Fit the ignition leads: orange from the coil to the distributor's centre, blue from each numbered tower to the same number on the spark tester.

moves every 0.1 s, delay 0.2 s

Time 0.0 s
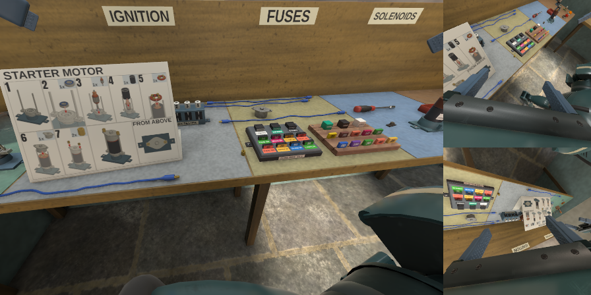C539 R567507308435568534437476427110e629526247 L452502307563563545563492423110e382524248 E477538

hold
R500499500 L500499500
R500495500e500495500 L500495500e500495500
R500490500e500490500 L500490500e500489500
R500485500e500485500 L500485500e500485500
R500481500e500481500 L500481500e500482500
R500477500e500478501 L500477500e501478501
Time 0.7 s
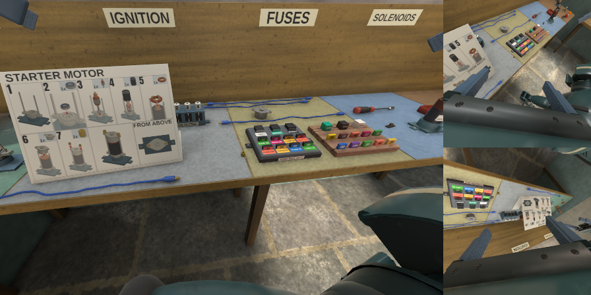C539 R567506308435568534437476427110e629526247 L452502307563563545563492423110e382524249 E477538

R500475500e500476502 L500475500e501476501
R500475500e500476501 L500475500e501476501
R500478500e500478500 L500478500e500478500
R500480500e500479499 L500480500e500479499
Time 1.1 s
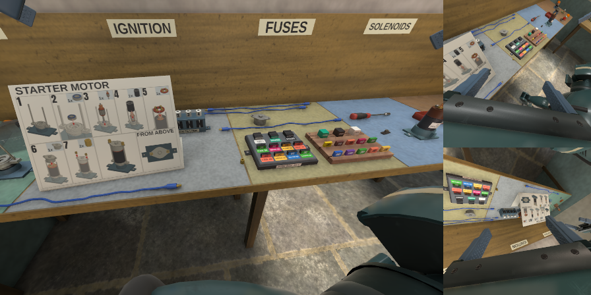C539 R567505308435568534437476427110e629525248 L452501307563563545563492423110e382523249 E477538

R500480500e500480500 L500480500e500480500
R500479500e500479501 L500479500e500480500
R500480500e500480500 L500480500e500480500
R500482500e500481499 L500482500e499482500
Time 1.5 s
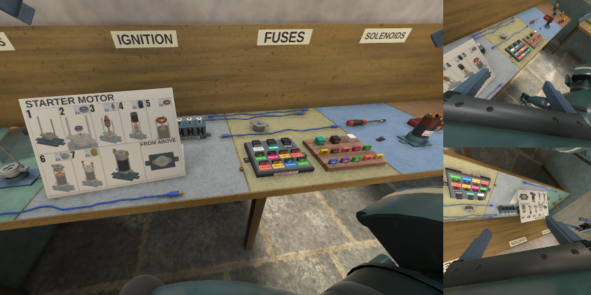C539 R567505308435568534437476427110e629525248 L452501307563563545563492423110e382523249 E477538

R500479500e500479500 L500479500e500479500
R500479500e500479500 L500479500e500479500
R500480500e500480500 L500480500e500480500
R500479500e500480500 L500480500e500480500
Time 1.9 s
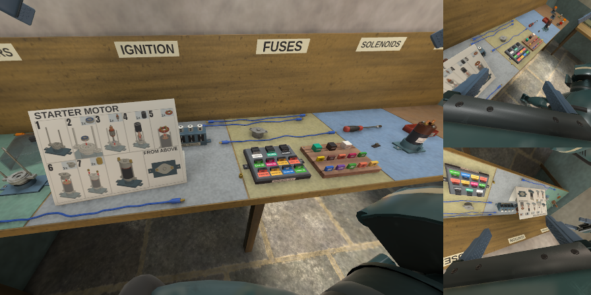C539 R567505308435568534437476427110e629525247 L452501307563563545563492423110e382523249 E477538

R500480500e500480500 L500481500e500480499
R500482500e500482500 L500482500e500481500
R500482500e500481500 L500481500e500481500
R500480500e500480500 L500480500e500480500
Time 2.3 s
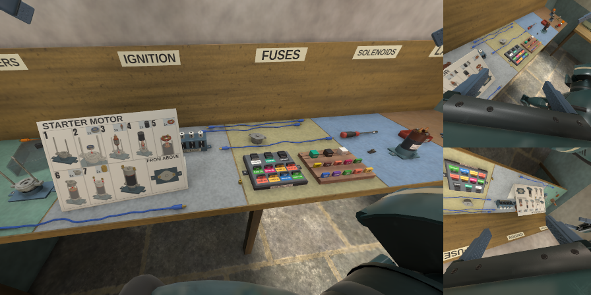C539 R567505308435568534437476427110e629524248 L452501307563563545563492423110e382522249 E477538

R500480500e500480500 L500480500e500480500
R500481500e500481500 L500480500e500481500
R500482500e500482500 L500482500e500482500
R500482500e500482500 L500483500e500482500
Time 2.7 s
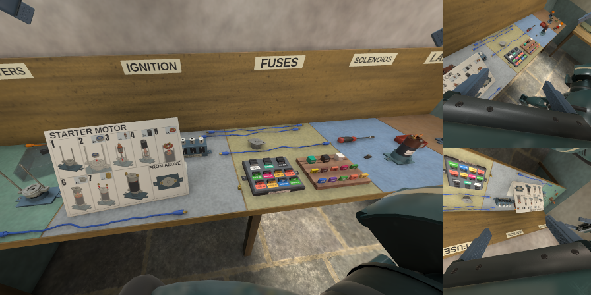C539 R567505308435568534437476427110e629525248 L452501307563563545563492423110e382523249 E477538

R500484500e501483499 L500485500e499483499
R500489500e501487498 L500489500e498486498
R500494500e501494498 L500494500
hold
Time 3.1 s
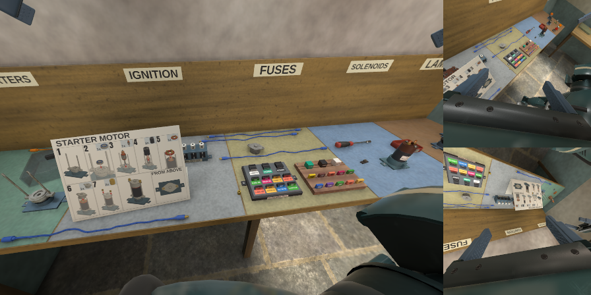C539 R567506308435568534437476427110e629525247 L452501307563563545563492423110e382524249 E477538

hold
E501500
E516500
E543499
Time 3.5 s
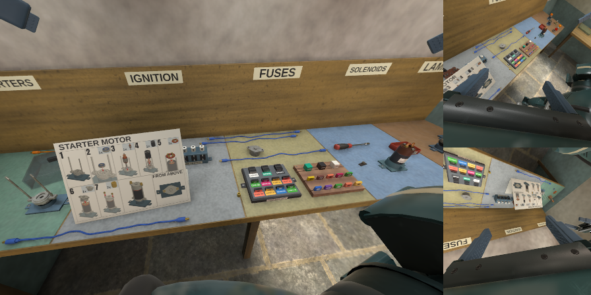C539 R567507308435568534437476427110e629526247 L452503307563563545563492423110e382524248 E477538

E570499
E582499
E572499
hold
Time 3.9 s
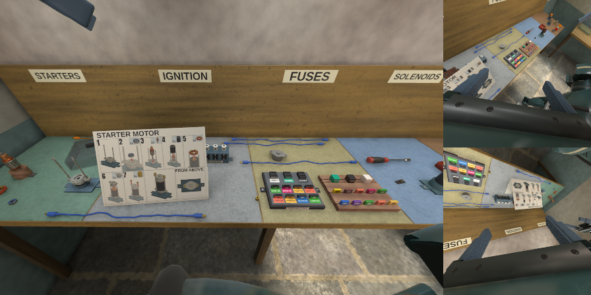C538 R578507297440568543426476437110e630526228 L464503314569563536551492414110e386524266 E485538

hold
hold
hold
hold
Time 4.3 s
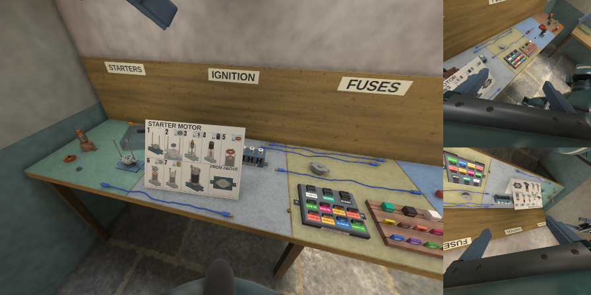C538 R592507277453568556413476456110e626526197 L485503321576563518529492405110e398524293 E499538

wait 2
B500500499
B501503495
B501506488
B502510479
R499500500 B503514471
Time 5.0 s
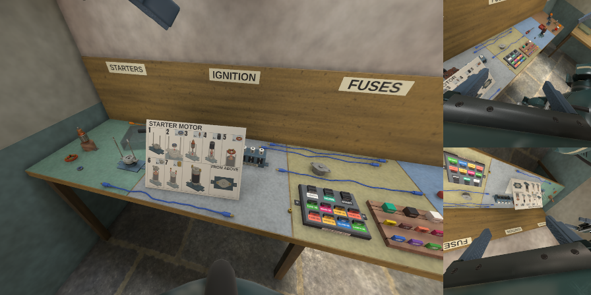C538 R593507276453568557413476457110e626526196 L486503321576563517528492404110e398524294 E500538

B505518464
B506521458
B506524451
B507527445
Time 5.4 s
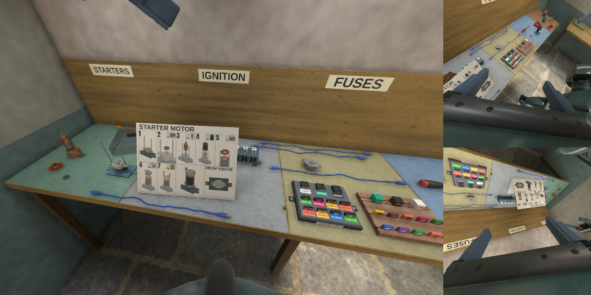C538 R593507276453568557413476457110e626526197 L486503321576563517528492404110e398524294 E500538

B508530439
B509532435
B510533431
B510534428
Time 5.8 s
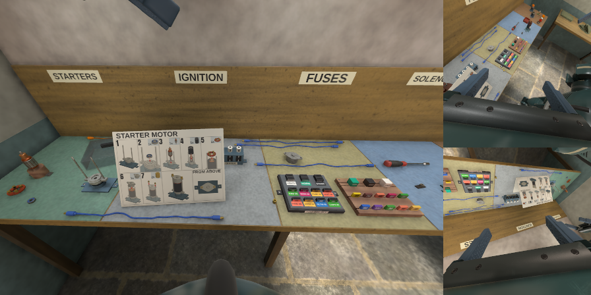C538 R593507276453568557413476457110e626527197 L486503321576563517528492404110e398524294 E500538

B510535426
B510537424
B511537423
B511537423
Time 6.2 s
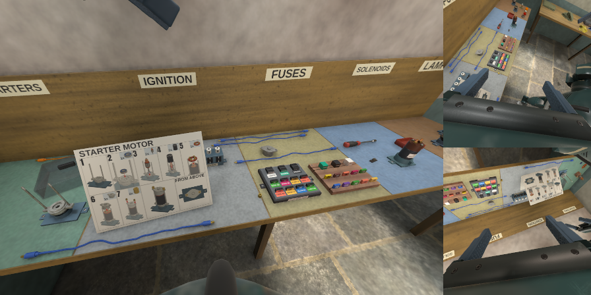C538 R593507276453568557413476457110e626527196 L486503321576563517528492404110e398524294 E500538

B511537425
B510536426
B510534429
B509532433
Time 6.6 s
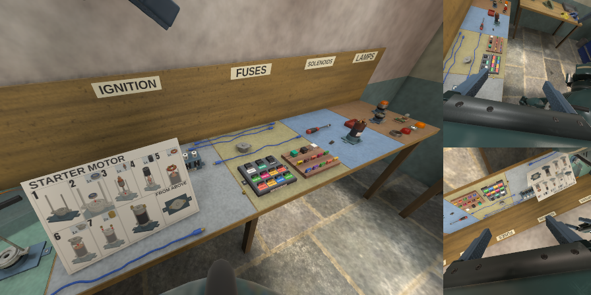C538 R593507276453568557413476457110e626527196 L486503321576563517528492404110e399524294 E500538

B508530437
B508529441
B507526447
B506523453
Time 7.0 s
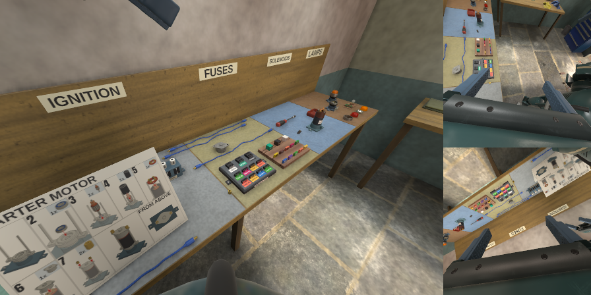C538 R593507276453568557413476457110e624527194 L486503321576563517528492404110e399524297 E500538

B505520459
B504517466
B503513473
B502509481
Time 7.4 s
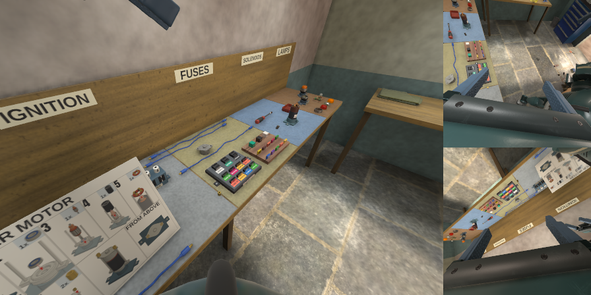C538 R593507276453568557413476457110e626526196 L486503321576563517528492404110e399524294 E500538

B501505489
hold
hold
hold
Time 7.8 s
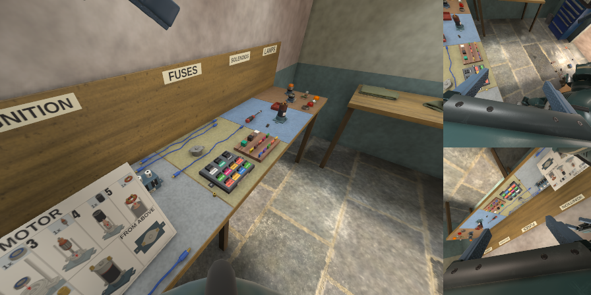C538 R593507276453568557413476457110e626526196 L486503321576563517528492404110e399524294 E500538

hold
R495502505500497504500 L493502500500497500500
R490504510500495509500 L486504500499494501500
R486506514500493512500 L481505499498492501500
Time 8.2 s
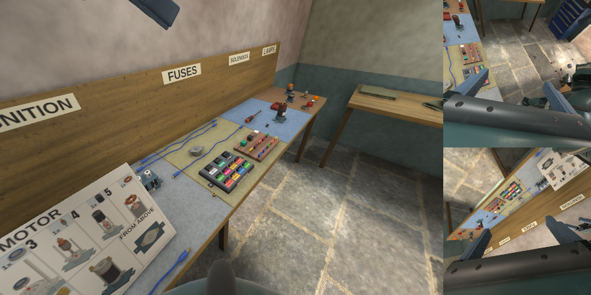C538 R593507276453568557413476457110e626526196 L486503321576563517528492404110e399524294 E500538

R484507516501491515500 L478507499498491502500
R484506517501491516500 L476508499499490502500
R484506517500491516500 L475508499499489502500
R484506516500492516500 L474508499498489502500
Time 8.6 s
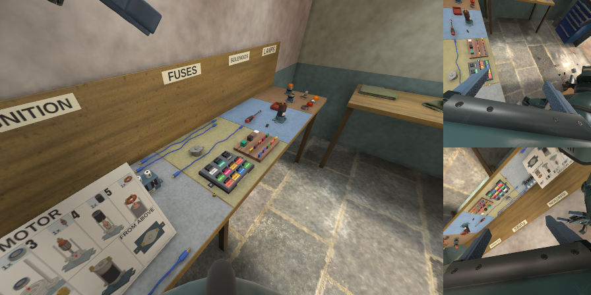C538 R587509282436557551424461448110e630531201 L478505320572565525539491408110e393526289 E500538

R486505516500492517500 L474509499498489501500
R488505516499493517500 L474510499498489501500
R489505516499494517500 L473511499498488502500
R490503516499495518500 L471512499498488502500
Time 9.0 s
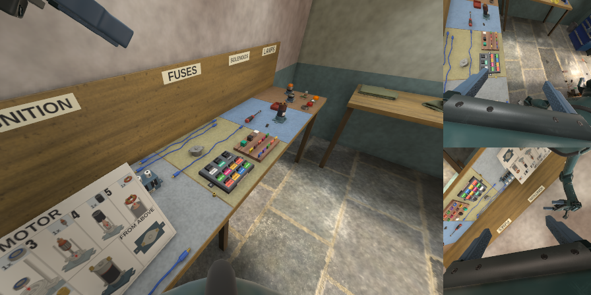C538 R580512289418538542443444439110e632535206 L467509320565567535554490417110e385528281 E500538

R493502515498496518500 L471512498498488501500
R495503515497498518500 L470513498498488501500
R496503516496499518500 L469515498499488501500
R497503517495499518500 L469516497499488501500
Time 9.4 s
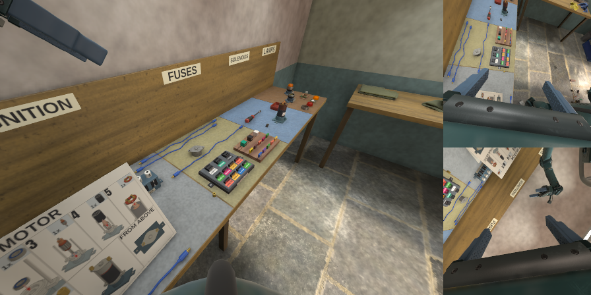C538 R576513296407515534466430437110e634537210 L454514319557569544569489429110e378531272 E500538

R497503518495499518500 L468517497498488501500
R498504519494500517500 L468518497498487501500
R499506520493501517500 L468519497498487501500
R500507521492502517500 L467519497498487501500
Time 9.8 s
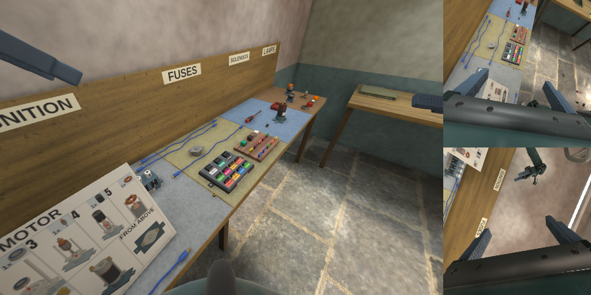C538 R575515303406494532485421441110e635539214 L442520318548571552580489441110e372535259 E500538

R500507522492502516500 L466520497498487500500
R500508524491502515500 L466522496498487500500
R499510525490503515500 L465523496498486501500
R497512526489503515500 L464523496499486501500
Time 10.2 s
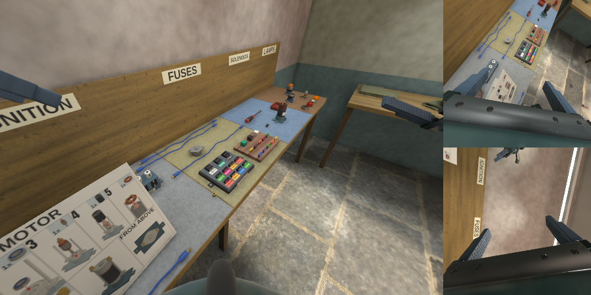C538 R574517312411473536506413450110e636540220 L428528317536573558590488459110e368538243 E500538

R496514528488502515500 L464524496499486500500e502503461
R495515530487502514500 L463526495498486500500e504504465
R494517531487503512497 L463526495498485500495
R491519531486503511500 L462527495498485500500
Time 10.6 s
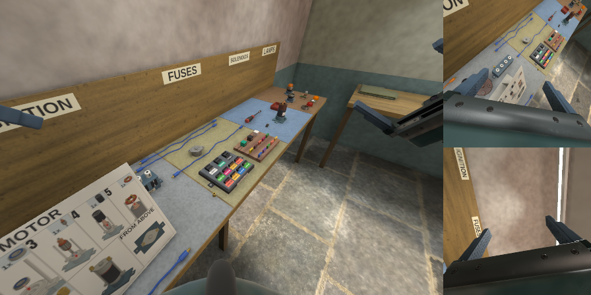C538 R573523325421458545528410466110e637541228 L410540315521575563598488482110e368539225 E500538

R488521532485502511495 L462529494498485500491
R485523533484501510500 L461530494498484500500
R482525533483501509496 L460531494498484500493
R478526533483500507500 L460532493498484500500e507498484
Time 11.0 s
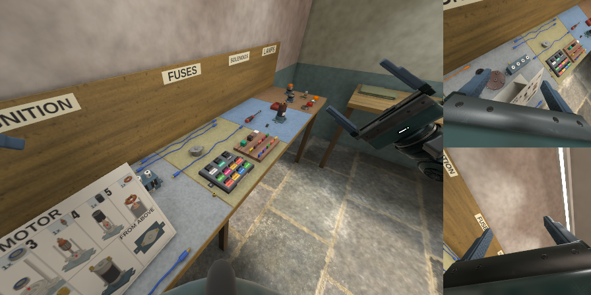C538 R570531339431455557544412484102e637543240 L393552313507577564599487505098e372539211 E500538

R474528533483499506495 L460532493498483500492e505500489
R471530532482499505500 L459532493498483500500
R467531530481498503495e487507535 L459534493498483500492
R464531528482497501500e485506535 L460534493498482500500
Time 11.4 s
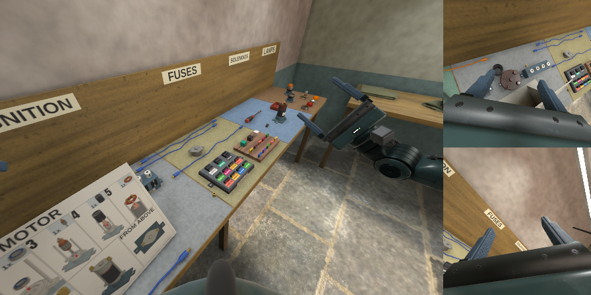C538 R560543354436464568554416507093e635548255 L376567310491579561595488530083e375539203 E500538

R462531526482497500496e482508535 L462533493498482501492
R459531523482496499500e480507534 L463533493498483501500
R458530520483495497495e478506533 L464532493498483500492
R457529516483494496500e477504531 L464531492498483500500
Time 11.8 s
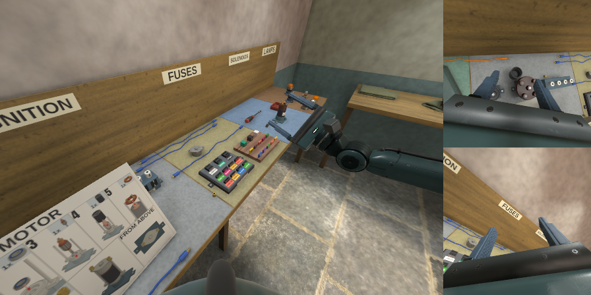C538 R546556365434479572556422528084e628551271 L360580307477580555585489552070e375537203 E500538

R456527513483494495495e475499531 L465531493498483501492
R457525510484493493500e474493530 L467529493498483501500
R458523507485493492495e472489529 L469528493498483501492
R460521504485493492500e472485526 L471526493499483501500
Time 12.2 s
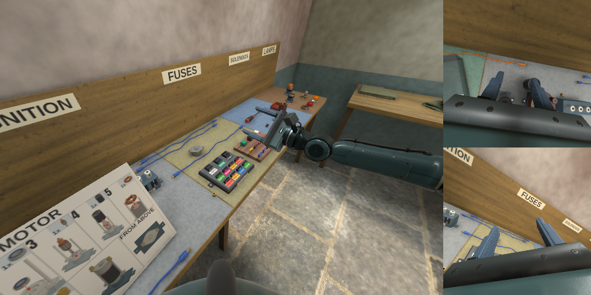C538 R527569373428501569550431553075e617553285 L343594304463581545568491573054e373537207 E500538

R462518501486492491495e472486523 L473524494499484502492
R466515498486493490500e471488521 L475523494499484502500
R469512497486493490497e472489518 L477521495500485502494
R473509495486493489500e472489516 L479519495500485502500
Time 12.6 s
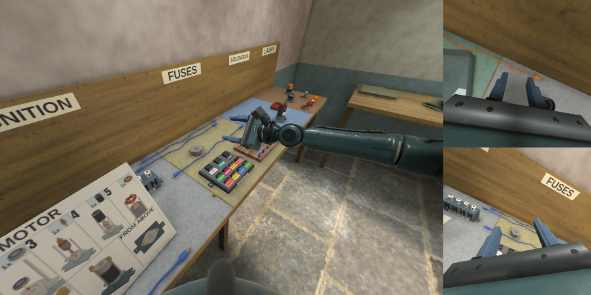C538 R507580376421528555532442575064e605547297 L328607301450581530545495589034e370539215 E500538

R476506493486493489500 L480517495500485501500
R481501493486494489500 L482514496501486502500
R484500493486494489500 L484513496501486502500
R487497493487494489500 L485512497501487502500
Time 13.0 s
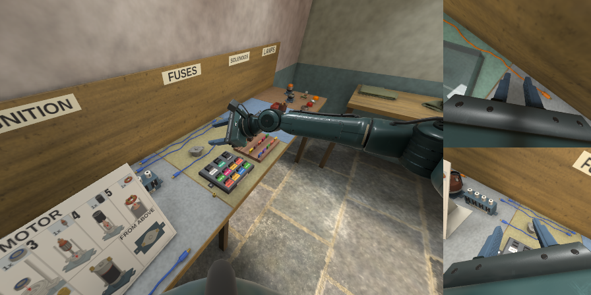C538 R494585373423551538515456588061e593544304 L318617298443580517523496597028e369541224 E500538

R489496492486494489500 L485512497500487502500
R491495492486495489500 L486511497501487502500
R493494492487495490500 L488509497501488502500
R495495493489496492500 L490507497501490502500
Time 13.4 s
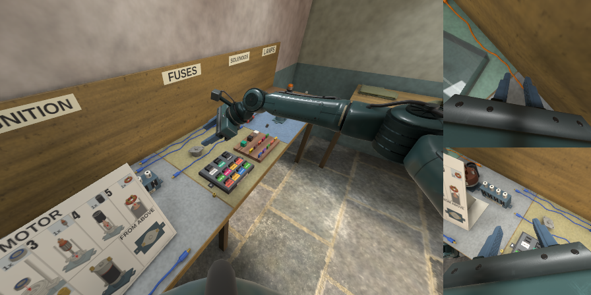C538 R489584371429567521502472596061e581539309 L312622297438578507505495600028e368543233 E500538

R497495495492497494500 L493505498501492502500
R498497497496498496500
L499500500500499500500
hold
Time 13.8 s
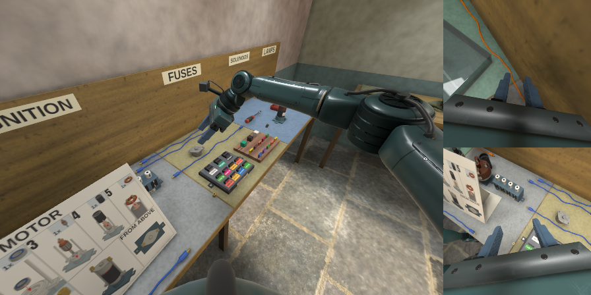C538 R486581368438578503493491599061e570535311 L307625296435576497488493599028e368545239 E500538

hold
hold
hold
L501509501499501500500
L502519503499502499500
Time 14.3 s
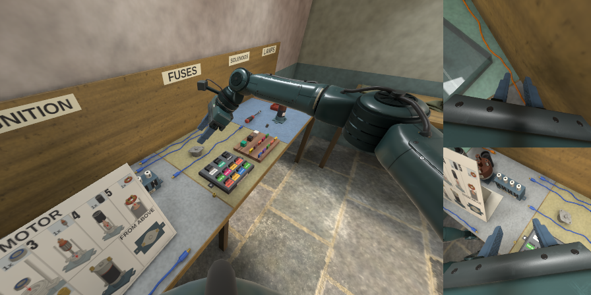C538 R486581367440580501491493599061e568535311 L307626296435576496485493599028e368545239 E500538

L502527505499503499500
L502530506499503499500
L502525505499503499500
L502518503
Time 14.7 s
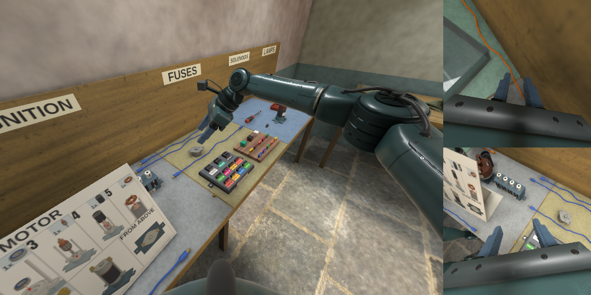C538 R486581367440580501491493599061e569535311 L307633297436576497488494599028e369547244 E500538

L501510501500501500500
hold
hold
hold
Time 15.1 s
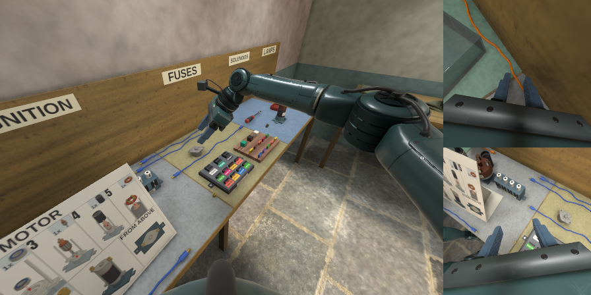C538 R486581367440580501491493599061e569535311 L308641298436577498491495599028e370551249 E500538

L497503499500501500500
L494506498500502500500
L491509496500502500500
L489511496500503500500
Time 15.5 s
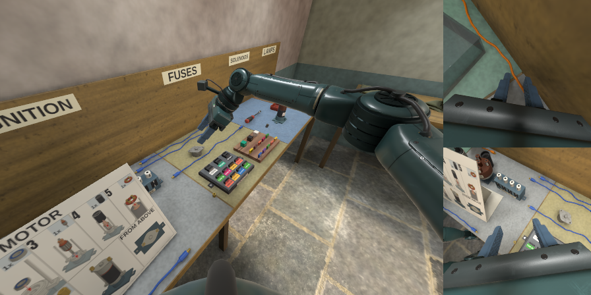C538 R486581367440580501491493599061e568535311 L307642298436577498492495600028e370551249 E500538

L489512496
L492512497500502499500
L495513499
L497514500
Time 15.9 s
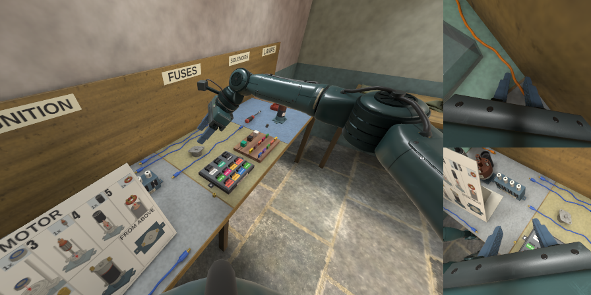C538 R486581367440580501491493599061e569535311 L303646297436577501495495600028e371554252 E500538

L498513500
L498510500
L498510500500500500500
L498510500500500500472
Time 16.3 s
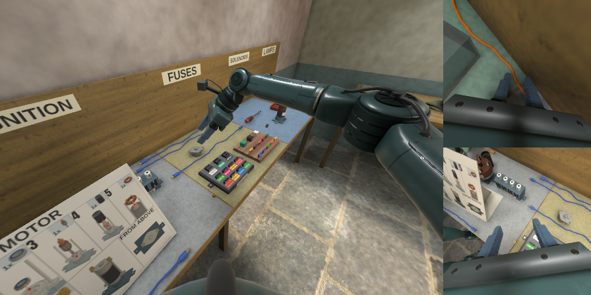C538 R485581367440580501491493599061e568535311 L300651297436577501496495600028e371558255 E500538

hold
hold
hold
hold
L498510500
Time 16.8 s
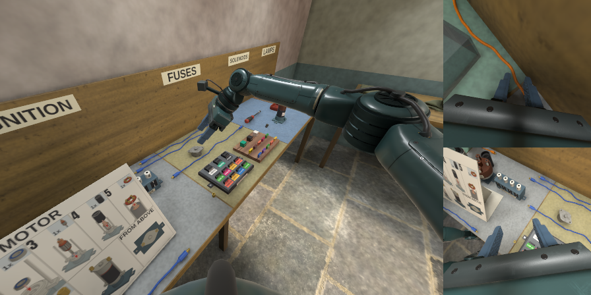C538 R485581367440580501491493599061e567535311 L300651297435576501496496600028e372558256 E500538

hold
hold
hold
hold
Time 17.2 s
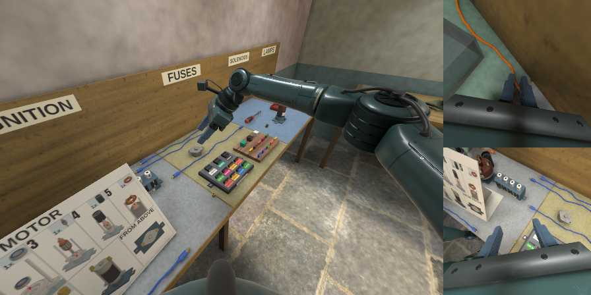C538 R485581367440580501491492599061e567535312 L300651295435576499495497600009e371558256 E500538

hold
hold
hold
hold
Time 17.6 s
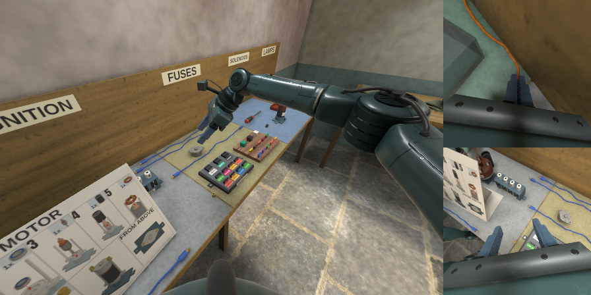C538 R485581367440580501491493599061e567535311 L300651295436576499495497600004e371558256 E500538

hold
R503500502498504498500 L499498506
R510499502496508496500 L500485506
R517496502496510496500e511485496 L501466499
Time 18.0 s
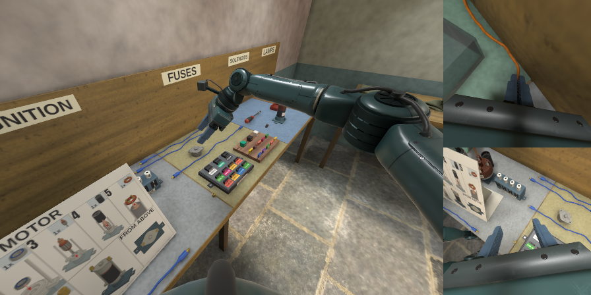C538 R485581367440580501491493599061e567535311 L300651295436576499495497600004e371558256 E500538

R522495502497511496500e512485496 L505453497
R519497504499511496500 L510450501497498502500
R514499506501509497500 L515451507494495504500
R512501507502508498500 L519452512493494506500
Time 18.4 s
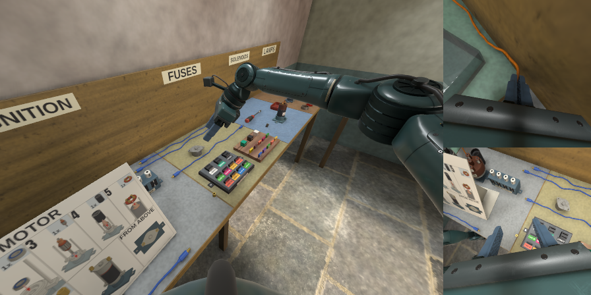C538 R492579368444583504504498600061e573530309 L302641296436577501496495600004e369549246 E500538

R512501506502506499500 L521451514492494506500
R511501505502505500500 L522451515493495505500
R509501505503505500500 L522452515495497504500
R509501506503505500500 L521451516496499503500
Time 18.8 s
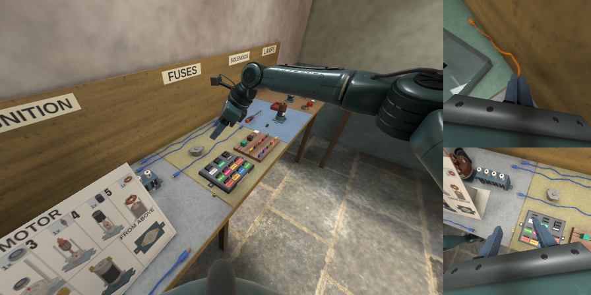C538 R499579370449585513518496598061e578527308 L310616300431572489489505599003e368545242 E500538

R510502506503504500500 L520451516497501501500
R510503507503503500500 L519452516499502500500
R510502507503503501500 L518452515500504500500
R509502506503503501500 L517455514501506499500
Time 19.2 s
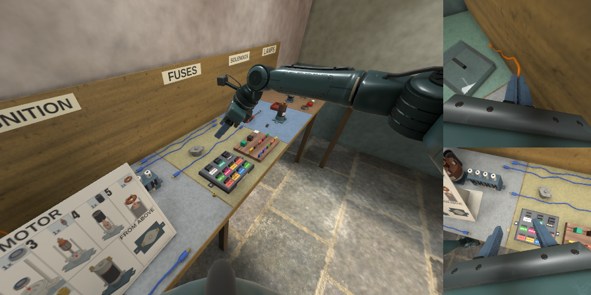C538 R502579372450584520524492597061e581526307 L319598306429568483486510599003e368544243 E500538

R508502505503503501500 L516458514501506499500
R506502504503502501500 L512468511501505499500
R505502504e503497498 L509477508502505499500
R505502503501501500500e502496498 L507481507502504499500
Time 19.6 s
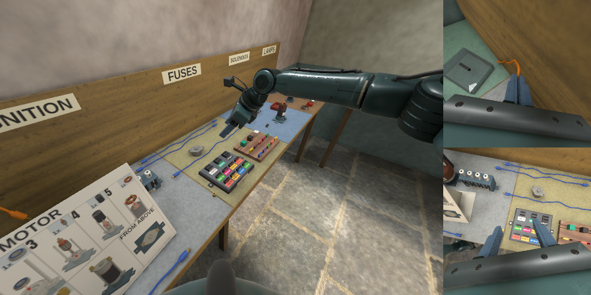C538 R507580376450583527530487595061e585527306 L327575313429570490495509599003e368542244 E500538

R504501502e503499498 L507483506502504499500
R504501502501501500500e504503499 L507483506502504499500
R504501503e503502499 L507483505502505499500
R504501502501500501500 L508483506502505499500
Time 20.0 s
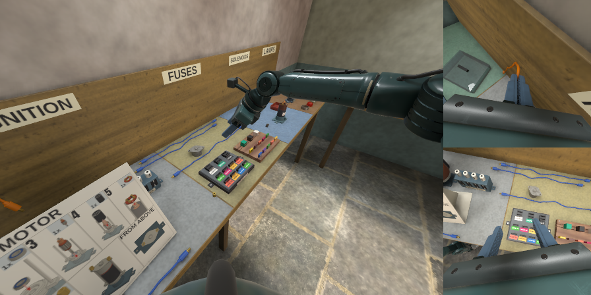C538 R509581377450582529531485594061e586526305 L331565316430571497502506600003e369541245 E500538

R503501502502500501500 L507484505502505499500
R504502502 L508484506502505499500
R505502502501501500500 L508483506502506499500
R505502503501501501500 L509481506503507499500
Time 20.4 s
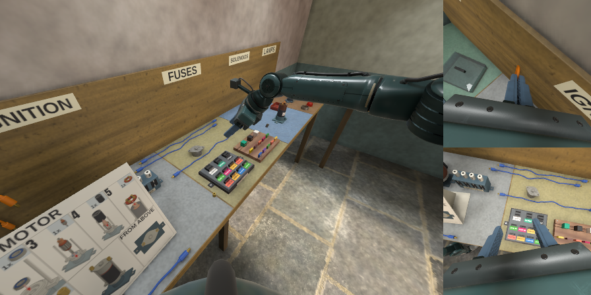C538 R511582378450581531532484593061e588527305 L334558319431572504510503599003e369540245 E500538

R505502503501500501500 L511479506503508499500
R506502503501500501500 L513478507503509499500
R507502503501500501500 L515477509504510499500
R507502503 L517475509505512499500
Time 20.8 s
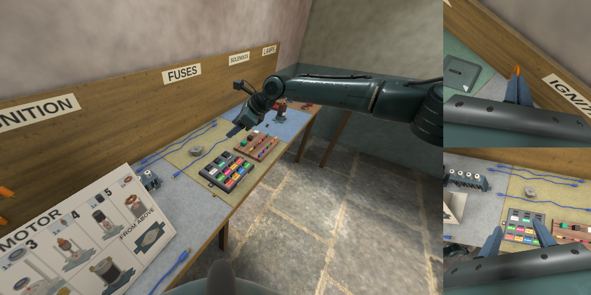C538 R513582379449580533533483593061e589528305 L338551321433573513519499598003e369540246 E500538

R508502503501499501500e502503500 L520475509505514499500e500494498
R509503503 L522475508504515500500
R509503502500499501500 L525474508505516500500
R509503502499498502500 L528476508504517500500
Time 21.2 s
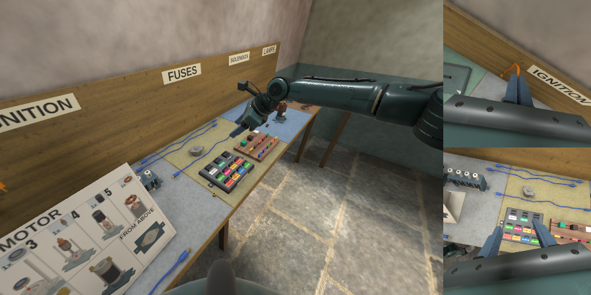C538 R516583380448578534532482593061e591530304 L346539325439573531538492592003e369538246 E500538

R510503502498498502500 L530478507503518501500
R510503501498498501500 L532480507503519503500
R509503500498497500500 L534482506503518503500
R509502500498497500500 L535485504501517503500
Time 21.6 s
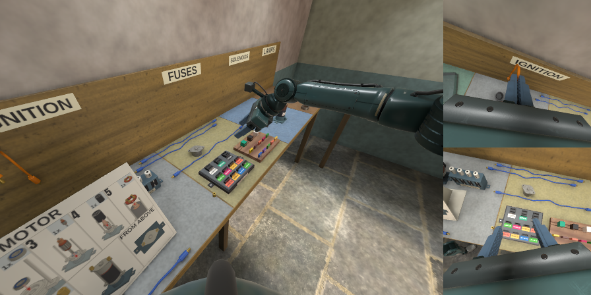C538 R520585381445578531530484594061e594533303 L358528329449570550561487579003e369537245 E500538

R508502499497497501500 L534487503500516504500
R507503499497497501500 L532489503500515504500
R507502499497498500500 L530491503499514504500
R506501499497498500500 L527492502499512504500
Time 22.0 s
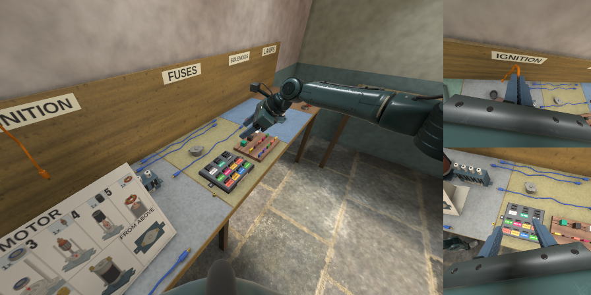C538 R524585381444578527527487595061e595535303 L372522331460567563578489562003e369535247 E500538

R505501499498498500500 L524493501499510503500
R504501499498498500500 L521494501499509502500
R504501499498498500500 L518495501499508502500e502493504
R503501499498499500500 L515497501499506502500
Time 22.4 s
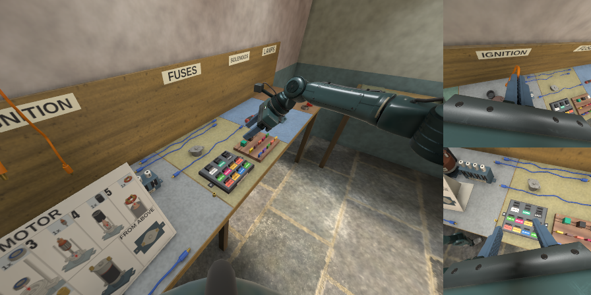C538 R527586381442579521523491597061e594537303 L386518332470565570590495543003e370533250 E500538

R502500500499499500500 L512497501500505502500
R502500500 L507499501500503501500
hold
hold
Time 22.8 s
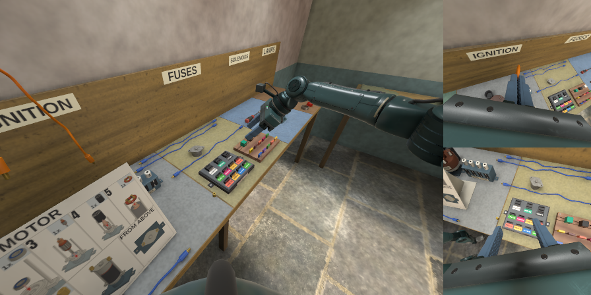C538 R528587380442579517521494598061e594537304 L393516332475565572594498534003e370531252 E500538

hold
hold
hold
hold
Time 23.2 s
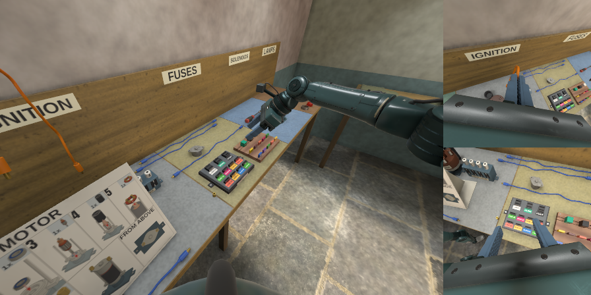C538 R528587380442579517520494598061e594537304 L393516332476565572594498533003e371531252 E500538

hold
hold
hold
hold
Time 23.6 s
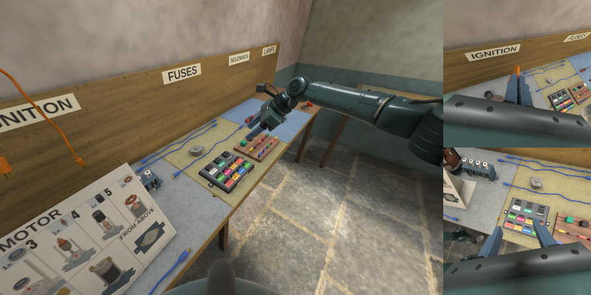C538 R528587380442579517520494598061e594537304 L393516332476565572594498533003e371531252 E500538

hold
hold
hold
hold
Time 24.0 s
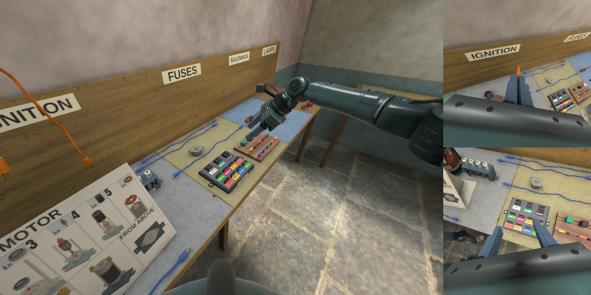C538 R529587380442579517520494598061e594537304 L393516332476565572594498533003e371531252 E500538

hold
L501499500 B500500501
L502499501 B500500502
L503500502500501500500 B501500503
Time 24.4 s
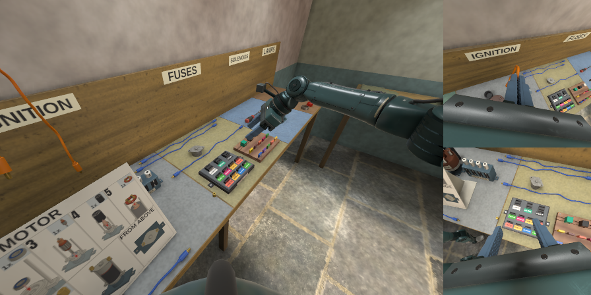C538 R529587380442579517520494598061e594537304 L393516332476565572594498533003e371531252 E500538

L503500503 B501499504
L503500504500501500500 B501499505
L505500504500501500500 B501500506
L506500504500502500500 B501500507
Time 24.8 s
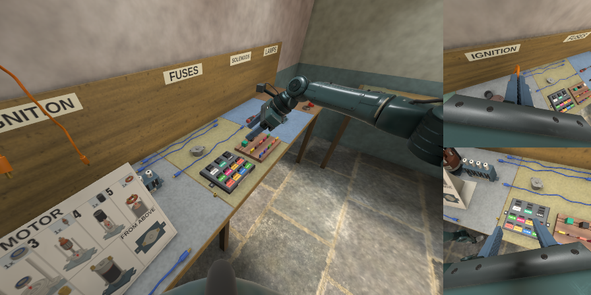C538 R529587380442579517520494598061e594537304 L394516333476565572595498532003e371531253 E500538

R499500500 L505500505500502500500 B501500508
L506500505500502500500 B501499509
L508500506500502500500 B501499509
L508500506500502500500 B501499510
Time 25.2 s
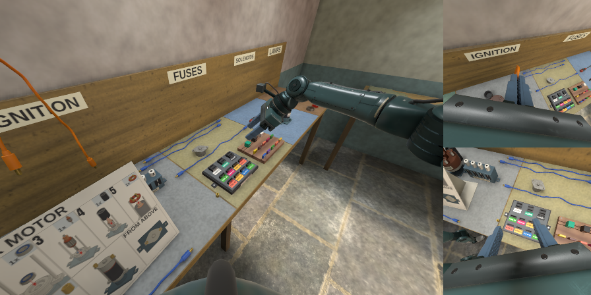C538 R528587380442579517520494598061e594537304 L396516335478565573595498530003e371530254 E500538

L509500507500502500500 B502500511
L509500507500503500500 B502500513
L510500508500503500500 B502499514
L511499508500503500500 B502499514
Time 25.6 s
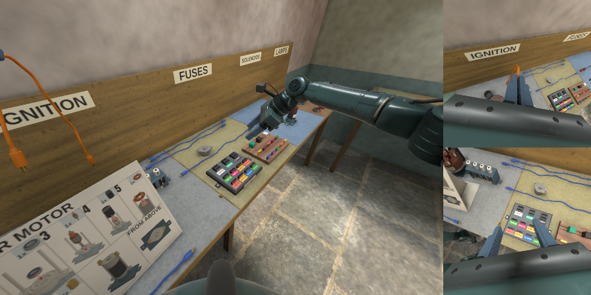C538 R528587380442579517520494598061e593537304 L399516337480565573596498528003e372529256 E500538

L513499508500503500500 B502499514
L513500509500503500500 B502499516
L512500509500503500500 B503499517
L513500509501504500500 B503499517
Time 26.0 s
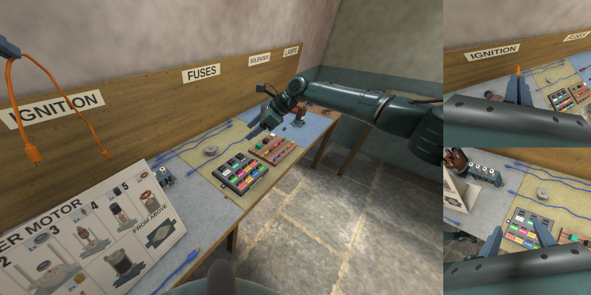C538 R528587380442579517520494598061e594537304 L405516341484565574597498523003e374528260 E500538

L515500509501504500500 B503499517
L516500509500504500500 B503499518
L516500509500504500500 B503499519
L516500510500504500500 B503499520
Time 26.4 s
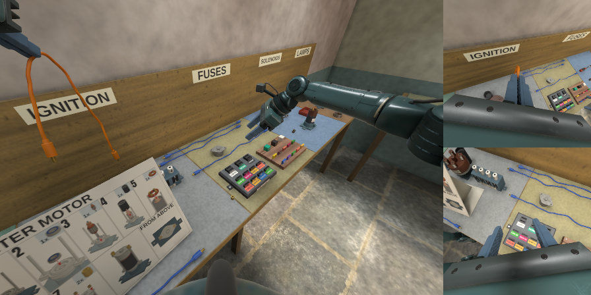C538 R528587380442579517520494598061e594537304 L411516345488565575598498517003e375527264 E500538

L517500510500504500500e506494509 B503499521
L518500509500504500500 B503499521
L519499509500505500500 B503499521
L519499509500505500500 B503499522
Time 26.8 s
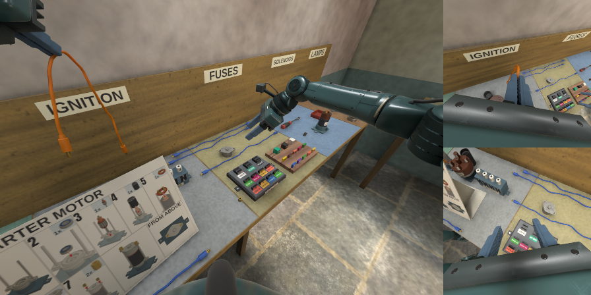C538 R528587380442579517520494598061e594537304 L418516350492565575599498511003e378525269 E500538

L519500509500505500500 B503499522
L520500509500505500500 B503499523
L521500508500504500500 B504498523
L521500508501504500500 B504498523
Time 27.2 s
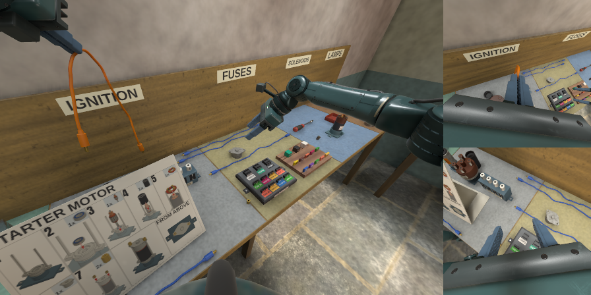C538 R528586380442579517520494598061e594537304 L427516354498565576600499504003e381523274 E500538

L522500509501505500500 B503499524
L522500508500505500500 B503499524
L521499506500505500500 B504499524
L523500507500505500500 B504499524
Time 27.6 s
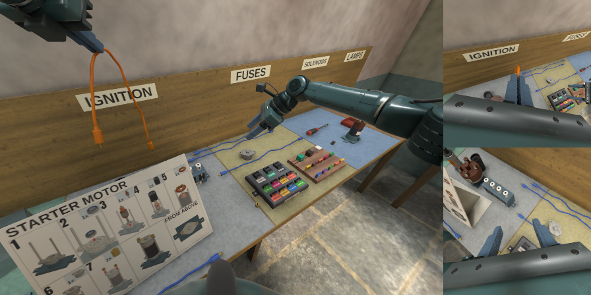C538 R528587380442579517520494598061e594537304 L436516358503565576600499497003e385522279 E500538

L523500507500505500500 B504498525
L523500506500506500500e510494509 B504498525
L523500505500506500500 B503499524
L523500505500505500500 B503499524
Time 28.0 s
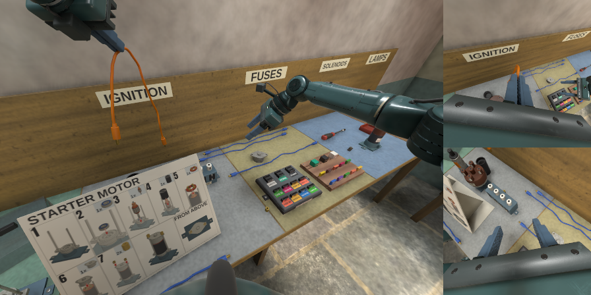C538 R528587380442579517520494598061e594537304 L446516361509565575599499489003e390521284 E500538

L523500505500505500500 B504499525
L523500505500505500500 B504499525
L523500504500505500500 B504498525
L523499503501505500500 B504498524
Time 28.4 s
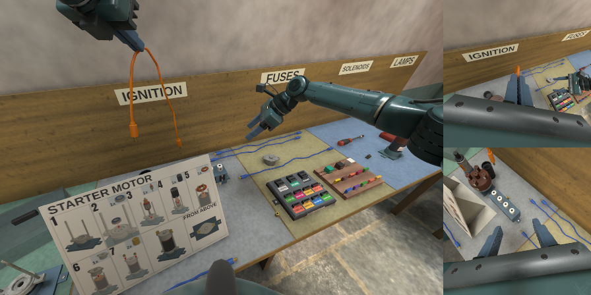C538 R528587380442579517520494598061e594537304 L456516363515565574598499481003e395519288 E500538

L524499503501505500500 B503499524
L523500503500505500500 B503499524
L521500502500505500500 B504499524
L522500501500505500500 B504499523
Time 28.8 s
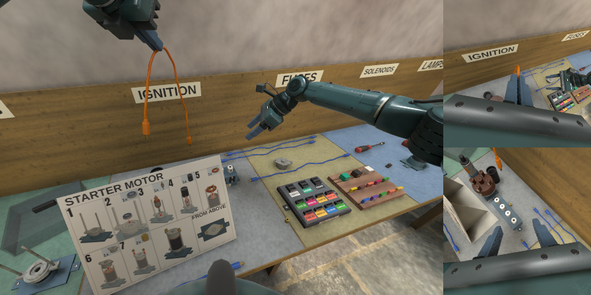C538 R528587380442579517520494598061e593537305 L466516365520565573597499474003e399518292 E500538

L523500501500505500500 B503499523
L522499501500504499500 B503498522
L521499500500504499500 B503498522
L521500500500504500500 B503499522
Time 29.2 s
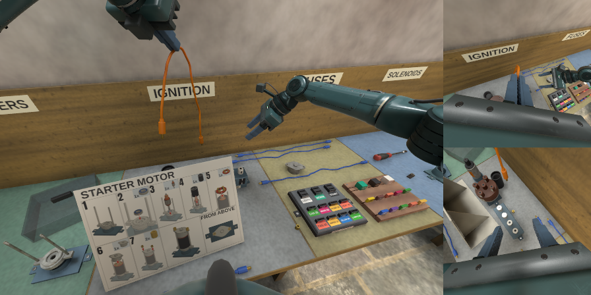C538 R528587380442579517520494598061e593537305 L475516365525565571594499467003e405517295 E500538

L521500500500505500500 B503499521
L519500499500505500500 B504499521
L520500498500504500500 B503499520
L519500499500504500500 B503499520
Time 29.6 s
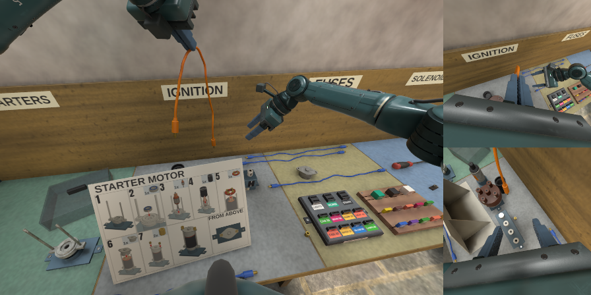C538 R528587380442579517520494598061e593537305 L485516366530565569592498461003e410516298 E500538

L518500499501504500500 B503499519
L517500498501503500500 B503499518
L517501498500503500500 B502499517
L516500498500504500500 B502499517
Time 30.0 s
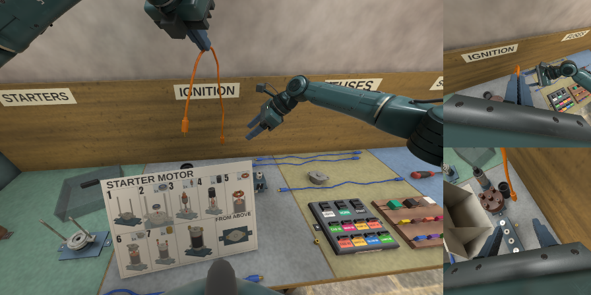C538 R528587380442579517520494598061e594537304 L494516365536565567589499454003e415516301 E500538

L516499497500504500500 B503499516
L514500498500503500500 B503499515
L514500499500503500500 B502499515
L513500498500503500500e507496501 B502499514
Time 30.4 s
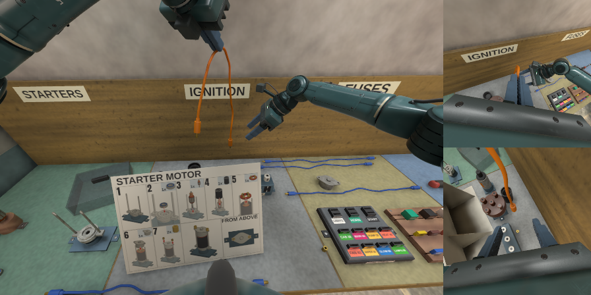C538 R528587380442579517520494598061e594537304 L502516364539565565586499450003e420516303 E500538

L512499497500502500500 B502499513
L511500497500502500500 B502500512
L511500498500502500500 B501500511
L509500498500502500500 B501499510
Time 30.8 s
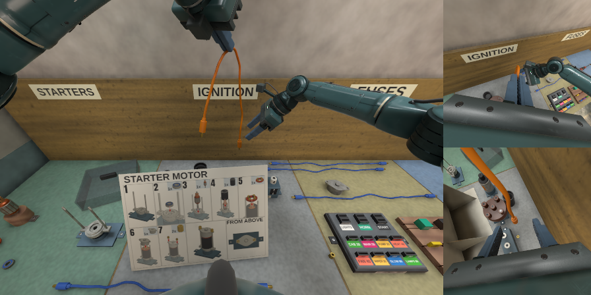C538 R528587380442579517520494598061e594537304 L508516363542565564584499446003e423514304 E500538

L508499497500502500500 B501499509
L508500498500502500500 B502499508
L507500499500502500500 B502500508
L506500499 B501500507
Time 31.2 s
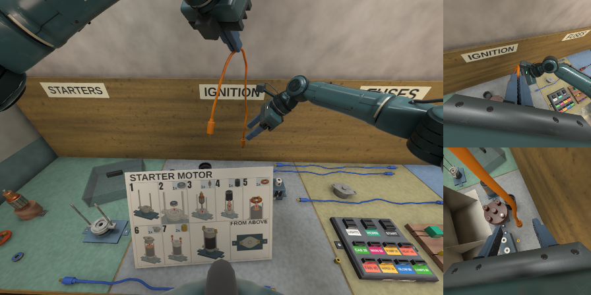C538 R528587380442579517520494598061e594537304 L512516362543565562583499444003e426514304 E500538

L505500498500501500500 B500500506
L505499498 B500500504
L504499499500501500500 B501500503
L502500500 B501499503
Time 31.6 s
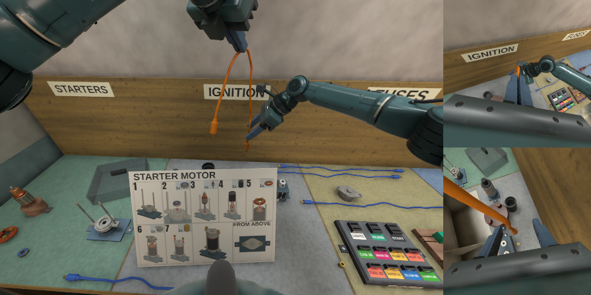C538 R528587380442579517520494598061e594537304 L514516362545565561581499442003e428514304 E500538

hold
hold
hold
L500500500
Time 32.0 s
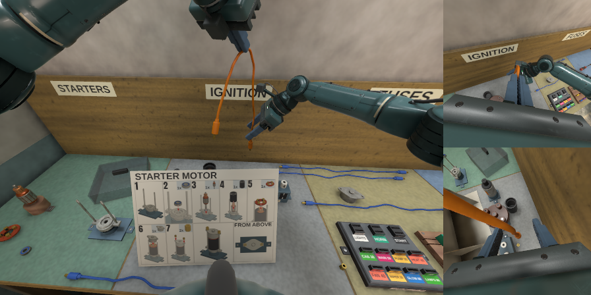C538 R528587380442579517520494598061e594537304 L516516361545565561581499441003e429514305 E500538

hold
hold
hold
hold
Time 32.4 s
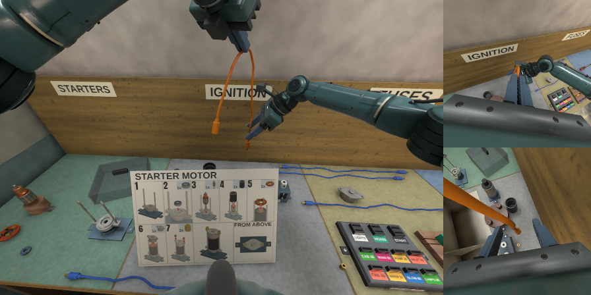C538 R528587380442579517520494598061e594537304 L516516361545565561581499441003e429514305 E500538

hold
hold
hold
hold
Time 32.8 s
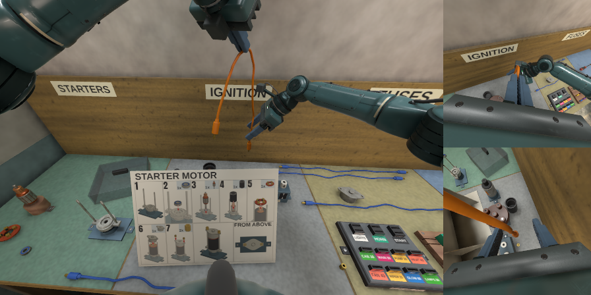C538 R528587380442579517520494598061e594537304 L516516361545565561581499441003e429514305 E500538

hold
hold
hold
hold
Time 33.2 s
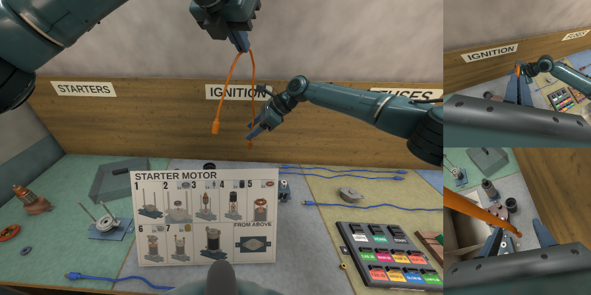C538 R528587380442579517520494598061e594537304 L516516361545565561581499441003e429514305 E500538

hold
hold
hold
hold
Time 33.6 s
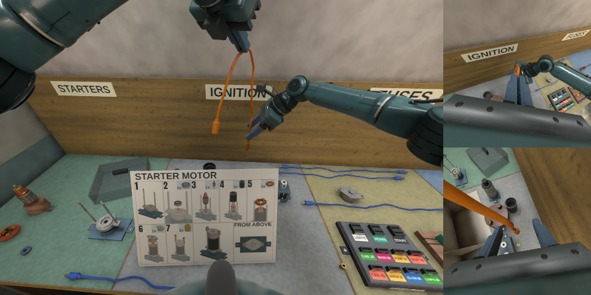C538 R528587380442579517520494598061e594537304 L516516361545565561581499441003e429514305 E500538

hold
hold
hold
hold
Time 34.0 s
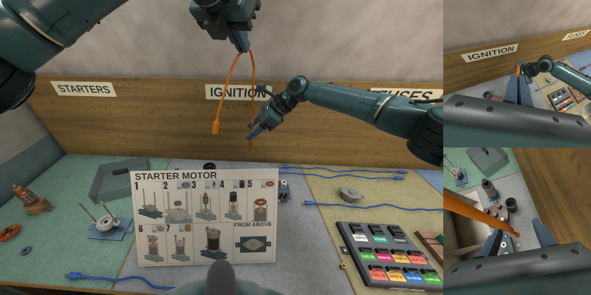C538 R528587380442579517520494598061e594537304 L516516361545565561581499441003e429514305 E500538

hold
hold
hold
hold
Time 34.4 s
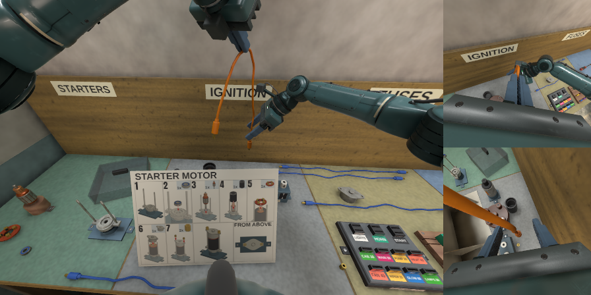C538 R528587380442579517520494598061e594537304 L516516361545565561581499441003e429514305 E500538

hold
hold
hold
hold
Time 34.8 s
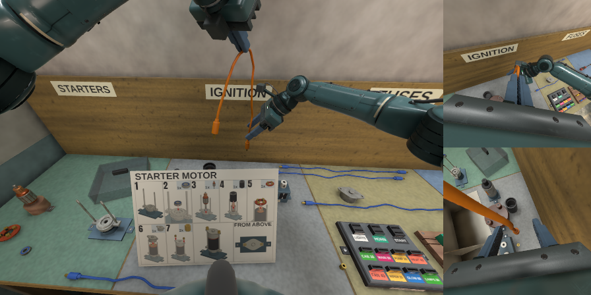C538 R528587380442579517520494598061e594537304 L516516361545565561581499441003e429514305 E500538

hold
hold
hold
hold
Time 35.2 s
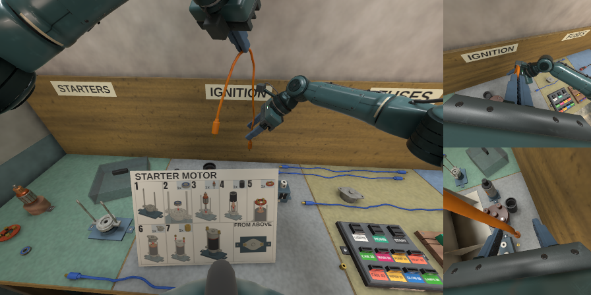C538 R528587380442579517520494598061e594537304 L516516361545565561581499441003e429514305 E500538

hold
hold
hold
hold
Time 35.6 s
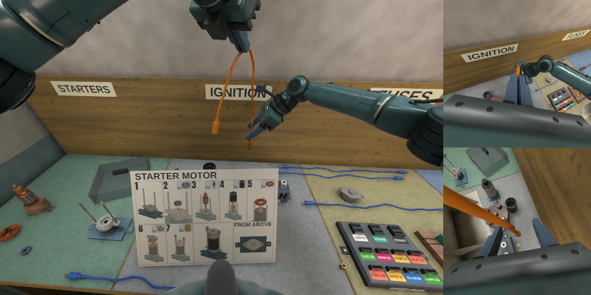C538 R528587380442579517520494598061e594537304 L516516361545565561581499441003e429514305 E500538

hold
R505508498499500499497
R511517496497499499500
R515523495496499499497
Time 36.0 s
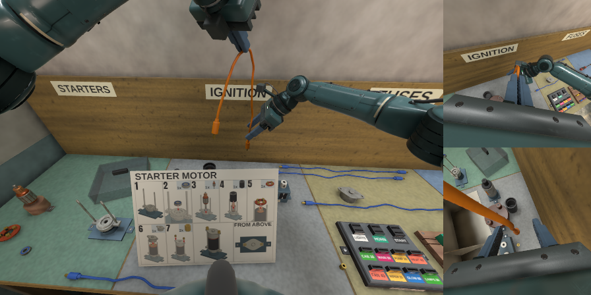C538 R528587380442579517520494598061e594537304 L516516361545565561581499441003e429514305 E500538

R514525495496499498500
R501521497
R488515501499499499500
R482509503
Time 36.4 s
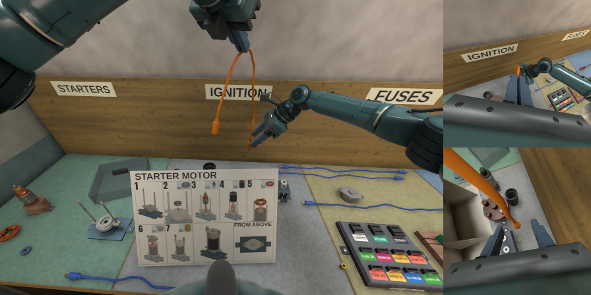C538 R533594378443581513519498598055e595542303 L516516361545565561581499441003e429514305 E500538

R483506503
R490503502
hold
hold
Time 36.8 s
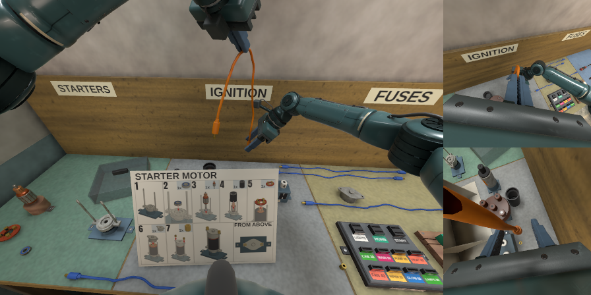C538 R528601379444582511518499598055e590544306 L516516361545565561581499441003e429514305 E500538

R500500500500500500460
R500500500500500500460
R500500499500500500460
R500500499500500500460
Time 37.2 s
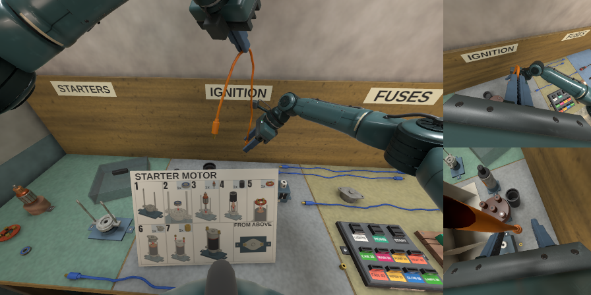C538 R527601379444582511518499598054e589545306 L516516361545565561581499441003e429514305 E500538

R500500500500500500464
hold
hold
hold
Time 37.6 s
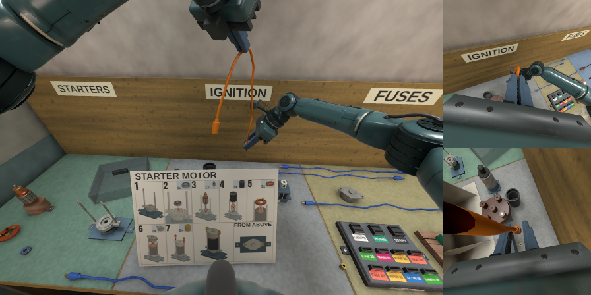C538 R527601379444582511518499598018e589545306 L516516361545565561581499441003e429514305 E500538

hold
hold
R493503496500498500500e497498502 L494506501499502501500
R485506490500495501500e496499502 L487513503499504502500
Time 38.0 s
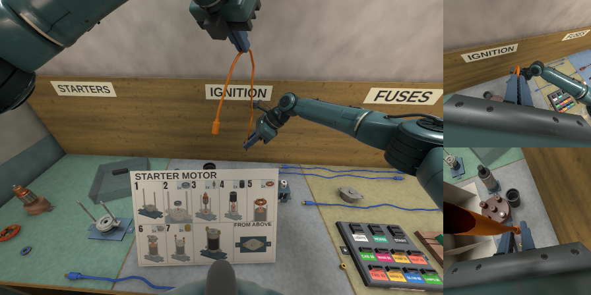C538 R527601379444582511518499598014e589545306 L516516361545565561581499441003e429514305 E500538

R478508486500492501500 L481519505498505502500
R472510482500491501500 L476524506497506503500
R468513478500489501500 L472529507497508504500
R466514476499488501500 L470531507496509504500
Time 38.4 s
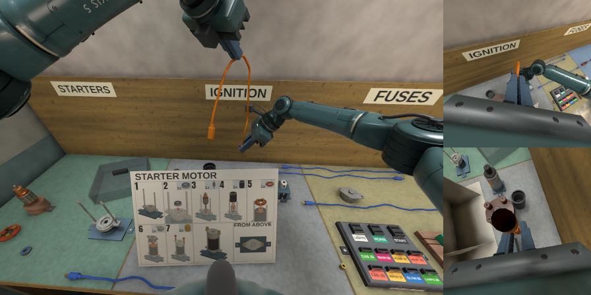C538 R522603376443581508513499599014e588545306 L512520362546567558578500438003e424518305 E500538

R468513478499489501500 L472529507496508504500
R472512481500491501500 L475526507497507503500
R479514488500494500500e486505503 L478523505497506503500
R486516494500497500500 L481520504498505503500
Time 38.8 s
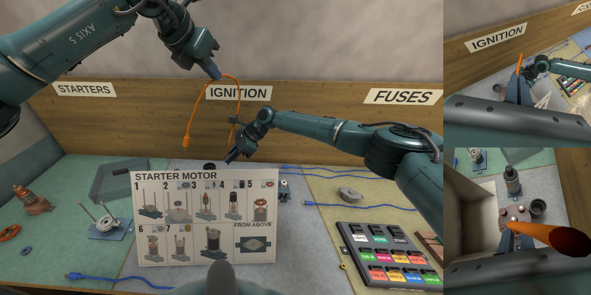C538 R507609365441580496494500600014e583550308 L499534365549573548569500428003e415526304 E500538

R492514498 L484516504498504503500
R495511500 L489512503498503502500
R497506500 L494506502
hold
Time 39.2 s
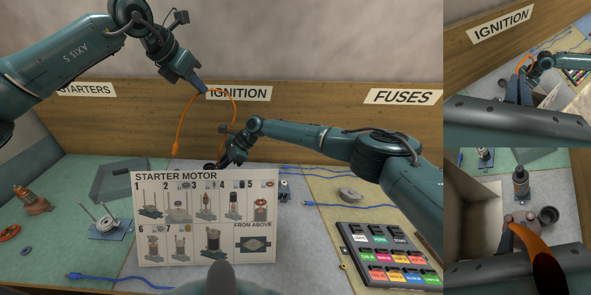C538 R500616362441580493489500599014e578553309 L490543368550576541563500422003e410532303 E500538

hold
R501500500
hold
hold
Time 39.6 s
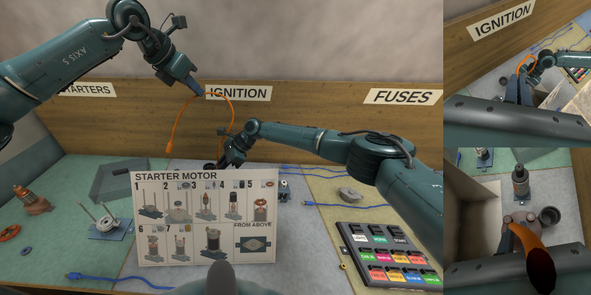C538 R499617362441580493489500599014e577554309 L488544368550577540562500422003e409533302 E500538

hold
hold
hold
R500501501
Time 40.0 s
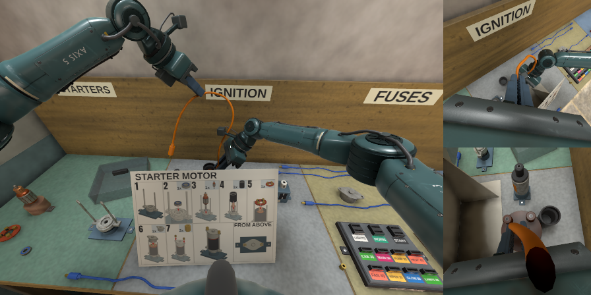C538 R499617362441580493489500599014e577554309 L488544368550577540562500422003e409533302 E500538

R499503501
R498505500
R497506500
R497506500
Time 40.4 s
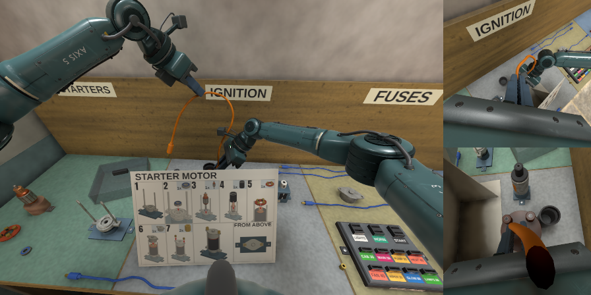C538 R499618362441580493489500599014e576554309 L488544368550577540562500422003e409533302 E500538

R497505500
R498505500
R499507500
R500510500
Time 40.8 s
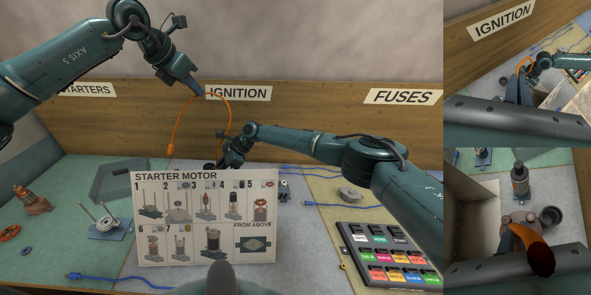C538 R498620362441580493489500599014e575556309 L488544368550577540562500422003e409533302 E500538

R499513500
R499518500
R498519500
R498522500
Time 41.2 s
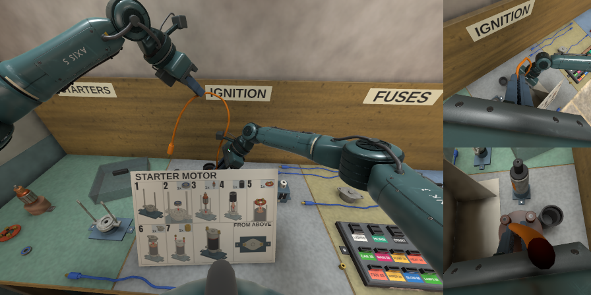C538 R498622363440580493489500599014e574558309 L488544368550577540562500422003e409533303 E500538

R497525500
hold
hold
hold
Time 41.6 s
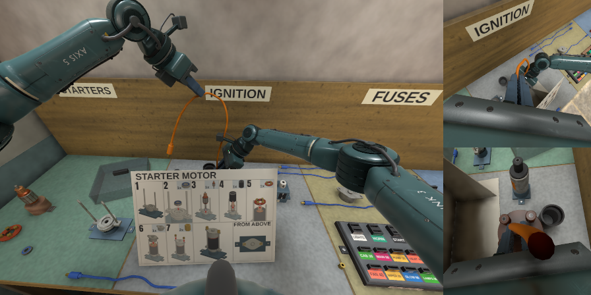C538 R497624364439579493489500599014e572559310 L488544368550577540562500422003e408533304 E500538

R497513500
R497506500e500497501
R497502500
R497499500
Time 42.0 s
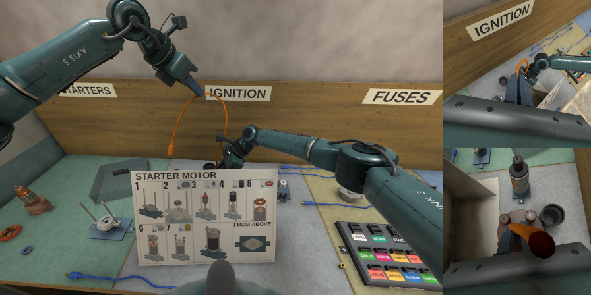C538 R497624363440580493489500599014e573559310 L488544368550577540562500422003e408533303 E500538

R497498500
hold
hold
hold
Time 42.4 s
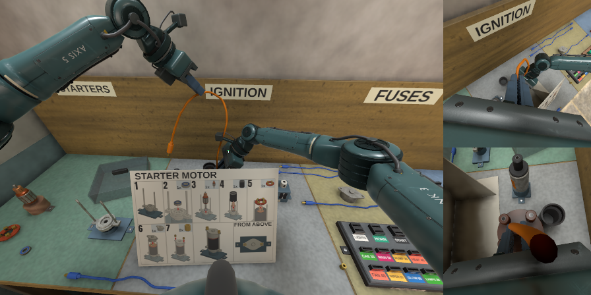C538 R498623362441581493489501599014e573557309 L488544368550577540562500422003e409532302 E500538

hold
hold
hold
hold
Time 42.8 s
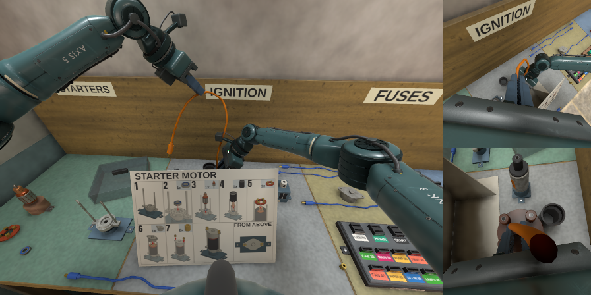C538 R497623362441581493489501599014e573557309 L488544368550577540562500422003e409532302 E500538

hold
hold
hold
hold
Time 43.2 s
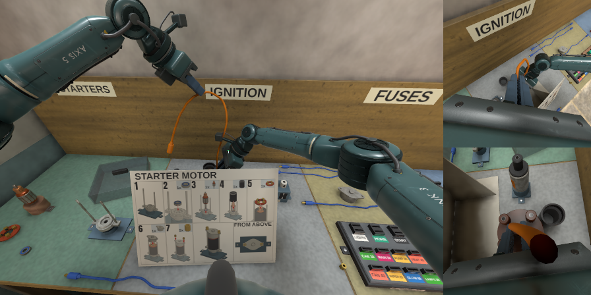C538 R497623362441581493489501599014e573557309 L488544368550577540562500422003e409532302 E500538

hold
hold
R497498500500500501510
hold
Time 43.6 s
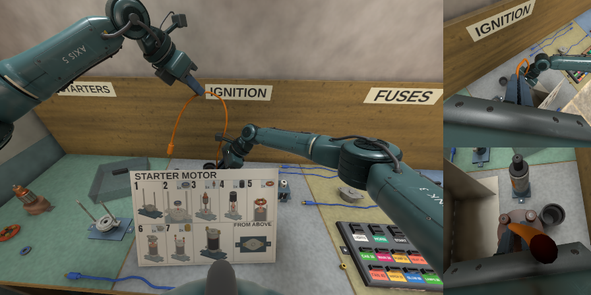C538 R497623362441581493489501599014e573557309 L488544368550577540562500422003e409532302 E500538

hold
hold
R503498500
R509491501
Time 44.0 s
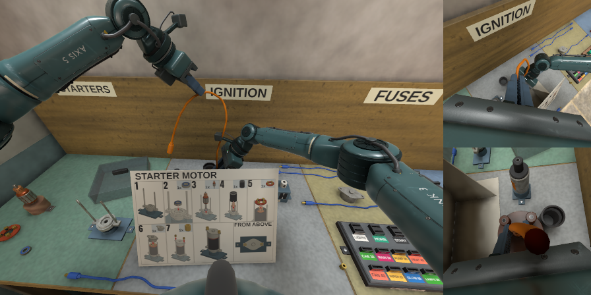C538 R497623362441580493489500599024e573557309 L488544368550577540562500422003e409532302 E500538

R516482502
R521475502
R522471499499502500500
R517469492496505501500e525479495
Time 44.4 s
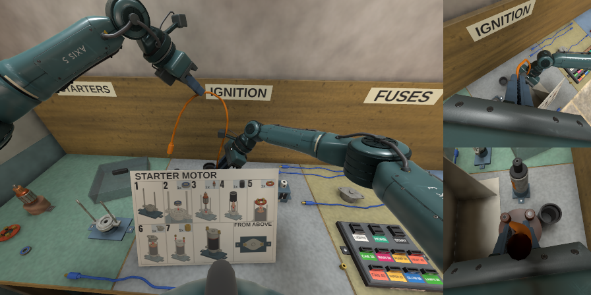C538 R501619363441580493489500599024e577555309 L488544368550577540562500422003e409532302 E500538

R510468484493509502503e525477494
R502466479492512502500
R494465476491514503507
R486464476491514503500
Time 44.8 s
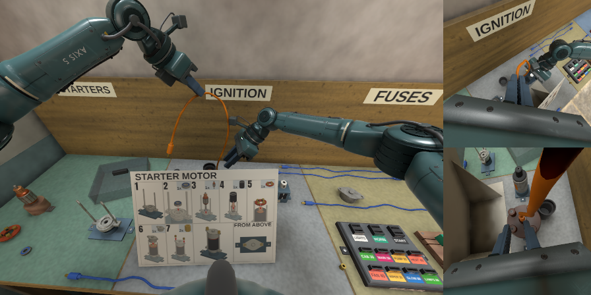C538 R508606359439579494497506600027e588547306 L488545368550577540562500422003e409533302 E500538

R479465478492514504507e507474495
R472468481493515505500e499474498
R466469483493515505508
R462470487493514505500
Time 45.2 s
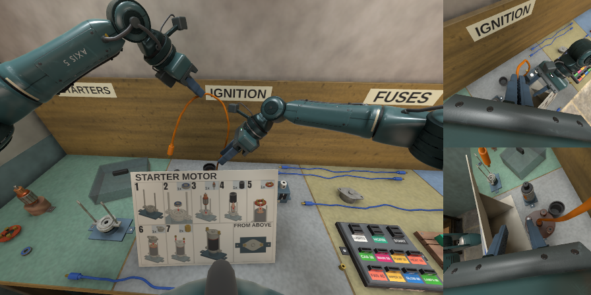C538 R502590349435576498518518597041e595536303 L488545368550577540562500422003e409533302 E500538

R461472491493514505500
R463476494493514505500
R467479497494512505500e479478502
R475483499496509505500
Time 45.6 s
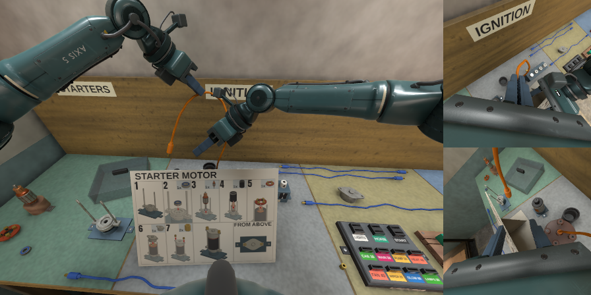C538 R486576344430571506537529588049e589525304 L488544368550577540562500422003e409532302 E500538

R484489500497506503500
R493495500
R498499500500501500500
hold
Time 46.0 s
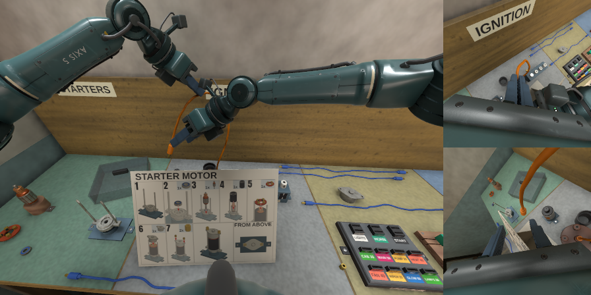C538 R476570343427568511547537580049e582518305 L488544368550577540562500422003e409533302 E500538

hold
R498508502500500501496
R495516505500500501493
R492522507500501501500
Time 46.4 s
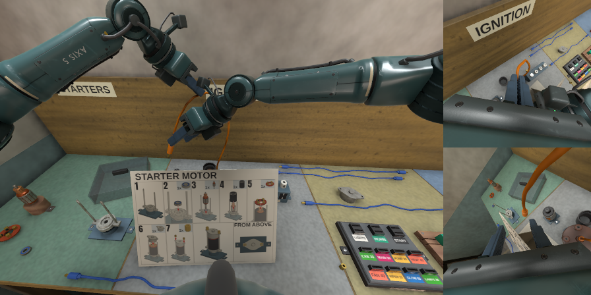C538 R474569343427567512548538579049e581518305 L488544368550577540562500422003e409532302 E500538

R490522507501501502500
R486518509
R482512511
R482508510e480508505
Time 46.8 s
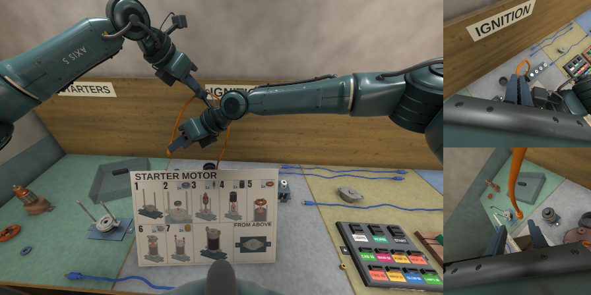C538 R471578345426566513548539579042e578524307 L488544368550577540562500422003e409532302 E500538

R486506508e482505504
R493503505
R498500502
hold
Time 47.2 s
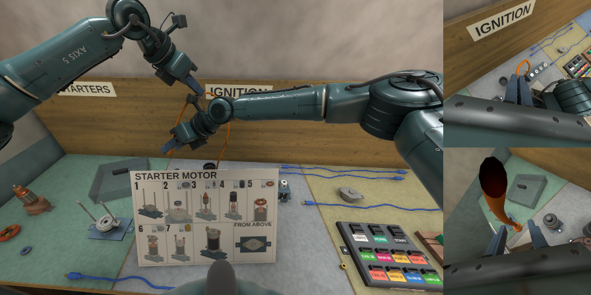C538 R464581349426566513548539579042e570528310 L488544368550577540562500422003e409532302 E500538

R500500500500500500460
R500500500500500500460
R500500500500500500460
hold
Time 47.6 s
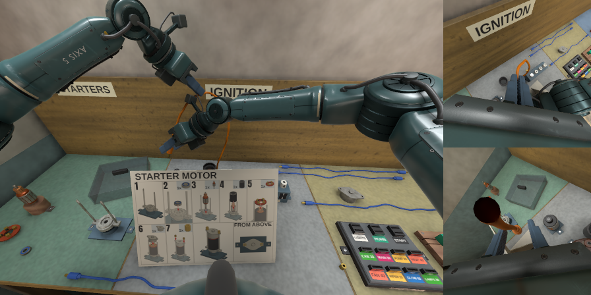C538 R463582350426566513548539579040e569528310 L488544368550577540562500422003e409532302 E500538

hold
hold
hold
hold
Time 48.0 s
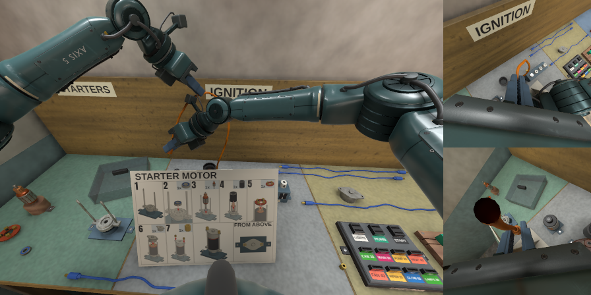C538 R463582350426566513548539579014e569528310 L488544368550577540562500422003e409532302 E500538

hold
hold
L500500500500501500521
hold
L500500500500500500500
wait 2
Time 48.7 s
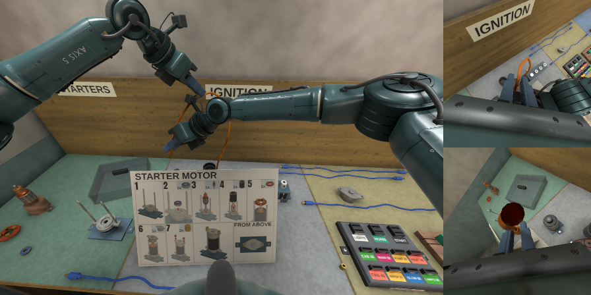C538 R463582350426566513548539579014e569528310 L488544368550577539561500421019e409533302 E500538

hold
L498496498
L494488495
R500501501 L490481493
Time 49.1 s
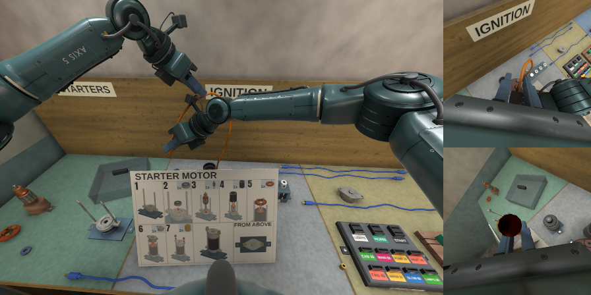C538 R463582350426566513548539579014e569528310 L488544368550577539562500421024e409532302 E500538

R499503504502499498500 L488479492
R497508509504498495500 L486483495499499501500
R495515515506496492500 L485491499498499501500
R494521521508494490500 L484497502498499501500
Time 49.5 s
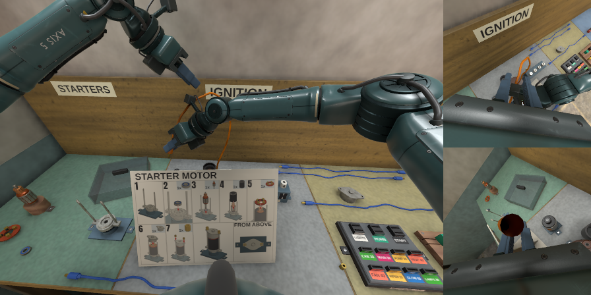C538 R463583352427567514548536580014e568529310 L484536365550577539562500421024e407530301 E500538

R493525525509493489500 L482499503
R494529523510493489500 L480499502500500501503
R497533519511494490500e474514499 L478499502
R500534513511496492500 L479499502501500500500
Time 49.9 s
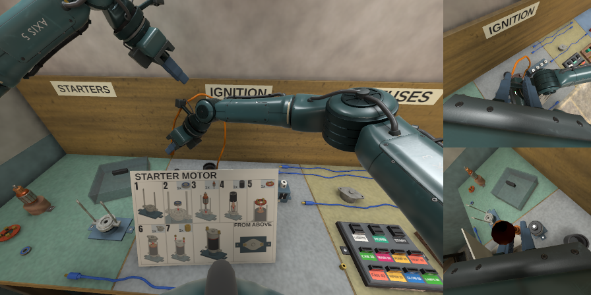C538 R460593361436576515544519588014e558534311 L476534366549578538563499422025e404528299 E500538

R502531506509499495500 L480500502502501499500
R500527501506500497500 L483500502502501499500
R497522500503500499500 L485500502501501499500
R497514501 L489500502
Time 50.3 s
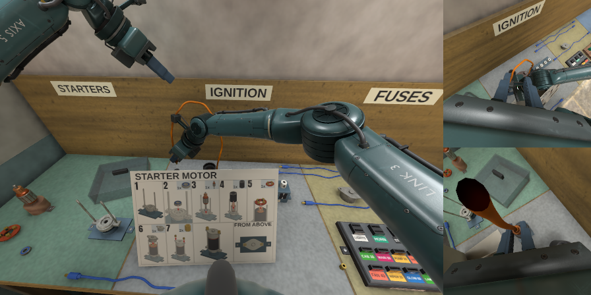C538 R460607365444579524540501591014e550540311 L467534366549577539562500422027e400530296 E500538

R498506500 L495501501500500499500
hold
hold
hold
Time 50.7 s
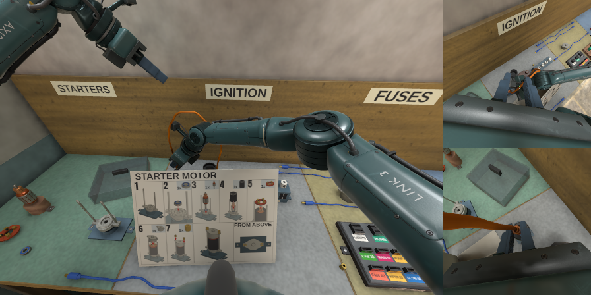C538 R459612366444579525540500592014e548544311 L463534367551576540562500421027e397531294 E500538

hold
hold
hold
R500503501
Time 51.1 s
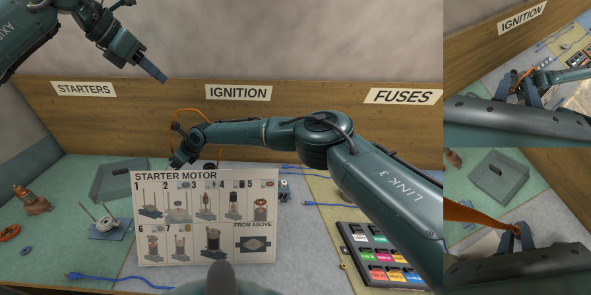C538 R459612365444579525540500591014e548544311 L463534367551576540562500421027e397531294 E500538

R499505502
R497506502
R497506501
R497506501
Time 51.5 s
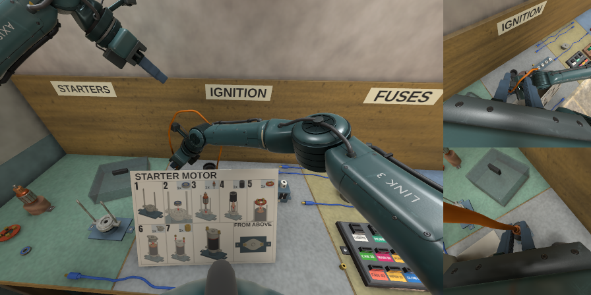C538 R459614366444579525540500592014e547545311 L463534367551577540562500421027e397531294 E500538

R498505501
R499505501
R500507501
R500511501
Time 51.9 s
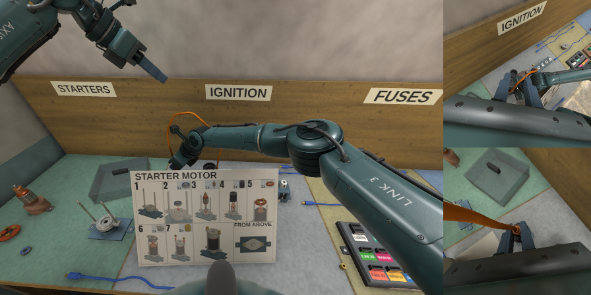C538 R458616367444579525540500592014e545548310 L463534367551576540562500421027e397531294 E500538

R499515501
R499516501
R498519502e492509497
R498522502e491511497
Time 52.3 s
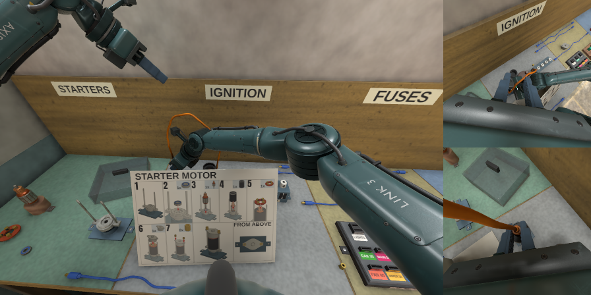C538 R458618367443579525540500591014e544550310 L463534367551576540562500421027e397531295 E500538

R498523502
R498522502
hold
hold
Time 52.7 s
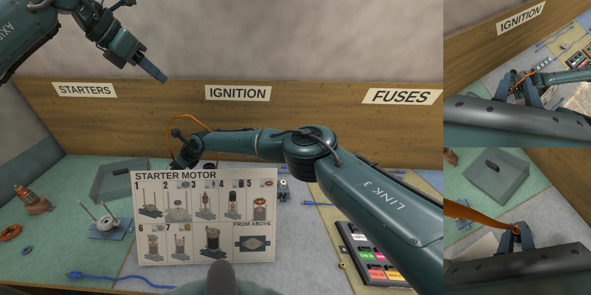C538 R457619368443578525540500591014e543551311 L463534367551576540562501421027e397531296 E500538

R497514502
R497507502
R497502502 L498501504
R497499502
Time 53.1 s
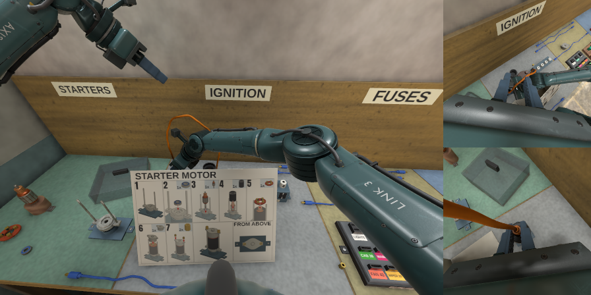C538 R458619367444579525540500591014e543550310 L463534367551576540562500421027e397531295 E500538

R497498502
hold
hold
R498498502501501501510
hold
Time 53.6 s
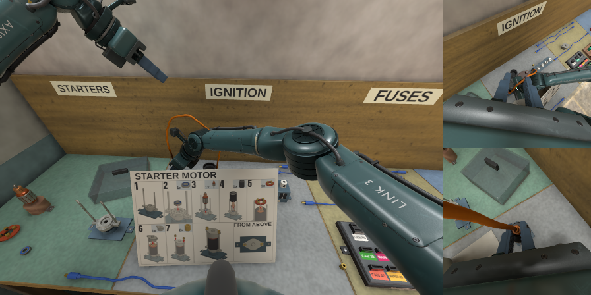C538 R458619367445580524540500592014e544549310 L463534367551577540562500421027e397531294 E500538

hold
hold
R501498499 L498505502
R504493498 L494513506500499501500
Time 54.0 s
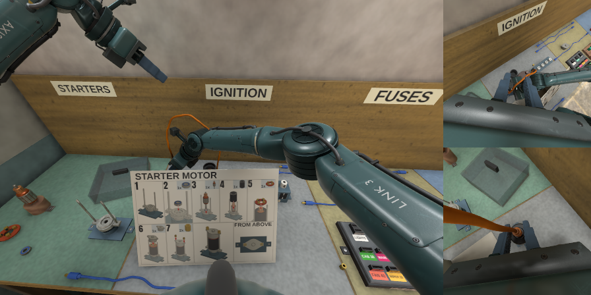C538 R457618367444579525541500591024e544549310 L463534367551576540562500421027e397531294 E500538

R507488497 L491521510500499502500
R510483496501499499500 L489526513500498503500
R508477496502497496500 L490526513
R504472497504496491500e497469498 L491522510500499502500
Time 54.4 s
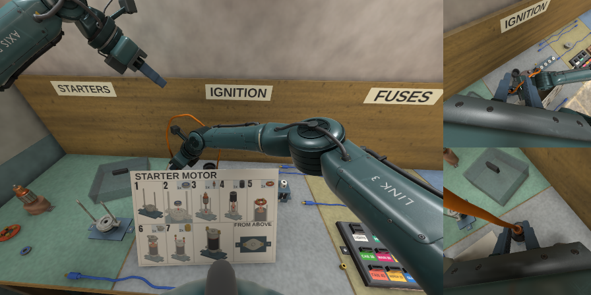C538 R458616366444579525541500591024e547546310 L462538369550577540562501422027e397533294 E500538

R503469492505497489500 L491520509500499502500
R508469485503499491500 L492518508500498502500
R517472479500503496500 L494516508
R524476473496506500500 L495515508500499501500
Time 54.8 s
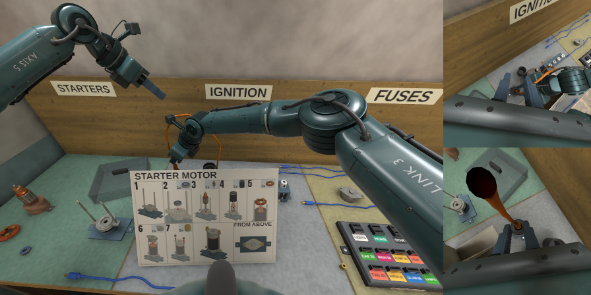C538 R461605365450583527537492593024e547532310 L457548374546579541564503423027e396537294 E500538

R530480473495506504500e534465492 L494515507500499501500
R536484480496504507500e543474492 L493515507500499502500
R542487489497501507503e552489493 L493516508
R545491497498497507500e557505494 L495517508500499501500
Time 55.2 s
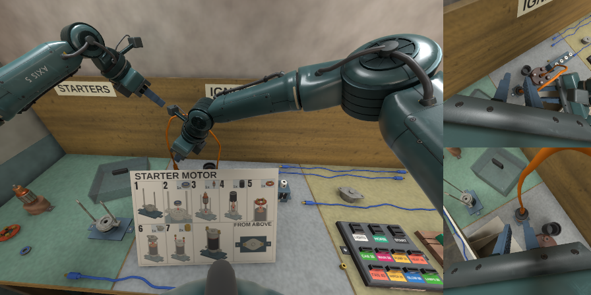C538 R471592353455585528542493590024e558516307 L454556378544580542565504424027e396540294 E500538

R546494503499495505509e556515494 L494517508500499502500
R547497505499494503500e551520492 L493517508500499502500
R546501508499494501508e543522491 L492517508500498501500
R546503512499494500500e536523491 L492518509500498501500
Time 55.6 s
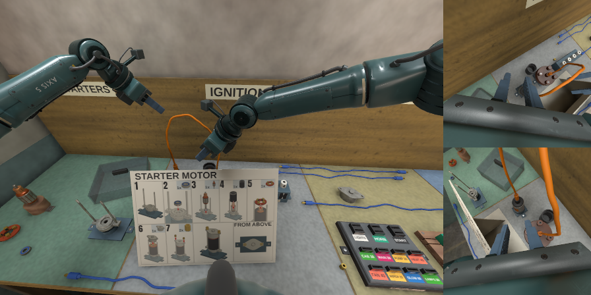C538 R491588351446580525541499591034e582516304 L451564381541581542566506425027e396542295 E500538

R544504516500493499508e529521491 L492518509500499502500
R543506519501493499500e523521492 L492519509500499502500
R542507521502494500508e518521494 L492518509500499502500
R541507524503493499500e513519495 L492518509500499502500
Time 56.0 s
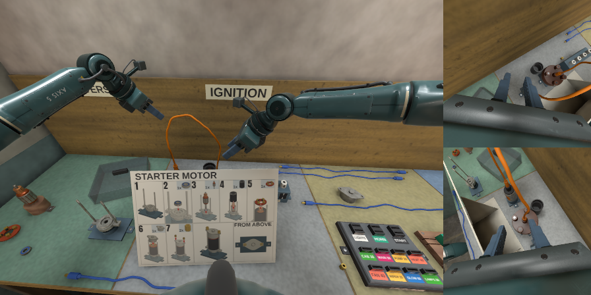C538 R511588355443580519531500595050e598525299 L448572385538582543567507427027e397545295 E500538

R538507524503493499500e507517498 L493519509500499502500
R534507524503495499500e502514501 L493519509500498501500
R528506521503496498500e498509503 L493515508501498501500
R520504515503497498500 L494512505
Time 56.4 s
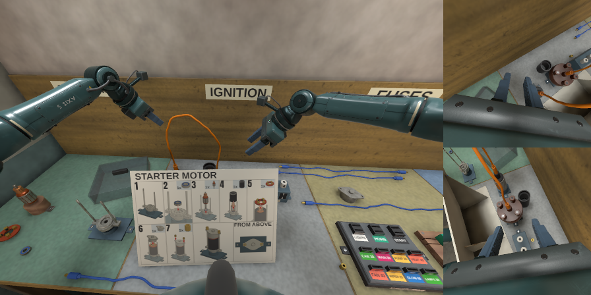C538 R529591365442580515521497598058e604534297 L444580389535583543568509427027e399547297 E500538

R512502509502498499503 L496508503500500501500
R505500504
R501500501
hold
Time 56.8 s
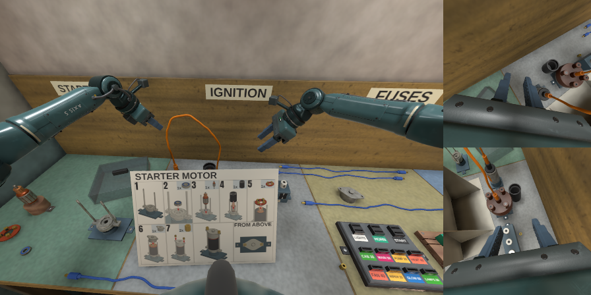C538 R539593372442580515516493598061e604537298 L442586392534583544569510429027e400549297 E500538

hold
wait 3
B500497499
B500494497
B500491495
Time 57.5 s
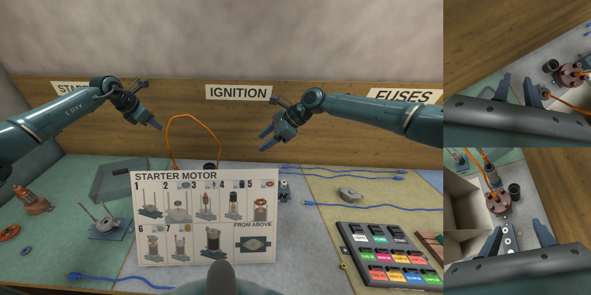C538 R539593372443580515516493598061e604537298 L442586392533583544569510429027e400549297 E500538

B501488494
B501485493
B500482491
B500479489
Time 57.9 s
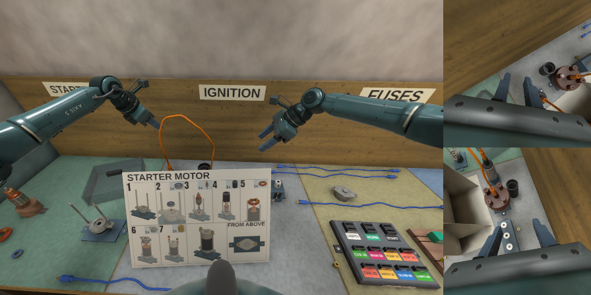C538 R539593372443580515516493598061e603537298 L442586392533583544569510429027e399549297 E500538

B501477488
B501475488
B501473487
R500500500 B501471485
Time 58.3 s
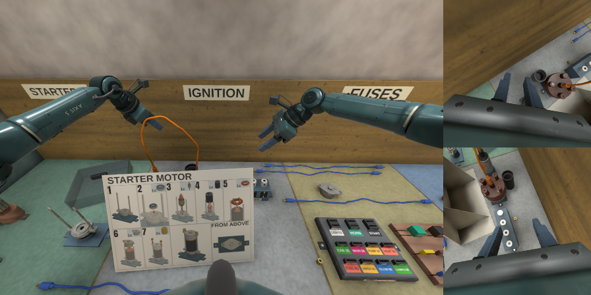C538 R539593372443580515516493598061e602537298 L442586392533583544569510429027e398549297 E500538

B500469484
B500466483
B501465483
B501464482
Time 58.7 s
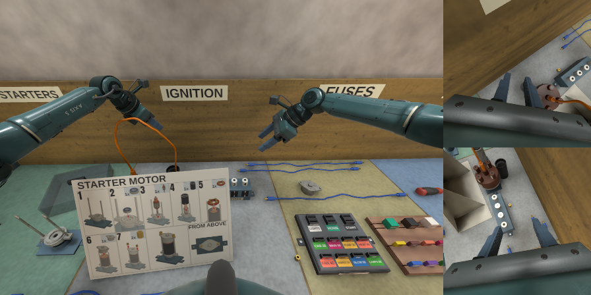C538 R539593372443580515516493598061e602537298 L442586392533583544569510429027e398549296 E500538

B501463481
B501463481
B501462481
B501461481
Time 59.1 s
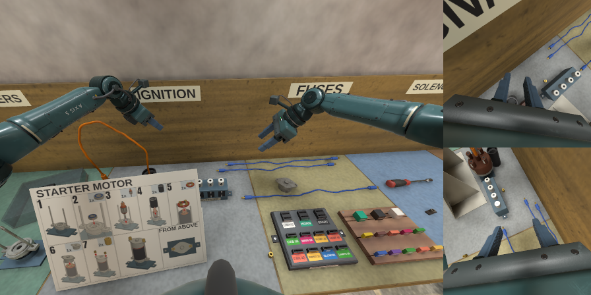C538 R539593372443580515516493598061e604537298 L442586392533583544569510429027e400549297 E500538

B501461481
B500462481
B500462481
B501463481
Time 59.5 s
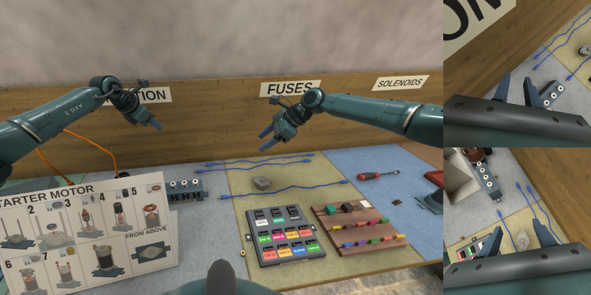C538 R539593372443580515516493598061e604537298 L442586392533583544569510429027e400549297 E500538

B501464481
B501465482
B501466483
B501467484
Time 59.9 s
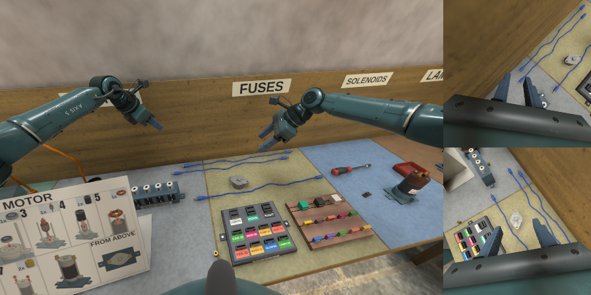C538 R539593372442580515516493598061e601537298 L442586392533583544569510429027e397549296 E500538

B500469485
B500471486
B501474487
B501476488
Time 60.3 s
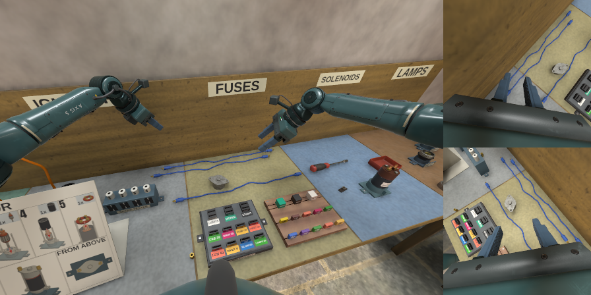C538 R539593372442580515516493598061e602537298 L442586392533583544569510429027e398549296 E500538

B501478489
B500481490
B500484492
L499500500 B500487493
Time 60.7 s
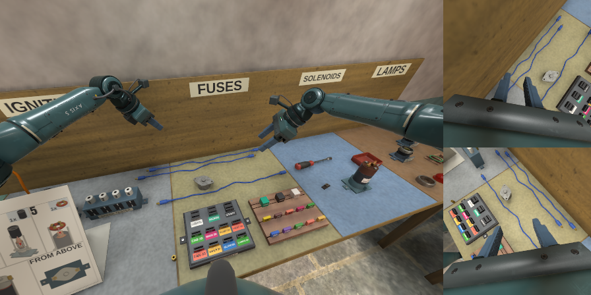C538 R539593372442580515516493598061e604537298 L442586392533583544569510429027e400549297 E500538

B501490495
B501492496
B500495498
hold
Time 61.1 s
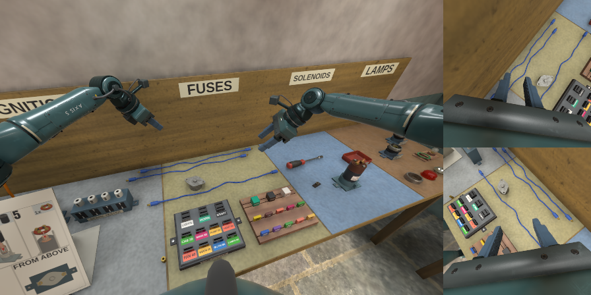C538 R539593372442580515516493598061e604537298 L442586392533583544569510429027e400549297 E500538

hold
hold
hold
hold
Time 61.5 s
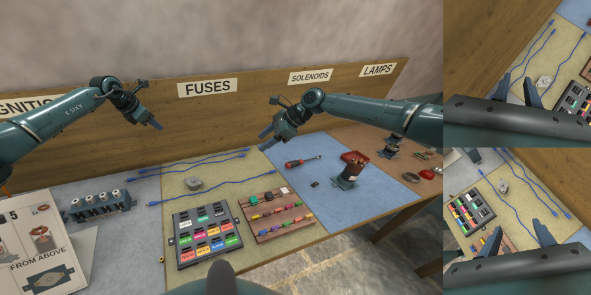C538 R539593372443580515516493598061e604537298 L442586392533583544569510429027e400549297 E500538

hold
hold
L500511500
L501523500
L501536500
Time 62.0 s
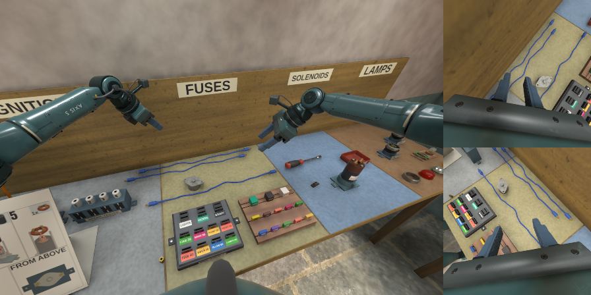C538 R539593372443580515516493598061e604537298 L442586392533583544569510429027e400549297 E500538

L502543501
L502549501
L502550500
L501551500
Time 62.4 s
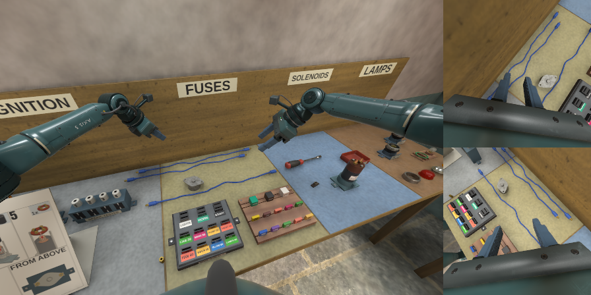C538 R539593372443580515516493598061e604537298 L442600392533583544569510429027e401556297 E500538

L502550500
L502547500
L501543501
L501534501
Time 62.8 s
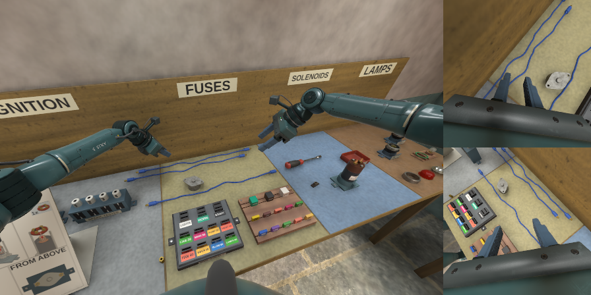C538 R539593372443580515516493598061e604537298 L443623392533583544569510429027e405565297 E500538

L501523500
L500511500
hold
hold
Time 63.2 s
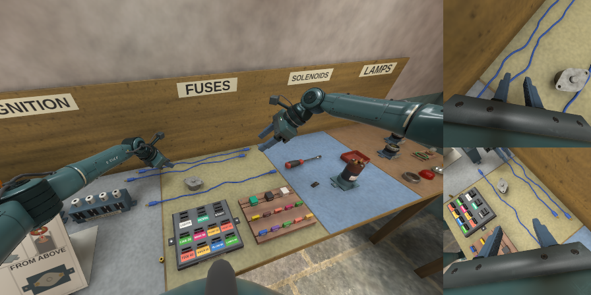C538 R539593372443580515516493598061e604537298 L444637392533583544569510429027e411572297 E500538

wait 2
L500505502501499499500
L499511504502497498500
L499516506502495498500
L499518508502494498500
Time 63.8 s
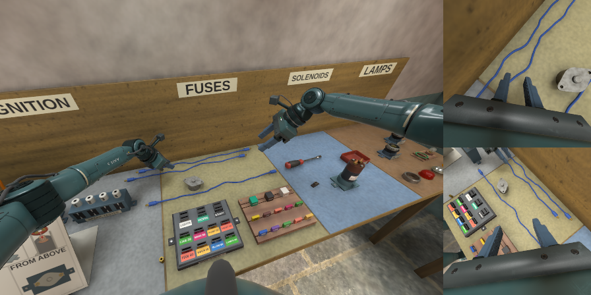C538 R539593372443580515516493598061e604537298 L444639392533583545570510429027e411573297 E500538

L501520506501496498500
L501519504
L501516503
L501512502
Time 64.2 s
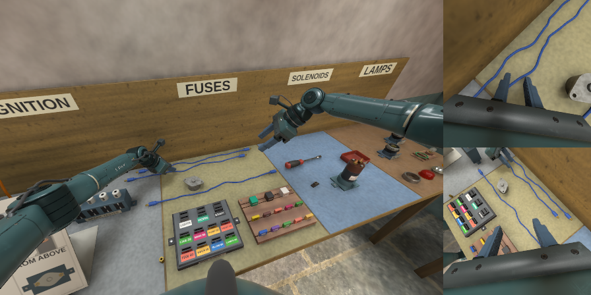C538 R539593372443580515516493598061e604537298 L443646395533581549575510434027e418577298 E500538

L501506501
hold
L500505501500499501473
hold
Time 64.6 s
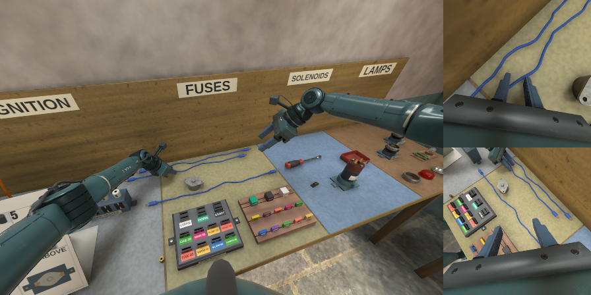C538 R539593373443580516516493598061e604537298 L444652396533580550575509435027e424579300 E500538

hold
hold
hold
L501504499
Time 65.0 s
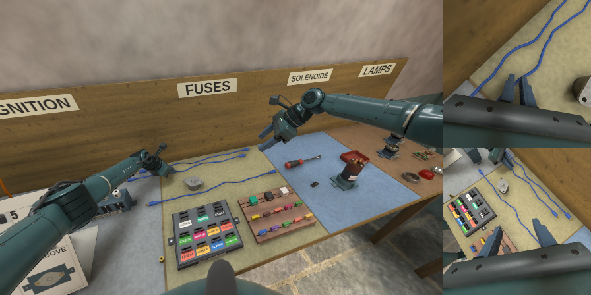C538 R539593372443580516516493598061e604537298 L444652396533580550576510435008e424579300 E500538

hold
hold
hold
L501492499
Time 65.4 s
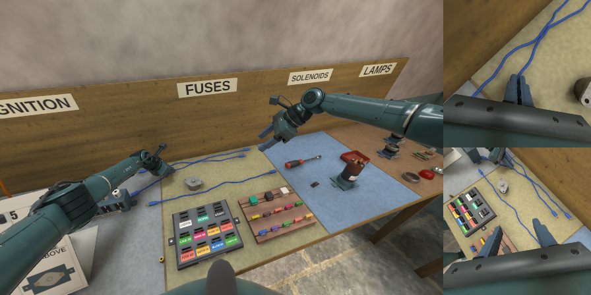C538 R539593372443580515516493598061e604537298 L444652397532580550576510435004e424579300 E500538

L501479499
L500465500
L502458499
L510455499500499499500
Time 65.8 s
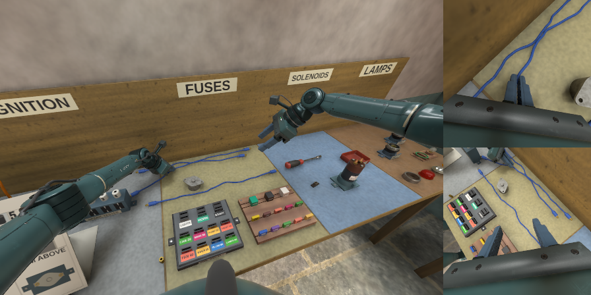C538 R539593372443580515516493598061e604537298 L444648396532581550576510435004e419577299 E500538

L518456498500498498500
L525457498499496499500
L529457498498495499500
L531456499499495498500
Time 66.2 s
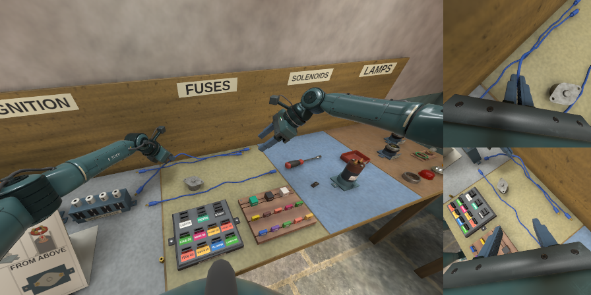C538 R539593372443580515516493598061e604537298 L447631396532580550577510436004e409569298 E500538

L530456499499495498500
L527454499499494499500
L525452500499494499500
L522452500498494499500
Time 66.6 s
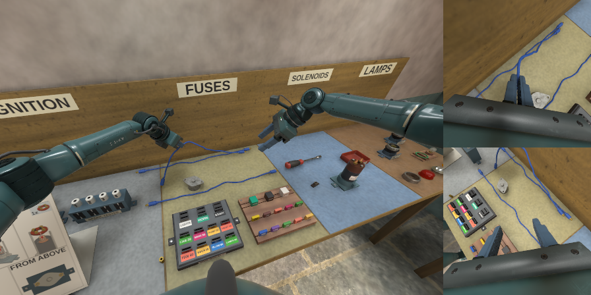C538 R539593372443580515516493598061e604537298 L461609395529581551582507443004e410560301 E500538

L520451500498494499500
L517452500499494499500
L514456500499494499500
L510465499499495499500
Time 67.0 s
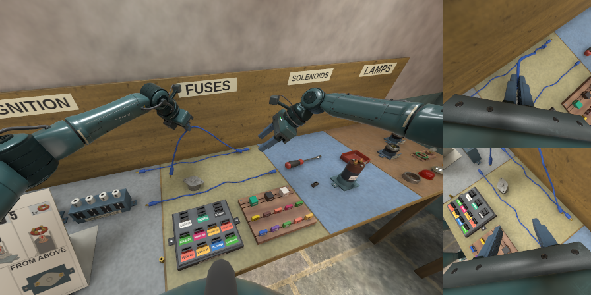C538 R539593372443580515516493598061e604537298 L471588395525582552587505451004e414550305 E500538

L507473499500496499500
L505478499500497499500
L504481499499498500500
L504482499499498500500
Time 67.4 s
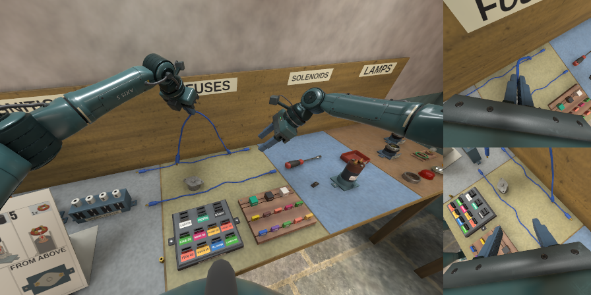C538 R539593372443580515516493598061e604537298 L476572395522582553591503458004e419542308 E500538

L504483498500497500500
L504482498500497500500
L504482498500497500500
L505482497499497499500
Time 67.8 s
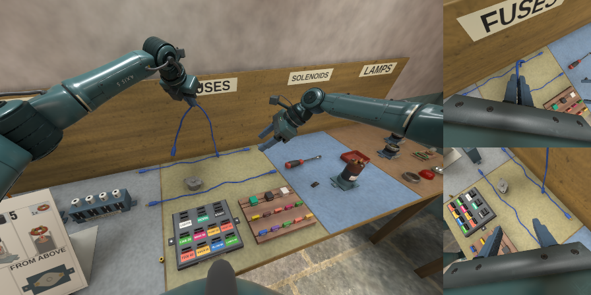C538 R539593372443580515516493598061e604537298 L477563394520582553592502461004e421537308 E500538

L504482497499497499500
L505479496500497500500
L506476494500496500500
L508473492499495500500
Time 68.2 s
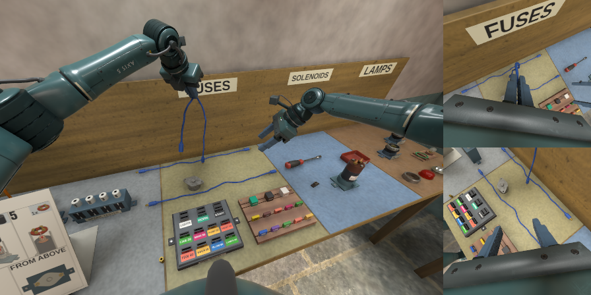C538 R539593372443580515516493598061e604537298 L479556393519583553594501465004e424533309 E500538

L510471490499494500500
L513470486500494500500
L516469483500493499500
L522470478499492499500
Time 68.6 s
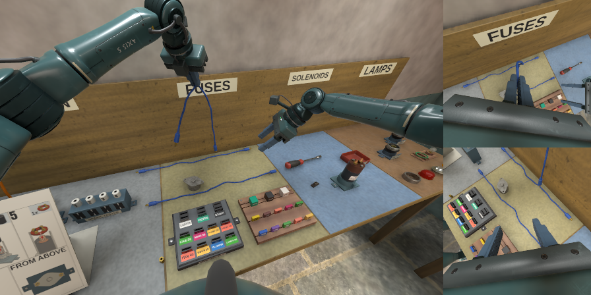C538 R539593372443580515516493598061e604537298 L482545390515583554596501471004e429526309 E500538

L527473474499492500500
L530478472499493500500
L531484472499494500500
L530489473500495500500
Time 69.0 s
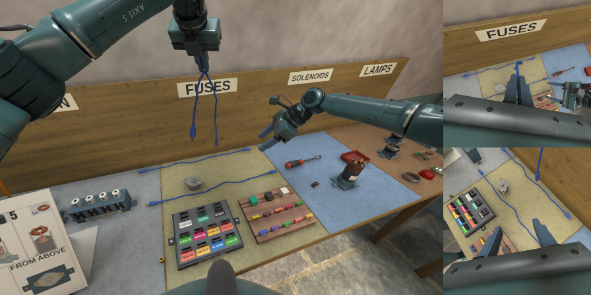C538 R539593372443580515516493598061e604537298 L492531380509583554599500484004e436517307 E500538

L528491476500495499500
L525493479499496499500
L523495481499497500500
L520496483500497500500
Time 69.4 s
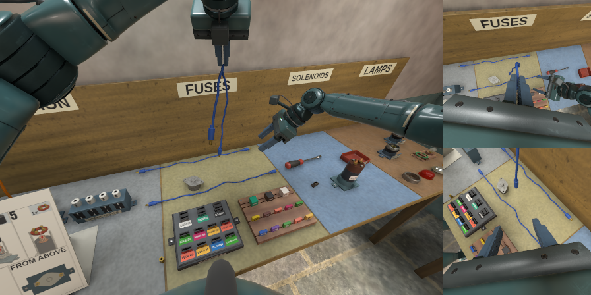C538 R539593372443580515516493598061e604537298 L505525368504584555600500493004e444512306 E500538

L517496486
L514497489500498500500
L511498491
L506499495500499500500
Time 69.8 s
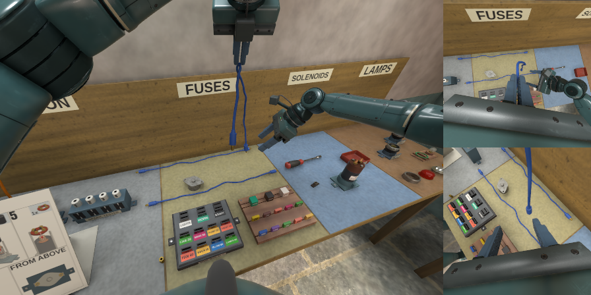C538 R539593372443580515516493598061e604537298 L514523361502584554600500497004e451509304 E500538

hold
hold
hold
hold
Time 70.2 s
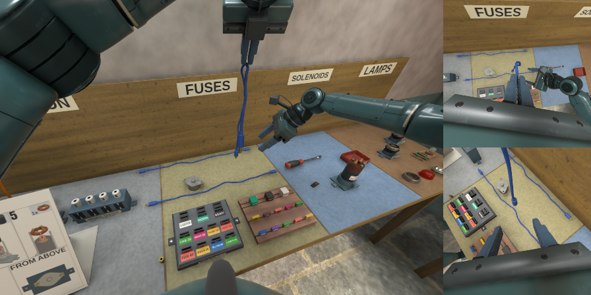C538 R539593372443580515516493598061e604537298 L517522358501584554600500499004e454508304 E500538

hold
hold
hold
hold
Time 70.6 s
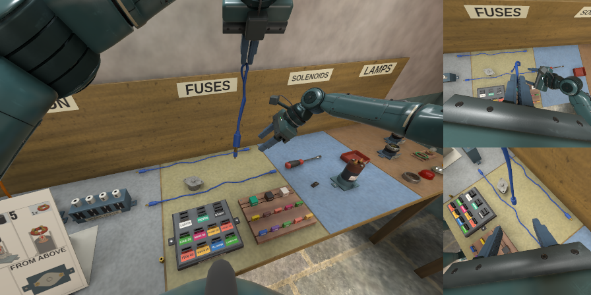C538 R539593372443580515516493598061e604537298 L517522358501584554600500499004e454508304 E500538

hold
hold
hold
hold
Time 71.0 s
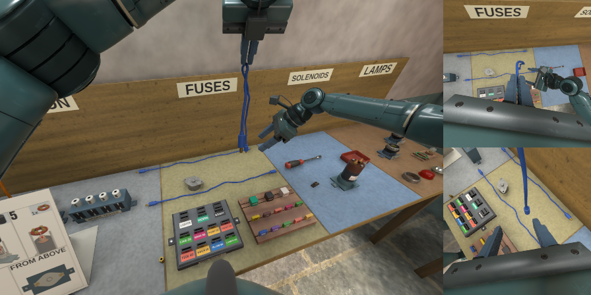C538 R539593372443580515516493598061e604537298 L517522358501584554600500499004e454508304 E500538

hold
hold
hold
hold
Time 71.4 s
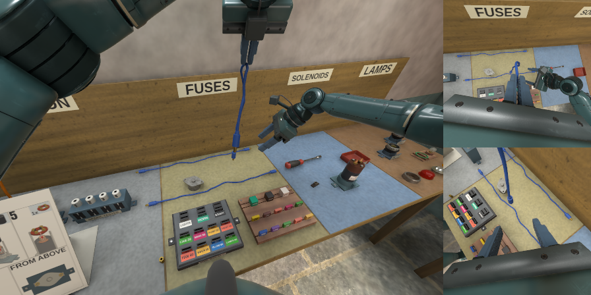C538 R539593372443580515516493598061e604537298 L517522358501584554600500499004e454508304 E500538

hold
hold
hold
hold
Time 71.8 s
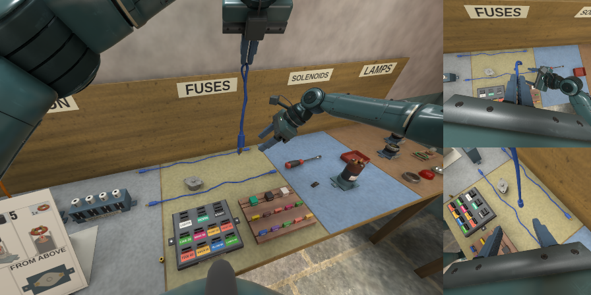C538 R539593372443580515516493598061e604537298 L517522358501584554600500499004e454508304 E500538

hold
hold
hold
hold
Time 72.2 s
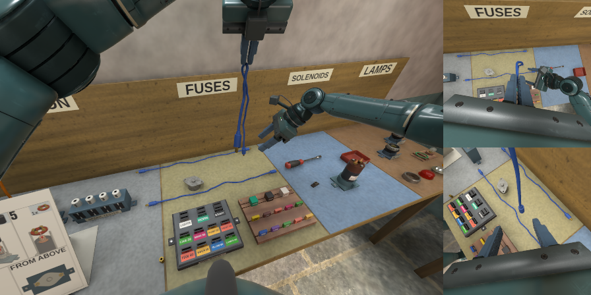C538 R539593372443580515516493598061e604537298 L517522358501584554600500499004e454508304 E500538

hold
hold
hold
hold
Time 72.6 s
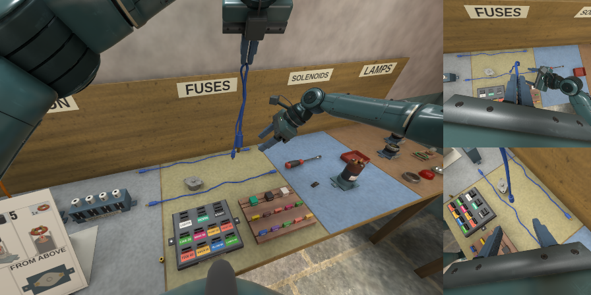C538 R539593372443580515516493598061e604537298 L517522358501584554600500499004e454508304 E500538

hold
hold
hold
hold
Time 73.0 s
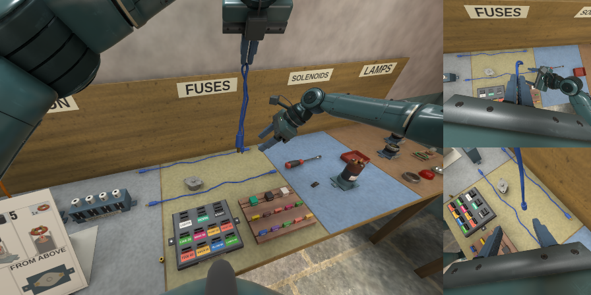C538 R539593372443580515516493598061e604537298 L517522358501584554600500499004e454508304 E500538

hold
B500503501
B500506503
B500509505
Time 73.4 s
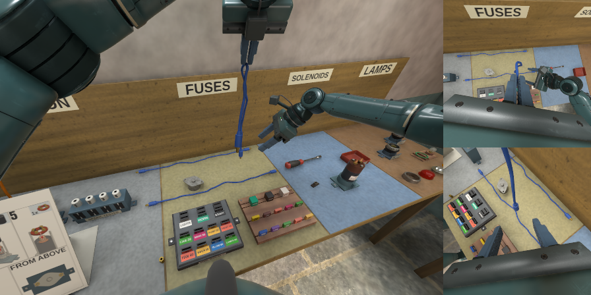C538 R539593372443580515516493598061e604537298 L517522358501584554600500499004e454508304 E500538

B499512506
B499515507
B499517509
B499520510
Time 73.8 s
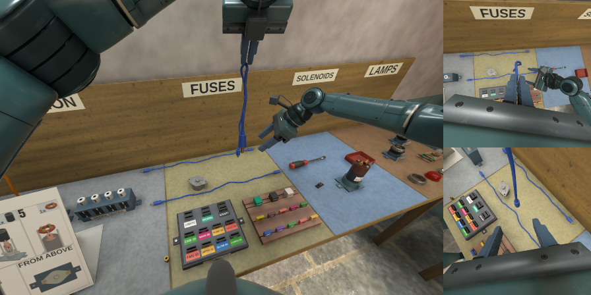C538 R539593372442580515516493598061e603537298 L517522358501584554600500499004e453508303 E500538

B499523511
B499525513
B499527514
B499529515
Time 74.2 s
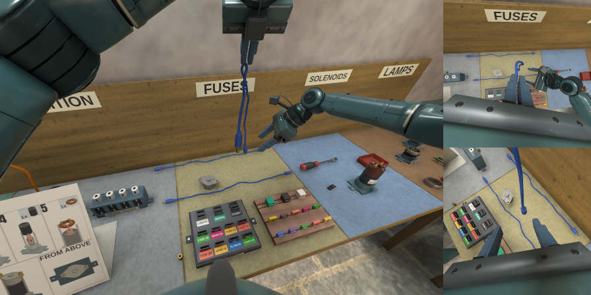C538 R539593372442580515516493598061e602537298 L517522358501584554600500499004e452508303 E500538

B498532516
B498533516
B498534517
B498536518
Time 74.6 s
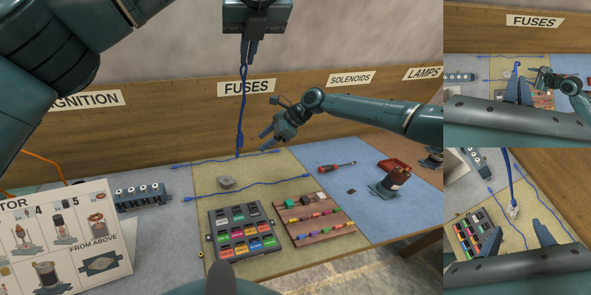C538 R539594372442580515516493598061e604537298 L517522358501584554600500499004e454508304 E500538

B498537519
B498538519
B498538519
B498539519
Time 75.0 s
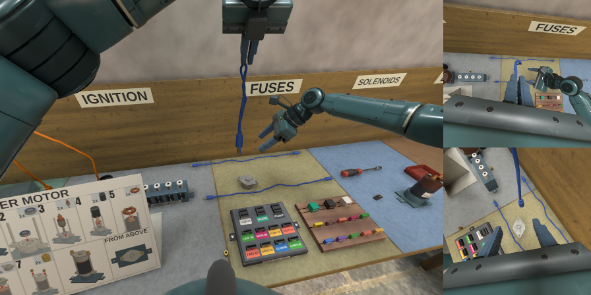C538 R539593372443580515516493598061e601537298 L517522358501584554600500499004e451508303 E500538

B498539519
B498538520
B498537519
B498537519
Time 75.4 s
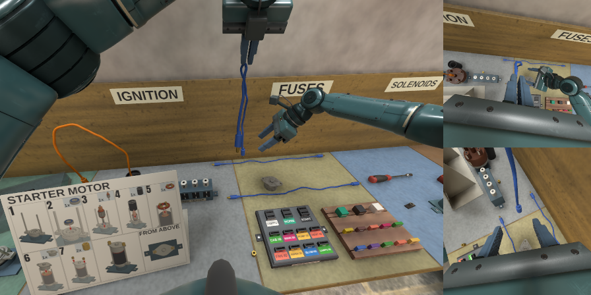C538 R539593372443580515516493598061e604537298 L517522358501584554600500499004e454508304 E500538

B498537518
B498536518
B498534517
B498532516
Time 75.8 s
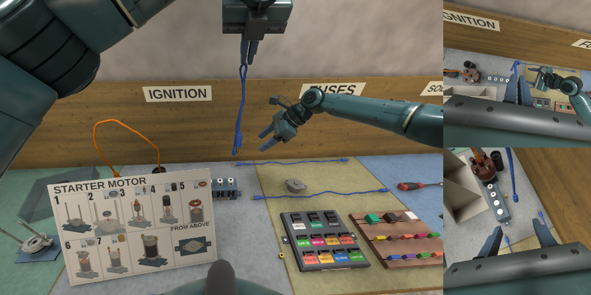C538 R539593372443580515516493598061e604537298 L517522358501584554600500499004e454508304 E500538

B499530515
B499529515
B499526514
B499524512
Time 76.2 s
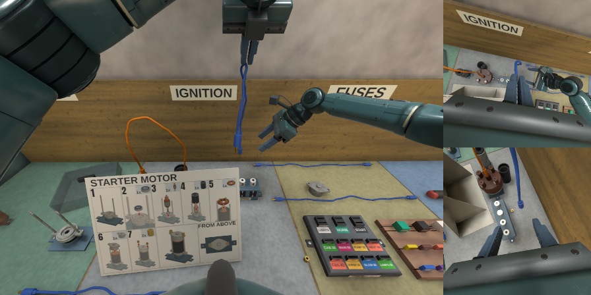C538 R539593372443580515516493598061e604537298 L517522358501584554600500498004e454508304 E500538

B499522511
B499519509
B499516508
B499513507
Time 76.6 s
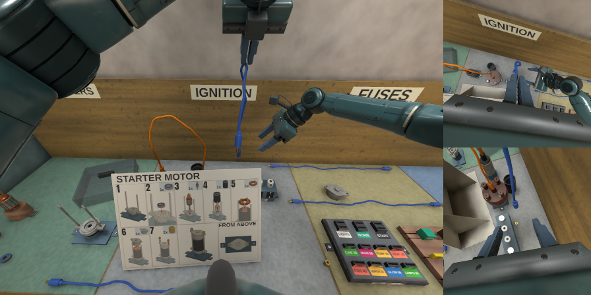C538 R539593372443580515516493598061e604537298 L517522358501584554600500498004e454508304 E500538

B500510505
B500507503
L501500500 B500504502
hold
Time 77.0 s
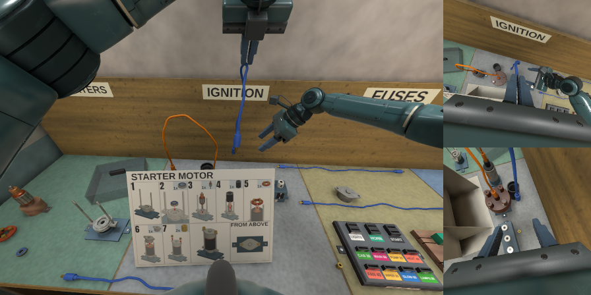C538 R539593372443580515516493598061e604537298 L517522358501584554600500498004e454508304 E500538

hold
hold
hold
hold
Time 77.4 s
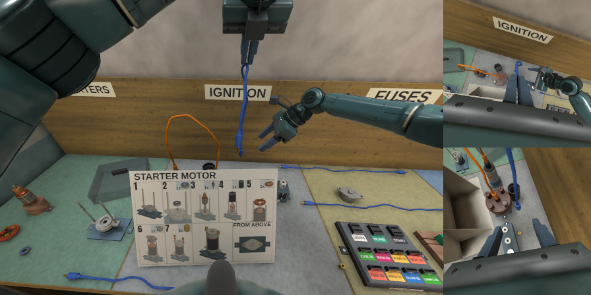C538 R539593372443580515516493598061e604537298 L517522358501584554600500499004e454508304 E500538

hold
hold
hold
hold
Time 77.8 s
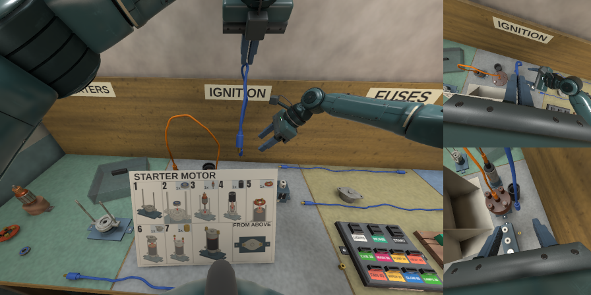C538 R539593372443580515516493598061e604537298 L517522358501584554600500499004e454508304 E500538

hold
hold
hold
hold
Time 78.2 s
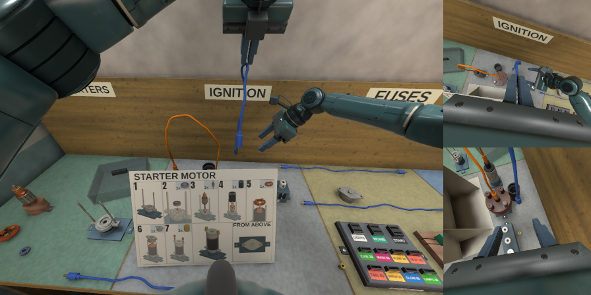C538 R539593372443580515516493598061e604537298 L517522358501584554600500499004e454508304 E500538

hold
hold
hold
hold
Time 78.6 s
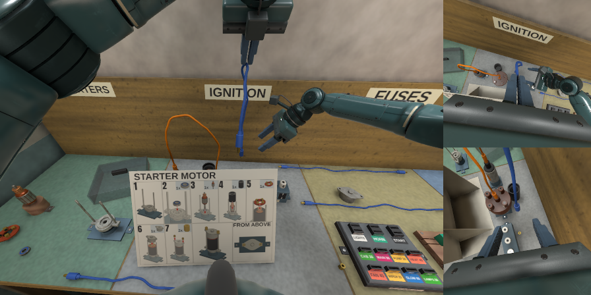C538 R539593372443580515516493598061e604537298 L517522358501584554600500499004e454508304 E500538

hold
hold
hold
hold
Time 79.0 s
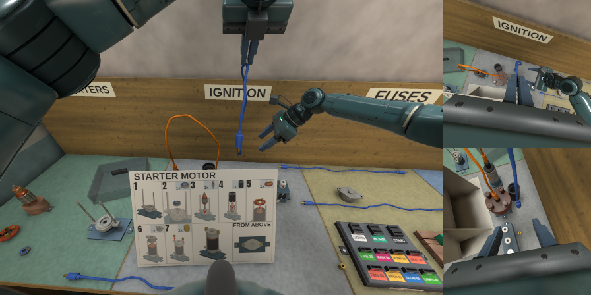C538 R539593372443580515516493598061e604537298 L517522358501584554600500499004e454508304 E500538

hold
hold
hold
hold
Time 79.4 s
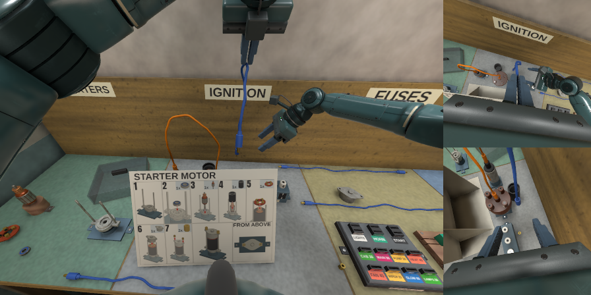C538 R539593372443580515516493598061e604537298 L517522358501584554600500499004e454508304 E500538

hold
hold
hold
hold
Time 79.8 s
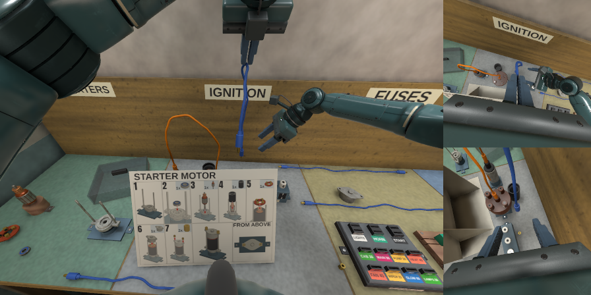C538 R539593372443580515516493598061e604537298 L517522358501584554600500499004e454508304 E500538

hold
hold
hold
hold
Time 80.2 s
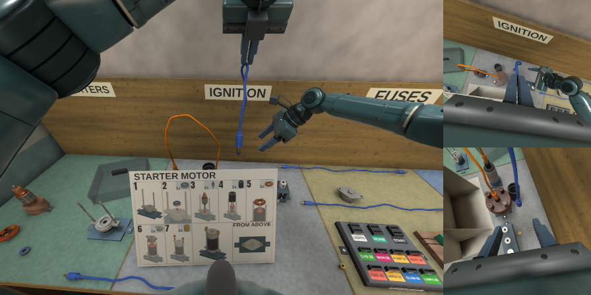C538 R539593372443580515516493598061e604537298 L517522358501584554600500499004e454508304 E500538

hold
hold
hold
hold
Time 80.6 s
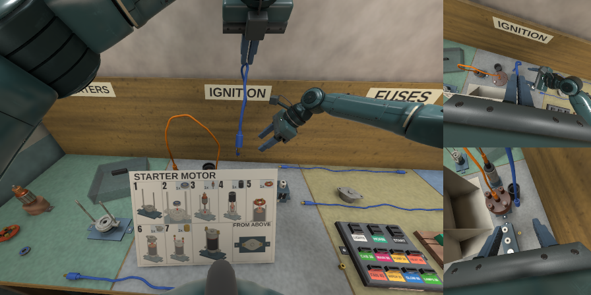C538 R539593372443580515516493598061e604537298 L517522358501584554600500499004e454508304 E500538

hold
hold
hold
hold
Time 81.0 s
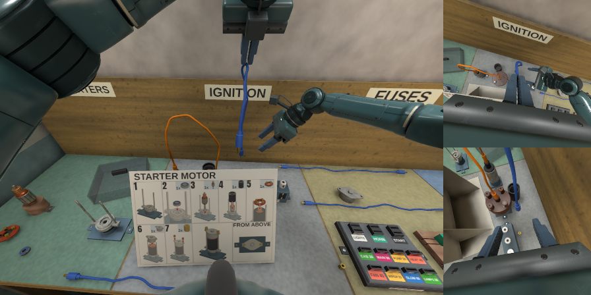C538 R539593372443580515516493598061e604537298 L517522358501584554600500499004e454508304 E500538

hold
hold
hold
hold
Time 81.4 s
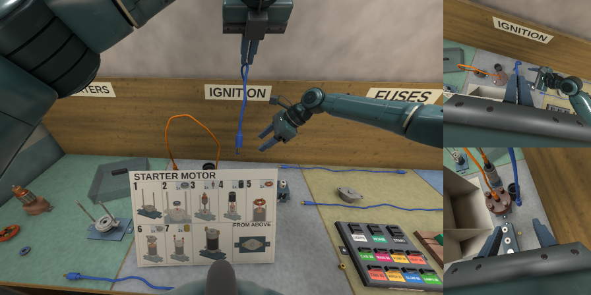C538 R539593372443580515516493598061e604537298 L517522358501584554600500499004e454508304 E500538

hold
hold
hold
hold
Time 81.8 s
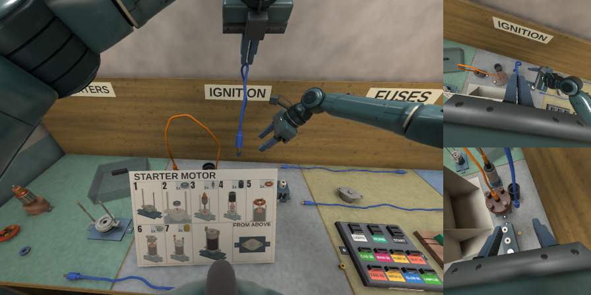C538 R539593372443580515516493598061e604537298 L517522358501584554600500499004e454508304 E500538

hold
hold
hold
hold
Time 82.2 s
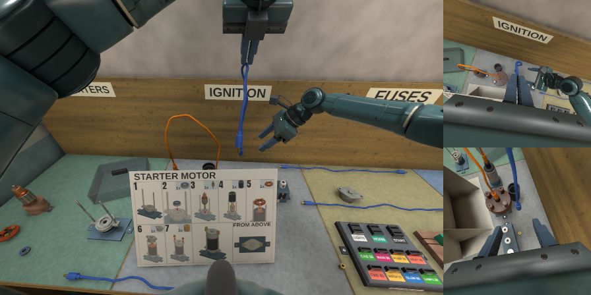C538 R539593372443580515516493598061e604537298 L517522358501584554600500499004e454508304 E500538

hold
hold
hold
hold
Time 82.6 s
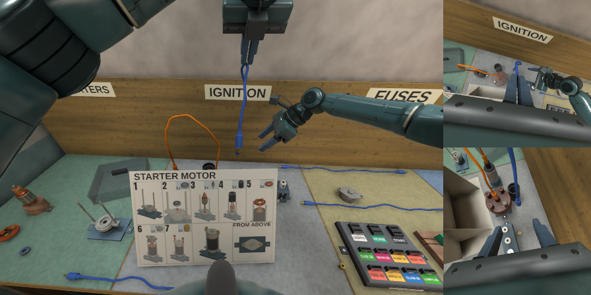C538 R539593372443580515516493598061e604537298 L517522358501584554600500499004e454508304 E500538

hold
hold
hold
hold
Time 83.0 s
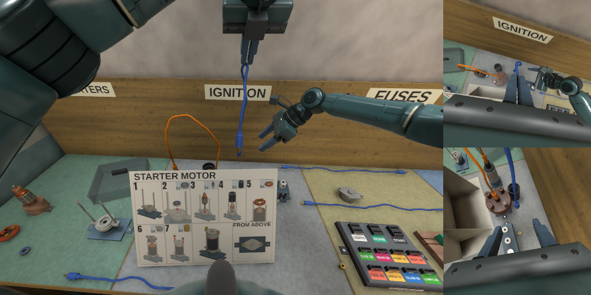C538 R539593372443580515516493598061e604537298 L517522358501584554600500499004e454508304 E500538

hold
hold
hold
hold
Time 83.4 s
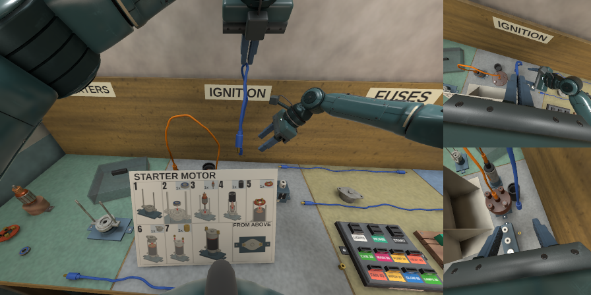C538 R539593372443580515516493598061e604537298 L517522358501584554600500499004e454508304 E500538

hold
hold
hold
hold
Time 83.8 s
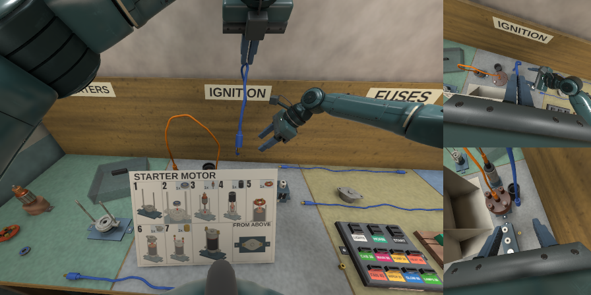C538 R539593372443580515516493598061e604537298 L517522358501584554600500499004e454508304 E500538

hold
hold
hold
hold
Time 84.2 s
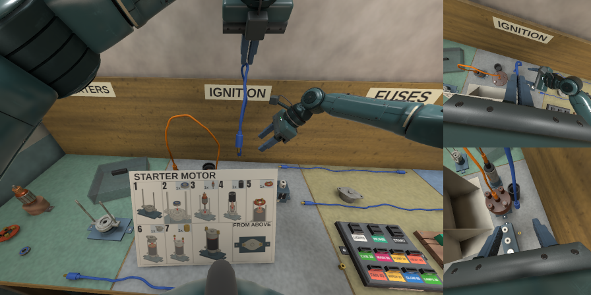C538 R539593372443580515516493598061e604537298 L517522358501584554600500499004e454508304 E500538

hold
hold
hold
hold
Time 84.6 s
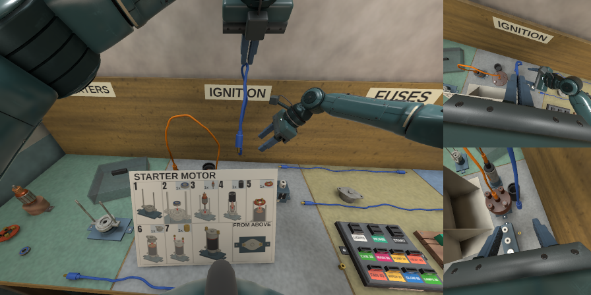C538 R539593372443580515516493598061e604537298 L517522358501584554600500499004e454508304 E500538

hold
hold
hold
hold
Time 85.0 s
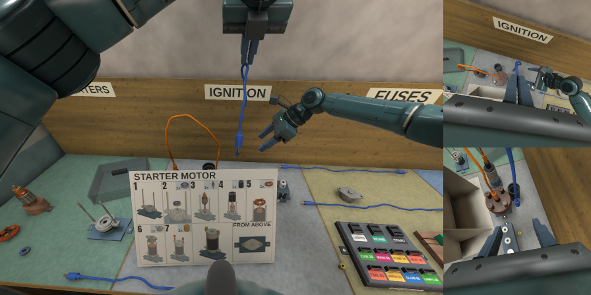C538 R539593372443580515516493598061e604537298 L517522358501584554600500499004e454508304 E500538

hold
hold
R499501500500500500497
R495506502500500500497
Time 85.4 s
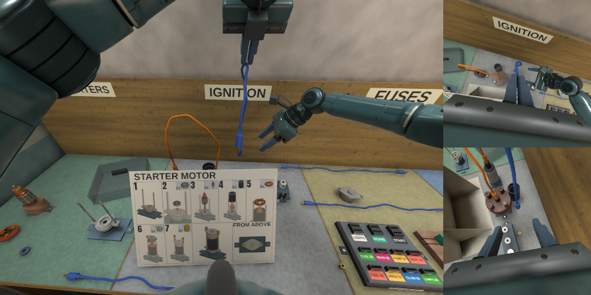C538 R539593372443580515516493598061e604537298 L517522358501584554600500499004e454508304 E500538

R489512505499500500497
R483518508499499500500
R478522510499499500500
R478522509499499500500
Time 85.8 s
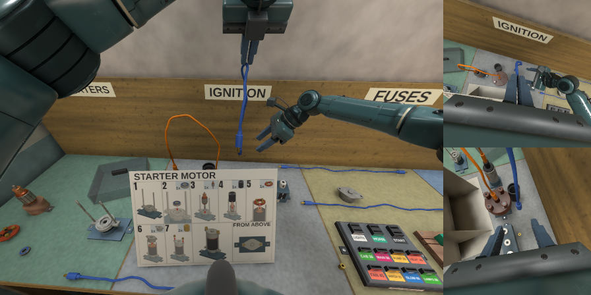C538 R537595373443580515516493598055e602539300 L517522358501584554600500499004e454508304 E500538

R480519508
R479515506
R477511505500500500500e480504507
R479508504
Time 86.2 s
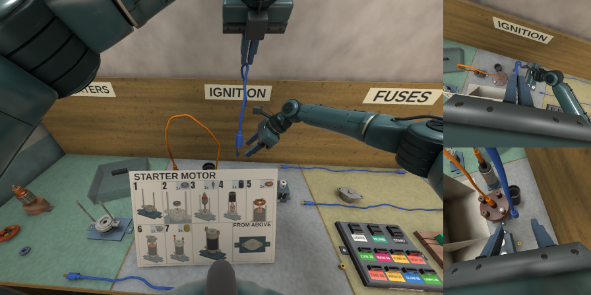C538 R527605377442581513514495599055e592545305 L517522358501584554600500499004e454508304 E500538

R484505503
R492503501
R498501500
hold
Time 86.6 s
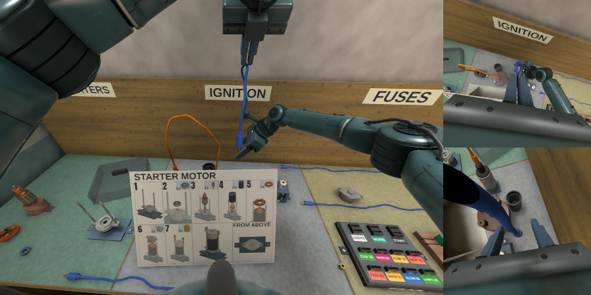C538 R519610379442581512514495599055e584547308 L517522358501584554600500499004e454508304 E500538

R500500500500500500460
R500500500500500500460
R500500500500500500460
R500500500500500500460
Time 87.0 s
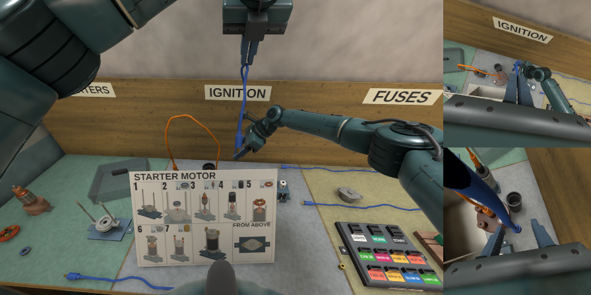C538 R518610379442581513514495599051e584547308 L517522358501584554600500499004e454508304 E500538

R500500500500500500466
hold
hold
hold
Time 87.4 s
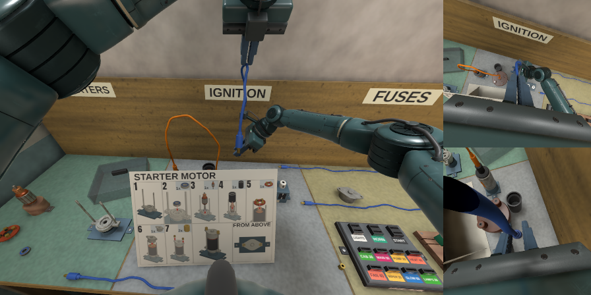C538 R518610379442581513514495599020e583547308 L517522358501584554600500499004e454508304 E500538

hold
hold
R494501497499497500500 L496507506499498500500
R487503494499492501500 L491515513497496500500
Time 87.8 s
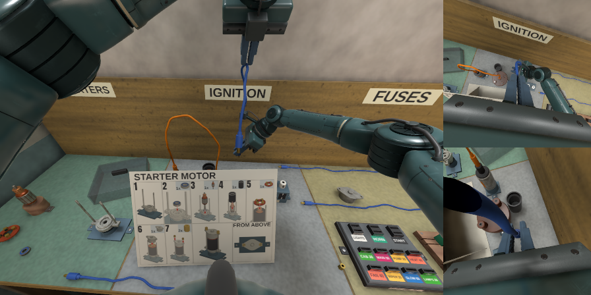C538 R518610379442581513514495599012e583547308 L517522358501584554600500499004e454508304 E500538

R480506491498488501500 L486522521495494499500
R475507489497486501500 L483527526494493499500
R470507487497484502500 L481531528493492499500
R467508486498484502500 L481532528493492499500
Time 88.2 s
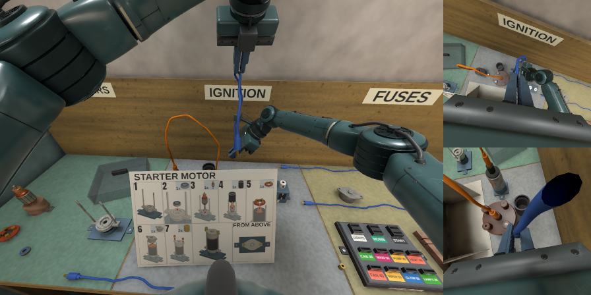C538 R511611376440580502501498600012e578550309 L513530365498587549600499506004e454511305 E500538

R464510487499489501500 L484526523495494500500
R463511489 L489518517496495500500
R470509491 L493512511497497500500
R479505495500500500500e485500499 L495508507499498500500
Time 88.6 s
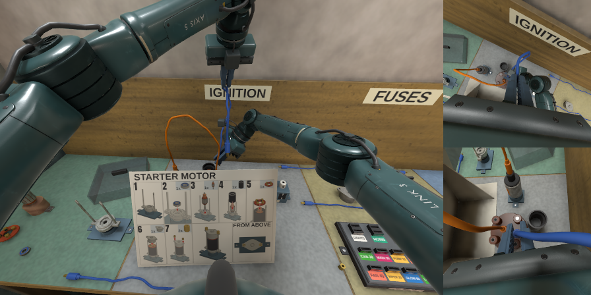C538 R496616370439578488481500598013e562555310 L505542376494591540599500516004e456517307 E500538

R489503497
L499501501
hold
L501500500499500500500
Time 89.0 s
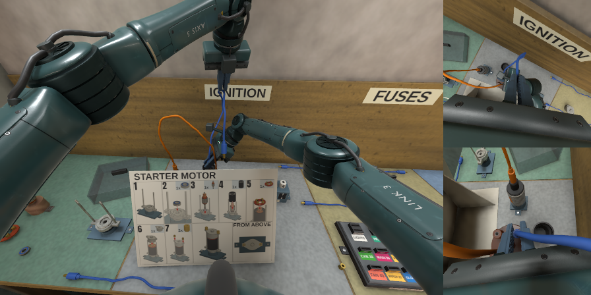C538 R488618368439578488481500598013e555556310 L504545379493592538598500519004e458519308 E500538

hold
hold
R499500501500502500500
R499501502500505500500
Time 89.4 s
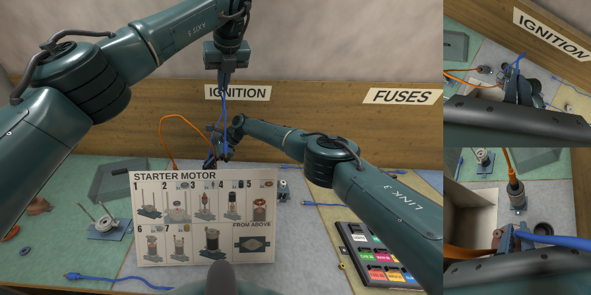C538 R488617368439578488481500598013e555556310 L504545379493592537598500519004e458519308 E500538

R500501503500506500500
R500502503500505500500
R499504501
R497506500
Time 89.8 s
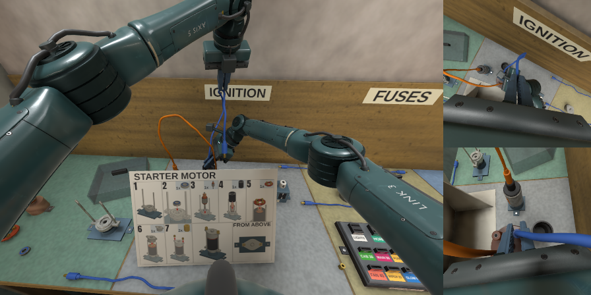C538 R488618369438578492488500599013e558556310 L504545379493592537598500519004e458519308 E500538

R496505500
R497505500
R499506500
R499507500
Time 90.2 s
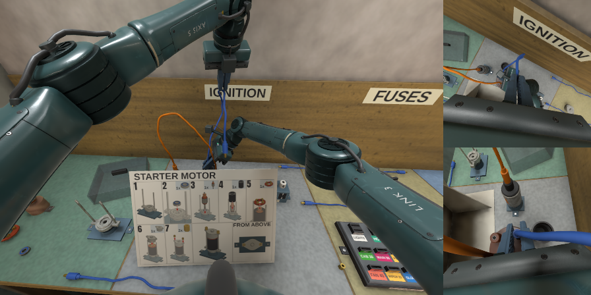C538 R487620369438578493489501599013e556557310 L504545379493592537598500519004e458519308 E500538

R499510500
R499513500
R498517500 L499501501
R498518500
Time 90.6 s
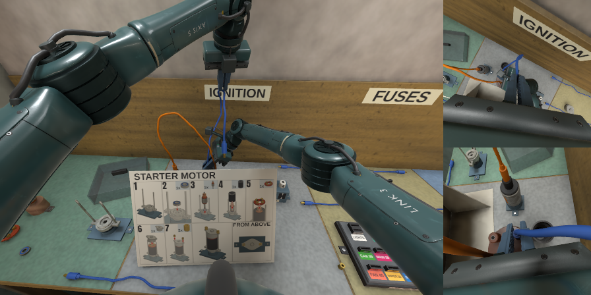C538 R487622370438578493489501599013e555559310 L504545379493592538598500519004e458519308 E500538

R498521500
R497523500
R497521499
hold
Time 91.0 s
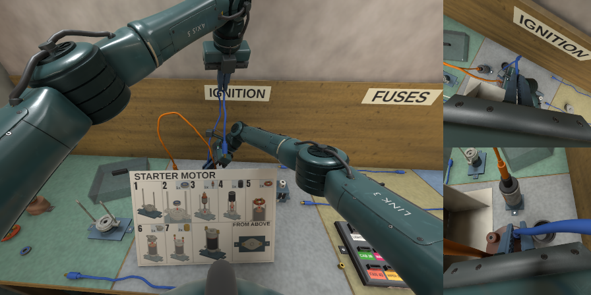C538 R487624371438578493489501599013e552561310 L503545379493592538598500519004e458519309 E500538

hold
hold
hold
R497513499
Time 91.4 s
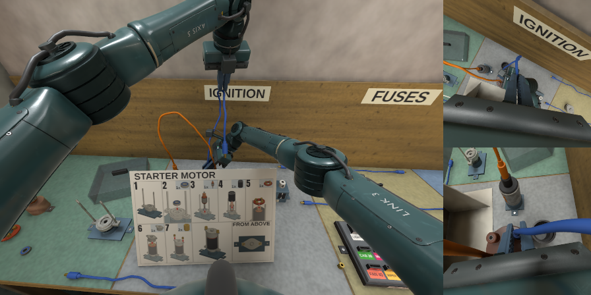C538 R487624371437578493489501599013e551561310 L503545379492592538598500519004e458519309 E500538

R497506499
R497502499
R497499499
hold
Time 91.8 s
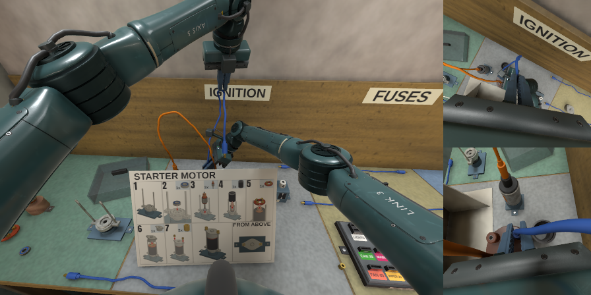C538 R487624370438578493489501599013e553560309 L503545379493592537598500519004e458519308 E500538

hold
hold
hold
hold
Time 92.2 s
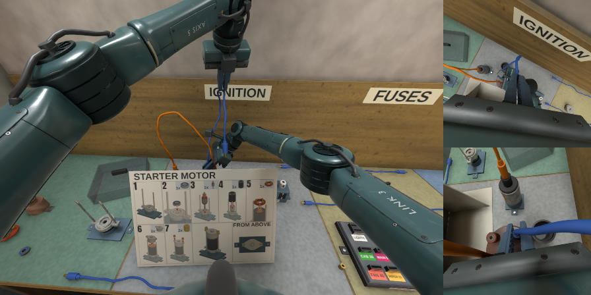C538 R487624370438578493489501599013e554560309 L504545379493592537598500519004e458519307 E500538

hold
hold
hold
hold
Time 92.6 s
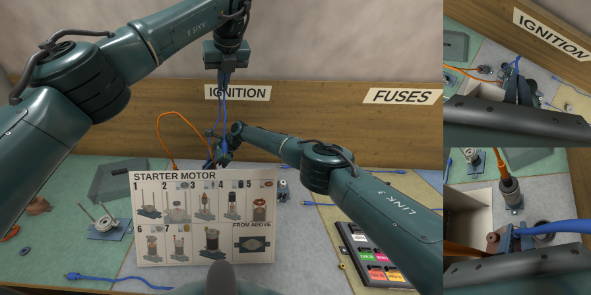C538 R487624370438579493489501599013e554560309 L504545379493592537598500519004e458519307 E500538

hold
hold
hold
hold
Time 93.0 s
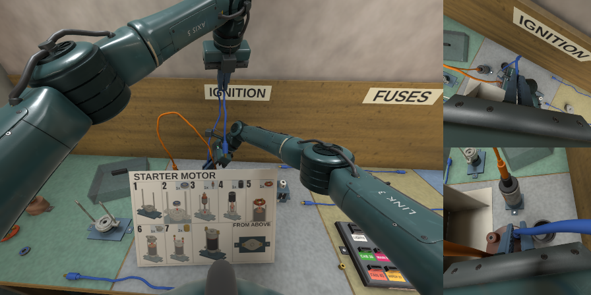C538 R487624370439579493489501599013e554560309 L504545379493592537598500519004e458519308 E500538

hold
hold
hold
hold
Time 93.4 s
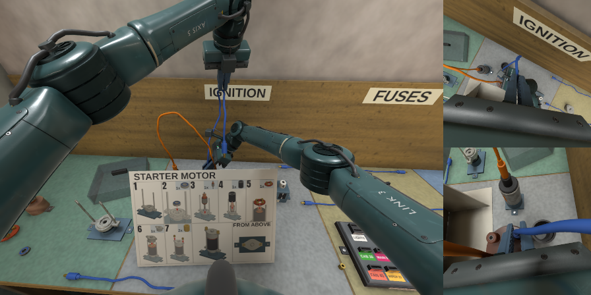C538 R487624370439579493489501599013e554560309 L504545379493592537598500519004e458519308 E500538

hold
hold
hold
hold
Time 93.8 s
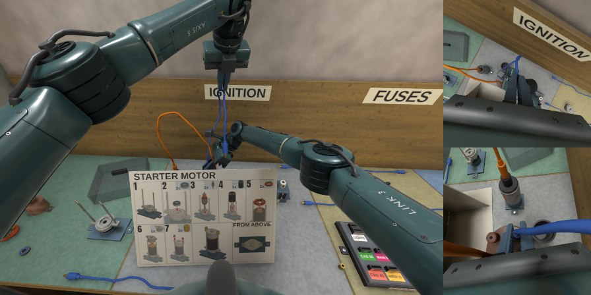C538 R487624370439579493489501599013e554560309 L504545379493592537598500519004e458519308 E500538

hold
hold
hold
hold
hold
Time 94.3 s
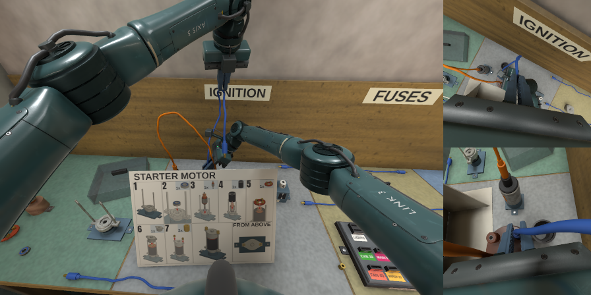C538 R487624370439579493489501599013e554560309 L504545379493592537598500519004e458519308 E500538

R497498500500500500511
hold
hold
hold
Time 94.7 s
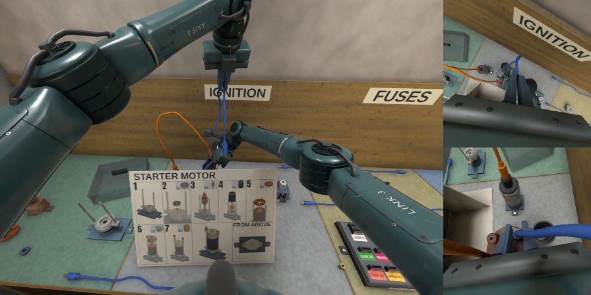C538 R487623369439579493489501599019e554560309 L504545379493592537598500519004e458519308 E500538

R501500500
R507493500
R515484502e520485504
R524475505500501500500e527481504
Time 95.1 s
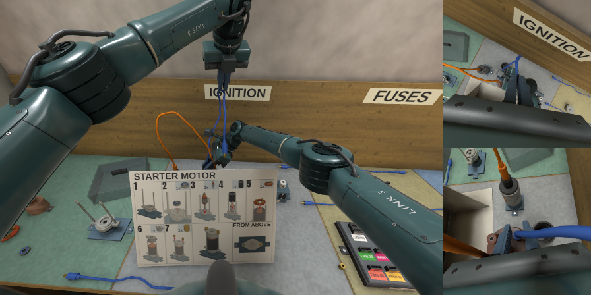C538 R487623369439579493489501599024e554560309 L504545379493592537598500519004e458519308 E500538

R529469507500502500500e531481502
R530470511500505499500e526482502
R529473514499508499506e520483501
R527470505496511499500e528478498
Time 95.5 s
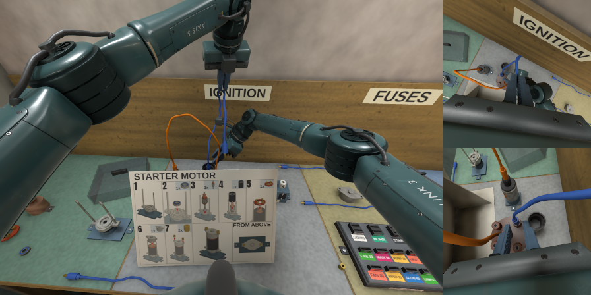C538 R498611372439579495492500600024e565553311 L503545379493592537598500519004e458519308 E500538

R524464492493513498510
R519461479491513497500
R514462470490512497505
R510463465489512498500e531465485
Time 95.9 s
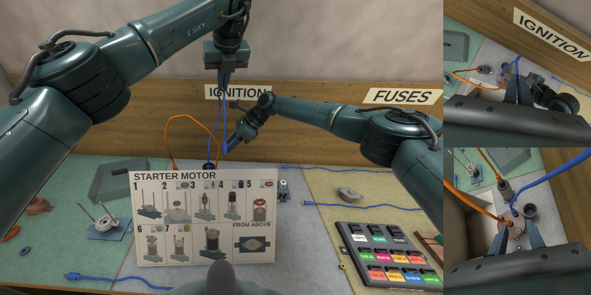C538 R509597372440580500510508599036e578542309 L504545379493592537598500519004e458519308 E500538

R508463463489511498506
R506464461489511497500
R505465461489511497500
R504465463489511497500
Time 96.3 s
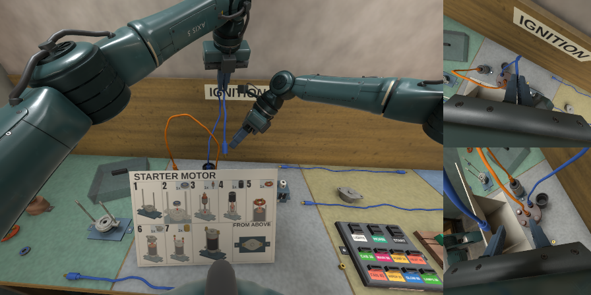C538 R514580356444583498528522593047e593528303 L504545379493592537598500519004e458519308 E500538

R504467467490511497500e511473483
R503472474492509497500
R502480482494506497503
R501490491497503498500
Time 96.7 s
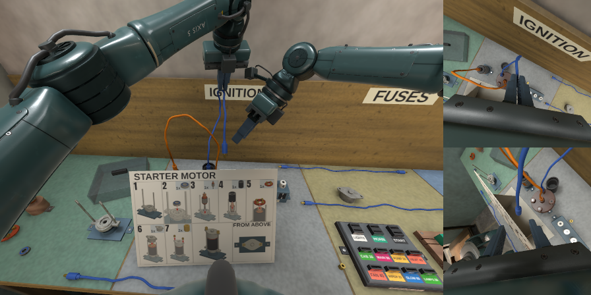C538 R516565341447585495545533583047e600516295 L504545379493592537598500519004e458519308 E500538

R501497498499501500500
hold
hold
hold
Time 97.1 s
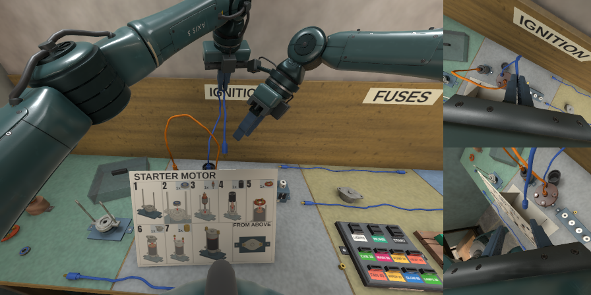C538 R516561337449586494550535579050e601512292 L504545379493592537598500519004e458519308 E500538

R499500500
hold
hold
R498507502499500499496
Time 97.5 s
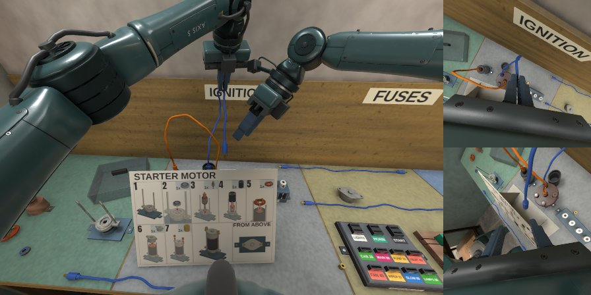C538 R516561338448585494549536579050e601512292 L504545379493592537598500519004e458519308 E500538

R496515504498499499491
R494523506497499499500
R492526507496499499500e487509512
R492524507497499498500
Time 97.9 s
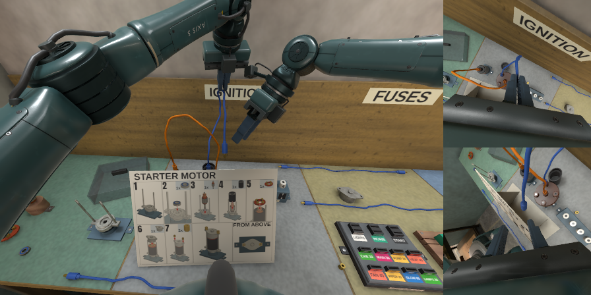C538 R515566339449586492549537579041e600513294 L504545379493592537598500519004e458519308 E500538

R491520506498499498500
R487515508
R483511511
R484507510
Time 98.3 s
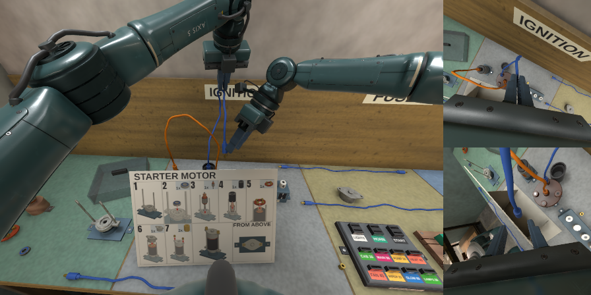C538 R511575341451586487549539578041e594517299 L504545379493592537598500519004e458519308 E500538

R487505508
R493503504
hold
hold
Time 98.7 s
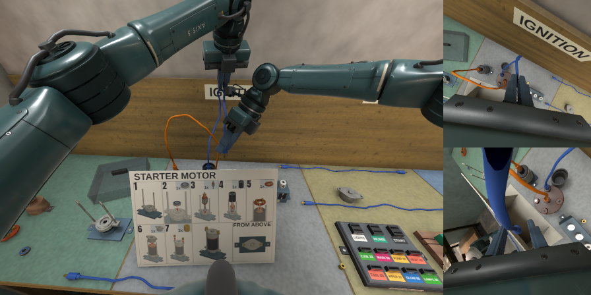C538 R504579346451586487549539578041e587520303 L504545379493592537598500519004e458519308 E500538

R500499500499500500460
R500499501499500500460
R500500500500500500460
hold
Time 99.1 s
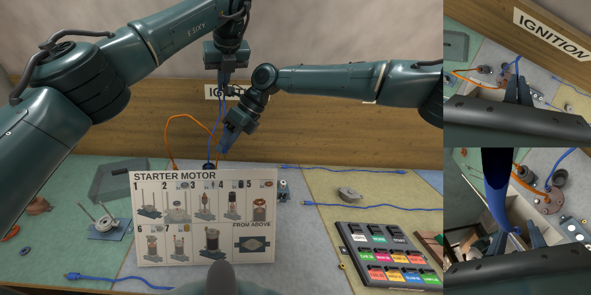C538 R504579346451586486549540578035e586520304 L504545379493592537598500519004e458519308 E500538

hold
hold
hold
hold
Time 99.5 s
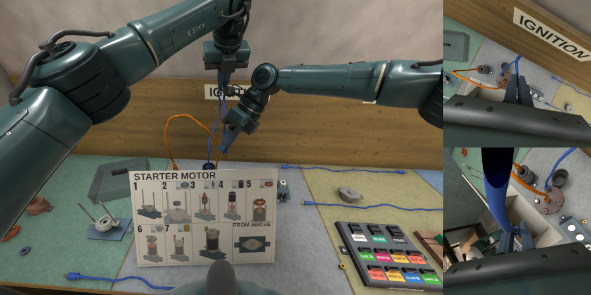C538 R504579346451586486549540578014e586520304 L504545379493592537598500519004e458519308 E500538

L500500500500500500520
hold
hold
hold
L501495498
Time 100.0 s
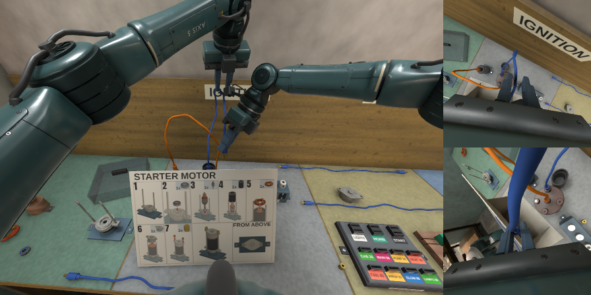C538 R504579346451586486549540578014e586520304 L504545379493592537598500519024e458519308 E500538

L501485495
R503502501501500500500 L501478493
R508505502502500500500 L499477493
R518510503504500501500e515501494 L496483495
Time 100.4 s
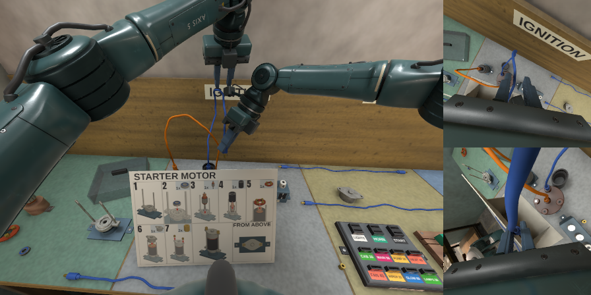C538 R504579346451586487549540578014e587520304 L504541377493592537598500519024e459517307 E500538

R530517505507500501500e525503490 L491493497
R538521507508500501500e531508487 L489499499
R542524508509500501500e533512485 L488502500
R543525508510500500500e531512484 L487503500
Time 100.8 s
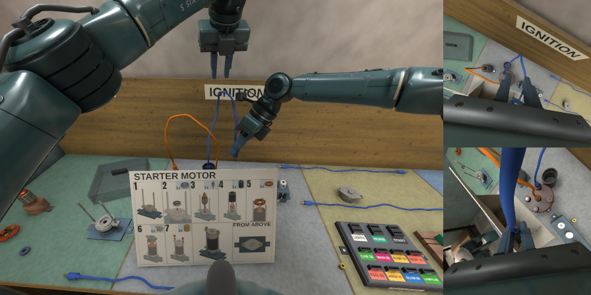C538 R512583347451587492548535580014e593521301 L502535375493592538598500519024e458514306 E500538

R544525508510500500500e530512482 L487503499
R544524508510500501500 L487503499500500500503
R544525508510500501500 L487502500
R544525508510500500500 L487502500
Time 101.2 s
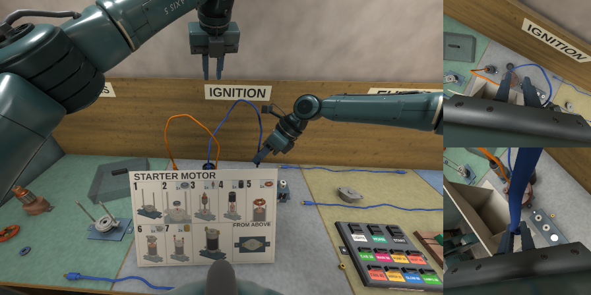C538 R534596351449586506548522585014e607527294 L496536375493592538598500519024e451515307 E500538

R544524508510500500500e521516481 L487502499
R543523508510500501500e518515482 L487502499
R541523508509500501500 L487502500
R533522507508500500500 L487503500
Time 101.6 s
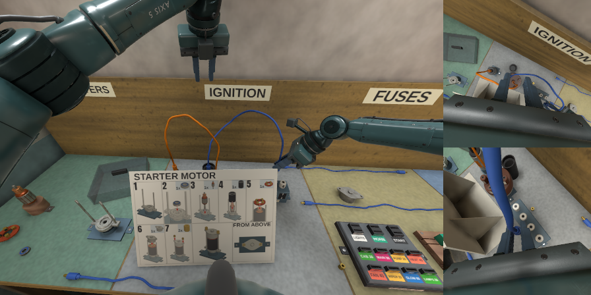C538 R553607354448583519547509588014e618535285 L490537375493592538598500519027e444516308 E500538

R520521506506500500500 L485503500
R508519505 L482503500
R499517504 L480503500
R495512503 L485503500
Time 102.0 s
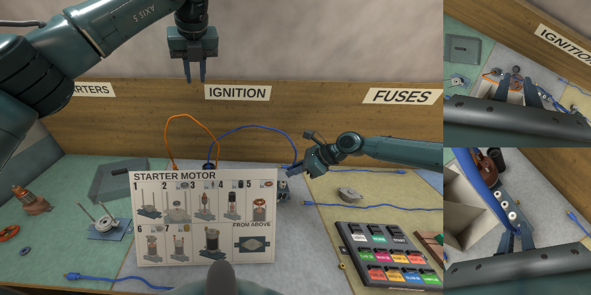C538 R565616357448580528547500588014e623542279 L483538375493592538598500519027e438517308 E500538

hold
L499500499
R500500500
hold
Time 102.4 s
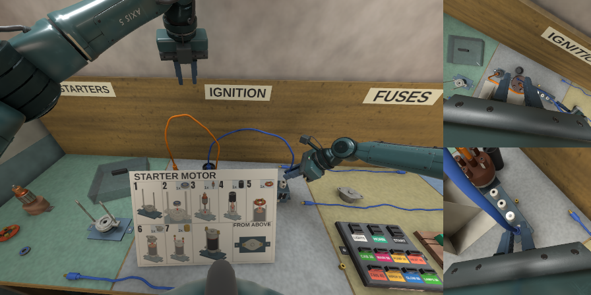C538 R564620358448581528547500588014e622545281 L478539375493592538598500519027e433518307 E500538

R499502501
R498505501
R498506501
R498506501
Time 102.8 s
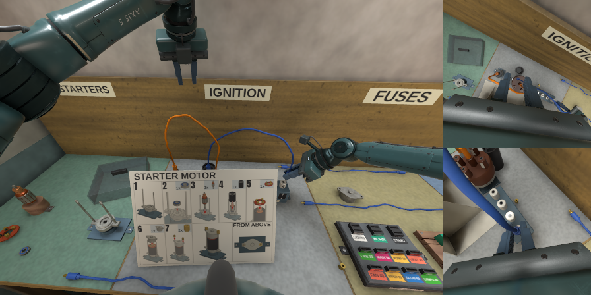C538 R564621358448581528547500588014e622545281 L478539375493592538598500519027e432518307 E500538

R497506501
R497506502
R498505502
R499506501
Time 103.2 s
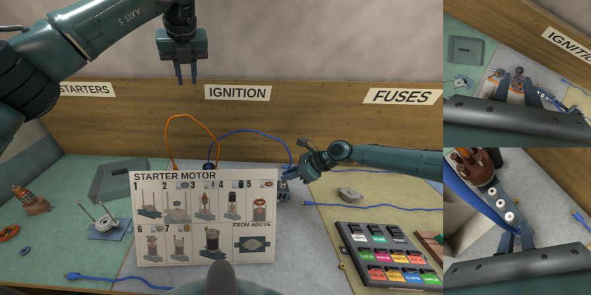C538 R563624358448581528547500588014e621546282 L478539375493592538598500519027e432518307 E500538

R500508500e498500502
R499512500
R499515501
R499516501
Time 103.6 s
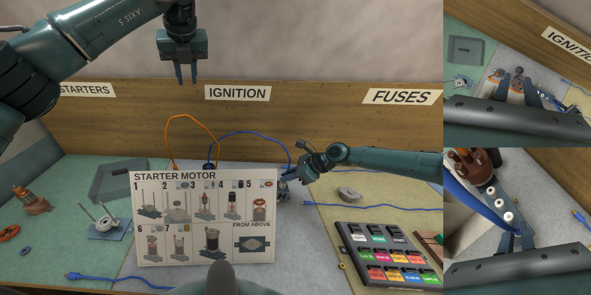C538 R562626359447580528547500588014e620547284 L478539375493592538598500519027e432518308 E500538

R498520501
R498523501
R498521501
hold
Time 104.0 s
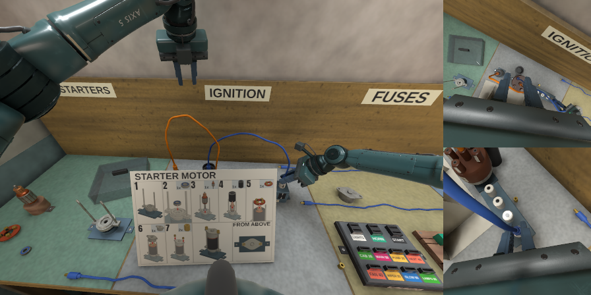C538 R562628360447580528547500588014e619549285 L478539375493592538598500519027e432519308 E500538

hold
R498513501
R498507501 L501502505
R498502501
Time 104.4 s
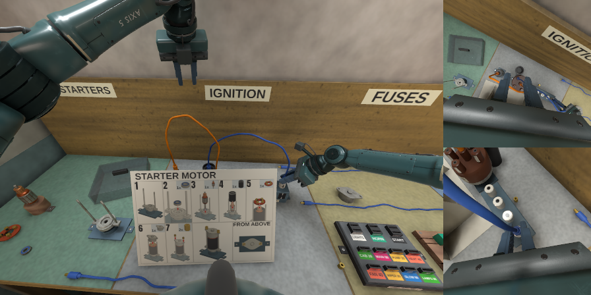C538 R563628360447580528547500588014e619549285 L478539375493592538598500519027e433519309 E500538

R498499502
R497499502501500500500
hold
hold
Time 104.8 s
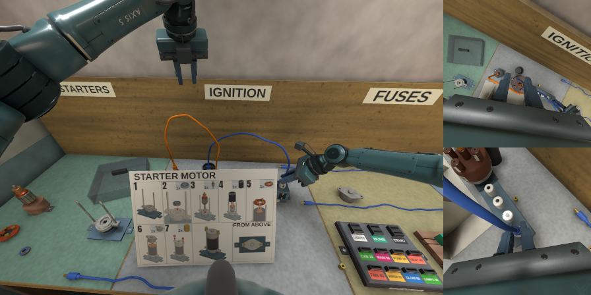C538 R562628359448581527547501588014e619548284 L478539375493592538598500519027e432518307 E500538

hold
R498498501501500501510
hold
R499500501
hold
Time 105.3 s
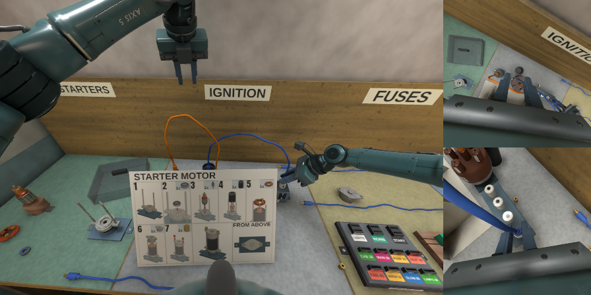C538 R562627359448581528547500588022e619548284 L478539375493592538598500519027e433518307 E500538

R502498499 L499503502501502500500
R506493497 L496507505502505500500
R510487495 L493511508503508500500
R514483493 L492515510504512500500
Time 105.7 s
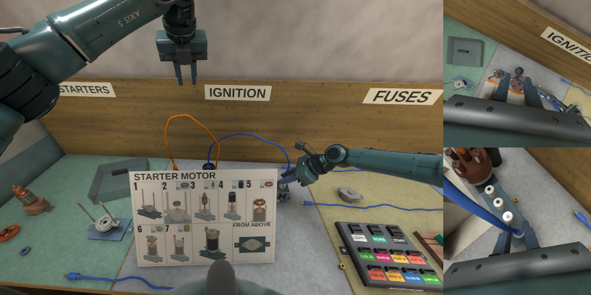C538 R562627359447580528547500588024e620548283 L478540375493592538598500518027e432519307 E500538

R516479497500499500500e509489489 L491518512505514500500
R516475504500497500500e504490495 L490519514505515501500
R514473513500495501500e498494502 L489520514505516501500
R510472520500493502500 L490521514506516500500
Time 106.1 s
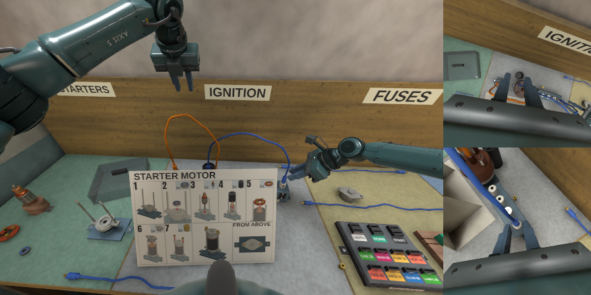C538 R569618357447580528546499589024e624544279 L474546380501589545600500498027e425524307 E500538

R503472525500492501503 L490521514506516500500
R496473527500493500500 L489521515506517500500
R489473527500493499514 L489521515506517500500
R483475526500494499500 L489521514505516501500
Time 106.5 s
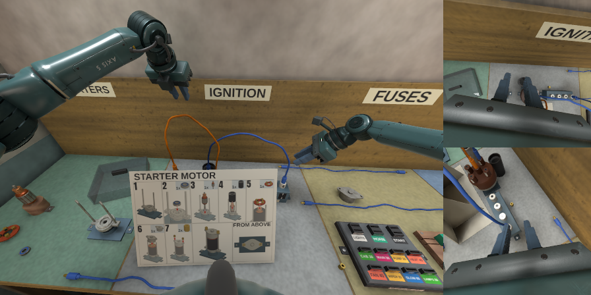C538 R572606366443579522536500593027e621543282 L470556387513585551596501474027e416531306 E500538

R476475524500494498518 L489521513505516501500
R470475521502493498500e470489524 L489521513506516500500
R468477517503492498510e471488520 L489519513506515500500
R471481512503493498500 L490518511505514501500
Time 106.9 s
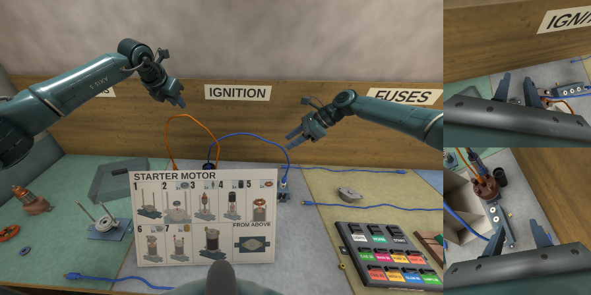C538 R563595378443580516527499596054e609540294 L465565393526581553587505450027e411539304 E500538

R477485508503494499500 L493515509504512501500
R485490505502496499500 L495511507503509500500
R492495503501498499500 L497507504502506500500
R496498501501499500500
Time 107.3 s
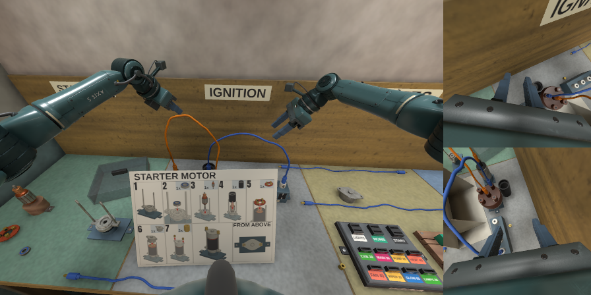C538 R552587383443581514516495599060e599536301 L461573398536577553575509435027e409545303 E500538

hold
hold
hold
R500500500
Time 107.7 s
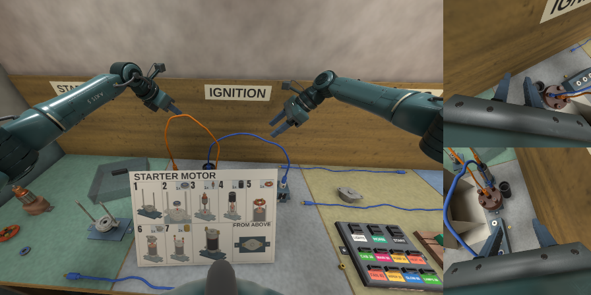C538 R550586383443581514515494599060e597536302 L460574398538576552573510432027e409547303 E500538

hold
B500498500
B500496499
B500493498
B500490497
B500488496
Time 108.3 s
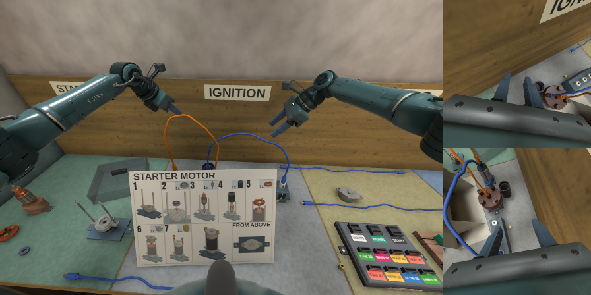C538 R551586383443581514515494599060e597536302 L460574398538576552573510432027e409547303 E500538

B500485495
B501482495
B501480494
B500478493
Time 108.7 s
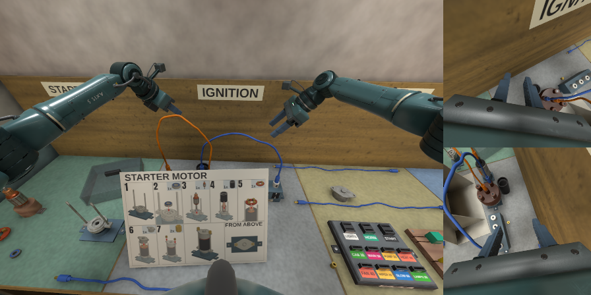C538 R551586383443581514515494599060e598536302 L460574398538576552573510432027e410547303 E500538

B500476493
B500474493
B500471492
B500469490
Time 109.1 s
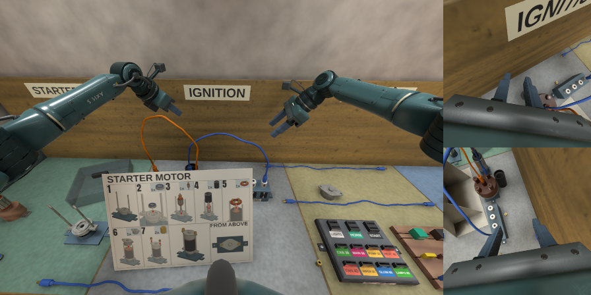C538 R551586383443581514515494599060e597536302 L460574398538576552573510432027e409547303 E500538

B501468490
B501466490
B500465490
B500464489
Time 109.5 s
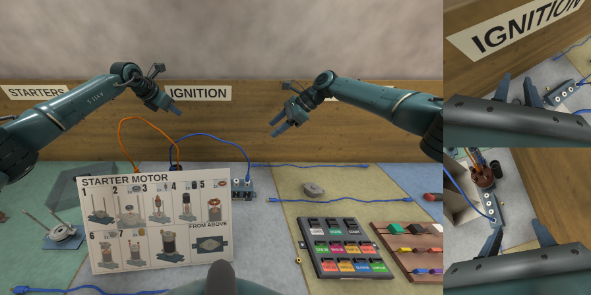C538 R551586383443581514515494599060e599536302 L460574398538576552573510432027e411547303 E500538

B500463489
B500462489
B501462489
B501462488
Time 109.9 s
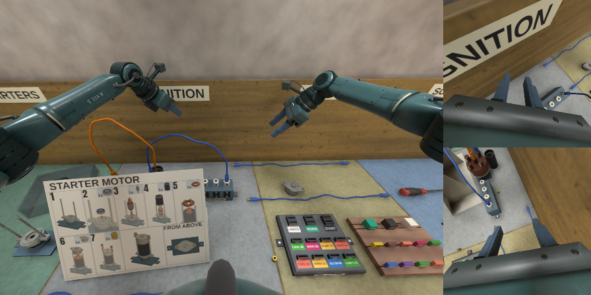C538 R551586383443581514515494599060e597536302 L460574398538576552573510432027e409547303 E500538

B500461488
B500461489
B500462489
B500462488
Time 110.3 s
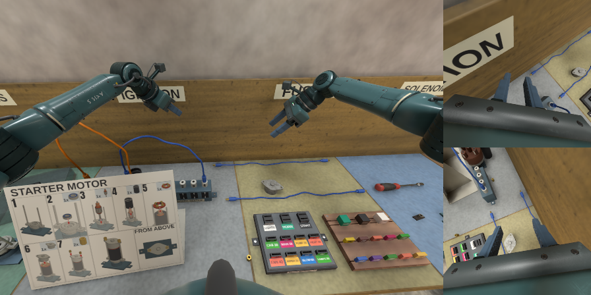C538 R551586383443581514515494599060e600536301 L460574398538576552573510432027e412547303 E500538

B501463489
B501463489
B500464489
B500465490
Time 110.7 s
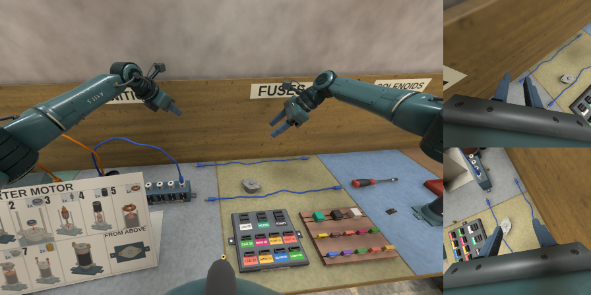C538 R551586383443581514515494599060e597536302 L460574398538576552573510432027e409547303 E500538

B500467490
B500469491
B501470491
B501472492
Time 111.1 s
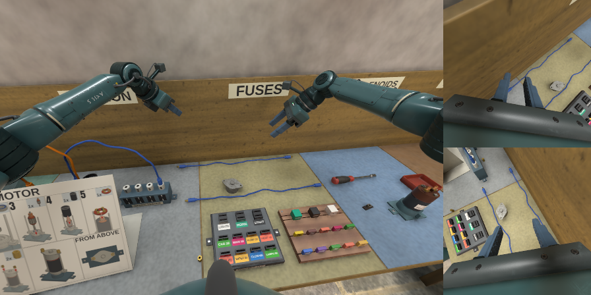C538 R550586383443581514515494599060e597536302 L460574398538576552573510432027e409547303 E500538

B500474492
B500476493
B500478493
B500481494
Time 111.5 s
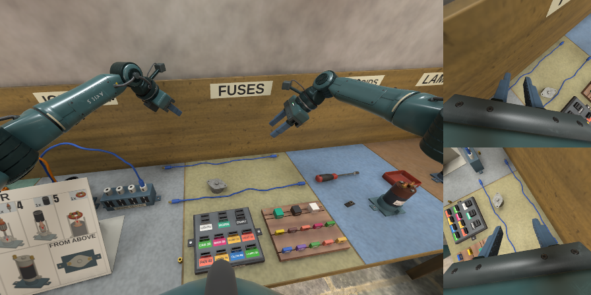C538 R550586383443581514515494599060e597536302 L460574398538576552573510432027e409547303 E500538

B500484495
B501486496
B501488497
B500491498
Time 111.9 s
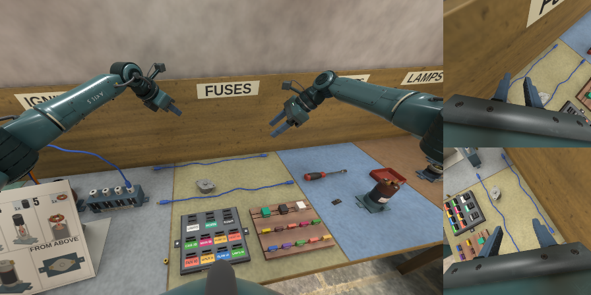C538 R550586383443581514515494599060e598536302 L460574398538576552573510432027e410547303 E500538

B500494498
hold
hold
hold
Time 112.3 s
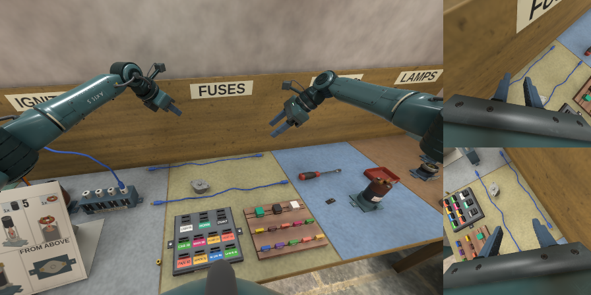C538 R550586383443581514515494599060e597536302 L460574398538576552573510432027e409547303 E500538

R500501500 L500502500
R500507500e500507500 L500507500e500507500
R500515500e500515500 L500515500e500515500
R500523500e500521500 L500522500e500521500
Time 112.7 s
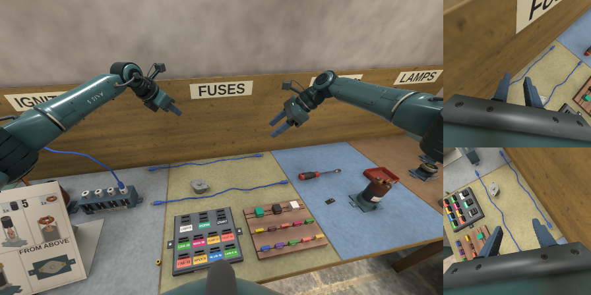C538 R551586383443581514515494599060e597536302 L460574398538576552573510432027e409547303 E500538

R500526500e500524500 L500526500e500523500
R500524500e500523500 L500524500e500523500
R500522500e500522500 L500522500e500522500
R500521500e500522500 L500521500e500521500
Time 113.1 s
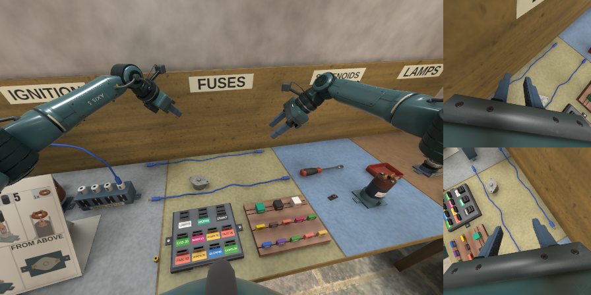C538 R550587383443581514515494599060e597537302 L460575398538576552573510432027e409547303 E500538

R500521500e500522500 L500521500e500522500
R500518500e500520500 L500518500e501521501
R500511500e500515500 L500512500e501515501
Re500506500
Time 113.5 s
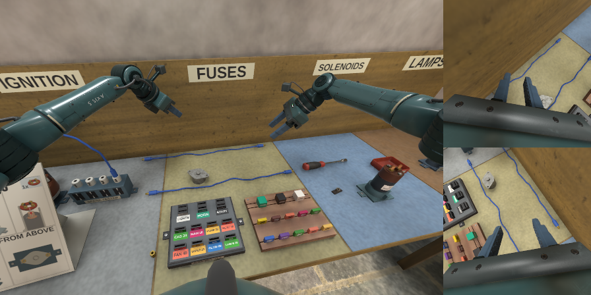C538 R550587383443581514515494599060e597537302 L460575398538576552573510432027e409547303 E500538

hold
hold
R500502500
hold
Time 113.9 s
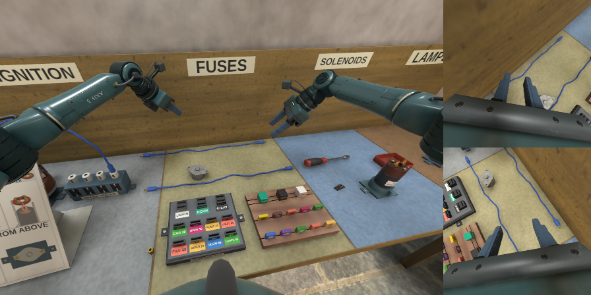C538 R550585383443581514515494599060e597536302 L460573398538576552573510432027e409546303 E500538

L500504500
L501515501
L501528504
L501539506
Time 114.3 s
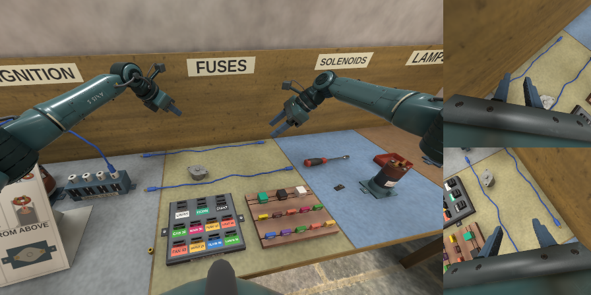C538 R550586383443581514515494599060e597536302 L460574398538576552573510432027e409547303 E500538

L500547506
L500551506
L501551506
L501548506500501501500
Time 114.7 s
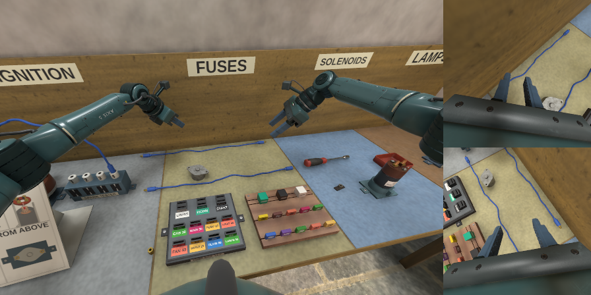C538 R550586383443581514515494599060e597536302 L461591400538576552573510432027e411554303 E500538

L501542505
L500532504
L499521502
L500509501
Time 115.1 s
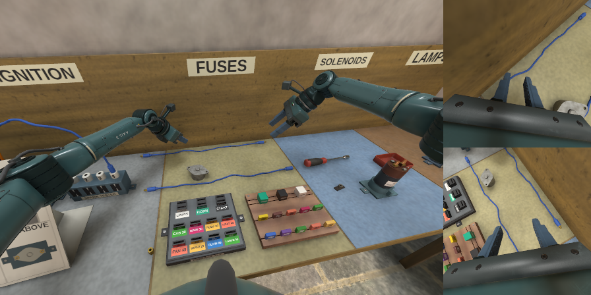C538 R550586383443581514515494599060e597536302 L461612403538577552572510432027e417563304 E500538

L500502500
hold
hold
L499504503501499499500
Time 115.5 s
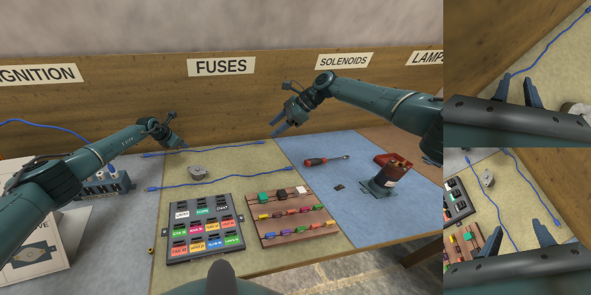C538 R550586383443581514515494599060e597536302 L461617404538576552572510432027e419566304 E500538

L498508505502499499495
L498511506503499499500
L497512508503499499500
L497513507502499499500
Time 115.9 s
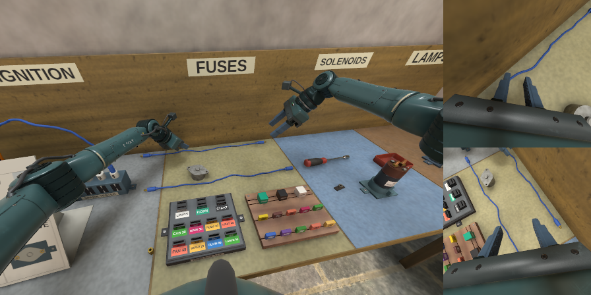C538 R550586383443581514515494599060e597536302 L460619405538575554573511433023e420567304 E500538

L499513506502499499500
L500514505
L501515503
L501513502
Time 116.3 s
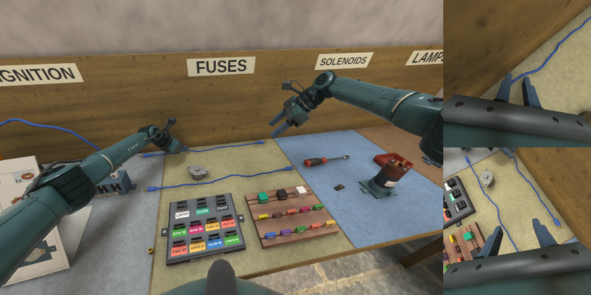C538 R550586383443581514515494599060e597536302 L460625408539572557574512434022e425569304 E500538

L501509502
L501505501
L500504500500500501478
hold
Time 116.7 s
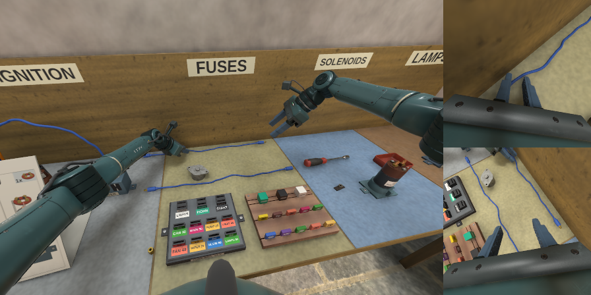C538 R550586383443581514515494599060e597536302 L460629409539572557574512434023e431571306 E500538

L501504499499500500500
hold
L504505498
hold
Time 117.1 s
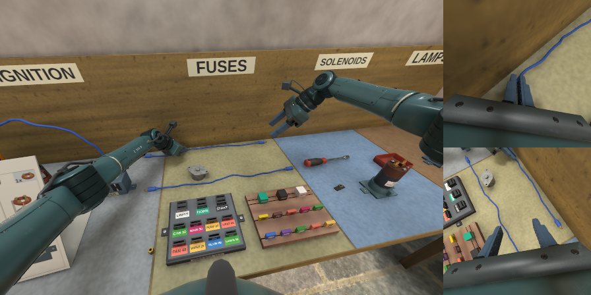C538 R550586383443581514515494599060e597536302 L459629410538572558574513435005e431571306 E500538

hold
hold
hold
L504493497
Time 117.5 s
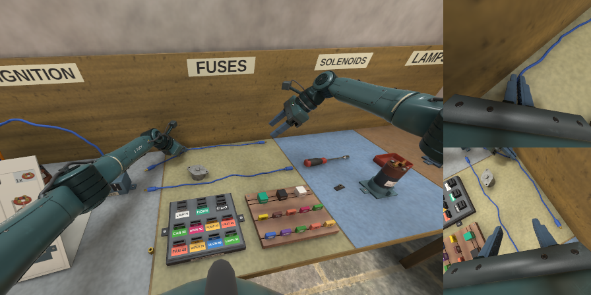C538 R550586383443581514515494599060e597536302 L459629410538572558575513435005e431570306 E500538

L505480495
L502465496
L502459495
L511457494499502499500
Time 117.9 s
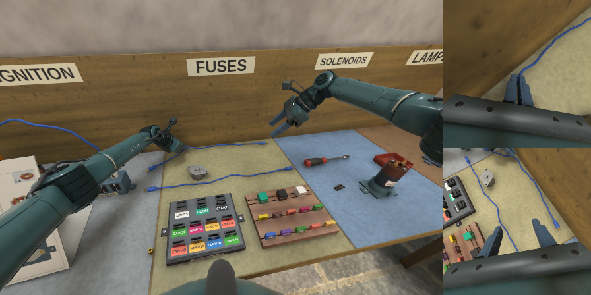C538 R550586383443581514515494599060e597536302 L460623408538573557574512434005e426569305 E500538

L522458492498504499500
L530459491497505499500
L535460491496505499500
L536460491496505499500
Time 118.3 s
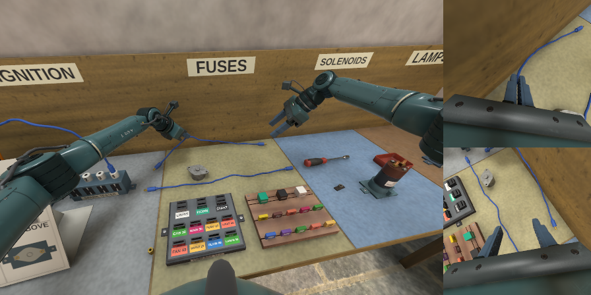C538 R550586383443581514515494599060e597536302 L465607406541573555573511432005e419562305 E500538

L535458492496505499500
L531455495497503499500
L528454497498502499500
L525452498498501498500
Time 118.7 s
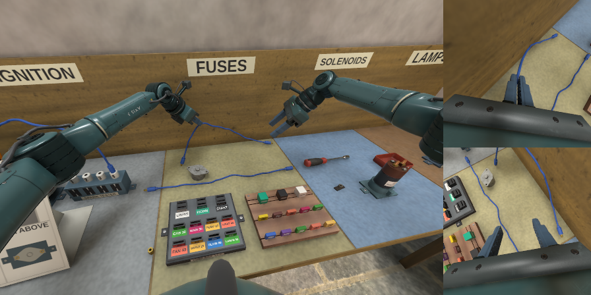C538 R550586383443581514515494599060e597536302 L481588402546575547567506426005e424553308 E500538

L521450499499499498500
L518448500499497498500
L515450500500496498500
L512456501500496498500
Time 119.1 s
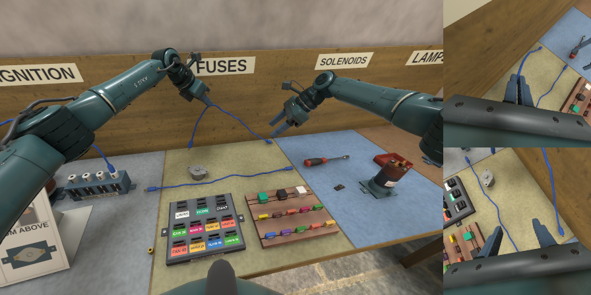C538 R550586383443581514515494599060e597536302 L492567401548576545567502425005e432541311 E500538

L508464501500495498500
L506473501501496499500
L503479501501497499500
L503481500501497499500
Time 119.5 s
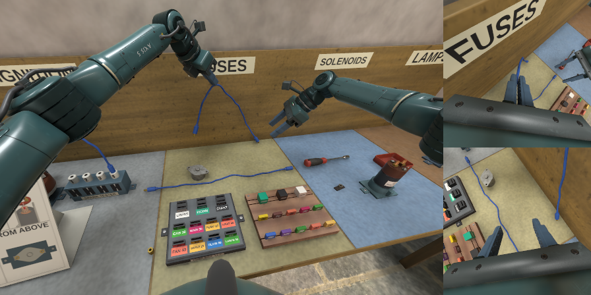C538 R550586383443581514515494599060e597536302 L498546401547574548572499430005e440530311 E500538

L503481500500496499500
L503481500500496499500
L503481499501496499500
L502481499501495499500
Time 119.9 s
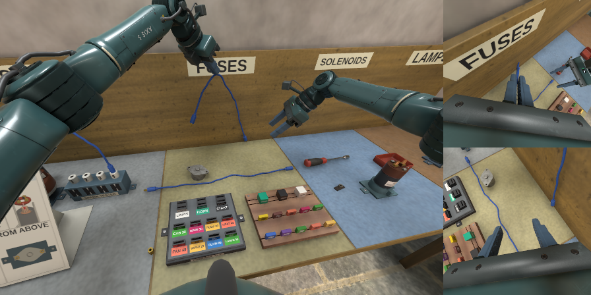C538 R550586383443581514515494599060e597536302 L499537401545573550575499434005e444525310 E500538

L502481499500495499500
L503480498500495499500
L504479497501494499500
L505477495501493499500
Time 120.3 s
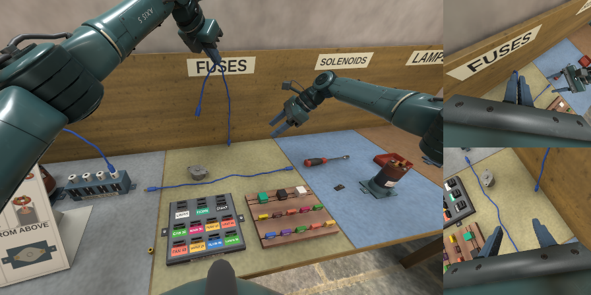C538 R550586383443581514515494599060e597536302 L500529401543573554580498440005e447520309 E500538

L507474492501492499500
L509473488500490499500
L513475483500489500500
L517480477500488500500
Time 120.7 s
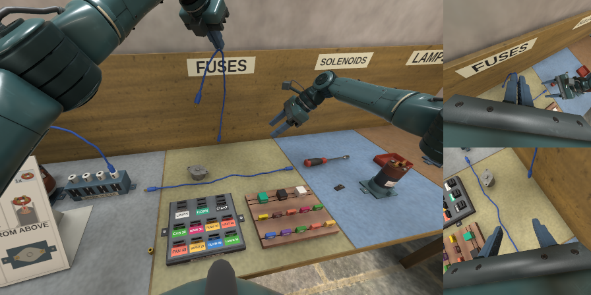C538 R550586383443581514515494599060e597536302 L503518398537571559586497450005e450514307 E500538

L521486472499489500500
L522493471498491500500
L523498472497493501500
L523502473497495501500
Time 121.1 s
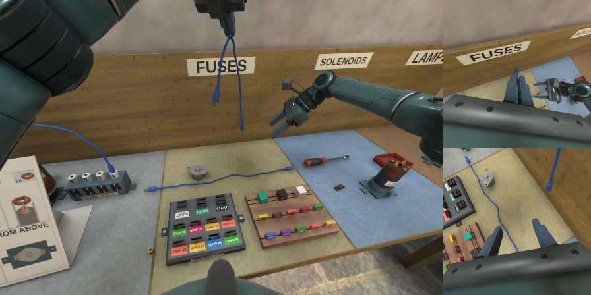C538 R550586383443581514515494599060e597536302 L511510387526572564594497465005e452507304 E500538

L521503475498496501500
L518503479498496501500
L516503481498497501500
L515504483498498501500
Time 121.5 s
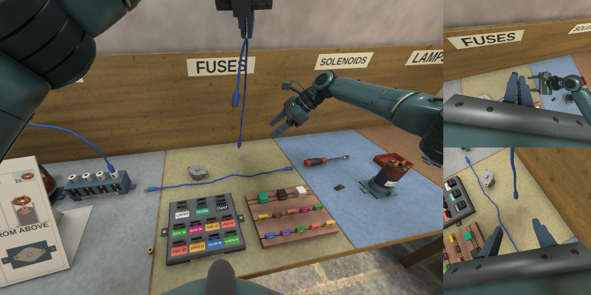C538 R550586383443581514515494599060e597536302 L519511377520575564596498472005e455504302 E500538

L513504485498498501500
L511503487
L508502490499499500500
L504501495
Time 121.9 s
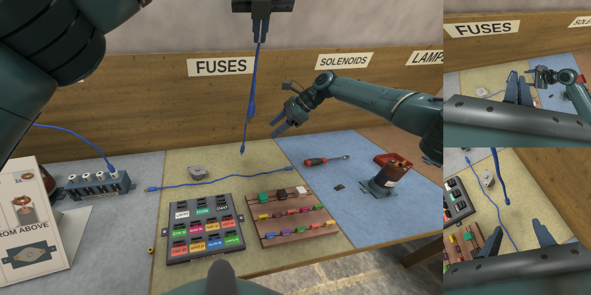C538 R550586383443581514515494599060e597536302 L526512369516577562597499477005e460503300 E500538

L501500499500500500500
hold
hold
hold
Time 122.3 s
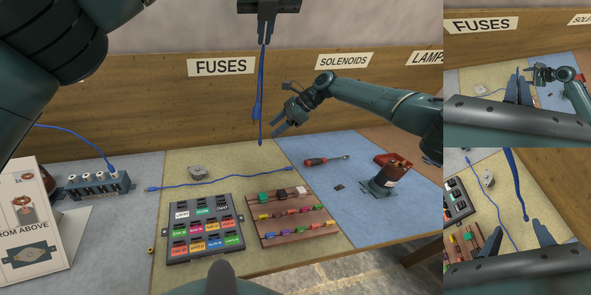C538 R550586383443581514515494599060e597536302 L528513367515577562597499477005e461503300 E500538

hold
R500498500 L500498500
R500492500e500492500 L500492500e501493500
R500484500e500483500 L501484499e501484500
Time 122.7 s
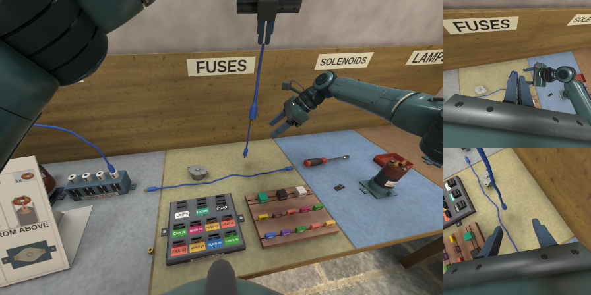C538 R550586383443581514515494599060e597536302 L528513367515577562597499477005e460503300 E500538

R500477500e500478500 L500477499e502479499
R500476500e500479500 L500476500e503479498
R500480500e500481500 L500479500e502481499
R500482500e500482500 L500482500e500482500
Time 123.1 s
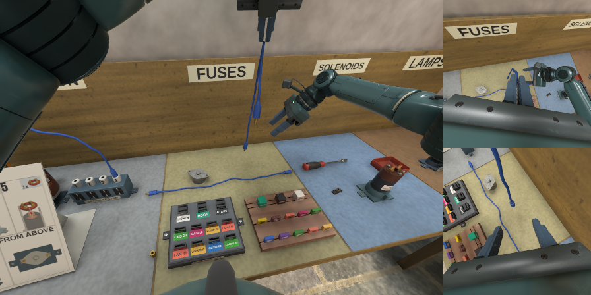C538 R550584383443581514515494599060e597536302 L528511367515577562597499477005e461503299 E500538

R500482500e500482500 L500482500e500482500
R500482500e500482500 L500482500e500482501
R500482500e500482500 L500482500e500481501
R500484500e500482500 L500484500e498482502
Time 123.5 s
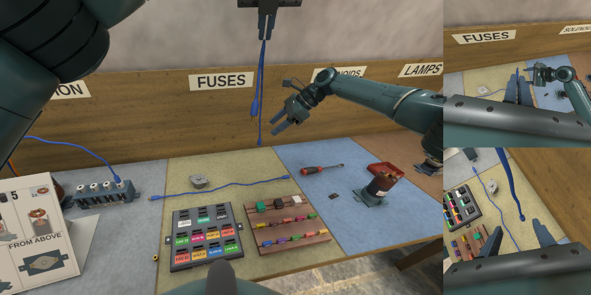C538 R550584383443581514515494599060e597536302 L528511366515577562597499477005e462503299 E500538

R500491500e500487500 L500491500e496487503
hold
hold
hold
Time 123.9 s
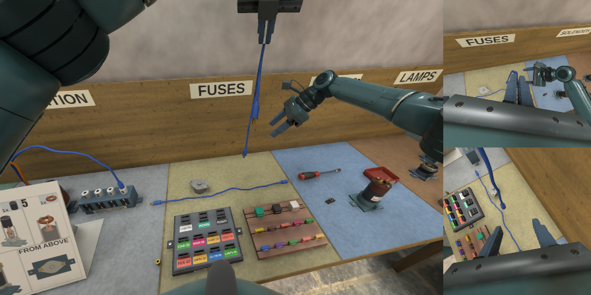C538 R550586383443581514515494599060e597536302 L528513366515577562597499477005e461503300 E500538

hold
hold
hold
B500505502
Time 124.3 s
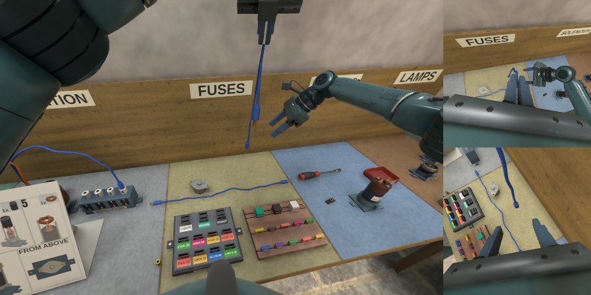C538 R550586383443581514515494599060e597536302 L528513367515577562597499477005e461503300 E500538

B500513504
L497499500 B499521506
B499527508
B499529509
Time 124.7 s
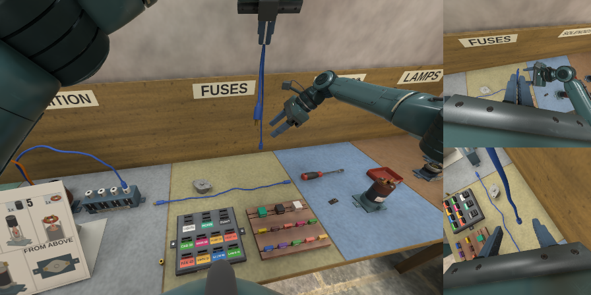C538 R550586383443581514515494599060e598536302 L528513366515577562597499477005e461503300 E500538

B500528509
B500523507
B499515505
B499507502
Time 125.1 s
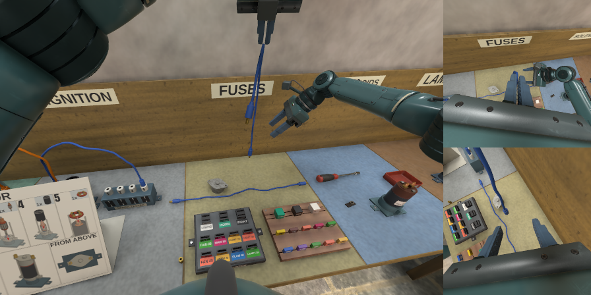C538 R550586383443581514515494599060e597536302 L528513367515577562597499477005e461503300 E500538

hold
B500500500
B500501501
B500503501
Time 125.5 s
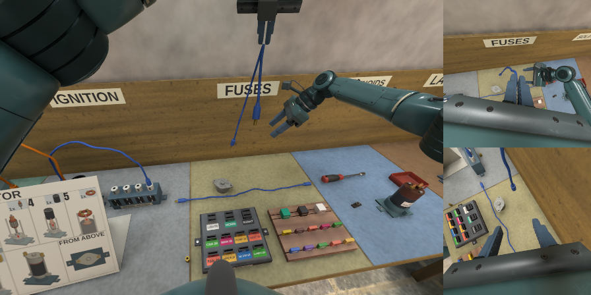C538 R550586383443581514515494599060e597536302 L528513367515577562597499477005e460503300 E500538

B500505502
B500506502
B500506502
B500507502
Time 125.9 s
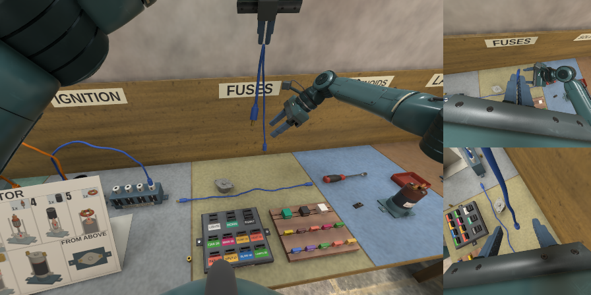C538 R550586383443581514515494599060e597536302 L528513367515577562597499477005e461503300 E500538

B500508502
B500509502
B500509503
B500509503
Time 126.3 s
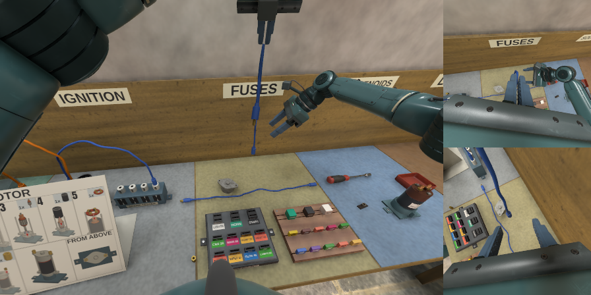C538 R550586383443581514515494599060e597536302 L528513367515577562597499477005e461503300 E500538

B500510503
B500510503
B499510503
B499510504
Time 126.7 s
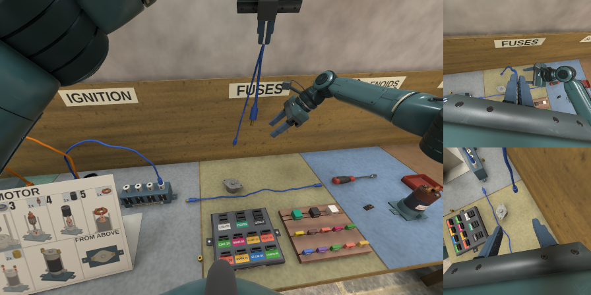C538 R550586383443581514515494599060e597536302 L528513367515577562597499477005e461503300 E500538

B500511504
B500511503
B500510503
B500509503
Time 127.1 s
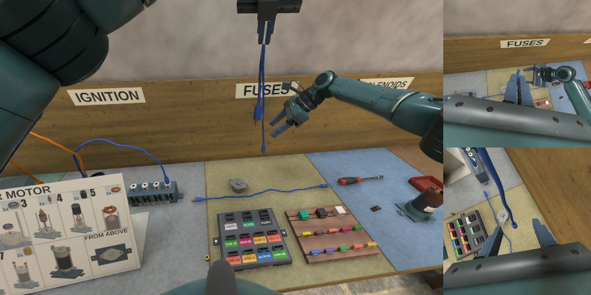C538 R550586383443581514515494599060e597536302 L528513367515577562597499477005e461503300 E500538

B500509503
B500509503
R500500500 B500509503
B500508502
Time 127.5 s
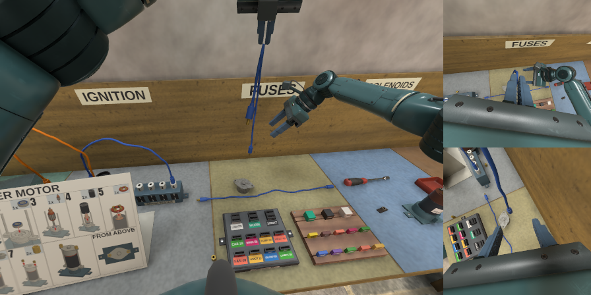C538 R550586383443581514515494599060e597536302 L528513367515577562597499477005e460503300 E500538

B499507502
B499506502
B500506502
B500505501
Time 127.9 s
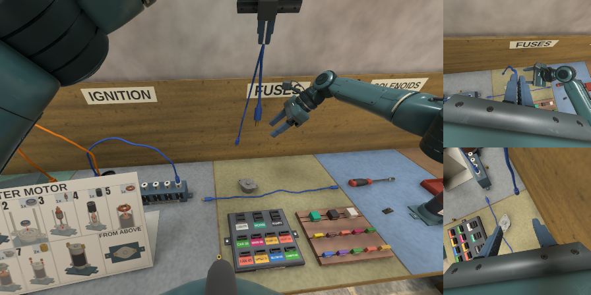C538 R550586383443581514515494599060e597536302 L528513367515577562597499477005e461503300 E500538

B500504501
hold
B500501501
hold
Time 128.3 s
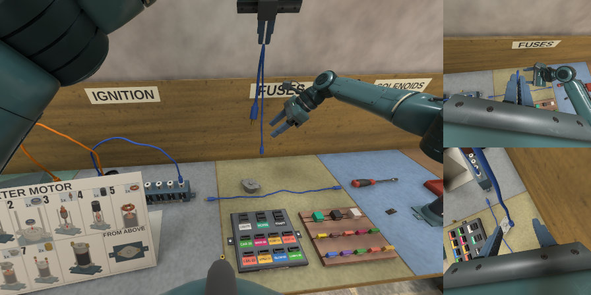C538 R551586383443581514515494599060e597536302 L528513367515577562597499477005e461503300 E500538

hold
B500501500
hold
B500501500
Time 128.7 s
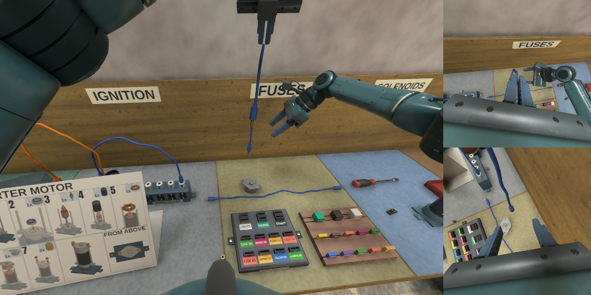C538 R551586383443581514515494599060e597536302 L528513367515577562597499477005e461503300 E500538

B500502500
hold
B500502501
B500503501
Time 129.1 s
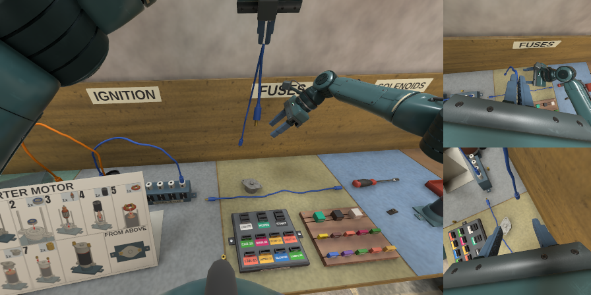C538 R550586383443581514515494599060e597536302 L528513367515577562597499477005e461503300 E500538

B500503501
B500503501
B500504501
B500504501
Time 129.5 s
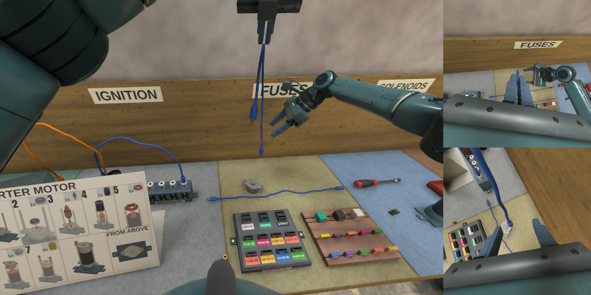C538 R551586383443581514515494599060e597536302 L528513367515577562597499477005e461503300 E500538

B500504502
B500504502
B500505501
B500505501
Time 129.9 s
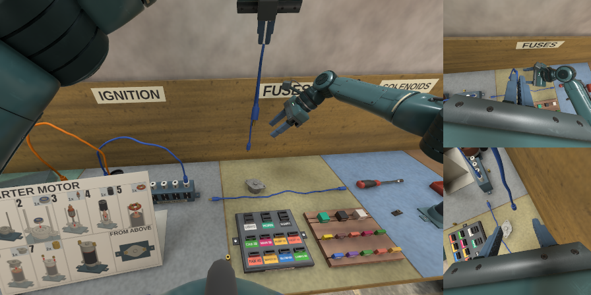C538 R551586383443581514515494599060e597536302 L528513367515577562597499477005e461503300 E500538

B500505502
B500505502
B500505501
B500505501
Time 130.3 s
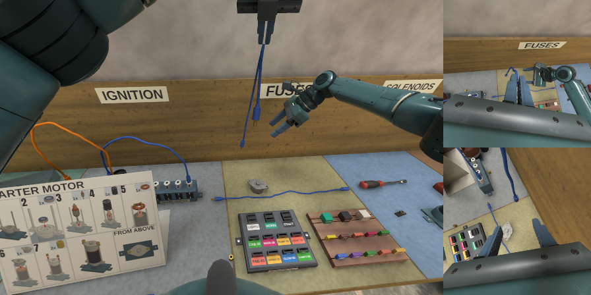C538 R551586383443581514515494599060e597536302 L528513367515577562597499477005e461503300 E500538

B500505502
B500505502
B499505502
B499505502
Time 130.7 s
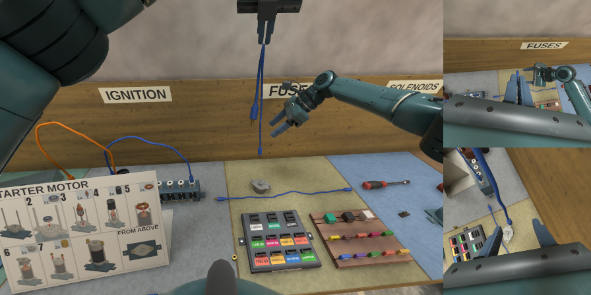C538 R551586383443581514515494599060e597536302 L528513367515577562597499477005e461503300 E500538

B500505501
B500506501
B500506502
B500505502
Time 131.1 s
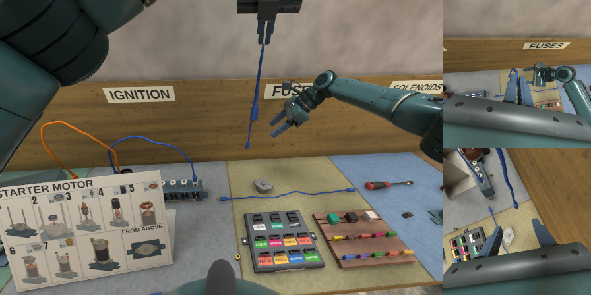C538 R551586383443581514515494599060e597536302 L528513367515577562597499477005e461503300 E500538

B500505501
B500505501
B500504502
B500504502
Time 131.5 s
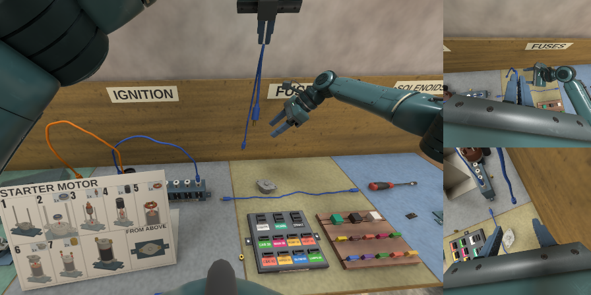C538 R550586383443581514515494599060e597536302 L528513367515577562597499477005e461503300 E500538

B500504501
B500504501
B500504501
B500504501
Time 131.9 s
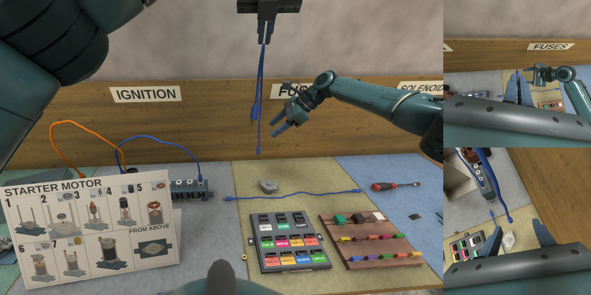C538 R551586383443581514515494599060e597536302 L528513367515577562597499477005e461503300 E500538

B500503501
B500503501
B500503501
B500502501
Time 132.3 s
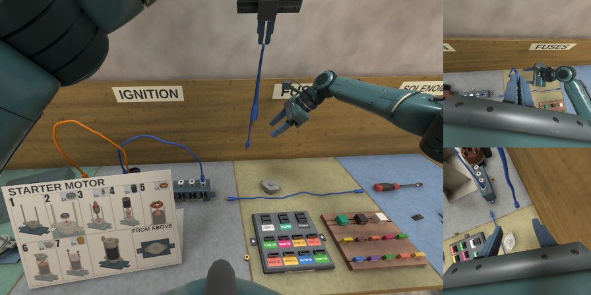C538 R551586383443581514515494599060e597536302 L528513367515577562597499477005e461503300 E500538

B500502501
hold
B500501500
B500501500
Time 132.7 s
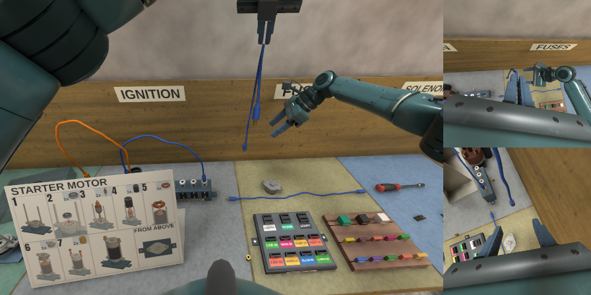C538 R550586383443581514515494599060e597536302 L528513367515577562597499477005e461503300 E500538

hold
B500501500
B500505502
B499512504
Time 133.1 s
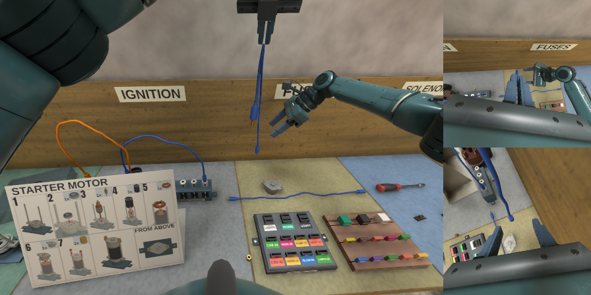C538 R551586383443581514515494599060e597536302 L528513367515577562597499477005e461503300 E500538

B499520506
B499526508
B500529509
B500528509
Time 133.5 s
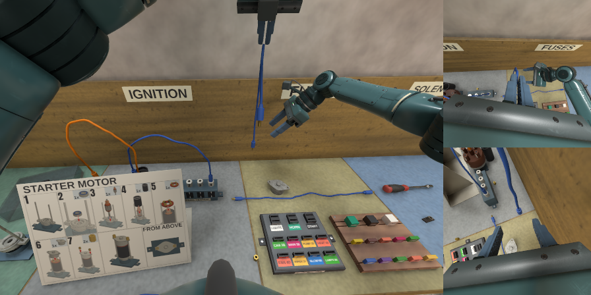C538 R550586383443581514515494599060e598536302 L528513367515577562597499477005e462503300 E500538

B499524507
B499517505
B500509503
hold
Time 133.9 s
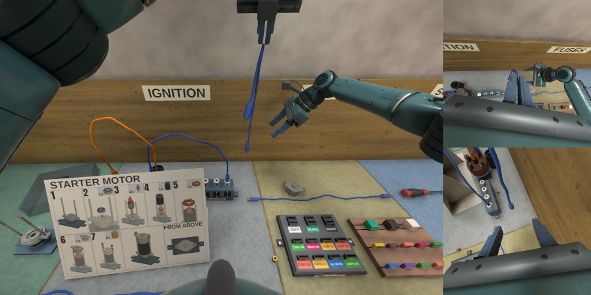C538 R551586383443581514515494599060e597536302 L528513367515577562597499477005e461503300 E500538

hold
B500501500
B500503501
B500505502
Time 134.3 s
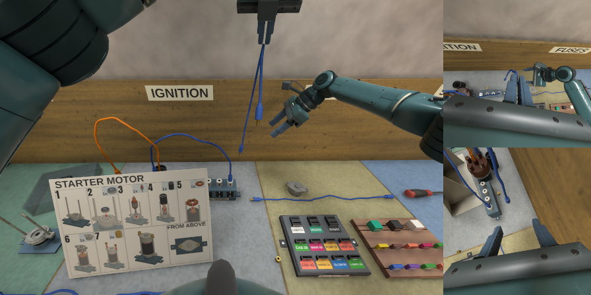C538 R550586383443581514515494599060e597536302 L528513367515577562597499477005e460503300 E500538

B499506502
B499506502
B500506502
B500507502
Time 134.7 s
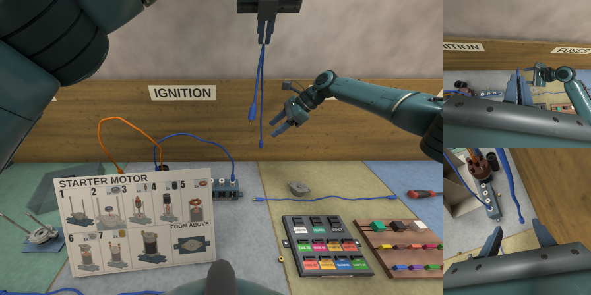C538 R551586383443581514515494599060e597536302 L528513367515577562597499477005e461503300 E500538

B500509502
B500509503
B500509503
B500510503
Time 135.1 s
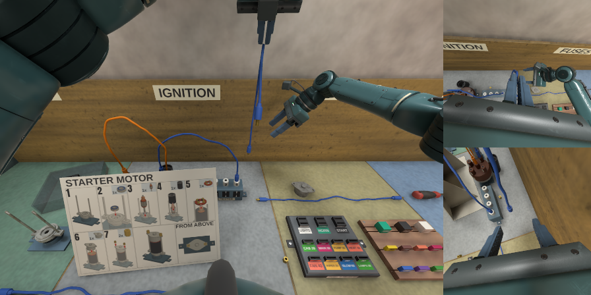C538 R550586383443581514515494599060e597536302 L528513367515577562597499477005e461503300 E500538

B500510503
B500510503
B499511503
B499511503
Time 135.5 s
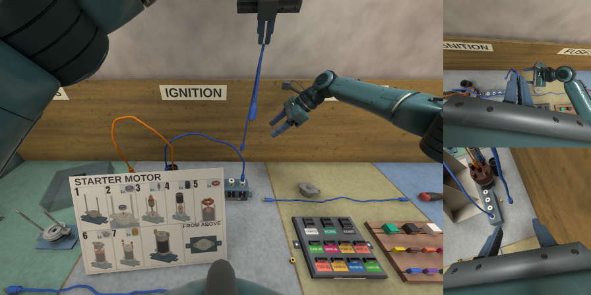C538 R551586383443581514515494599060e598536302 L528513367515577562597499477005e461503300 E500538

B500510504
B500510504
B500510503
B500510503
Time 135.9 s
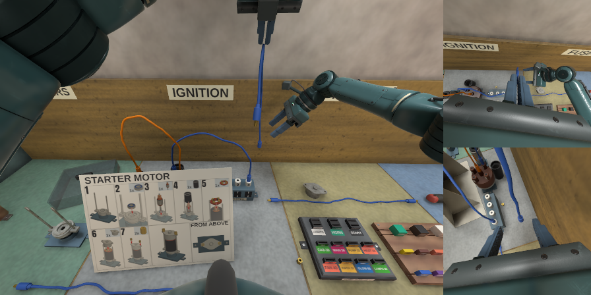C538 R551586383443581514515494599060e597536302 L528513367515577562597499477005e461503300 E500538

B500509503
B500508503
B500508502
B500508502
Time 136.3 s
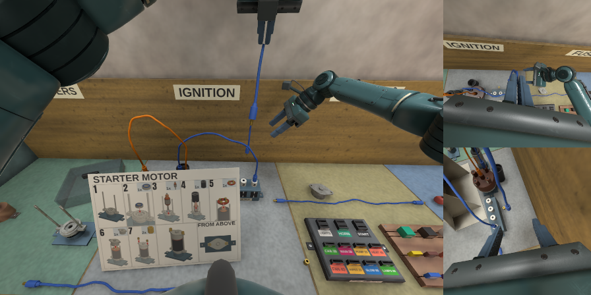C538 R551586383443581514515494599060e598536302 L528513367515577562597499477005e461503300 E500538

B500507502
B499505502
B499504501
B500504501
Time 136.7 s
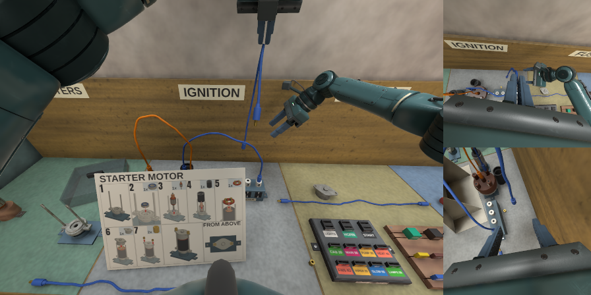C538 R551586383443581514515494599060e597536302 L528513367515577562597499477005e461503300 E500538

hold
B500502501
hold
hold
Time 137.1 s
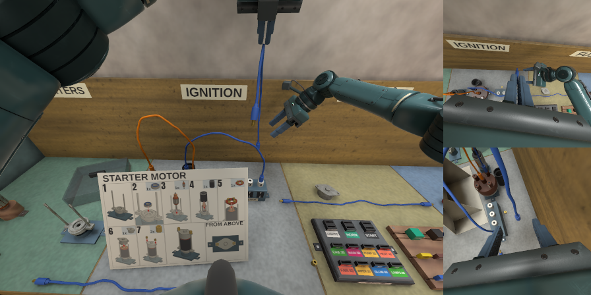C538 R551586383443581514515494599060e597536302 L528513367515577562597499477005e461503300 E500538

hold
B500501500
hold
B500502501
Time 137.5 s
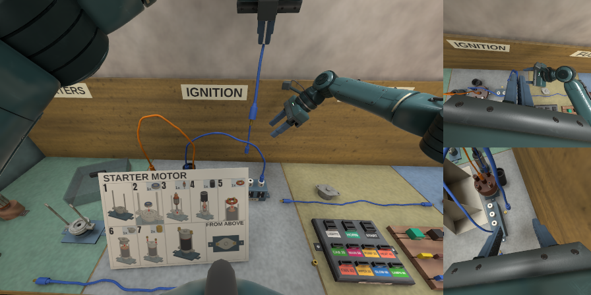C538 R551586383443581514515494599060e597536302 L528513367515577562597499477005e461503300 E500538

hold
B500502501
B500503500
B500503501
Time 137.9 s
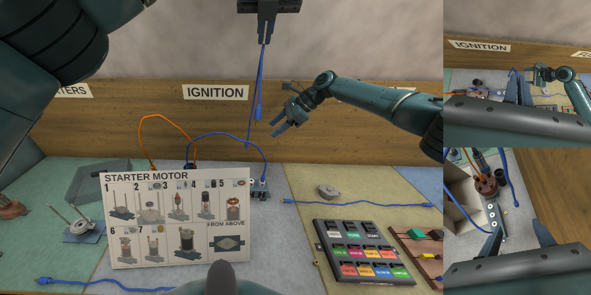C538 R551586383443581514515494599060e597536302 L528513367515577562597499477005e461503300 E500538

B500503501
B500503501
B500504501
B500504501
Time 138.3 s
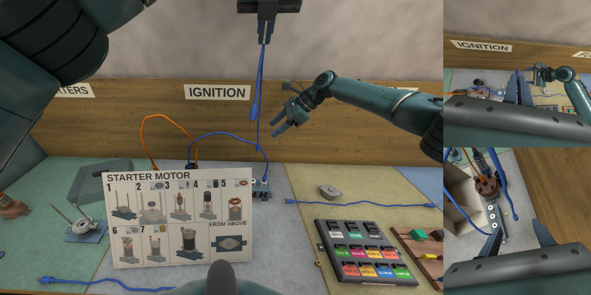C538 R551586383443581514515494599060e597536302 L528513367515577562597499477005e461503300 E500538

B500504501
B500505502
B500505502
B500505501
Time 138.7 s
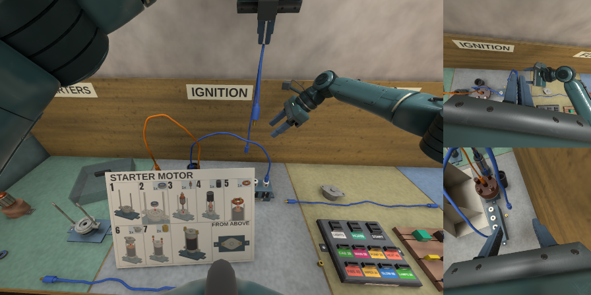C538 R551586383443581514515494599060e597536302 L528513367515577562597499477005e461503300 E500538

B500505501
B500505502
B500505502
B500505502
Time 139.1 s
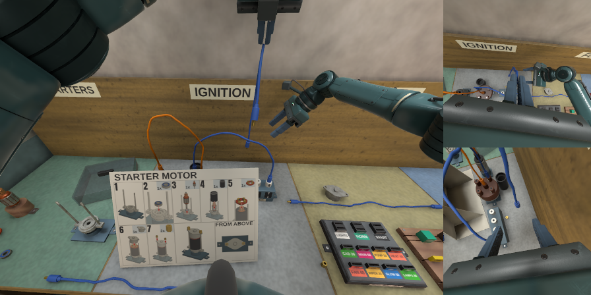C538 R551586383443581514515494599060e597536302 L528513367515577562597499477005e461503300 E500538

B500505501
B499505501
B499505502
B500506502
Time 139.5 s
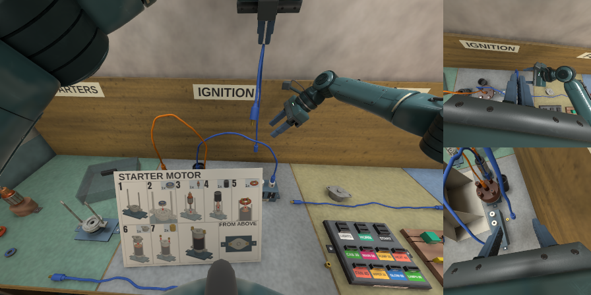C538 R551586383443581514515494599060e597536302 L528513367515577562597499477005e461503300 E500538

B500506502
B500505502
B500505502
B500505501
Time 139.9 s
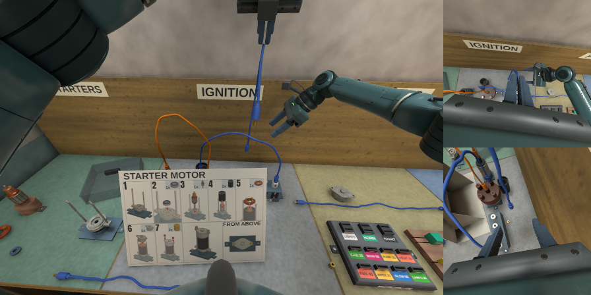C538 R551586383443581514515494599060e597536302 L528513367515577562597499477005e461503300 E500538

B500505501
B500504501
B500504502
B500504502
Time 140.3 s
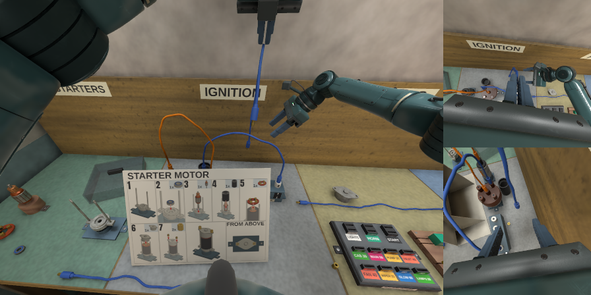C538 R551586383443581514515494599060e597536302 L528513367515577562597499477005e461503300 E500538

B500505501
B500504501
B500504501
B500503501
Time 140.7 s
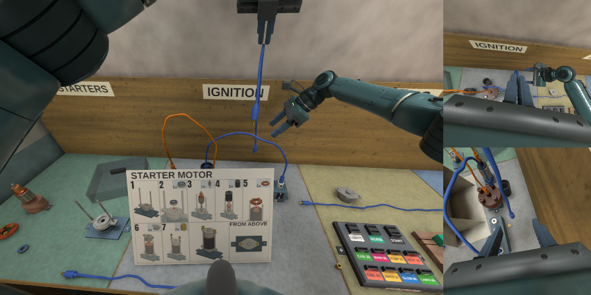C538 R551586383443581514515494599060e597536302 L528513367515577562597499477005e461503300 E500538

B500503501
B500503501
hold
B500502500
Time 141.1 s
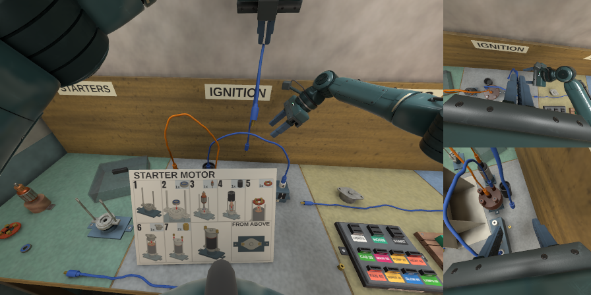C538 R551586383443581514515494599060e597536302 L528513367515577562597499477005e461503300 E500538

hold
B500501501
B500501501
hold
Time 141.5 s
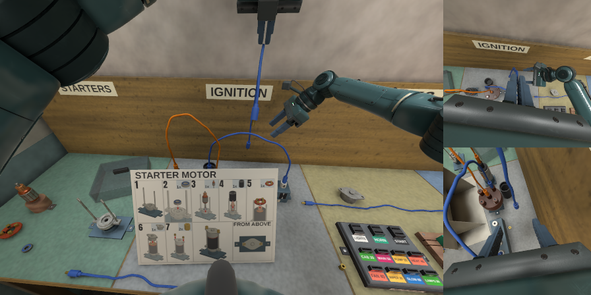C538 R551586383443581514515494599060e597536302 L528513367515577562597499477005e461503300 E500538

hold
B500503501
B500506502
B500507502
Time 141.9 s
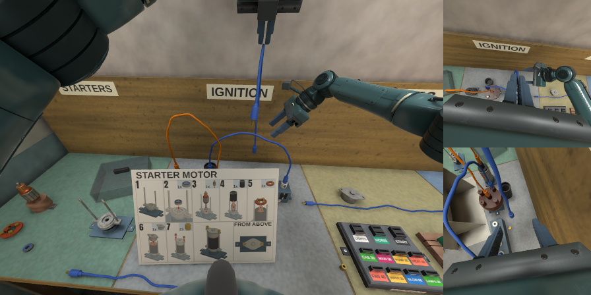C538 R551586383443581514515494599060e597536302 L528513367515577562597499477005e461503300 E500538

hold
hold
hold
hold
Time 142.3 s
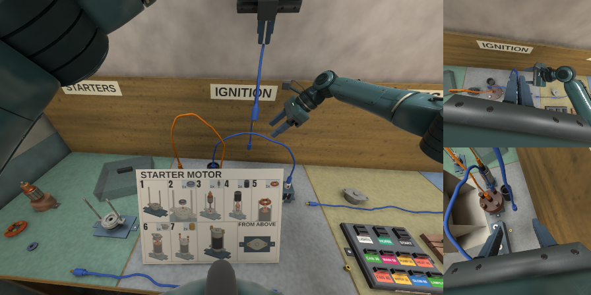C538 R551586383443581514515494599060e597536302 L528513367515577562597499477005e461503300 E500538

hold
hold
hold
hold
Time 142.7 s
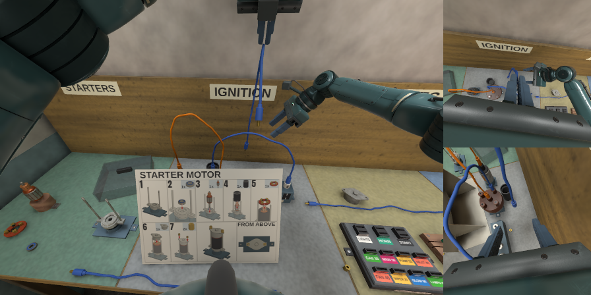C538 R551586383443581514515494599060e597536302 L528513367515577562597499477005e461503300 E500538

hold
hold
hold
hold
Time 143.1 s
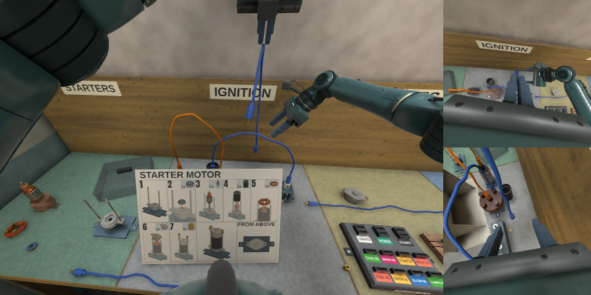C538 R551586383443581514515494599060e597536302 L528513367515577562597499477005e461503300 E500538

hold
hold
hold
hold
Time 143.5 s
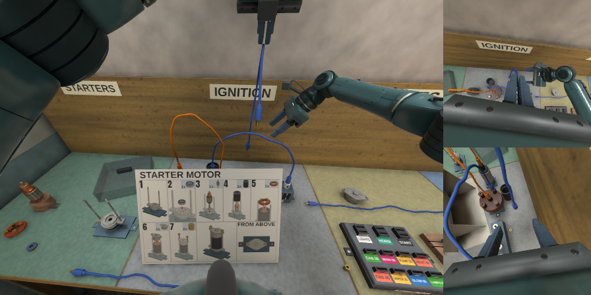C538 R551586383443581514515494599060e597536302 L528513367515577562597499477005e461503300 E500538

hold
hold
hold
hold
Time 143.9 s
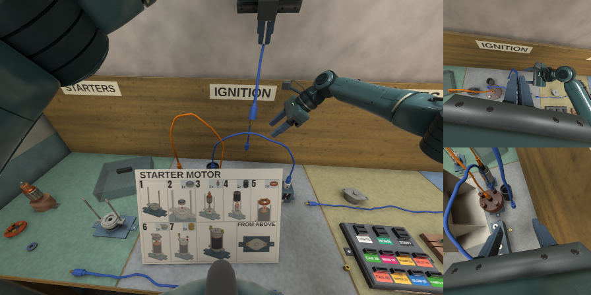C538 R551586383443581514515494599060e597536302 L528513367515577562597499477005e461503300 E500538

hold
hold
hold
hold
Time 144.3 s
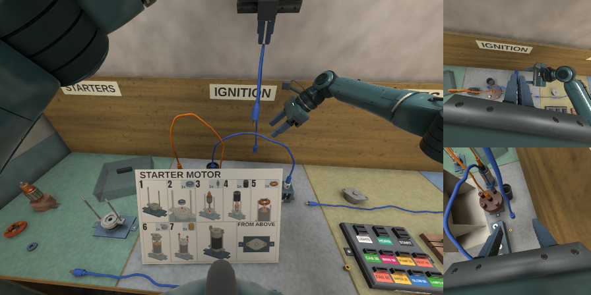C538 R551586383443581514515494599060e597536302 L528513367515577562597499477005e461503300 E500538

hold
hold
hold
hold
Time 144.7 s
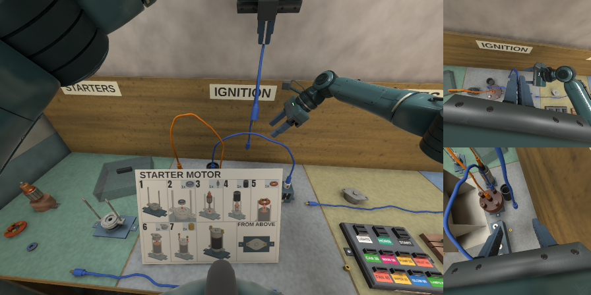C538 R551586383443581514515494599060e597536302 L528513367515577562597499477005e461503300 E500538

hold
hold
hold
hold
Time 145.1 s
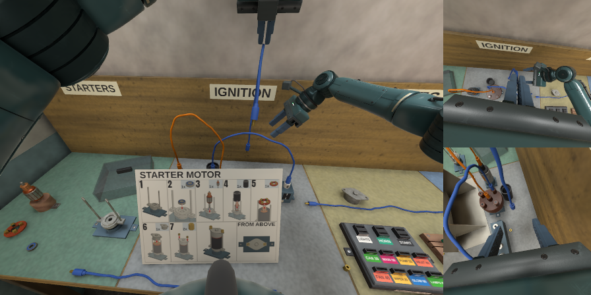C538 R551586383443581514515494599060e597536302 L528513367515577562597499477005e461503300 E500538

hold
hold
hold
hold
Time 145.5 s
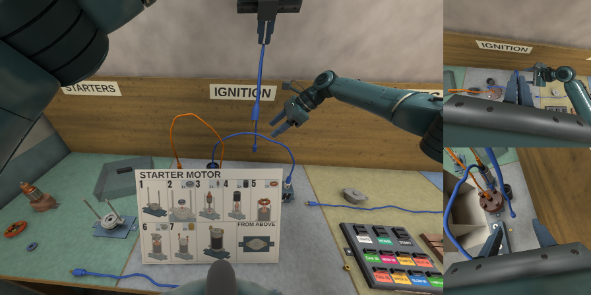C538 R551586383443581514515494599060e597536302 L528513367515577562597499477005e461503300 E500538

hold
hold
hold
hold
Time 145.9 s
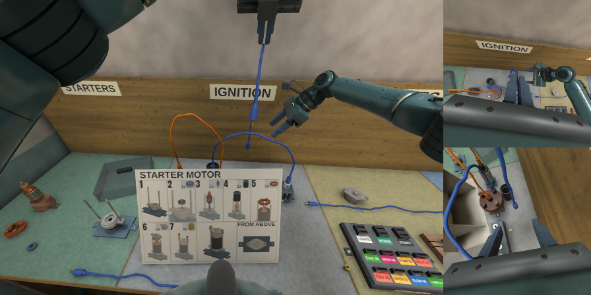C538 R551586383443581514515494599060e597536302 L528513367515577562597499477005e461503300 E500538

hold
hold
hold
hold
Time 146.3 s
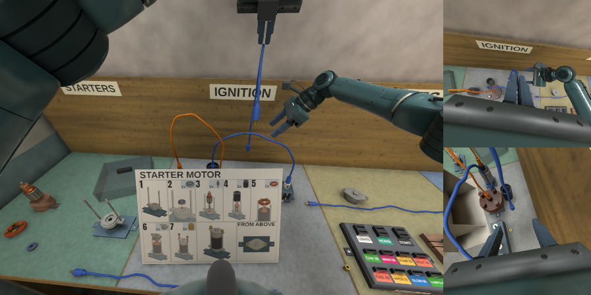C538 R551586383443581514515494599060e597536302 L528513367515577562597499477005e461503300 E500538

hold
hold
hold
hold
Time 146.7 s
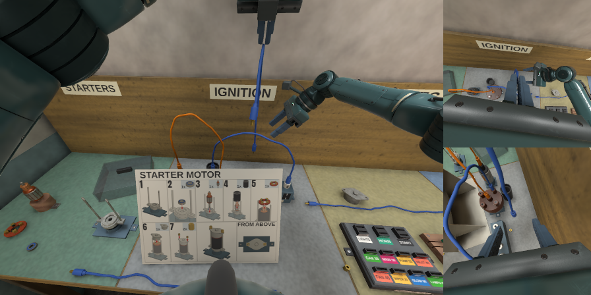C538 R551586383443581514515494599060e597536302 L528513367515577562597499477005e461503300 E500538

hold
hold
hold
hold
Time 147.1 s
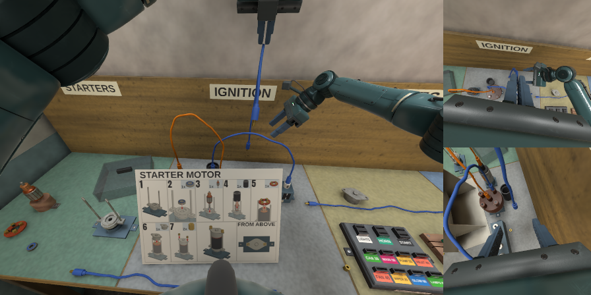C538 R551586383443581514515494599060e597536302 L528513367515577562597499477005e461503300 E500538

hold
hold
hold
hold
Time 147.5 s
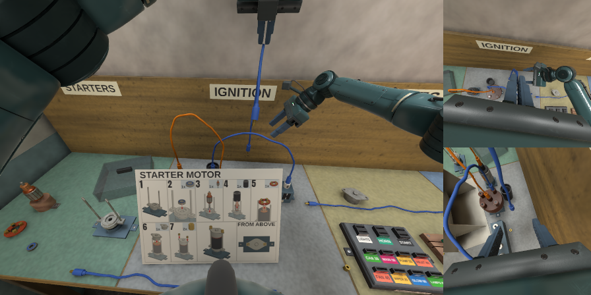C538 R551586383443581514515494599060e597536302 L528513367515577562597499477005e461503300 E500538

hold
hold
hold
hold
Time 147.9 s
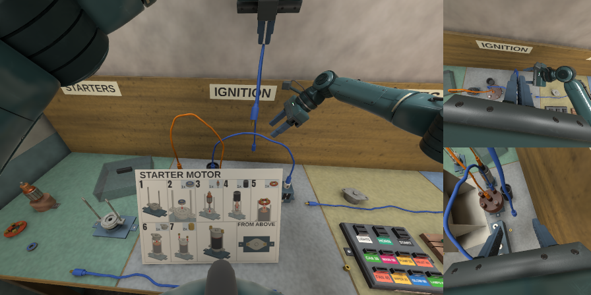C538 R551586383443581514515494599060e597536302 L528513367515577562597499477005e461503300 E500538

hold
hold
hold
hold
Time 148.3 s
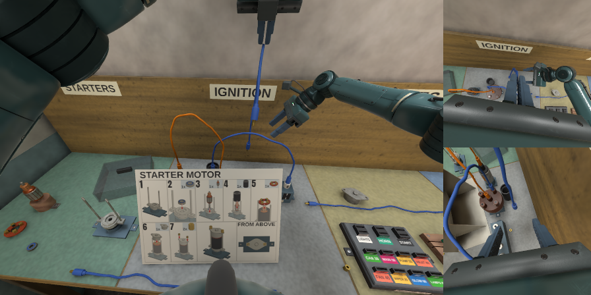C538 R551586383443581514515494599060e597536302 L528513367515577562597499477005e461503300 E500538

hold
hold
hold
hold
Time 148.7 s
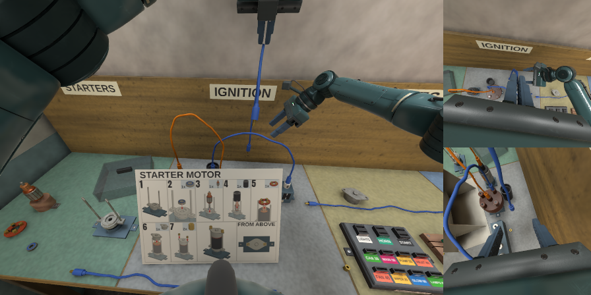C538 R551586383443581514515494599060e597536302 L528513367515577562597499477005e461503300 E500538

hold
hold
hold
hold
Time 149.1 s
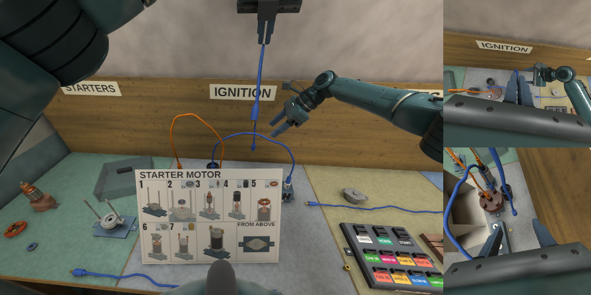C538 R551586383443581514515494599060e597536302 L528513367515577562597499477005e461503300 E500538

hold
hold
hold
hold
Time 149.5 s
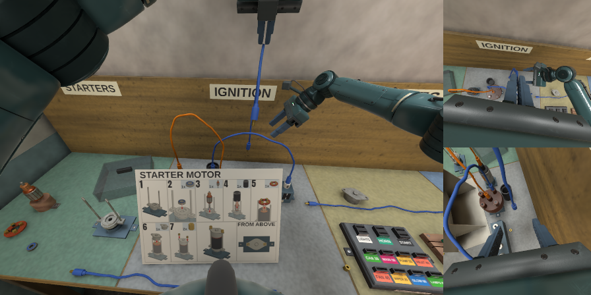C538 R551586383443581514515494599060e597536302 L528513367515577562597499477005e461503300 E500538

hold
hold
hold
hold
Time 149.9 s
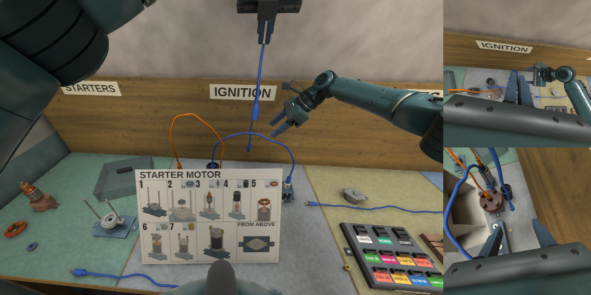C538 R551586383443581514515494599060e597536302 L528513367515577562597499477005e461503300 E500538

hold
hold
R495508500499499501500
R489517500499497501495
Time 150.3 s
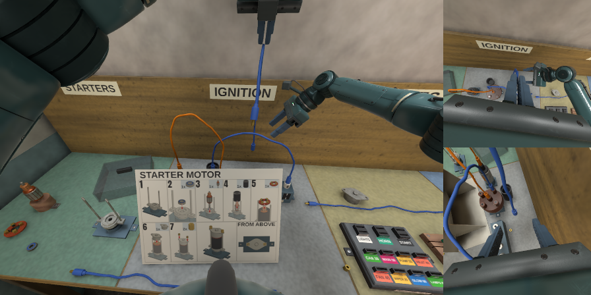C538 R551586383443581514515494599060e597536302 L528513367515577562597499477005e461503300 E500538

R483526501499496502500
R480530501498496503500
R479532500498495503500
R480530500498495502500
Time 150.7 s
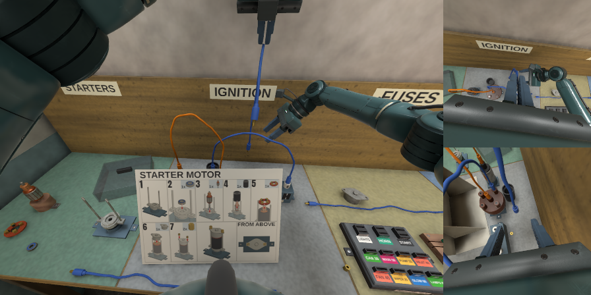C538 R545594383440580510511496599055e593540304 L528513367515577562597499477005e461503300 E500538

R478523501
R475516501499499501500
R477510501
R482507501
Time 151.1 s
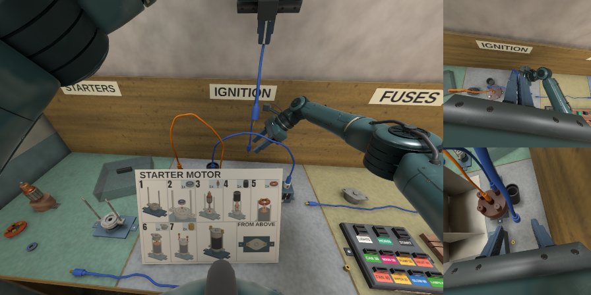C538 R535606383438578504505499600055e583549308 L528513367515577562597499477005e461503300 E500538

R491503501
hold
R500500500
R500500500500500500460
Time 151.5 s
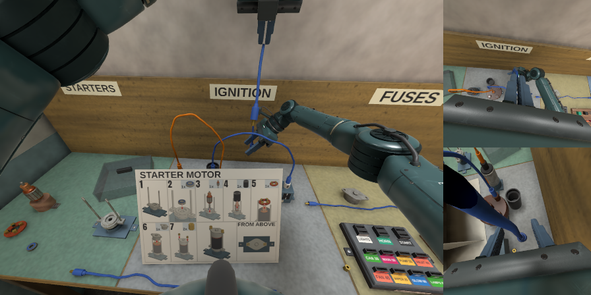C538 R529608384437578504505499600055e577552309 L528513367515577562597499477005e461503300 E500538

R500500500500500500460
R500500500500500500460
R500500500500500500460
R500500500500500500464
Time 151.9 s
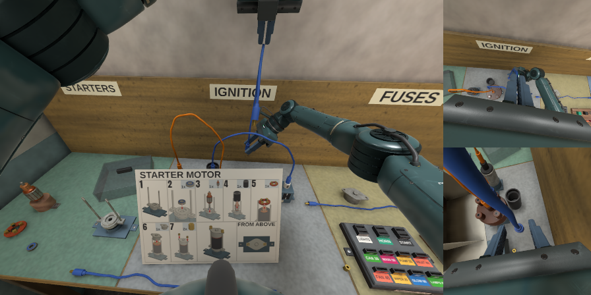C538 R529609384437578504505499600041e577552309 L528513367515577562597499477005e461503300 E500538

hold
hold
hold
hold
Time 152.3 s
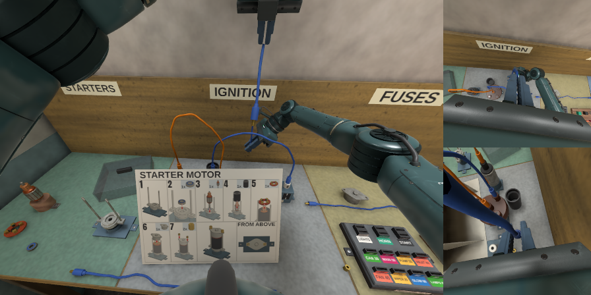C538 R529609384437578504505499600014e577552309 L528513367515577562597499477005e461503300 E500538

hold
R499501496500498500500e503496499 L497506501498498500500
R497502492500496500500 L495514502495495500500
R495503488500494499500 L492521503492492500500
R494504485499492499500 L490526504490491500500
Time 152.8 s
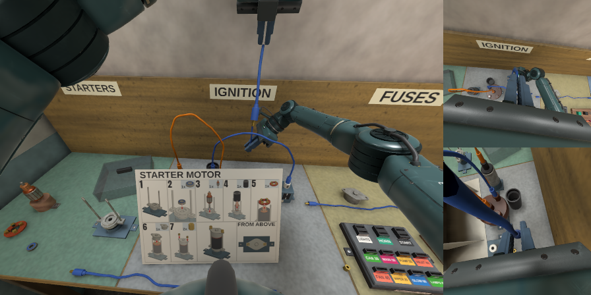C538 R529609384437578504505499600014e577551309 L528513367515577562597499477005e461503300 E500538

R494505483499490499500 L489530504488490500500
R493506481499490499500 L488532504488488501500
R493505481499490499500 L488533504488488501500
R492505482499490499500 L489530503489489500500
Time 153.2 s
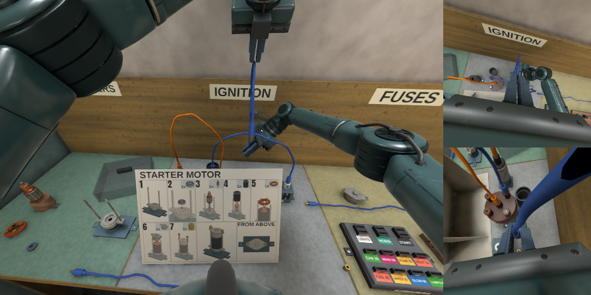C538 R527610378438578497495500600014e579551309 L524523368508585552599497490005e463507302 E500538

R490505486500492499500 L490526503490491500500
R486506490500495500500 L491522503491492500500
R478508494500497500500 L493520502492493500500
R470509497e479503505 L493519502493493501500
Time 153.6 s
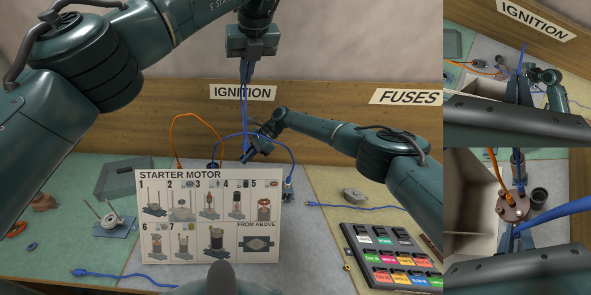C538 R523613369441579486478501598014e580552308 L518538370499594535600498509005e467513303 E500538

R472507499e480502504 L493515502494494501500
R480505500e485502502 L496511501496496500500
R491503500 L499506500498498500500
hold
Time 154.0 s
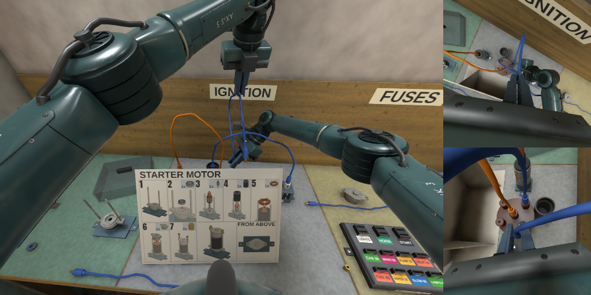C538 R512616368441579484475501597014e573553310 L515546371495597524598500520005e473517303 E500538

hold
hold
hold
hold
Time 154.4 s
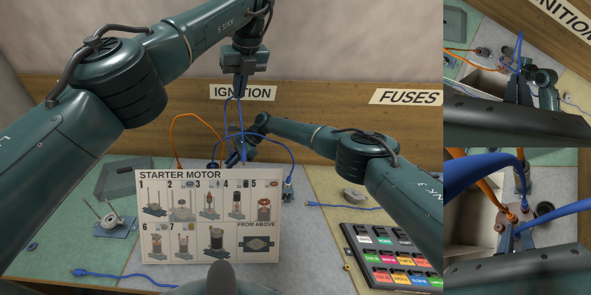C538 R509617368441579485476501597014e571554310 L515548371495597522598500521005e473517303 E500538

hold
hold
hold
hold
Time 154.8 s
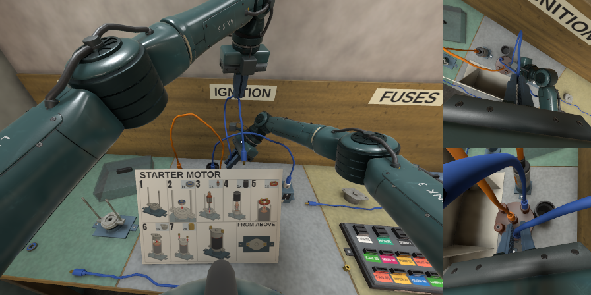C538 R509617368441579485476501597014e571554310 L515548371495597522598500521005e473517303 E500538

hold
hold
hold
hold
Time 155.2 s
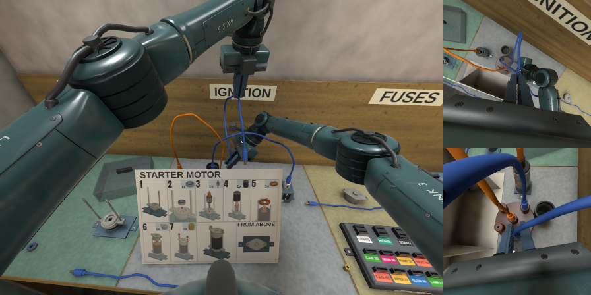C538 R509617368441579485476501597014e571554310 L515548371495597522598500521005e473517303 E500538

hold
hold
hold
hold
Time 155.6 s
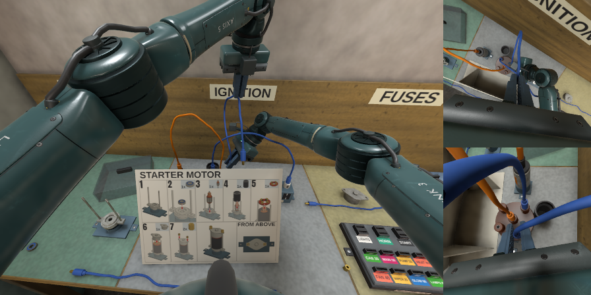C538 R509617368441579485476501597014e571554310 L515548371495597522598500521005e473517303 E500538

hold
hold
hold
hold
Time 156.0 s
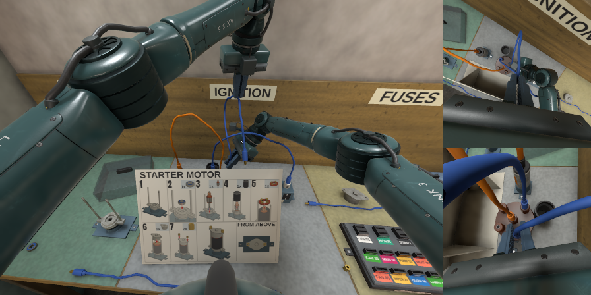C538 R509617368441579485476501597014e571554310 L515548371495597522598500521005e473517303 E500538

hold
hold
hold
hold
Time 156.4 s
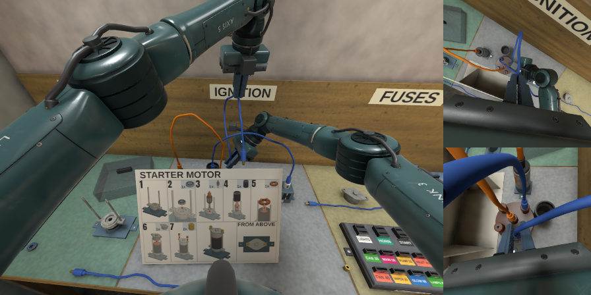C538 R509617368441579485476501597014e571554310 L515548371495597522598500521005e473517303 E500538

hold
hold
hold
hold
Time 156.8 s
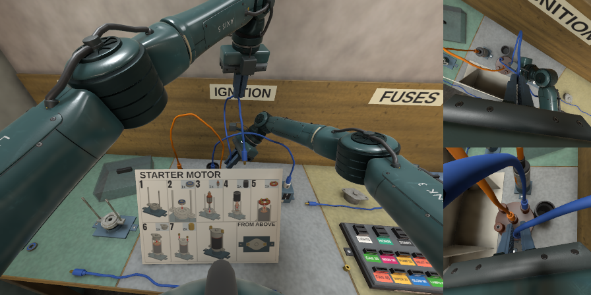C538 R509617368441579485476501597014e571554310 L515548371495597522598500521005e473517303 E500538

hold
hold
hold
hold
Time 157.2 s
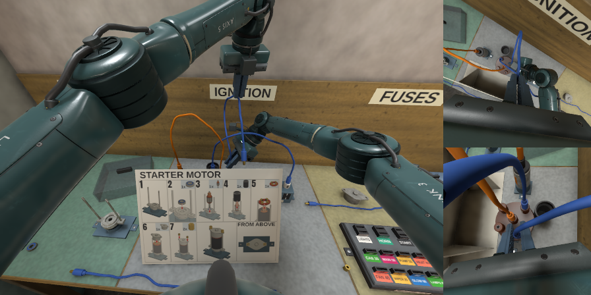C538 R509617368441579485476501597014e571554310 L515548371495597522598500521005e473517303 E500538

R499502501
R499503502
R498505501
R498506500
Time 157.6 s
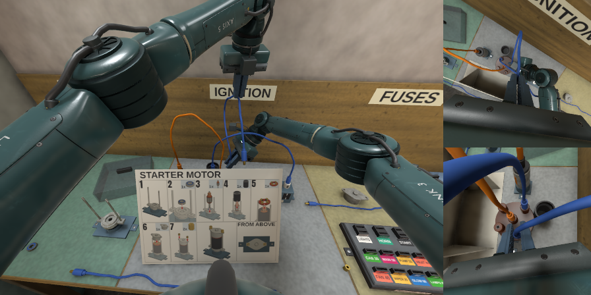C538 R509617368441579485476501597014e571554310 L515548371495597522598500521005e473517303 E500538

R497506500
R497505500
R498505500
R500506500
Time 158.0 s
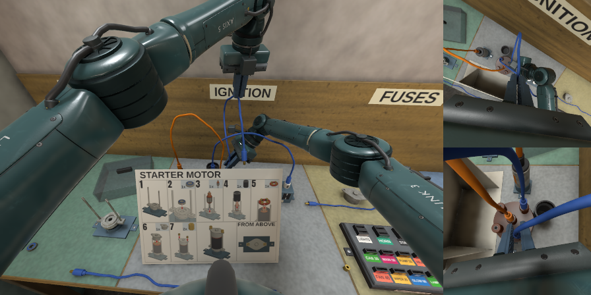C538 R508620368441579484476501597014e568556310 L515548371495597522598500521005e473517303 E500538

R500509500
R500513500
R499516500
R499518499
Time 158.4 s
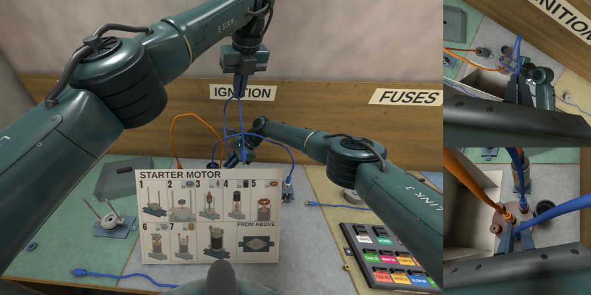C538 R508622368441579485476501597014e567557310 L515548371495597522598500521005e473517303 E500538

R498521499
R498522499 L499502503
R498520499
hold
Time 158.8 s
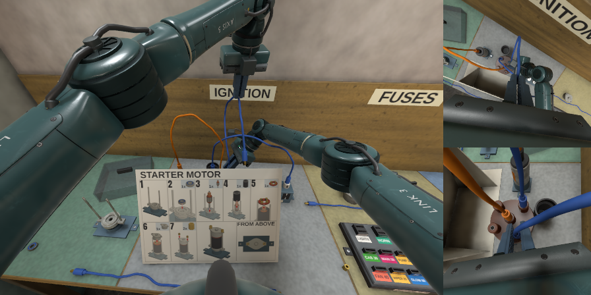C538 R508624369441579485476501597014e565559311 L515548371495597522598500521005e473518304 E500538

hold
R498513499
R498506499
R498501499
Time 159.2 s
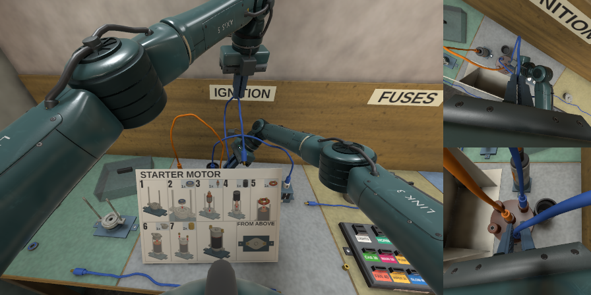C538 R508624369441579485476501597014e564559311 L515548371495597522598500521005e473518304 E500538

R498498499
hold
hold
hold
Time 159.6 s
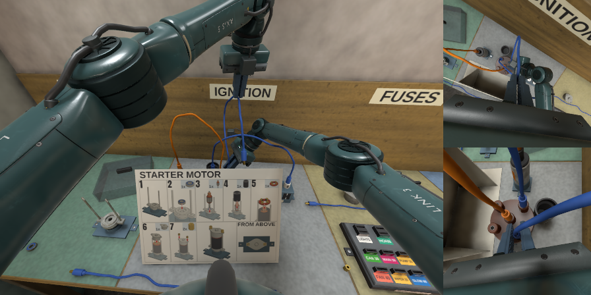C538 R508624368441580485476501597014e567558309 L515548371495597522598500521005e473517303 E500538

hold
hold
hold
R498497499500500500510
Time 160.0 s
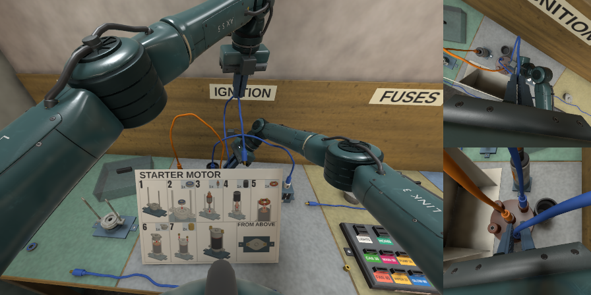C538 R508624368441580485476501597014e567558309 L515548371495597522598500521005e473517303 E500538

hold
hold
hold
R504497502 L500499501
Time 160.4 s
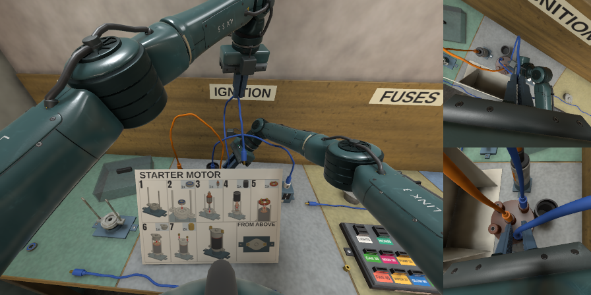C538 R507623368441580484476501597023e567558310 L515548371495597522598500521005e473517303 E500538

R510490504 L499498501501500500500
R517481506 L498496501502500500500
R523475509499501501500 L497495502502500500500
R528471514499503501500e507484502 L498495501502500500500
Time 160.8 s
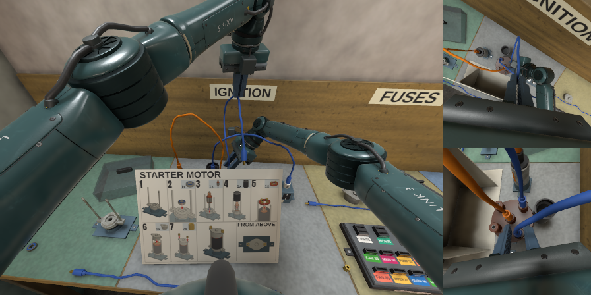C538 R509621369441580485476501597024e568557310 L515547371495597523598500521005e473517303 E500538

R529469518499505501500 L499495501502500501500
R527465517499507501500 L498496501502500501500
R524461513500508501500 L499497501
R522458506501508500500 L498497501501500500500
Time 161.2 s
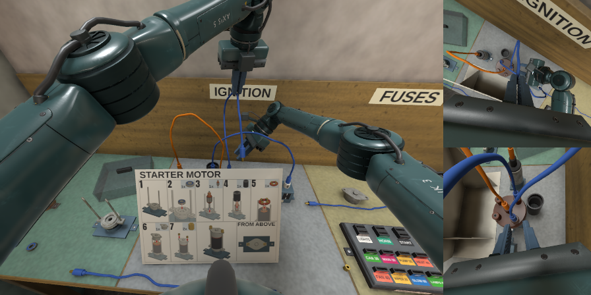C538 R521608375440579486480502598024e571551310 L514545372494596526598500521005e471516303 E500538

R517456497501507499500e537470491 L499496500502500500500
R513456489501506498504e538468487 L499496500
R509458482501505497500e535469485 L498497501501500500500
R506461476500504496506e531471483 L498497501502500500500
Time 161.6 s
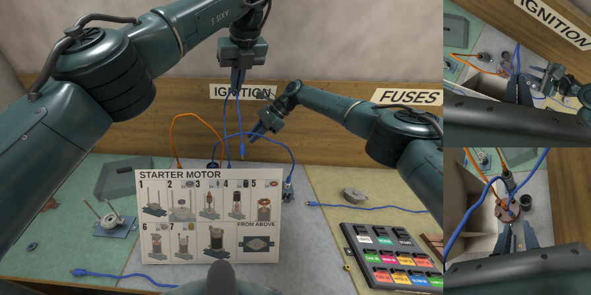C538 R530593378439579493491501600024e583540308 L513544372494596528598500521005e469515303 E500538

R503464470500502495500e527471481 L498496501
R498468465498503495507 L498496501501500501500
R494474461496505495500 L499496501502500501500
R491480462494509495505 L499496501
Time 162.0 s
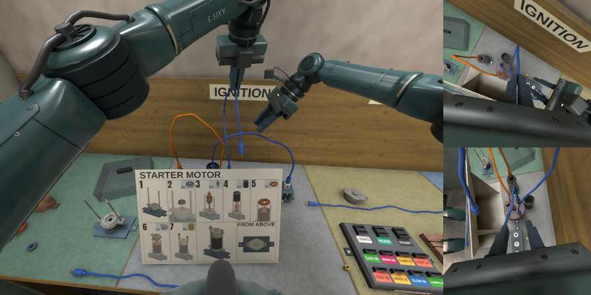C538 R533575369443582499498500600034e597527300 L512542372494595530598500521005e467515304 E500538

R490487467493513496500 L498497501501500500500
R491491473492515497500e506482488 L499498501501501500500
R493494480492515498500 L499498501
R494496485492516498503 L499498501501500500500
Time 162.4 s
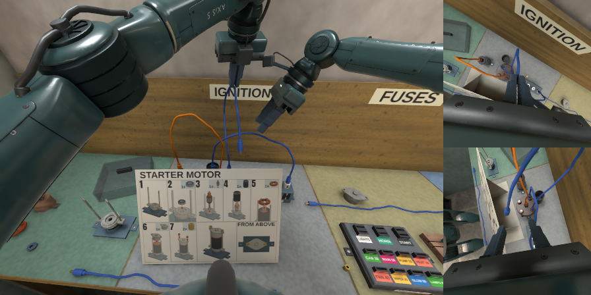C538 R530563351450587500513507599046e605518293 L512540373493594532598500521005e467514304 E500538

R495498487492516497500
R496497489492516497500 L500499500
R496498490493516498500 L499499500501500500500
R496498491493516498500 L499499500
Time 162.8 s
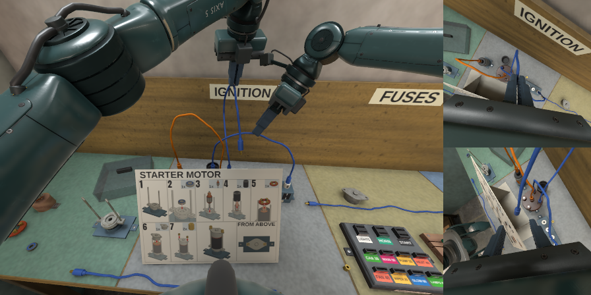C538 R527561344454589502537517591049e605512289 L511540373493594534598500521005e466513304 E500538

R497498492493515497500e495487496 L499499501
R498499493494513497500e495488496
R498499494496510498500e497492497 L500499500
R499499497497507499500e498496499 L500499500
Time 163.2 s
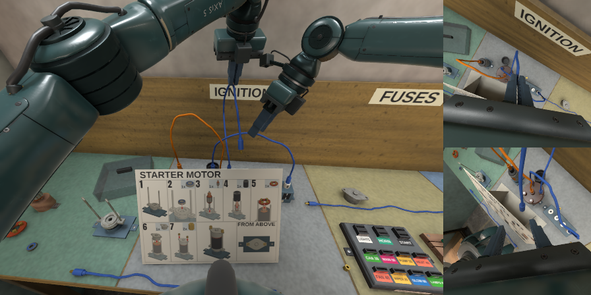C538 R526560340458591503559524577049e604507288 L511539373493594535598500521005e466513304 E500538

hold
R500500500
hold
hold
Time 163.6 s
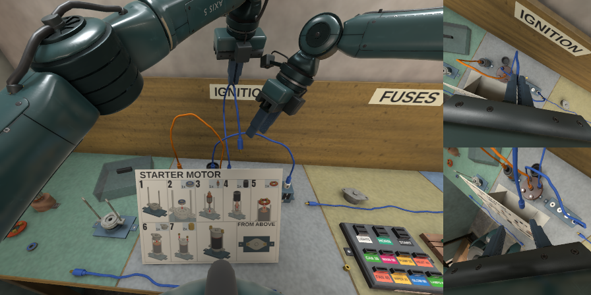C538 R525560338461592503567527569049e603505287 L511539373493594535598500521005e466513304 E500538

hold
R499507502500499500497
R497515504499499500493
R496522505498500500500
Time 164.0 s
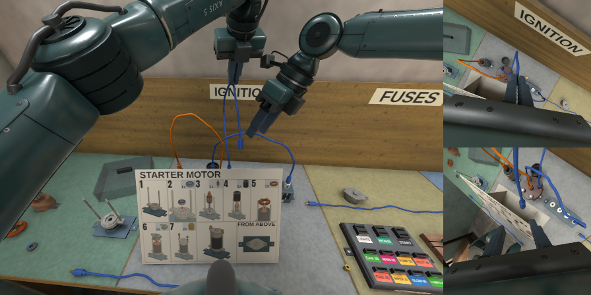C538 R525560338461592503567527569049e603505287 L511539373493594535598500521005e466513304 E500538

R495525506498500499500e492507510
R495523507498499499500e491506510
R493518507
R490513510
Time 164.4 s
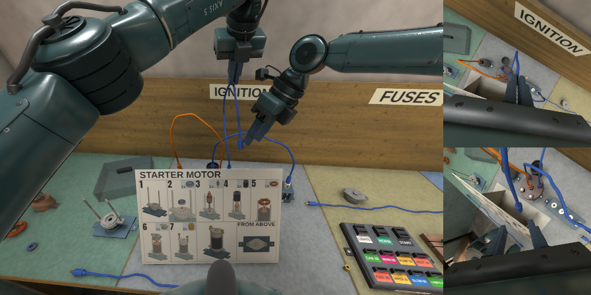C538 R523569340461592500567528569042e601508291 L511539373493594534598500521005e466513304 E500538

R486510513
R486507513
R490504510
R495501505
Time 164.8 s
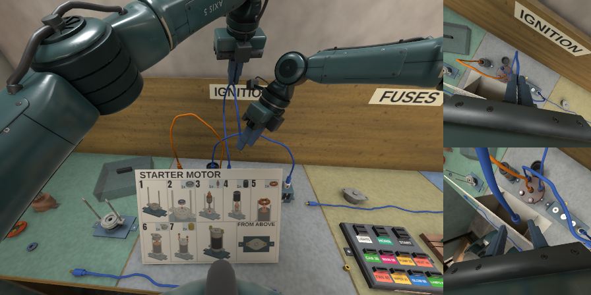C538 R519575344461592499566528569042e595511296 L511539373493594535598500521005e466513304 E500538

R498501501
hold
R500500500500500500460
R500500500500500500460
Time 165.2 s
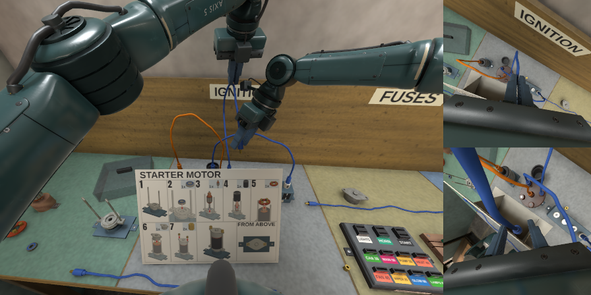C538 R516576347461592499566528569042e592513298 L511539373493594535598500521005e466513304 E500538

R500499500500500500464
hold
hold
hold
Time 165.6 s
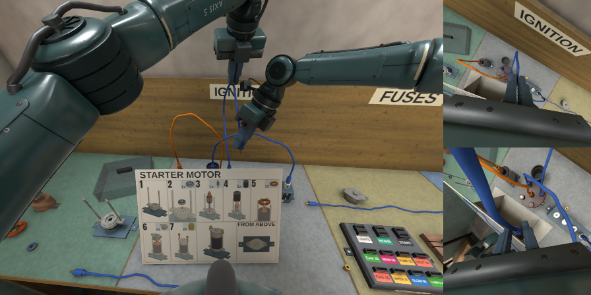C538 R516576347461592499566528569022e592513298 L511539373493594534598500521005e466513304 E500538

hold
hold
L500500500501500500520
hold
hold
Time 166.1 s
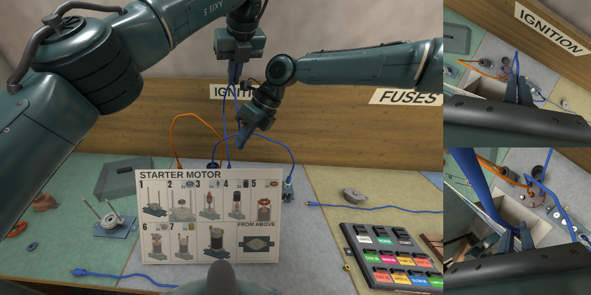C538 R516576347461592499566528569014e592512298 L511539373493594535598499521005e466513304 E500538

hold
hold
hold
L501494498
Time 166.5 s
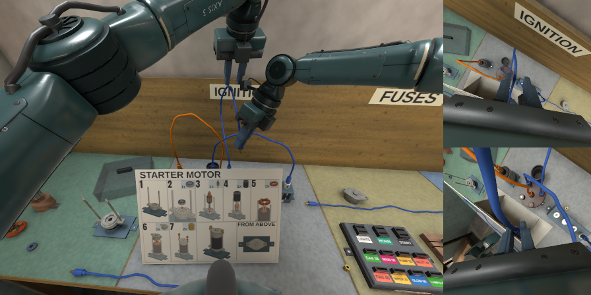C538 R516576347461592499566528569014e592512298 L511539373493593535598499521025e465513304 E500538

L501485495
R502499501501498501500 L501478494
R504498502503494501500 L500478494
R507496504505490502500 L499483495
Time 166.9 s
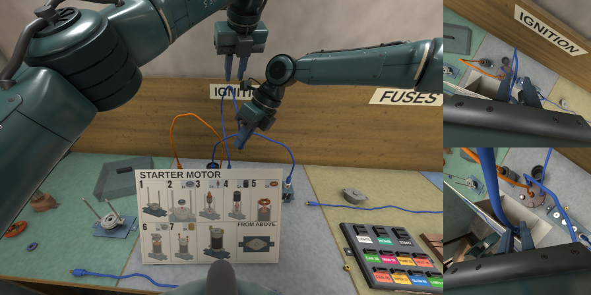C538 R516576347461592499566528570014e592512298 L511535372493593535598499521025e466512303 E500538

R509494505506486503500e510504496 L497491498
R510493505507484504500 L496497499
R510493506508484504500 L496500500
R510494506508484504500 L496501500
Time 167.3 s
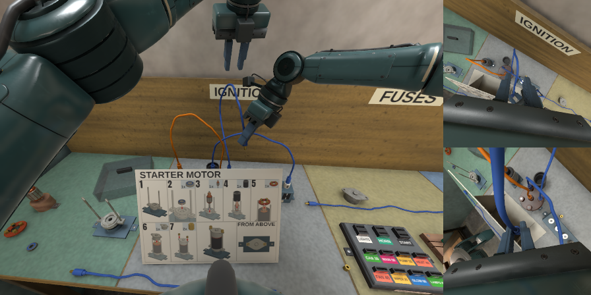C538 R520574349458591499551525582014e595514297 L511528370493593535598499521025e468508300 E500538

R511493506508484504500 L496502500
R513494508508484504500 L495502500
R515494510508484504500 L494501501
R518496513507484505500e505509500 L493501501
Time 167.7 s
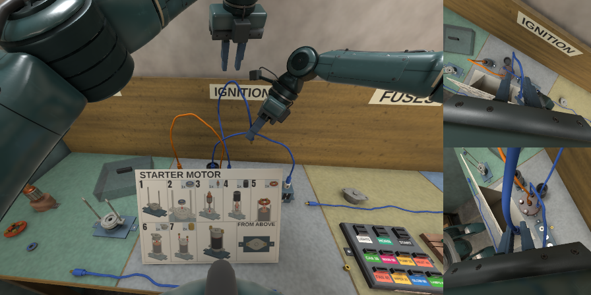C538 R524571352452588499528516595014e600519296 L509529370493593535598499521025e465508301 E500538

R522497516507484505500 L493502500
R525504520507484505500 L491502500
R529515523506485505500 L489503501
R527526523504486505500 L489503501499500500503
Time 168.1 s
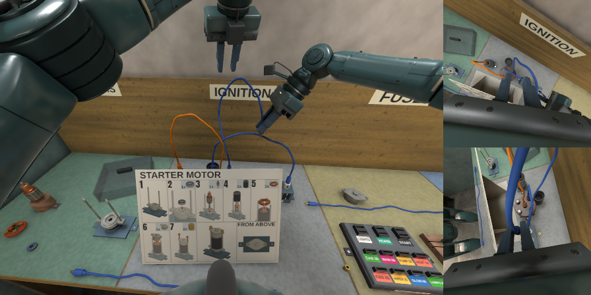C538 R533569358446584496503506600014e603523296 L506530371493593536598499521025e461508303 E500538

R522536520502488504500 L490503501
R518544515501490503500e483526513 L490502501
R516547510501489502500e480526512 L490502501
R514547506501487501500e474527511 L490502500
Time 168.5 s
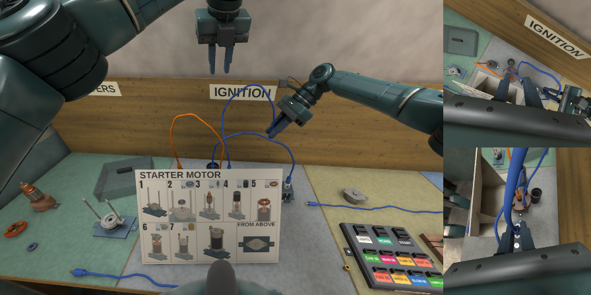C538 R544583367441580488482502598014e599534301 L501531371493593535598500521028e456509304 E500538

R511549501501486500500e470527511 L490502501
R506549495501485499500 L489502501
R500546488501484498500 L488502501
R496539484501486498500 L486503500
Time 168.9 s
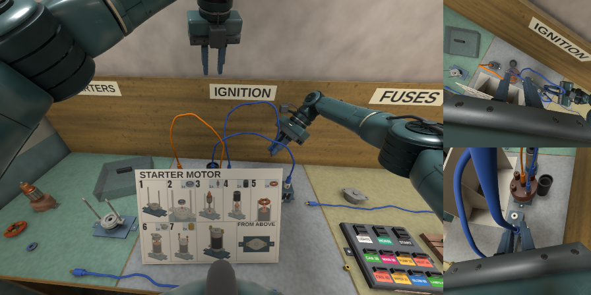C538 R550604368443579477463500593014e588546306 L496531371493593535598499521028e451510305 E500538

R495529484500490499500 L484504501
R496519485500494500500 L482504501
R497511487 L481504501
R497505491 L486503501
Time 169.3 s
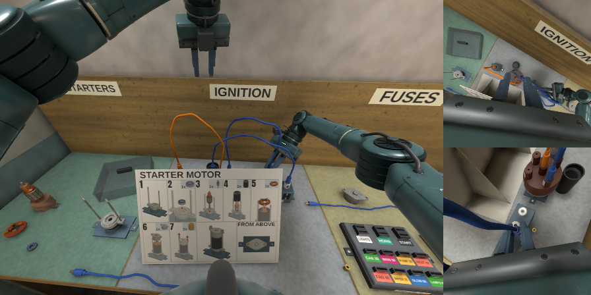C538 R548619362449579467446500584014e581555308 L490533372493593535598499521028e444511306 E500538

R498502496 L494501500
hold
L500500500
hold
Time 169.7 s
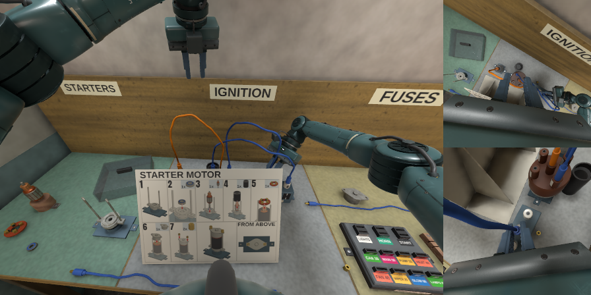C538 R547622358449580467446500584014e587556306 L485534372493593535598499521028e439512306 E500538

hold
hold
hold
R499500500
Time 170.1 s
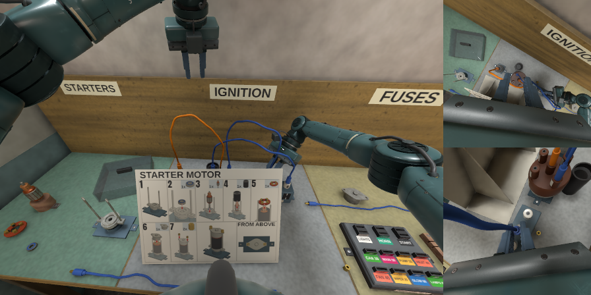C538 R547621358449579467446500584014e587556306 L485534372493593535598500521028e439512306 E500538

R497501500
R496504499
R497506499
R498506499
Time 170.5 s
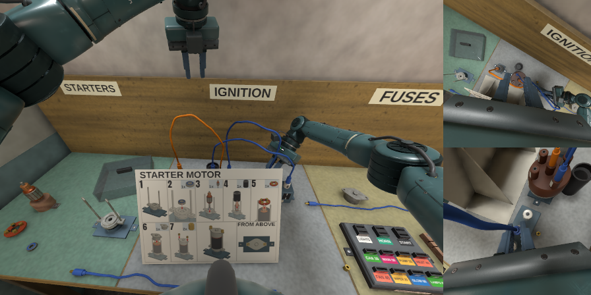C538 R546622358449579467446500584014e586556306 L485534372493593535598500521028e439512306 E500538

R498505499
R498505499
R499507500
R500510500
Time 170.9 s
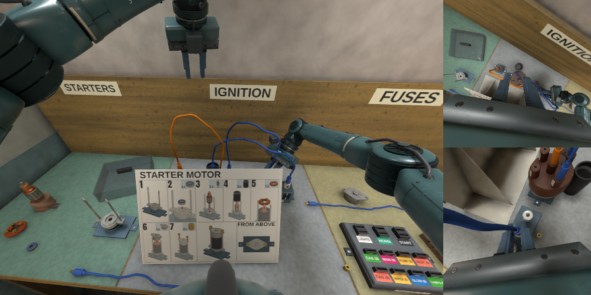C538 R545624358449579467446500584014e586558306 L485534372493593535598500521028e439512306 E500538

R500513500
R499516499
R499518499
R498521499
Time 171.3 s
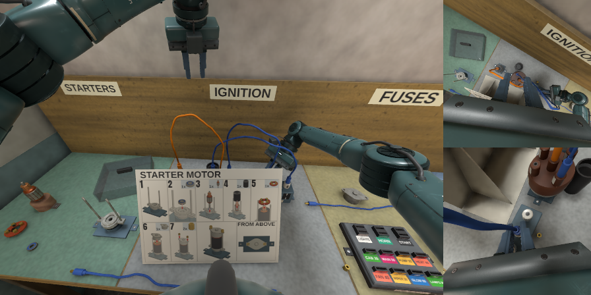C538 R545626359449579467446500584014e584559306 L485534372493593535598499521028e439512306 E500538

R498521499
R498520499
hold
hold
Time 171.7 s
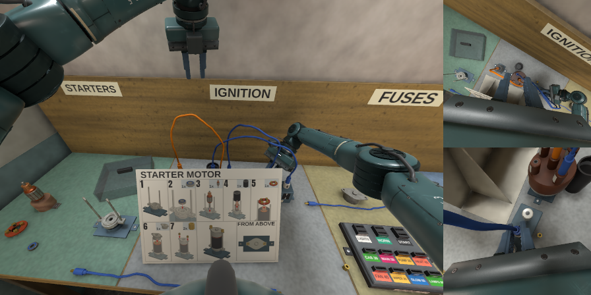C538 R546628359449579467446500584014e582561307 L485534372493593535598499521028e439512307 E500538

R498513499
R498506499e510495497
R498502499
R498499499
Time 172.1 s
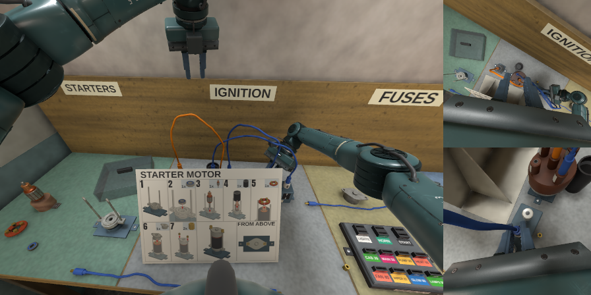C538 R545628359449579467446501584014e582561307 L485534372493593535598499521028e439512306 E500538

R498498499
hold
hold
R498498499500500500511
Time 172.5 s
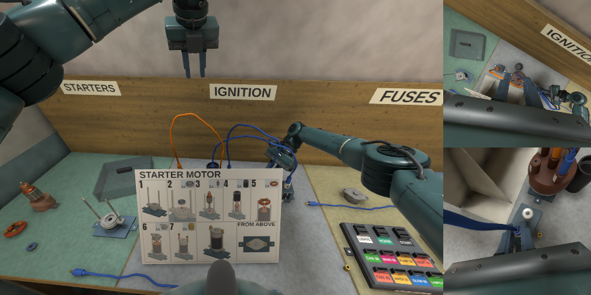C538 R545627358449580467446501584014e584559306 L485534372493593535598500521028e439512305 E500538

hold
hold
hold
hold
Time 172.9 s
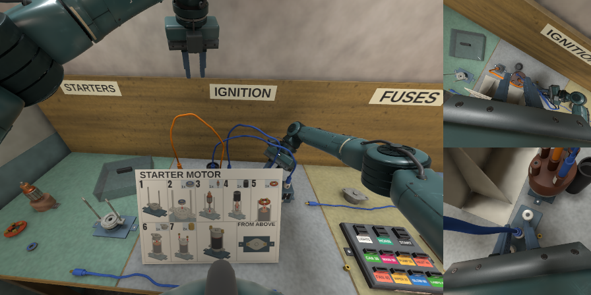C538 R545627358450580467446501584025e584558306 L485534372493593535598500521028e439512306 E500538

R502499501 L502502500500504500500
R503498503 L504504499500508500500
R505497505 L506506498500512500500
R507496507 L507507498501515500500
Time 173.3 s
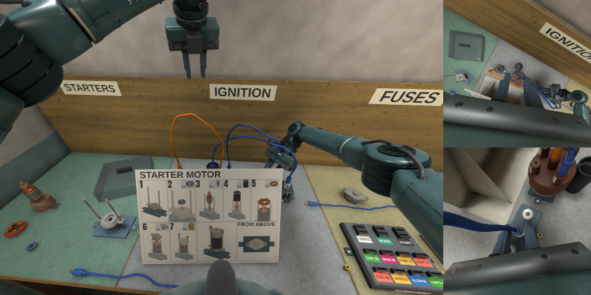C538 R545627358450580467446501584025e584558306 L485534372494593535599499517028e438512306 E500538

R508495508 L508508498501517500500
R509494507501500501500 L509508498500518501500
R512493507503500502500 L509508498500518501500
R513490508504500503500 L509508497500518500500
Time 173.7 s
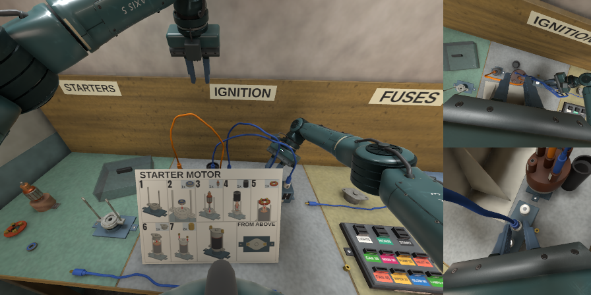C538 R548625361449580467446501584025e580559307 L488537371502593537600499497028e435514306 E500538

R511487510504503502500 L509508497500519500500
R507484512503507500500 L509508497501519500500
R503482515500511498500 L509508497501518500500
R498481516498514497500 L508507497500518500500
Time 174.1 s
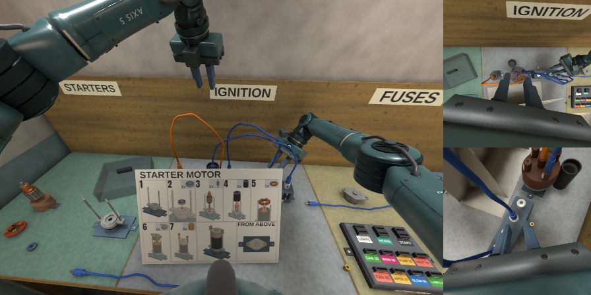C538 R553620365446580473449494586025e581557307 L493541370513593535594500465028e432518307 E500538

R494480516499514498500 L508508497500518500500
R494480515499513500509 L508508497500518500500
R495479515499512501500 L509508496501518500500
R494480515500511501512 L508508497501518500500
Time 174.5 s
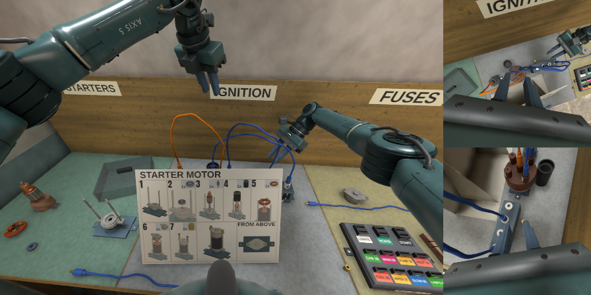C538 R553611372444581483466497594025e583553308 L497544368522593530580500440028e431521308 E500538

R493480514500510501500 L508508497500518500500
R494480513500511501509 L509508496500518500500
R493479513501511501500 L509508496500518500500
R493478513501510500508e504484499 L508508496501518500500
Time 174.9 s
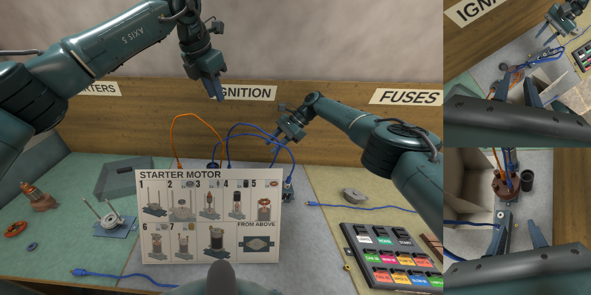C538 R550602379441580492483497599046e582549308 L500548367530592524561501420028e431525309 E500538

R493478512501510500500 L508508496501518500500
R492478512501509500500 L507508496500517500500
R494482510501508500500 L507507497500516501500
R495485508501507499500 L507507497501515501500
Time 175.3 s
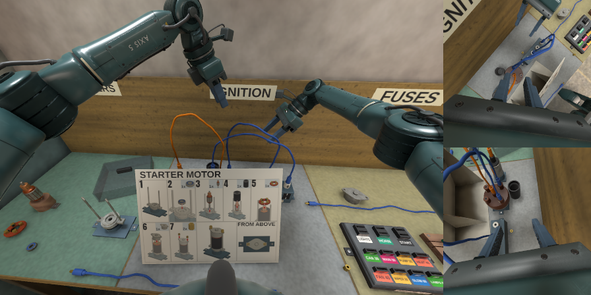C538 R547592384441580503499496600059e584543308 L504551365536592515536501407028e433528310 E500538

R497489505501505499500 L505506497501512500500
R497492503501503500500 L503504498500509500500
R498496502
R500499501
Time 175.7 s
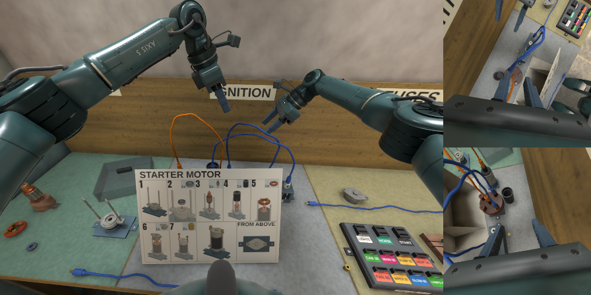C538 R545587387442581509508494600059e585539308 L506554364538592509518502402028e435530311 E500538

hold
hold
B500499499
B500496497
B500492494
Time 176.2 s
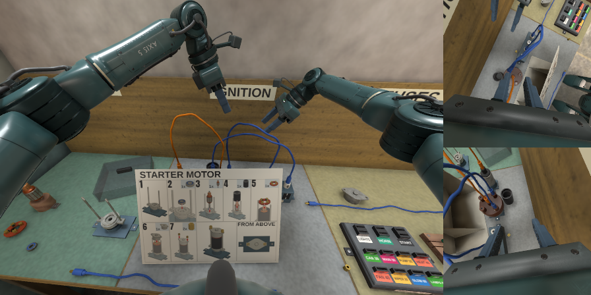C538 R544585388442581510509494599059e585538308 L507554364538592507514502401028e436530311 E500538

B500488491
B500483487
B499479484
B499476482
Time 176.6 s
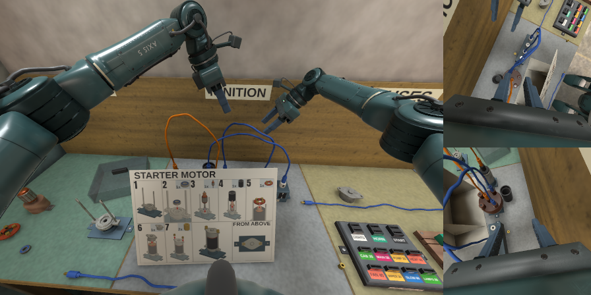C538 R544586388442581510509494599059e585538307 L507554364539592507514502401028e436530311 E500538

B499474480
B499471478
B499468476
B499466474
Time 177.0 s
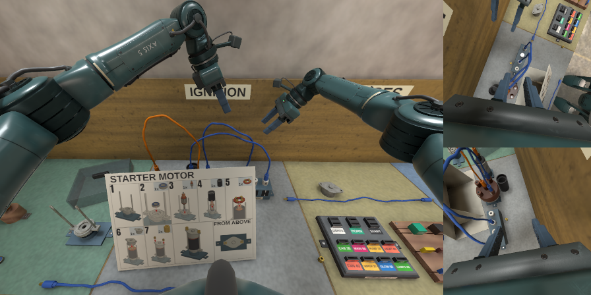C538 R544586388442581510509494599059e585538308 L507554364538592507514502401028e436530311 E500538

B499464472
B499464472
B499463472
B499463472
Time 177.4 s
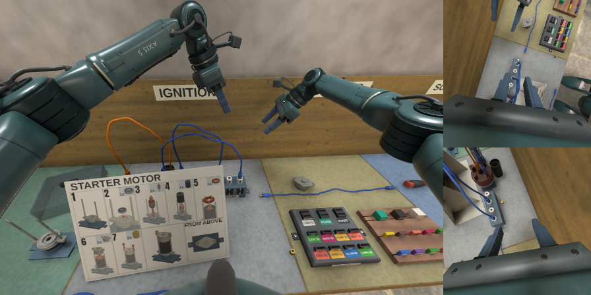C538 R544586388442581510509494599059e588538306 L507554364538592507514502401028e439530311 E500538

B499464472
B499464473
B499465474
B499468475
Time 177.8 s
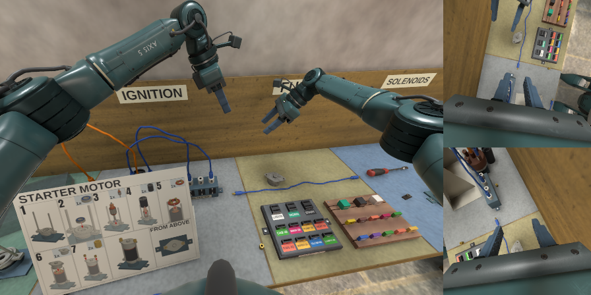C538 R544586388442581510509494599059e585538307 L507554364538592507514502401028e436530311 E500538

B499470477
B499473479
B499476481
B499479484
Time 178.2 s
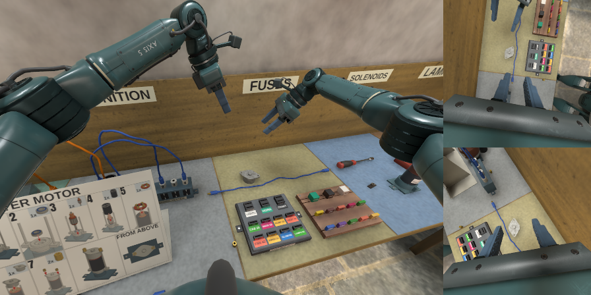C538 R544586388442581510509494599059e585538307 L507554364538592507514502401028e436530311 E500538

B500482487
B500487490
B500491493
B500495496
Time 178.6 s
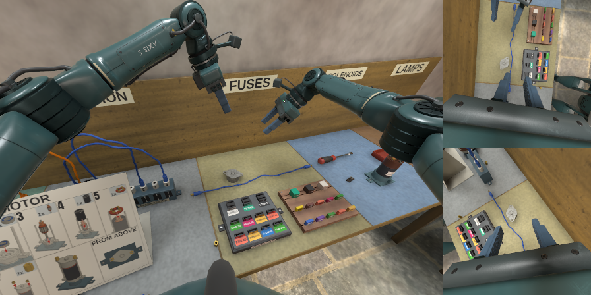C538 R544586388442581510509494599059e586538307 L507554364538592507514502401028e437530311 E500538

hold
hold
hold
hold
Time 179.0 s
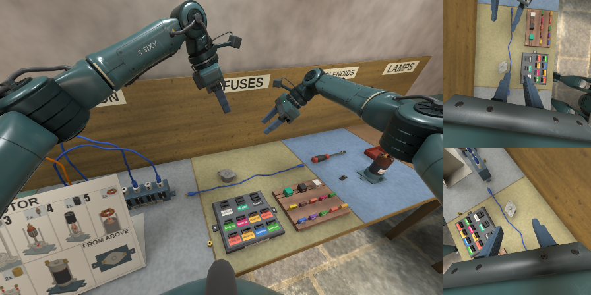C538 R544586388442581510509494599059e585538308 L507554364538592507514502401028e436530311 E500538

hold
L500511501
L500523502
L500534503
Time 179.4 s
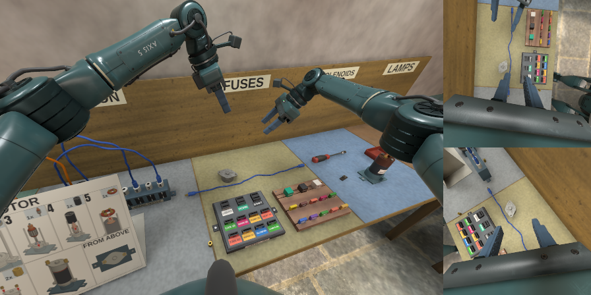C538 R544586388442581510509494599059e585538308 L507554364538592507514502401028e436530311 E500538

L500541503
L499546503
L500548504
L500549504
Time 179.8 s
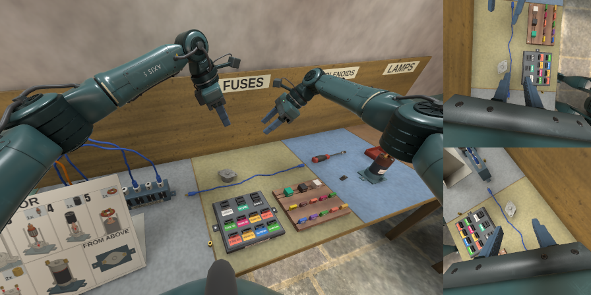C538 R544586388442581510509494599059e585538308 L507568365538592507514502401028e433537311 E500538

L500549503500501500500
L500549503
L500548504
L500548504
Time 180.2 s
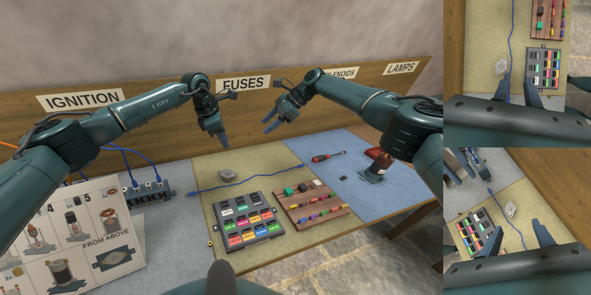C538 R544586388442581510509494599059e585538308 L507590366538592507513502401028e432549311 E500538

L500548504
L500549503
L500547504
L499545504
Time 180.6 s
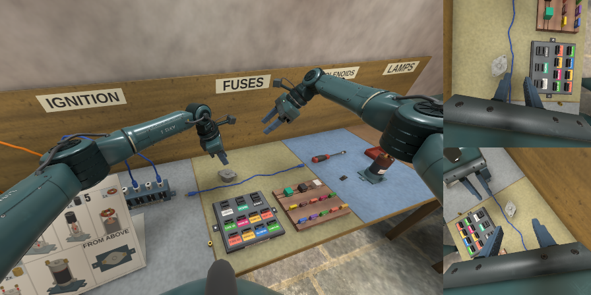C538 R544586388442581510509494599059e585538308 L507609368538592507513502401028e434559310 E500538

L500542503
L500532502
L500522501
L500511501
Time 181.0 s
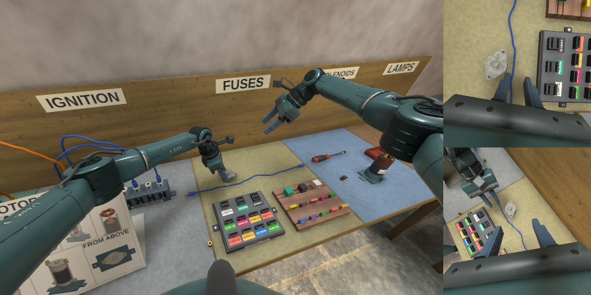C538 R544586388442581510509494599059e585538307 L506630369538592506513501401028e440568308 E500538

hold
hold
hold
hold
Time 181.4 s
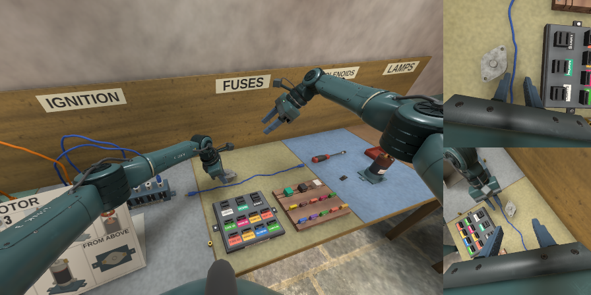C538 R544586388442581510509494599059e585538308 L507638370538592507514502401028e443571307 E500538

hold
L499500501
hold
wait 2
L501503500500499500495
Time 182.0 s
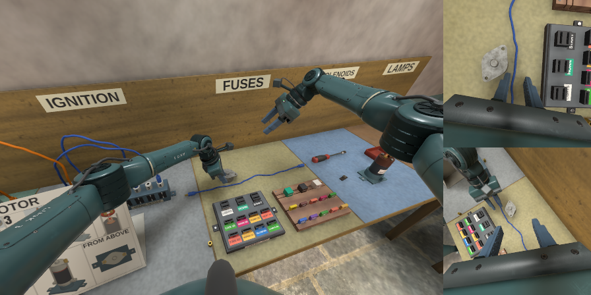C538 R544586388442581510509494599059e585538308 L506638370538592507514502401028e443571307 E500538

L501508500500498500500
L502516500499495500500
L502522501499493499500
L502524501
L502522501500498500500
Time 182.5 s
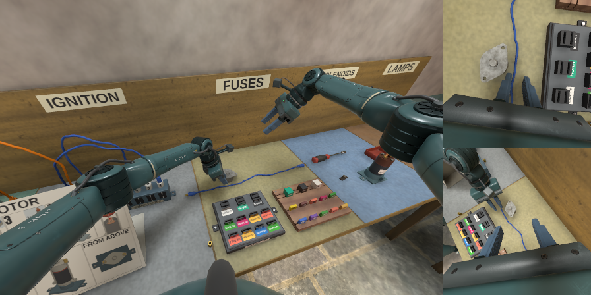C538 R544586388442581510509494599059e585538308 L507642370538592508518501402023e444572306 E500538

L503517500
L502512501
L500506501
hold
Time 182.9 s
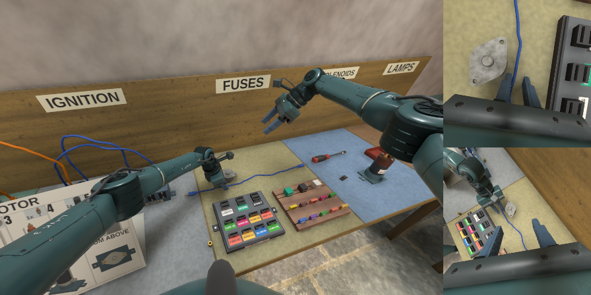C538 R544586388442581510509494599059e585538307 L508651370538592509522500402023e450576305 E500538

L500503500500500500478
hold
hold
hold
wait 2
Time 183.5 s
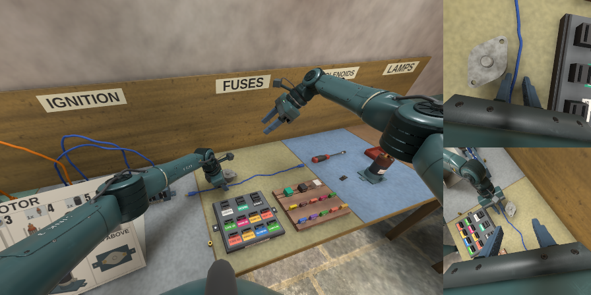C538 R544585388442581510509494599059e585538308 L508652371538592509522500402023e452576304 E500538

hold
hold
hold
hold
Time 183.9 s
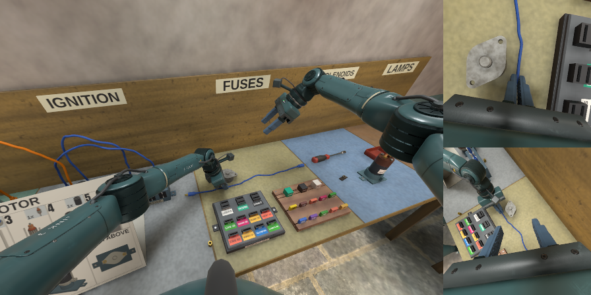C538 R544585388442581510509494599059e585538308 L508652370538592508522500402004e452576305 E500538

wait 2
L499490501
L499477501
L501462500
L502452498500499500500
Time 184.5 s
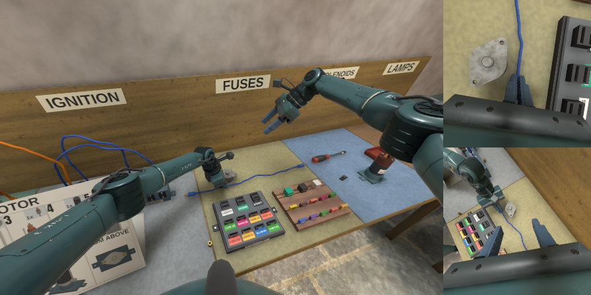C538 R544586388442581510509494599059e585538307 L508649370538592509522500402004e450576304 E500538

L504448497500498500500
L507447496499497499500
L509447495499496499500
L509447494500495499500
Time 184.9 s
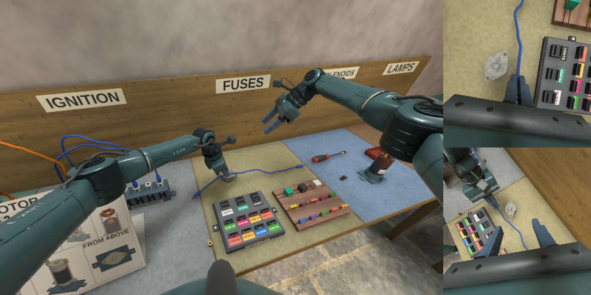C538 R544585388442581510509494599059e585538308 L509628370538592510524501403004e440567308 E500538

L509447495500494498500
L508447496500494498500
L509447496500493498500
L509447496501492498500
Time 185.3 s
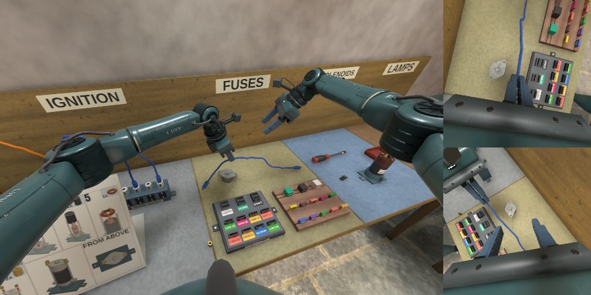C538 R544586388442581510509494599059e585538308 L513604368539591514532500405004e436557310 E500538

L508447497501491498500
L507447498501490498500
L507448499501490497500
L506452500501491498500
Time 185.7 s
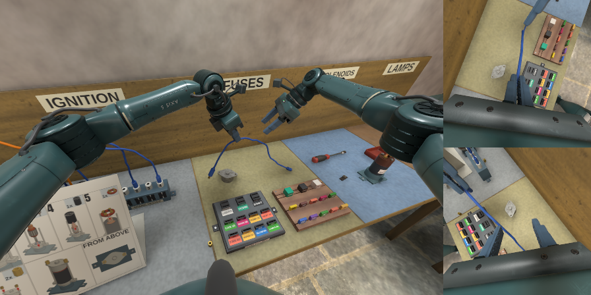C538 R544586388442581510509494599059e585538308 L516583366539590519543501410004e436545312 E500538

L504462501501492498500
L503472501501494499500
L502478501501495499500
L502480500501495499500
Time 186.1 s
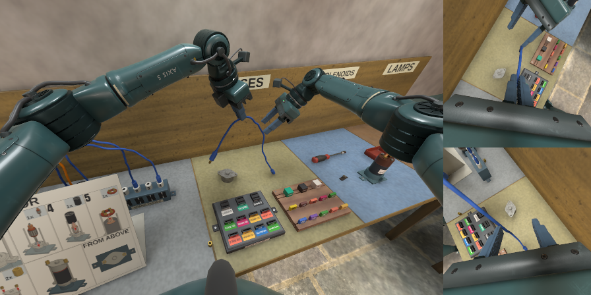C538 R544586388442581510509494599059e585538308 L519563366539588526555500417004e438535312 E500538

L502481501501496499500
L502481501500496499500
L502481501500495499500
L502481501501495499500
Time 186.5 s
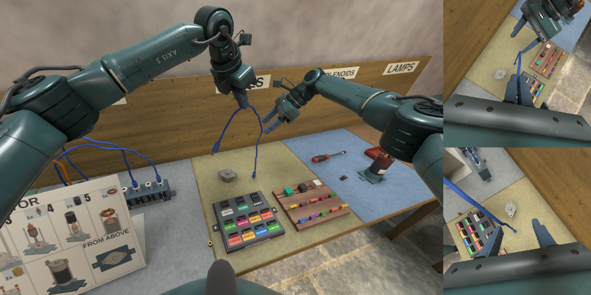C538 R544586388442581510509494599059e585538308 L520552366538588530562500421004e440529311 E500538

L501481501501495499500
L501480501501495499500
L502476501501495499500
L502473502501494499500
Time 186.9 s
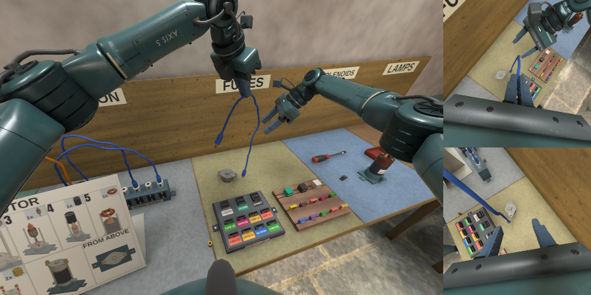C538 R544586388442581510509494599059e585538308 L520544367536587534568500426004e442524310 E500538

L503469502501492499500
L502466502502491499500
L502463502502491499500
L502462503502491499500
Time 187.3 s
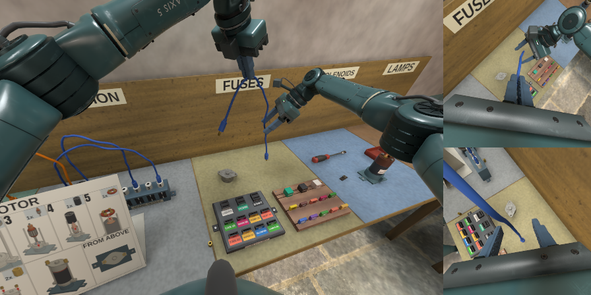C538 R544586388442581510509494599059e585538307 L521531368534586538575500434004e447517308 E500538

L502466503502491499500
L502469503502492499500
L501473502501493499500
L501477502501494500500
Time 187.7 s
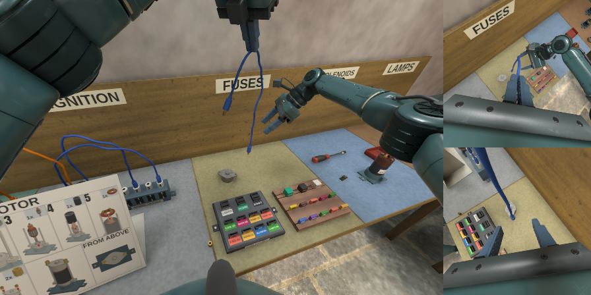C538 R544586388442581510509494599059e585538308 L522515369530584545583500445004e455508303 E500538

L501481502501495500500
L501485501501496500500
L500492501
hold
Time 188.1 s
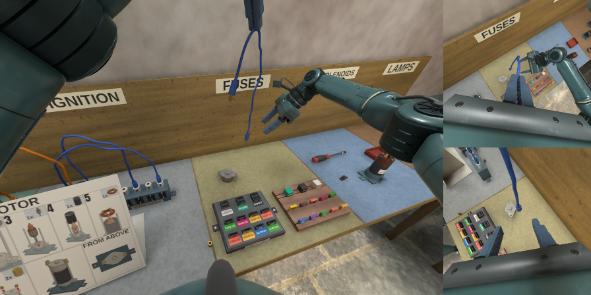C538 R544586388442581510509494599059e585538308 L523506370526584548588500452004e465501298 E500538

hold
hold
hold
hold
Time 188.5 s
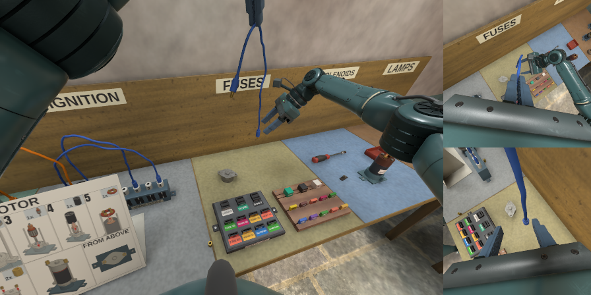C538 R544586388442581510509494599059e585538307 L523505370526584549588501453004e467500296 E500538

hold
hold
hold
hold
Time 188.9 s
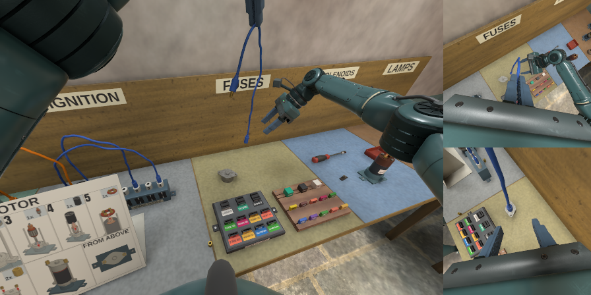C538 R544586388442581510509494599059e585538307 L523505370526584549588501453004e467500296 E500538

hold
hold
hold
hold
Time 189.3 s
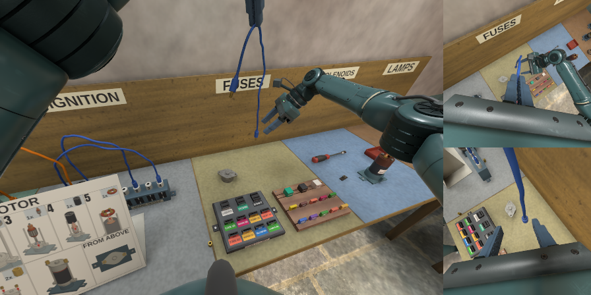C538 R544586388442581510509494599059e585538307 L523505370526584549588500453004e467500296 E500538

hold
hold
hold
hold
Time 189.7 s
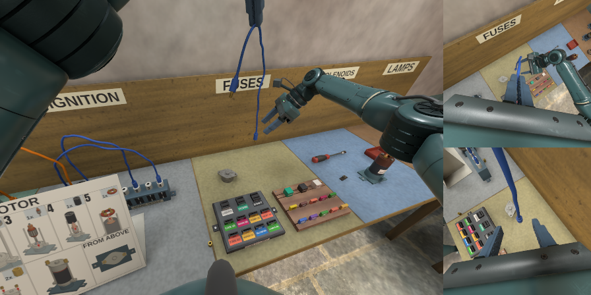C538 R544586388442581510509494599059e585538307 L523505370526584549588500453004e467500296 E500538

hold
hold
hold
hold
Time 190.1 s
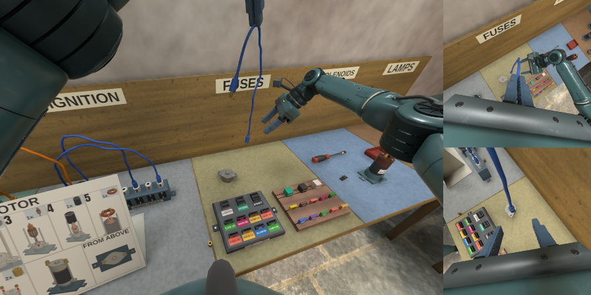C538 R544586388442581510509494599059e585538307 L523505370526584549588500453004e467500296 E500538

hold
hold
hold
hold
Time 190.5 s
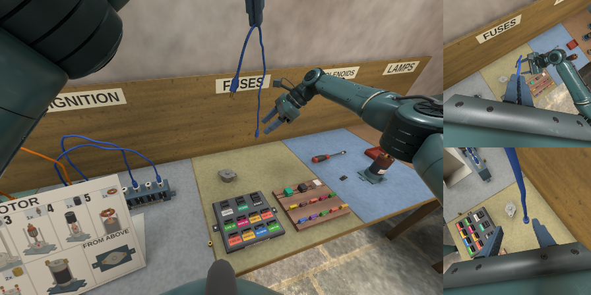C538 R544586388442581510509494599059e585538307 L523505370526584549588500453004e467500296 E500538

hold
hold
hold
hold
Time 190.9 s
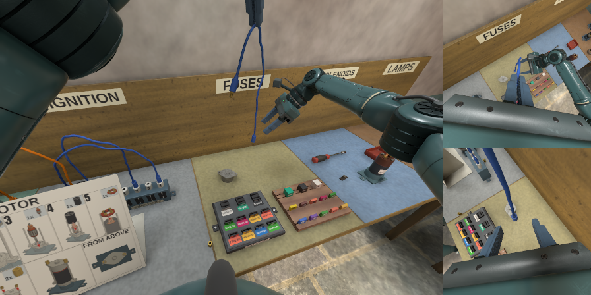C538 R544586388442581510509494599059e585538307 L523505370526584549588500453004e467500296 E500538

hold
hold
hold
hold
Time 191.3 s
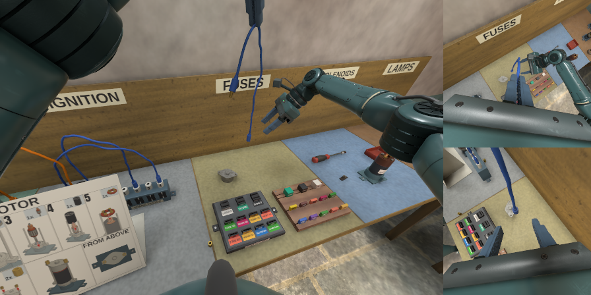C538 R544586388442581510509494599059e585538307 L523505370526584549588500453004e467500296 E500538

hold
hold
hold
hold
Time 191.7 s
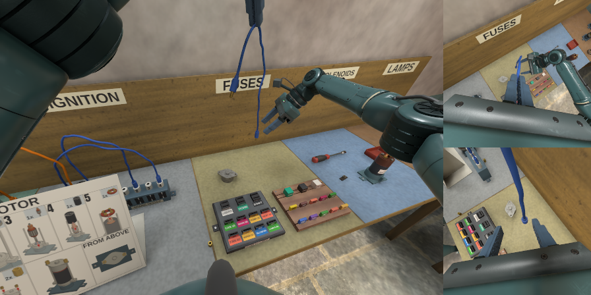C538 R544586388442581510509494599059e585538307 L523505370526584549588500453004e467500296 E500538

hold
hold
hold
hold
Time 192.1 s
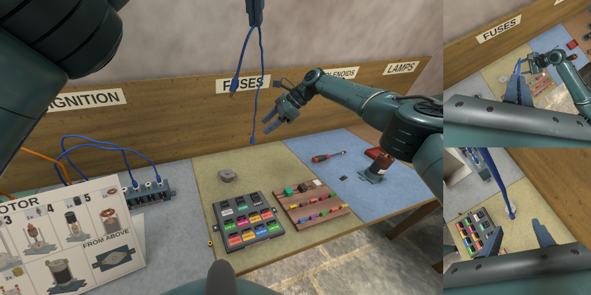C538 R544586388442581510509494599059e585538307 L523505370526584549588500453004e467500296 E500538

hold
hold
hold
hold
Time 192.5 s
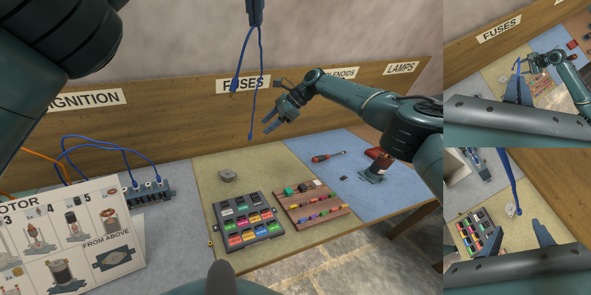C538 R544586388442581510509494599059e585538307 L523505370526584549588500453004e467500296 E500538

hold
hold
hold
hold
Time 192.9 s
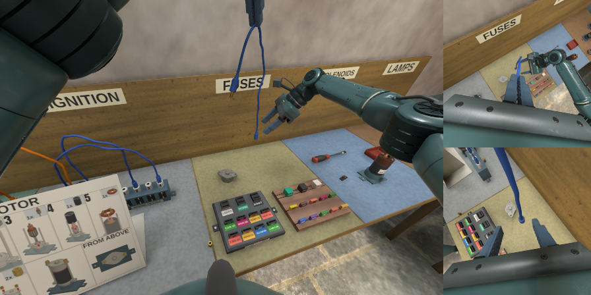C538 R544586388442581510509494599059e585538307 L523505370526584549588500453004e467500296 E500538

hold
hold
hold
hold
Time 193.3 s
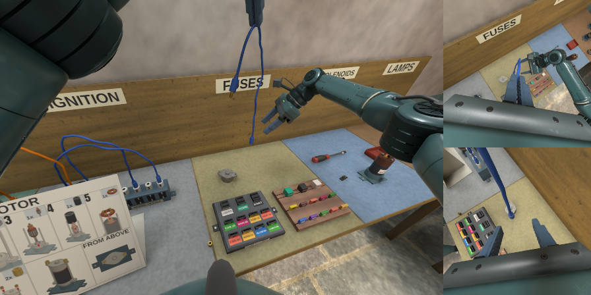C538 R544586388442581510509494599059e585538307 L523505370526584549588500453004e467500296 E500538

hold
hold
B500501502
B500502503
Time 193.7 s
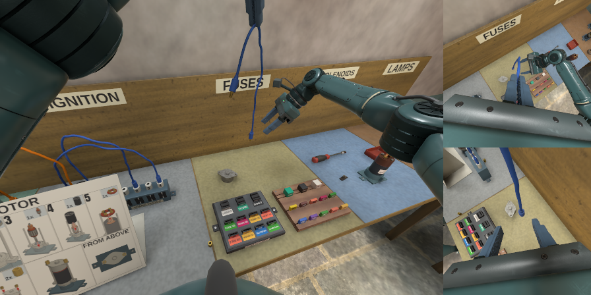C538 R544586388442581510509494599059e585538307 L523505370526584549588500453004e467500296 E500538

B500502503
hold
B500501502
B500501503
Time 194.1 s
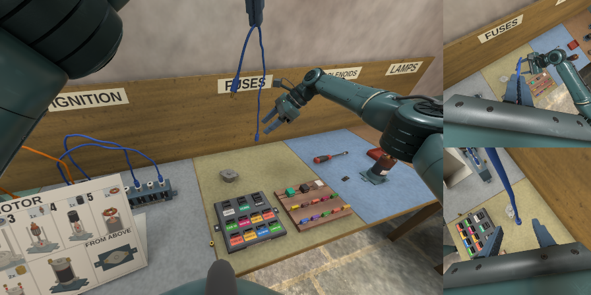C538 R544586388442581510509494599059e585538307 L523505370526584549588500453004e468500296 E500538

B500502505
B500504507
B500505509
B500505510
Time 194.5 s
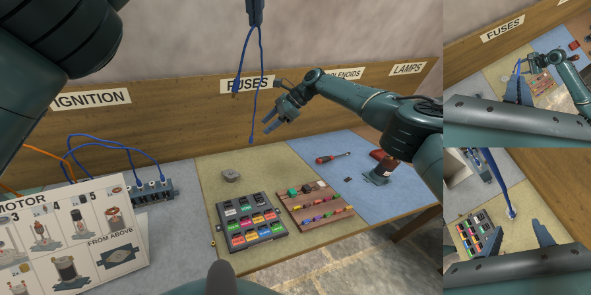C538 R544586388442581510509494599059e585538307 L523505370526584549588501453004e468500296 E500538

B500505511
B500506512
B500507513
B500508514
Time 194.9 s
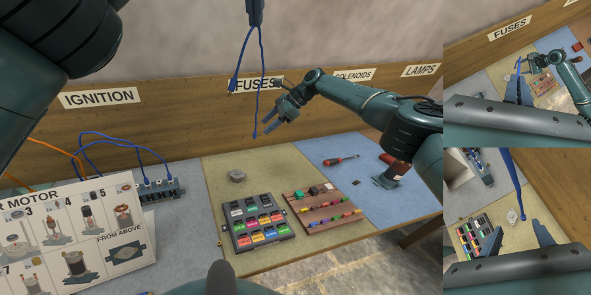C538 R544586388442581510509494599059e585538307 L523505370526584549588500453004e467500296 E500538

B500508515
B500508516
B501508517
B501509517
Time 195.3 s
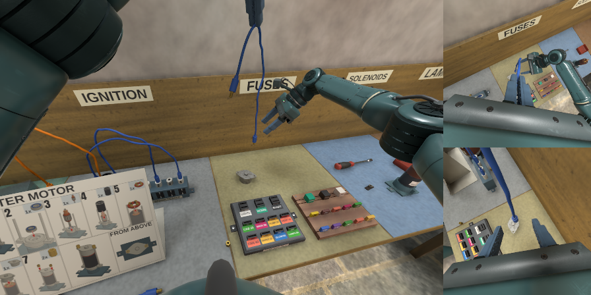C538 R544586388442581510509494599059e585538307 L523505370526584549588500453004e467500296 E500538

B500509517
B500509517
B500508517
B500508517
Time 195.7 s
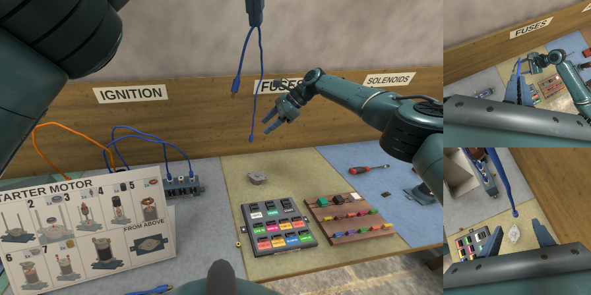C538 R544586388442581510509494599059e586538307 L523505370526584548588500453004e468500296 E500538

B500508517
B500508516
B500508515
B500508514
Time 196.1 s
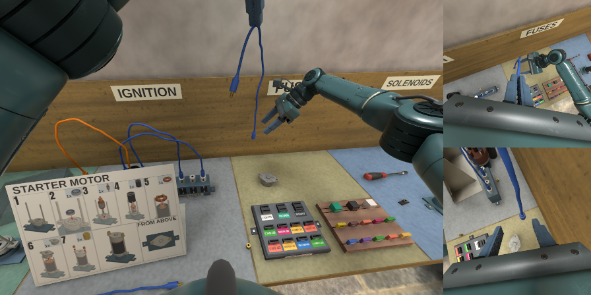C538 R544586388442581510509494599059e586538307 L523505370526584549588500453004e468500296 E500538

B500507513
B500506512
B500505510
B500504509
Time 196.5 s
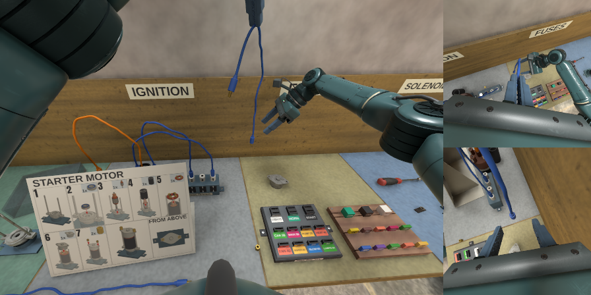C538 R544586388442581510509494599059e585538307 L523505370526584549588500453004e467500296 E500538

B500504508
B500503506
B500502504
B500501503
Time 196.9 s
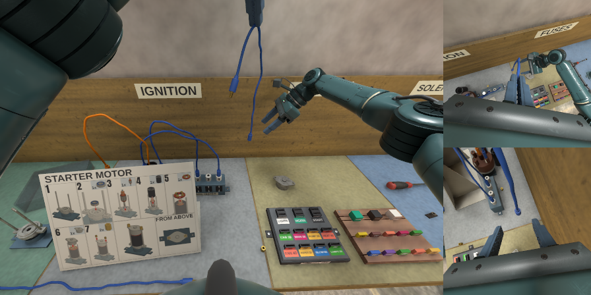C538 R544586388442581510509494599059e585538307 L523505370526584549588500453004e467500296 E500538

hold
hold
B500501500
B500501501
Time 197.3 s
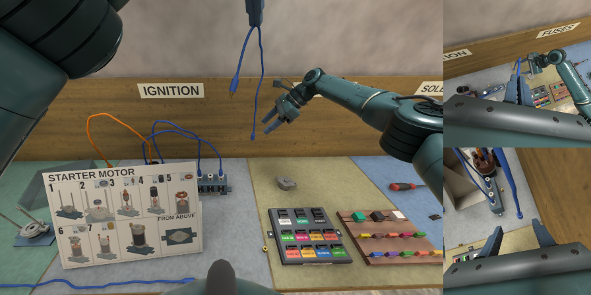C538 R544586388442581510509494599059e585538307 L523505370526584549588500453004e467500296 E500538

B500501502
B500501503
B500502504
B500502504
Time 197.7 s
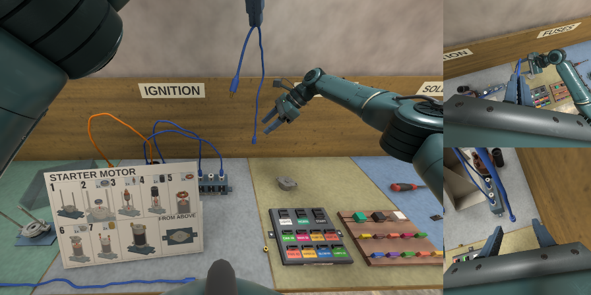C538 R544586388442581510509494599059e585538308 L523505370526584549588500453004e467500296 E500538

B500502504
B500502504
B500503505
B500503506
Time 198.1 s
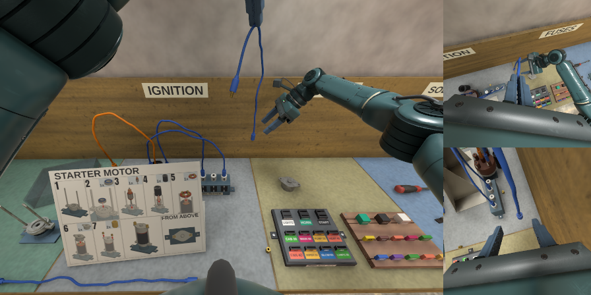C538 R544586388442581510509494599059e585538307 L523505370526584549588500453004e468500296 E500538

B500503506
B501503507
B501504507
B500504507
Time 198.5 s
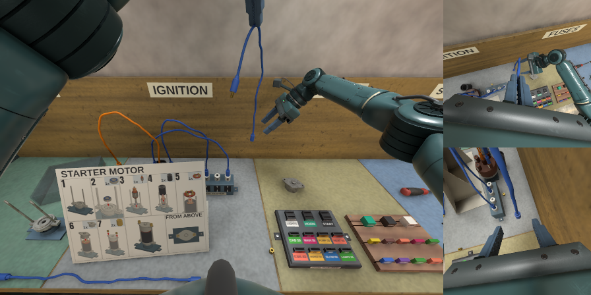C538 R544586388442581510509494599059e585538307 L523505370526584549588500453004e468500296 E500538

B500504507
B500504508
B500504508
B500504509
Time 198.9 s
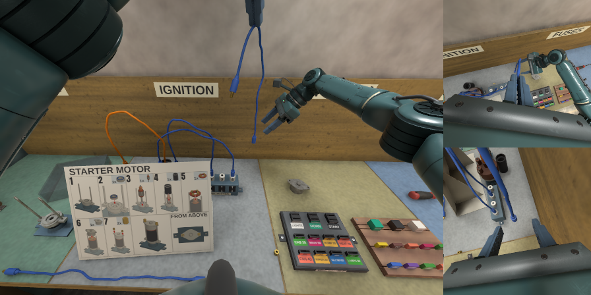C538 R544585388442581510509494599059e585538307 L523505370526584549588500453004e468500296 E500538

B500504509
B500505508
B500505508
B500504509
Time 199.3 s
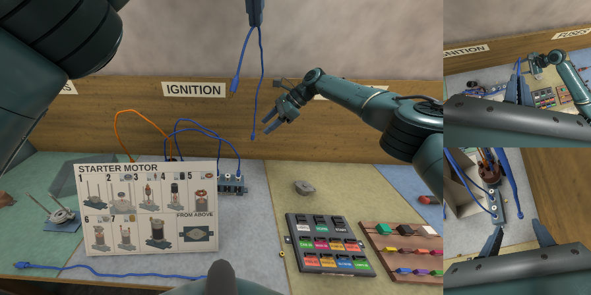C538 R544586388442581510509494599059e585538307 L523505370526584549588500453004e468500296 E500538

B500504509
B500504509
B500505509
B500505508
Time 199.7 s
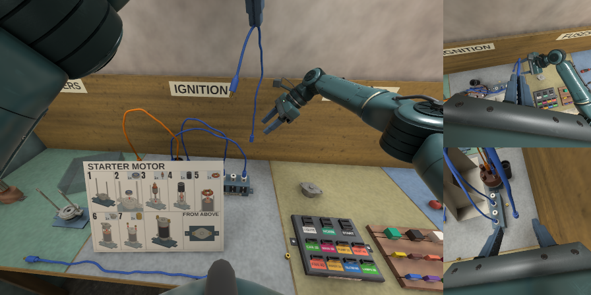C538 R544586388442581510509494599059e585538307 L523505370526584549588500453004e468500296 E500538

B500504508
B500504508
B500504508
B500504508
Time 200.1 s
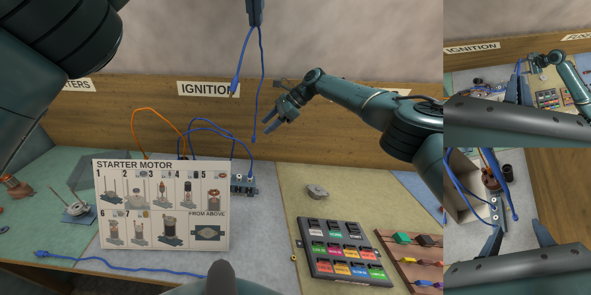C538 R544586388442581510509494599059e585538307 L523505370526584549588500453004e468500296 E500538

B500504508
B500504507
B500503506
B500503506
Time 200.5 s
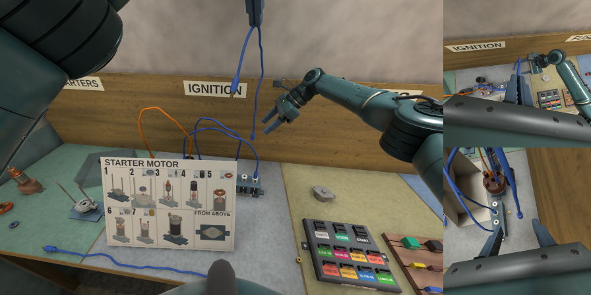C538 R544586388442581510509494599059e585538307 L523505370526584549588500453004e467500296 E500538

B500503506
B500503506
B500502505
B500502504
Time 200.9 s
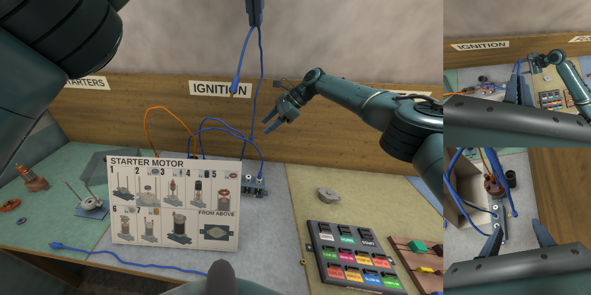C538 R544586388442581510509494599059e585538307 L523505370526584549588500453004e468500296 E500538

B501502504
B501502503
B500501503
B499501502
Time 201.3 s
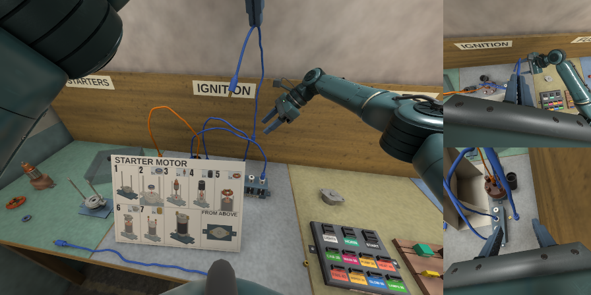C538 R544586388442581510509494599059e585538307 L523505370526584549588501453004e467500296 E500538

B500501502
hold
hold
B500504507
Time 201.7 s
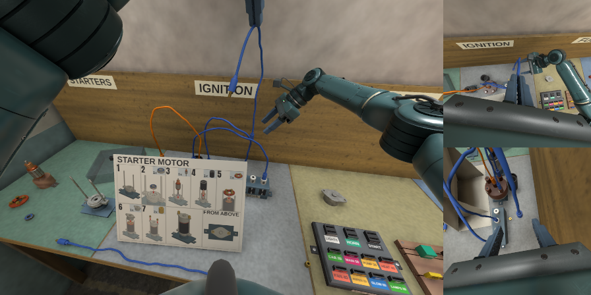C538 R544585388442581510509494599059e585538308 L523505370526584549588501453004e467500296 E500538

B500509517
B500511521
B500508515
hold
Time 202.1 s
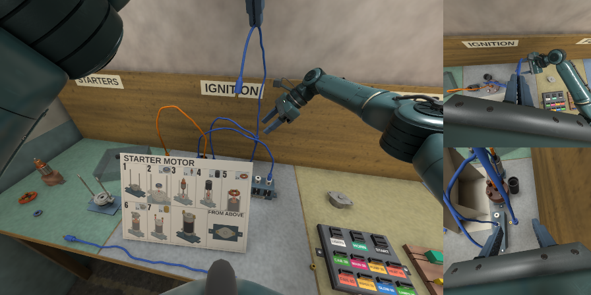C538 R544586388442581510509494599059e586538307 L523505370525584549588501453004e468500296 E500538

hold
hold
hold
hold
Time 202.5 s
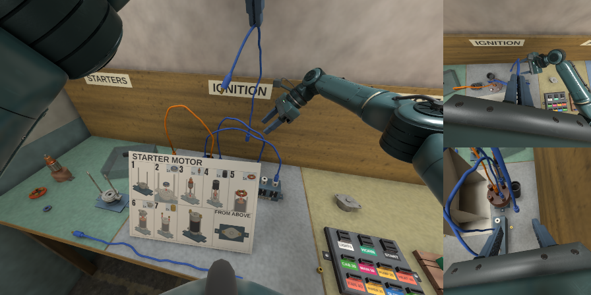C538 R544586388442581510509494599059e584538308 L523505370526584549588501453004e467500296 E500538

hold
hold
hold
hold
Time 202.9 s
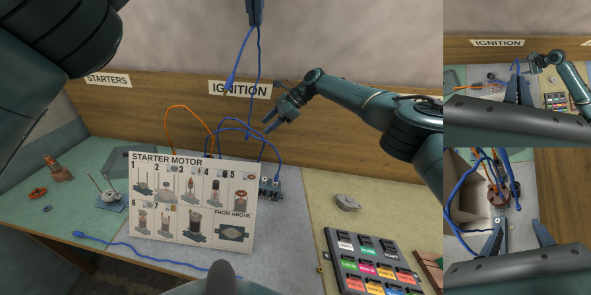C538 R544586388442581510509494599059e585538308 L523505370526584549588500453004e467500296 E500538

hold
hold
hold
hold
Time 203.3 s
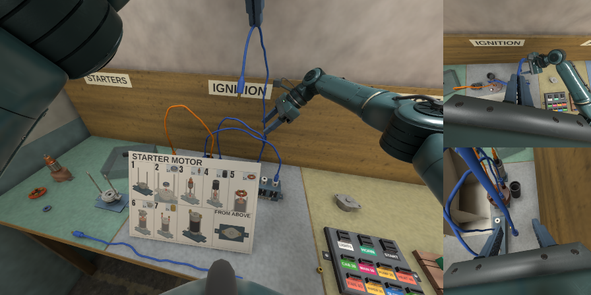C538 R544586388442581510509494599059e585538307 L523505370526584549588500453004e467500296 E500538

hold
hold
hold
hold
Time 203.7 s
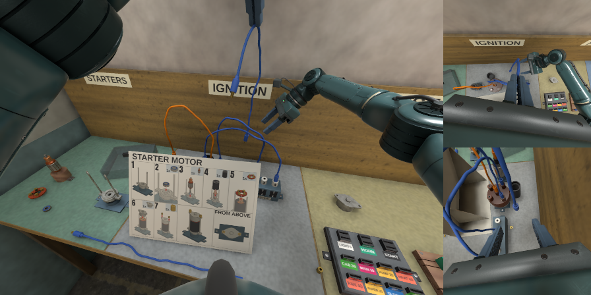C538 R544586388442581510509494599059e585538307 L523505370526584549588500453004e467500296 E500538

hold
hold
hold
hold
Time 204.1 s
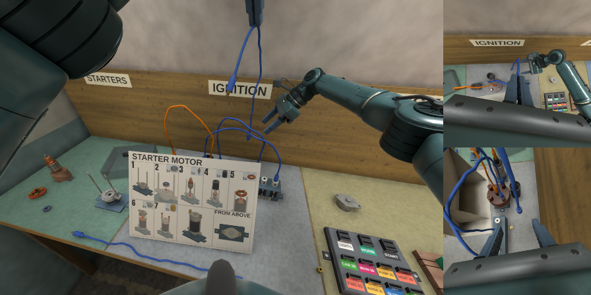C538 R544586388442581510509494599059e585538307 L523505370526584549588500453004e467500296 E500538

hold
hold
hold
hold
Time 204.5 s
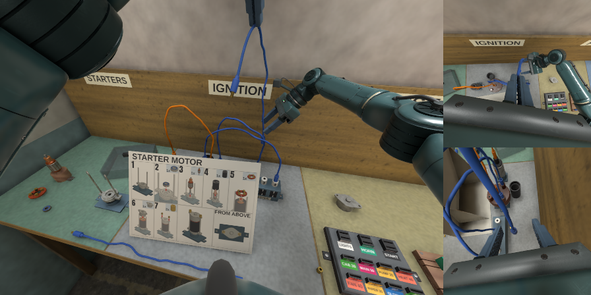C538 R544586388442581510509494599059e585538307 L523505370526584549588500453004e467500296 E500538

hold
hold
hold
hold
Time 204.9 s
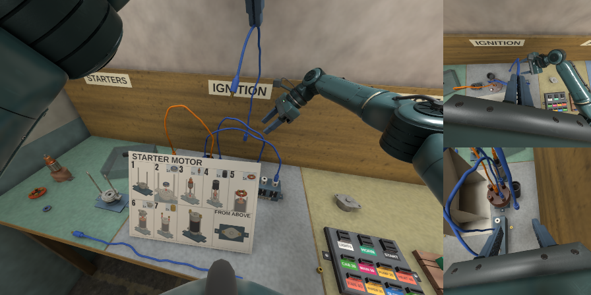C538 R544586388442581510509494599059e585538307 L523505370526584549588500453004e467500296 E500538

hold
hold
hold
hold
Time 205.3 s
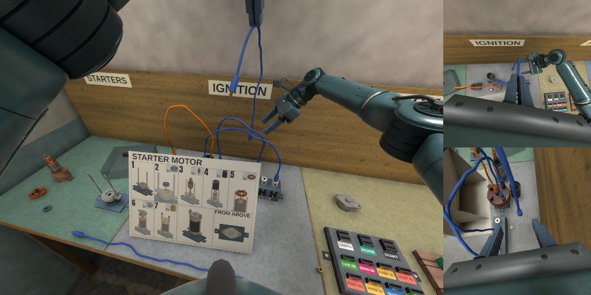C538 R544586388442581510509494599059e585538307 L523505370526584549588500453004e467500296 E500538

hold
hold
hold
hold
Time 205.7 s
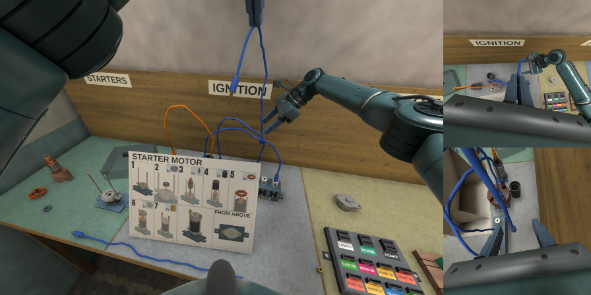C538 R544586388442581510509494599059e585538307 L523505370526584549588500453004e467500296 E500538

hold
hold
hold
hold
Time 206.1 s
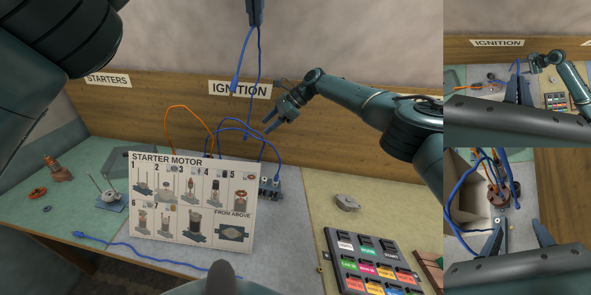C538 R544586388442581510509494599059e585538307 L523505370526584549588500453004e467500296 E500538

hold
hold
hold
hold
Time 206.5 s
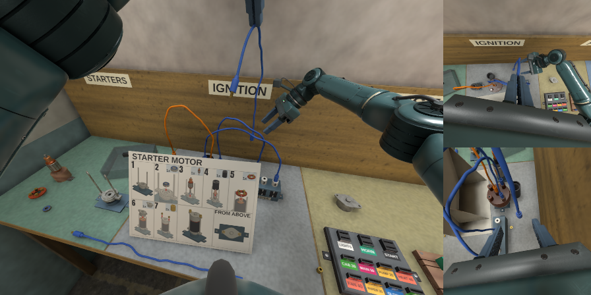C538 R544586388442581510509494599059e585538307 L523505370526584549588500453004e467500296 E500538

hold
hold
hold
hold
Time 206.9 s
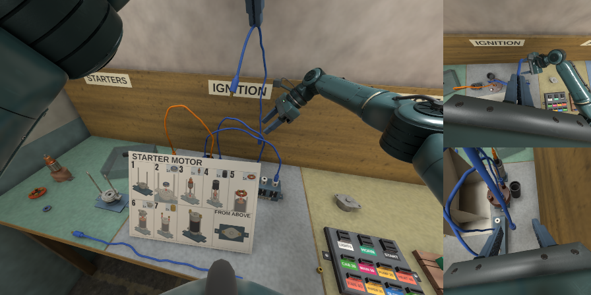C538 R544586388442581510509494599059e585538307 L523505370526584549588500453004e467500296 E500538

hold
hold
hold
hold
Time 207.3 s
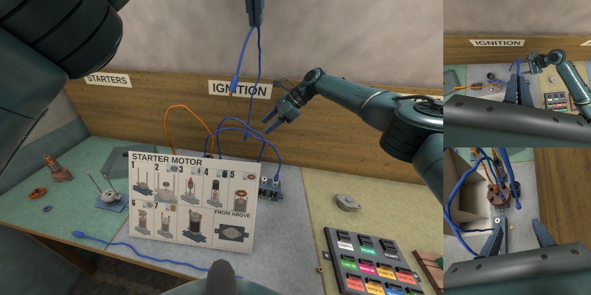C538 R544586388442581510509494599059e585538307 L523505370526584549588500453004e467500296 E500538

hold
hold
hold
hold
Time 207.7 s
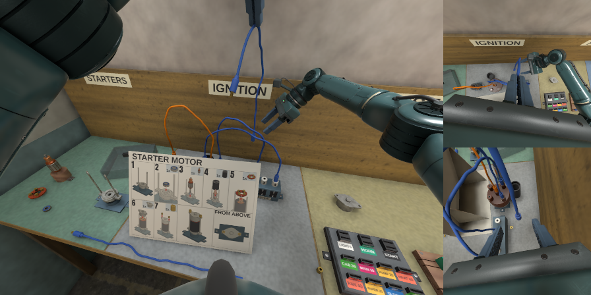C538 R544586388442581510509494599059e585538307 L523505370526584549588500453004e467500296 E500538

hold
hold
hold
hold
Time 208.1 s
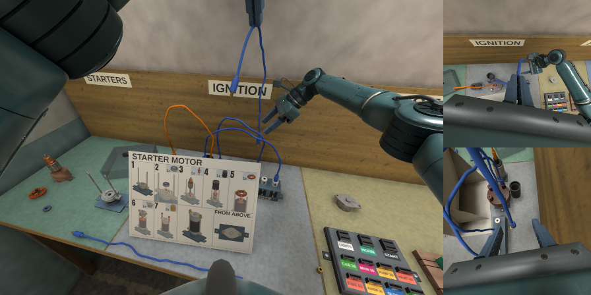C538 R544586388442581510509494599059e585538307 L523505370526584549588500453004e467500296 E500538

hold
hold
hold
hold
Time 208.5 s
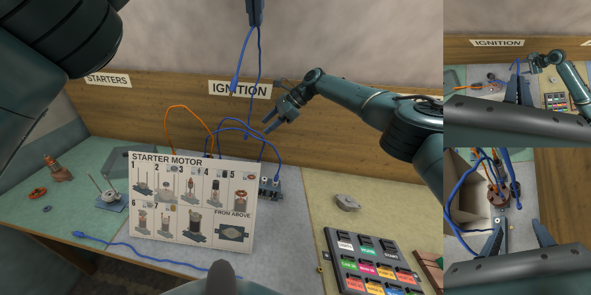C538 R544586388442581510509494599059e585538307 L523505370526584549588500453004e467500296 E500538

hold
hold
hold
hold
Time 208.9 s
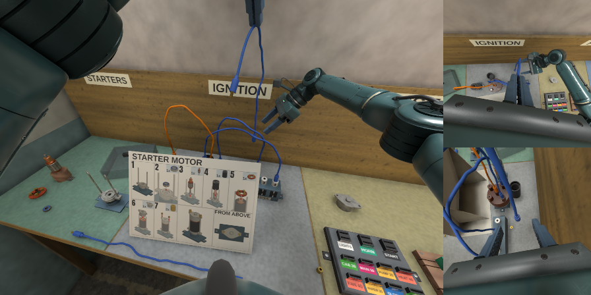C538 R544586388442581510509494599059e585538307 L523505370526584549588500453004e467500296 E500538

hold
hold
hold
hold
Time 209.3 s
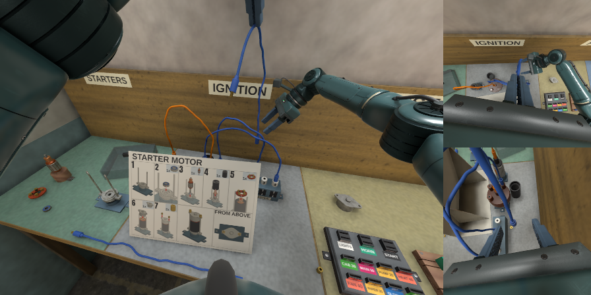C538 R544586388442581510509494599059e585538307 L523505370526584549588500453004e467500296 E500538

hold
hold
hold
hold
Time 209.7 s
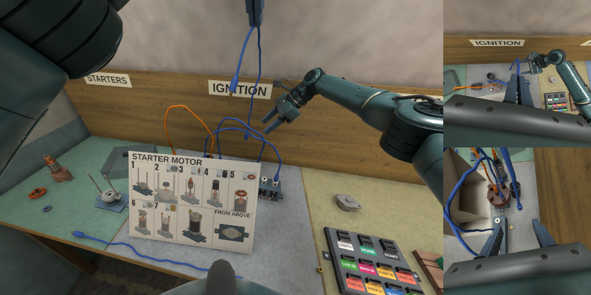C538 R544586388442581510509494599059e585538307 L523505370526584549588500453004e467500296 E500538

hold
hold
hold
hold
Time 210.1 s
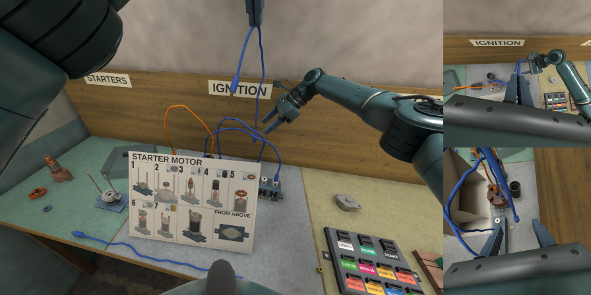C538 R544586388442581510509494599059e585538307 L523505370526584549588500453004e467500296 E500538

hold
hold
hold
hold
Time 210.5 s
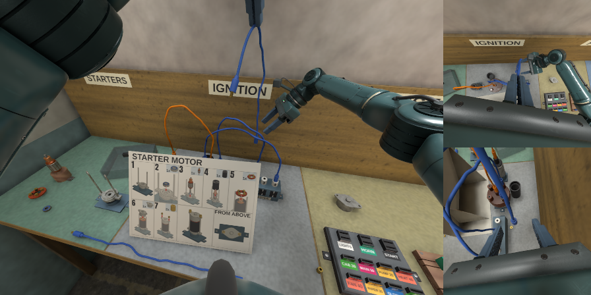C538 R544586388442581510509494599059e585538307 L523505370526584549588500453004e467500296 E500538

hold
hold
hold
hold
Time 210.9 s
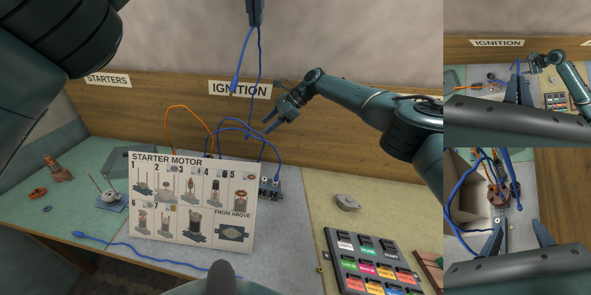C538 R544586388442581510509494599059e585538307 L523505370526584549588500453004e467500296 E500538

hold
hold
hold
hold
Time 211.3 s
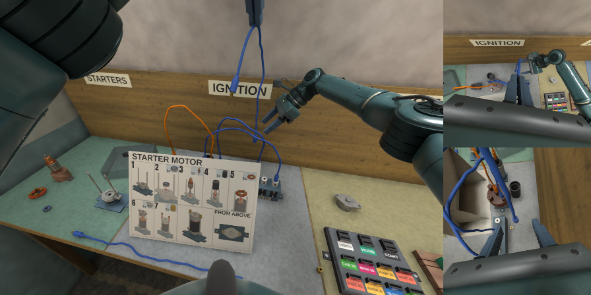C538 R544586388442581510509494599059e585538307 L523505370526584549588500453004e467500296 E500538

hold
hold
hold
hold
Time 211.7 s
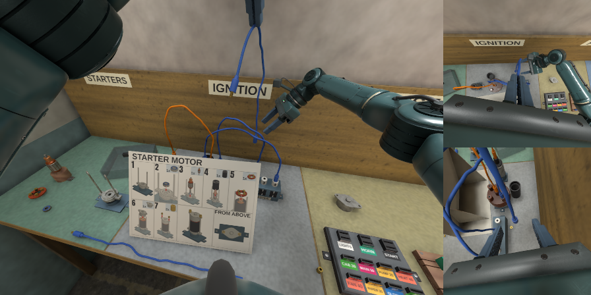C538 R544586388442581510509494599059e585538307 L523505370526584549588500453004e467500296 E500538

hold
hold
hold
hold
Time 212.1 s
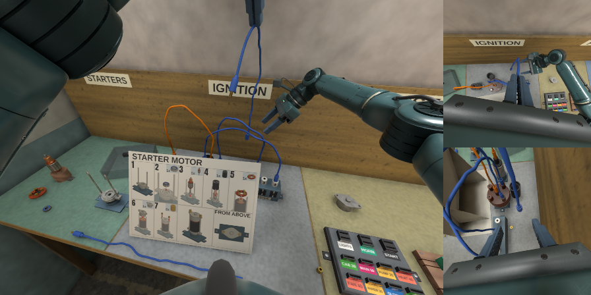C538 R544586388442581510509494599059e585538307 L523505370526584549588500453004e467500296 E500538

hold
R497509501499500501500
R495518502498500502500
R493523502498500503500
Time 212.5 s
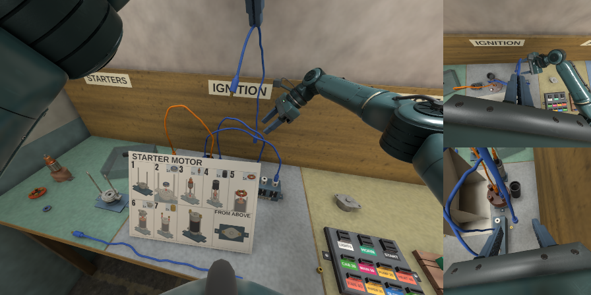C538 R544586388442581510509494599059e585538308 L523505370526584549588500453004e467500296 E500538

R491524502498500503500
R485520502
R480513502
R480508502500500500500
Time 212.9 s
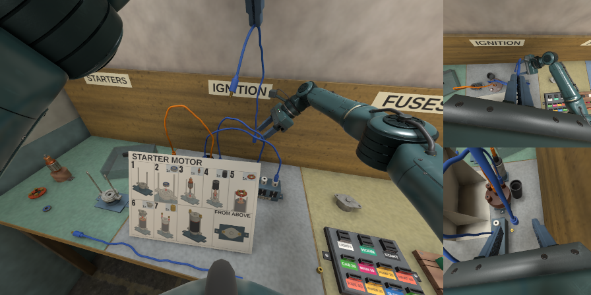C538 R541596388439579507509498600059e578545309 L523505370526584549588501453004e467500296 E500538

R483506502
R491503501
hold
hold
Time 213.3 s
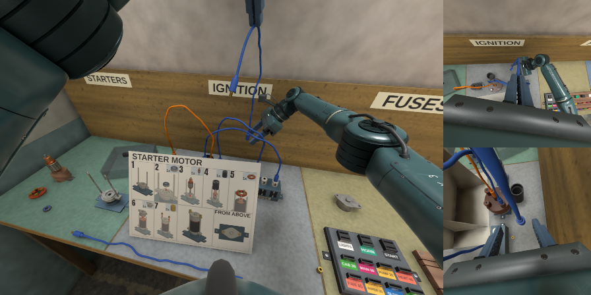C538 R533599389438579507509498600059e570548311 L523505370526584549588501453004e467500296 E500538

R500500500500500500460
R499500500500500500460
R499500500500500500460
R501500500500500500460
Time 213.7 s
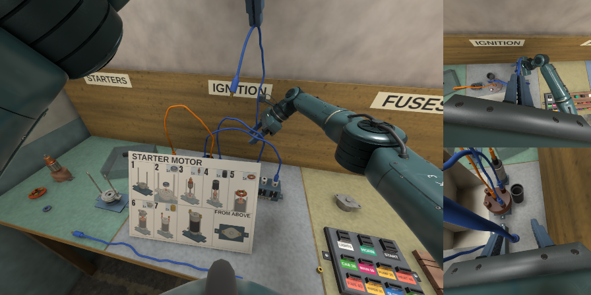C538 R532599389439579507509498600050e570548311 L523505370526584549588501453004e467500296 E500538

R501500500500500500464
hold
hold
hold
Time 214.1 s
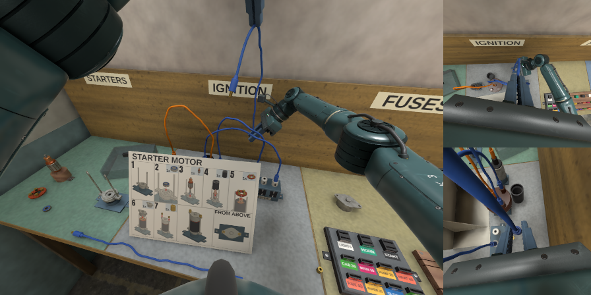C538 R533599389439579507509498600015e570548311 L523505370526584549588500453004e467500296 E500538

hold
hold
hold
R502503496500497500500 L502505500501501500500
R506506491501494499500 L505511501501502499500
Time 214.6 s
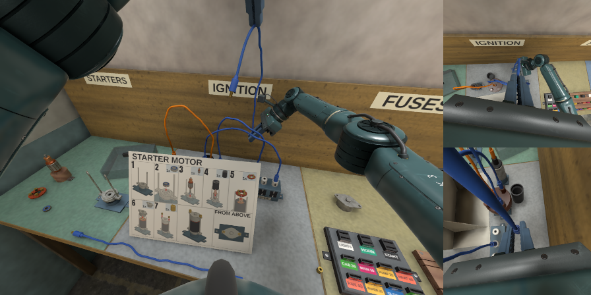C538 R533599389439579507509498600012e570548311 L523505370526584549588500453004e467500296 E500538

R509510486501490499500 L506516502501503498500
R512512482500488499500 L508518501502503498500
R515515479500486499500 L508521501503503498500
R517517476500484499500 L509524501503504498500
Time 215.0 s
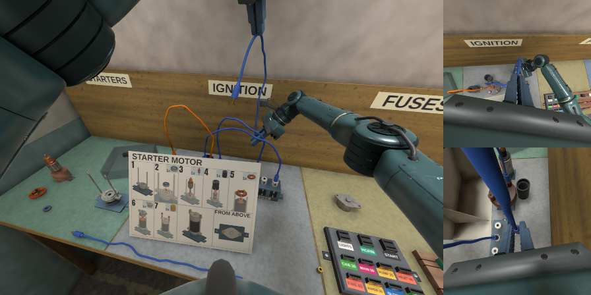C538 R535603385439579501497497600012e574549310 L525510370529582549587500450004e463503299 E500538

R519518474500483499500e516503495 L511527501503505498500
R520517475500483498500 L512528502503505498500
R517514479499484499500 L510523501502505498500
R511512483498486500500 L508519501502504498500
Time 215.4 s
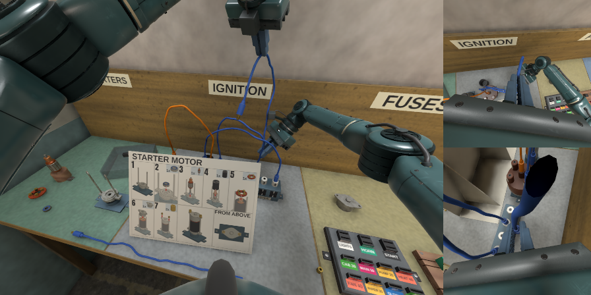C538 R543610374442580487473497596012e581551308 L529521371534579552583500445004e456510304 E500538

R505513484498490500500 L507518501502503498500
R500513483498494500500 L507519501502503498500
R498511484 L507517501502503499500
R497509488 L506514501502502499500
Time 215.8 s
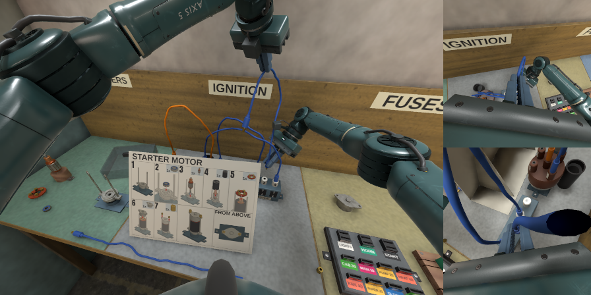C538 R547616366445580474456499590012e582554308 L533530371539576552580500440004e453516307 E500538

R498505493 L503507500
hold
L500500500500501500500
hold
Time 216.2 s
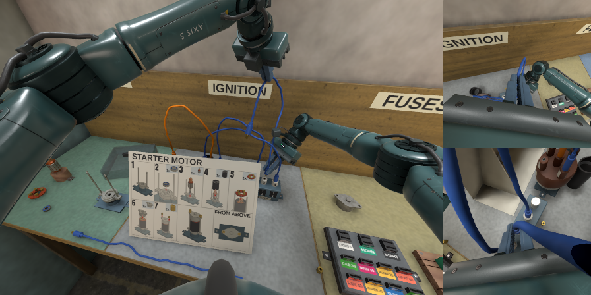C538 R546619361446579473455500589012e588555305 L535535372541574553579500438004e451520309 E500538

hold
hold
hold
hold
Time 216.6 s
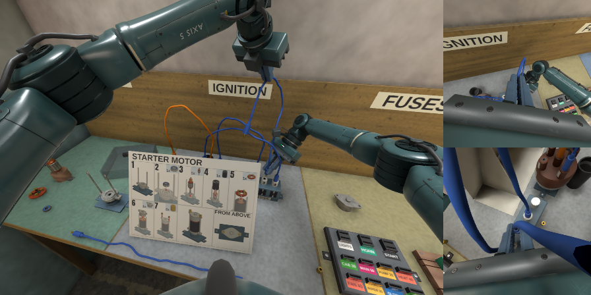C538 R546619361446579473455500589012e589555305 L535535372542574552578500438004e451520309 E500538

hold
L501500499
hold
hold
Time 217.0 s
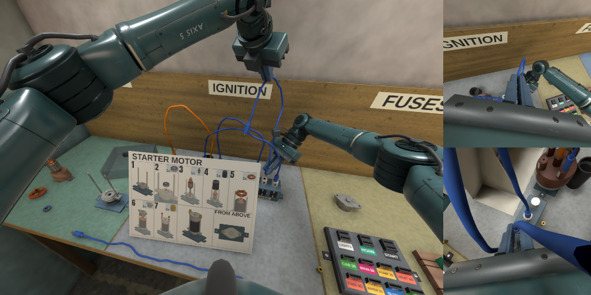C538 R546619361446579473455500589012e589555305 L535535372542574552578500438004e451520309 E500538

hold
hold
hold
hold
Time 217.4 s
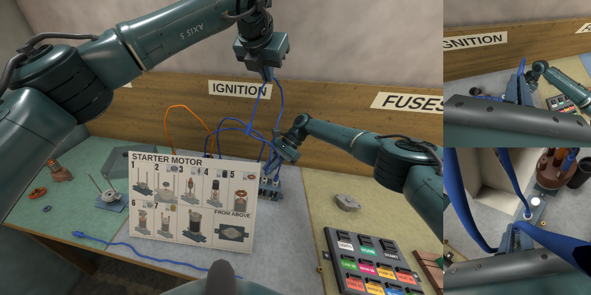C538 R546619361446579473455500589012e589555305 L535535371542574552578500438004e451520309 E500538

hold
hold
hold
hold
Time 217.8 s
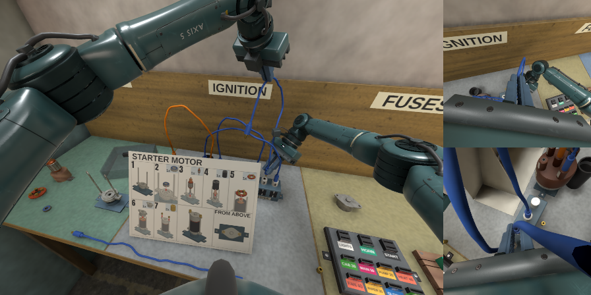C538 R546619361446579473455500589012e589555305 L535535371542574552578500438004e451520309 E500538

hold
hold
hold
hold
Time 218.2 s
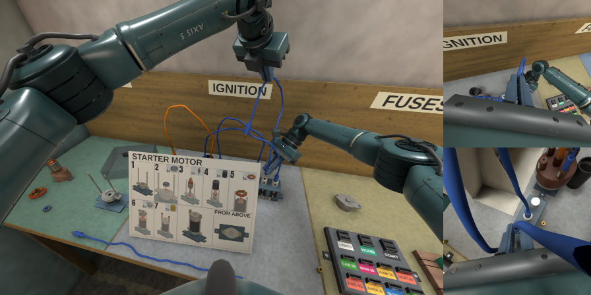C538 R546619361446579473455500589012e589555305 L535535371542574552578500438004e451520309 E500538

hold
hold
hold
R501503500
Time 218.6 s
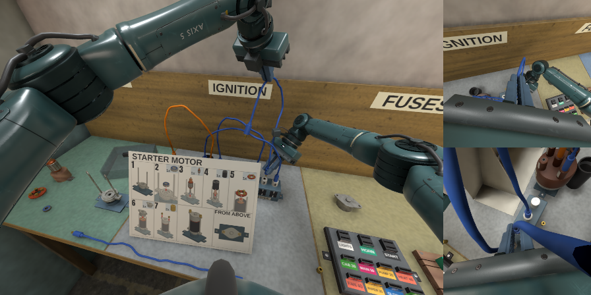C538 R546619361446579473455500589012e589555305 L535535371542574552578500438004e451520309 E500538

R501506500
R499507500
R498507500
R497506499
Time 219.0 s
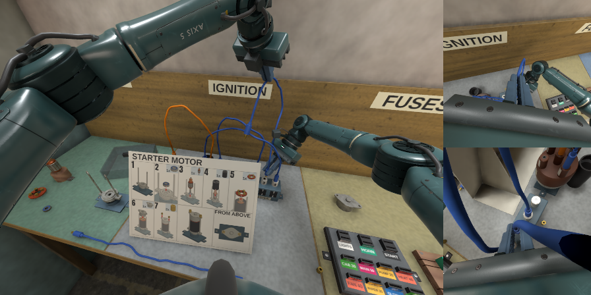C538 R546621361445579473455500589012e588556305 L535535371542574552578500438004e451520309 E500538

R497505499
R498505499
R500507500
R500510500500499500500
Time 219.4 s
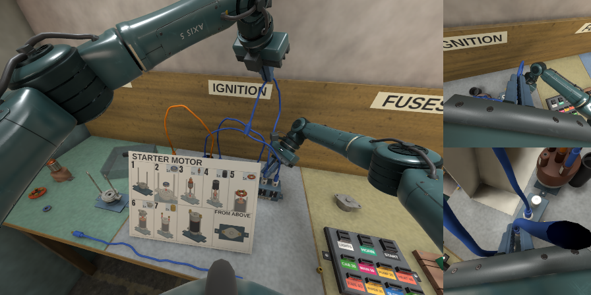C538 R545623361446579473455500589012e587557305 L535535371542574552578500438004e451520309 E500538

R500513500
R499515500
R499518499
R499521499
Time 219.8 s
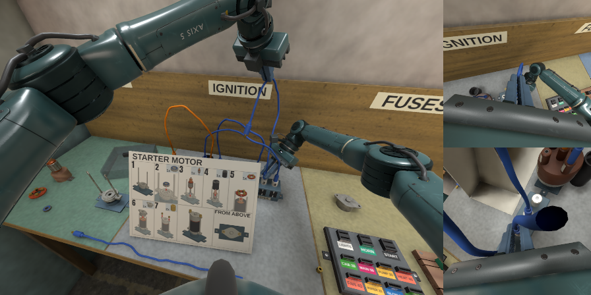C538 R545625362445579472454499589012e585559306 L535535371542574552578500438004e451520309 E500538

R498520499 L500501503
R498521499
hold
hold
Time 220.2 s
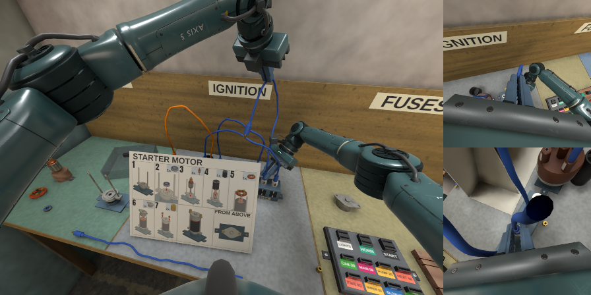C538 R546627362445579472455499589012e582561307 L535535372542574553578500438004e451520310 E500538

R498513499
R498506499
R498502499e508494499
R498499499
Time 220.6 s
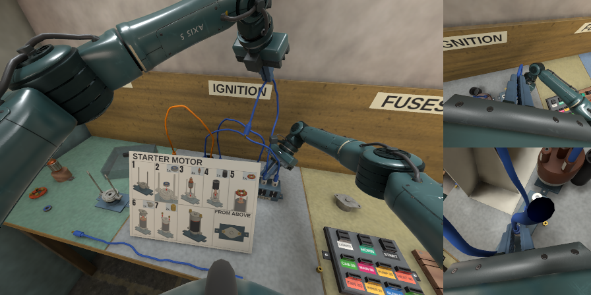C538 R546626362445579472455500589012e583561307 L535535372542574553578500438004e451520310 E500538

hold
hold
hold
R498498499500500501500
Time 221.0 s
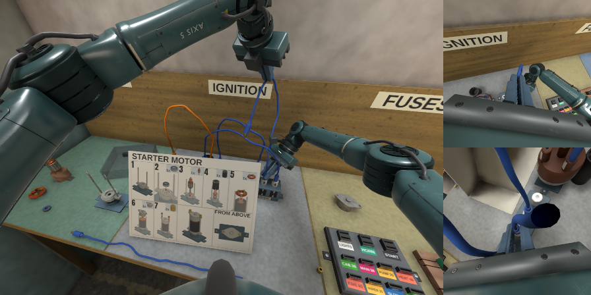C538 R545626361446580473455500589013e585558306 L535535371542574552578500438004e451520309 E500538

hold
hold
hold
R498498499500500501511
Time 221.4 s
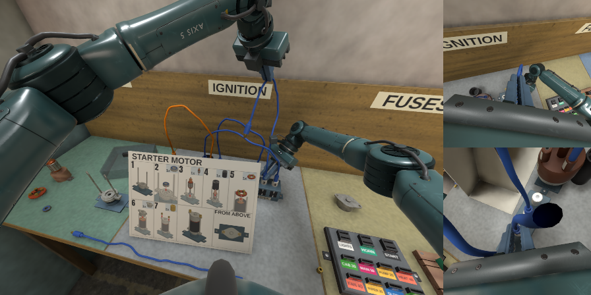C538 R545626361446580473455500589013e585558305 L535535371542574552578500438004e451520309 E500538

hold
hold
hold
hold
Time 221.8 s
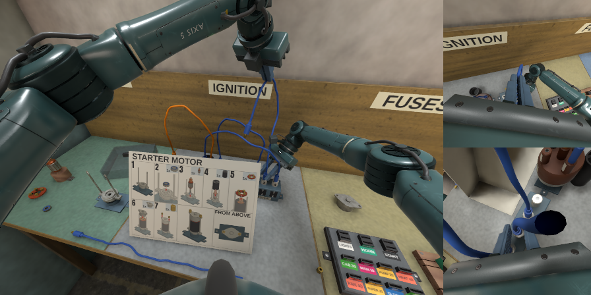C538 R545626361445579473455499589024e586558306 L535535371542574552578500438004e451520309 E500538

R504496503
R510491508
R515482515501503500500
R517475519501507500500
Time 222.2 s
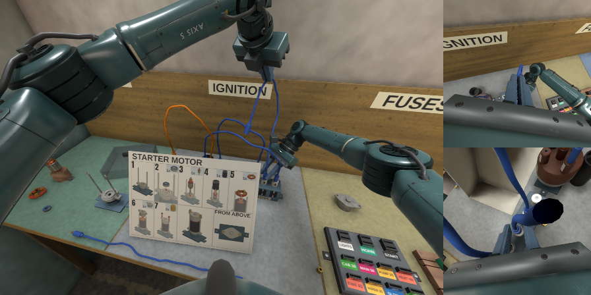C538 R546625362445579473455499589024e585559306 L535535371542574552578500438004e451520309 E500538

R519469515500511500500
R519464506497513501503
R518459496493513503500
R515456487490512504505e535476487
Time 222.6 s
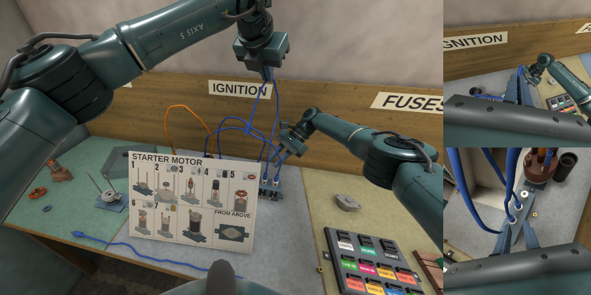C538 R554613368442579480466499594024e584555307 L535535371542574552578500438004e451520309 E500538

R509456480489511504500
R503456477490512505505
R497457477491513505500
R493456477491513504505
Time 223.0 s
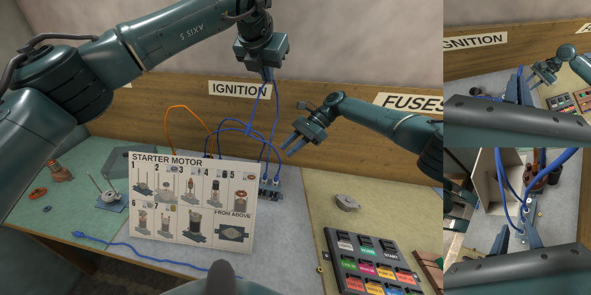C538 R559594362434573480484512598036e600545300 L535535371542574552578500438004e451520309 E500538

R487457479492513503500e524480477
R482457482494514503504
R477459486494514503500
R473459489493513503500
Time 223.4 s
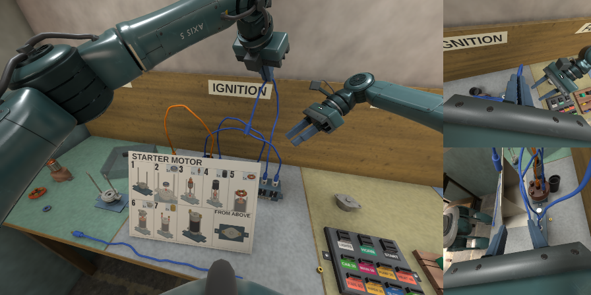C538 R556577354428568486501522598042e614537289 L535535371542574552578500438004e451520309 E500538

R472462492493511502500
R473465495494510502500e498485499
R477472497495508502500e497487500
R483479498497506502500e497489500
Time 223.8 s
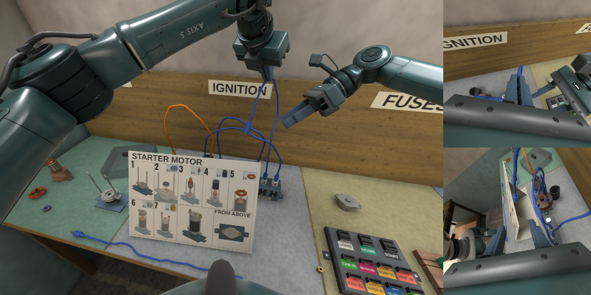C538 R543557348424564495521532592046e618530284 L535535371542574552578500438004e451520309 E500538

R490488499498504502500
R496496500
R499499500
hold
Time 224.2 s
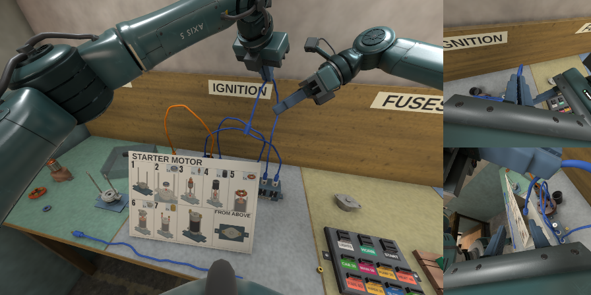C538 R537549348422562499528537589046e617525284 L535535371542574552578500438004e451520309 E500538

hold
hold
R496507501
R492515503499500500496
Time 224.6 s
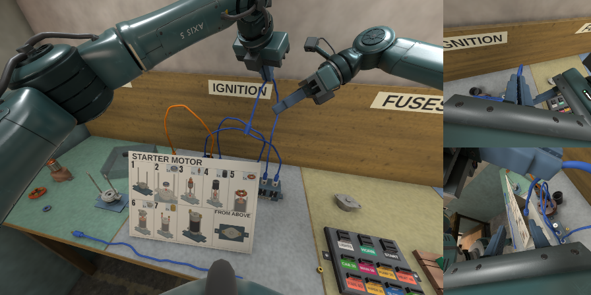C538 R537549348422562499528537589046e617525284 L535535371542574552578500438004e451520309 E500538

R488522505
R486526506499500500500
R486524505499499500500
R486520504499499500500e491504510
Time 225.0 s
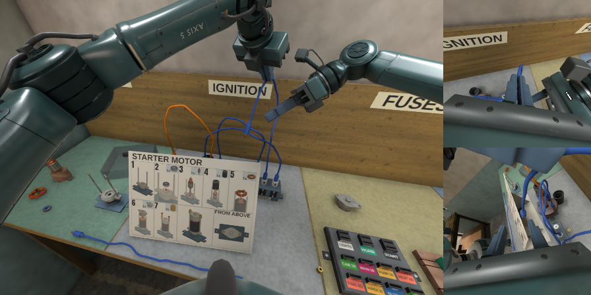C538 R533556349422562498528538588042e616528286 L535535371542574552578500438004e451520309 E500538

R483515505
R479510506
R481508506e489509511
R486505505e492510508
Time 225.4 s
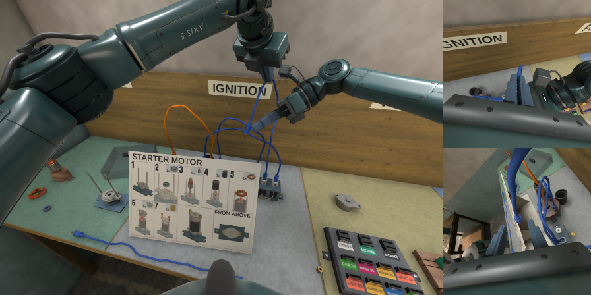C538 R527564351422562496527539588042e611531291 L535535371542574552578500438004e451520309 E500538

R493503503e495505505
Re498500502
hold
R500499499500501500460
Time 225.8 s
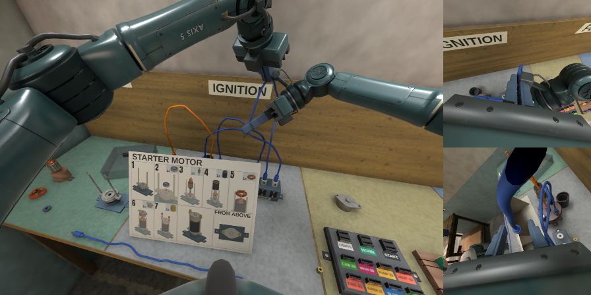C538 R520567353422562496527539588042e608534295 L535535371542574552578500438004e451520309 E500538

R500500500500501500460
R500500500500500500462
hold
hold
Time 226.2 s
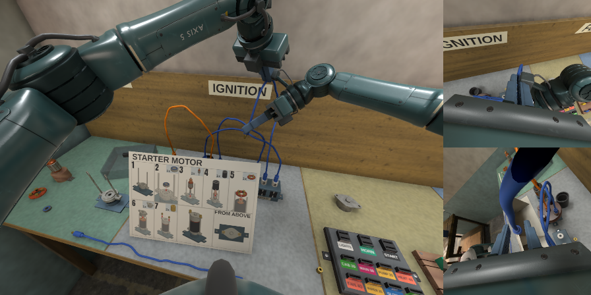C538 R520567353422562497528539588024e608533295 L535536371542574552578500438004e451520309 E500538

hold
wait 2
L500500500500500500520
hold
hold
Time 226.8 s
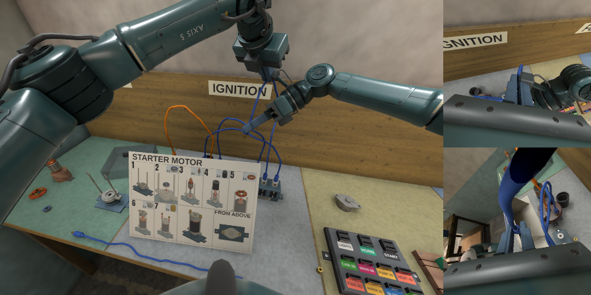C538 R520567353422562497527539588014e608534295 L535535371542574552578500438004e451520309 E500538

hold
hold
hold
L497495498
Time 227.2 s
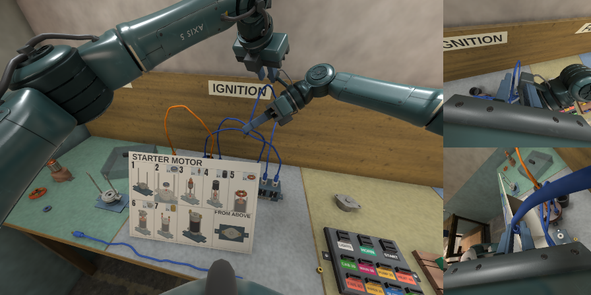C538 R520567353422562497527539588014e608534295 L535535371542574552578500438024e451520309 E500538

L491487495
R497501500500499499500 L485481493
R490503498500498497500 L480481492
R483505497500497494500 L473485493499502501500
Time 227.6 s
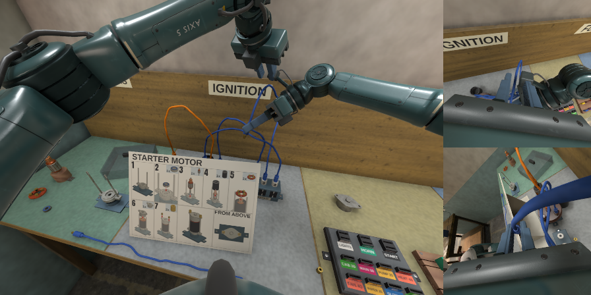C538 R520567353422562497527539588014e608534295 L533533370542574552578500438024e449519308 E500538

R477507497500495493500 L463492495498504501500
R472509497500494492500 L455498496498505502503
R470510497501494492500e472492514 L452501496498505502500
R470510498503495494500e473492512 L452503495497506502500
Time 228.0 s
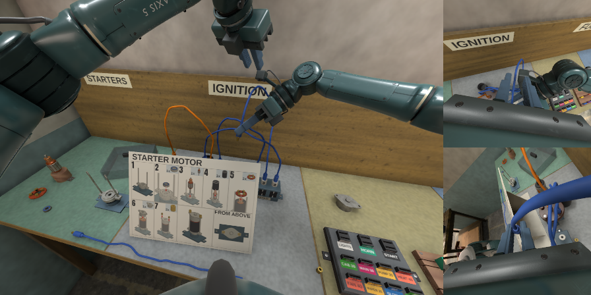C538 R515568352426567494526538589014e602532299 L524526368542575551577500436024e438517308 E500538

R470510499503496495500 L453505495497506502500
R471512501504496496500 L453508495498506503500
R473516505505496498500 L454510495498506503500
R476519508505496499500 L454512495497505503500
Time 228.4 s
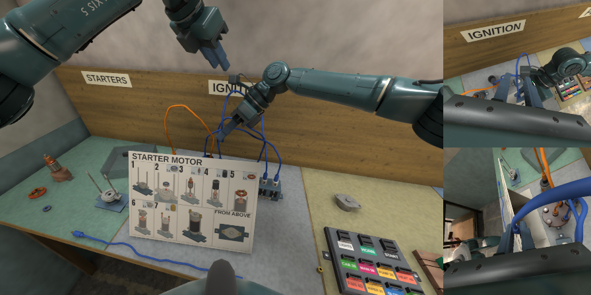C538 R502572351434574489522533592014e589529305 L503526366544578545571500430027e421520305 E500538

R478521509505496499500 L454513495497505503500
R479523509505497499500e478509506 L455513495498506502500
R480525507505497500500e480510505 L456515495498506502500
R481525504505497500500 L462513495498505503500
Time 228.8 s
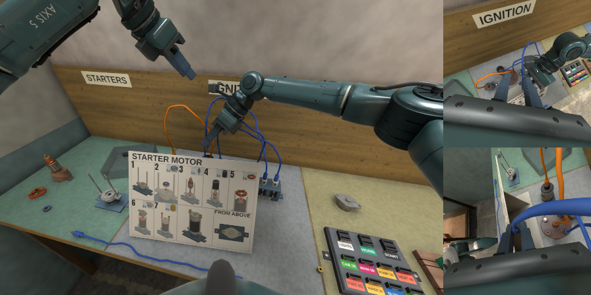C538 R489581354438577490516525595014e578533309 L480532363545581538564501423027e407526300 E500538

R483525501505497500500 L472510497498504502500
R488522503504497500500 L483506498
R495517510503498500500 L493503499499501501500
R502514518503498499500
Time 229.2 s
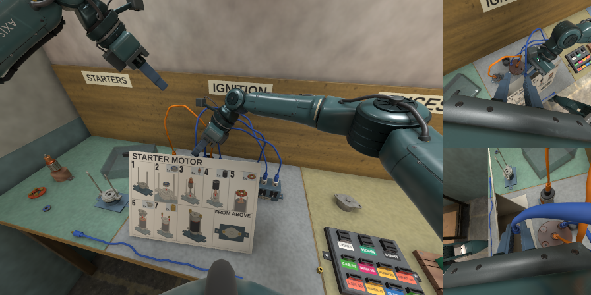C538 R481592356438578493511518598014e570538311 L463537361545583532558500418027e398531295 E500538

R508514524504499499500
R510518522505500500500
R508524515506500500500e497510500
R506528509507501499500e501510500
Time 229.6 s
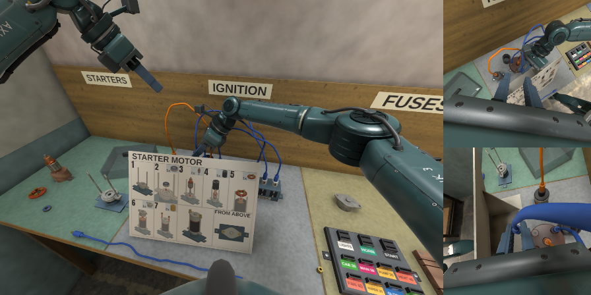C538 R481599363439579495509513599014e564544312 L461538361545584531557500418027e397531294 E500538

R504528504506501499500e503511499
R503525501504501500500e505512498
R502518500503501500500
R501512499502500500500
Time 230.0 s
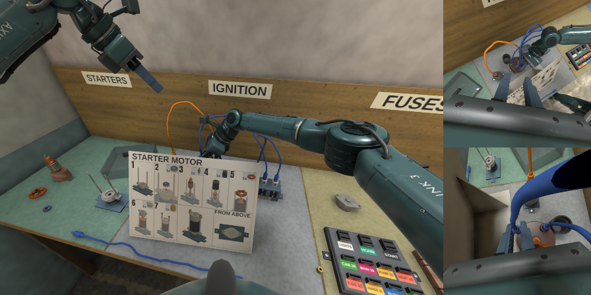C538 R484611368440580502509504599014e564550311 L461538361545584531557500418027e397531294 E500538

hold
hold
hold
hold
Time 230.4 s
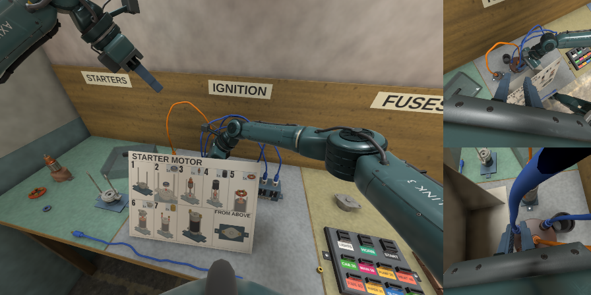C538 R484617368440579505510501600014e565552311 L461538361545584531557500418027e397531294 E500538

R499502502
R498505503
R497507501
R498507501
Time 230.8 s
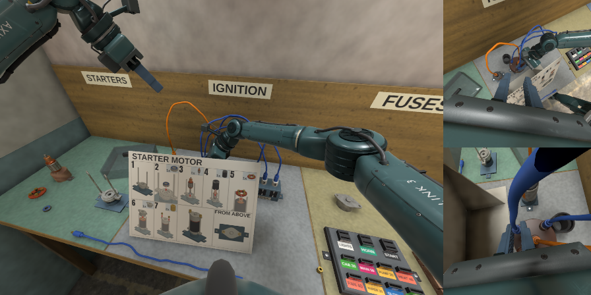C538 R484617368439579505510501600014e565553311 L461538361545584531557500418027e397531294 E500538

R498506501
R497505500
R498506500
R499508500
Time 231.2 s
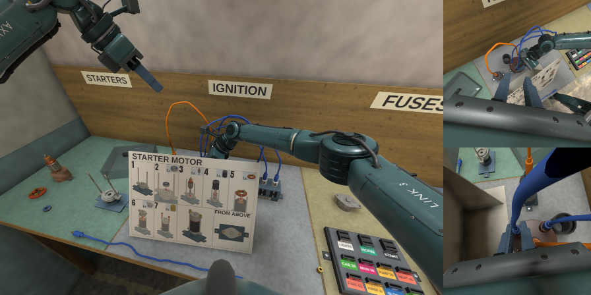C538 R483619369439579505510501600014e563555311 L461538361545584531557500418027e397531294 E500538

R500512500
R500517500
R499522500
R498518500
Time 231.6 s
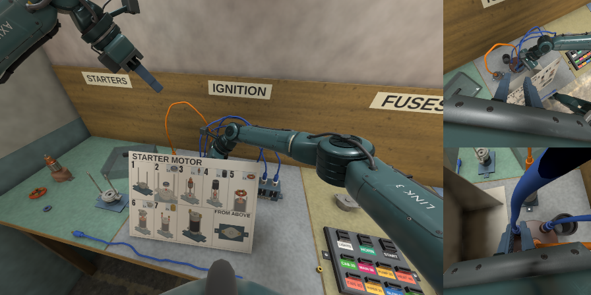C538 R482620369439579506510500600014e562556311 L461538361545584531557500418027e397531295 E500538

R497522501
R497523501499500499500
R497521501
hold
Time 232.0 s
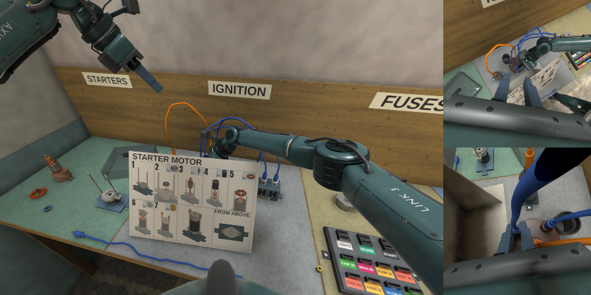C538 R482624370439579506510500599014e560559311 L461538361545584531557500418027e396531295 E500538

hold
R497513501
R497506501
R496502501
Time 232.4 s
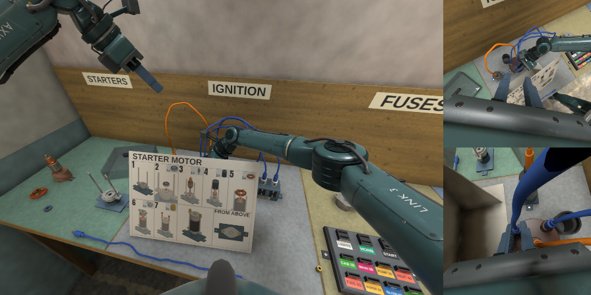C538 R482624370439579506510500599014e560559311 L461538361545584531557500418027e396531295 E500538

R496499501e496495501
R496498501e496496501
hold
hold
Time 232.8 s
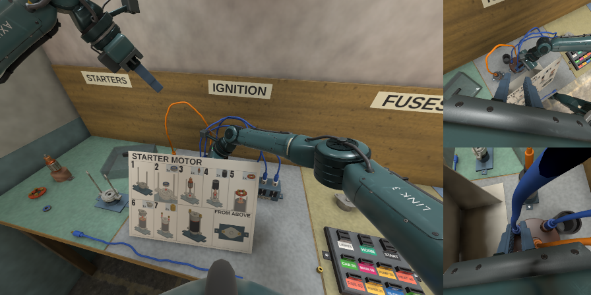C538 R483623369440580505510501599014e561557310 L461538361545584531557500418027e397531294 E500538

R497498501500499501510
hold
hold
hold
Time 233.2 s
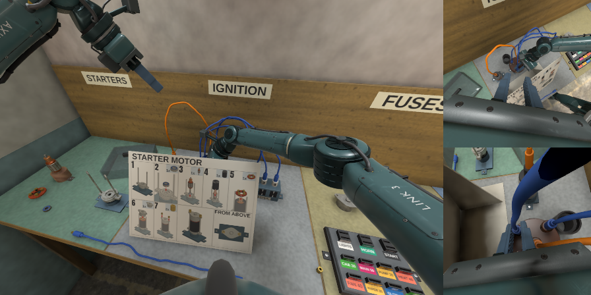C538 R482623369440580505510501599019e560557310 L461538361545584531557500418027e397531294 E500538

R501497500 L497505497
R504493499 L491512491500502500500
R507488499499500500500 L484519485500504500500
R510483499497500501500 L478527478499506501500
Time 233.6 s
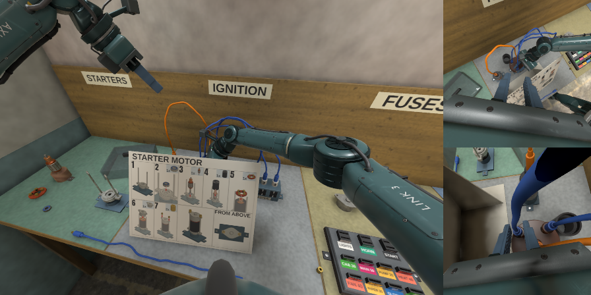C538 R482623369440580505510501600024e561557310 L461539360545584531557500418027e396531293 E500538

R511479496495499501500 L475532474499507501500
R510477495492499501500 L474534473499507501500
R507476492490499501500 L474536473499508501500
R506475489488500501500 L474537474499508501500
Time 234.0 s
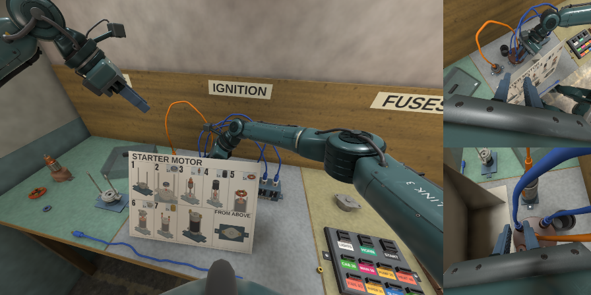C538 R486616368439579502510505599024e566553311 L452550351546584527550500413027e386538284 E500538

R505475487488501501500e505485501 L475537474499507501500
R504476484490501501500 L476538475499507501500
R505475484493501501500 L477539476499508502500
R507473485494501501500 L477540477499508502500
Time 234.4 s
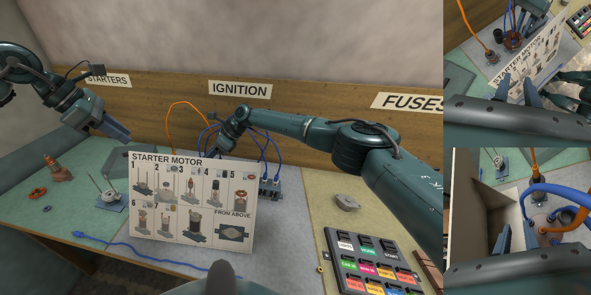C538 R489605363438577489510522597024e568548311 L440566339548585521540500408027e376545269 E500538

R510471489496501500503 L479542478499508501500
R513468493499502500500 L481543479500508502500
R517466497501503500500e522480494 L482544481500508502500
R521465501502503500500e520477493 L483545482499508502500
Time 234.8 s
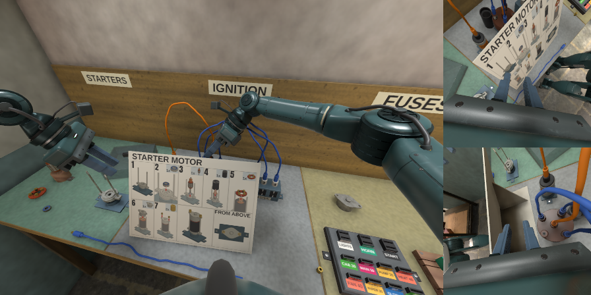C538 R491594357437576484511530595024e576541310 L432581330548586515530500405027e371547255 E500538

R523465503503503500506 L484547483499508502500
R525465504504503499500 L485547484500508502500
R528464507506503499505 L486547485500508502500
R531465511507504499500 L486547486500508502500
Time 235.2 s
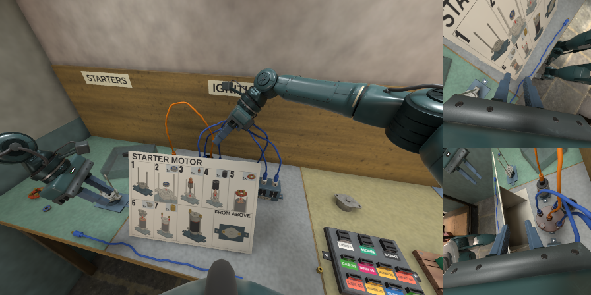C538 R501577357436576489516527595033e586532307 L423604321547588508516500401027e369547248 E500538

R532467517507504499506e514484490 L488547487500508502500
R532471523507504498500e507483492 L489545488500507502500
R532476530507505498506 L491538490500506502500
R532482535508505497500 L493529492500505502500
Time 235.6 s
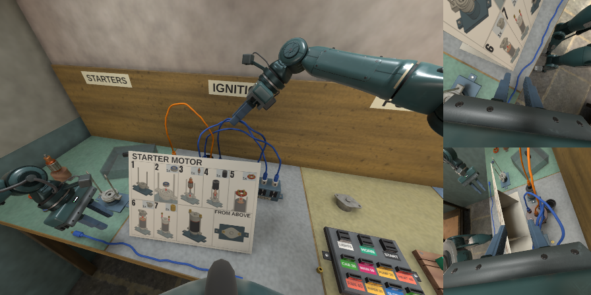C538 R512563361437578499521518596042e594525302 L418622315546589503505500400027e369550247 E500538

R528490538509504497503 L495517495
R523497538509504497500 L498507498
R517502533508503497500
R512502525507502497500 L500500500
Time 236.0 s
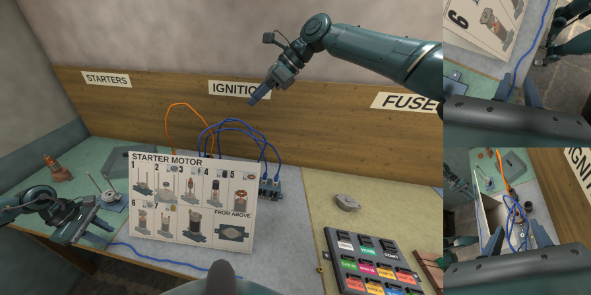C538 R528553377441579514529504596053e592522302 L414638311544590499497500400027e370553249 E500538

R507502515504502498500
R503501506
R501501502501500500503
hold
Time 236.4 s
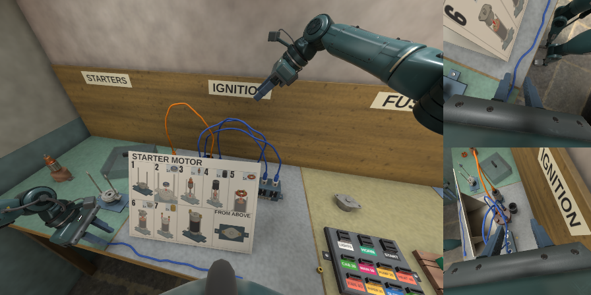C538 R534554388445580524532494594053e587523304 L414638311544590499497500400027e370553249 E500538

hold
hold
hold
L502505500
L505511500500501500500
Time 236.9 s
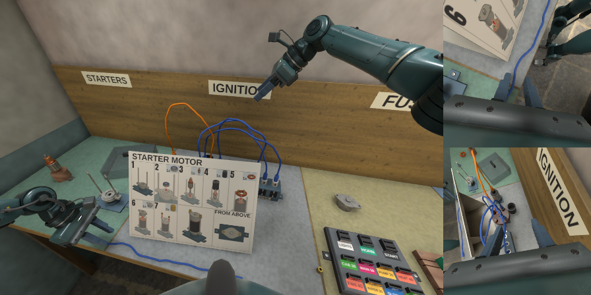C538 R534554388445579525532493594056e587523304 L414638311544590499497500400027e370553249 E500538

L507516500e503506510
L508519501
L506520501
L504520499499500500500
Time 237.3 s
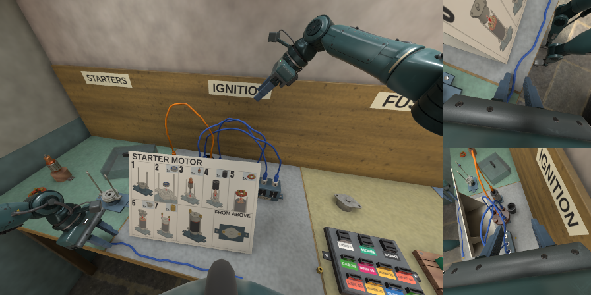C538 R534554388445579525532493594056e587523304 L415643311544590498496500400027e371555251 E500538

L502517500
L502512500
L501506500
L500506499500500500473
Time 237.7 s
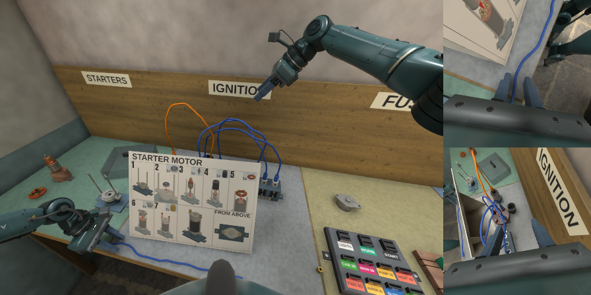C538 R534554388445579525532493594056e587523304 L417651311544590498496499400027e372559255 E500538

hold
R499500501
R499500501
hold
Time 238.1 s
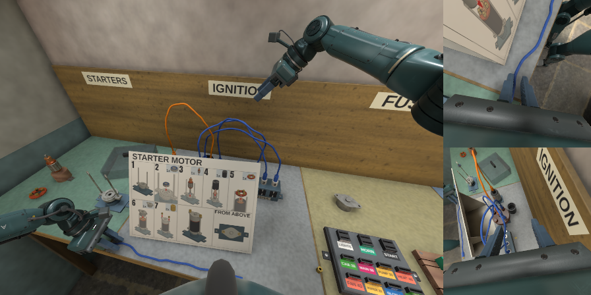C538 R534554388444579525532493594056e587524305 L417651311544590497496499400011e372559255 E500538

hold
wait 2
L502498501501501500500
L504489500
L504477499
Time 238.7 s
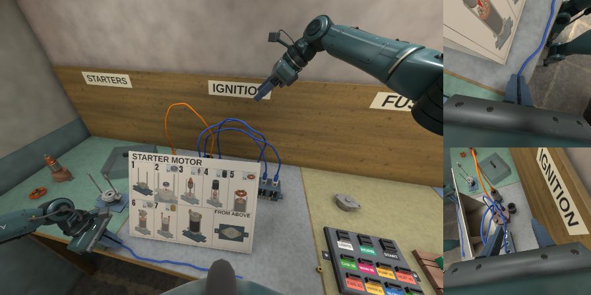C538 R534554388444579525532493594056e587523305 L417651311544590497496499400004e372559255 E500538

L504470498501501501500
L504465497
L504461497
L504456496
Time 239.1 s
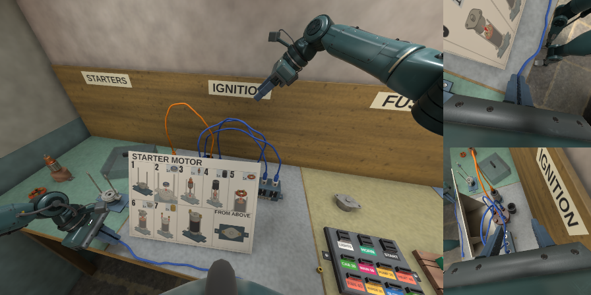C538 R534554388444579525532493594056e587523304 L419641310543590498494501400004e371555252 E500538

L505452495
L505450494
L505450494500500499500
L504450493500500498500
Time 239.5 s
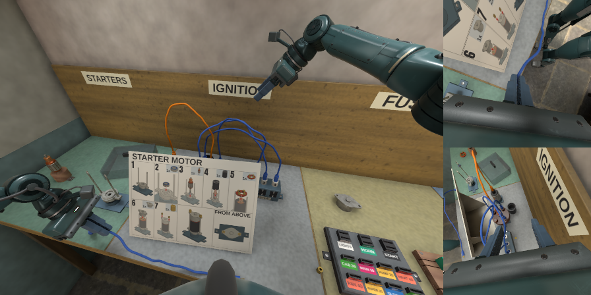C538 R534554388444579525532493594056e587523304 L421621308543590498494501400004e369548245 E500538

L505450493499499498500
L507450494499498498500
L508452494500498498500
L509454494500498498500
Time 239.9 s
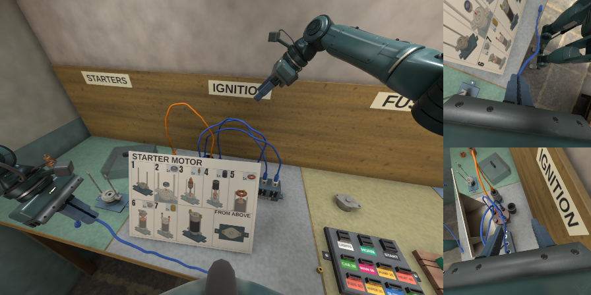C538 R534554388444579525532493594056e587523304 L423598305545589499496501400004e368542239 E500538

L510457495499498498500
L511462497499498497500
L511468497
L509473497500499498500
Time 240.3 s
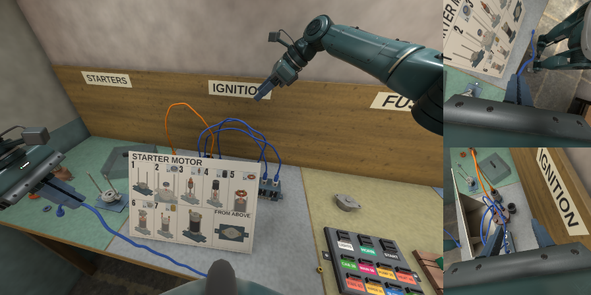C538 R534554388444579525532493594056e587523304 L427578303547588500499501400004e368540236 E500538

L508477498500499498500
L507480499500499498500
L507481499500498498500
L507481498
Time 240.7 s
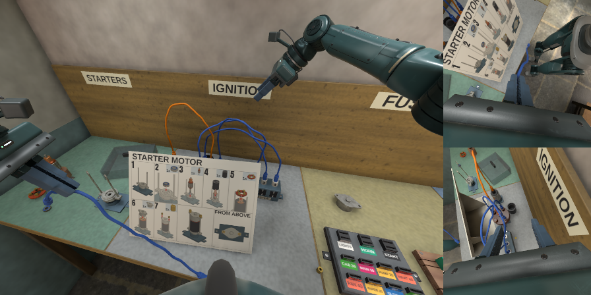C538 R534554388445579525532493594056e587523304 L431566301550587501501500400004e368540239 E500538

L506481498500499499500
L506482499500499498500
L506482499500498498500
L506481499500498498500
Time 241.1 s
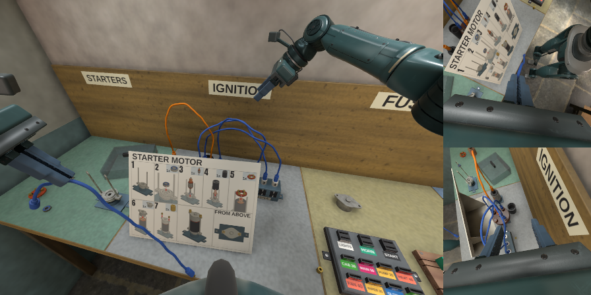C538 R534554388445579525532493594056e587523304 L434558301551586502503500400004e368541242 E500538

L505481499500498498500
L505481500500498498500
L505481500500498498500e502498509
L505480501500498498500e503497509
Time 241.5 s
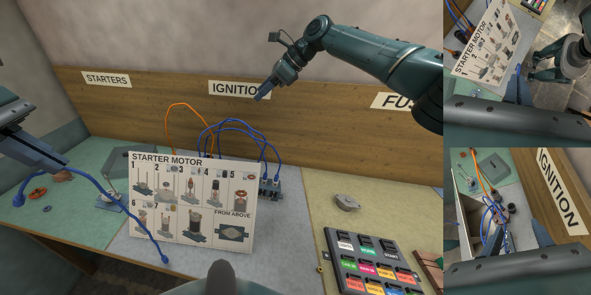C538 R534554388445579525532493594056e587523304 L436550300554584504506500400004e369541245 E500538

L505478502500497498500e502496511
L506476502501497498500
L506475502501497497500
L505473503500496497500
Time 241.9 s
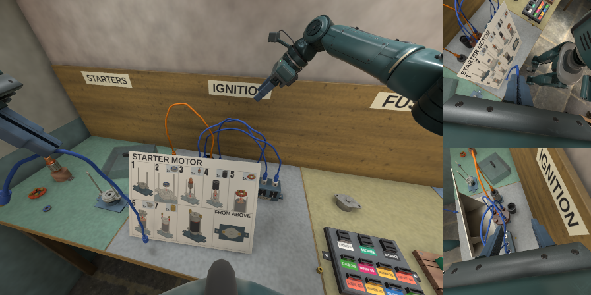C538 R534554388445580525532493594056e587524304 L439541301556583506510501401004e370540250 E500538

L505471505500495497500
L507469507501494496500
L507467508501494496500
L508464509501493496500
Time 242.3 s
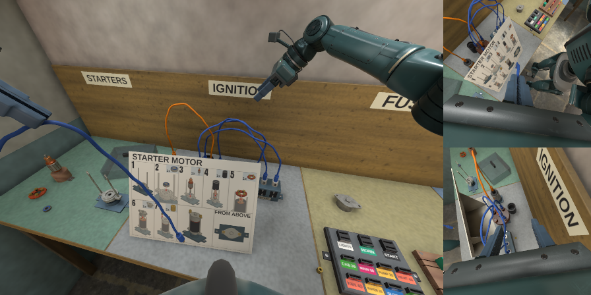C538 R534554388445580525532493594056e587523304 L441528303559580511517501401004e372538258 E500538

L509462510501492496500
L511460512501492496500e513480521
L513459515502491495500
L515459516502491495500
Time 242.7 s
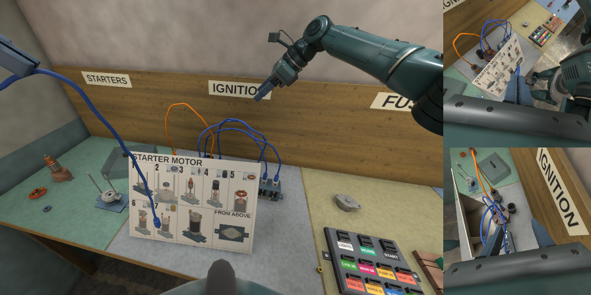C538 R534554388445580525532493594056e587523304 L445512307562576518528501404004e376532268 E500538

L517460517502491495500
L519461519502491496500
L520464519502491496500
L522466520503491496500
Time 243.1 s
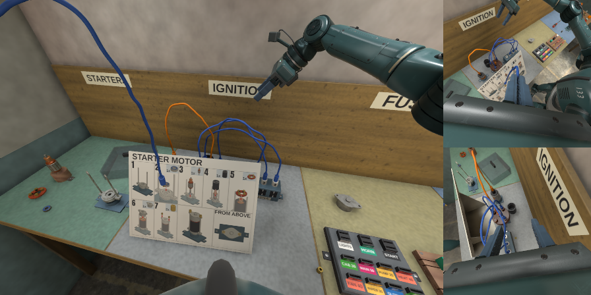C538 R534554388445579525532493594056e587523304 L452494314564571529541500409004e384521277 E500538

L523467521503491496500
L523469522503491497500
L524471523503491497500
L525474524502492497500
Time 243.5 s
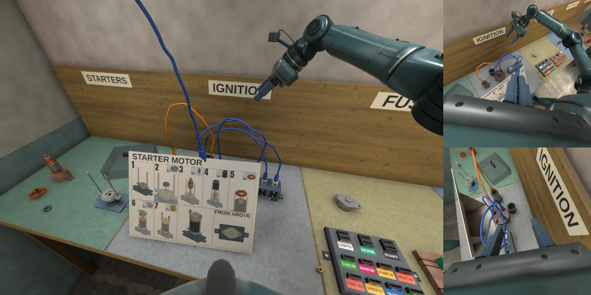C538 R534554388445579525532493594056e587523304 L460481322563567538551500414004e395509284 E500538

L526476525502492497500
L526478526503491498500
L526480527503491498500
L527483528502491498500
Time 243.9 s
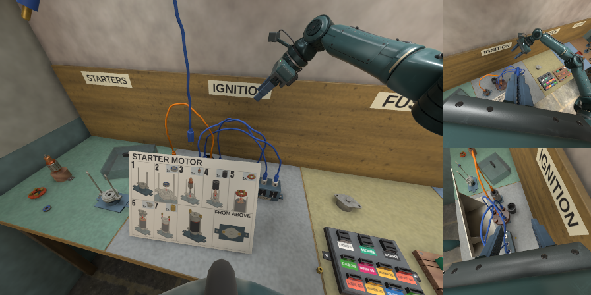C538 R534554388445580525532493594056e587523304 L471469333561564548562500421004e408499287 E500538

L527486528502491498500
L528489529502491498500
L529493529502492499500
L530498528502492499500
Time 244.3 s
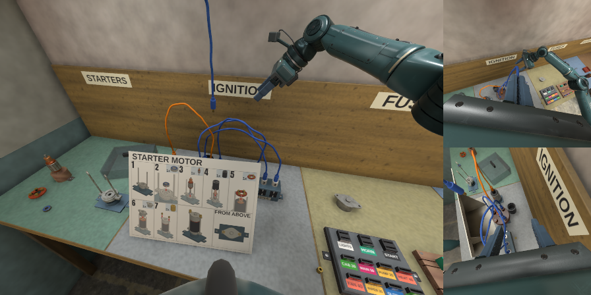C538 R534554388445580525532493594056e587523304 L483461345555561557572500430004e423491288 E500538

L529503527502491499500
L527508525501491500500
L526511523501492500500
L523512519501494500500
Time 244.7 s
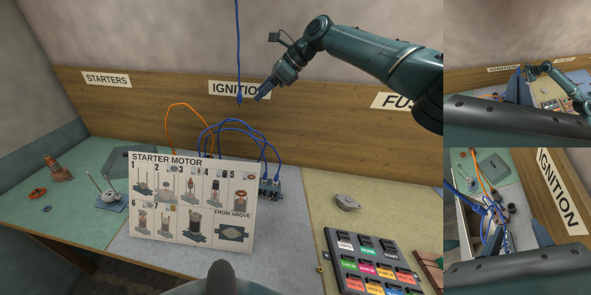C538 R534554388445580525532493594056e587523304 L498461359547559566581501442004e439487289 E500538

L520512516500495500500
L516512513500495499500
L514510511500496500500
L511508509500497500500
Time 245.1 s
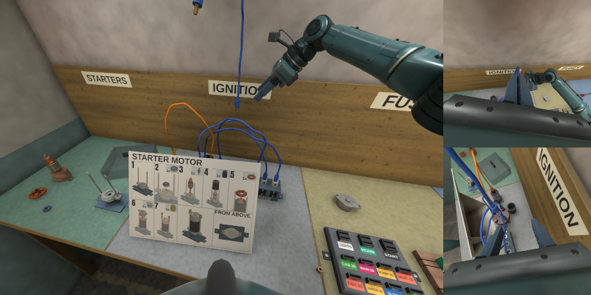C538 R534554388445580525532493594056e587523304 L507466367541559570586501449004e451488289 E500538

L508505506
L504503503500499500500
L501501501500499500500
hold
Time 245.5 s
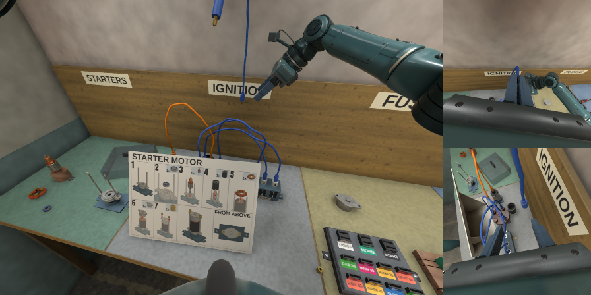C538 R534554388444579525532493594056e587523304 L512470371537559571588501453004e457489290 E500538

hold
hold
hold
hold
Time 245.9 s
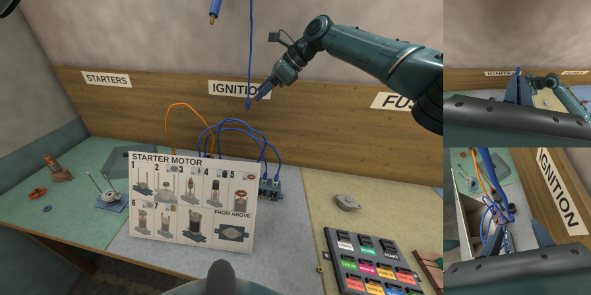C538 R534554388445579525532493594056e587523304 L513470371537559572589501454004e458489290 E500538

hold
hold
hold
hold
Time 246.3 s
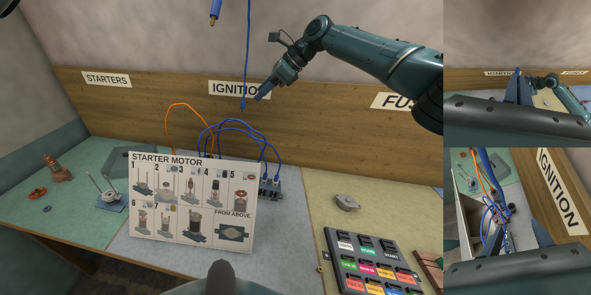C538 R534554388445579525532493594056e587523304 L512470371537559572589501454004e458489290 E500538

hold
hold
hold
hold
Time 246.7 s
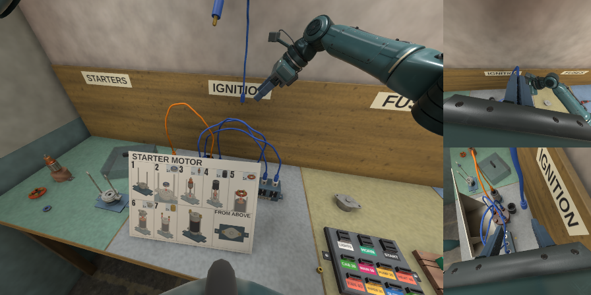C538 R534554388445579525532493594056e587523304 L512470371537559572589501454004e458489290 E500538

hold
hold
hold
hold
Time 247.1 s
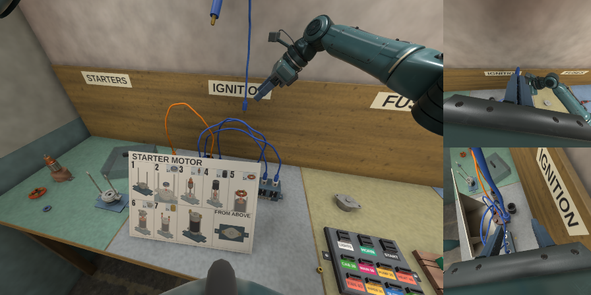C538 R534554388445579525532493594056e587523304 L512470371537559572589501454004e458489290 E500538

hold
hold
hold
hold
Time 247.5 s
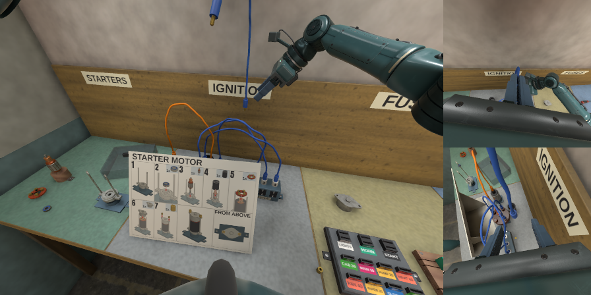C538 R534554388445579525532493594056e587523304 L512470371537559572589501454004e458489290 E500538

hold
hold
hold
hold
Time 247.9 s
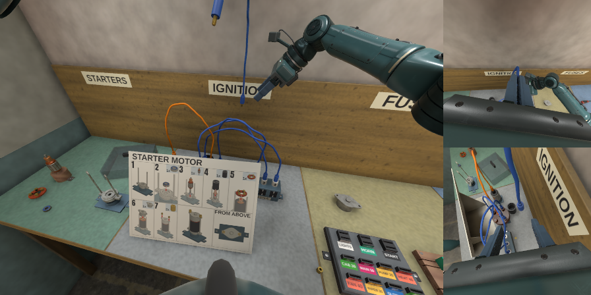C538 R534554388445579525532493594056e587523304 L512470371537559572589501454004e458489290 E500538

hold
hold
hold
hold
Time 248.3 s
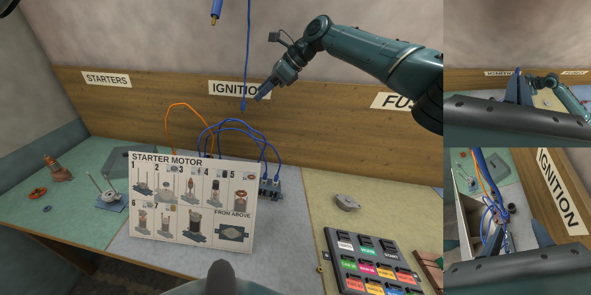C538 R534554388445579525532493594056e587523304 L512470371537559572589501454004e458489290 E500538

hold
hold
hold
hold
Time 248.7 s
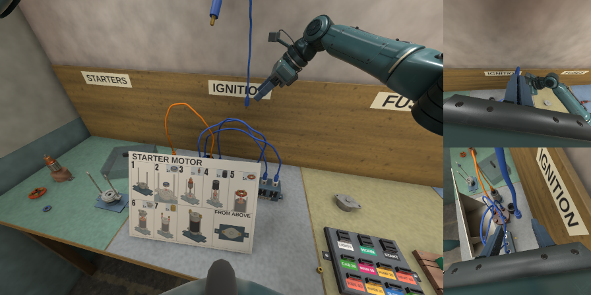C538 R534554388445579525532493594056e587523304 L512470371537559572589501454004e458489290 E500538

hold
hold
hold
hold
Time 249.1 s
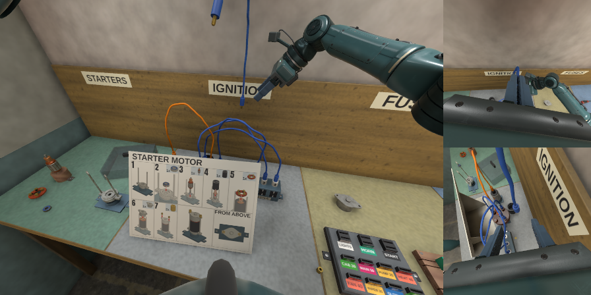C538 R534554388445579525532493594056e587523304 L512470371537559572589501454004e458489290 E500538

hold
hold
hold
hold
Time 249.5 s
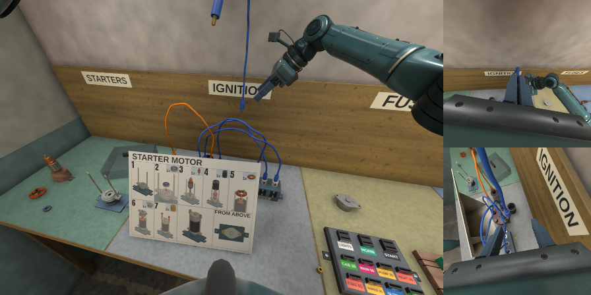C538 R534554388445579525532493594056e587523304 L512470371537559572589501454004e458489290 E500538

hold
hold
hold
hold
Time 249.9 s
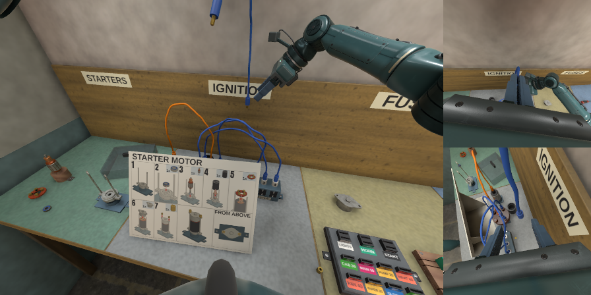C538 R534554388445579525532493594056e587523304 L512470371537559572589501454004e458489290 E500538

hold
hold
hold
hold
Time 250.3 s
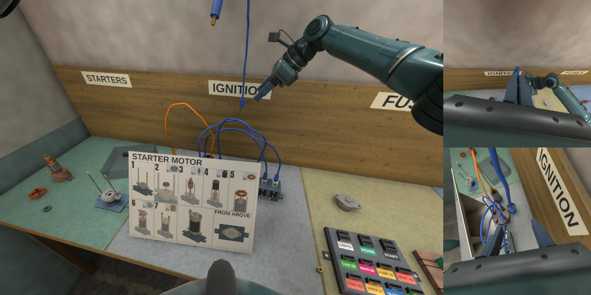C538 R534554388445579525532493594056e587523304 L512470371537559572589501454004e458489290 E500538

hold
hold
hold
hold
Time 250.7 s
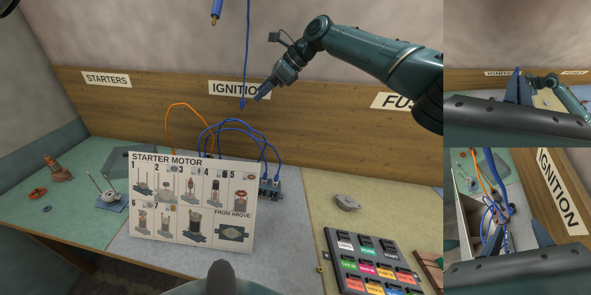C538 R534554388445579525532493594056e587523304 L512470371537559572589501454004e458489290 E500538

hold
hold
R495505502499501501505
R491510504499502502509
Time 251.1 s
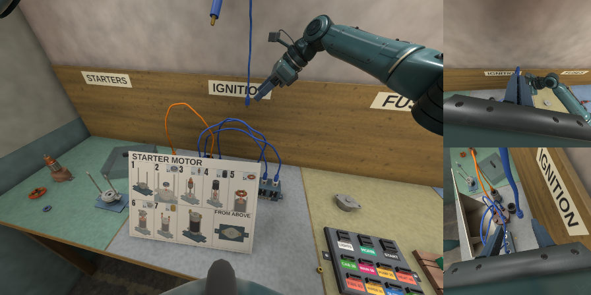C538 R534554388445579525532493594056e587523304 L512470371537559572589501454004e458489290 E500538

R487513505499503503500e495504503 L499500500
R485514505499503503500
R482511506
R480510507
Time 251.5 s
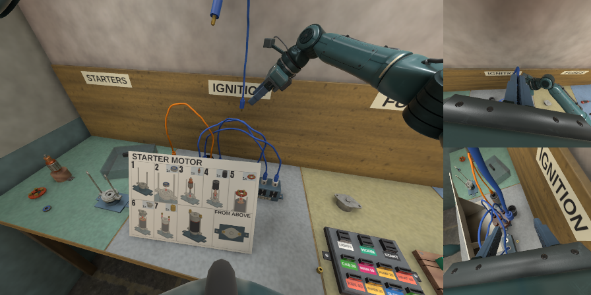C538 R530559390443578525536496593065e586525305 L512470371537559572589501454004e458489290 E500538

R481508507
R485506506
R493502503
hold
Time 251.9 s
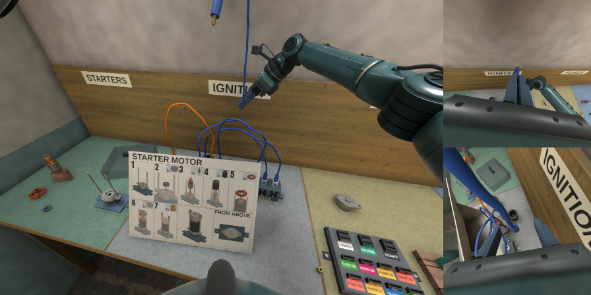C538 R522563393442578525536497593065e579528308 L512470371537559572589501454004e458489290 E500538

hold
R500500500500500500460
R499500500500500500460
R500500500500500500460
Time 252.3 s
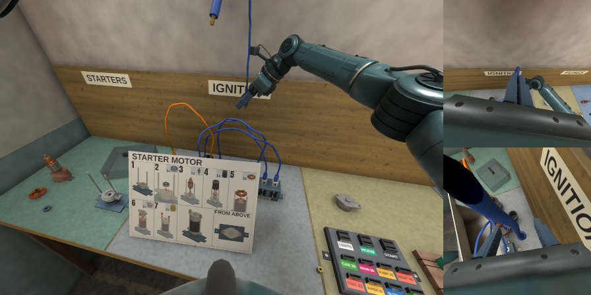C538 R521563393442578526537497593065e576528309 L512470371537559572589501454004e458489290 E500538

R500500500500500500460
R500500500500500500460
R500500500500500500465
hold
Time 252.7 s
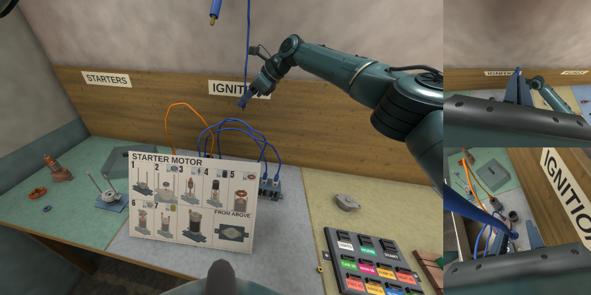C538 R521563393442578526537496593035e576528309 L512470371537559572589501454004e458489290 E500538

hold
hold
hold
hold
hold
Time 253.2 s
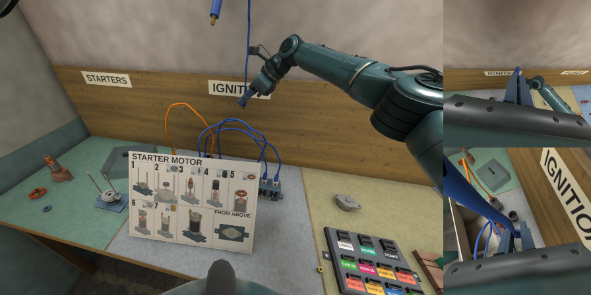C538 R521563393442578526537496593014e576528309 L512470371537559572589501454004e458489290 E500538

R503507499499500500500 L501507500500501500500
R507515498498500500500 L502516501499502501500
R511522498498499500500 L502526503498503501500
R514527497498499500500 L503532502498503501500
R516533495498498500500e513513499 L503537501498504501500
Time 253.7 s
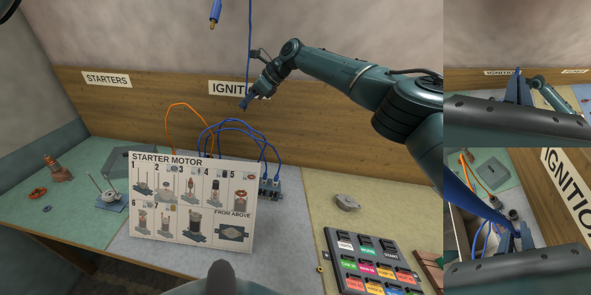C538 R522565393442578525537497593014e578530309 L513472371537559571588501453004e454491292 E500538

R516536494498496500500 L504539501497505501500
R516538493498495500500 L504541502497505501500
R515539491499493500500 L504542502497504501500
R512539489500490499500 L504542502497504502500
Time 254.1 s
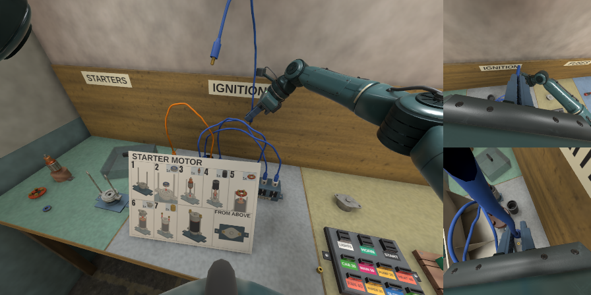C538 R529580391441579520533501594014e583536308 L514488372540562567585501448004e444499299 E500538

R509538488500488499500 L504540501498505502500
R506536486500486500500 L503540501498505501500
R502534483500484500500e491516503 L503541502497505501500
R499530482500483500500 L503541502497504501500
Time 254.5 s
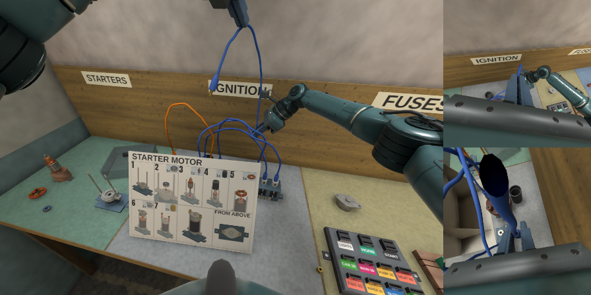C538 R534595387440579512522501598014e585546308 L516505372542566563582501443004e437508304 E500538

R496526481500483499500 L503540502498504502500
R491522480500483499500 L503535502498504502500
R488518480500484500500 L503529501498503501500
R486515481500486500500 L502522500499502500500
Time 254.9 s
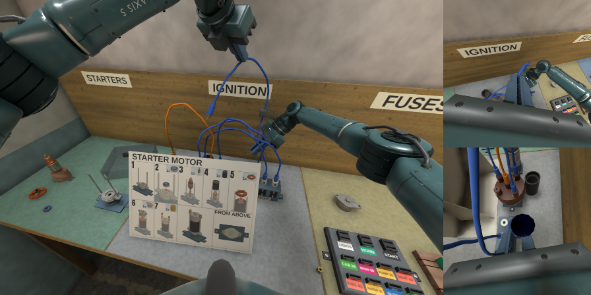C538 R534611378439579495494501600014e580553308 L517525373545569557578501437004e433517307 E500538

R485511483500489500500 L501516500499502500500
R486507486500493500500 L501508500
R489506489500495500500 L500502500
R492504492500497499500
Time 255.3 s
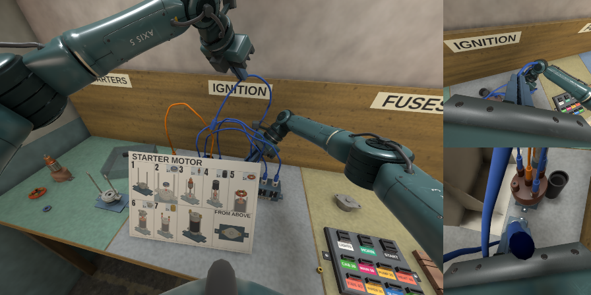C538 R528617370441579482473501596014e577557308 L518536374547570553575500434004e432523308 E500538

R494503495500498500500
R497501498500499500500
hold
hold
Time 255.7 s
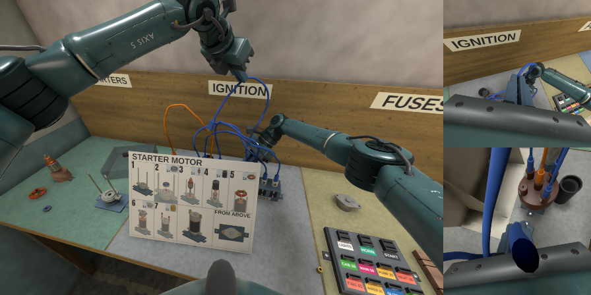C538 R524619366442579479467501595014e577558308 L518536374547571553575500434004e432523309 E500538

hold
hold
hold
hold
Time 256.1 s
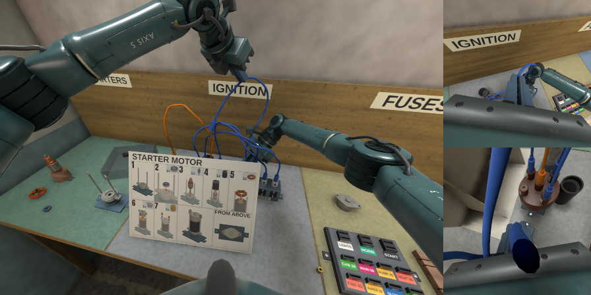C538 R524620366442579479467502594014e577558308 L518536374547571553575500434004e432523309 E500538

R499504500
R499508500
R498509499
R497508499
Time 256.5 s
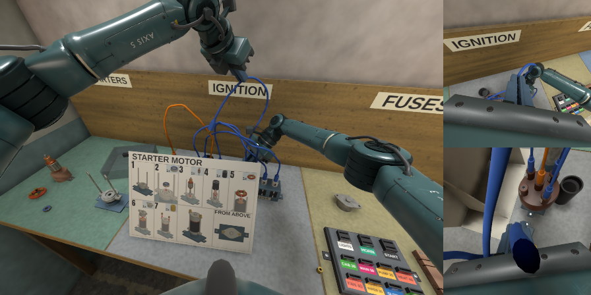C538 R524620366442579479467501594014e577558308 L518536374547571553575500434004e432523309 E500538

R497506500
R498505500
R498506500
R499507500
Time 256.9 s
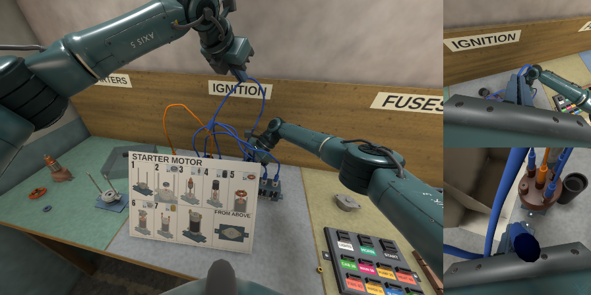C538 R523623366442579479467502594014e575560308 L518536374547571553575500434004e432523309 E500538

R500510500
R499513499
R499516499
R498518499
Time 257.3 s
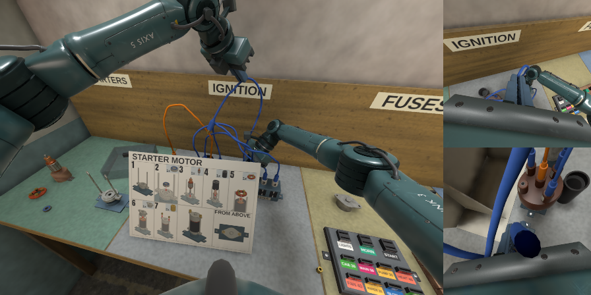C538 R522625366442579479467502594014e573561308 L518536374547570553575500434004e432523309 E500538

R498521499
R498521499
hold
hold
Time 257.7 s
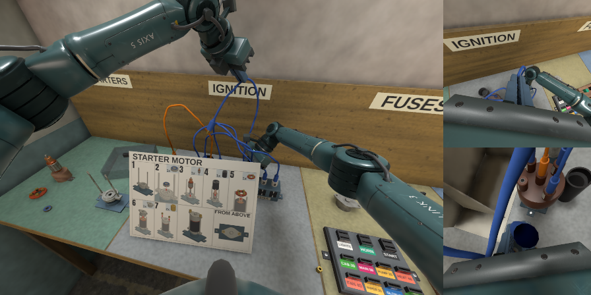C538 R522628367443579479467502595014e570563309 L518536374547570553575500434004e432523309 E500538

hold
R498513499
R498506499e509498500
R497501499
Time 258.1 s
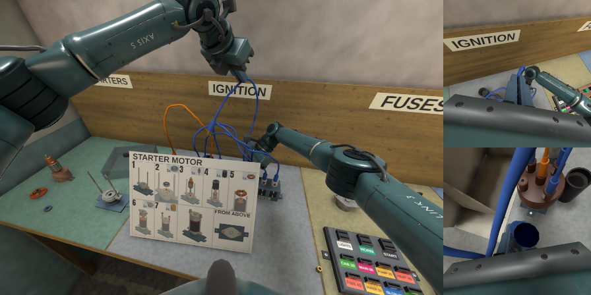C538 R522628367442579479467502594014e569563309 L518536374547570553575500434004e432523310 E500538

R497498499
L500499500
hold
hold
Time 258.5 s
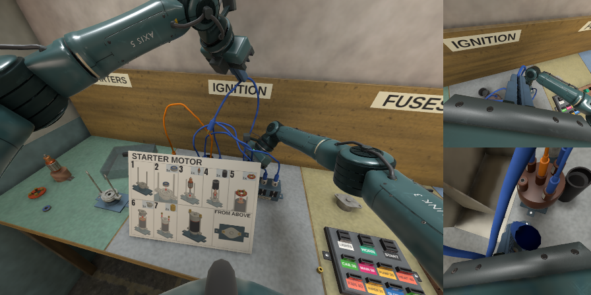C538 R522627366443579479467502594014e573561308 L518536374547571553575500434004e432523308 E500538

hold
hold
hold
hold
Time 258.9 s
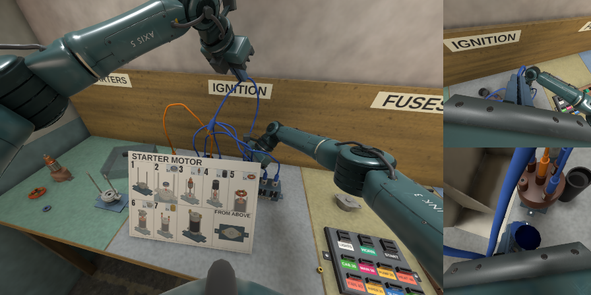C538 R522627366443579479467502594014e573561308 L518536374547571553575500434004e432523308 E500538

hold
R498497499500500501510
hold
R498499499
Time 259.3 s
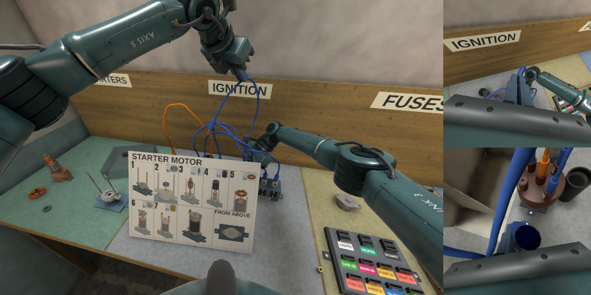C538 R522627366443579479467502594014e573561308 L518536374547571553575500434004e432523308 E500538

hold
R499499499
R502497501
R506493504500501501500
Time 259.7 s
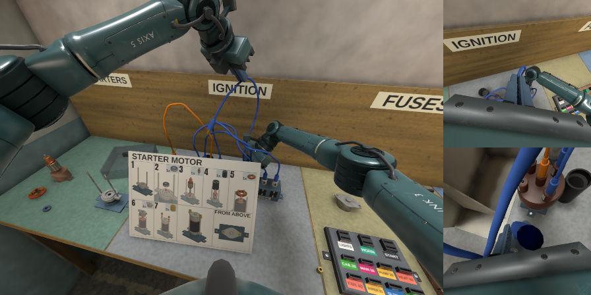C538 R522627366442579479467502594024e573561308 L518536374547571553575500434004e432523308 E500538

R511489507501502501500
R515486509
R518483511500504500500
R518482512500507500500
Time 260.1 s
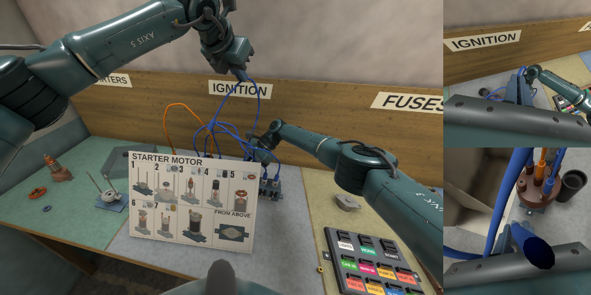C538 R525624367441578479468501595024e574560308 L518536374547571553575500434004e432523309 E500538

R519479513499509500500
R520475513498510500500
R520471510497511499500
R520466506496510498503
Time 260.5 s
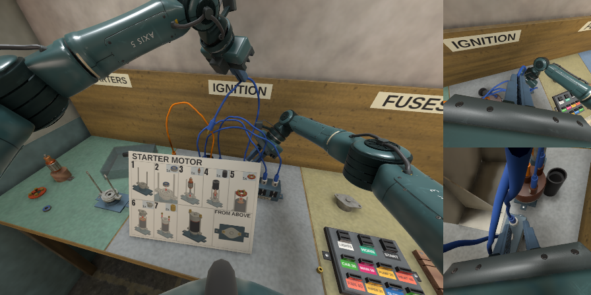C538 R533616373440578485477501597024e577556308 L518536374547571553575500434004e432523309 E500538

R519462501495509498500e519476498
R516461496495507499500e521475495
R511458492495506501500
R505456488494505505505
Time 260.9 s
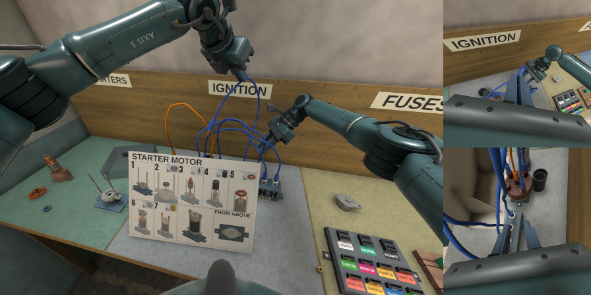C538 R541601375440579489492507599027e585548307 L518536374547571553575500434004e432523309 E500538

R498457484494506510500
R491459482494506514503e528490484
R485461481495506515500e526494485
R480463481495507514505
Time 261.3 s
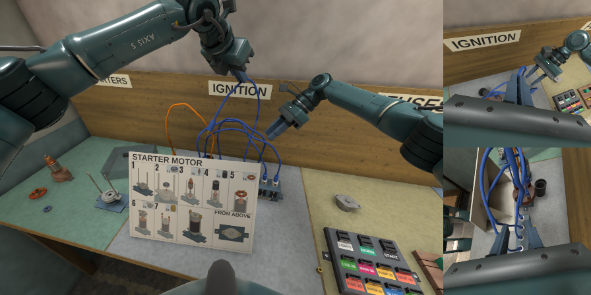C538 R544585371435575489500514599032e596541303 L518537374547571553575500434004e432523309 E500538

R476464480495508513500
R474466479495508510505e518501487
R472467479495507507500
R470470481495507505500
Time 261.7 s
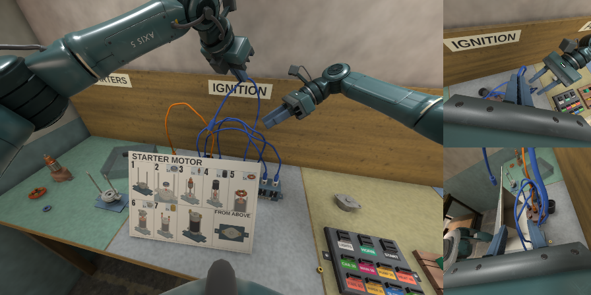C538 R537567363420559492507523597040e607539296 L518536374547571553575500434004e432523309 E500538

R469473483496506503500
R471478485497505503500
R477483489497504503500
R485489493498503502500
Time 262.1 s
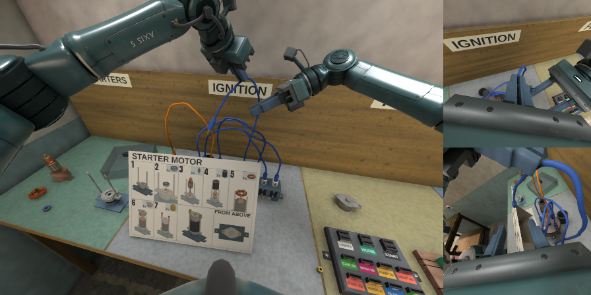C538 R522552353414551498516531594045e610536293 L518536374547571553575500434004e432523309 E500538

R492494497499502501500
hold
hold
hold
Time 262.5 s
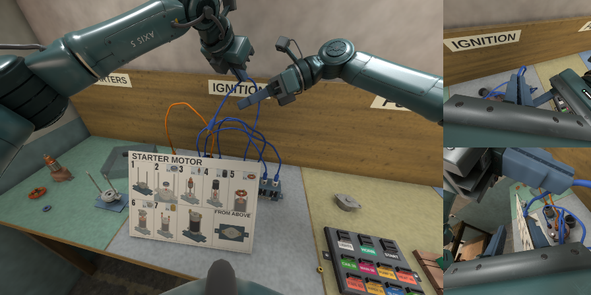C538 R515546350412548501520534592045e610534293 L518536374547571553575500434004e432523309 E500538

R500500500
R498503500
R493509501499500500500
R487516503497499500497e492504507
R481522505496499500500e487506511
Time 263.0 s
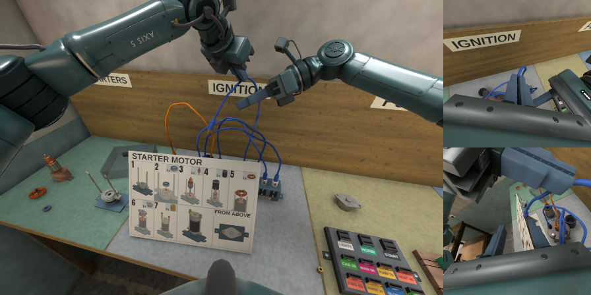C538 R514547350412548501520535592045e610534293 L518536374547571553575500434004e432523309 E500538

R479525505496500500500e486508511
R481524504496500500500e486508510
R481519505 Le500499499
R478514505499500501500
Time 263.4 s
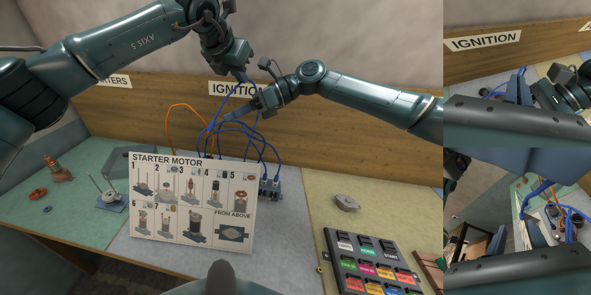C538 R507557352412548498519539590042e605538297 L518537374547571553575500434004e432523309 E500538

R478510505
R481507504
R487504503500500500500
hold
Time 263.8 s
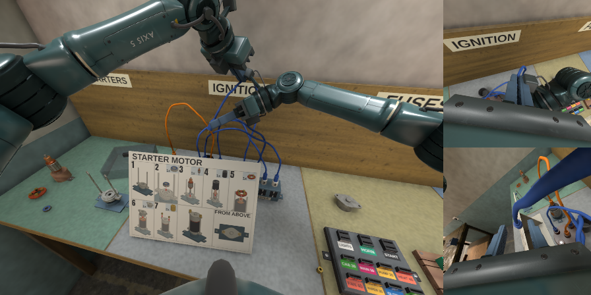C538 R497563354412547496519542589042e598540302 L518536374547570553575500434004e432522308 E500538

hold
R501500500500500500460
R500500500500500500460
R500500500500500500460
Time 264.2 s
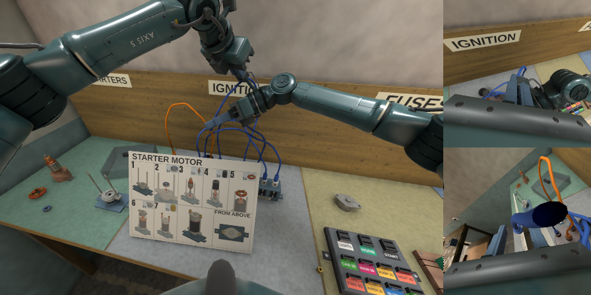C538 R494564355412547496519542589042e595541303 L518536374547571553575500434004e432522308 E500538

R500500500500500500468
hold
hold
hold
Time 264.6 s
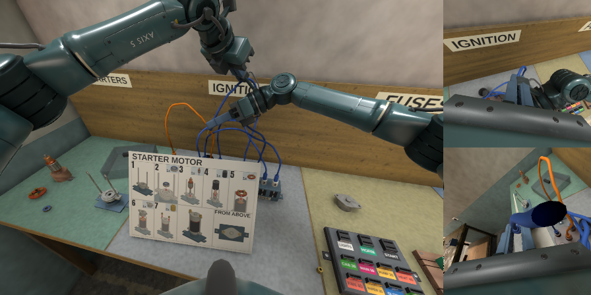C538 R494564355412547496519542589015e595541303 L518536374547571553575500434004e432522308 E500538

hold
L500500500500500500520
hold
hold
hold
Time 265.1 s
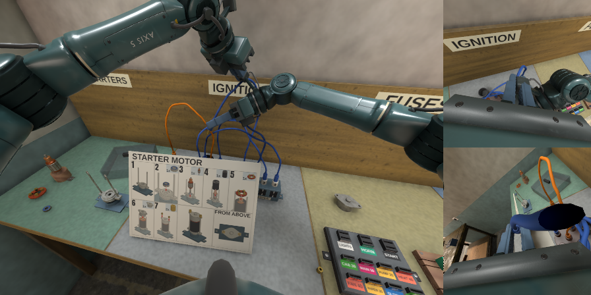C538 R494564355412547496519542589014e595541303 L518536374547571553575500434013e432522308 E500538

hold
hold
L497496498
L491487495
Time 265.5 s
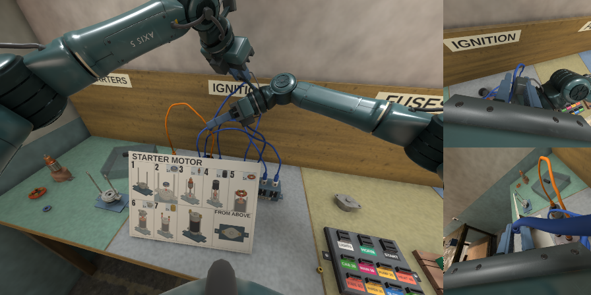C538 R494564355412547496519542589014e595541303 L518536374547571553575500434024e432522308 E500538

R499502499500499498500 L483480493500500501500
R498506499501498494500 L476479492
R497511499501497491500 L467483493499502501500
R496517498501496487500 L458491494497504502500
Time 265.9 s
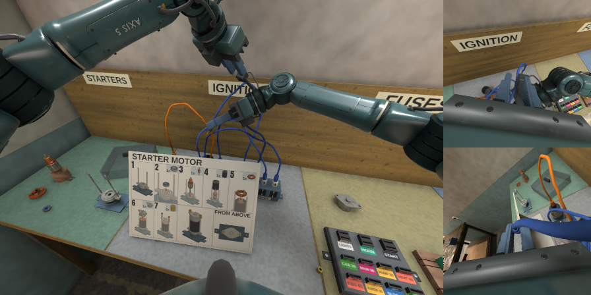C538 R494565354413549495519542589014e595541303 L513530371546571553575500434024e429520307 E500538

R495522498502495485500 L452497495496505503503
R495525501503494484500e478488507 L450502494496506504500
R495528502504493485500e475492508 L450507492496507504500
R494527503505493488500e477499507 L452513491496507505500
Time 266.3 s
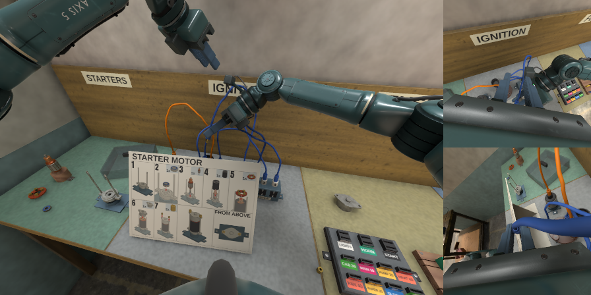C538 R493573354425565491520535591014e589537306 L494526369547574547571500429027e417520303 E500538

R493528504505494491500e481504505 L453516490496507505500
R492527505505495495500e484507504 L456519489496507505500
R492527505506496498500e489511503 L462520489496506505500
R494526507507497499500e491511503 L471516491496505504500
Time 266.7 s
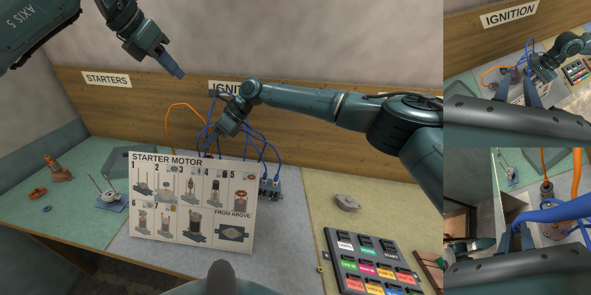C538 R490585355438577489516526595014e579536309 L473532364547580538562501422027e404525298 E500538

R499524511506497499500 L482510494498503503500
R505521517506497500500 L492505498499501502500
R509519519506499500500
R512519518506500500500
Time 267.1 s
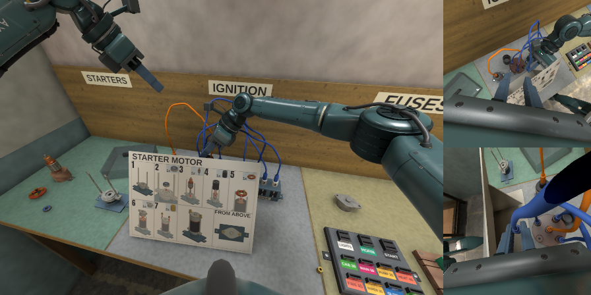C538 R488596359439579493510517598014e574541310 L461538361545584532557501418027e396528293 E500538

R512521513506501499500
R512524507506501499500
R511525501505501500500
R510524499504501500500e511508497
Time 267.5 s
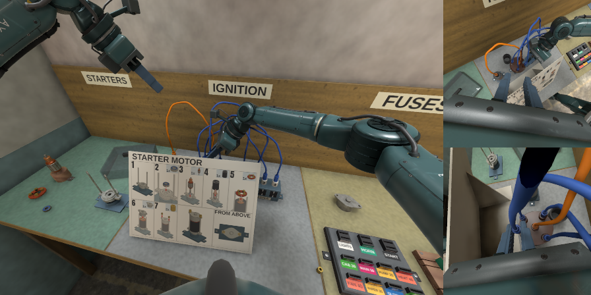C538 R492604366440580499510509599014e574547310 L461538361544584531557500418027e396528293 E500538

R507519498504501499500e508504498
R505514498e505504498
R503510498501500500500e504503498
hold
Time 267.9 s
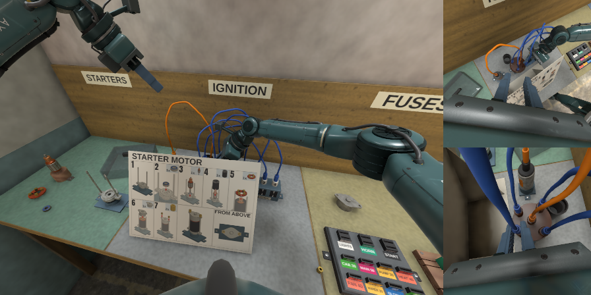C538 R497615365441580506512501599014e578550309 L461538361544584531557500418027e396528293 E500538

L500500500
hold
hold
R500502501
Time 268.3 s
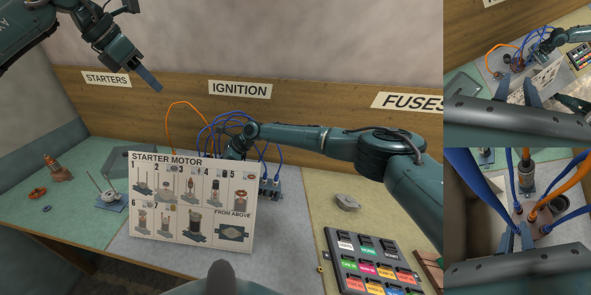C538 R497617365441580506512501599014e579551309 L461538361544584531557500418027e396528293 E500538

R499505501
R498506500
R498506500
R498505501
R497505501
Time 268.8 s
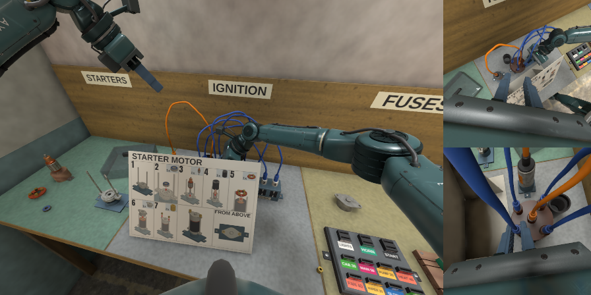C538 R497618365441580506512501599014e578552309 L461538361544584531557500418027e396528293 E500538

R498506500
R499507500
R500510500
R499514500
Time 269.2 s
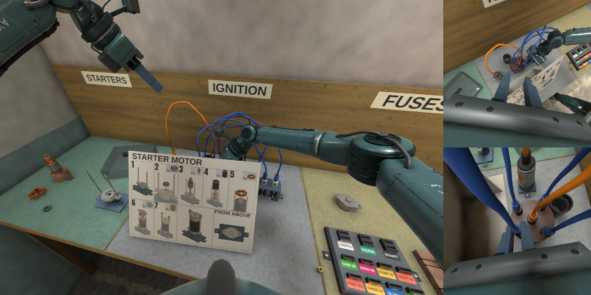C538 R496620366441580506512501599014e577554309 L461538361544584531557500418027e396528293 E500538

R499517500
R498518501
R498522501
R498524501
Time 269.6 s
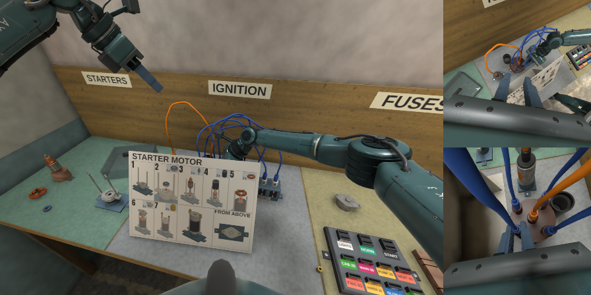C538 R496622366440580506512501599014e576556309 L461538361544584532557501418027e396528293 E500538

R497522501
hold
hold
R497513501
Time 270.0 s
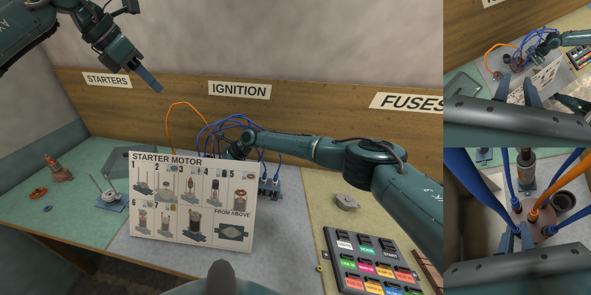C538 R496624367440579506512501599014e575557310 L461538361544584532557501418027e396529294 E500538

R497506501
R497502501
R497499501e498494501
R497498501e498495501
hold
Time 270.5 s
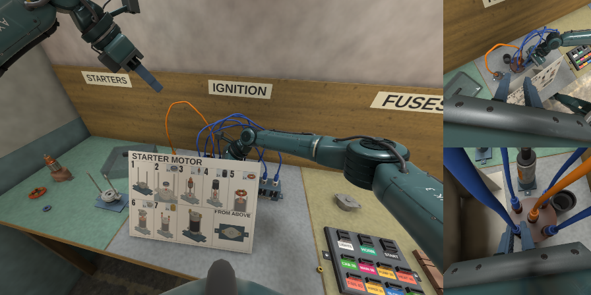C538 R496623366441580506512501599014e576556309 L461538361544584531557500418027e396528293 E500538

hold
hold
R497498501501500501510
hold
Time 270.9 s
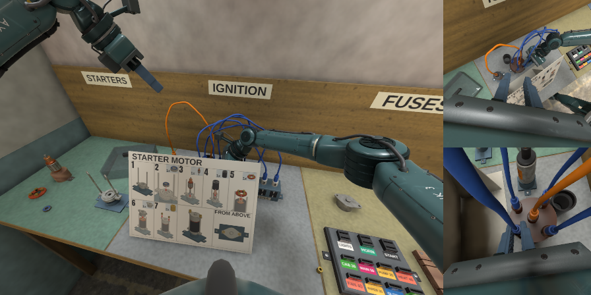C538 R496624365441581506512501599014e575556309 L461538361544584531557500418027e396528293 E500538

hold
hold
R501498499
R503494499
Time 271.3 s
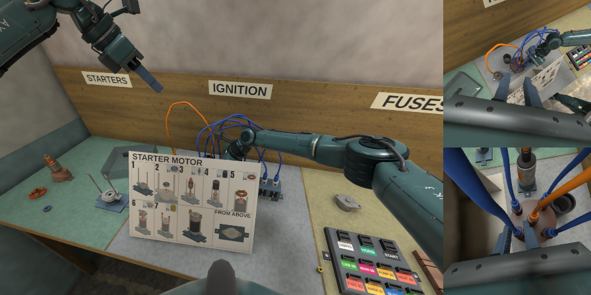C538 R495623366440580506511501599024e575556309 L461538361544584531557500418027e396528293 E500538

R504489498499498500500
R505485497497497500500
R506482496496496501500
R506480495494495501500
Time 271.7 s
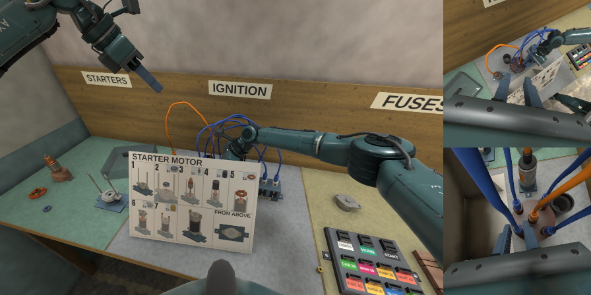C538 R496621365440580505510501599024e577554309 L461538361544584531557500418027e396528293 E500538

R506479494493494500500
R506479493492495500500
R505479491491496500500
R504479490492498500500e501488501
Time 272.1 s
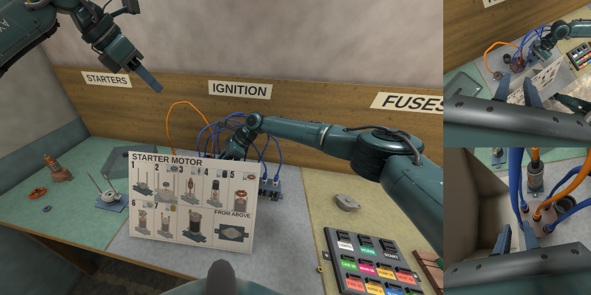C538 R499611363440579492502511599024e578552309 L461538361544584531557500418027e396528293 E500538

R502481491494499500500
R502485492495500500500
R501490495
hold
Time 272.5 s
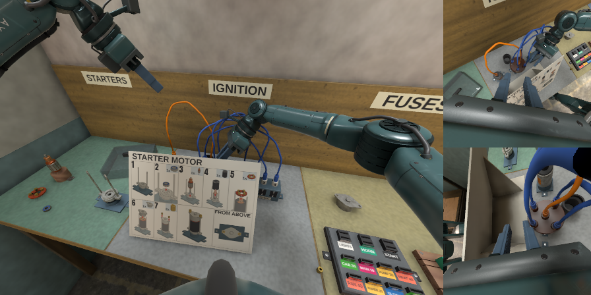C538 R501603359440578483500521598024e578547309 L461538361544584531557500418027e396528293 E500538

R500500500
hold
hold
R505499499499500500500
R512496498
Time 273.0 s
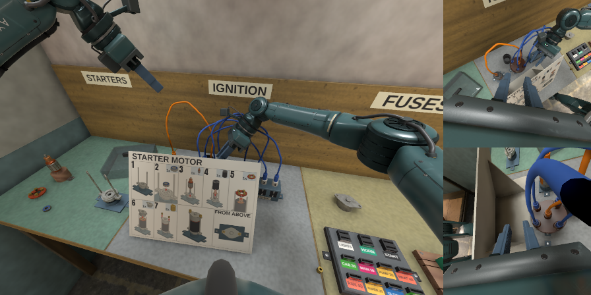C538 R501600358440578481500523597024e579546309 L461538361544584531557500418027e396528293 E500538

R518493497499501499500
R521491496499502499500
R522488495499503500500
R522485495499504500500e525489491
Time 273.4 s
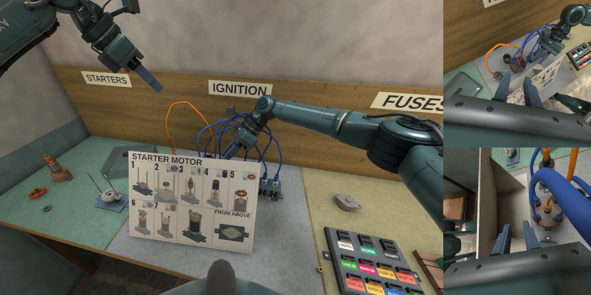C538 R507598357440578481501525597024e583545308 L461538361544584531557500418027e396528293 E500538

R522480494500505500500e526484488
R522477493501506500500
R521473492502506500500
R521466491503506500509
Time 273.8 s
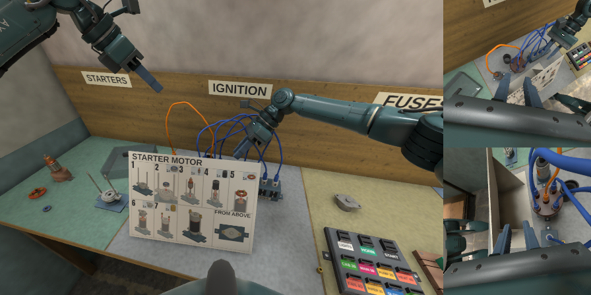C538 R515592354439578484507525597024e594541304 L461538361544584531557500418027e396528293 E500538

R524456491506508500500
R525455483508508498514e532475474
R520462480507507498500e529476472
R519462479506507499513
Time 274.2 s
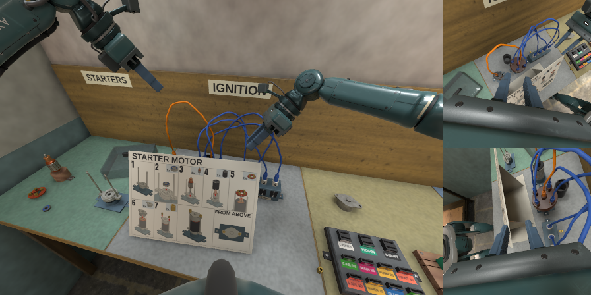C538 R525576349438578493516522596037e605534297 L461538361544584531557501418027e396528293 E500538

R521465477506507499500
R521468477505507498508
R517476481504505498500
R511485487503503499500
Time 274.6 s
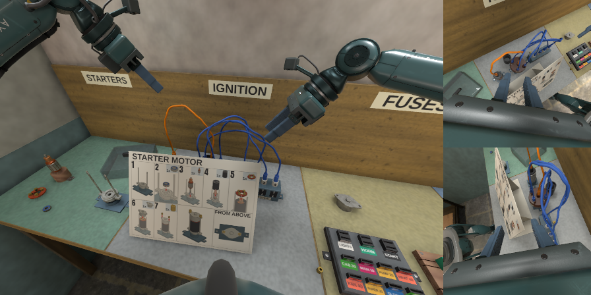C538 R534560339440579508527512595059e618526283 L461538361544584531557500418027e396528293 E500538

R505493494501502500500
hold
hold
hold
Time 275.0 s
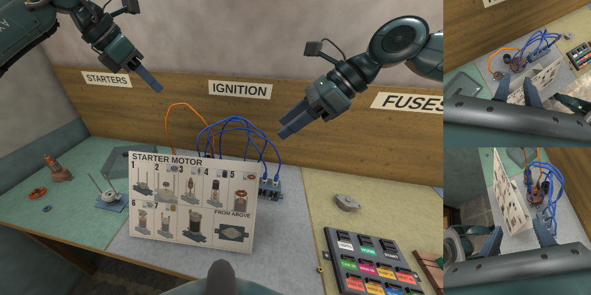C538 R539554334441580514532508594060e623524275 L461538361544584531557500418027e396528293 E500538

hold
R500500500
hold
hold
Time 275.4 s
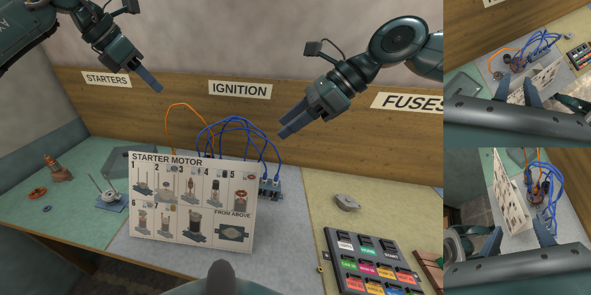C538 R539554334441580513532508594060e623524275 L461538361544584531557500418027e396528293 E500538

hold
hold
hold
hold
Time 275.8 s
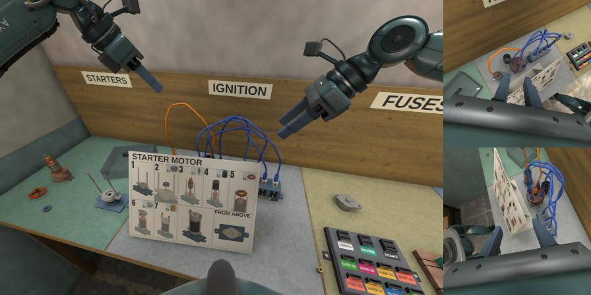C538 R539554334441580513532508594060e623524275 L461538361544584531557500418027e396528293 E500538

hold
hold
hold
hold
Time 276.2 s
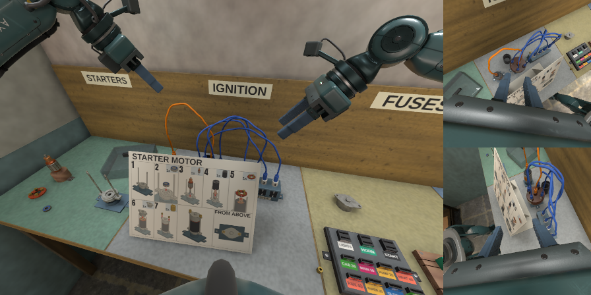C538 R539554334441580513532508594060e623524275 L461538361544584531557500418027e396528293 E500538

done
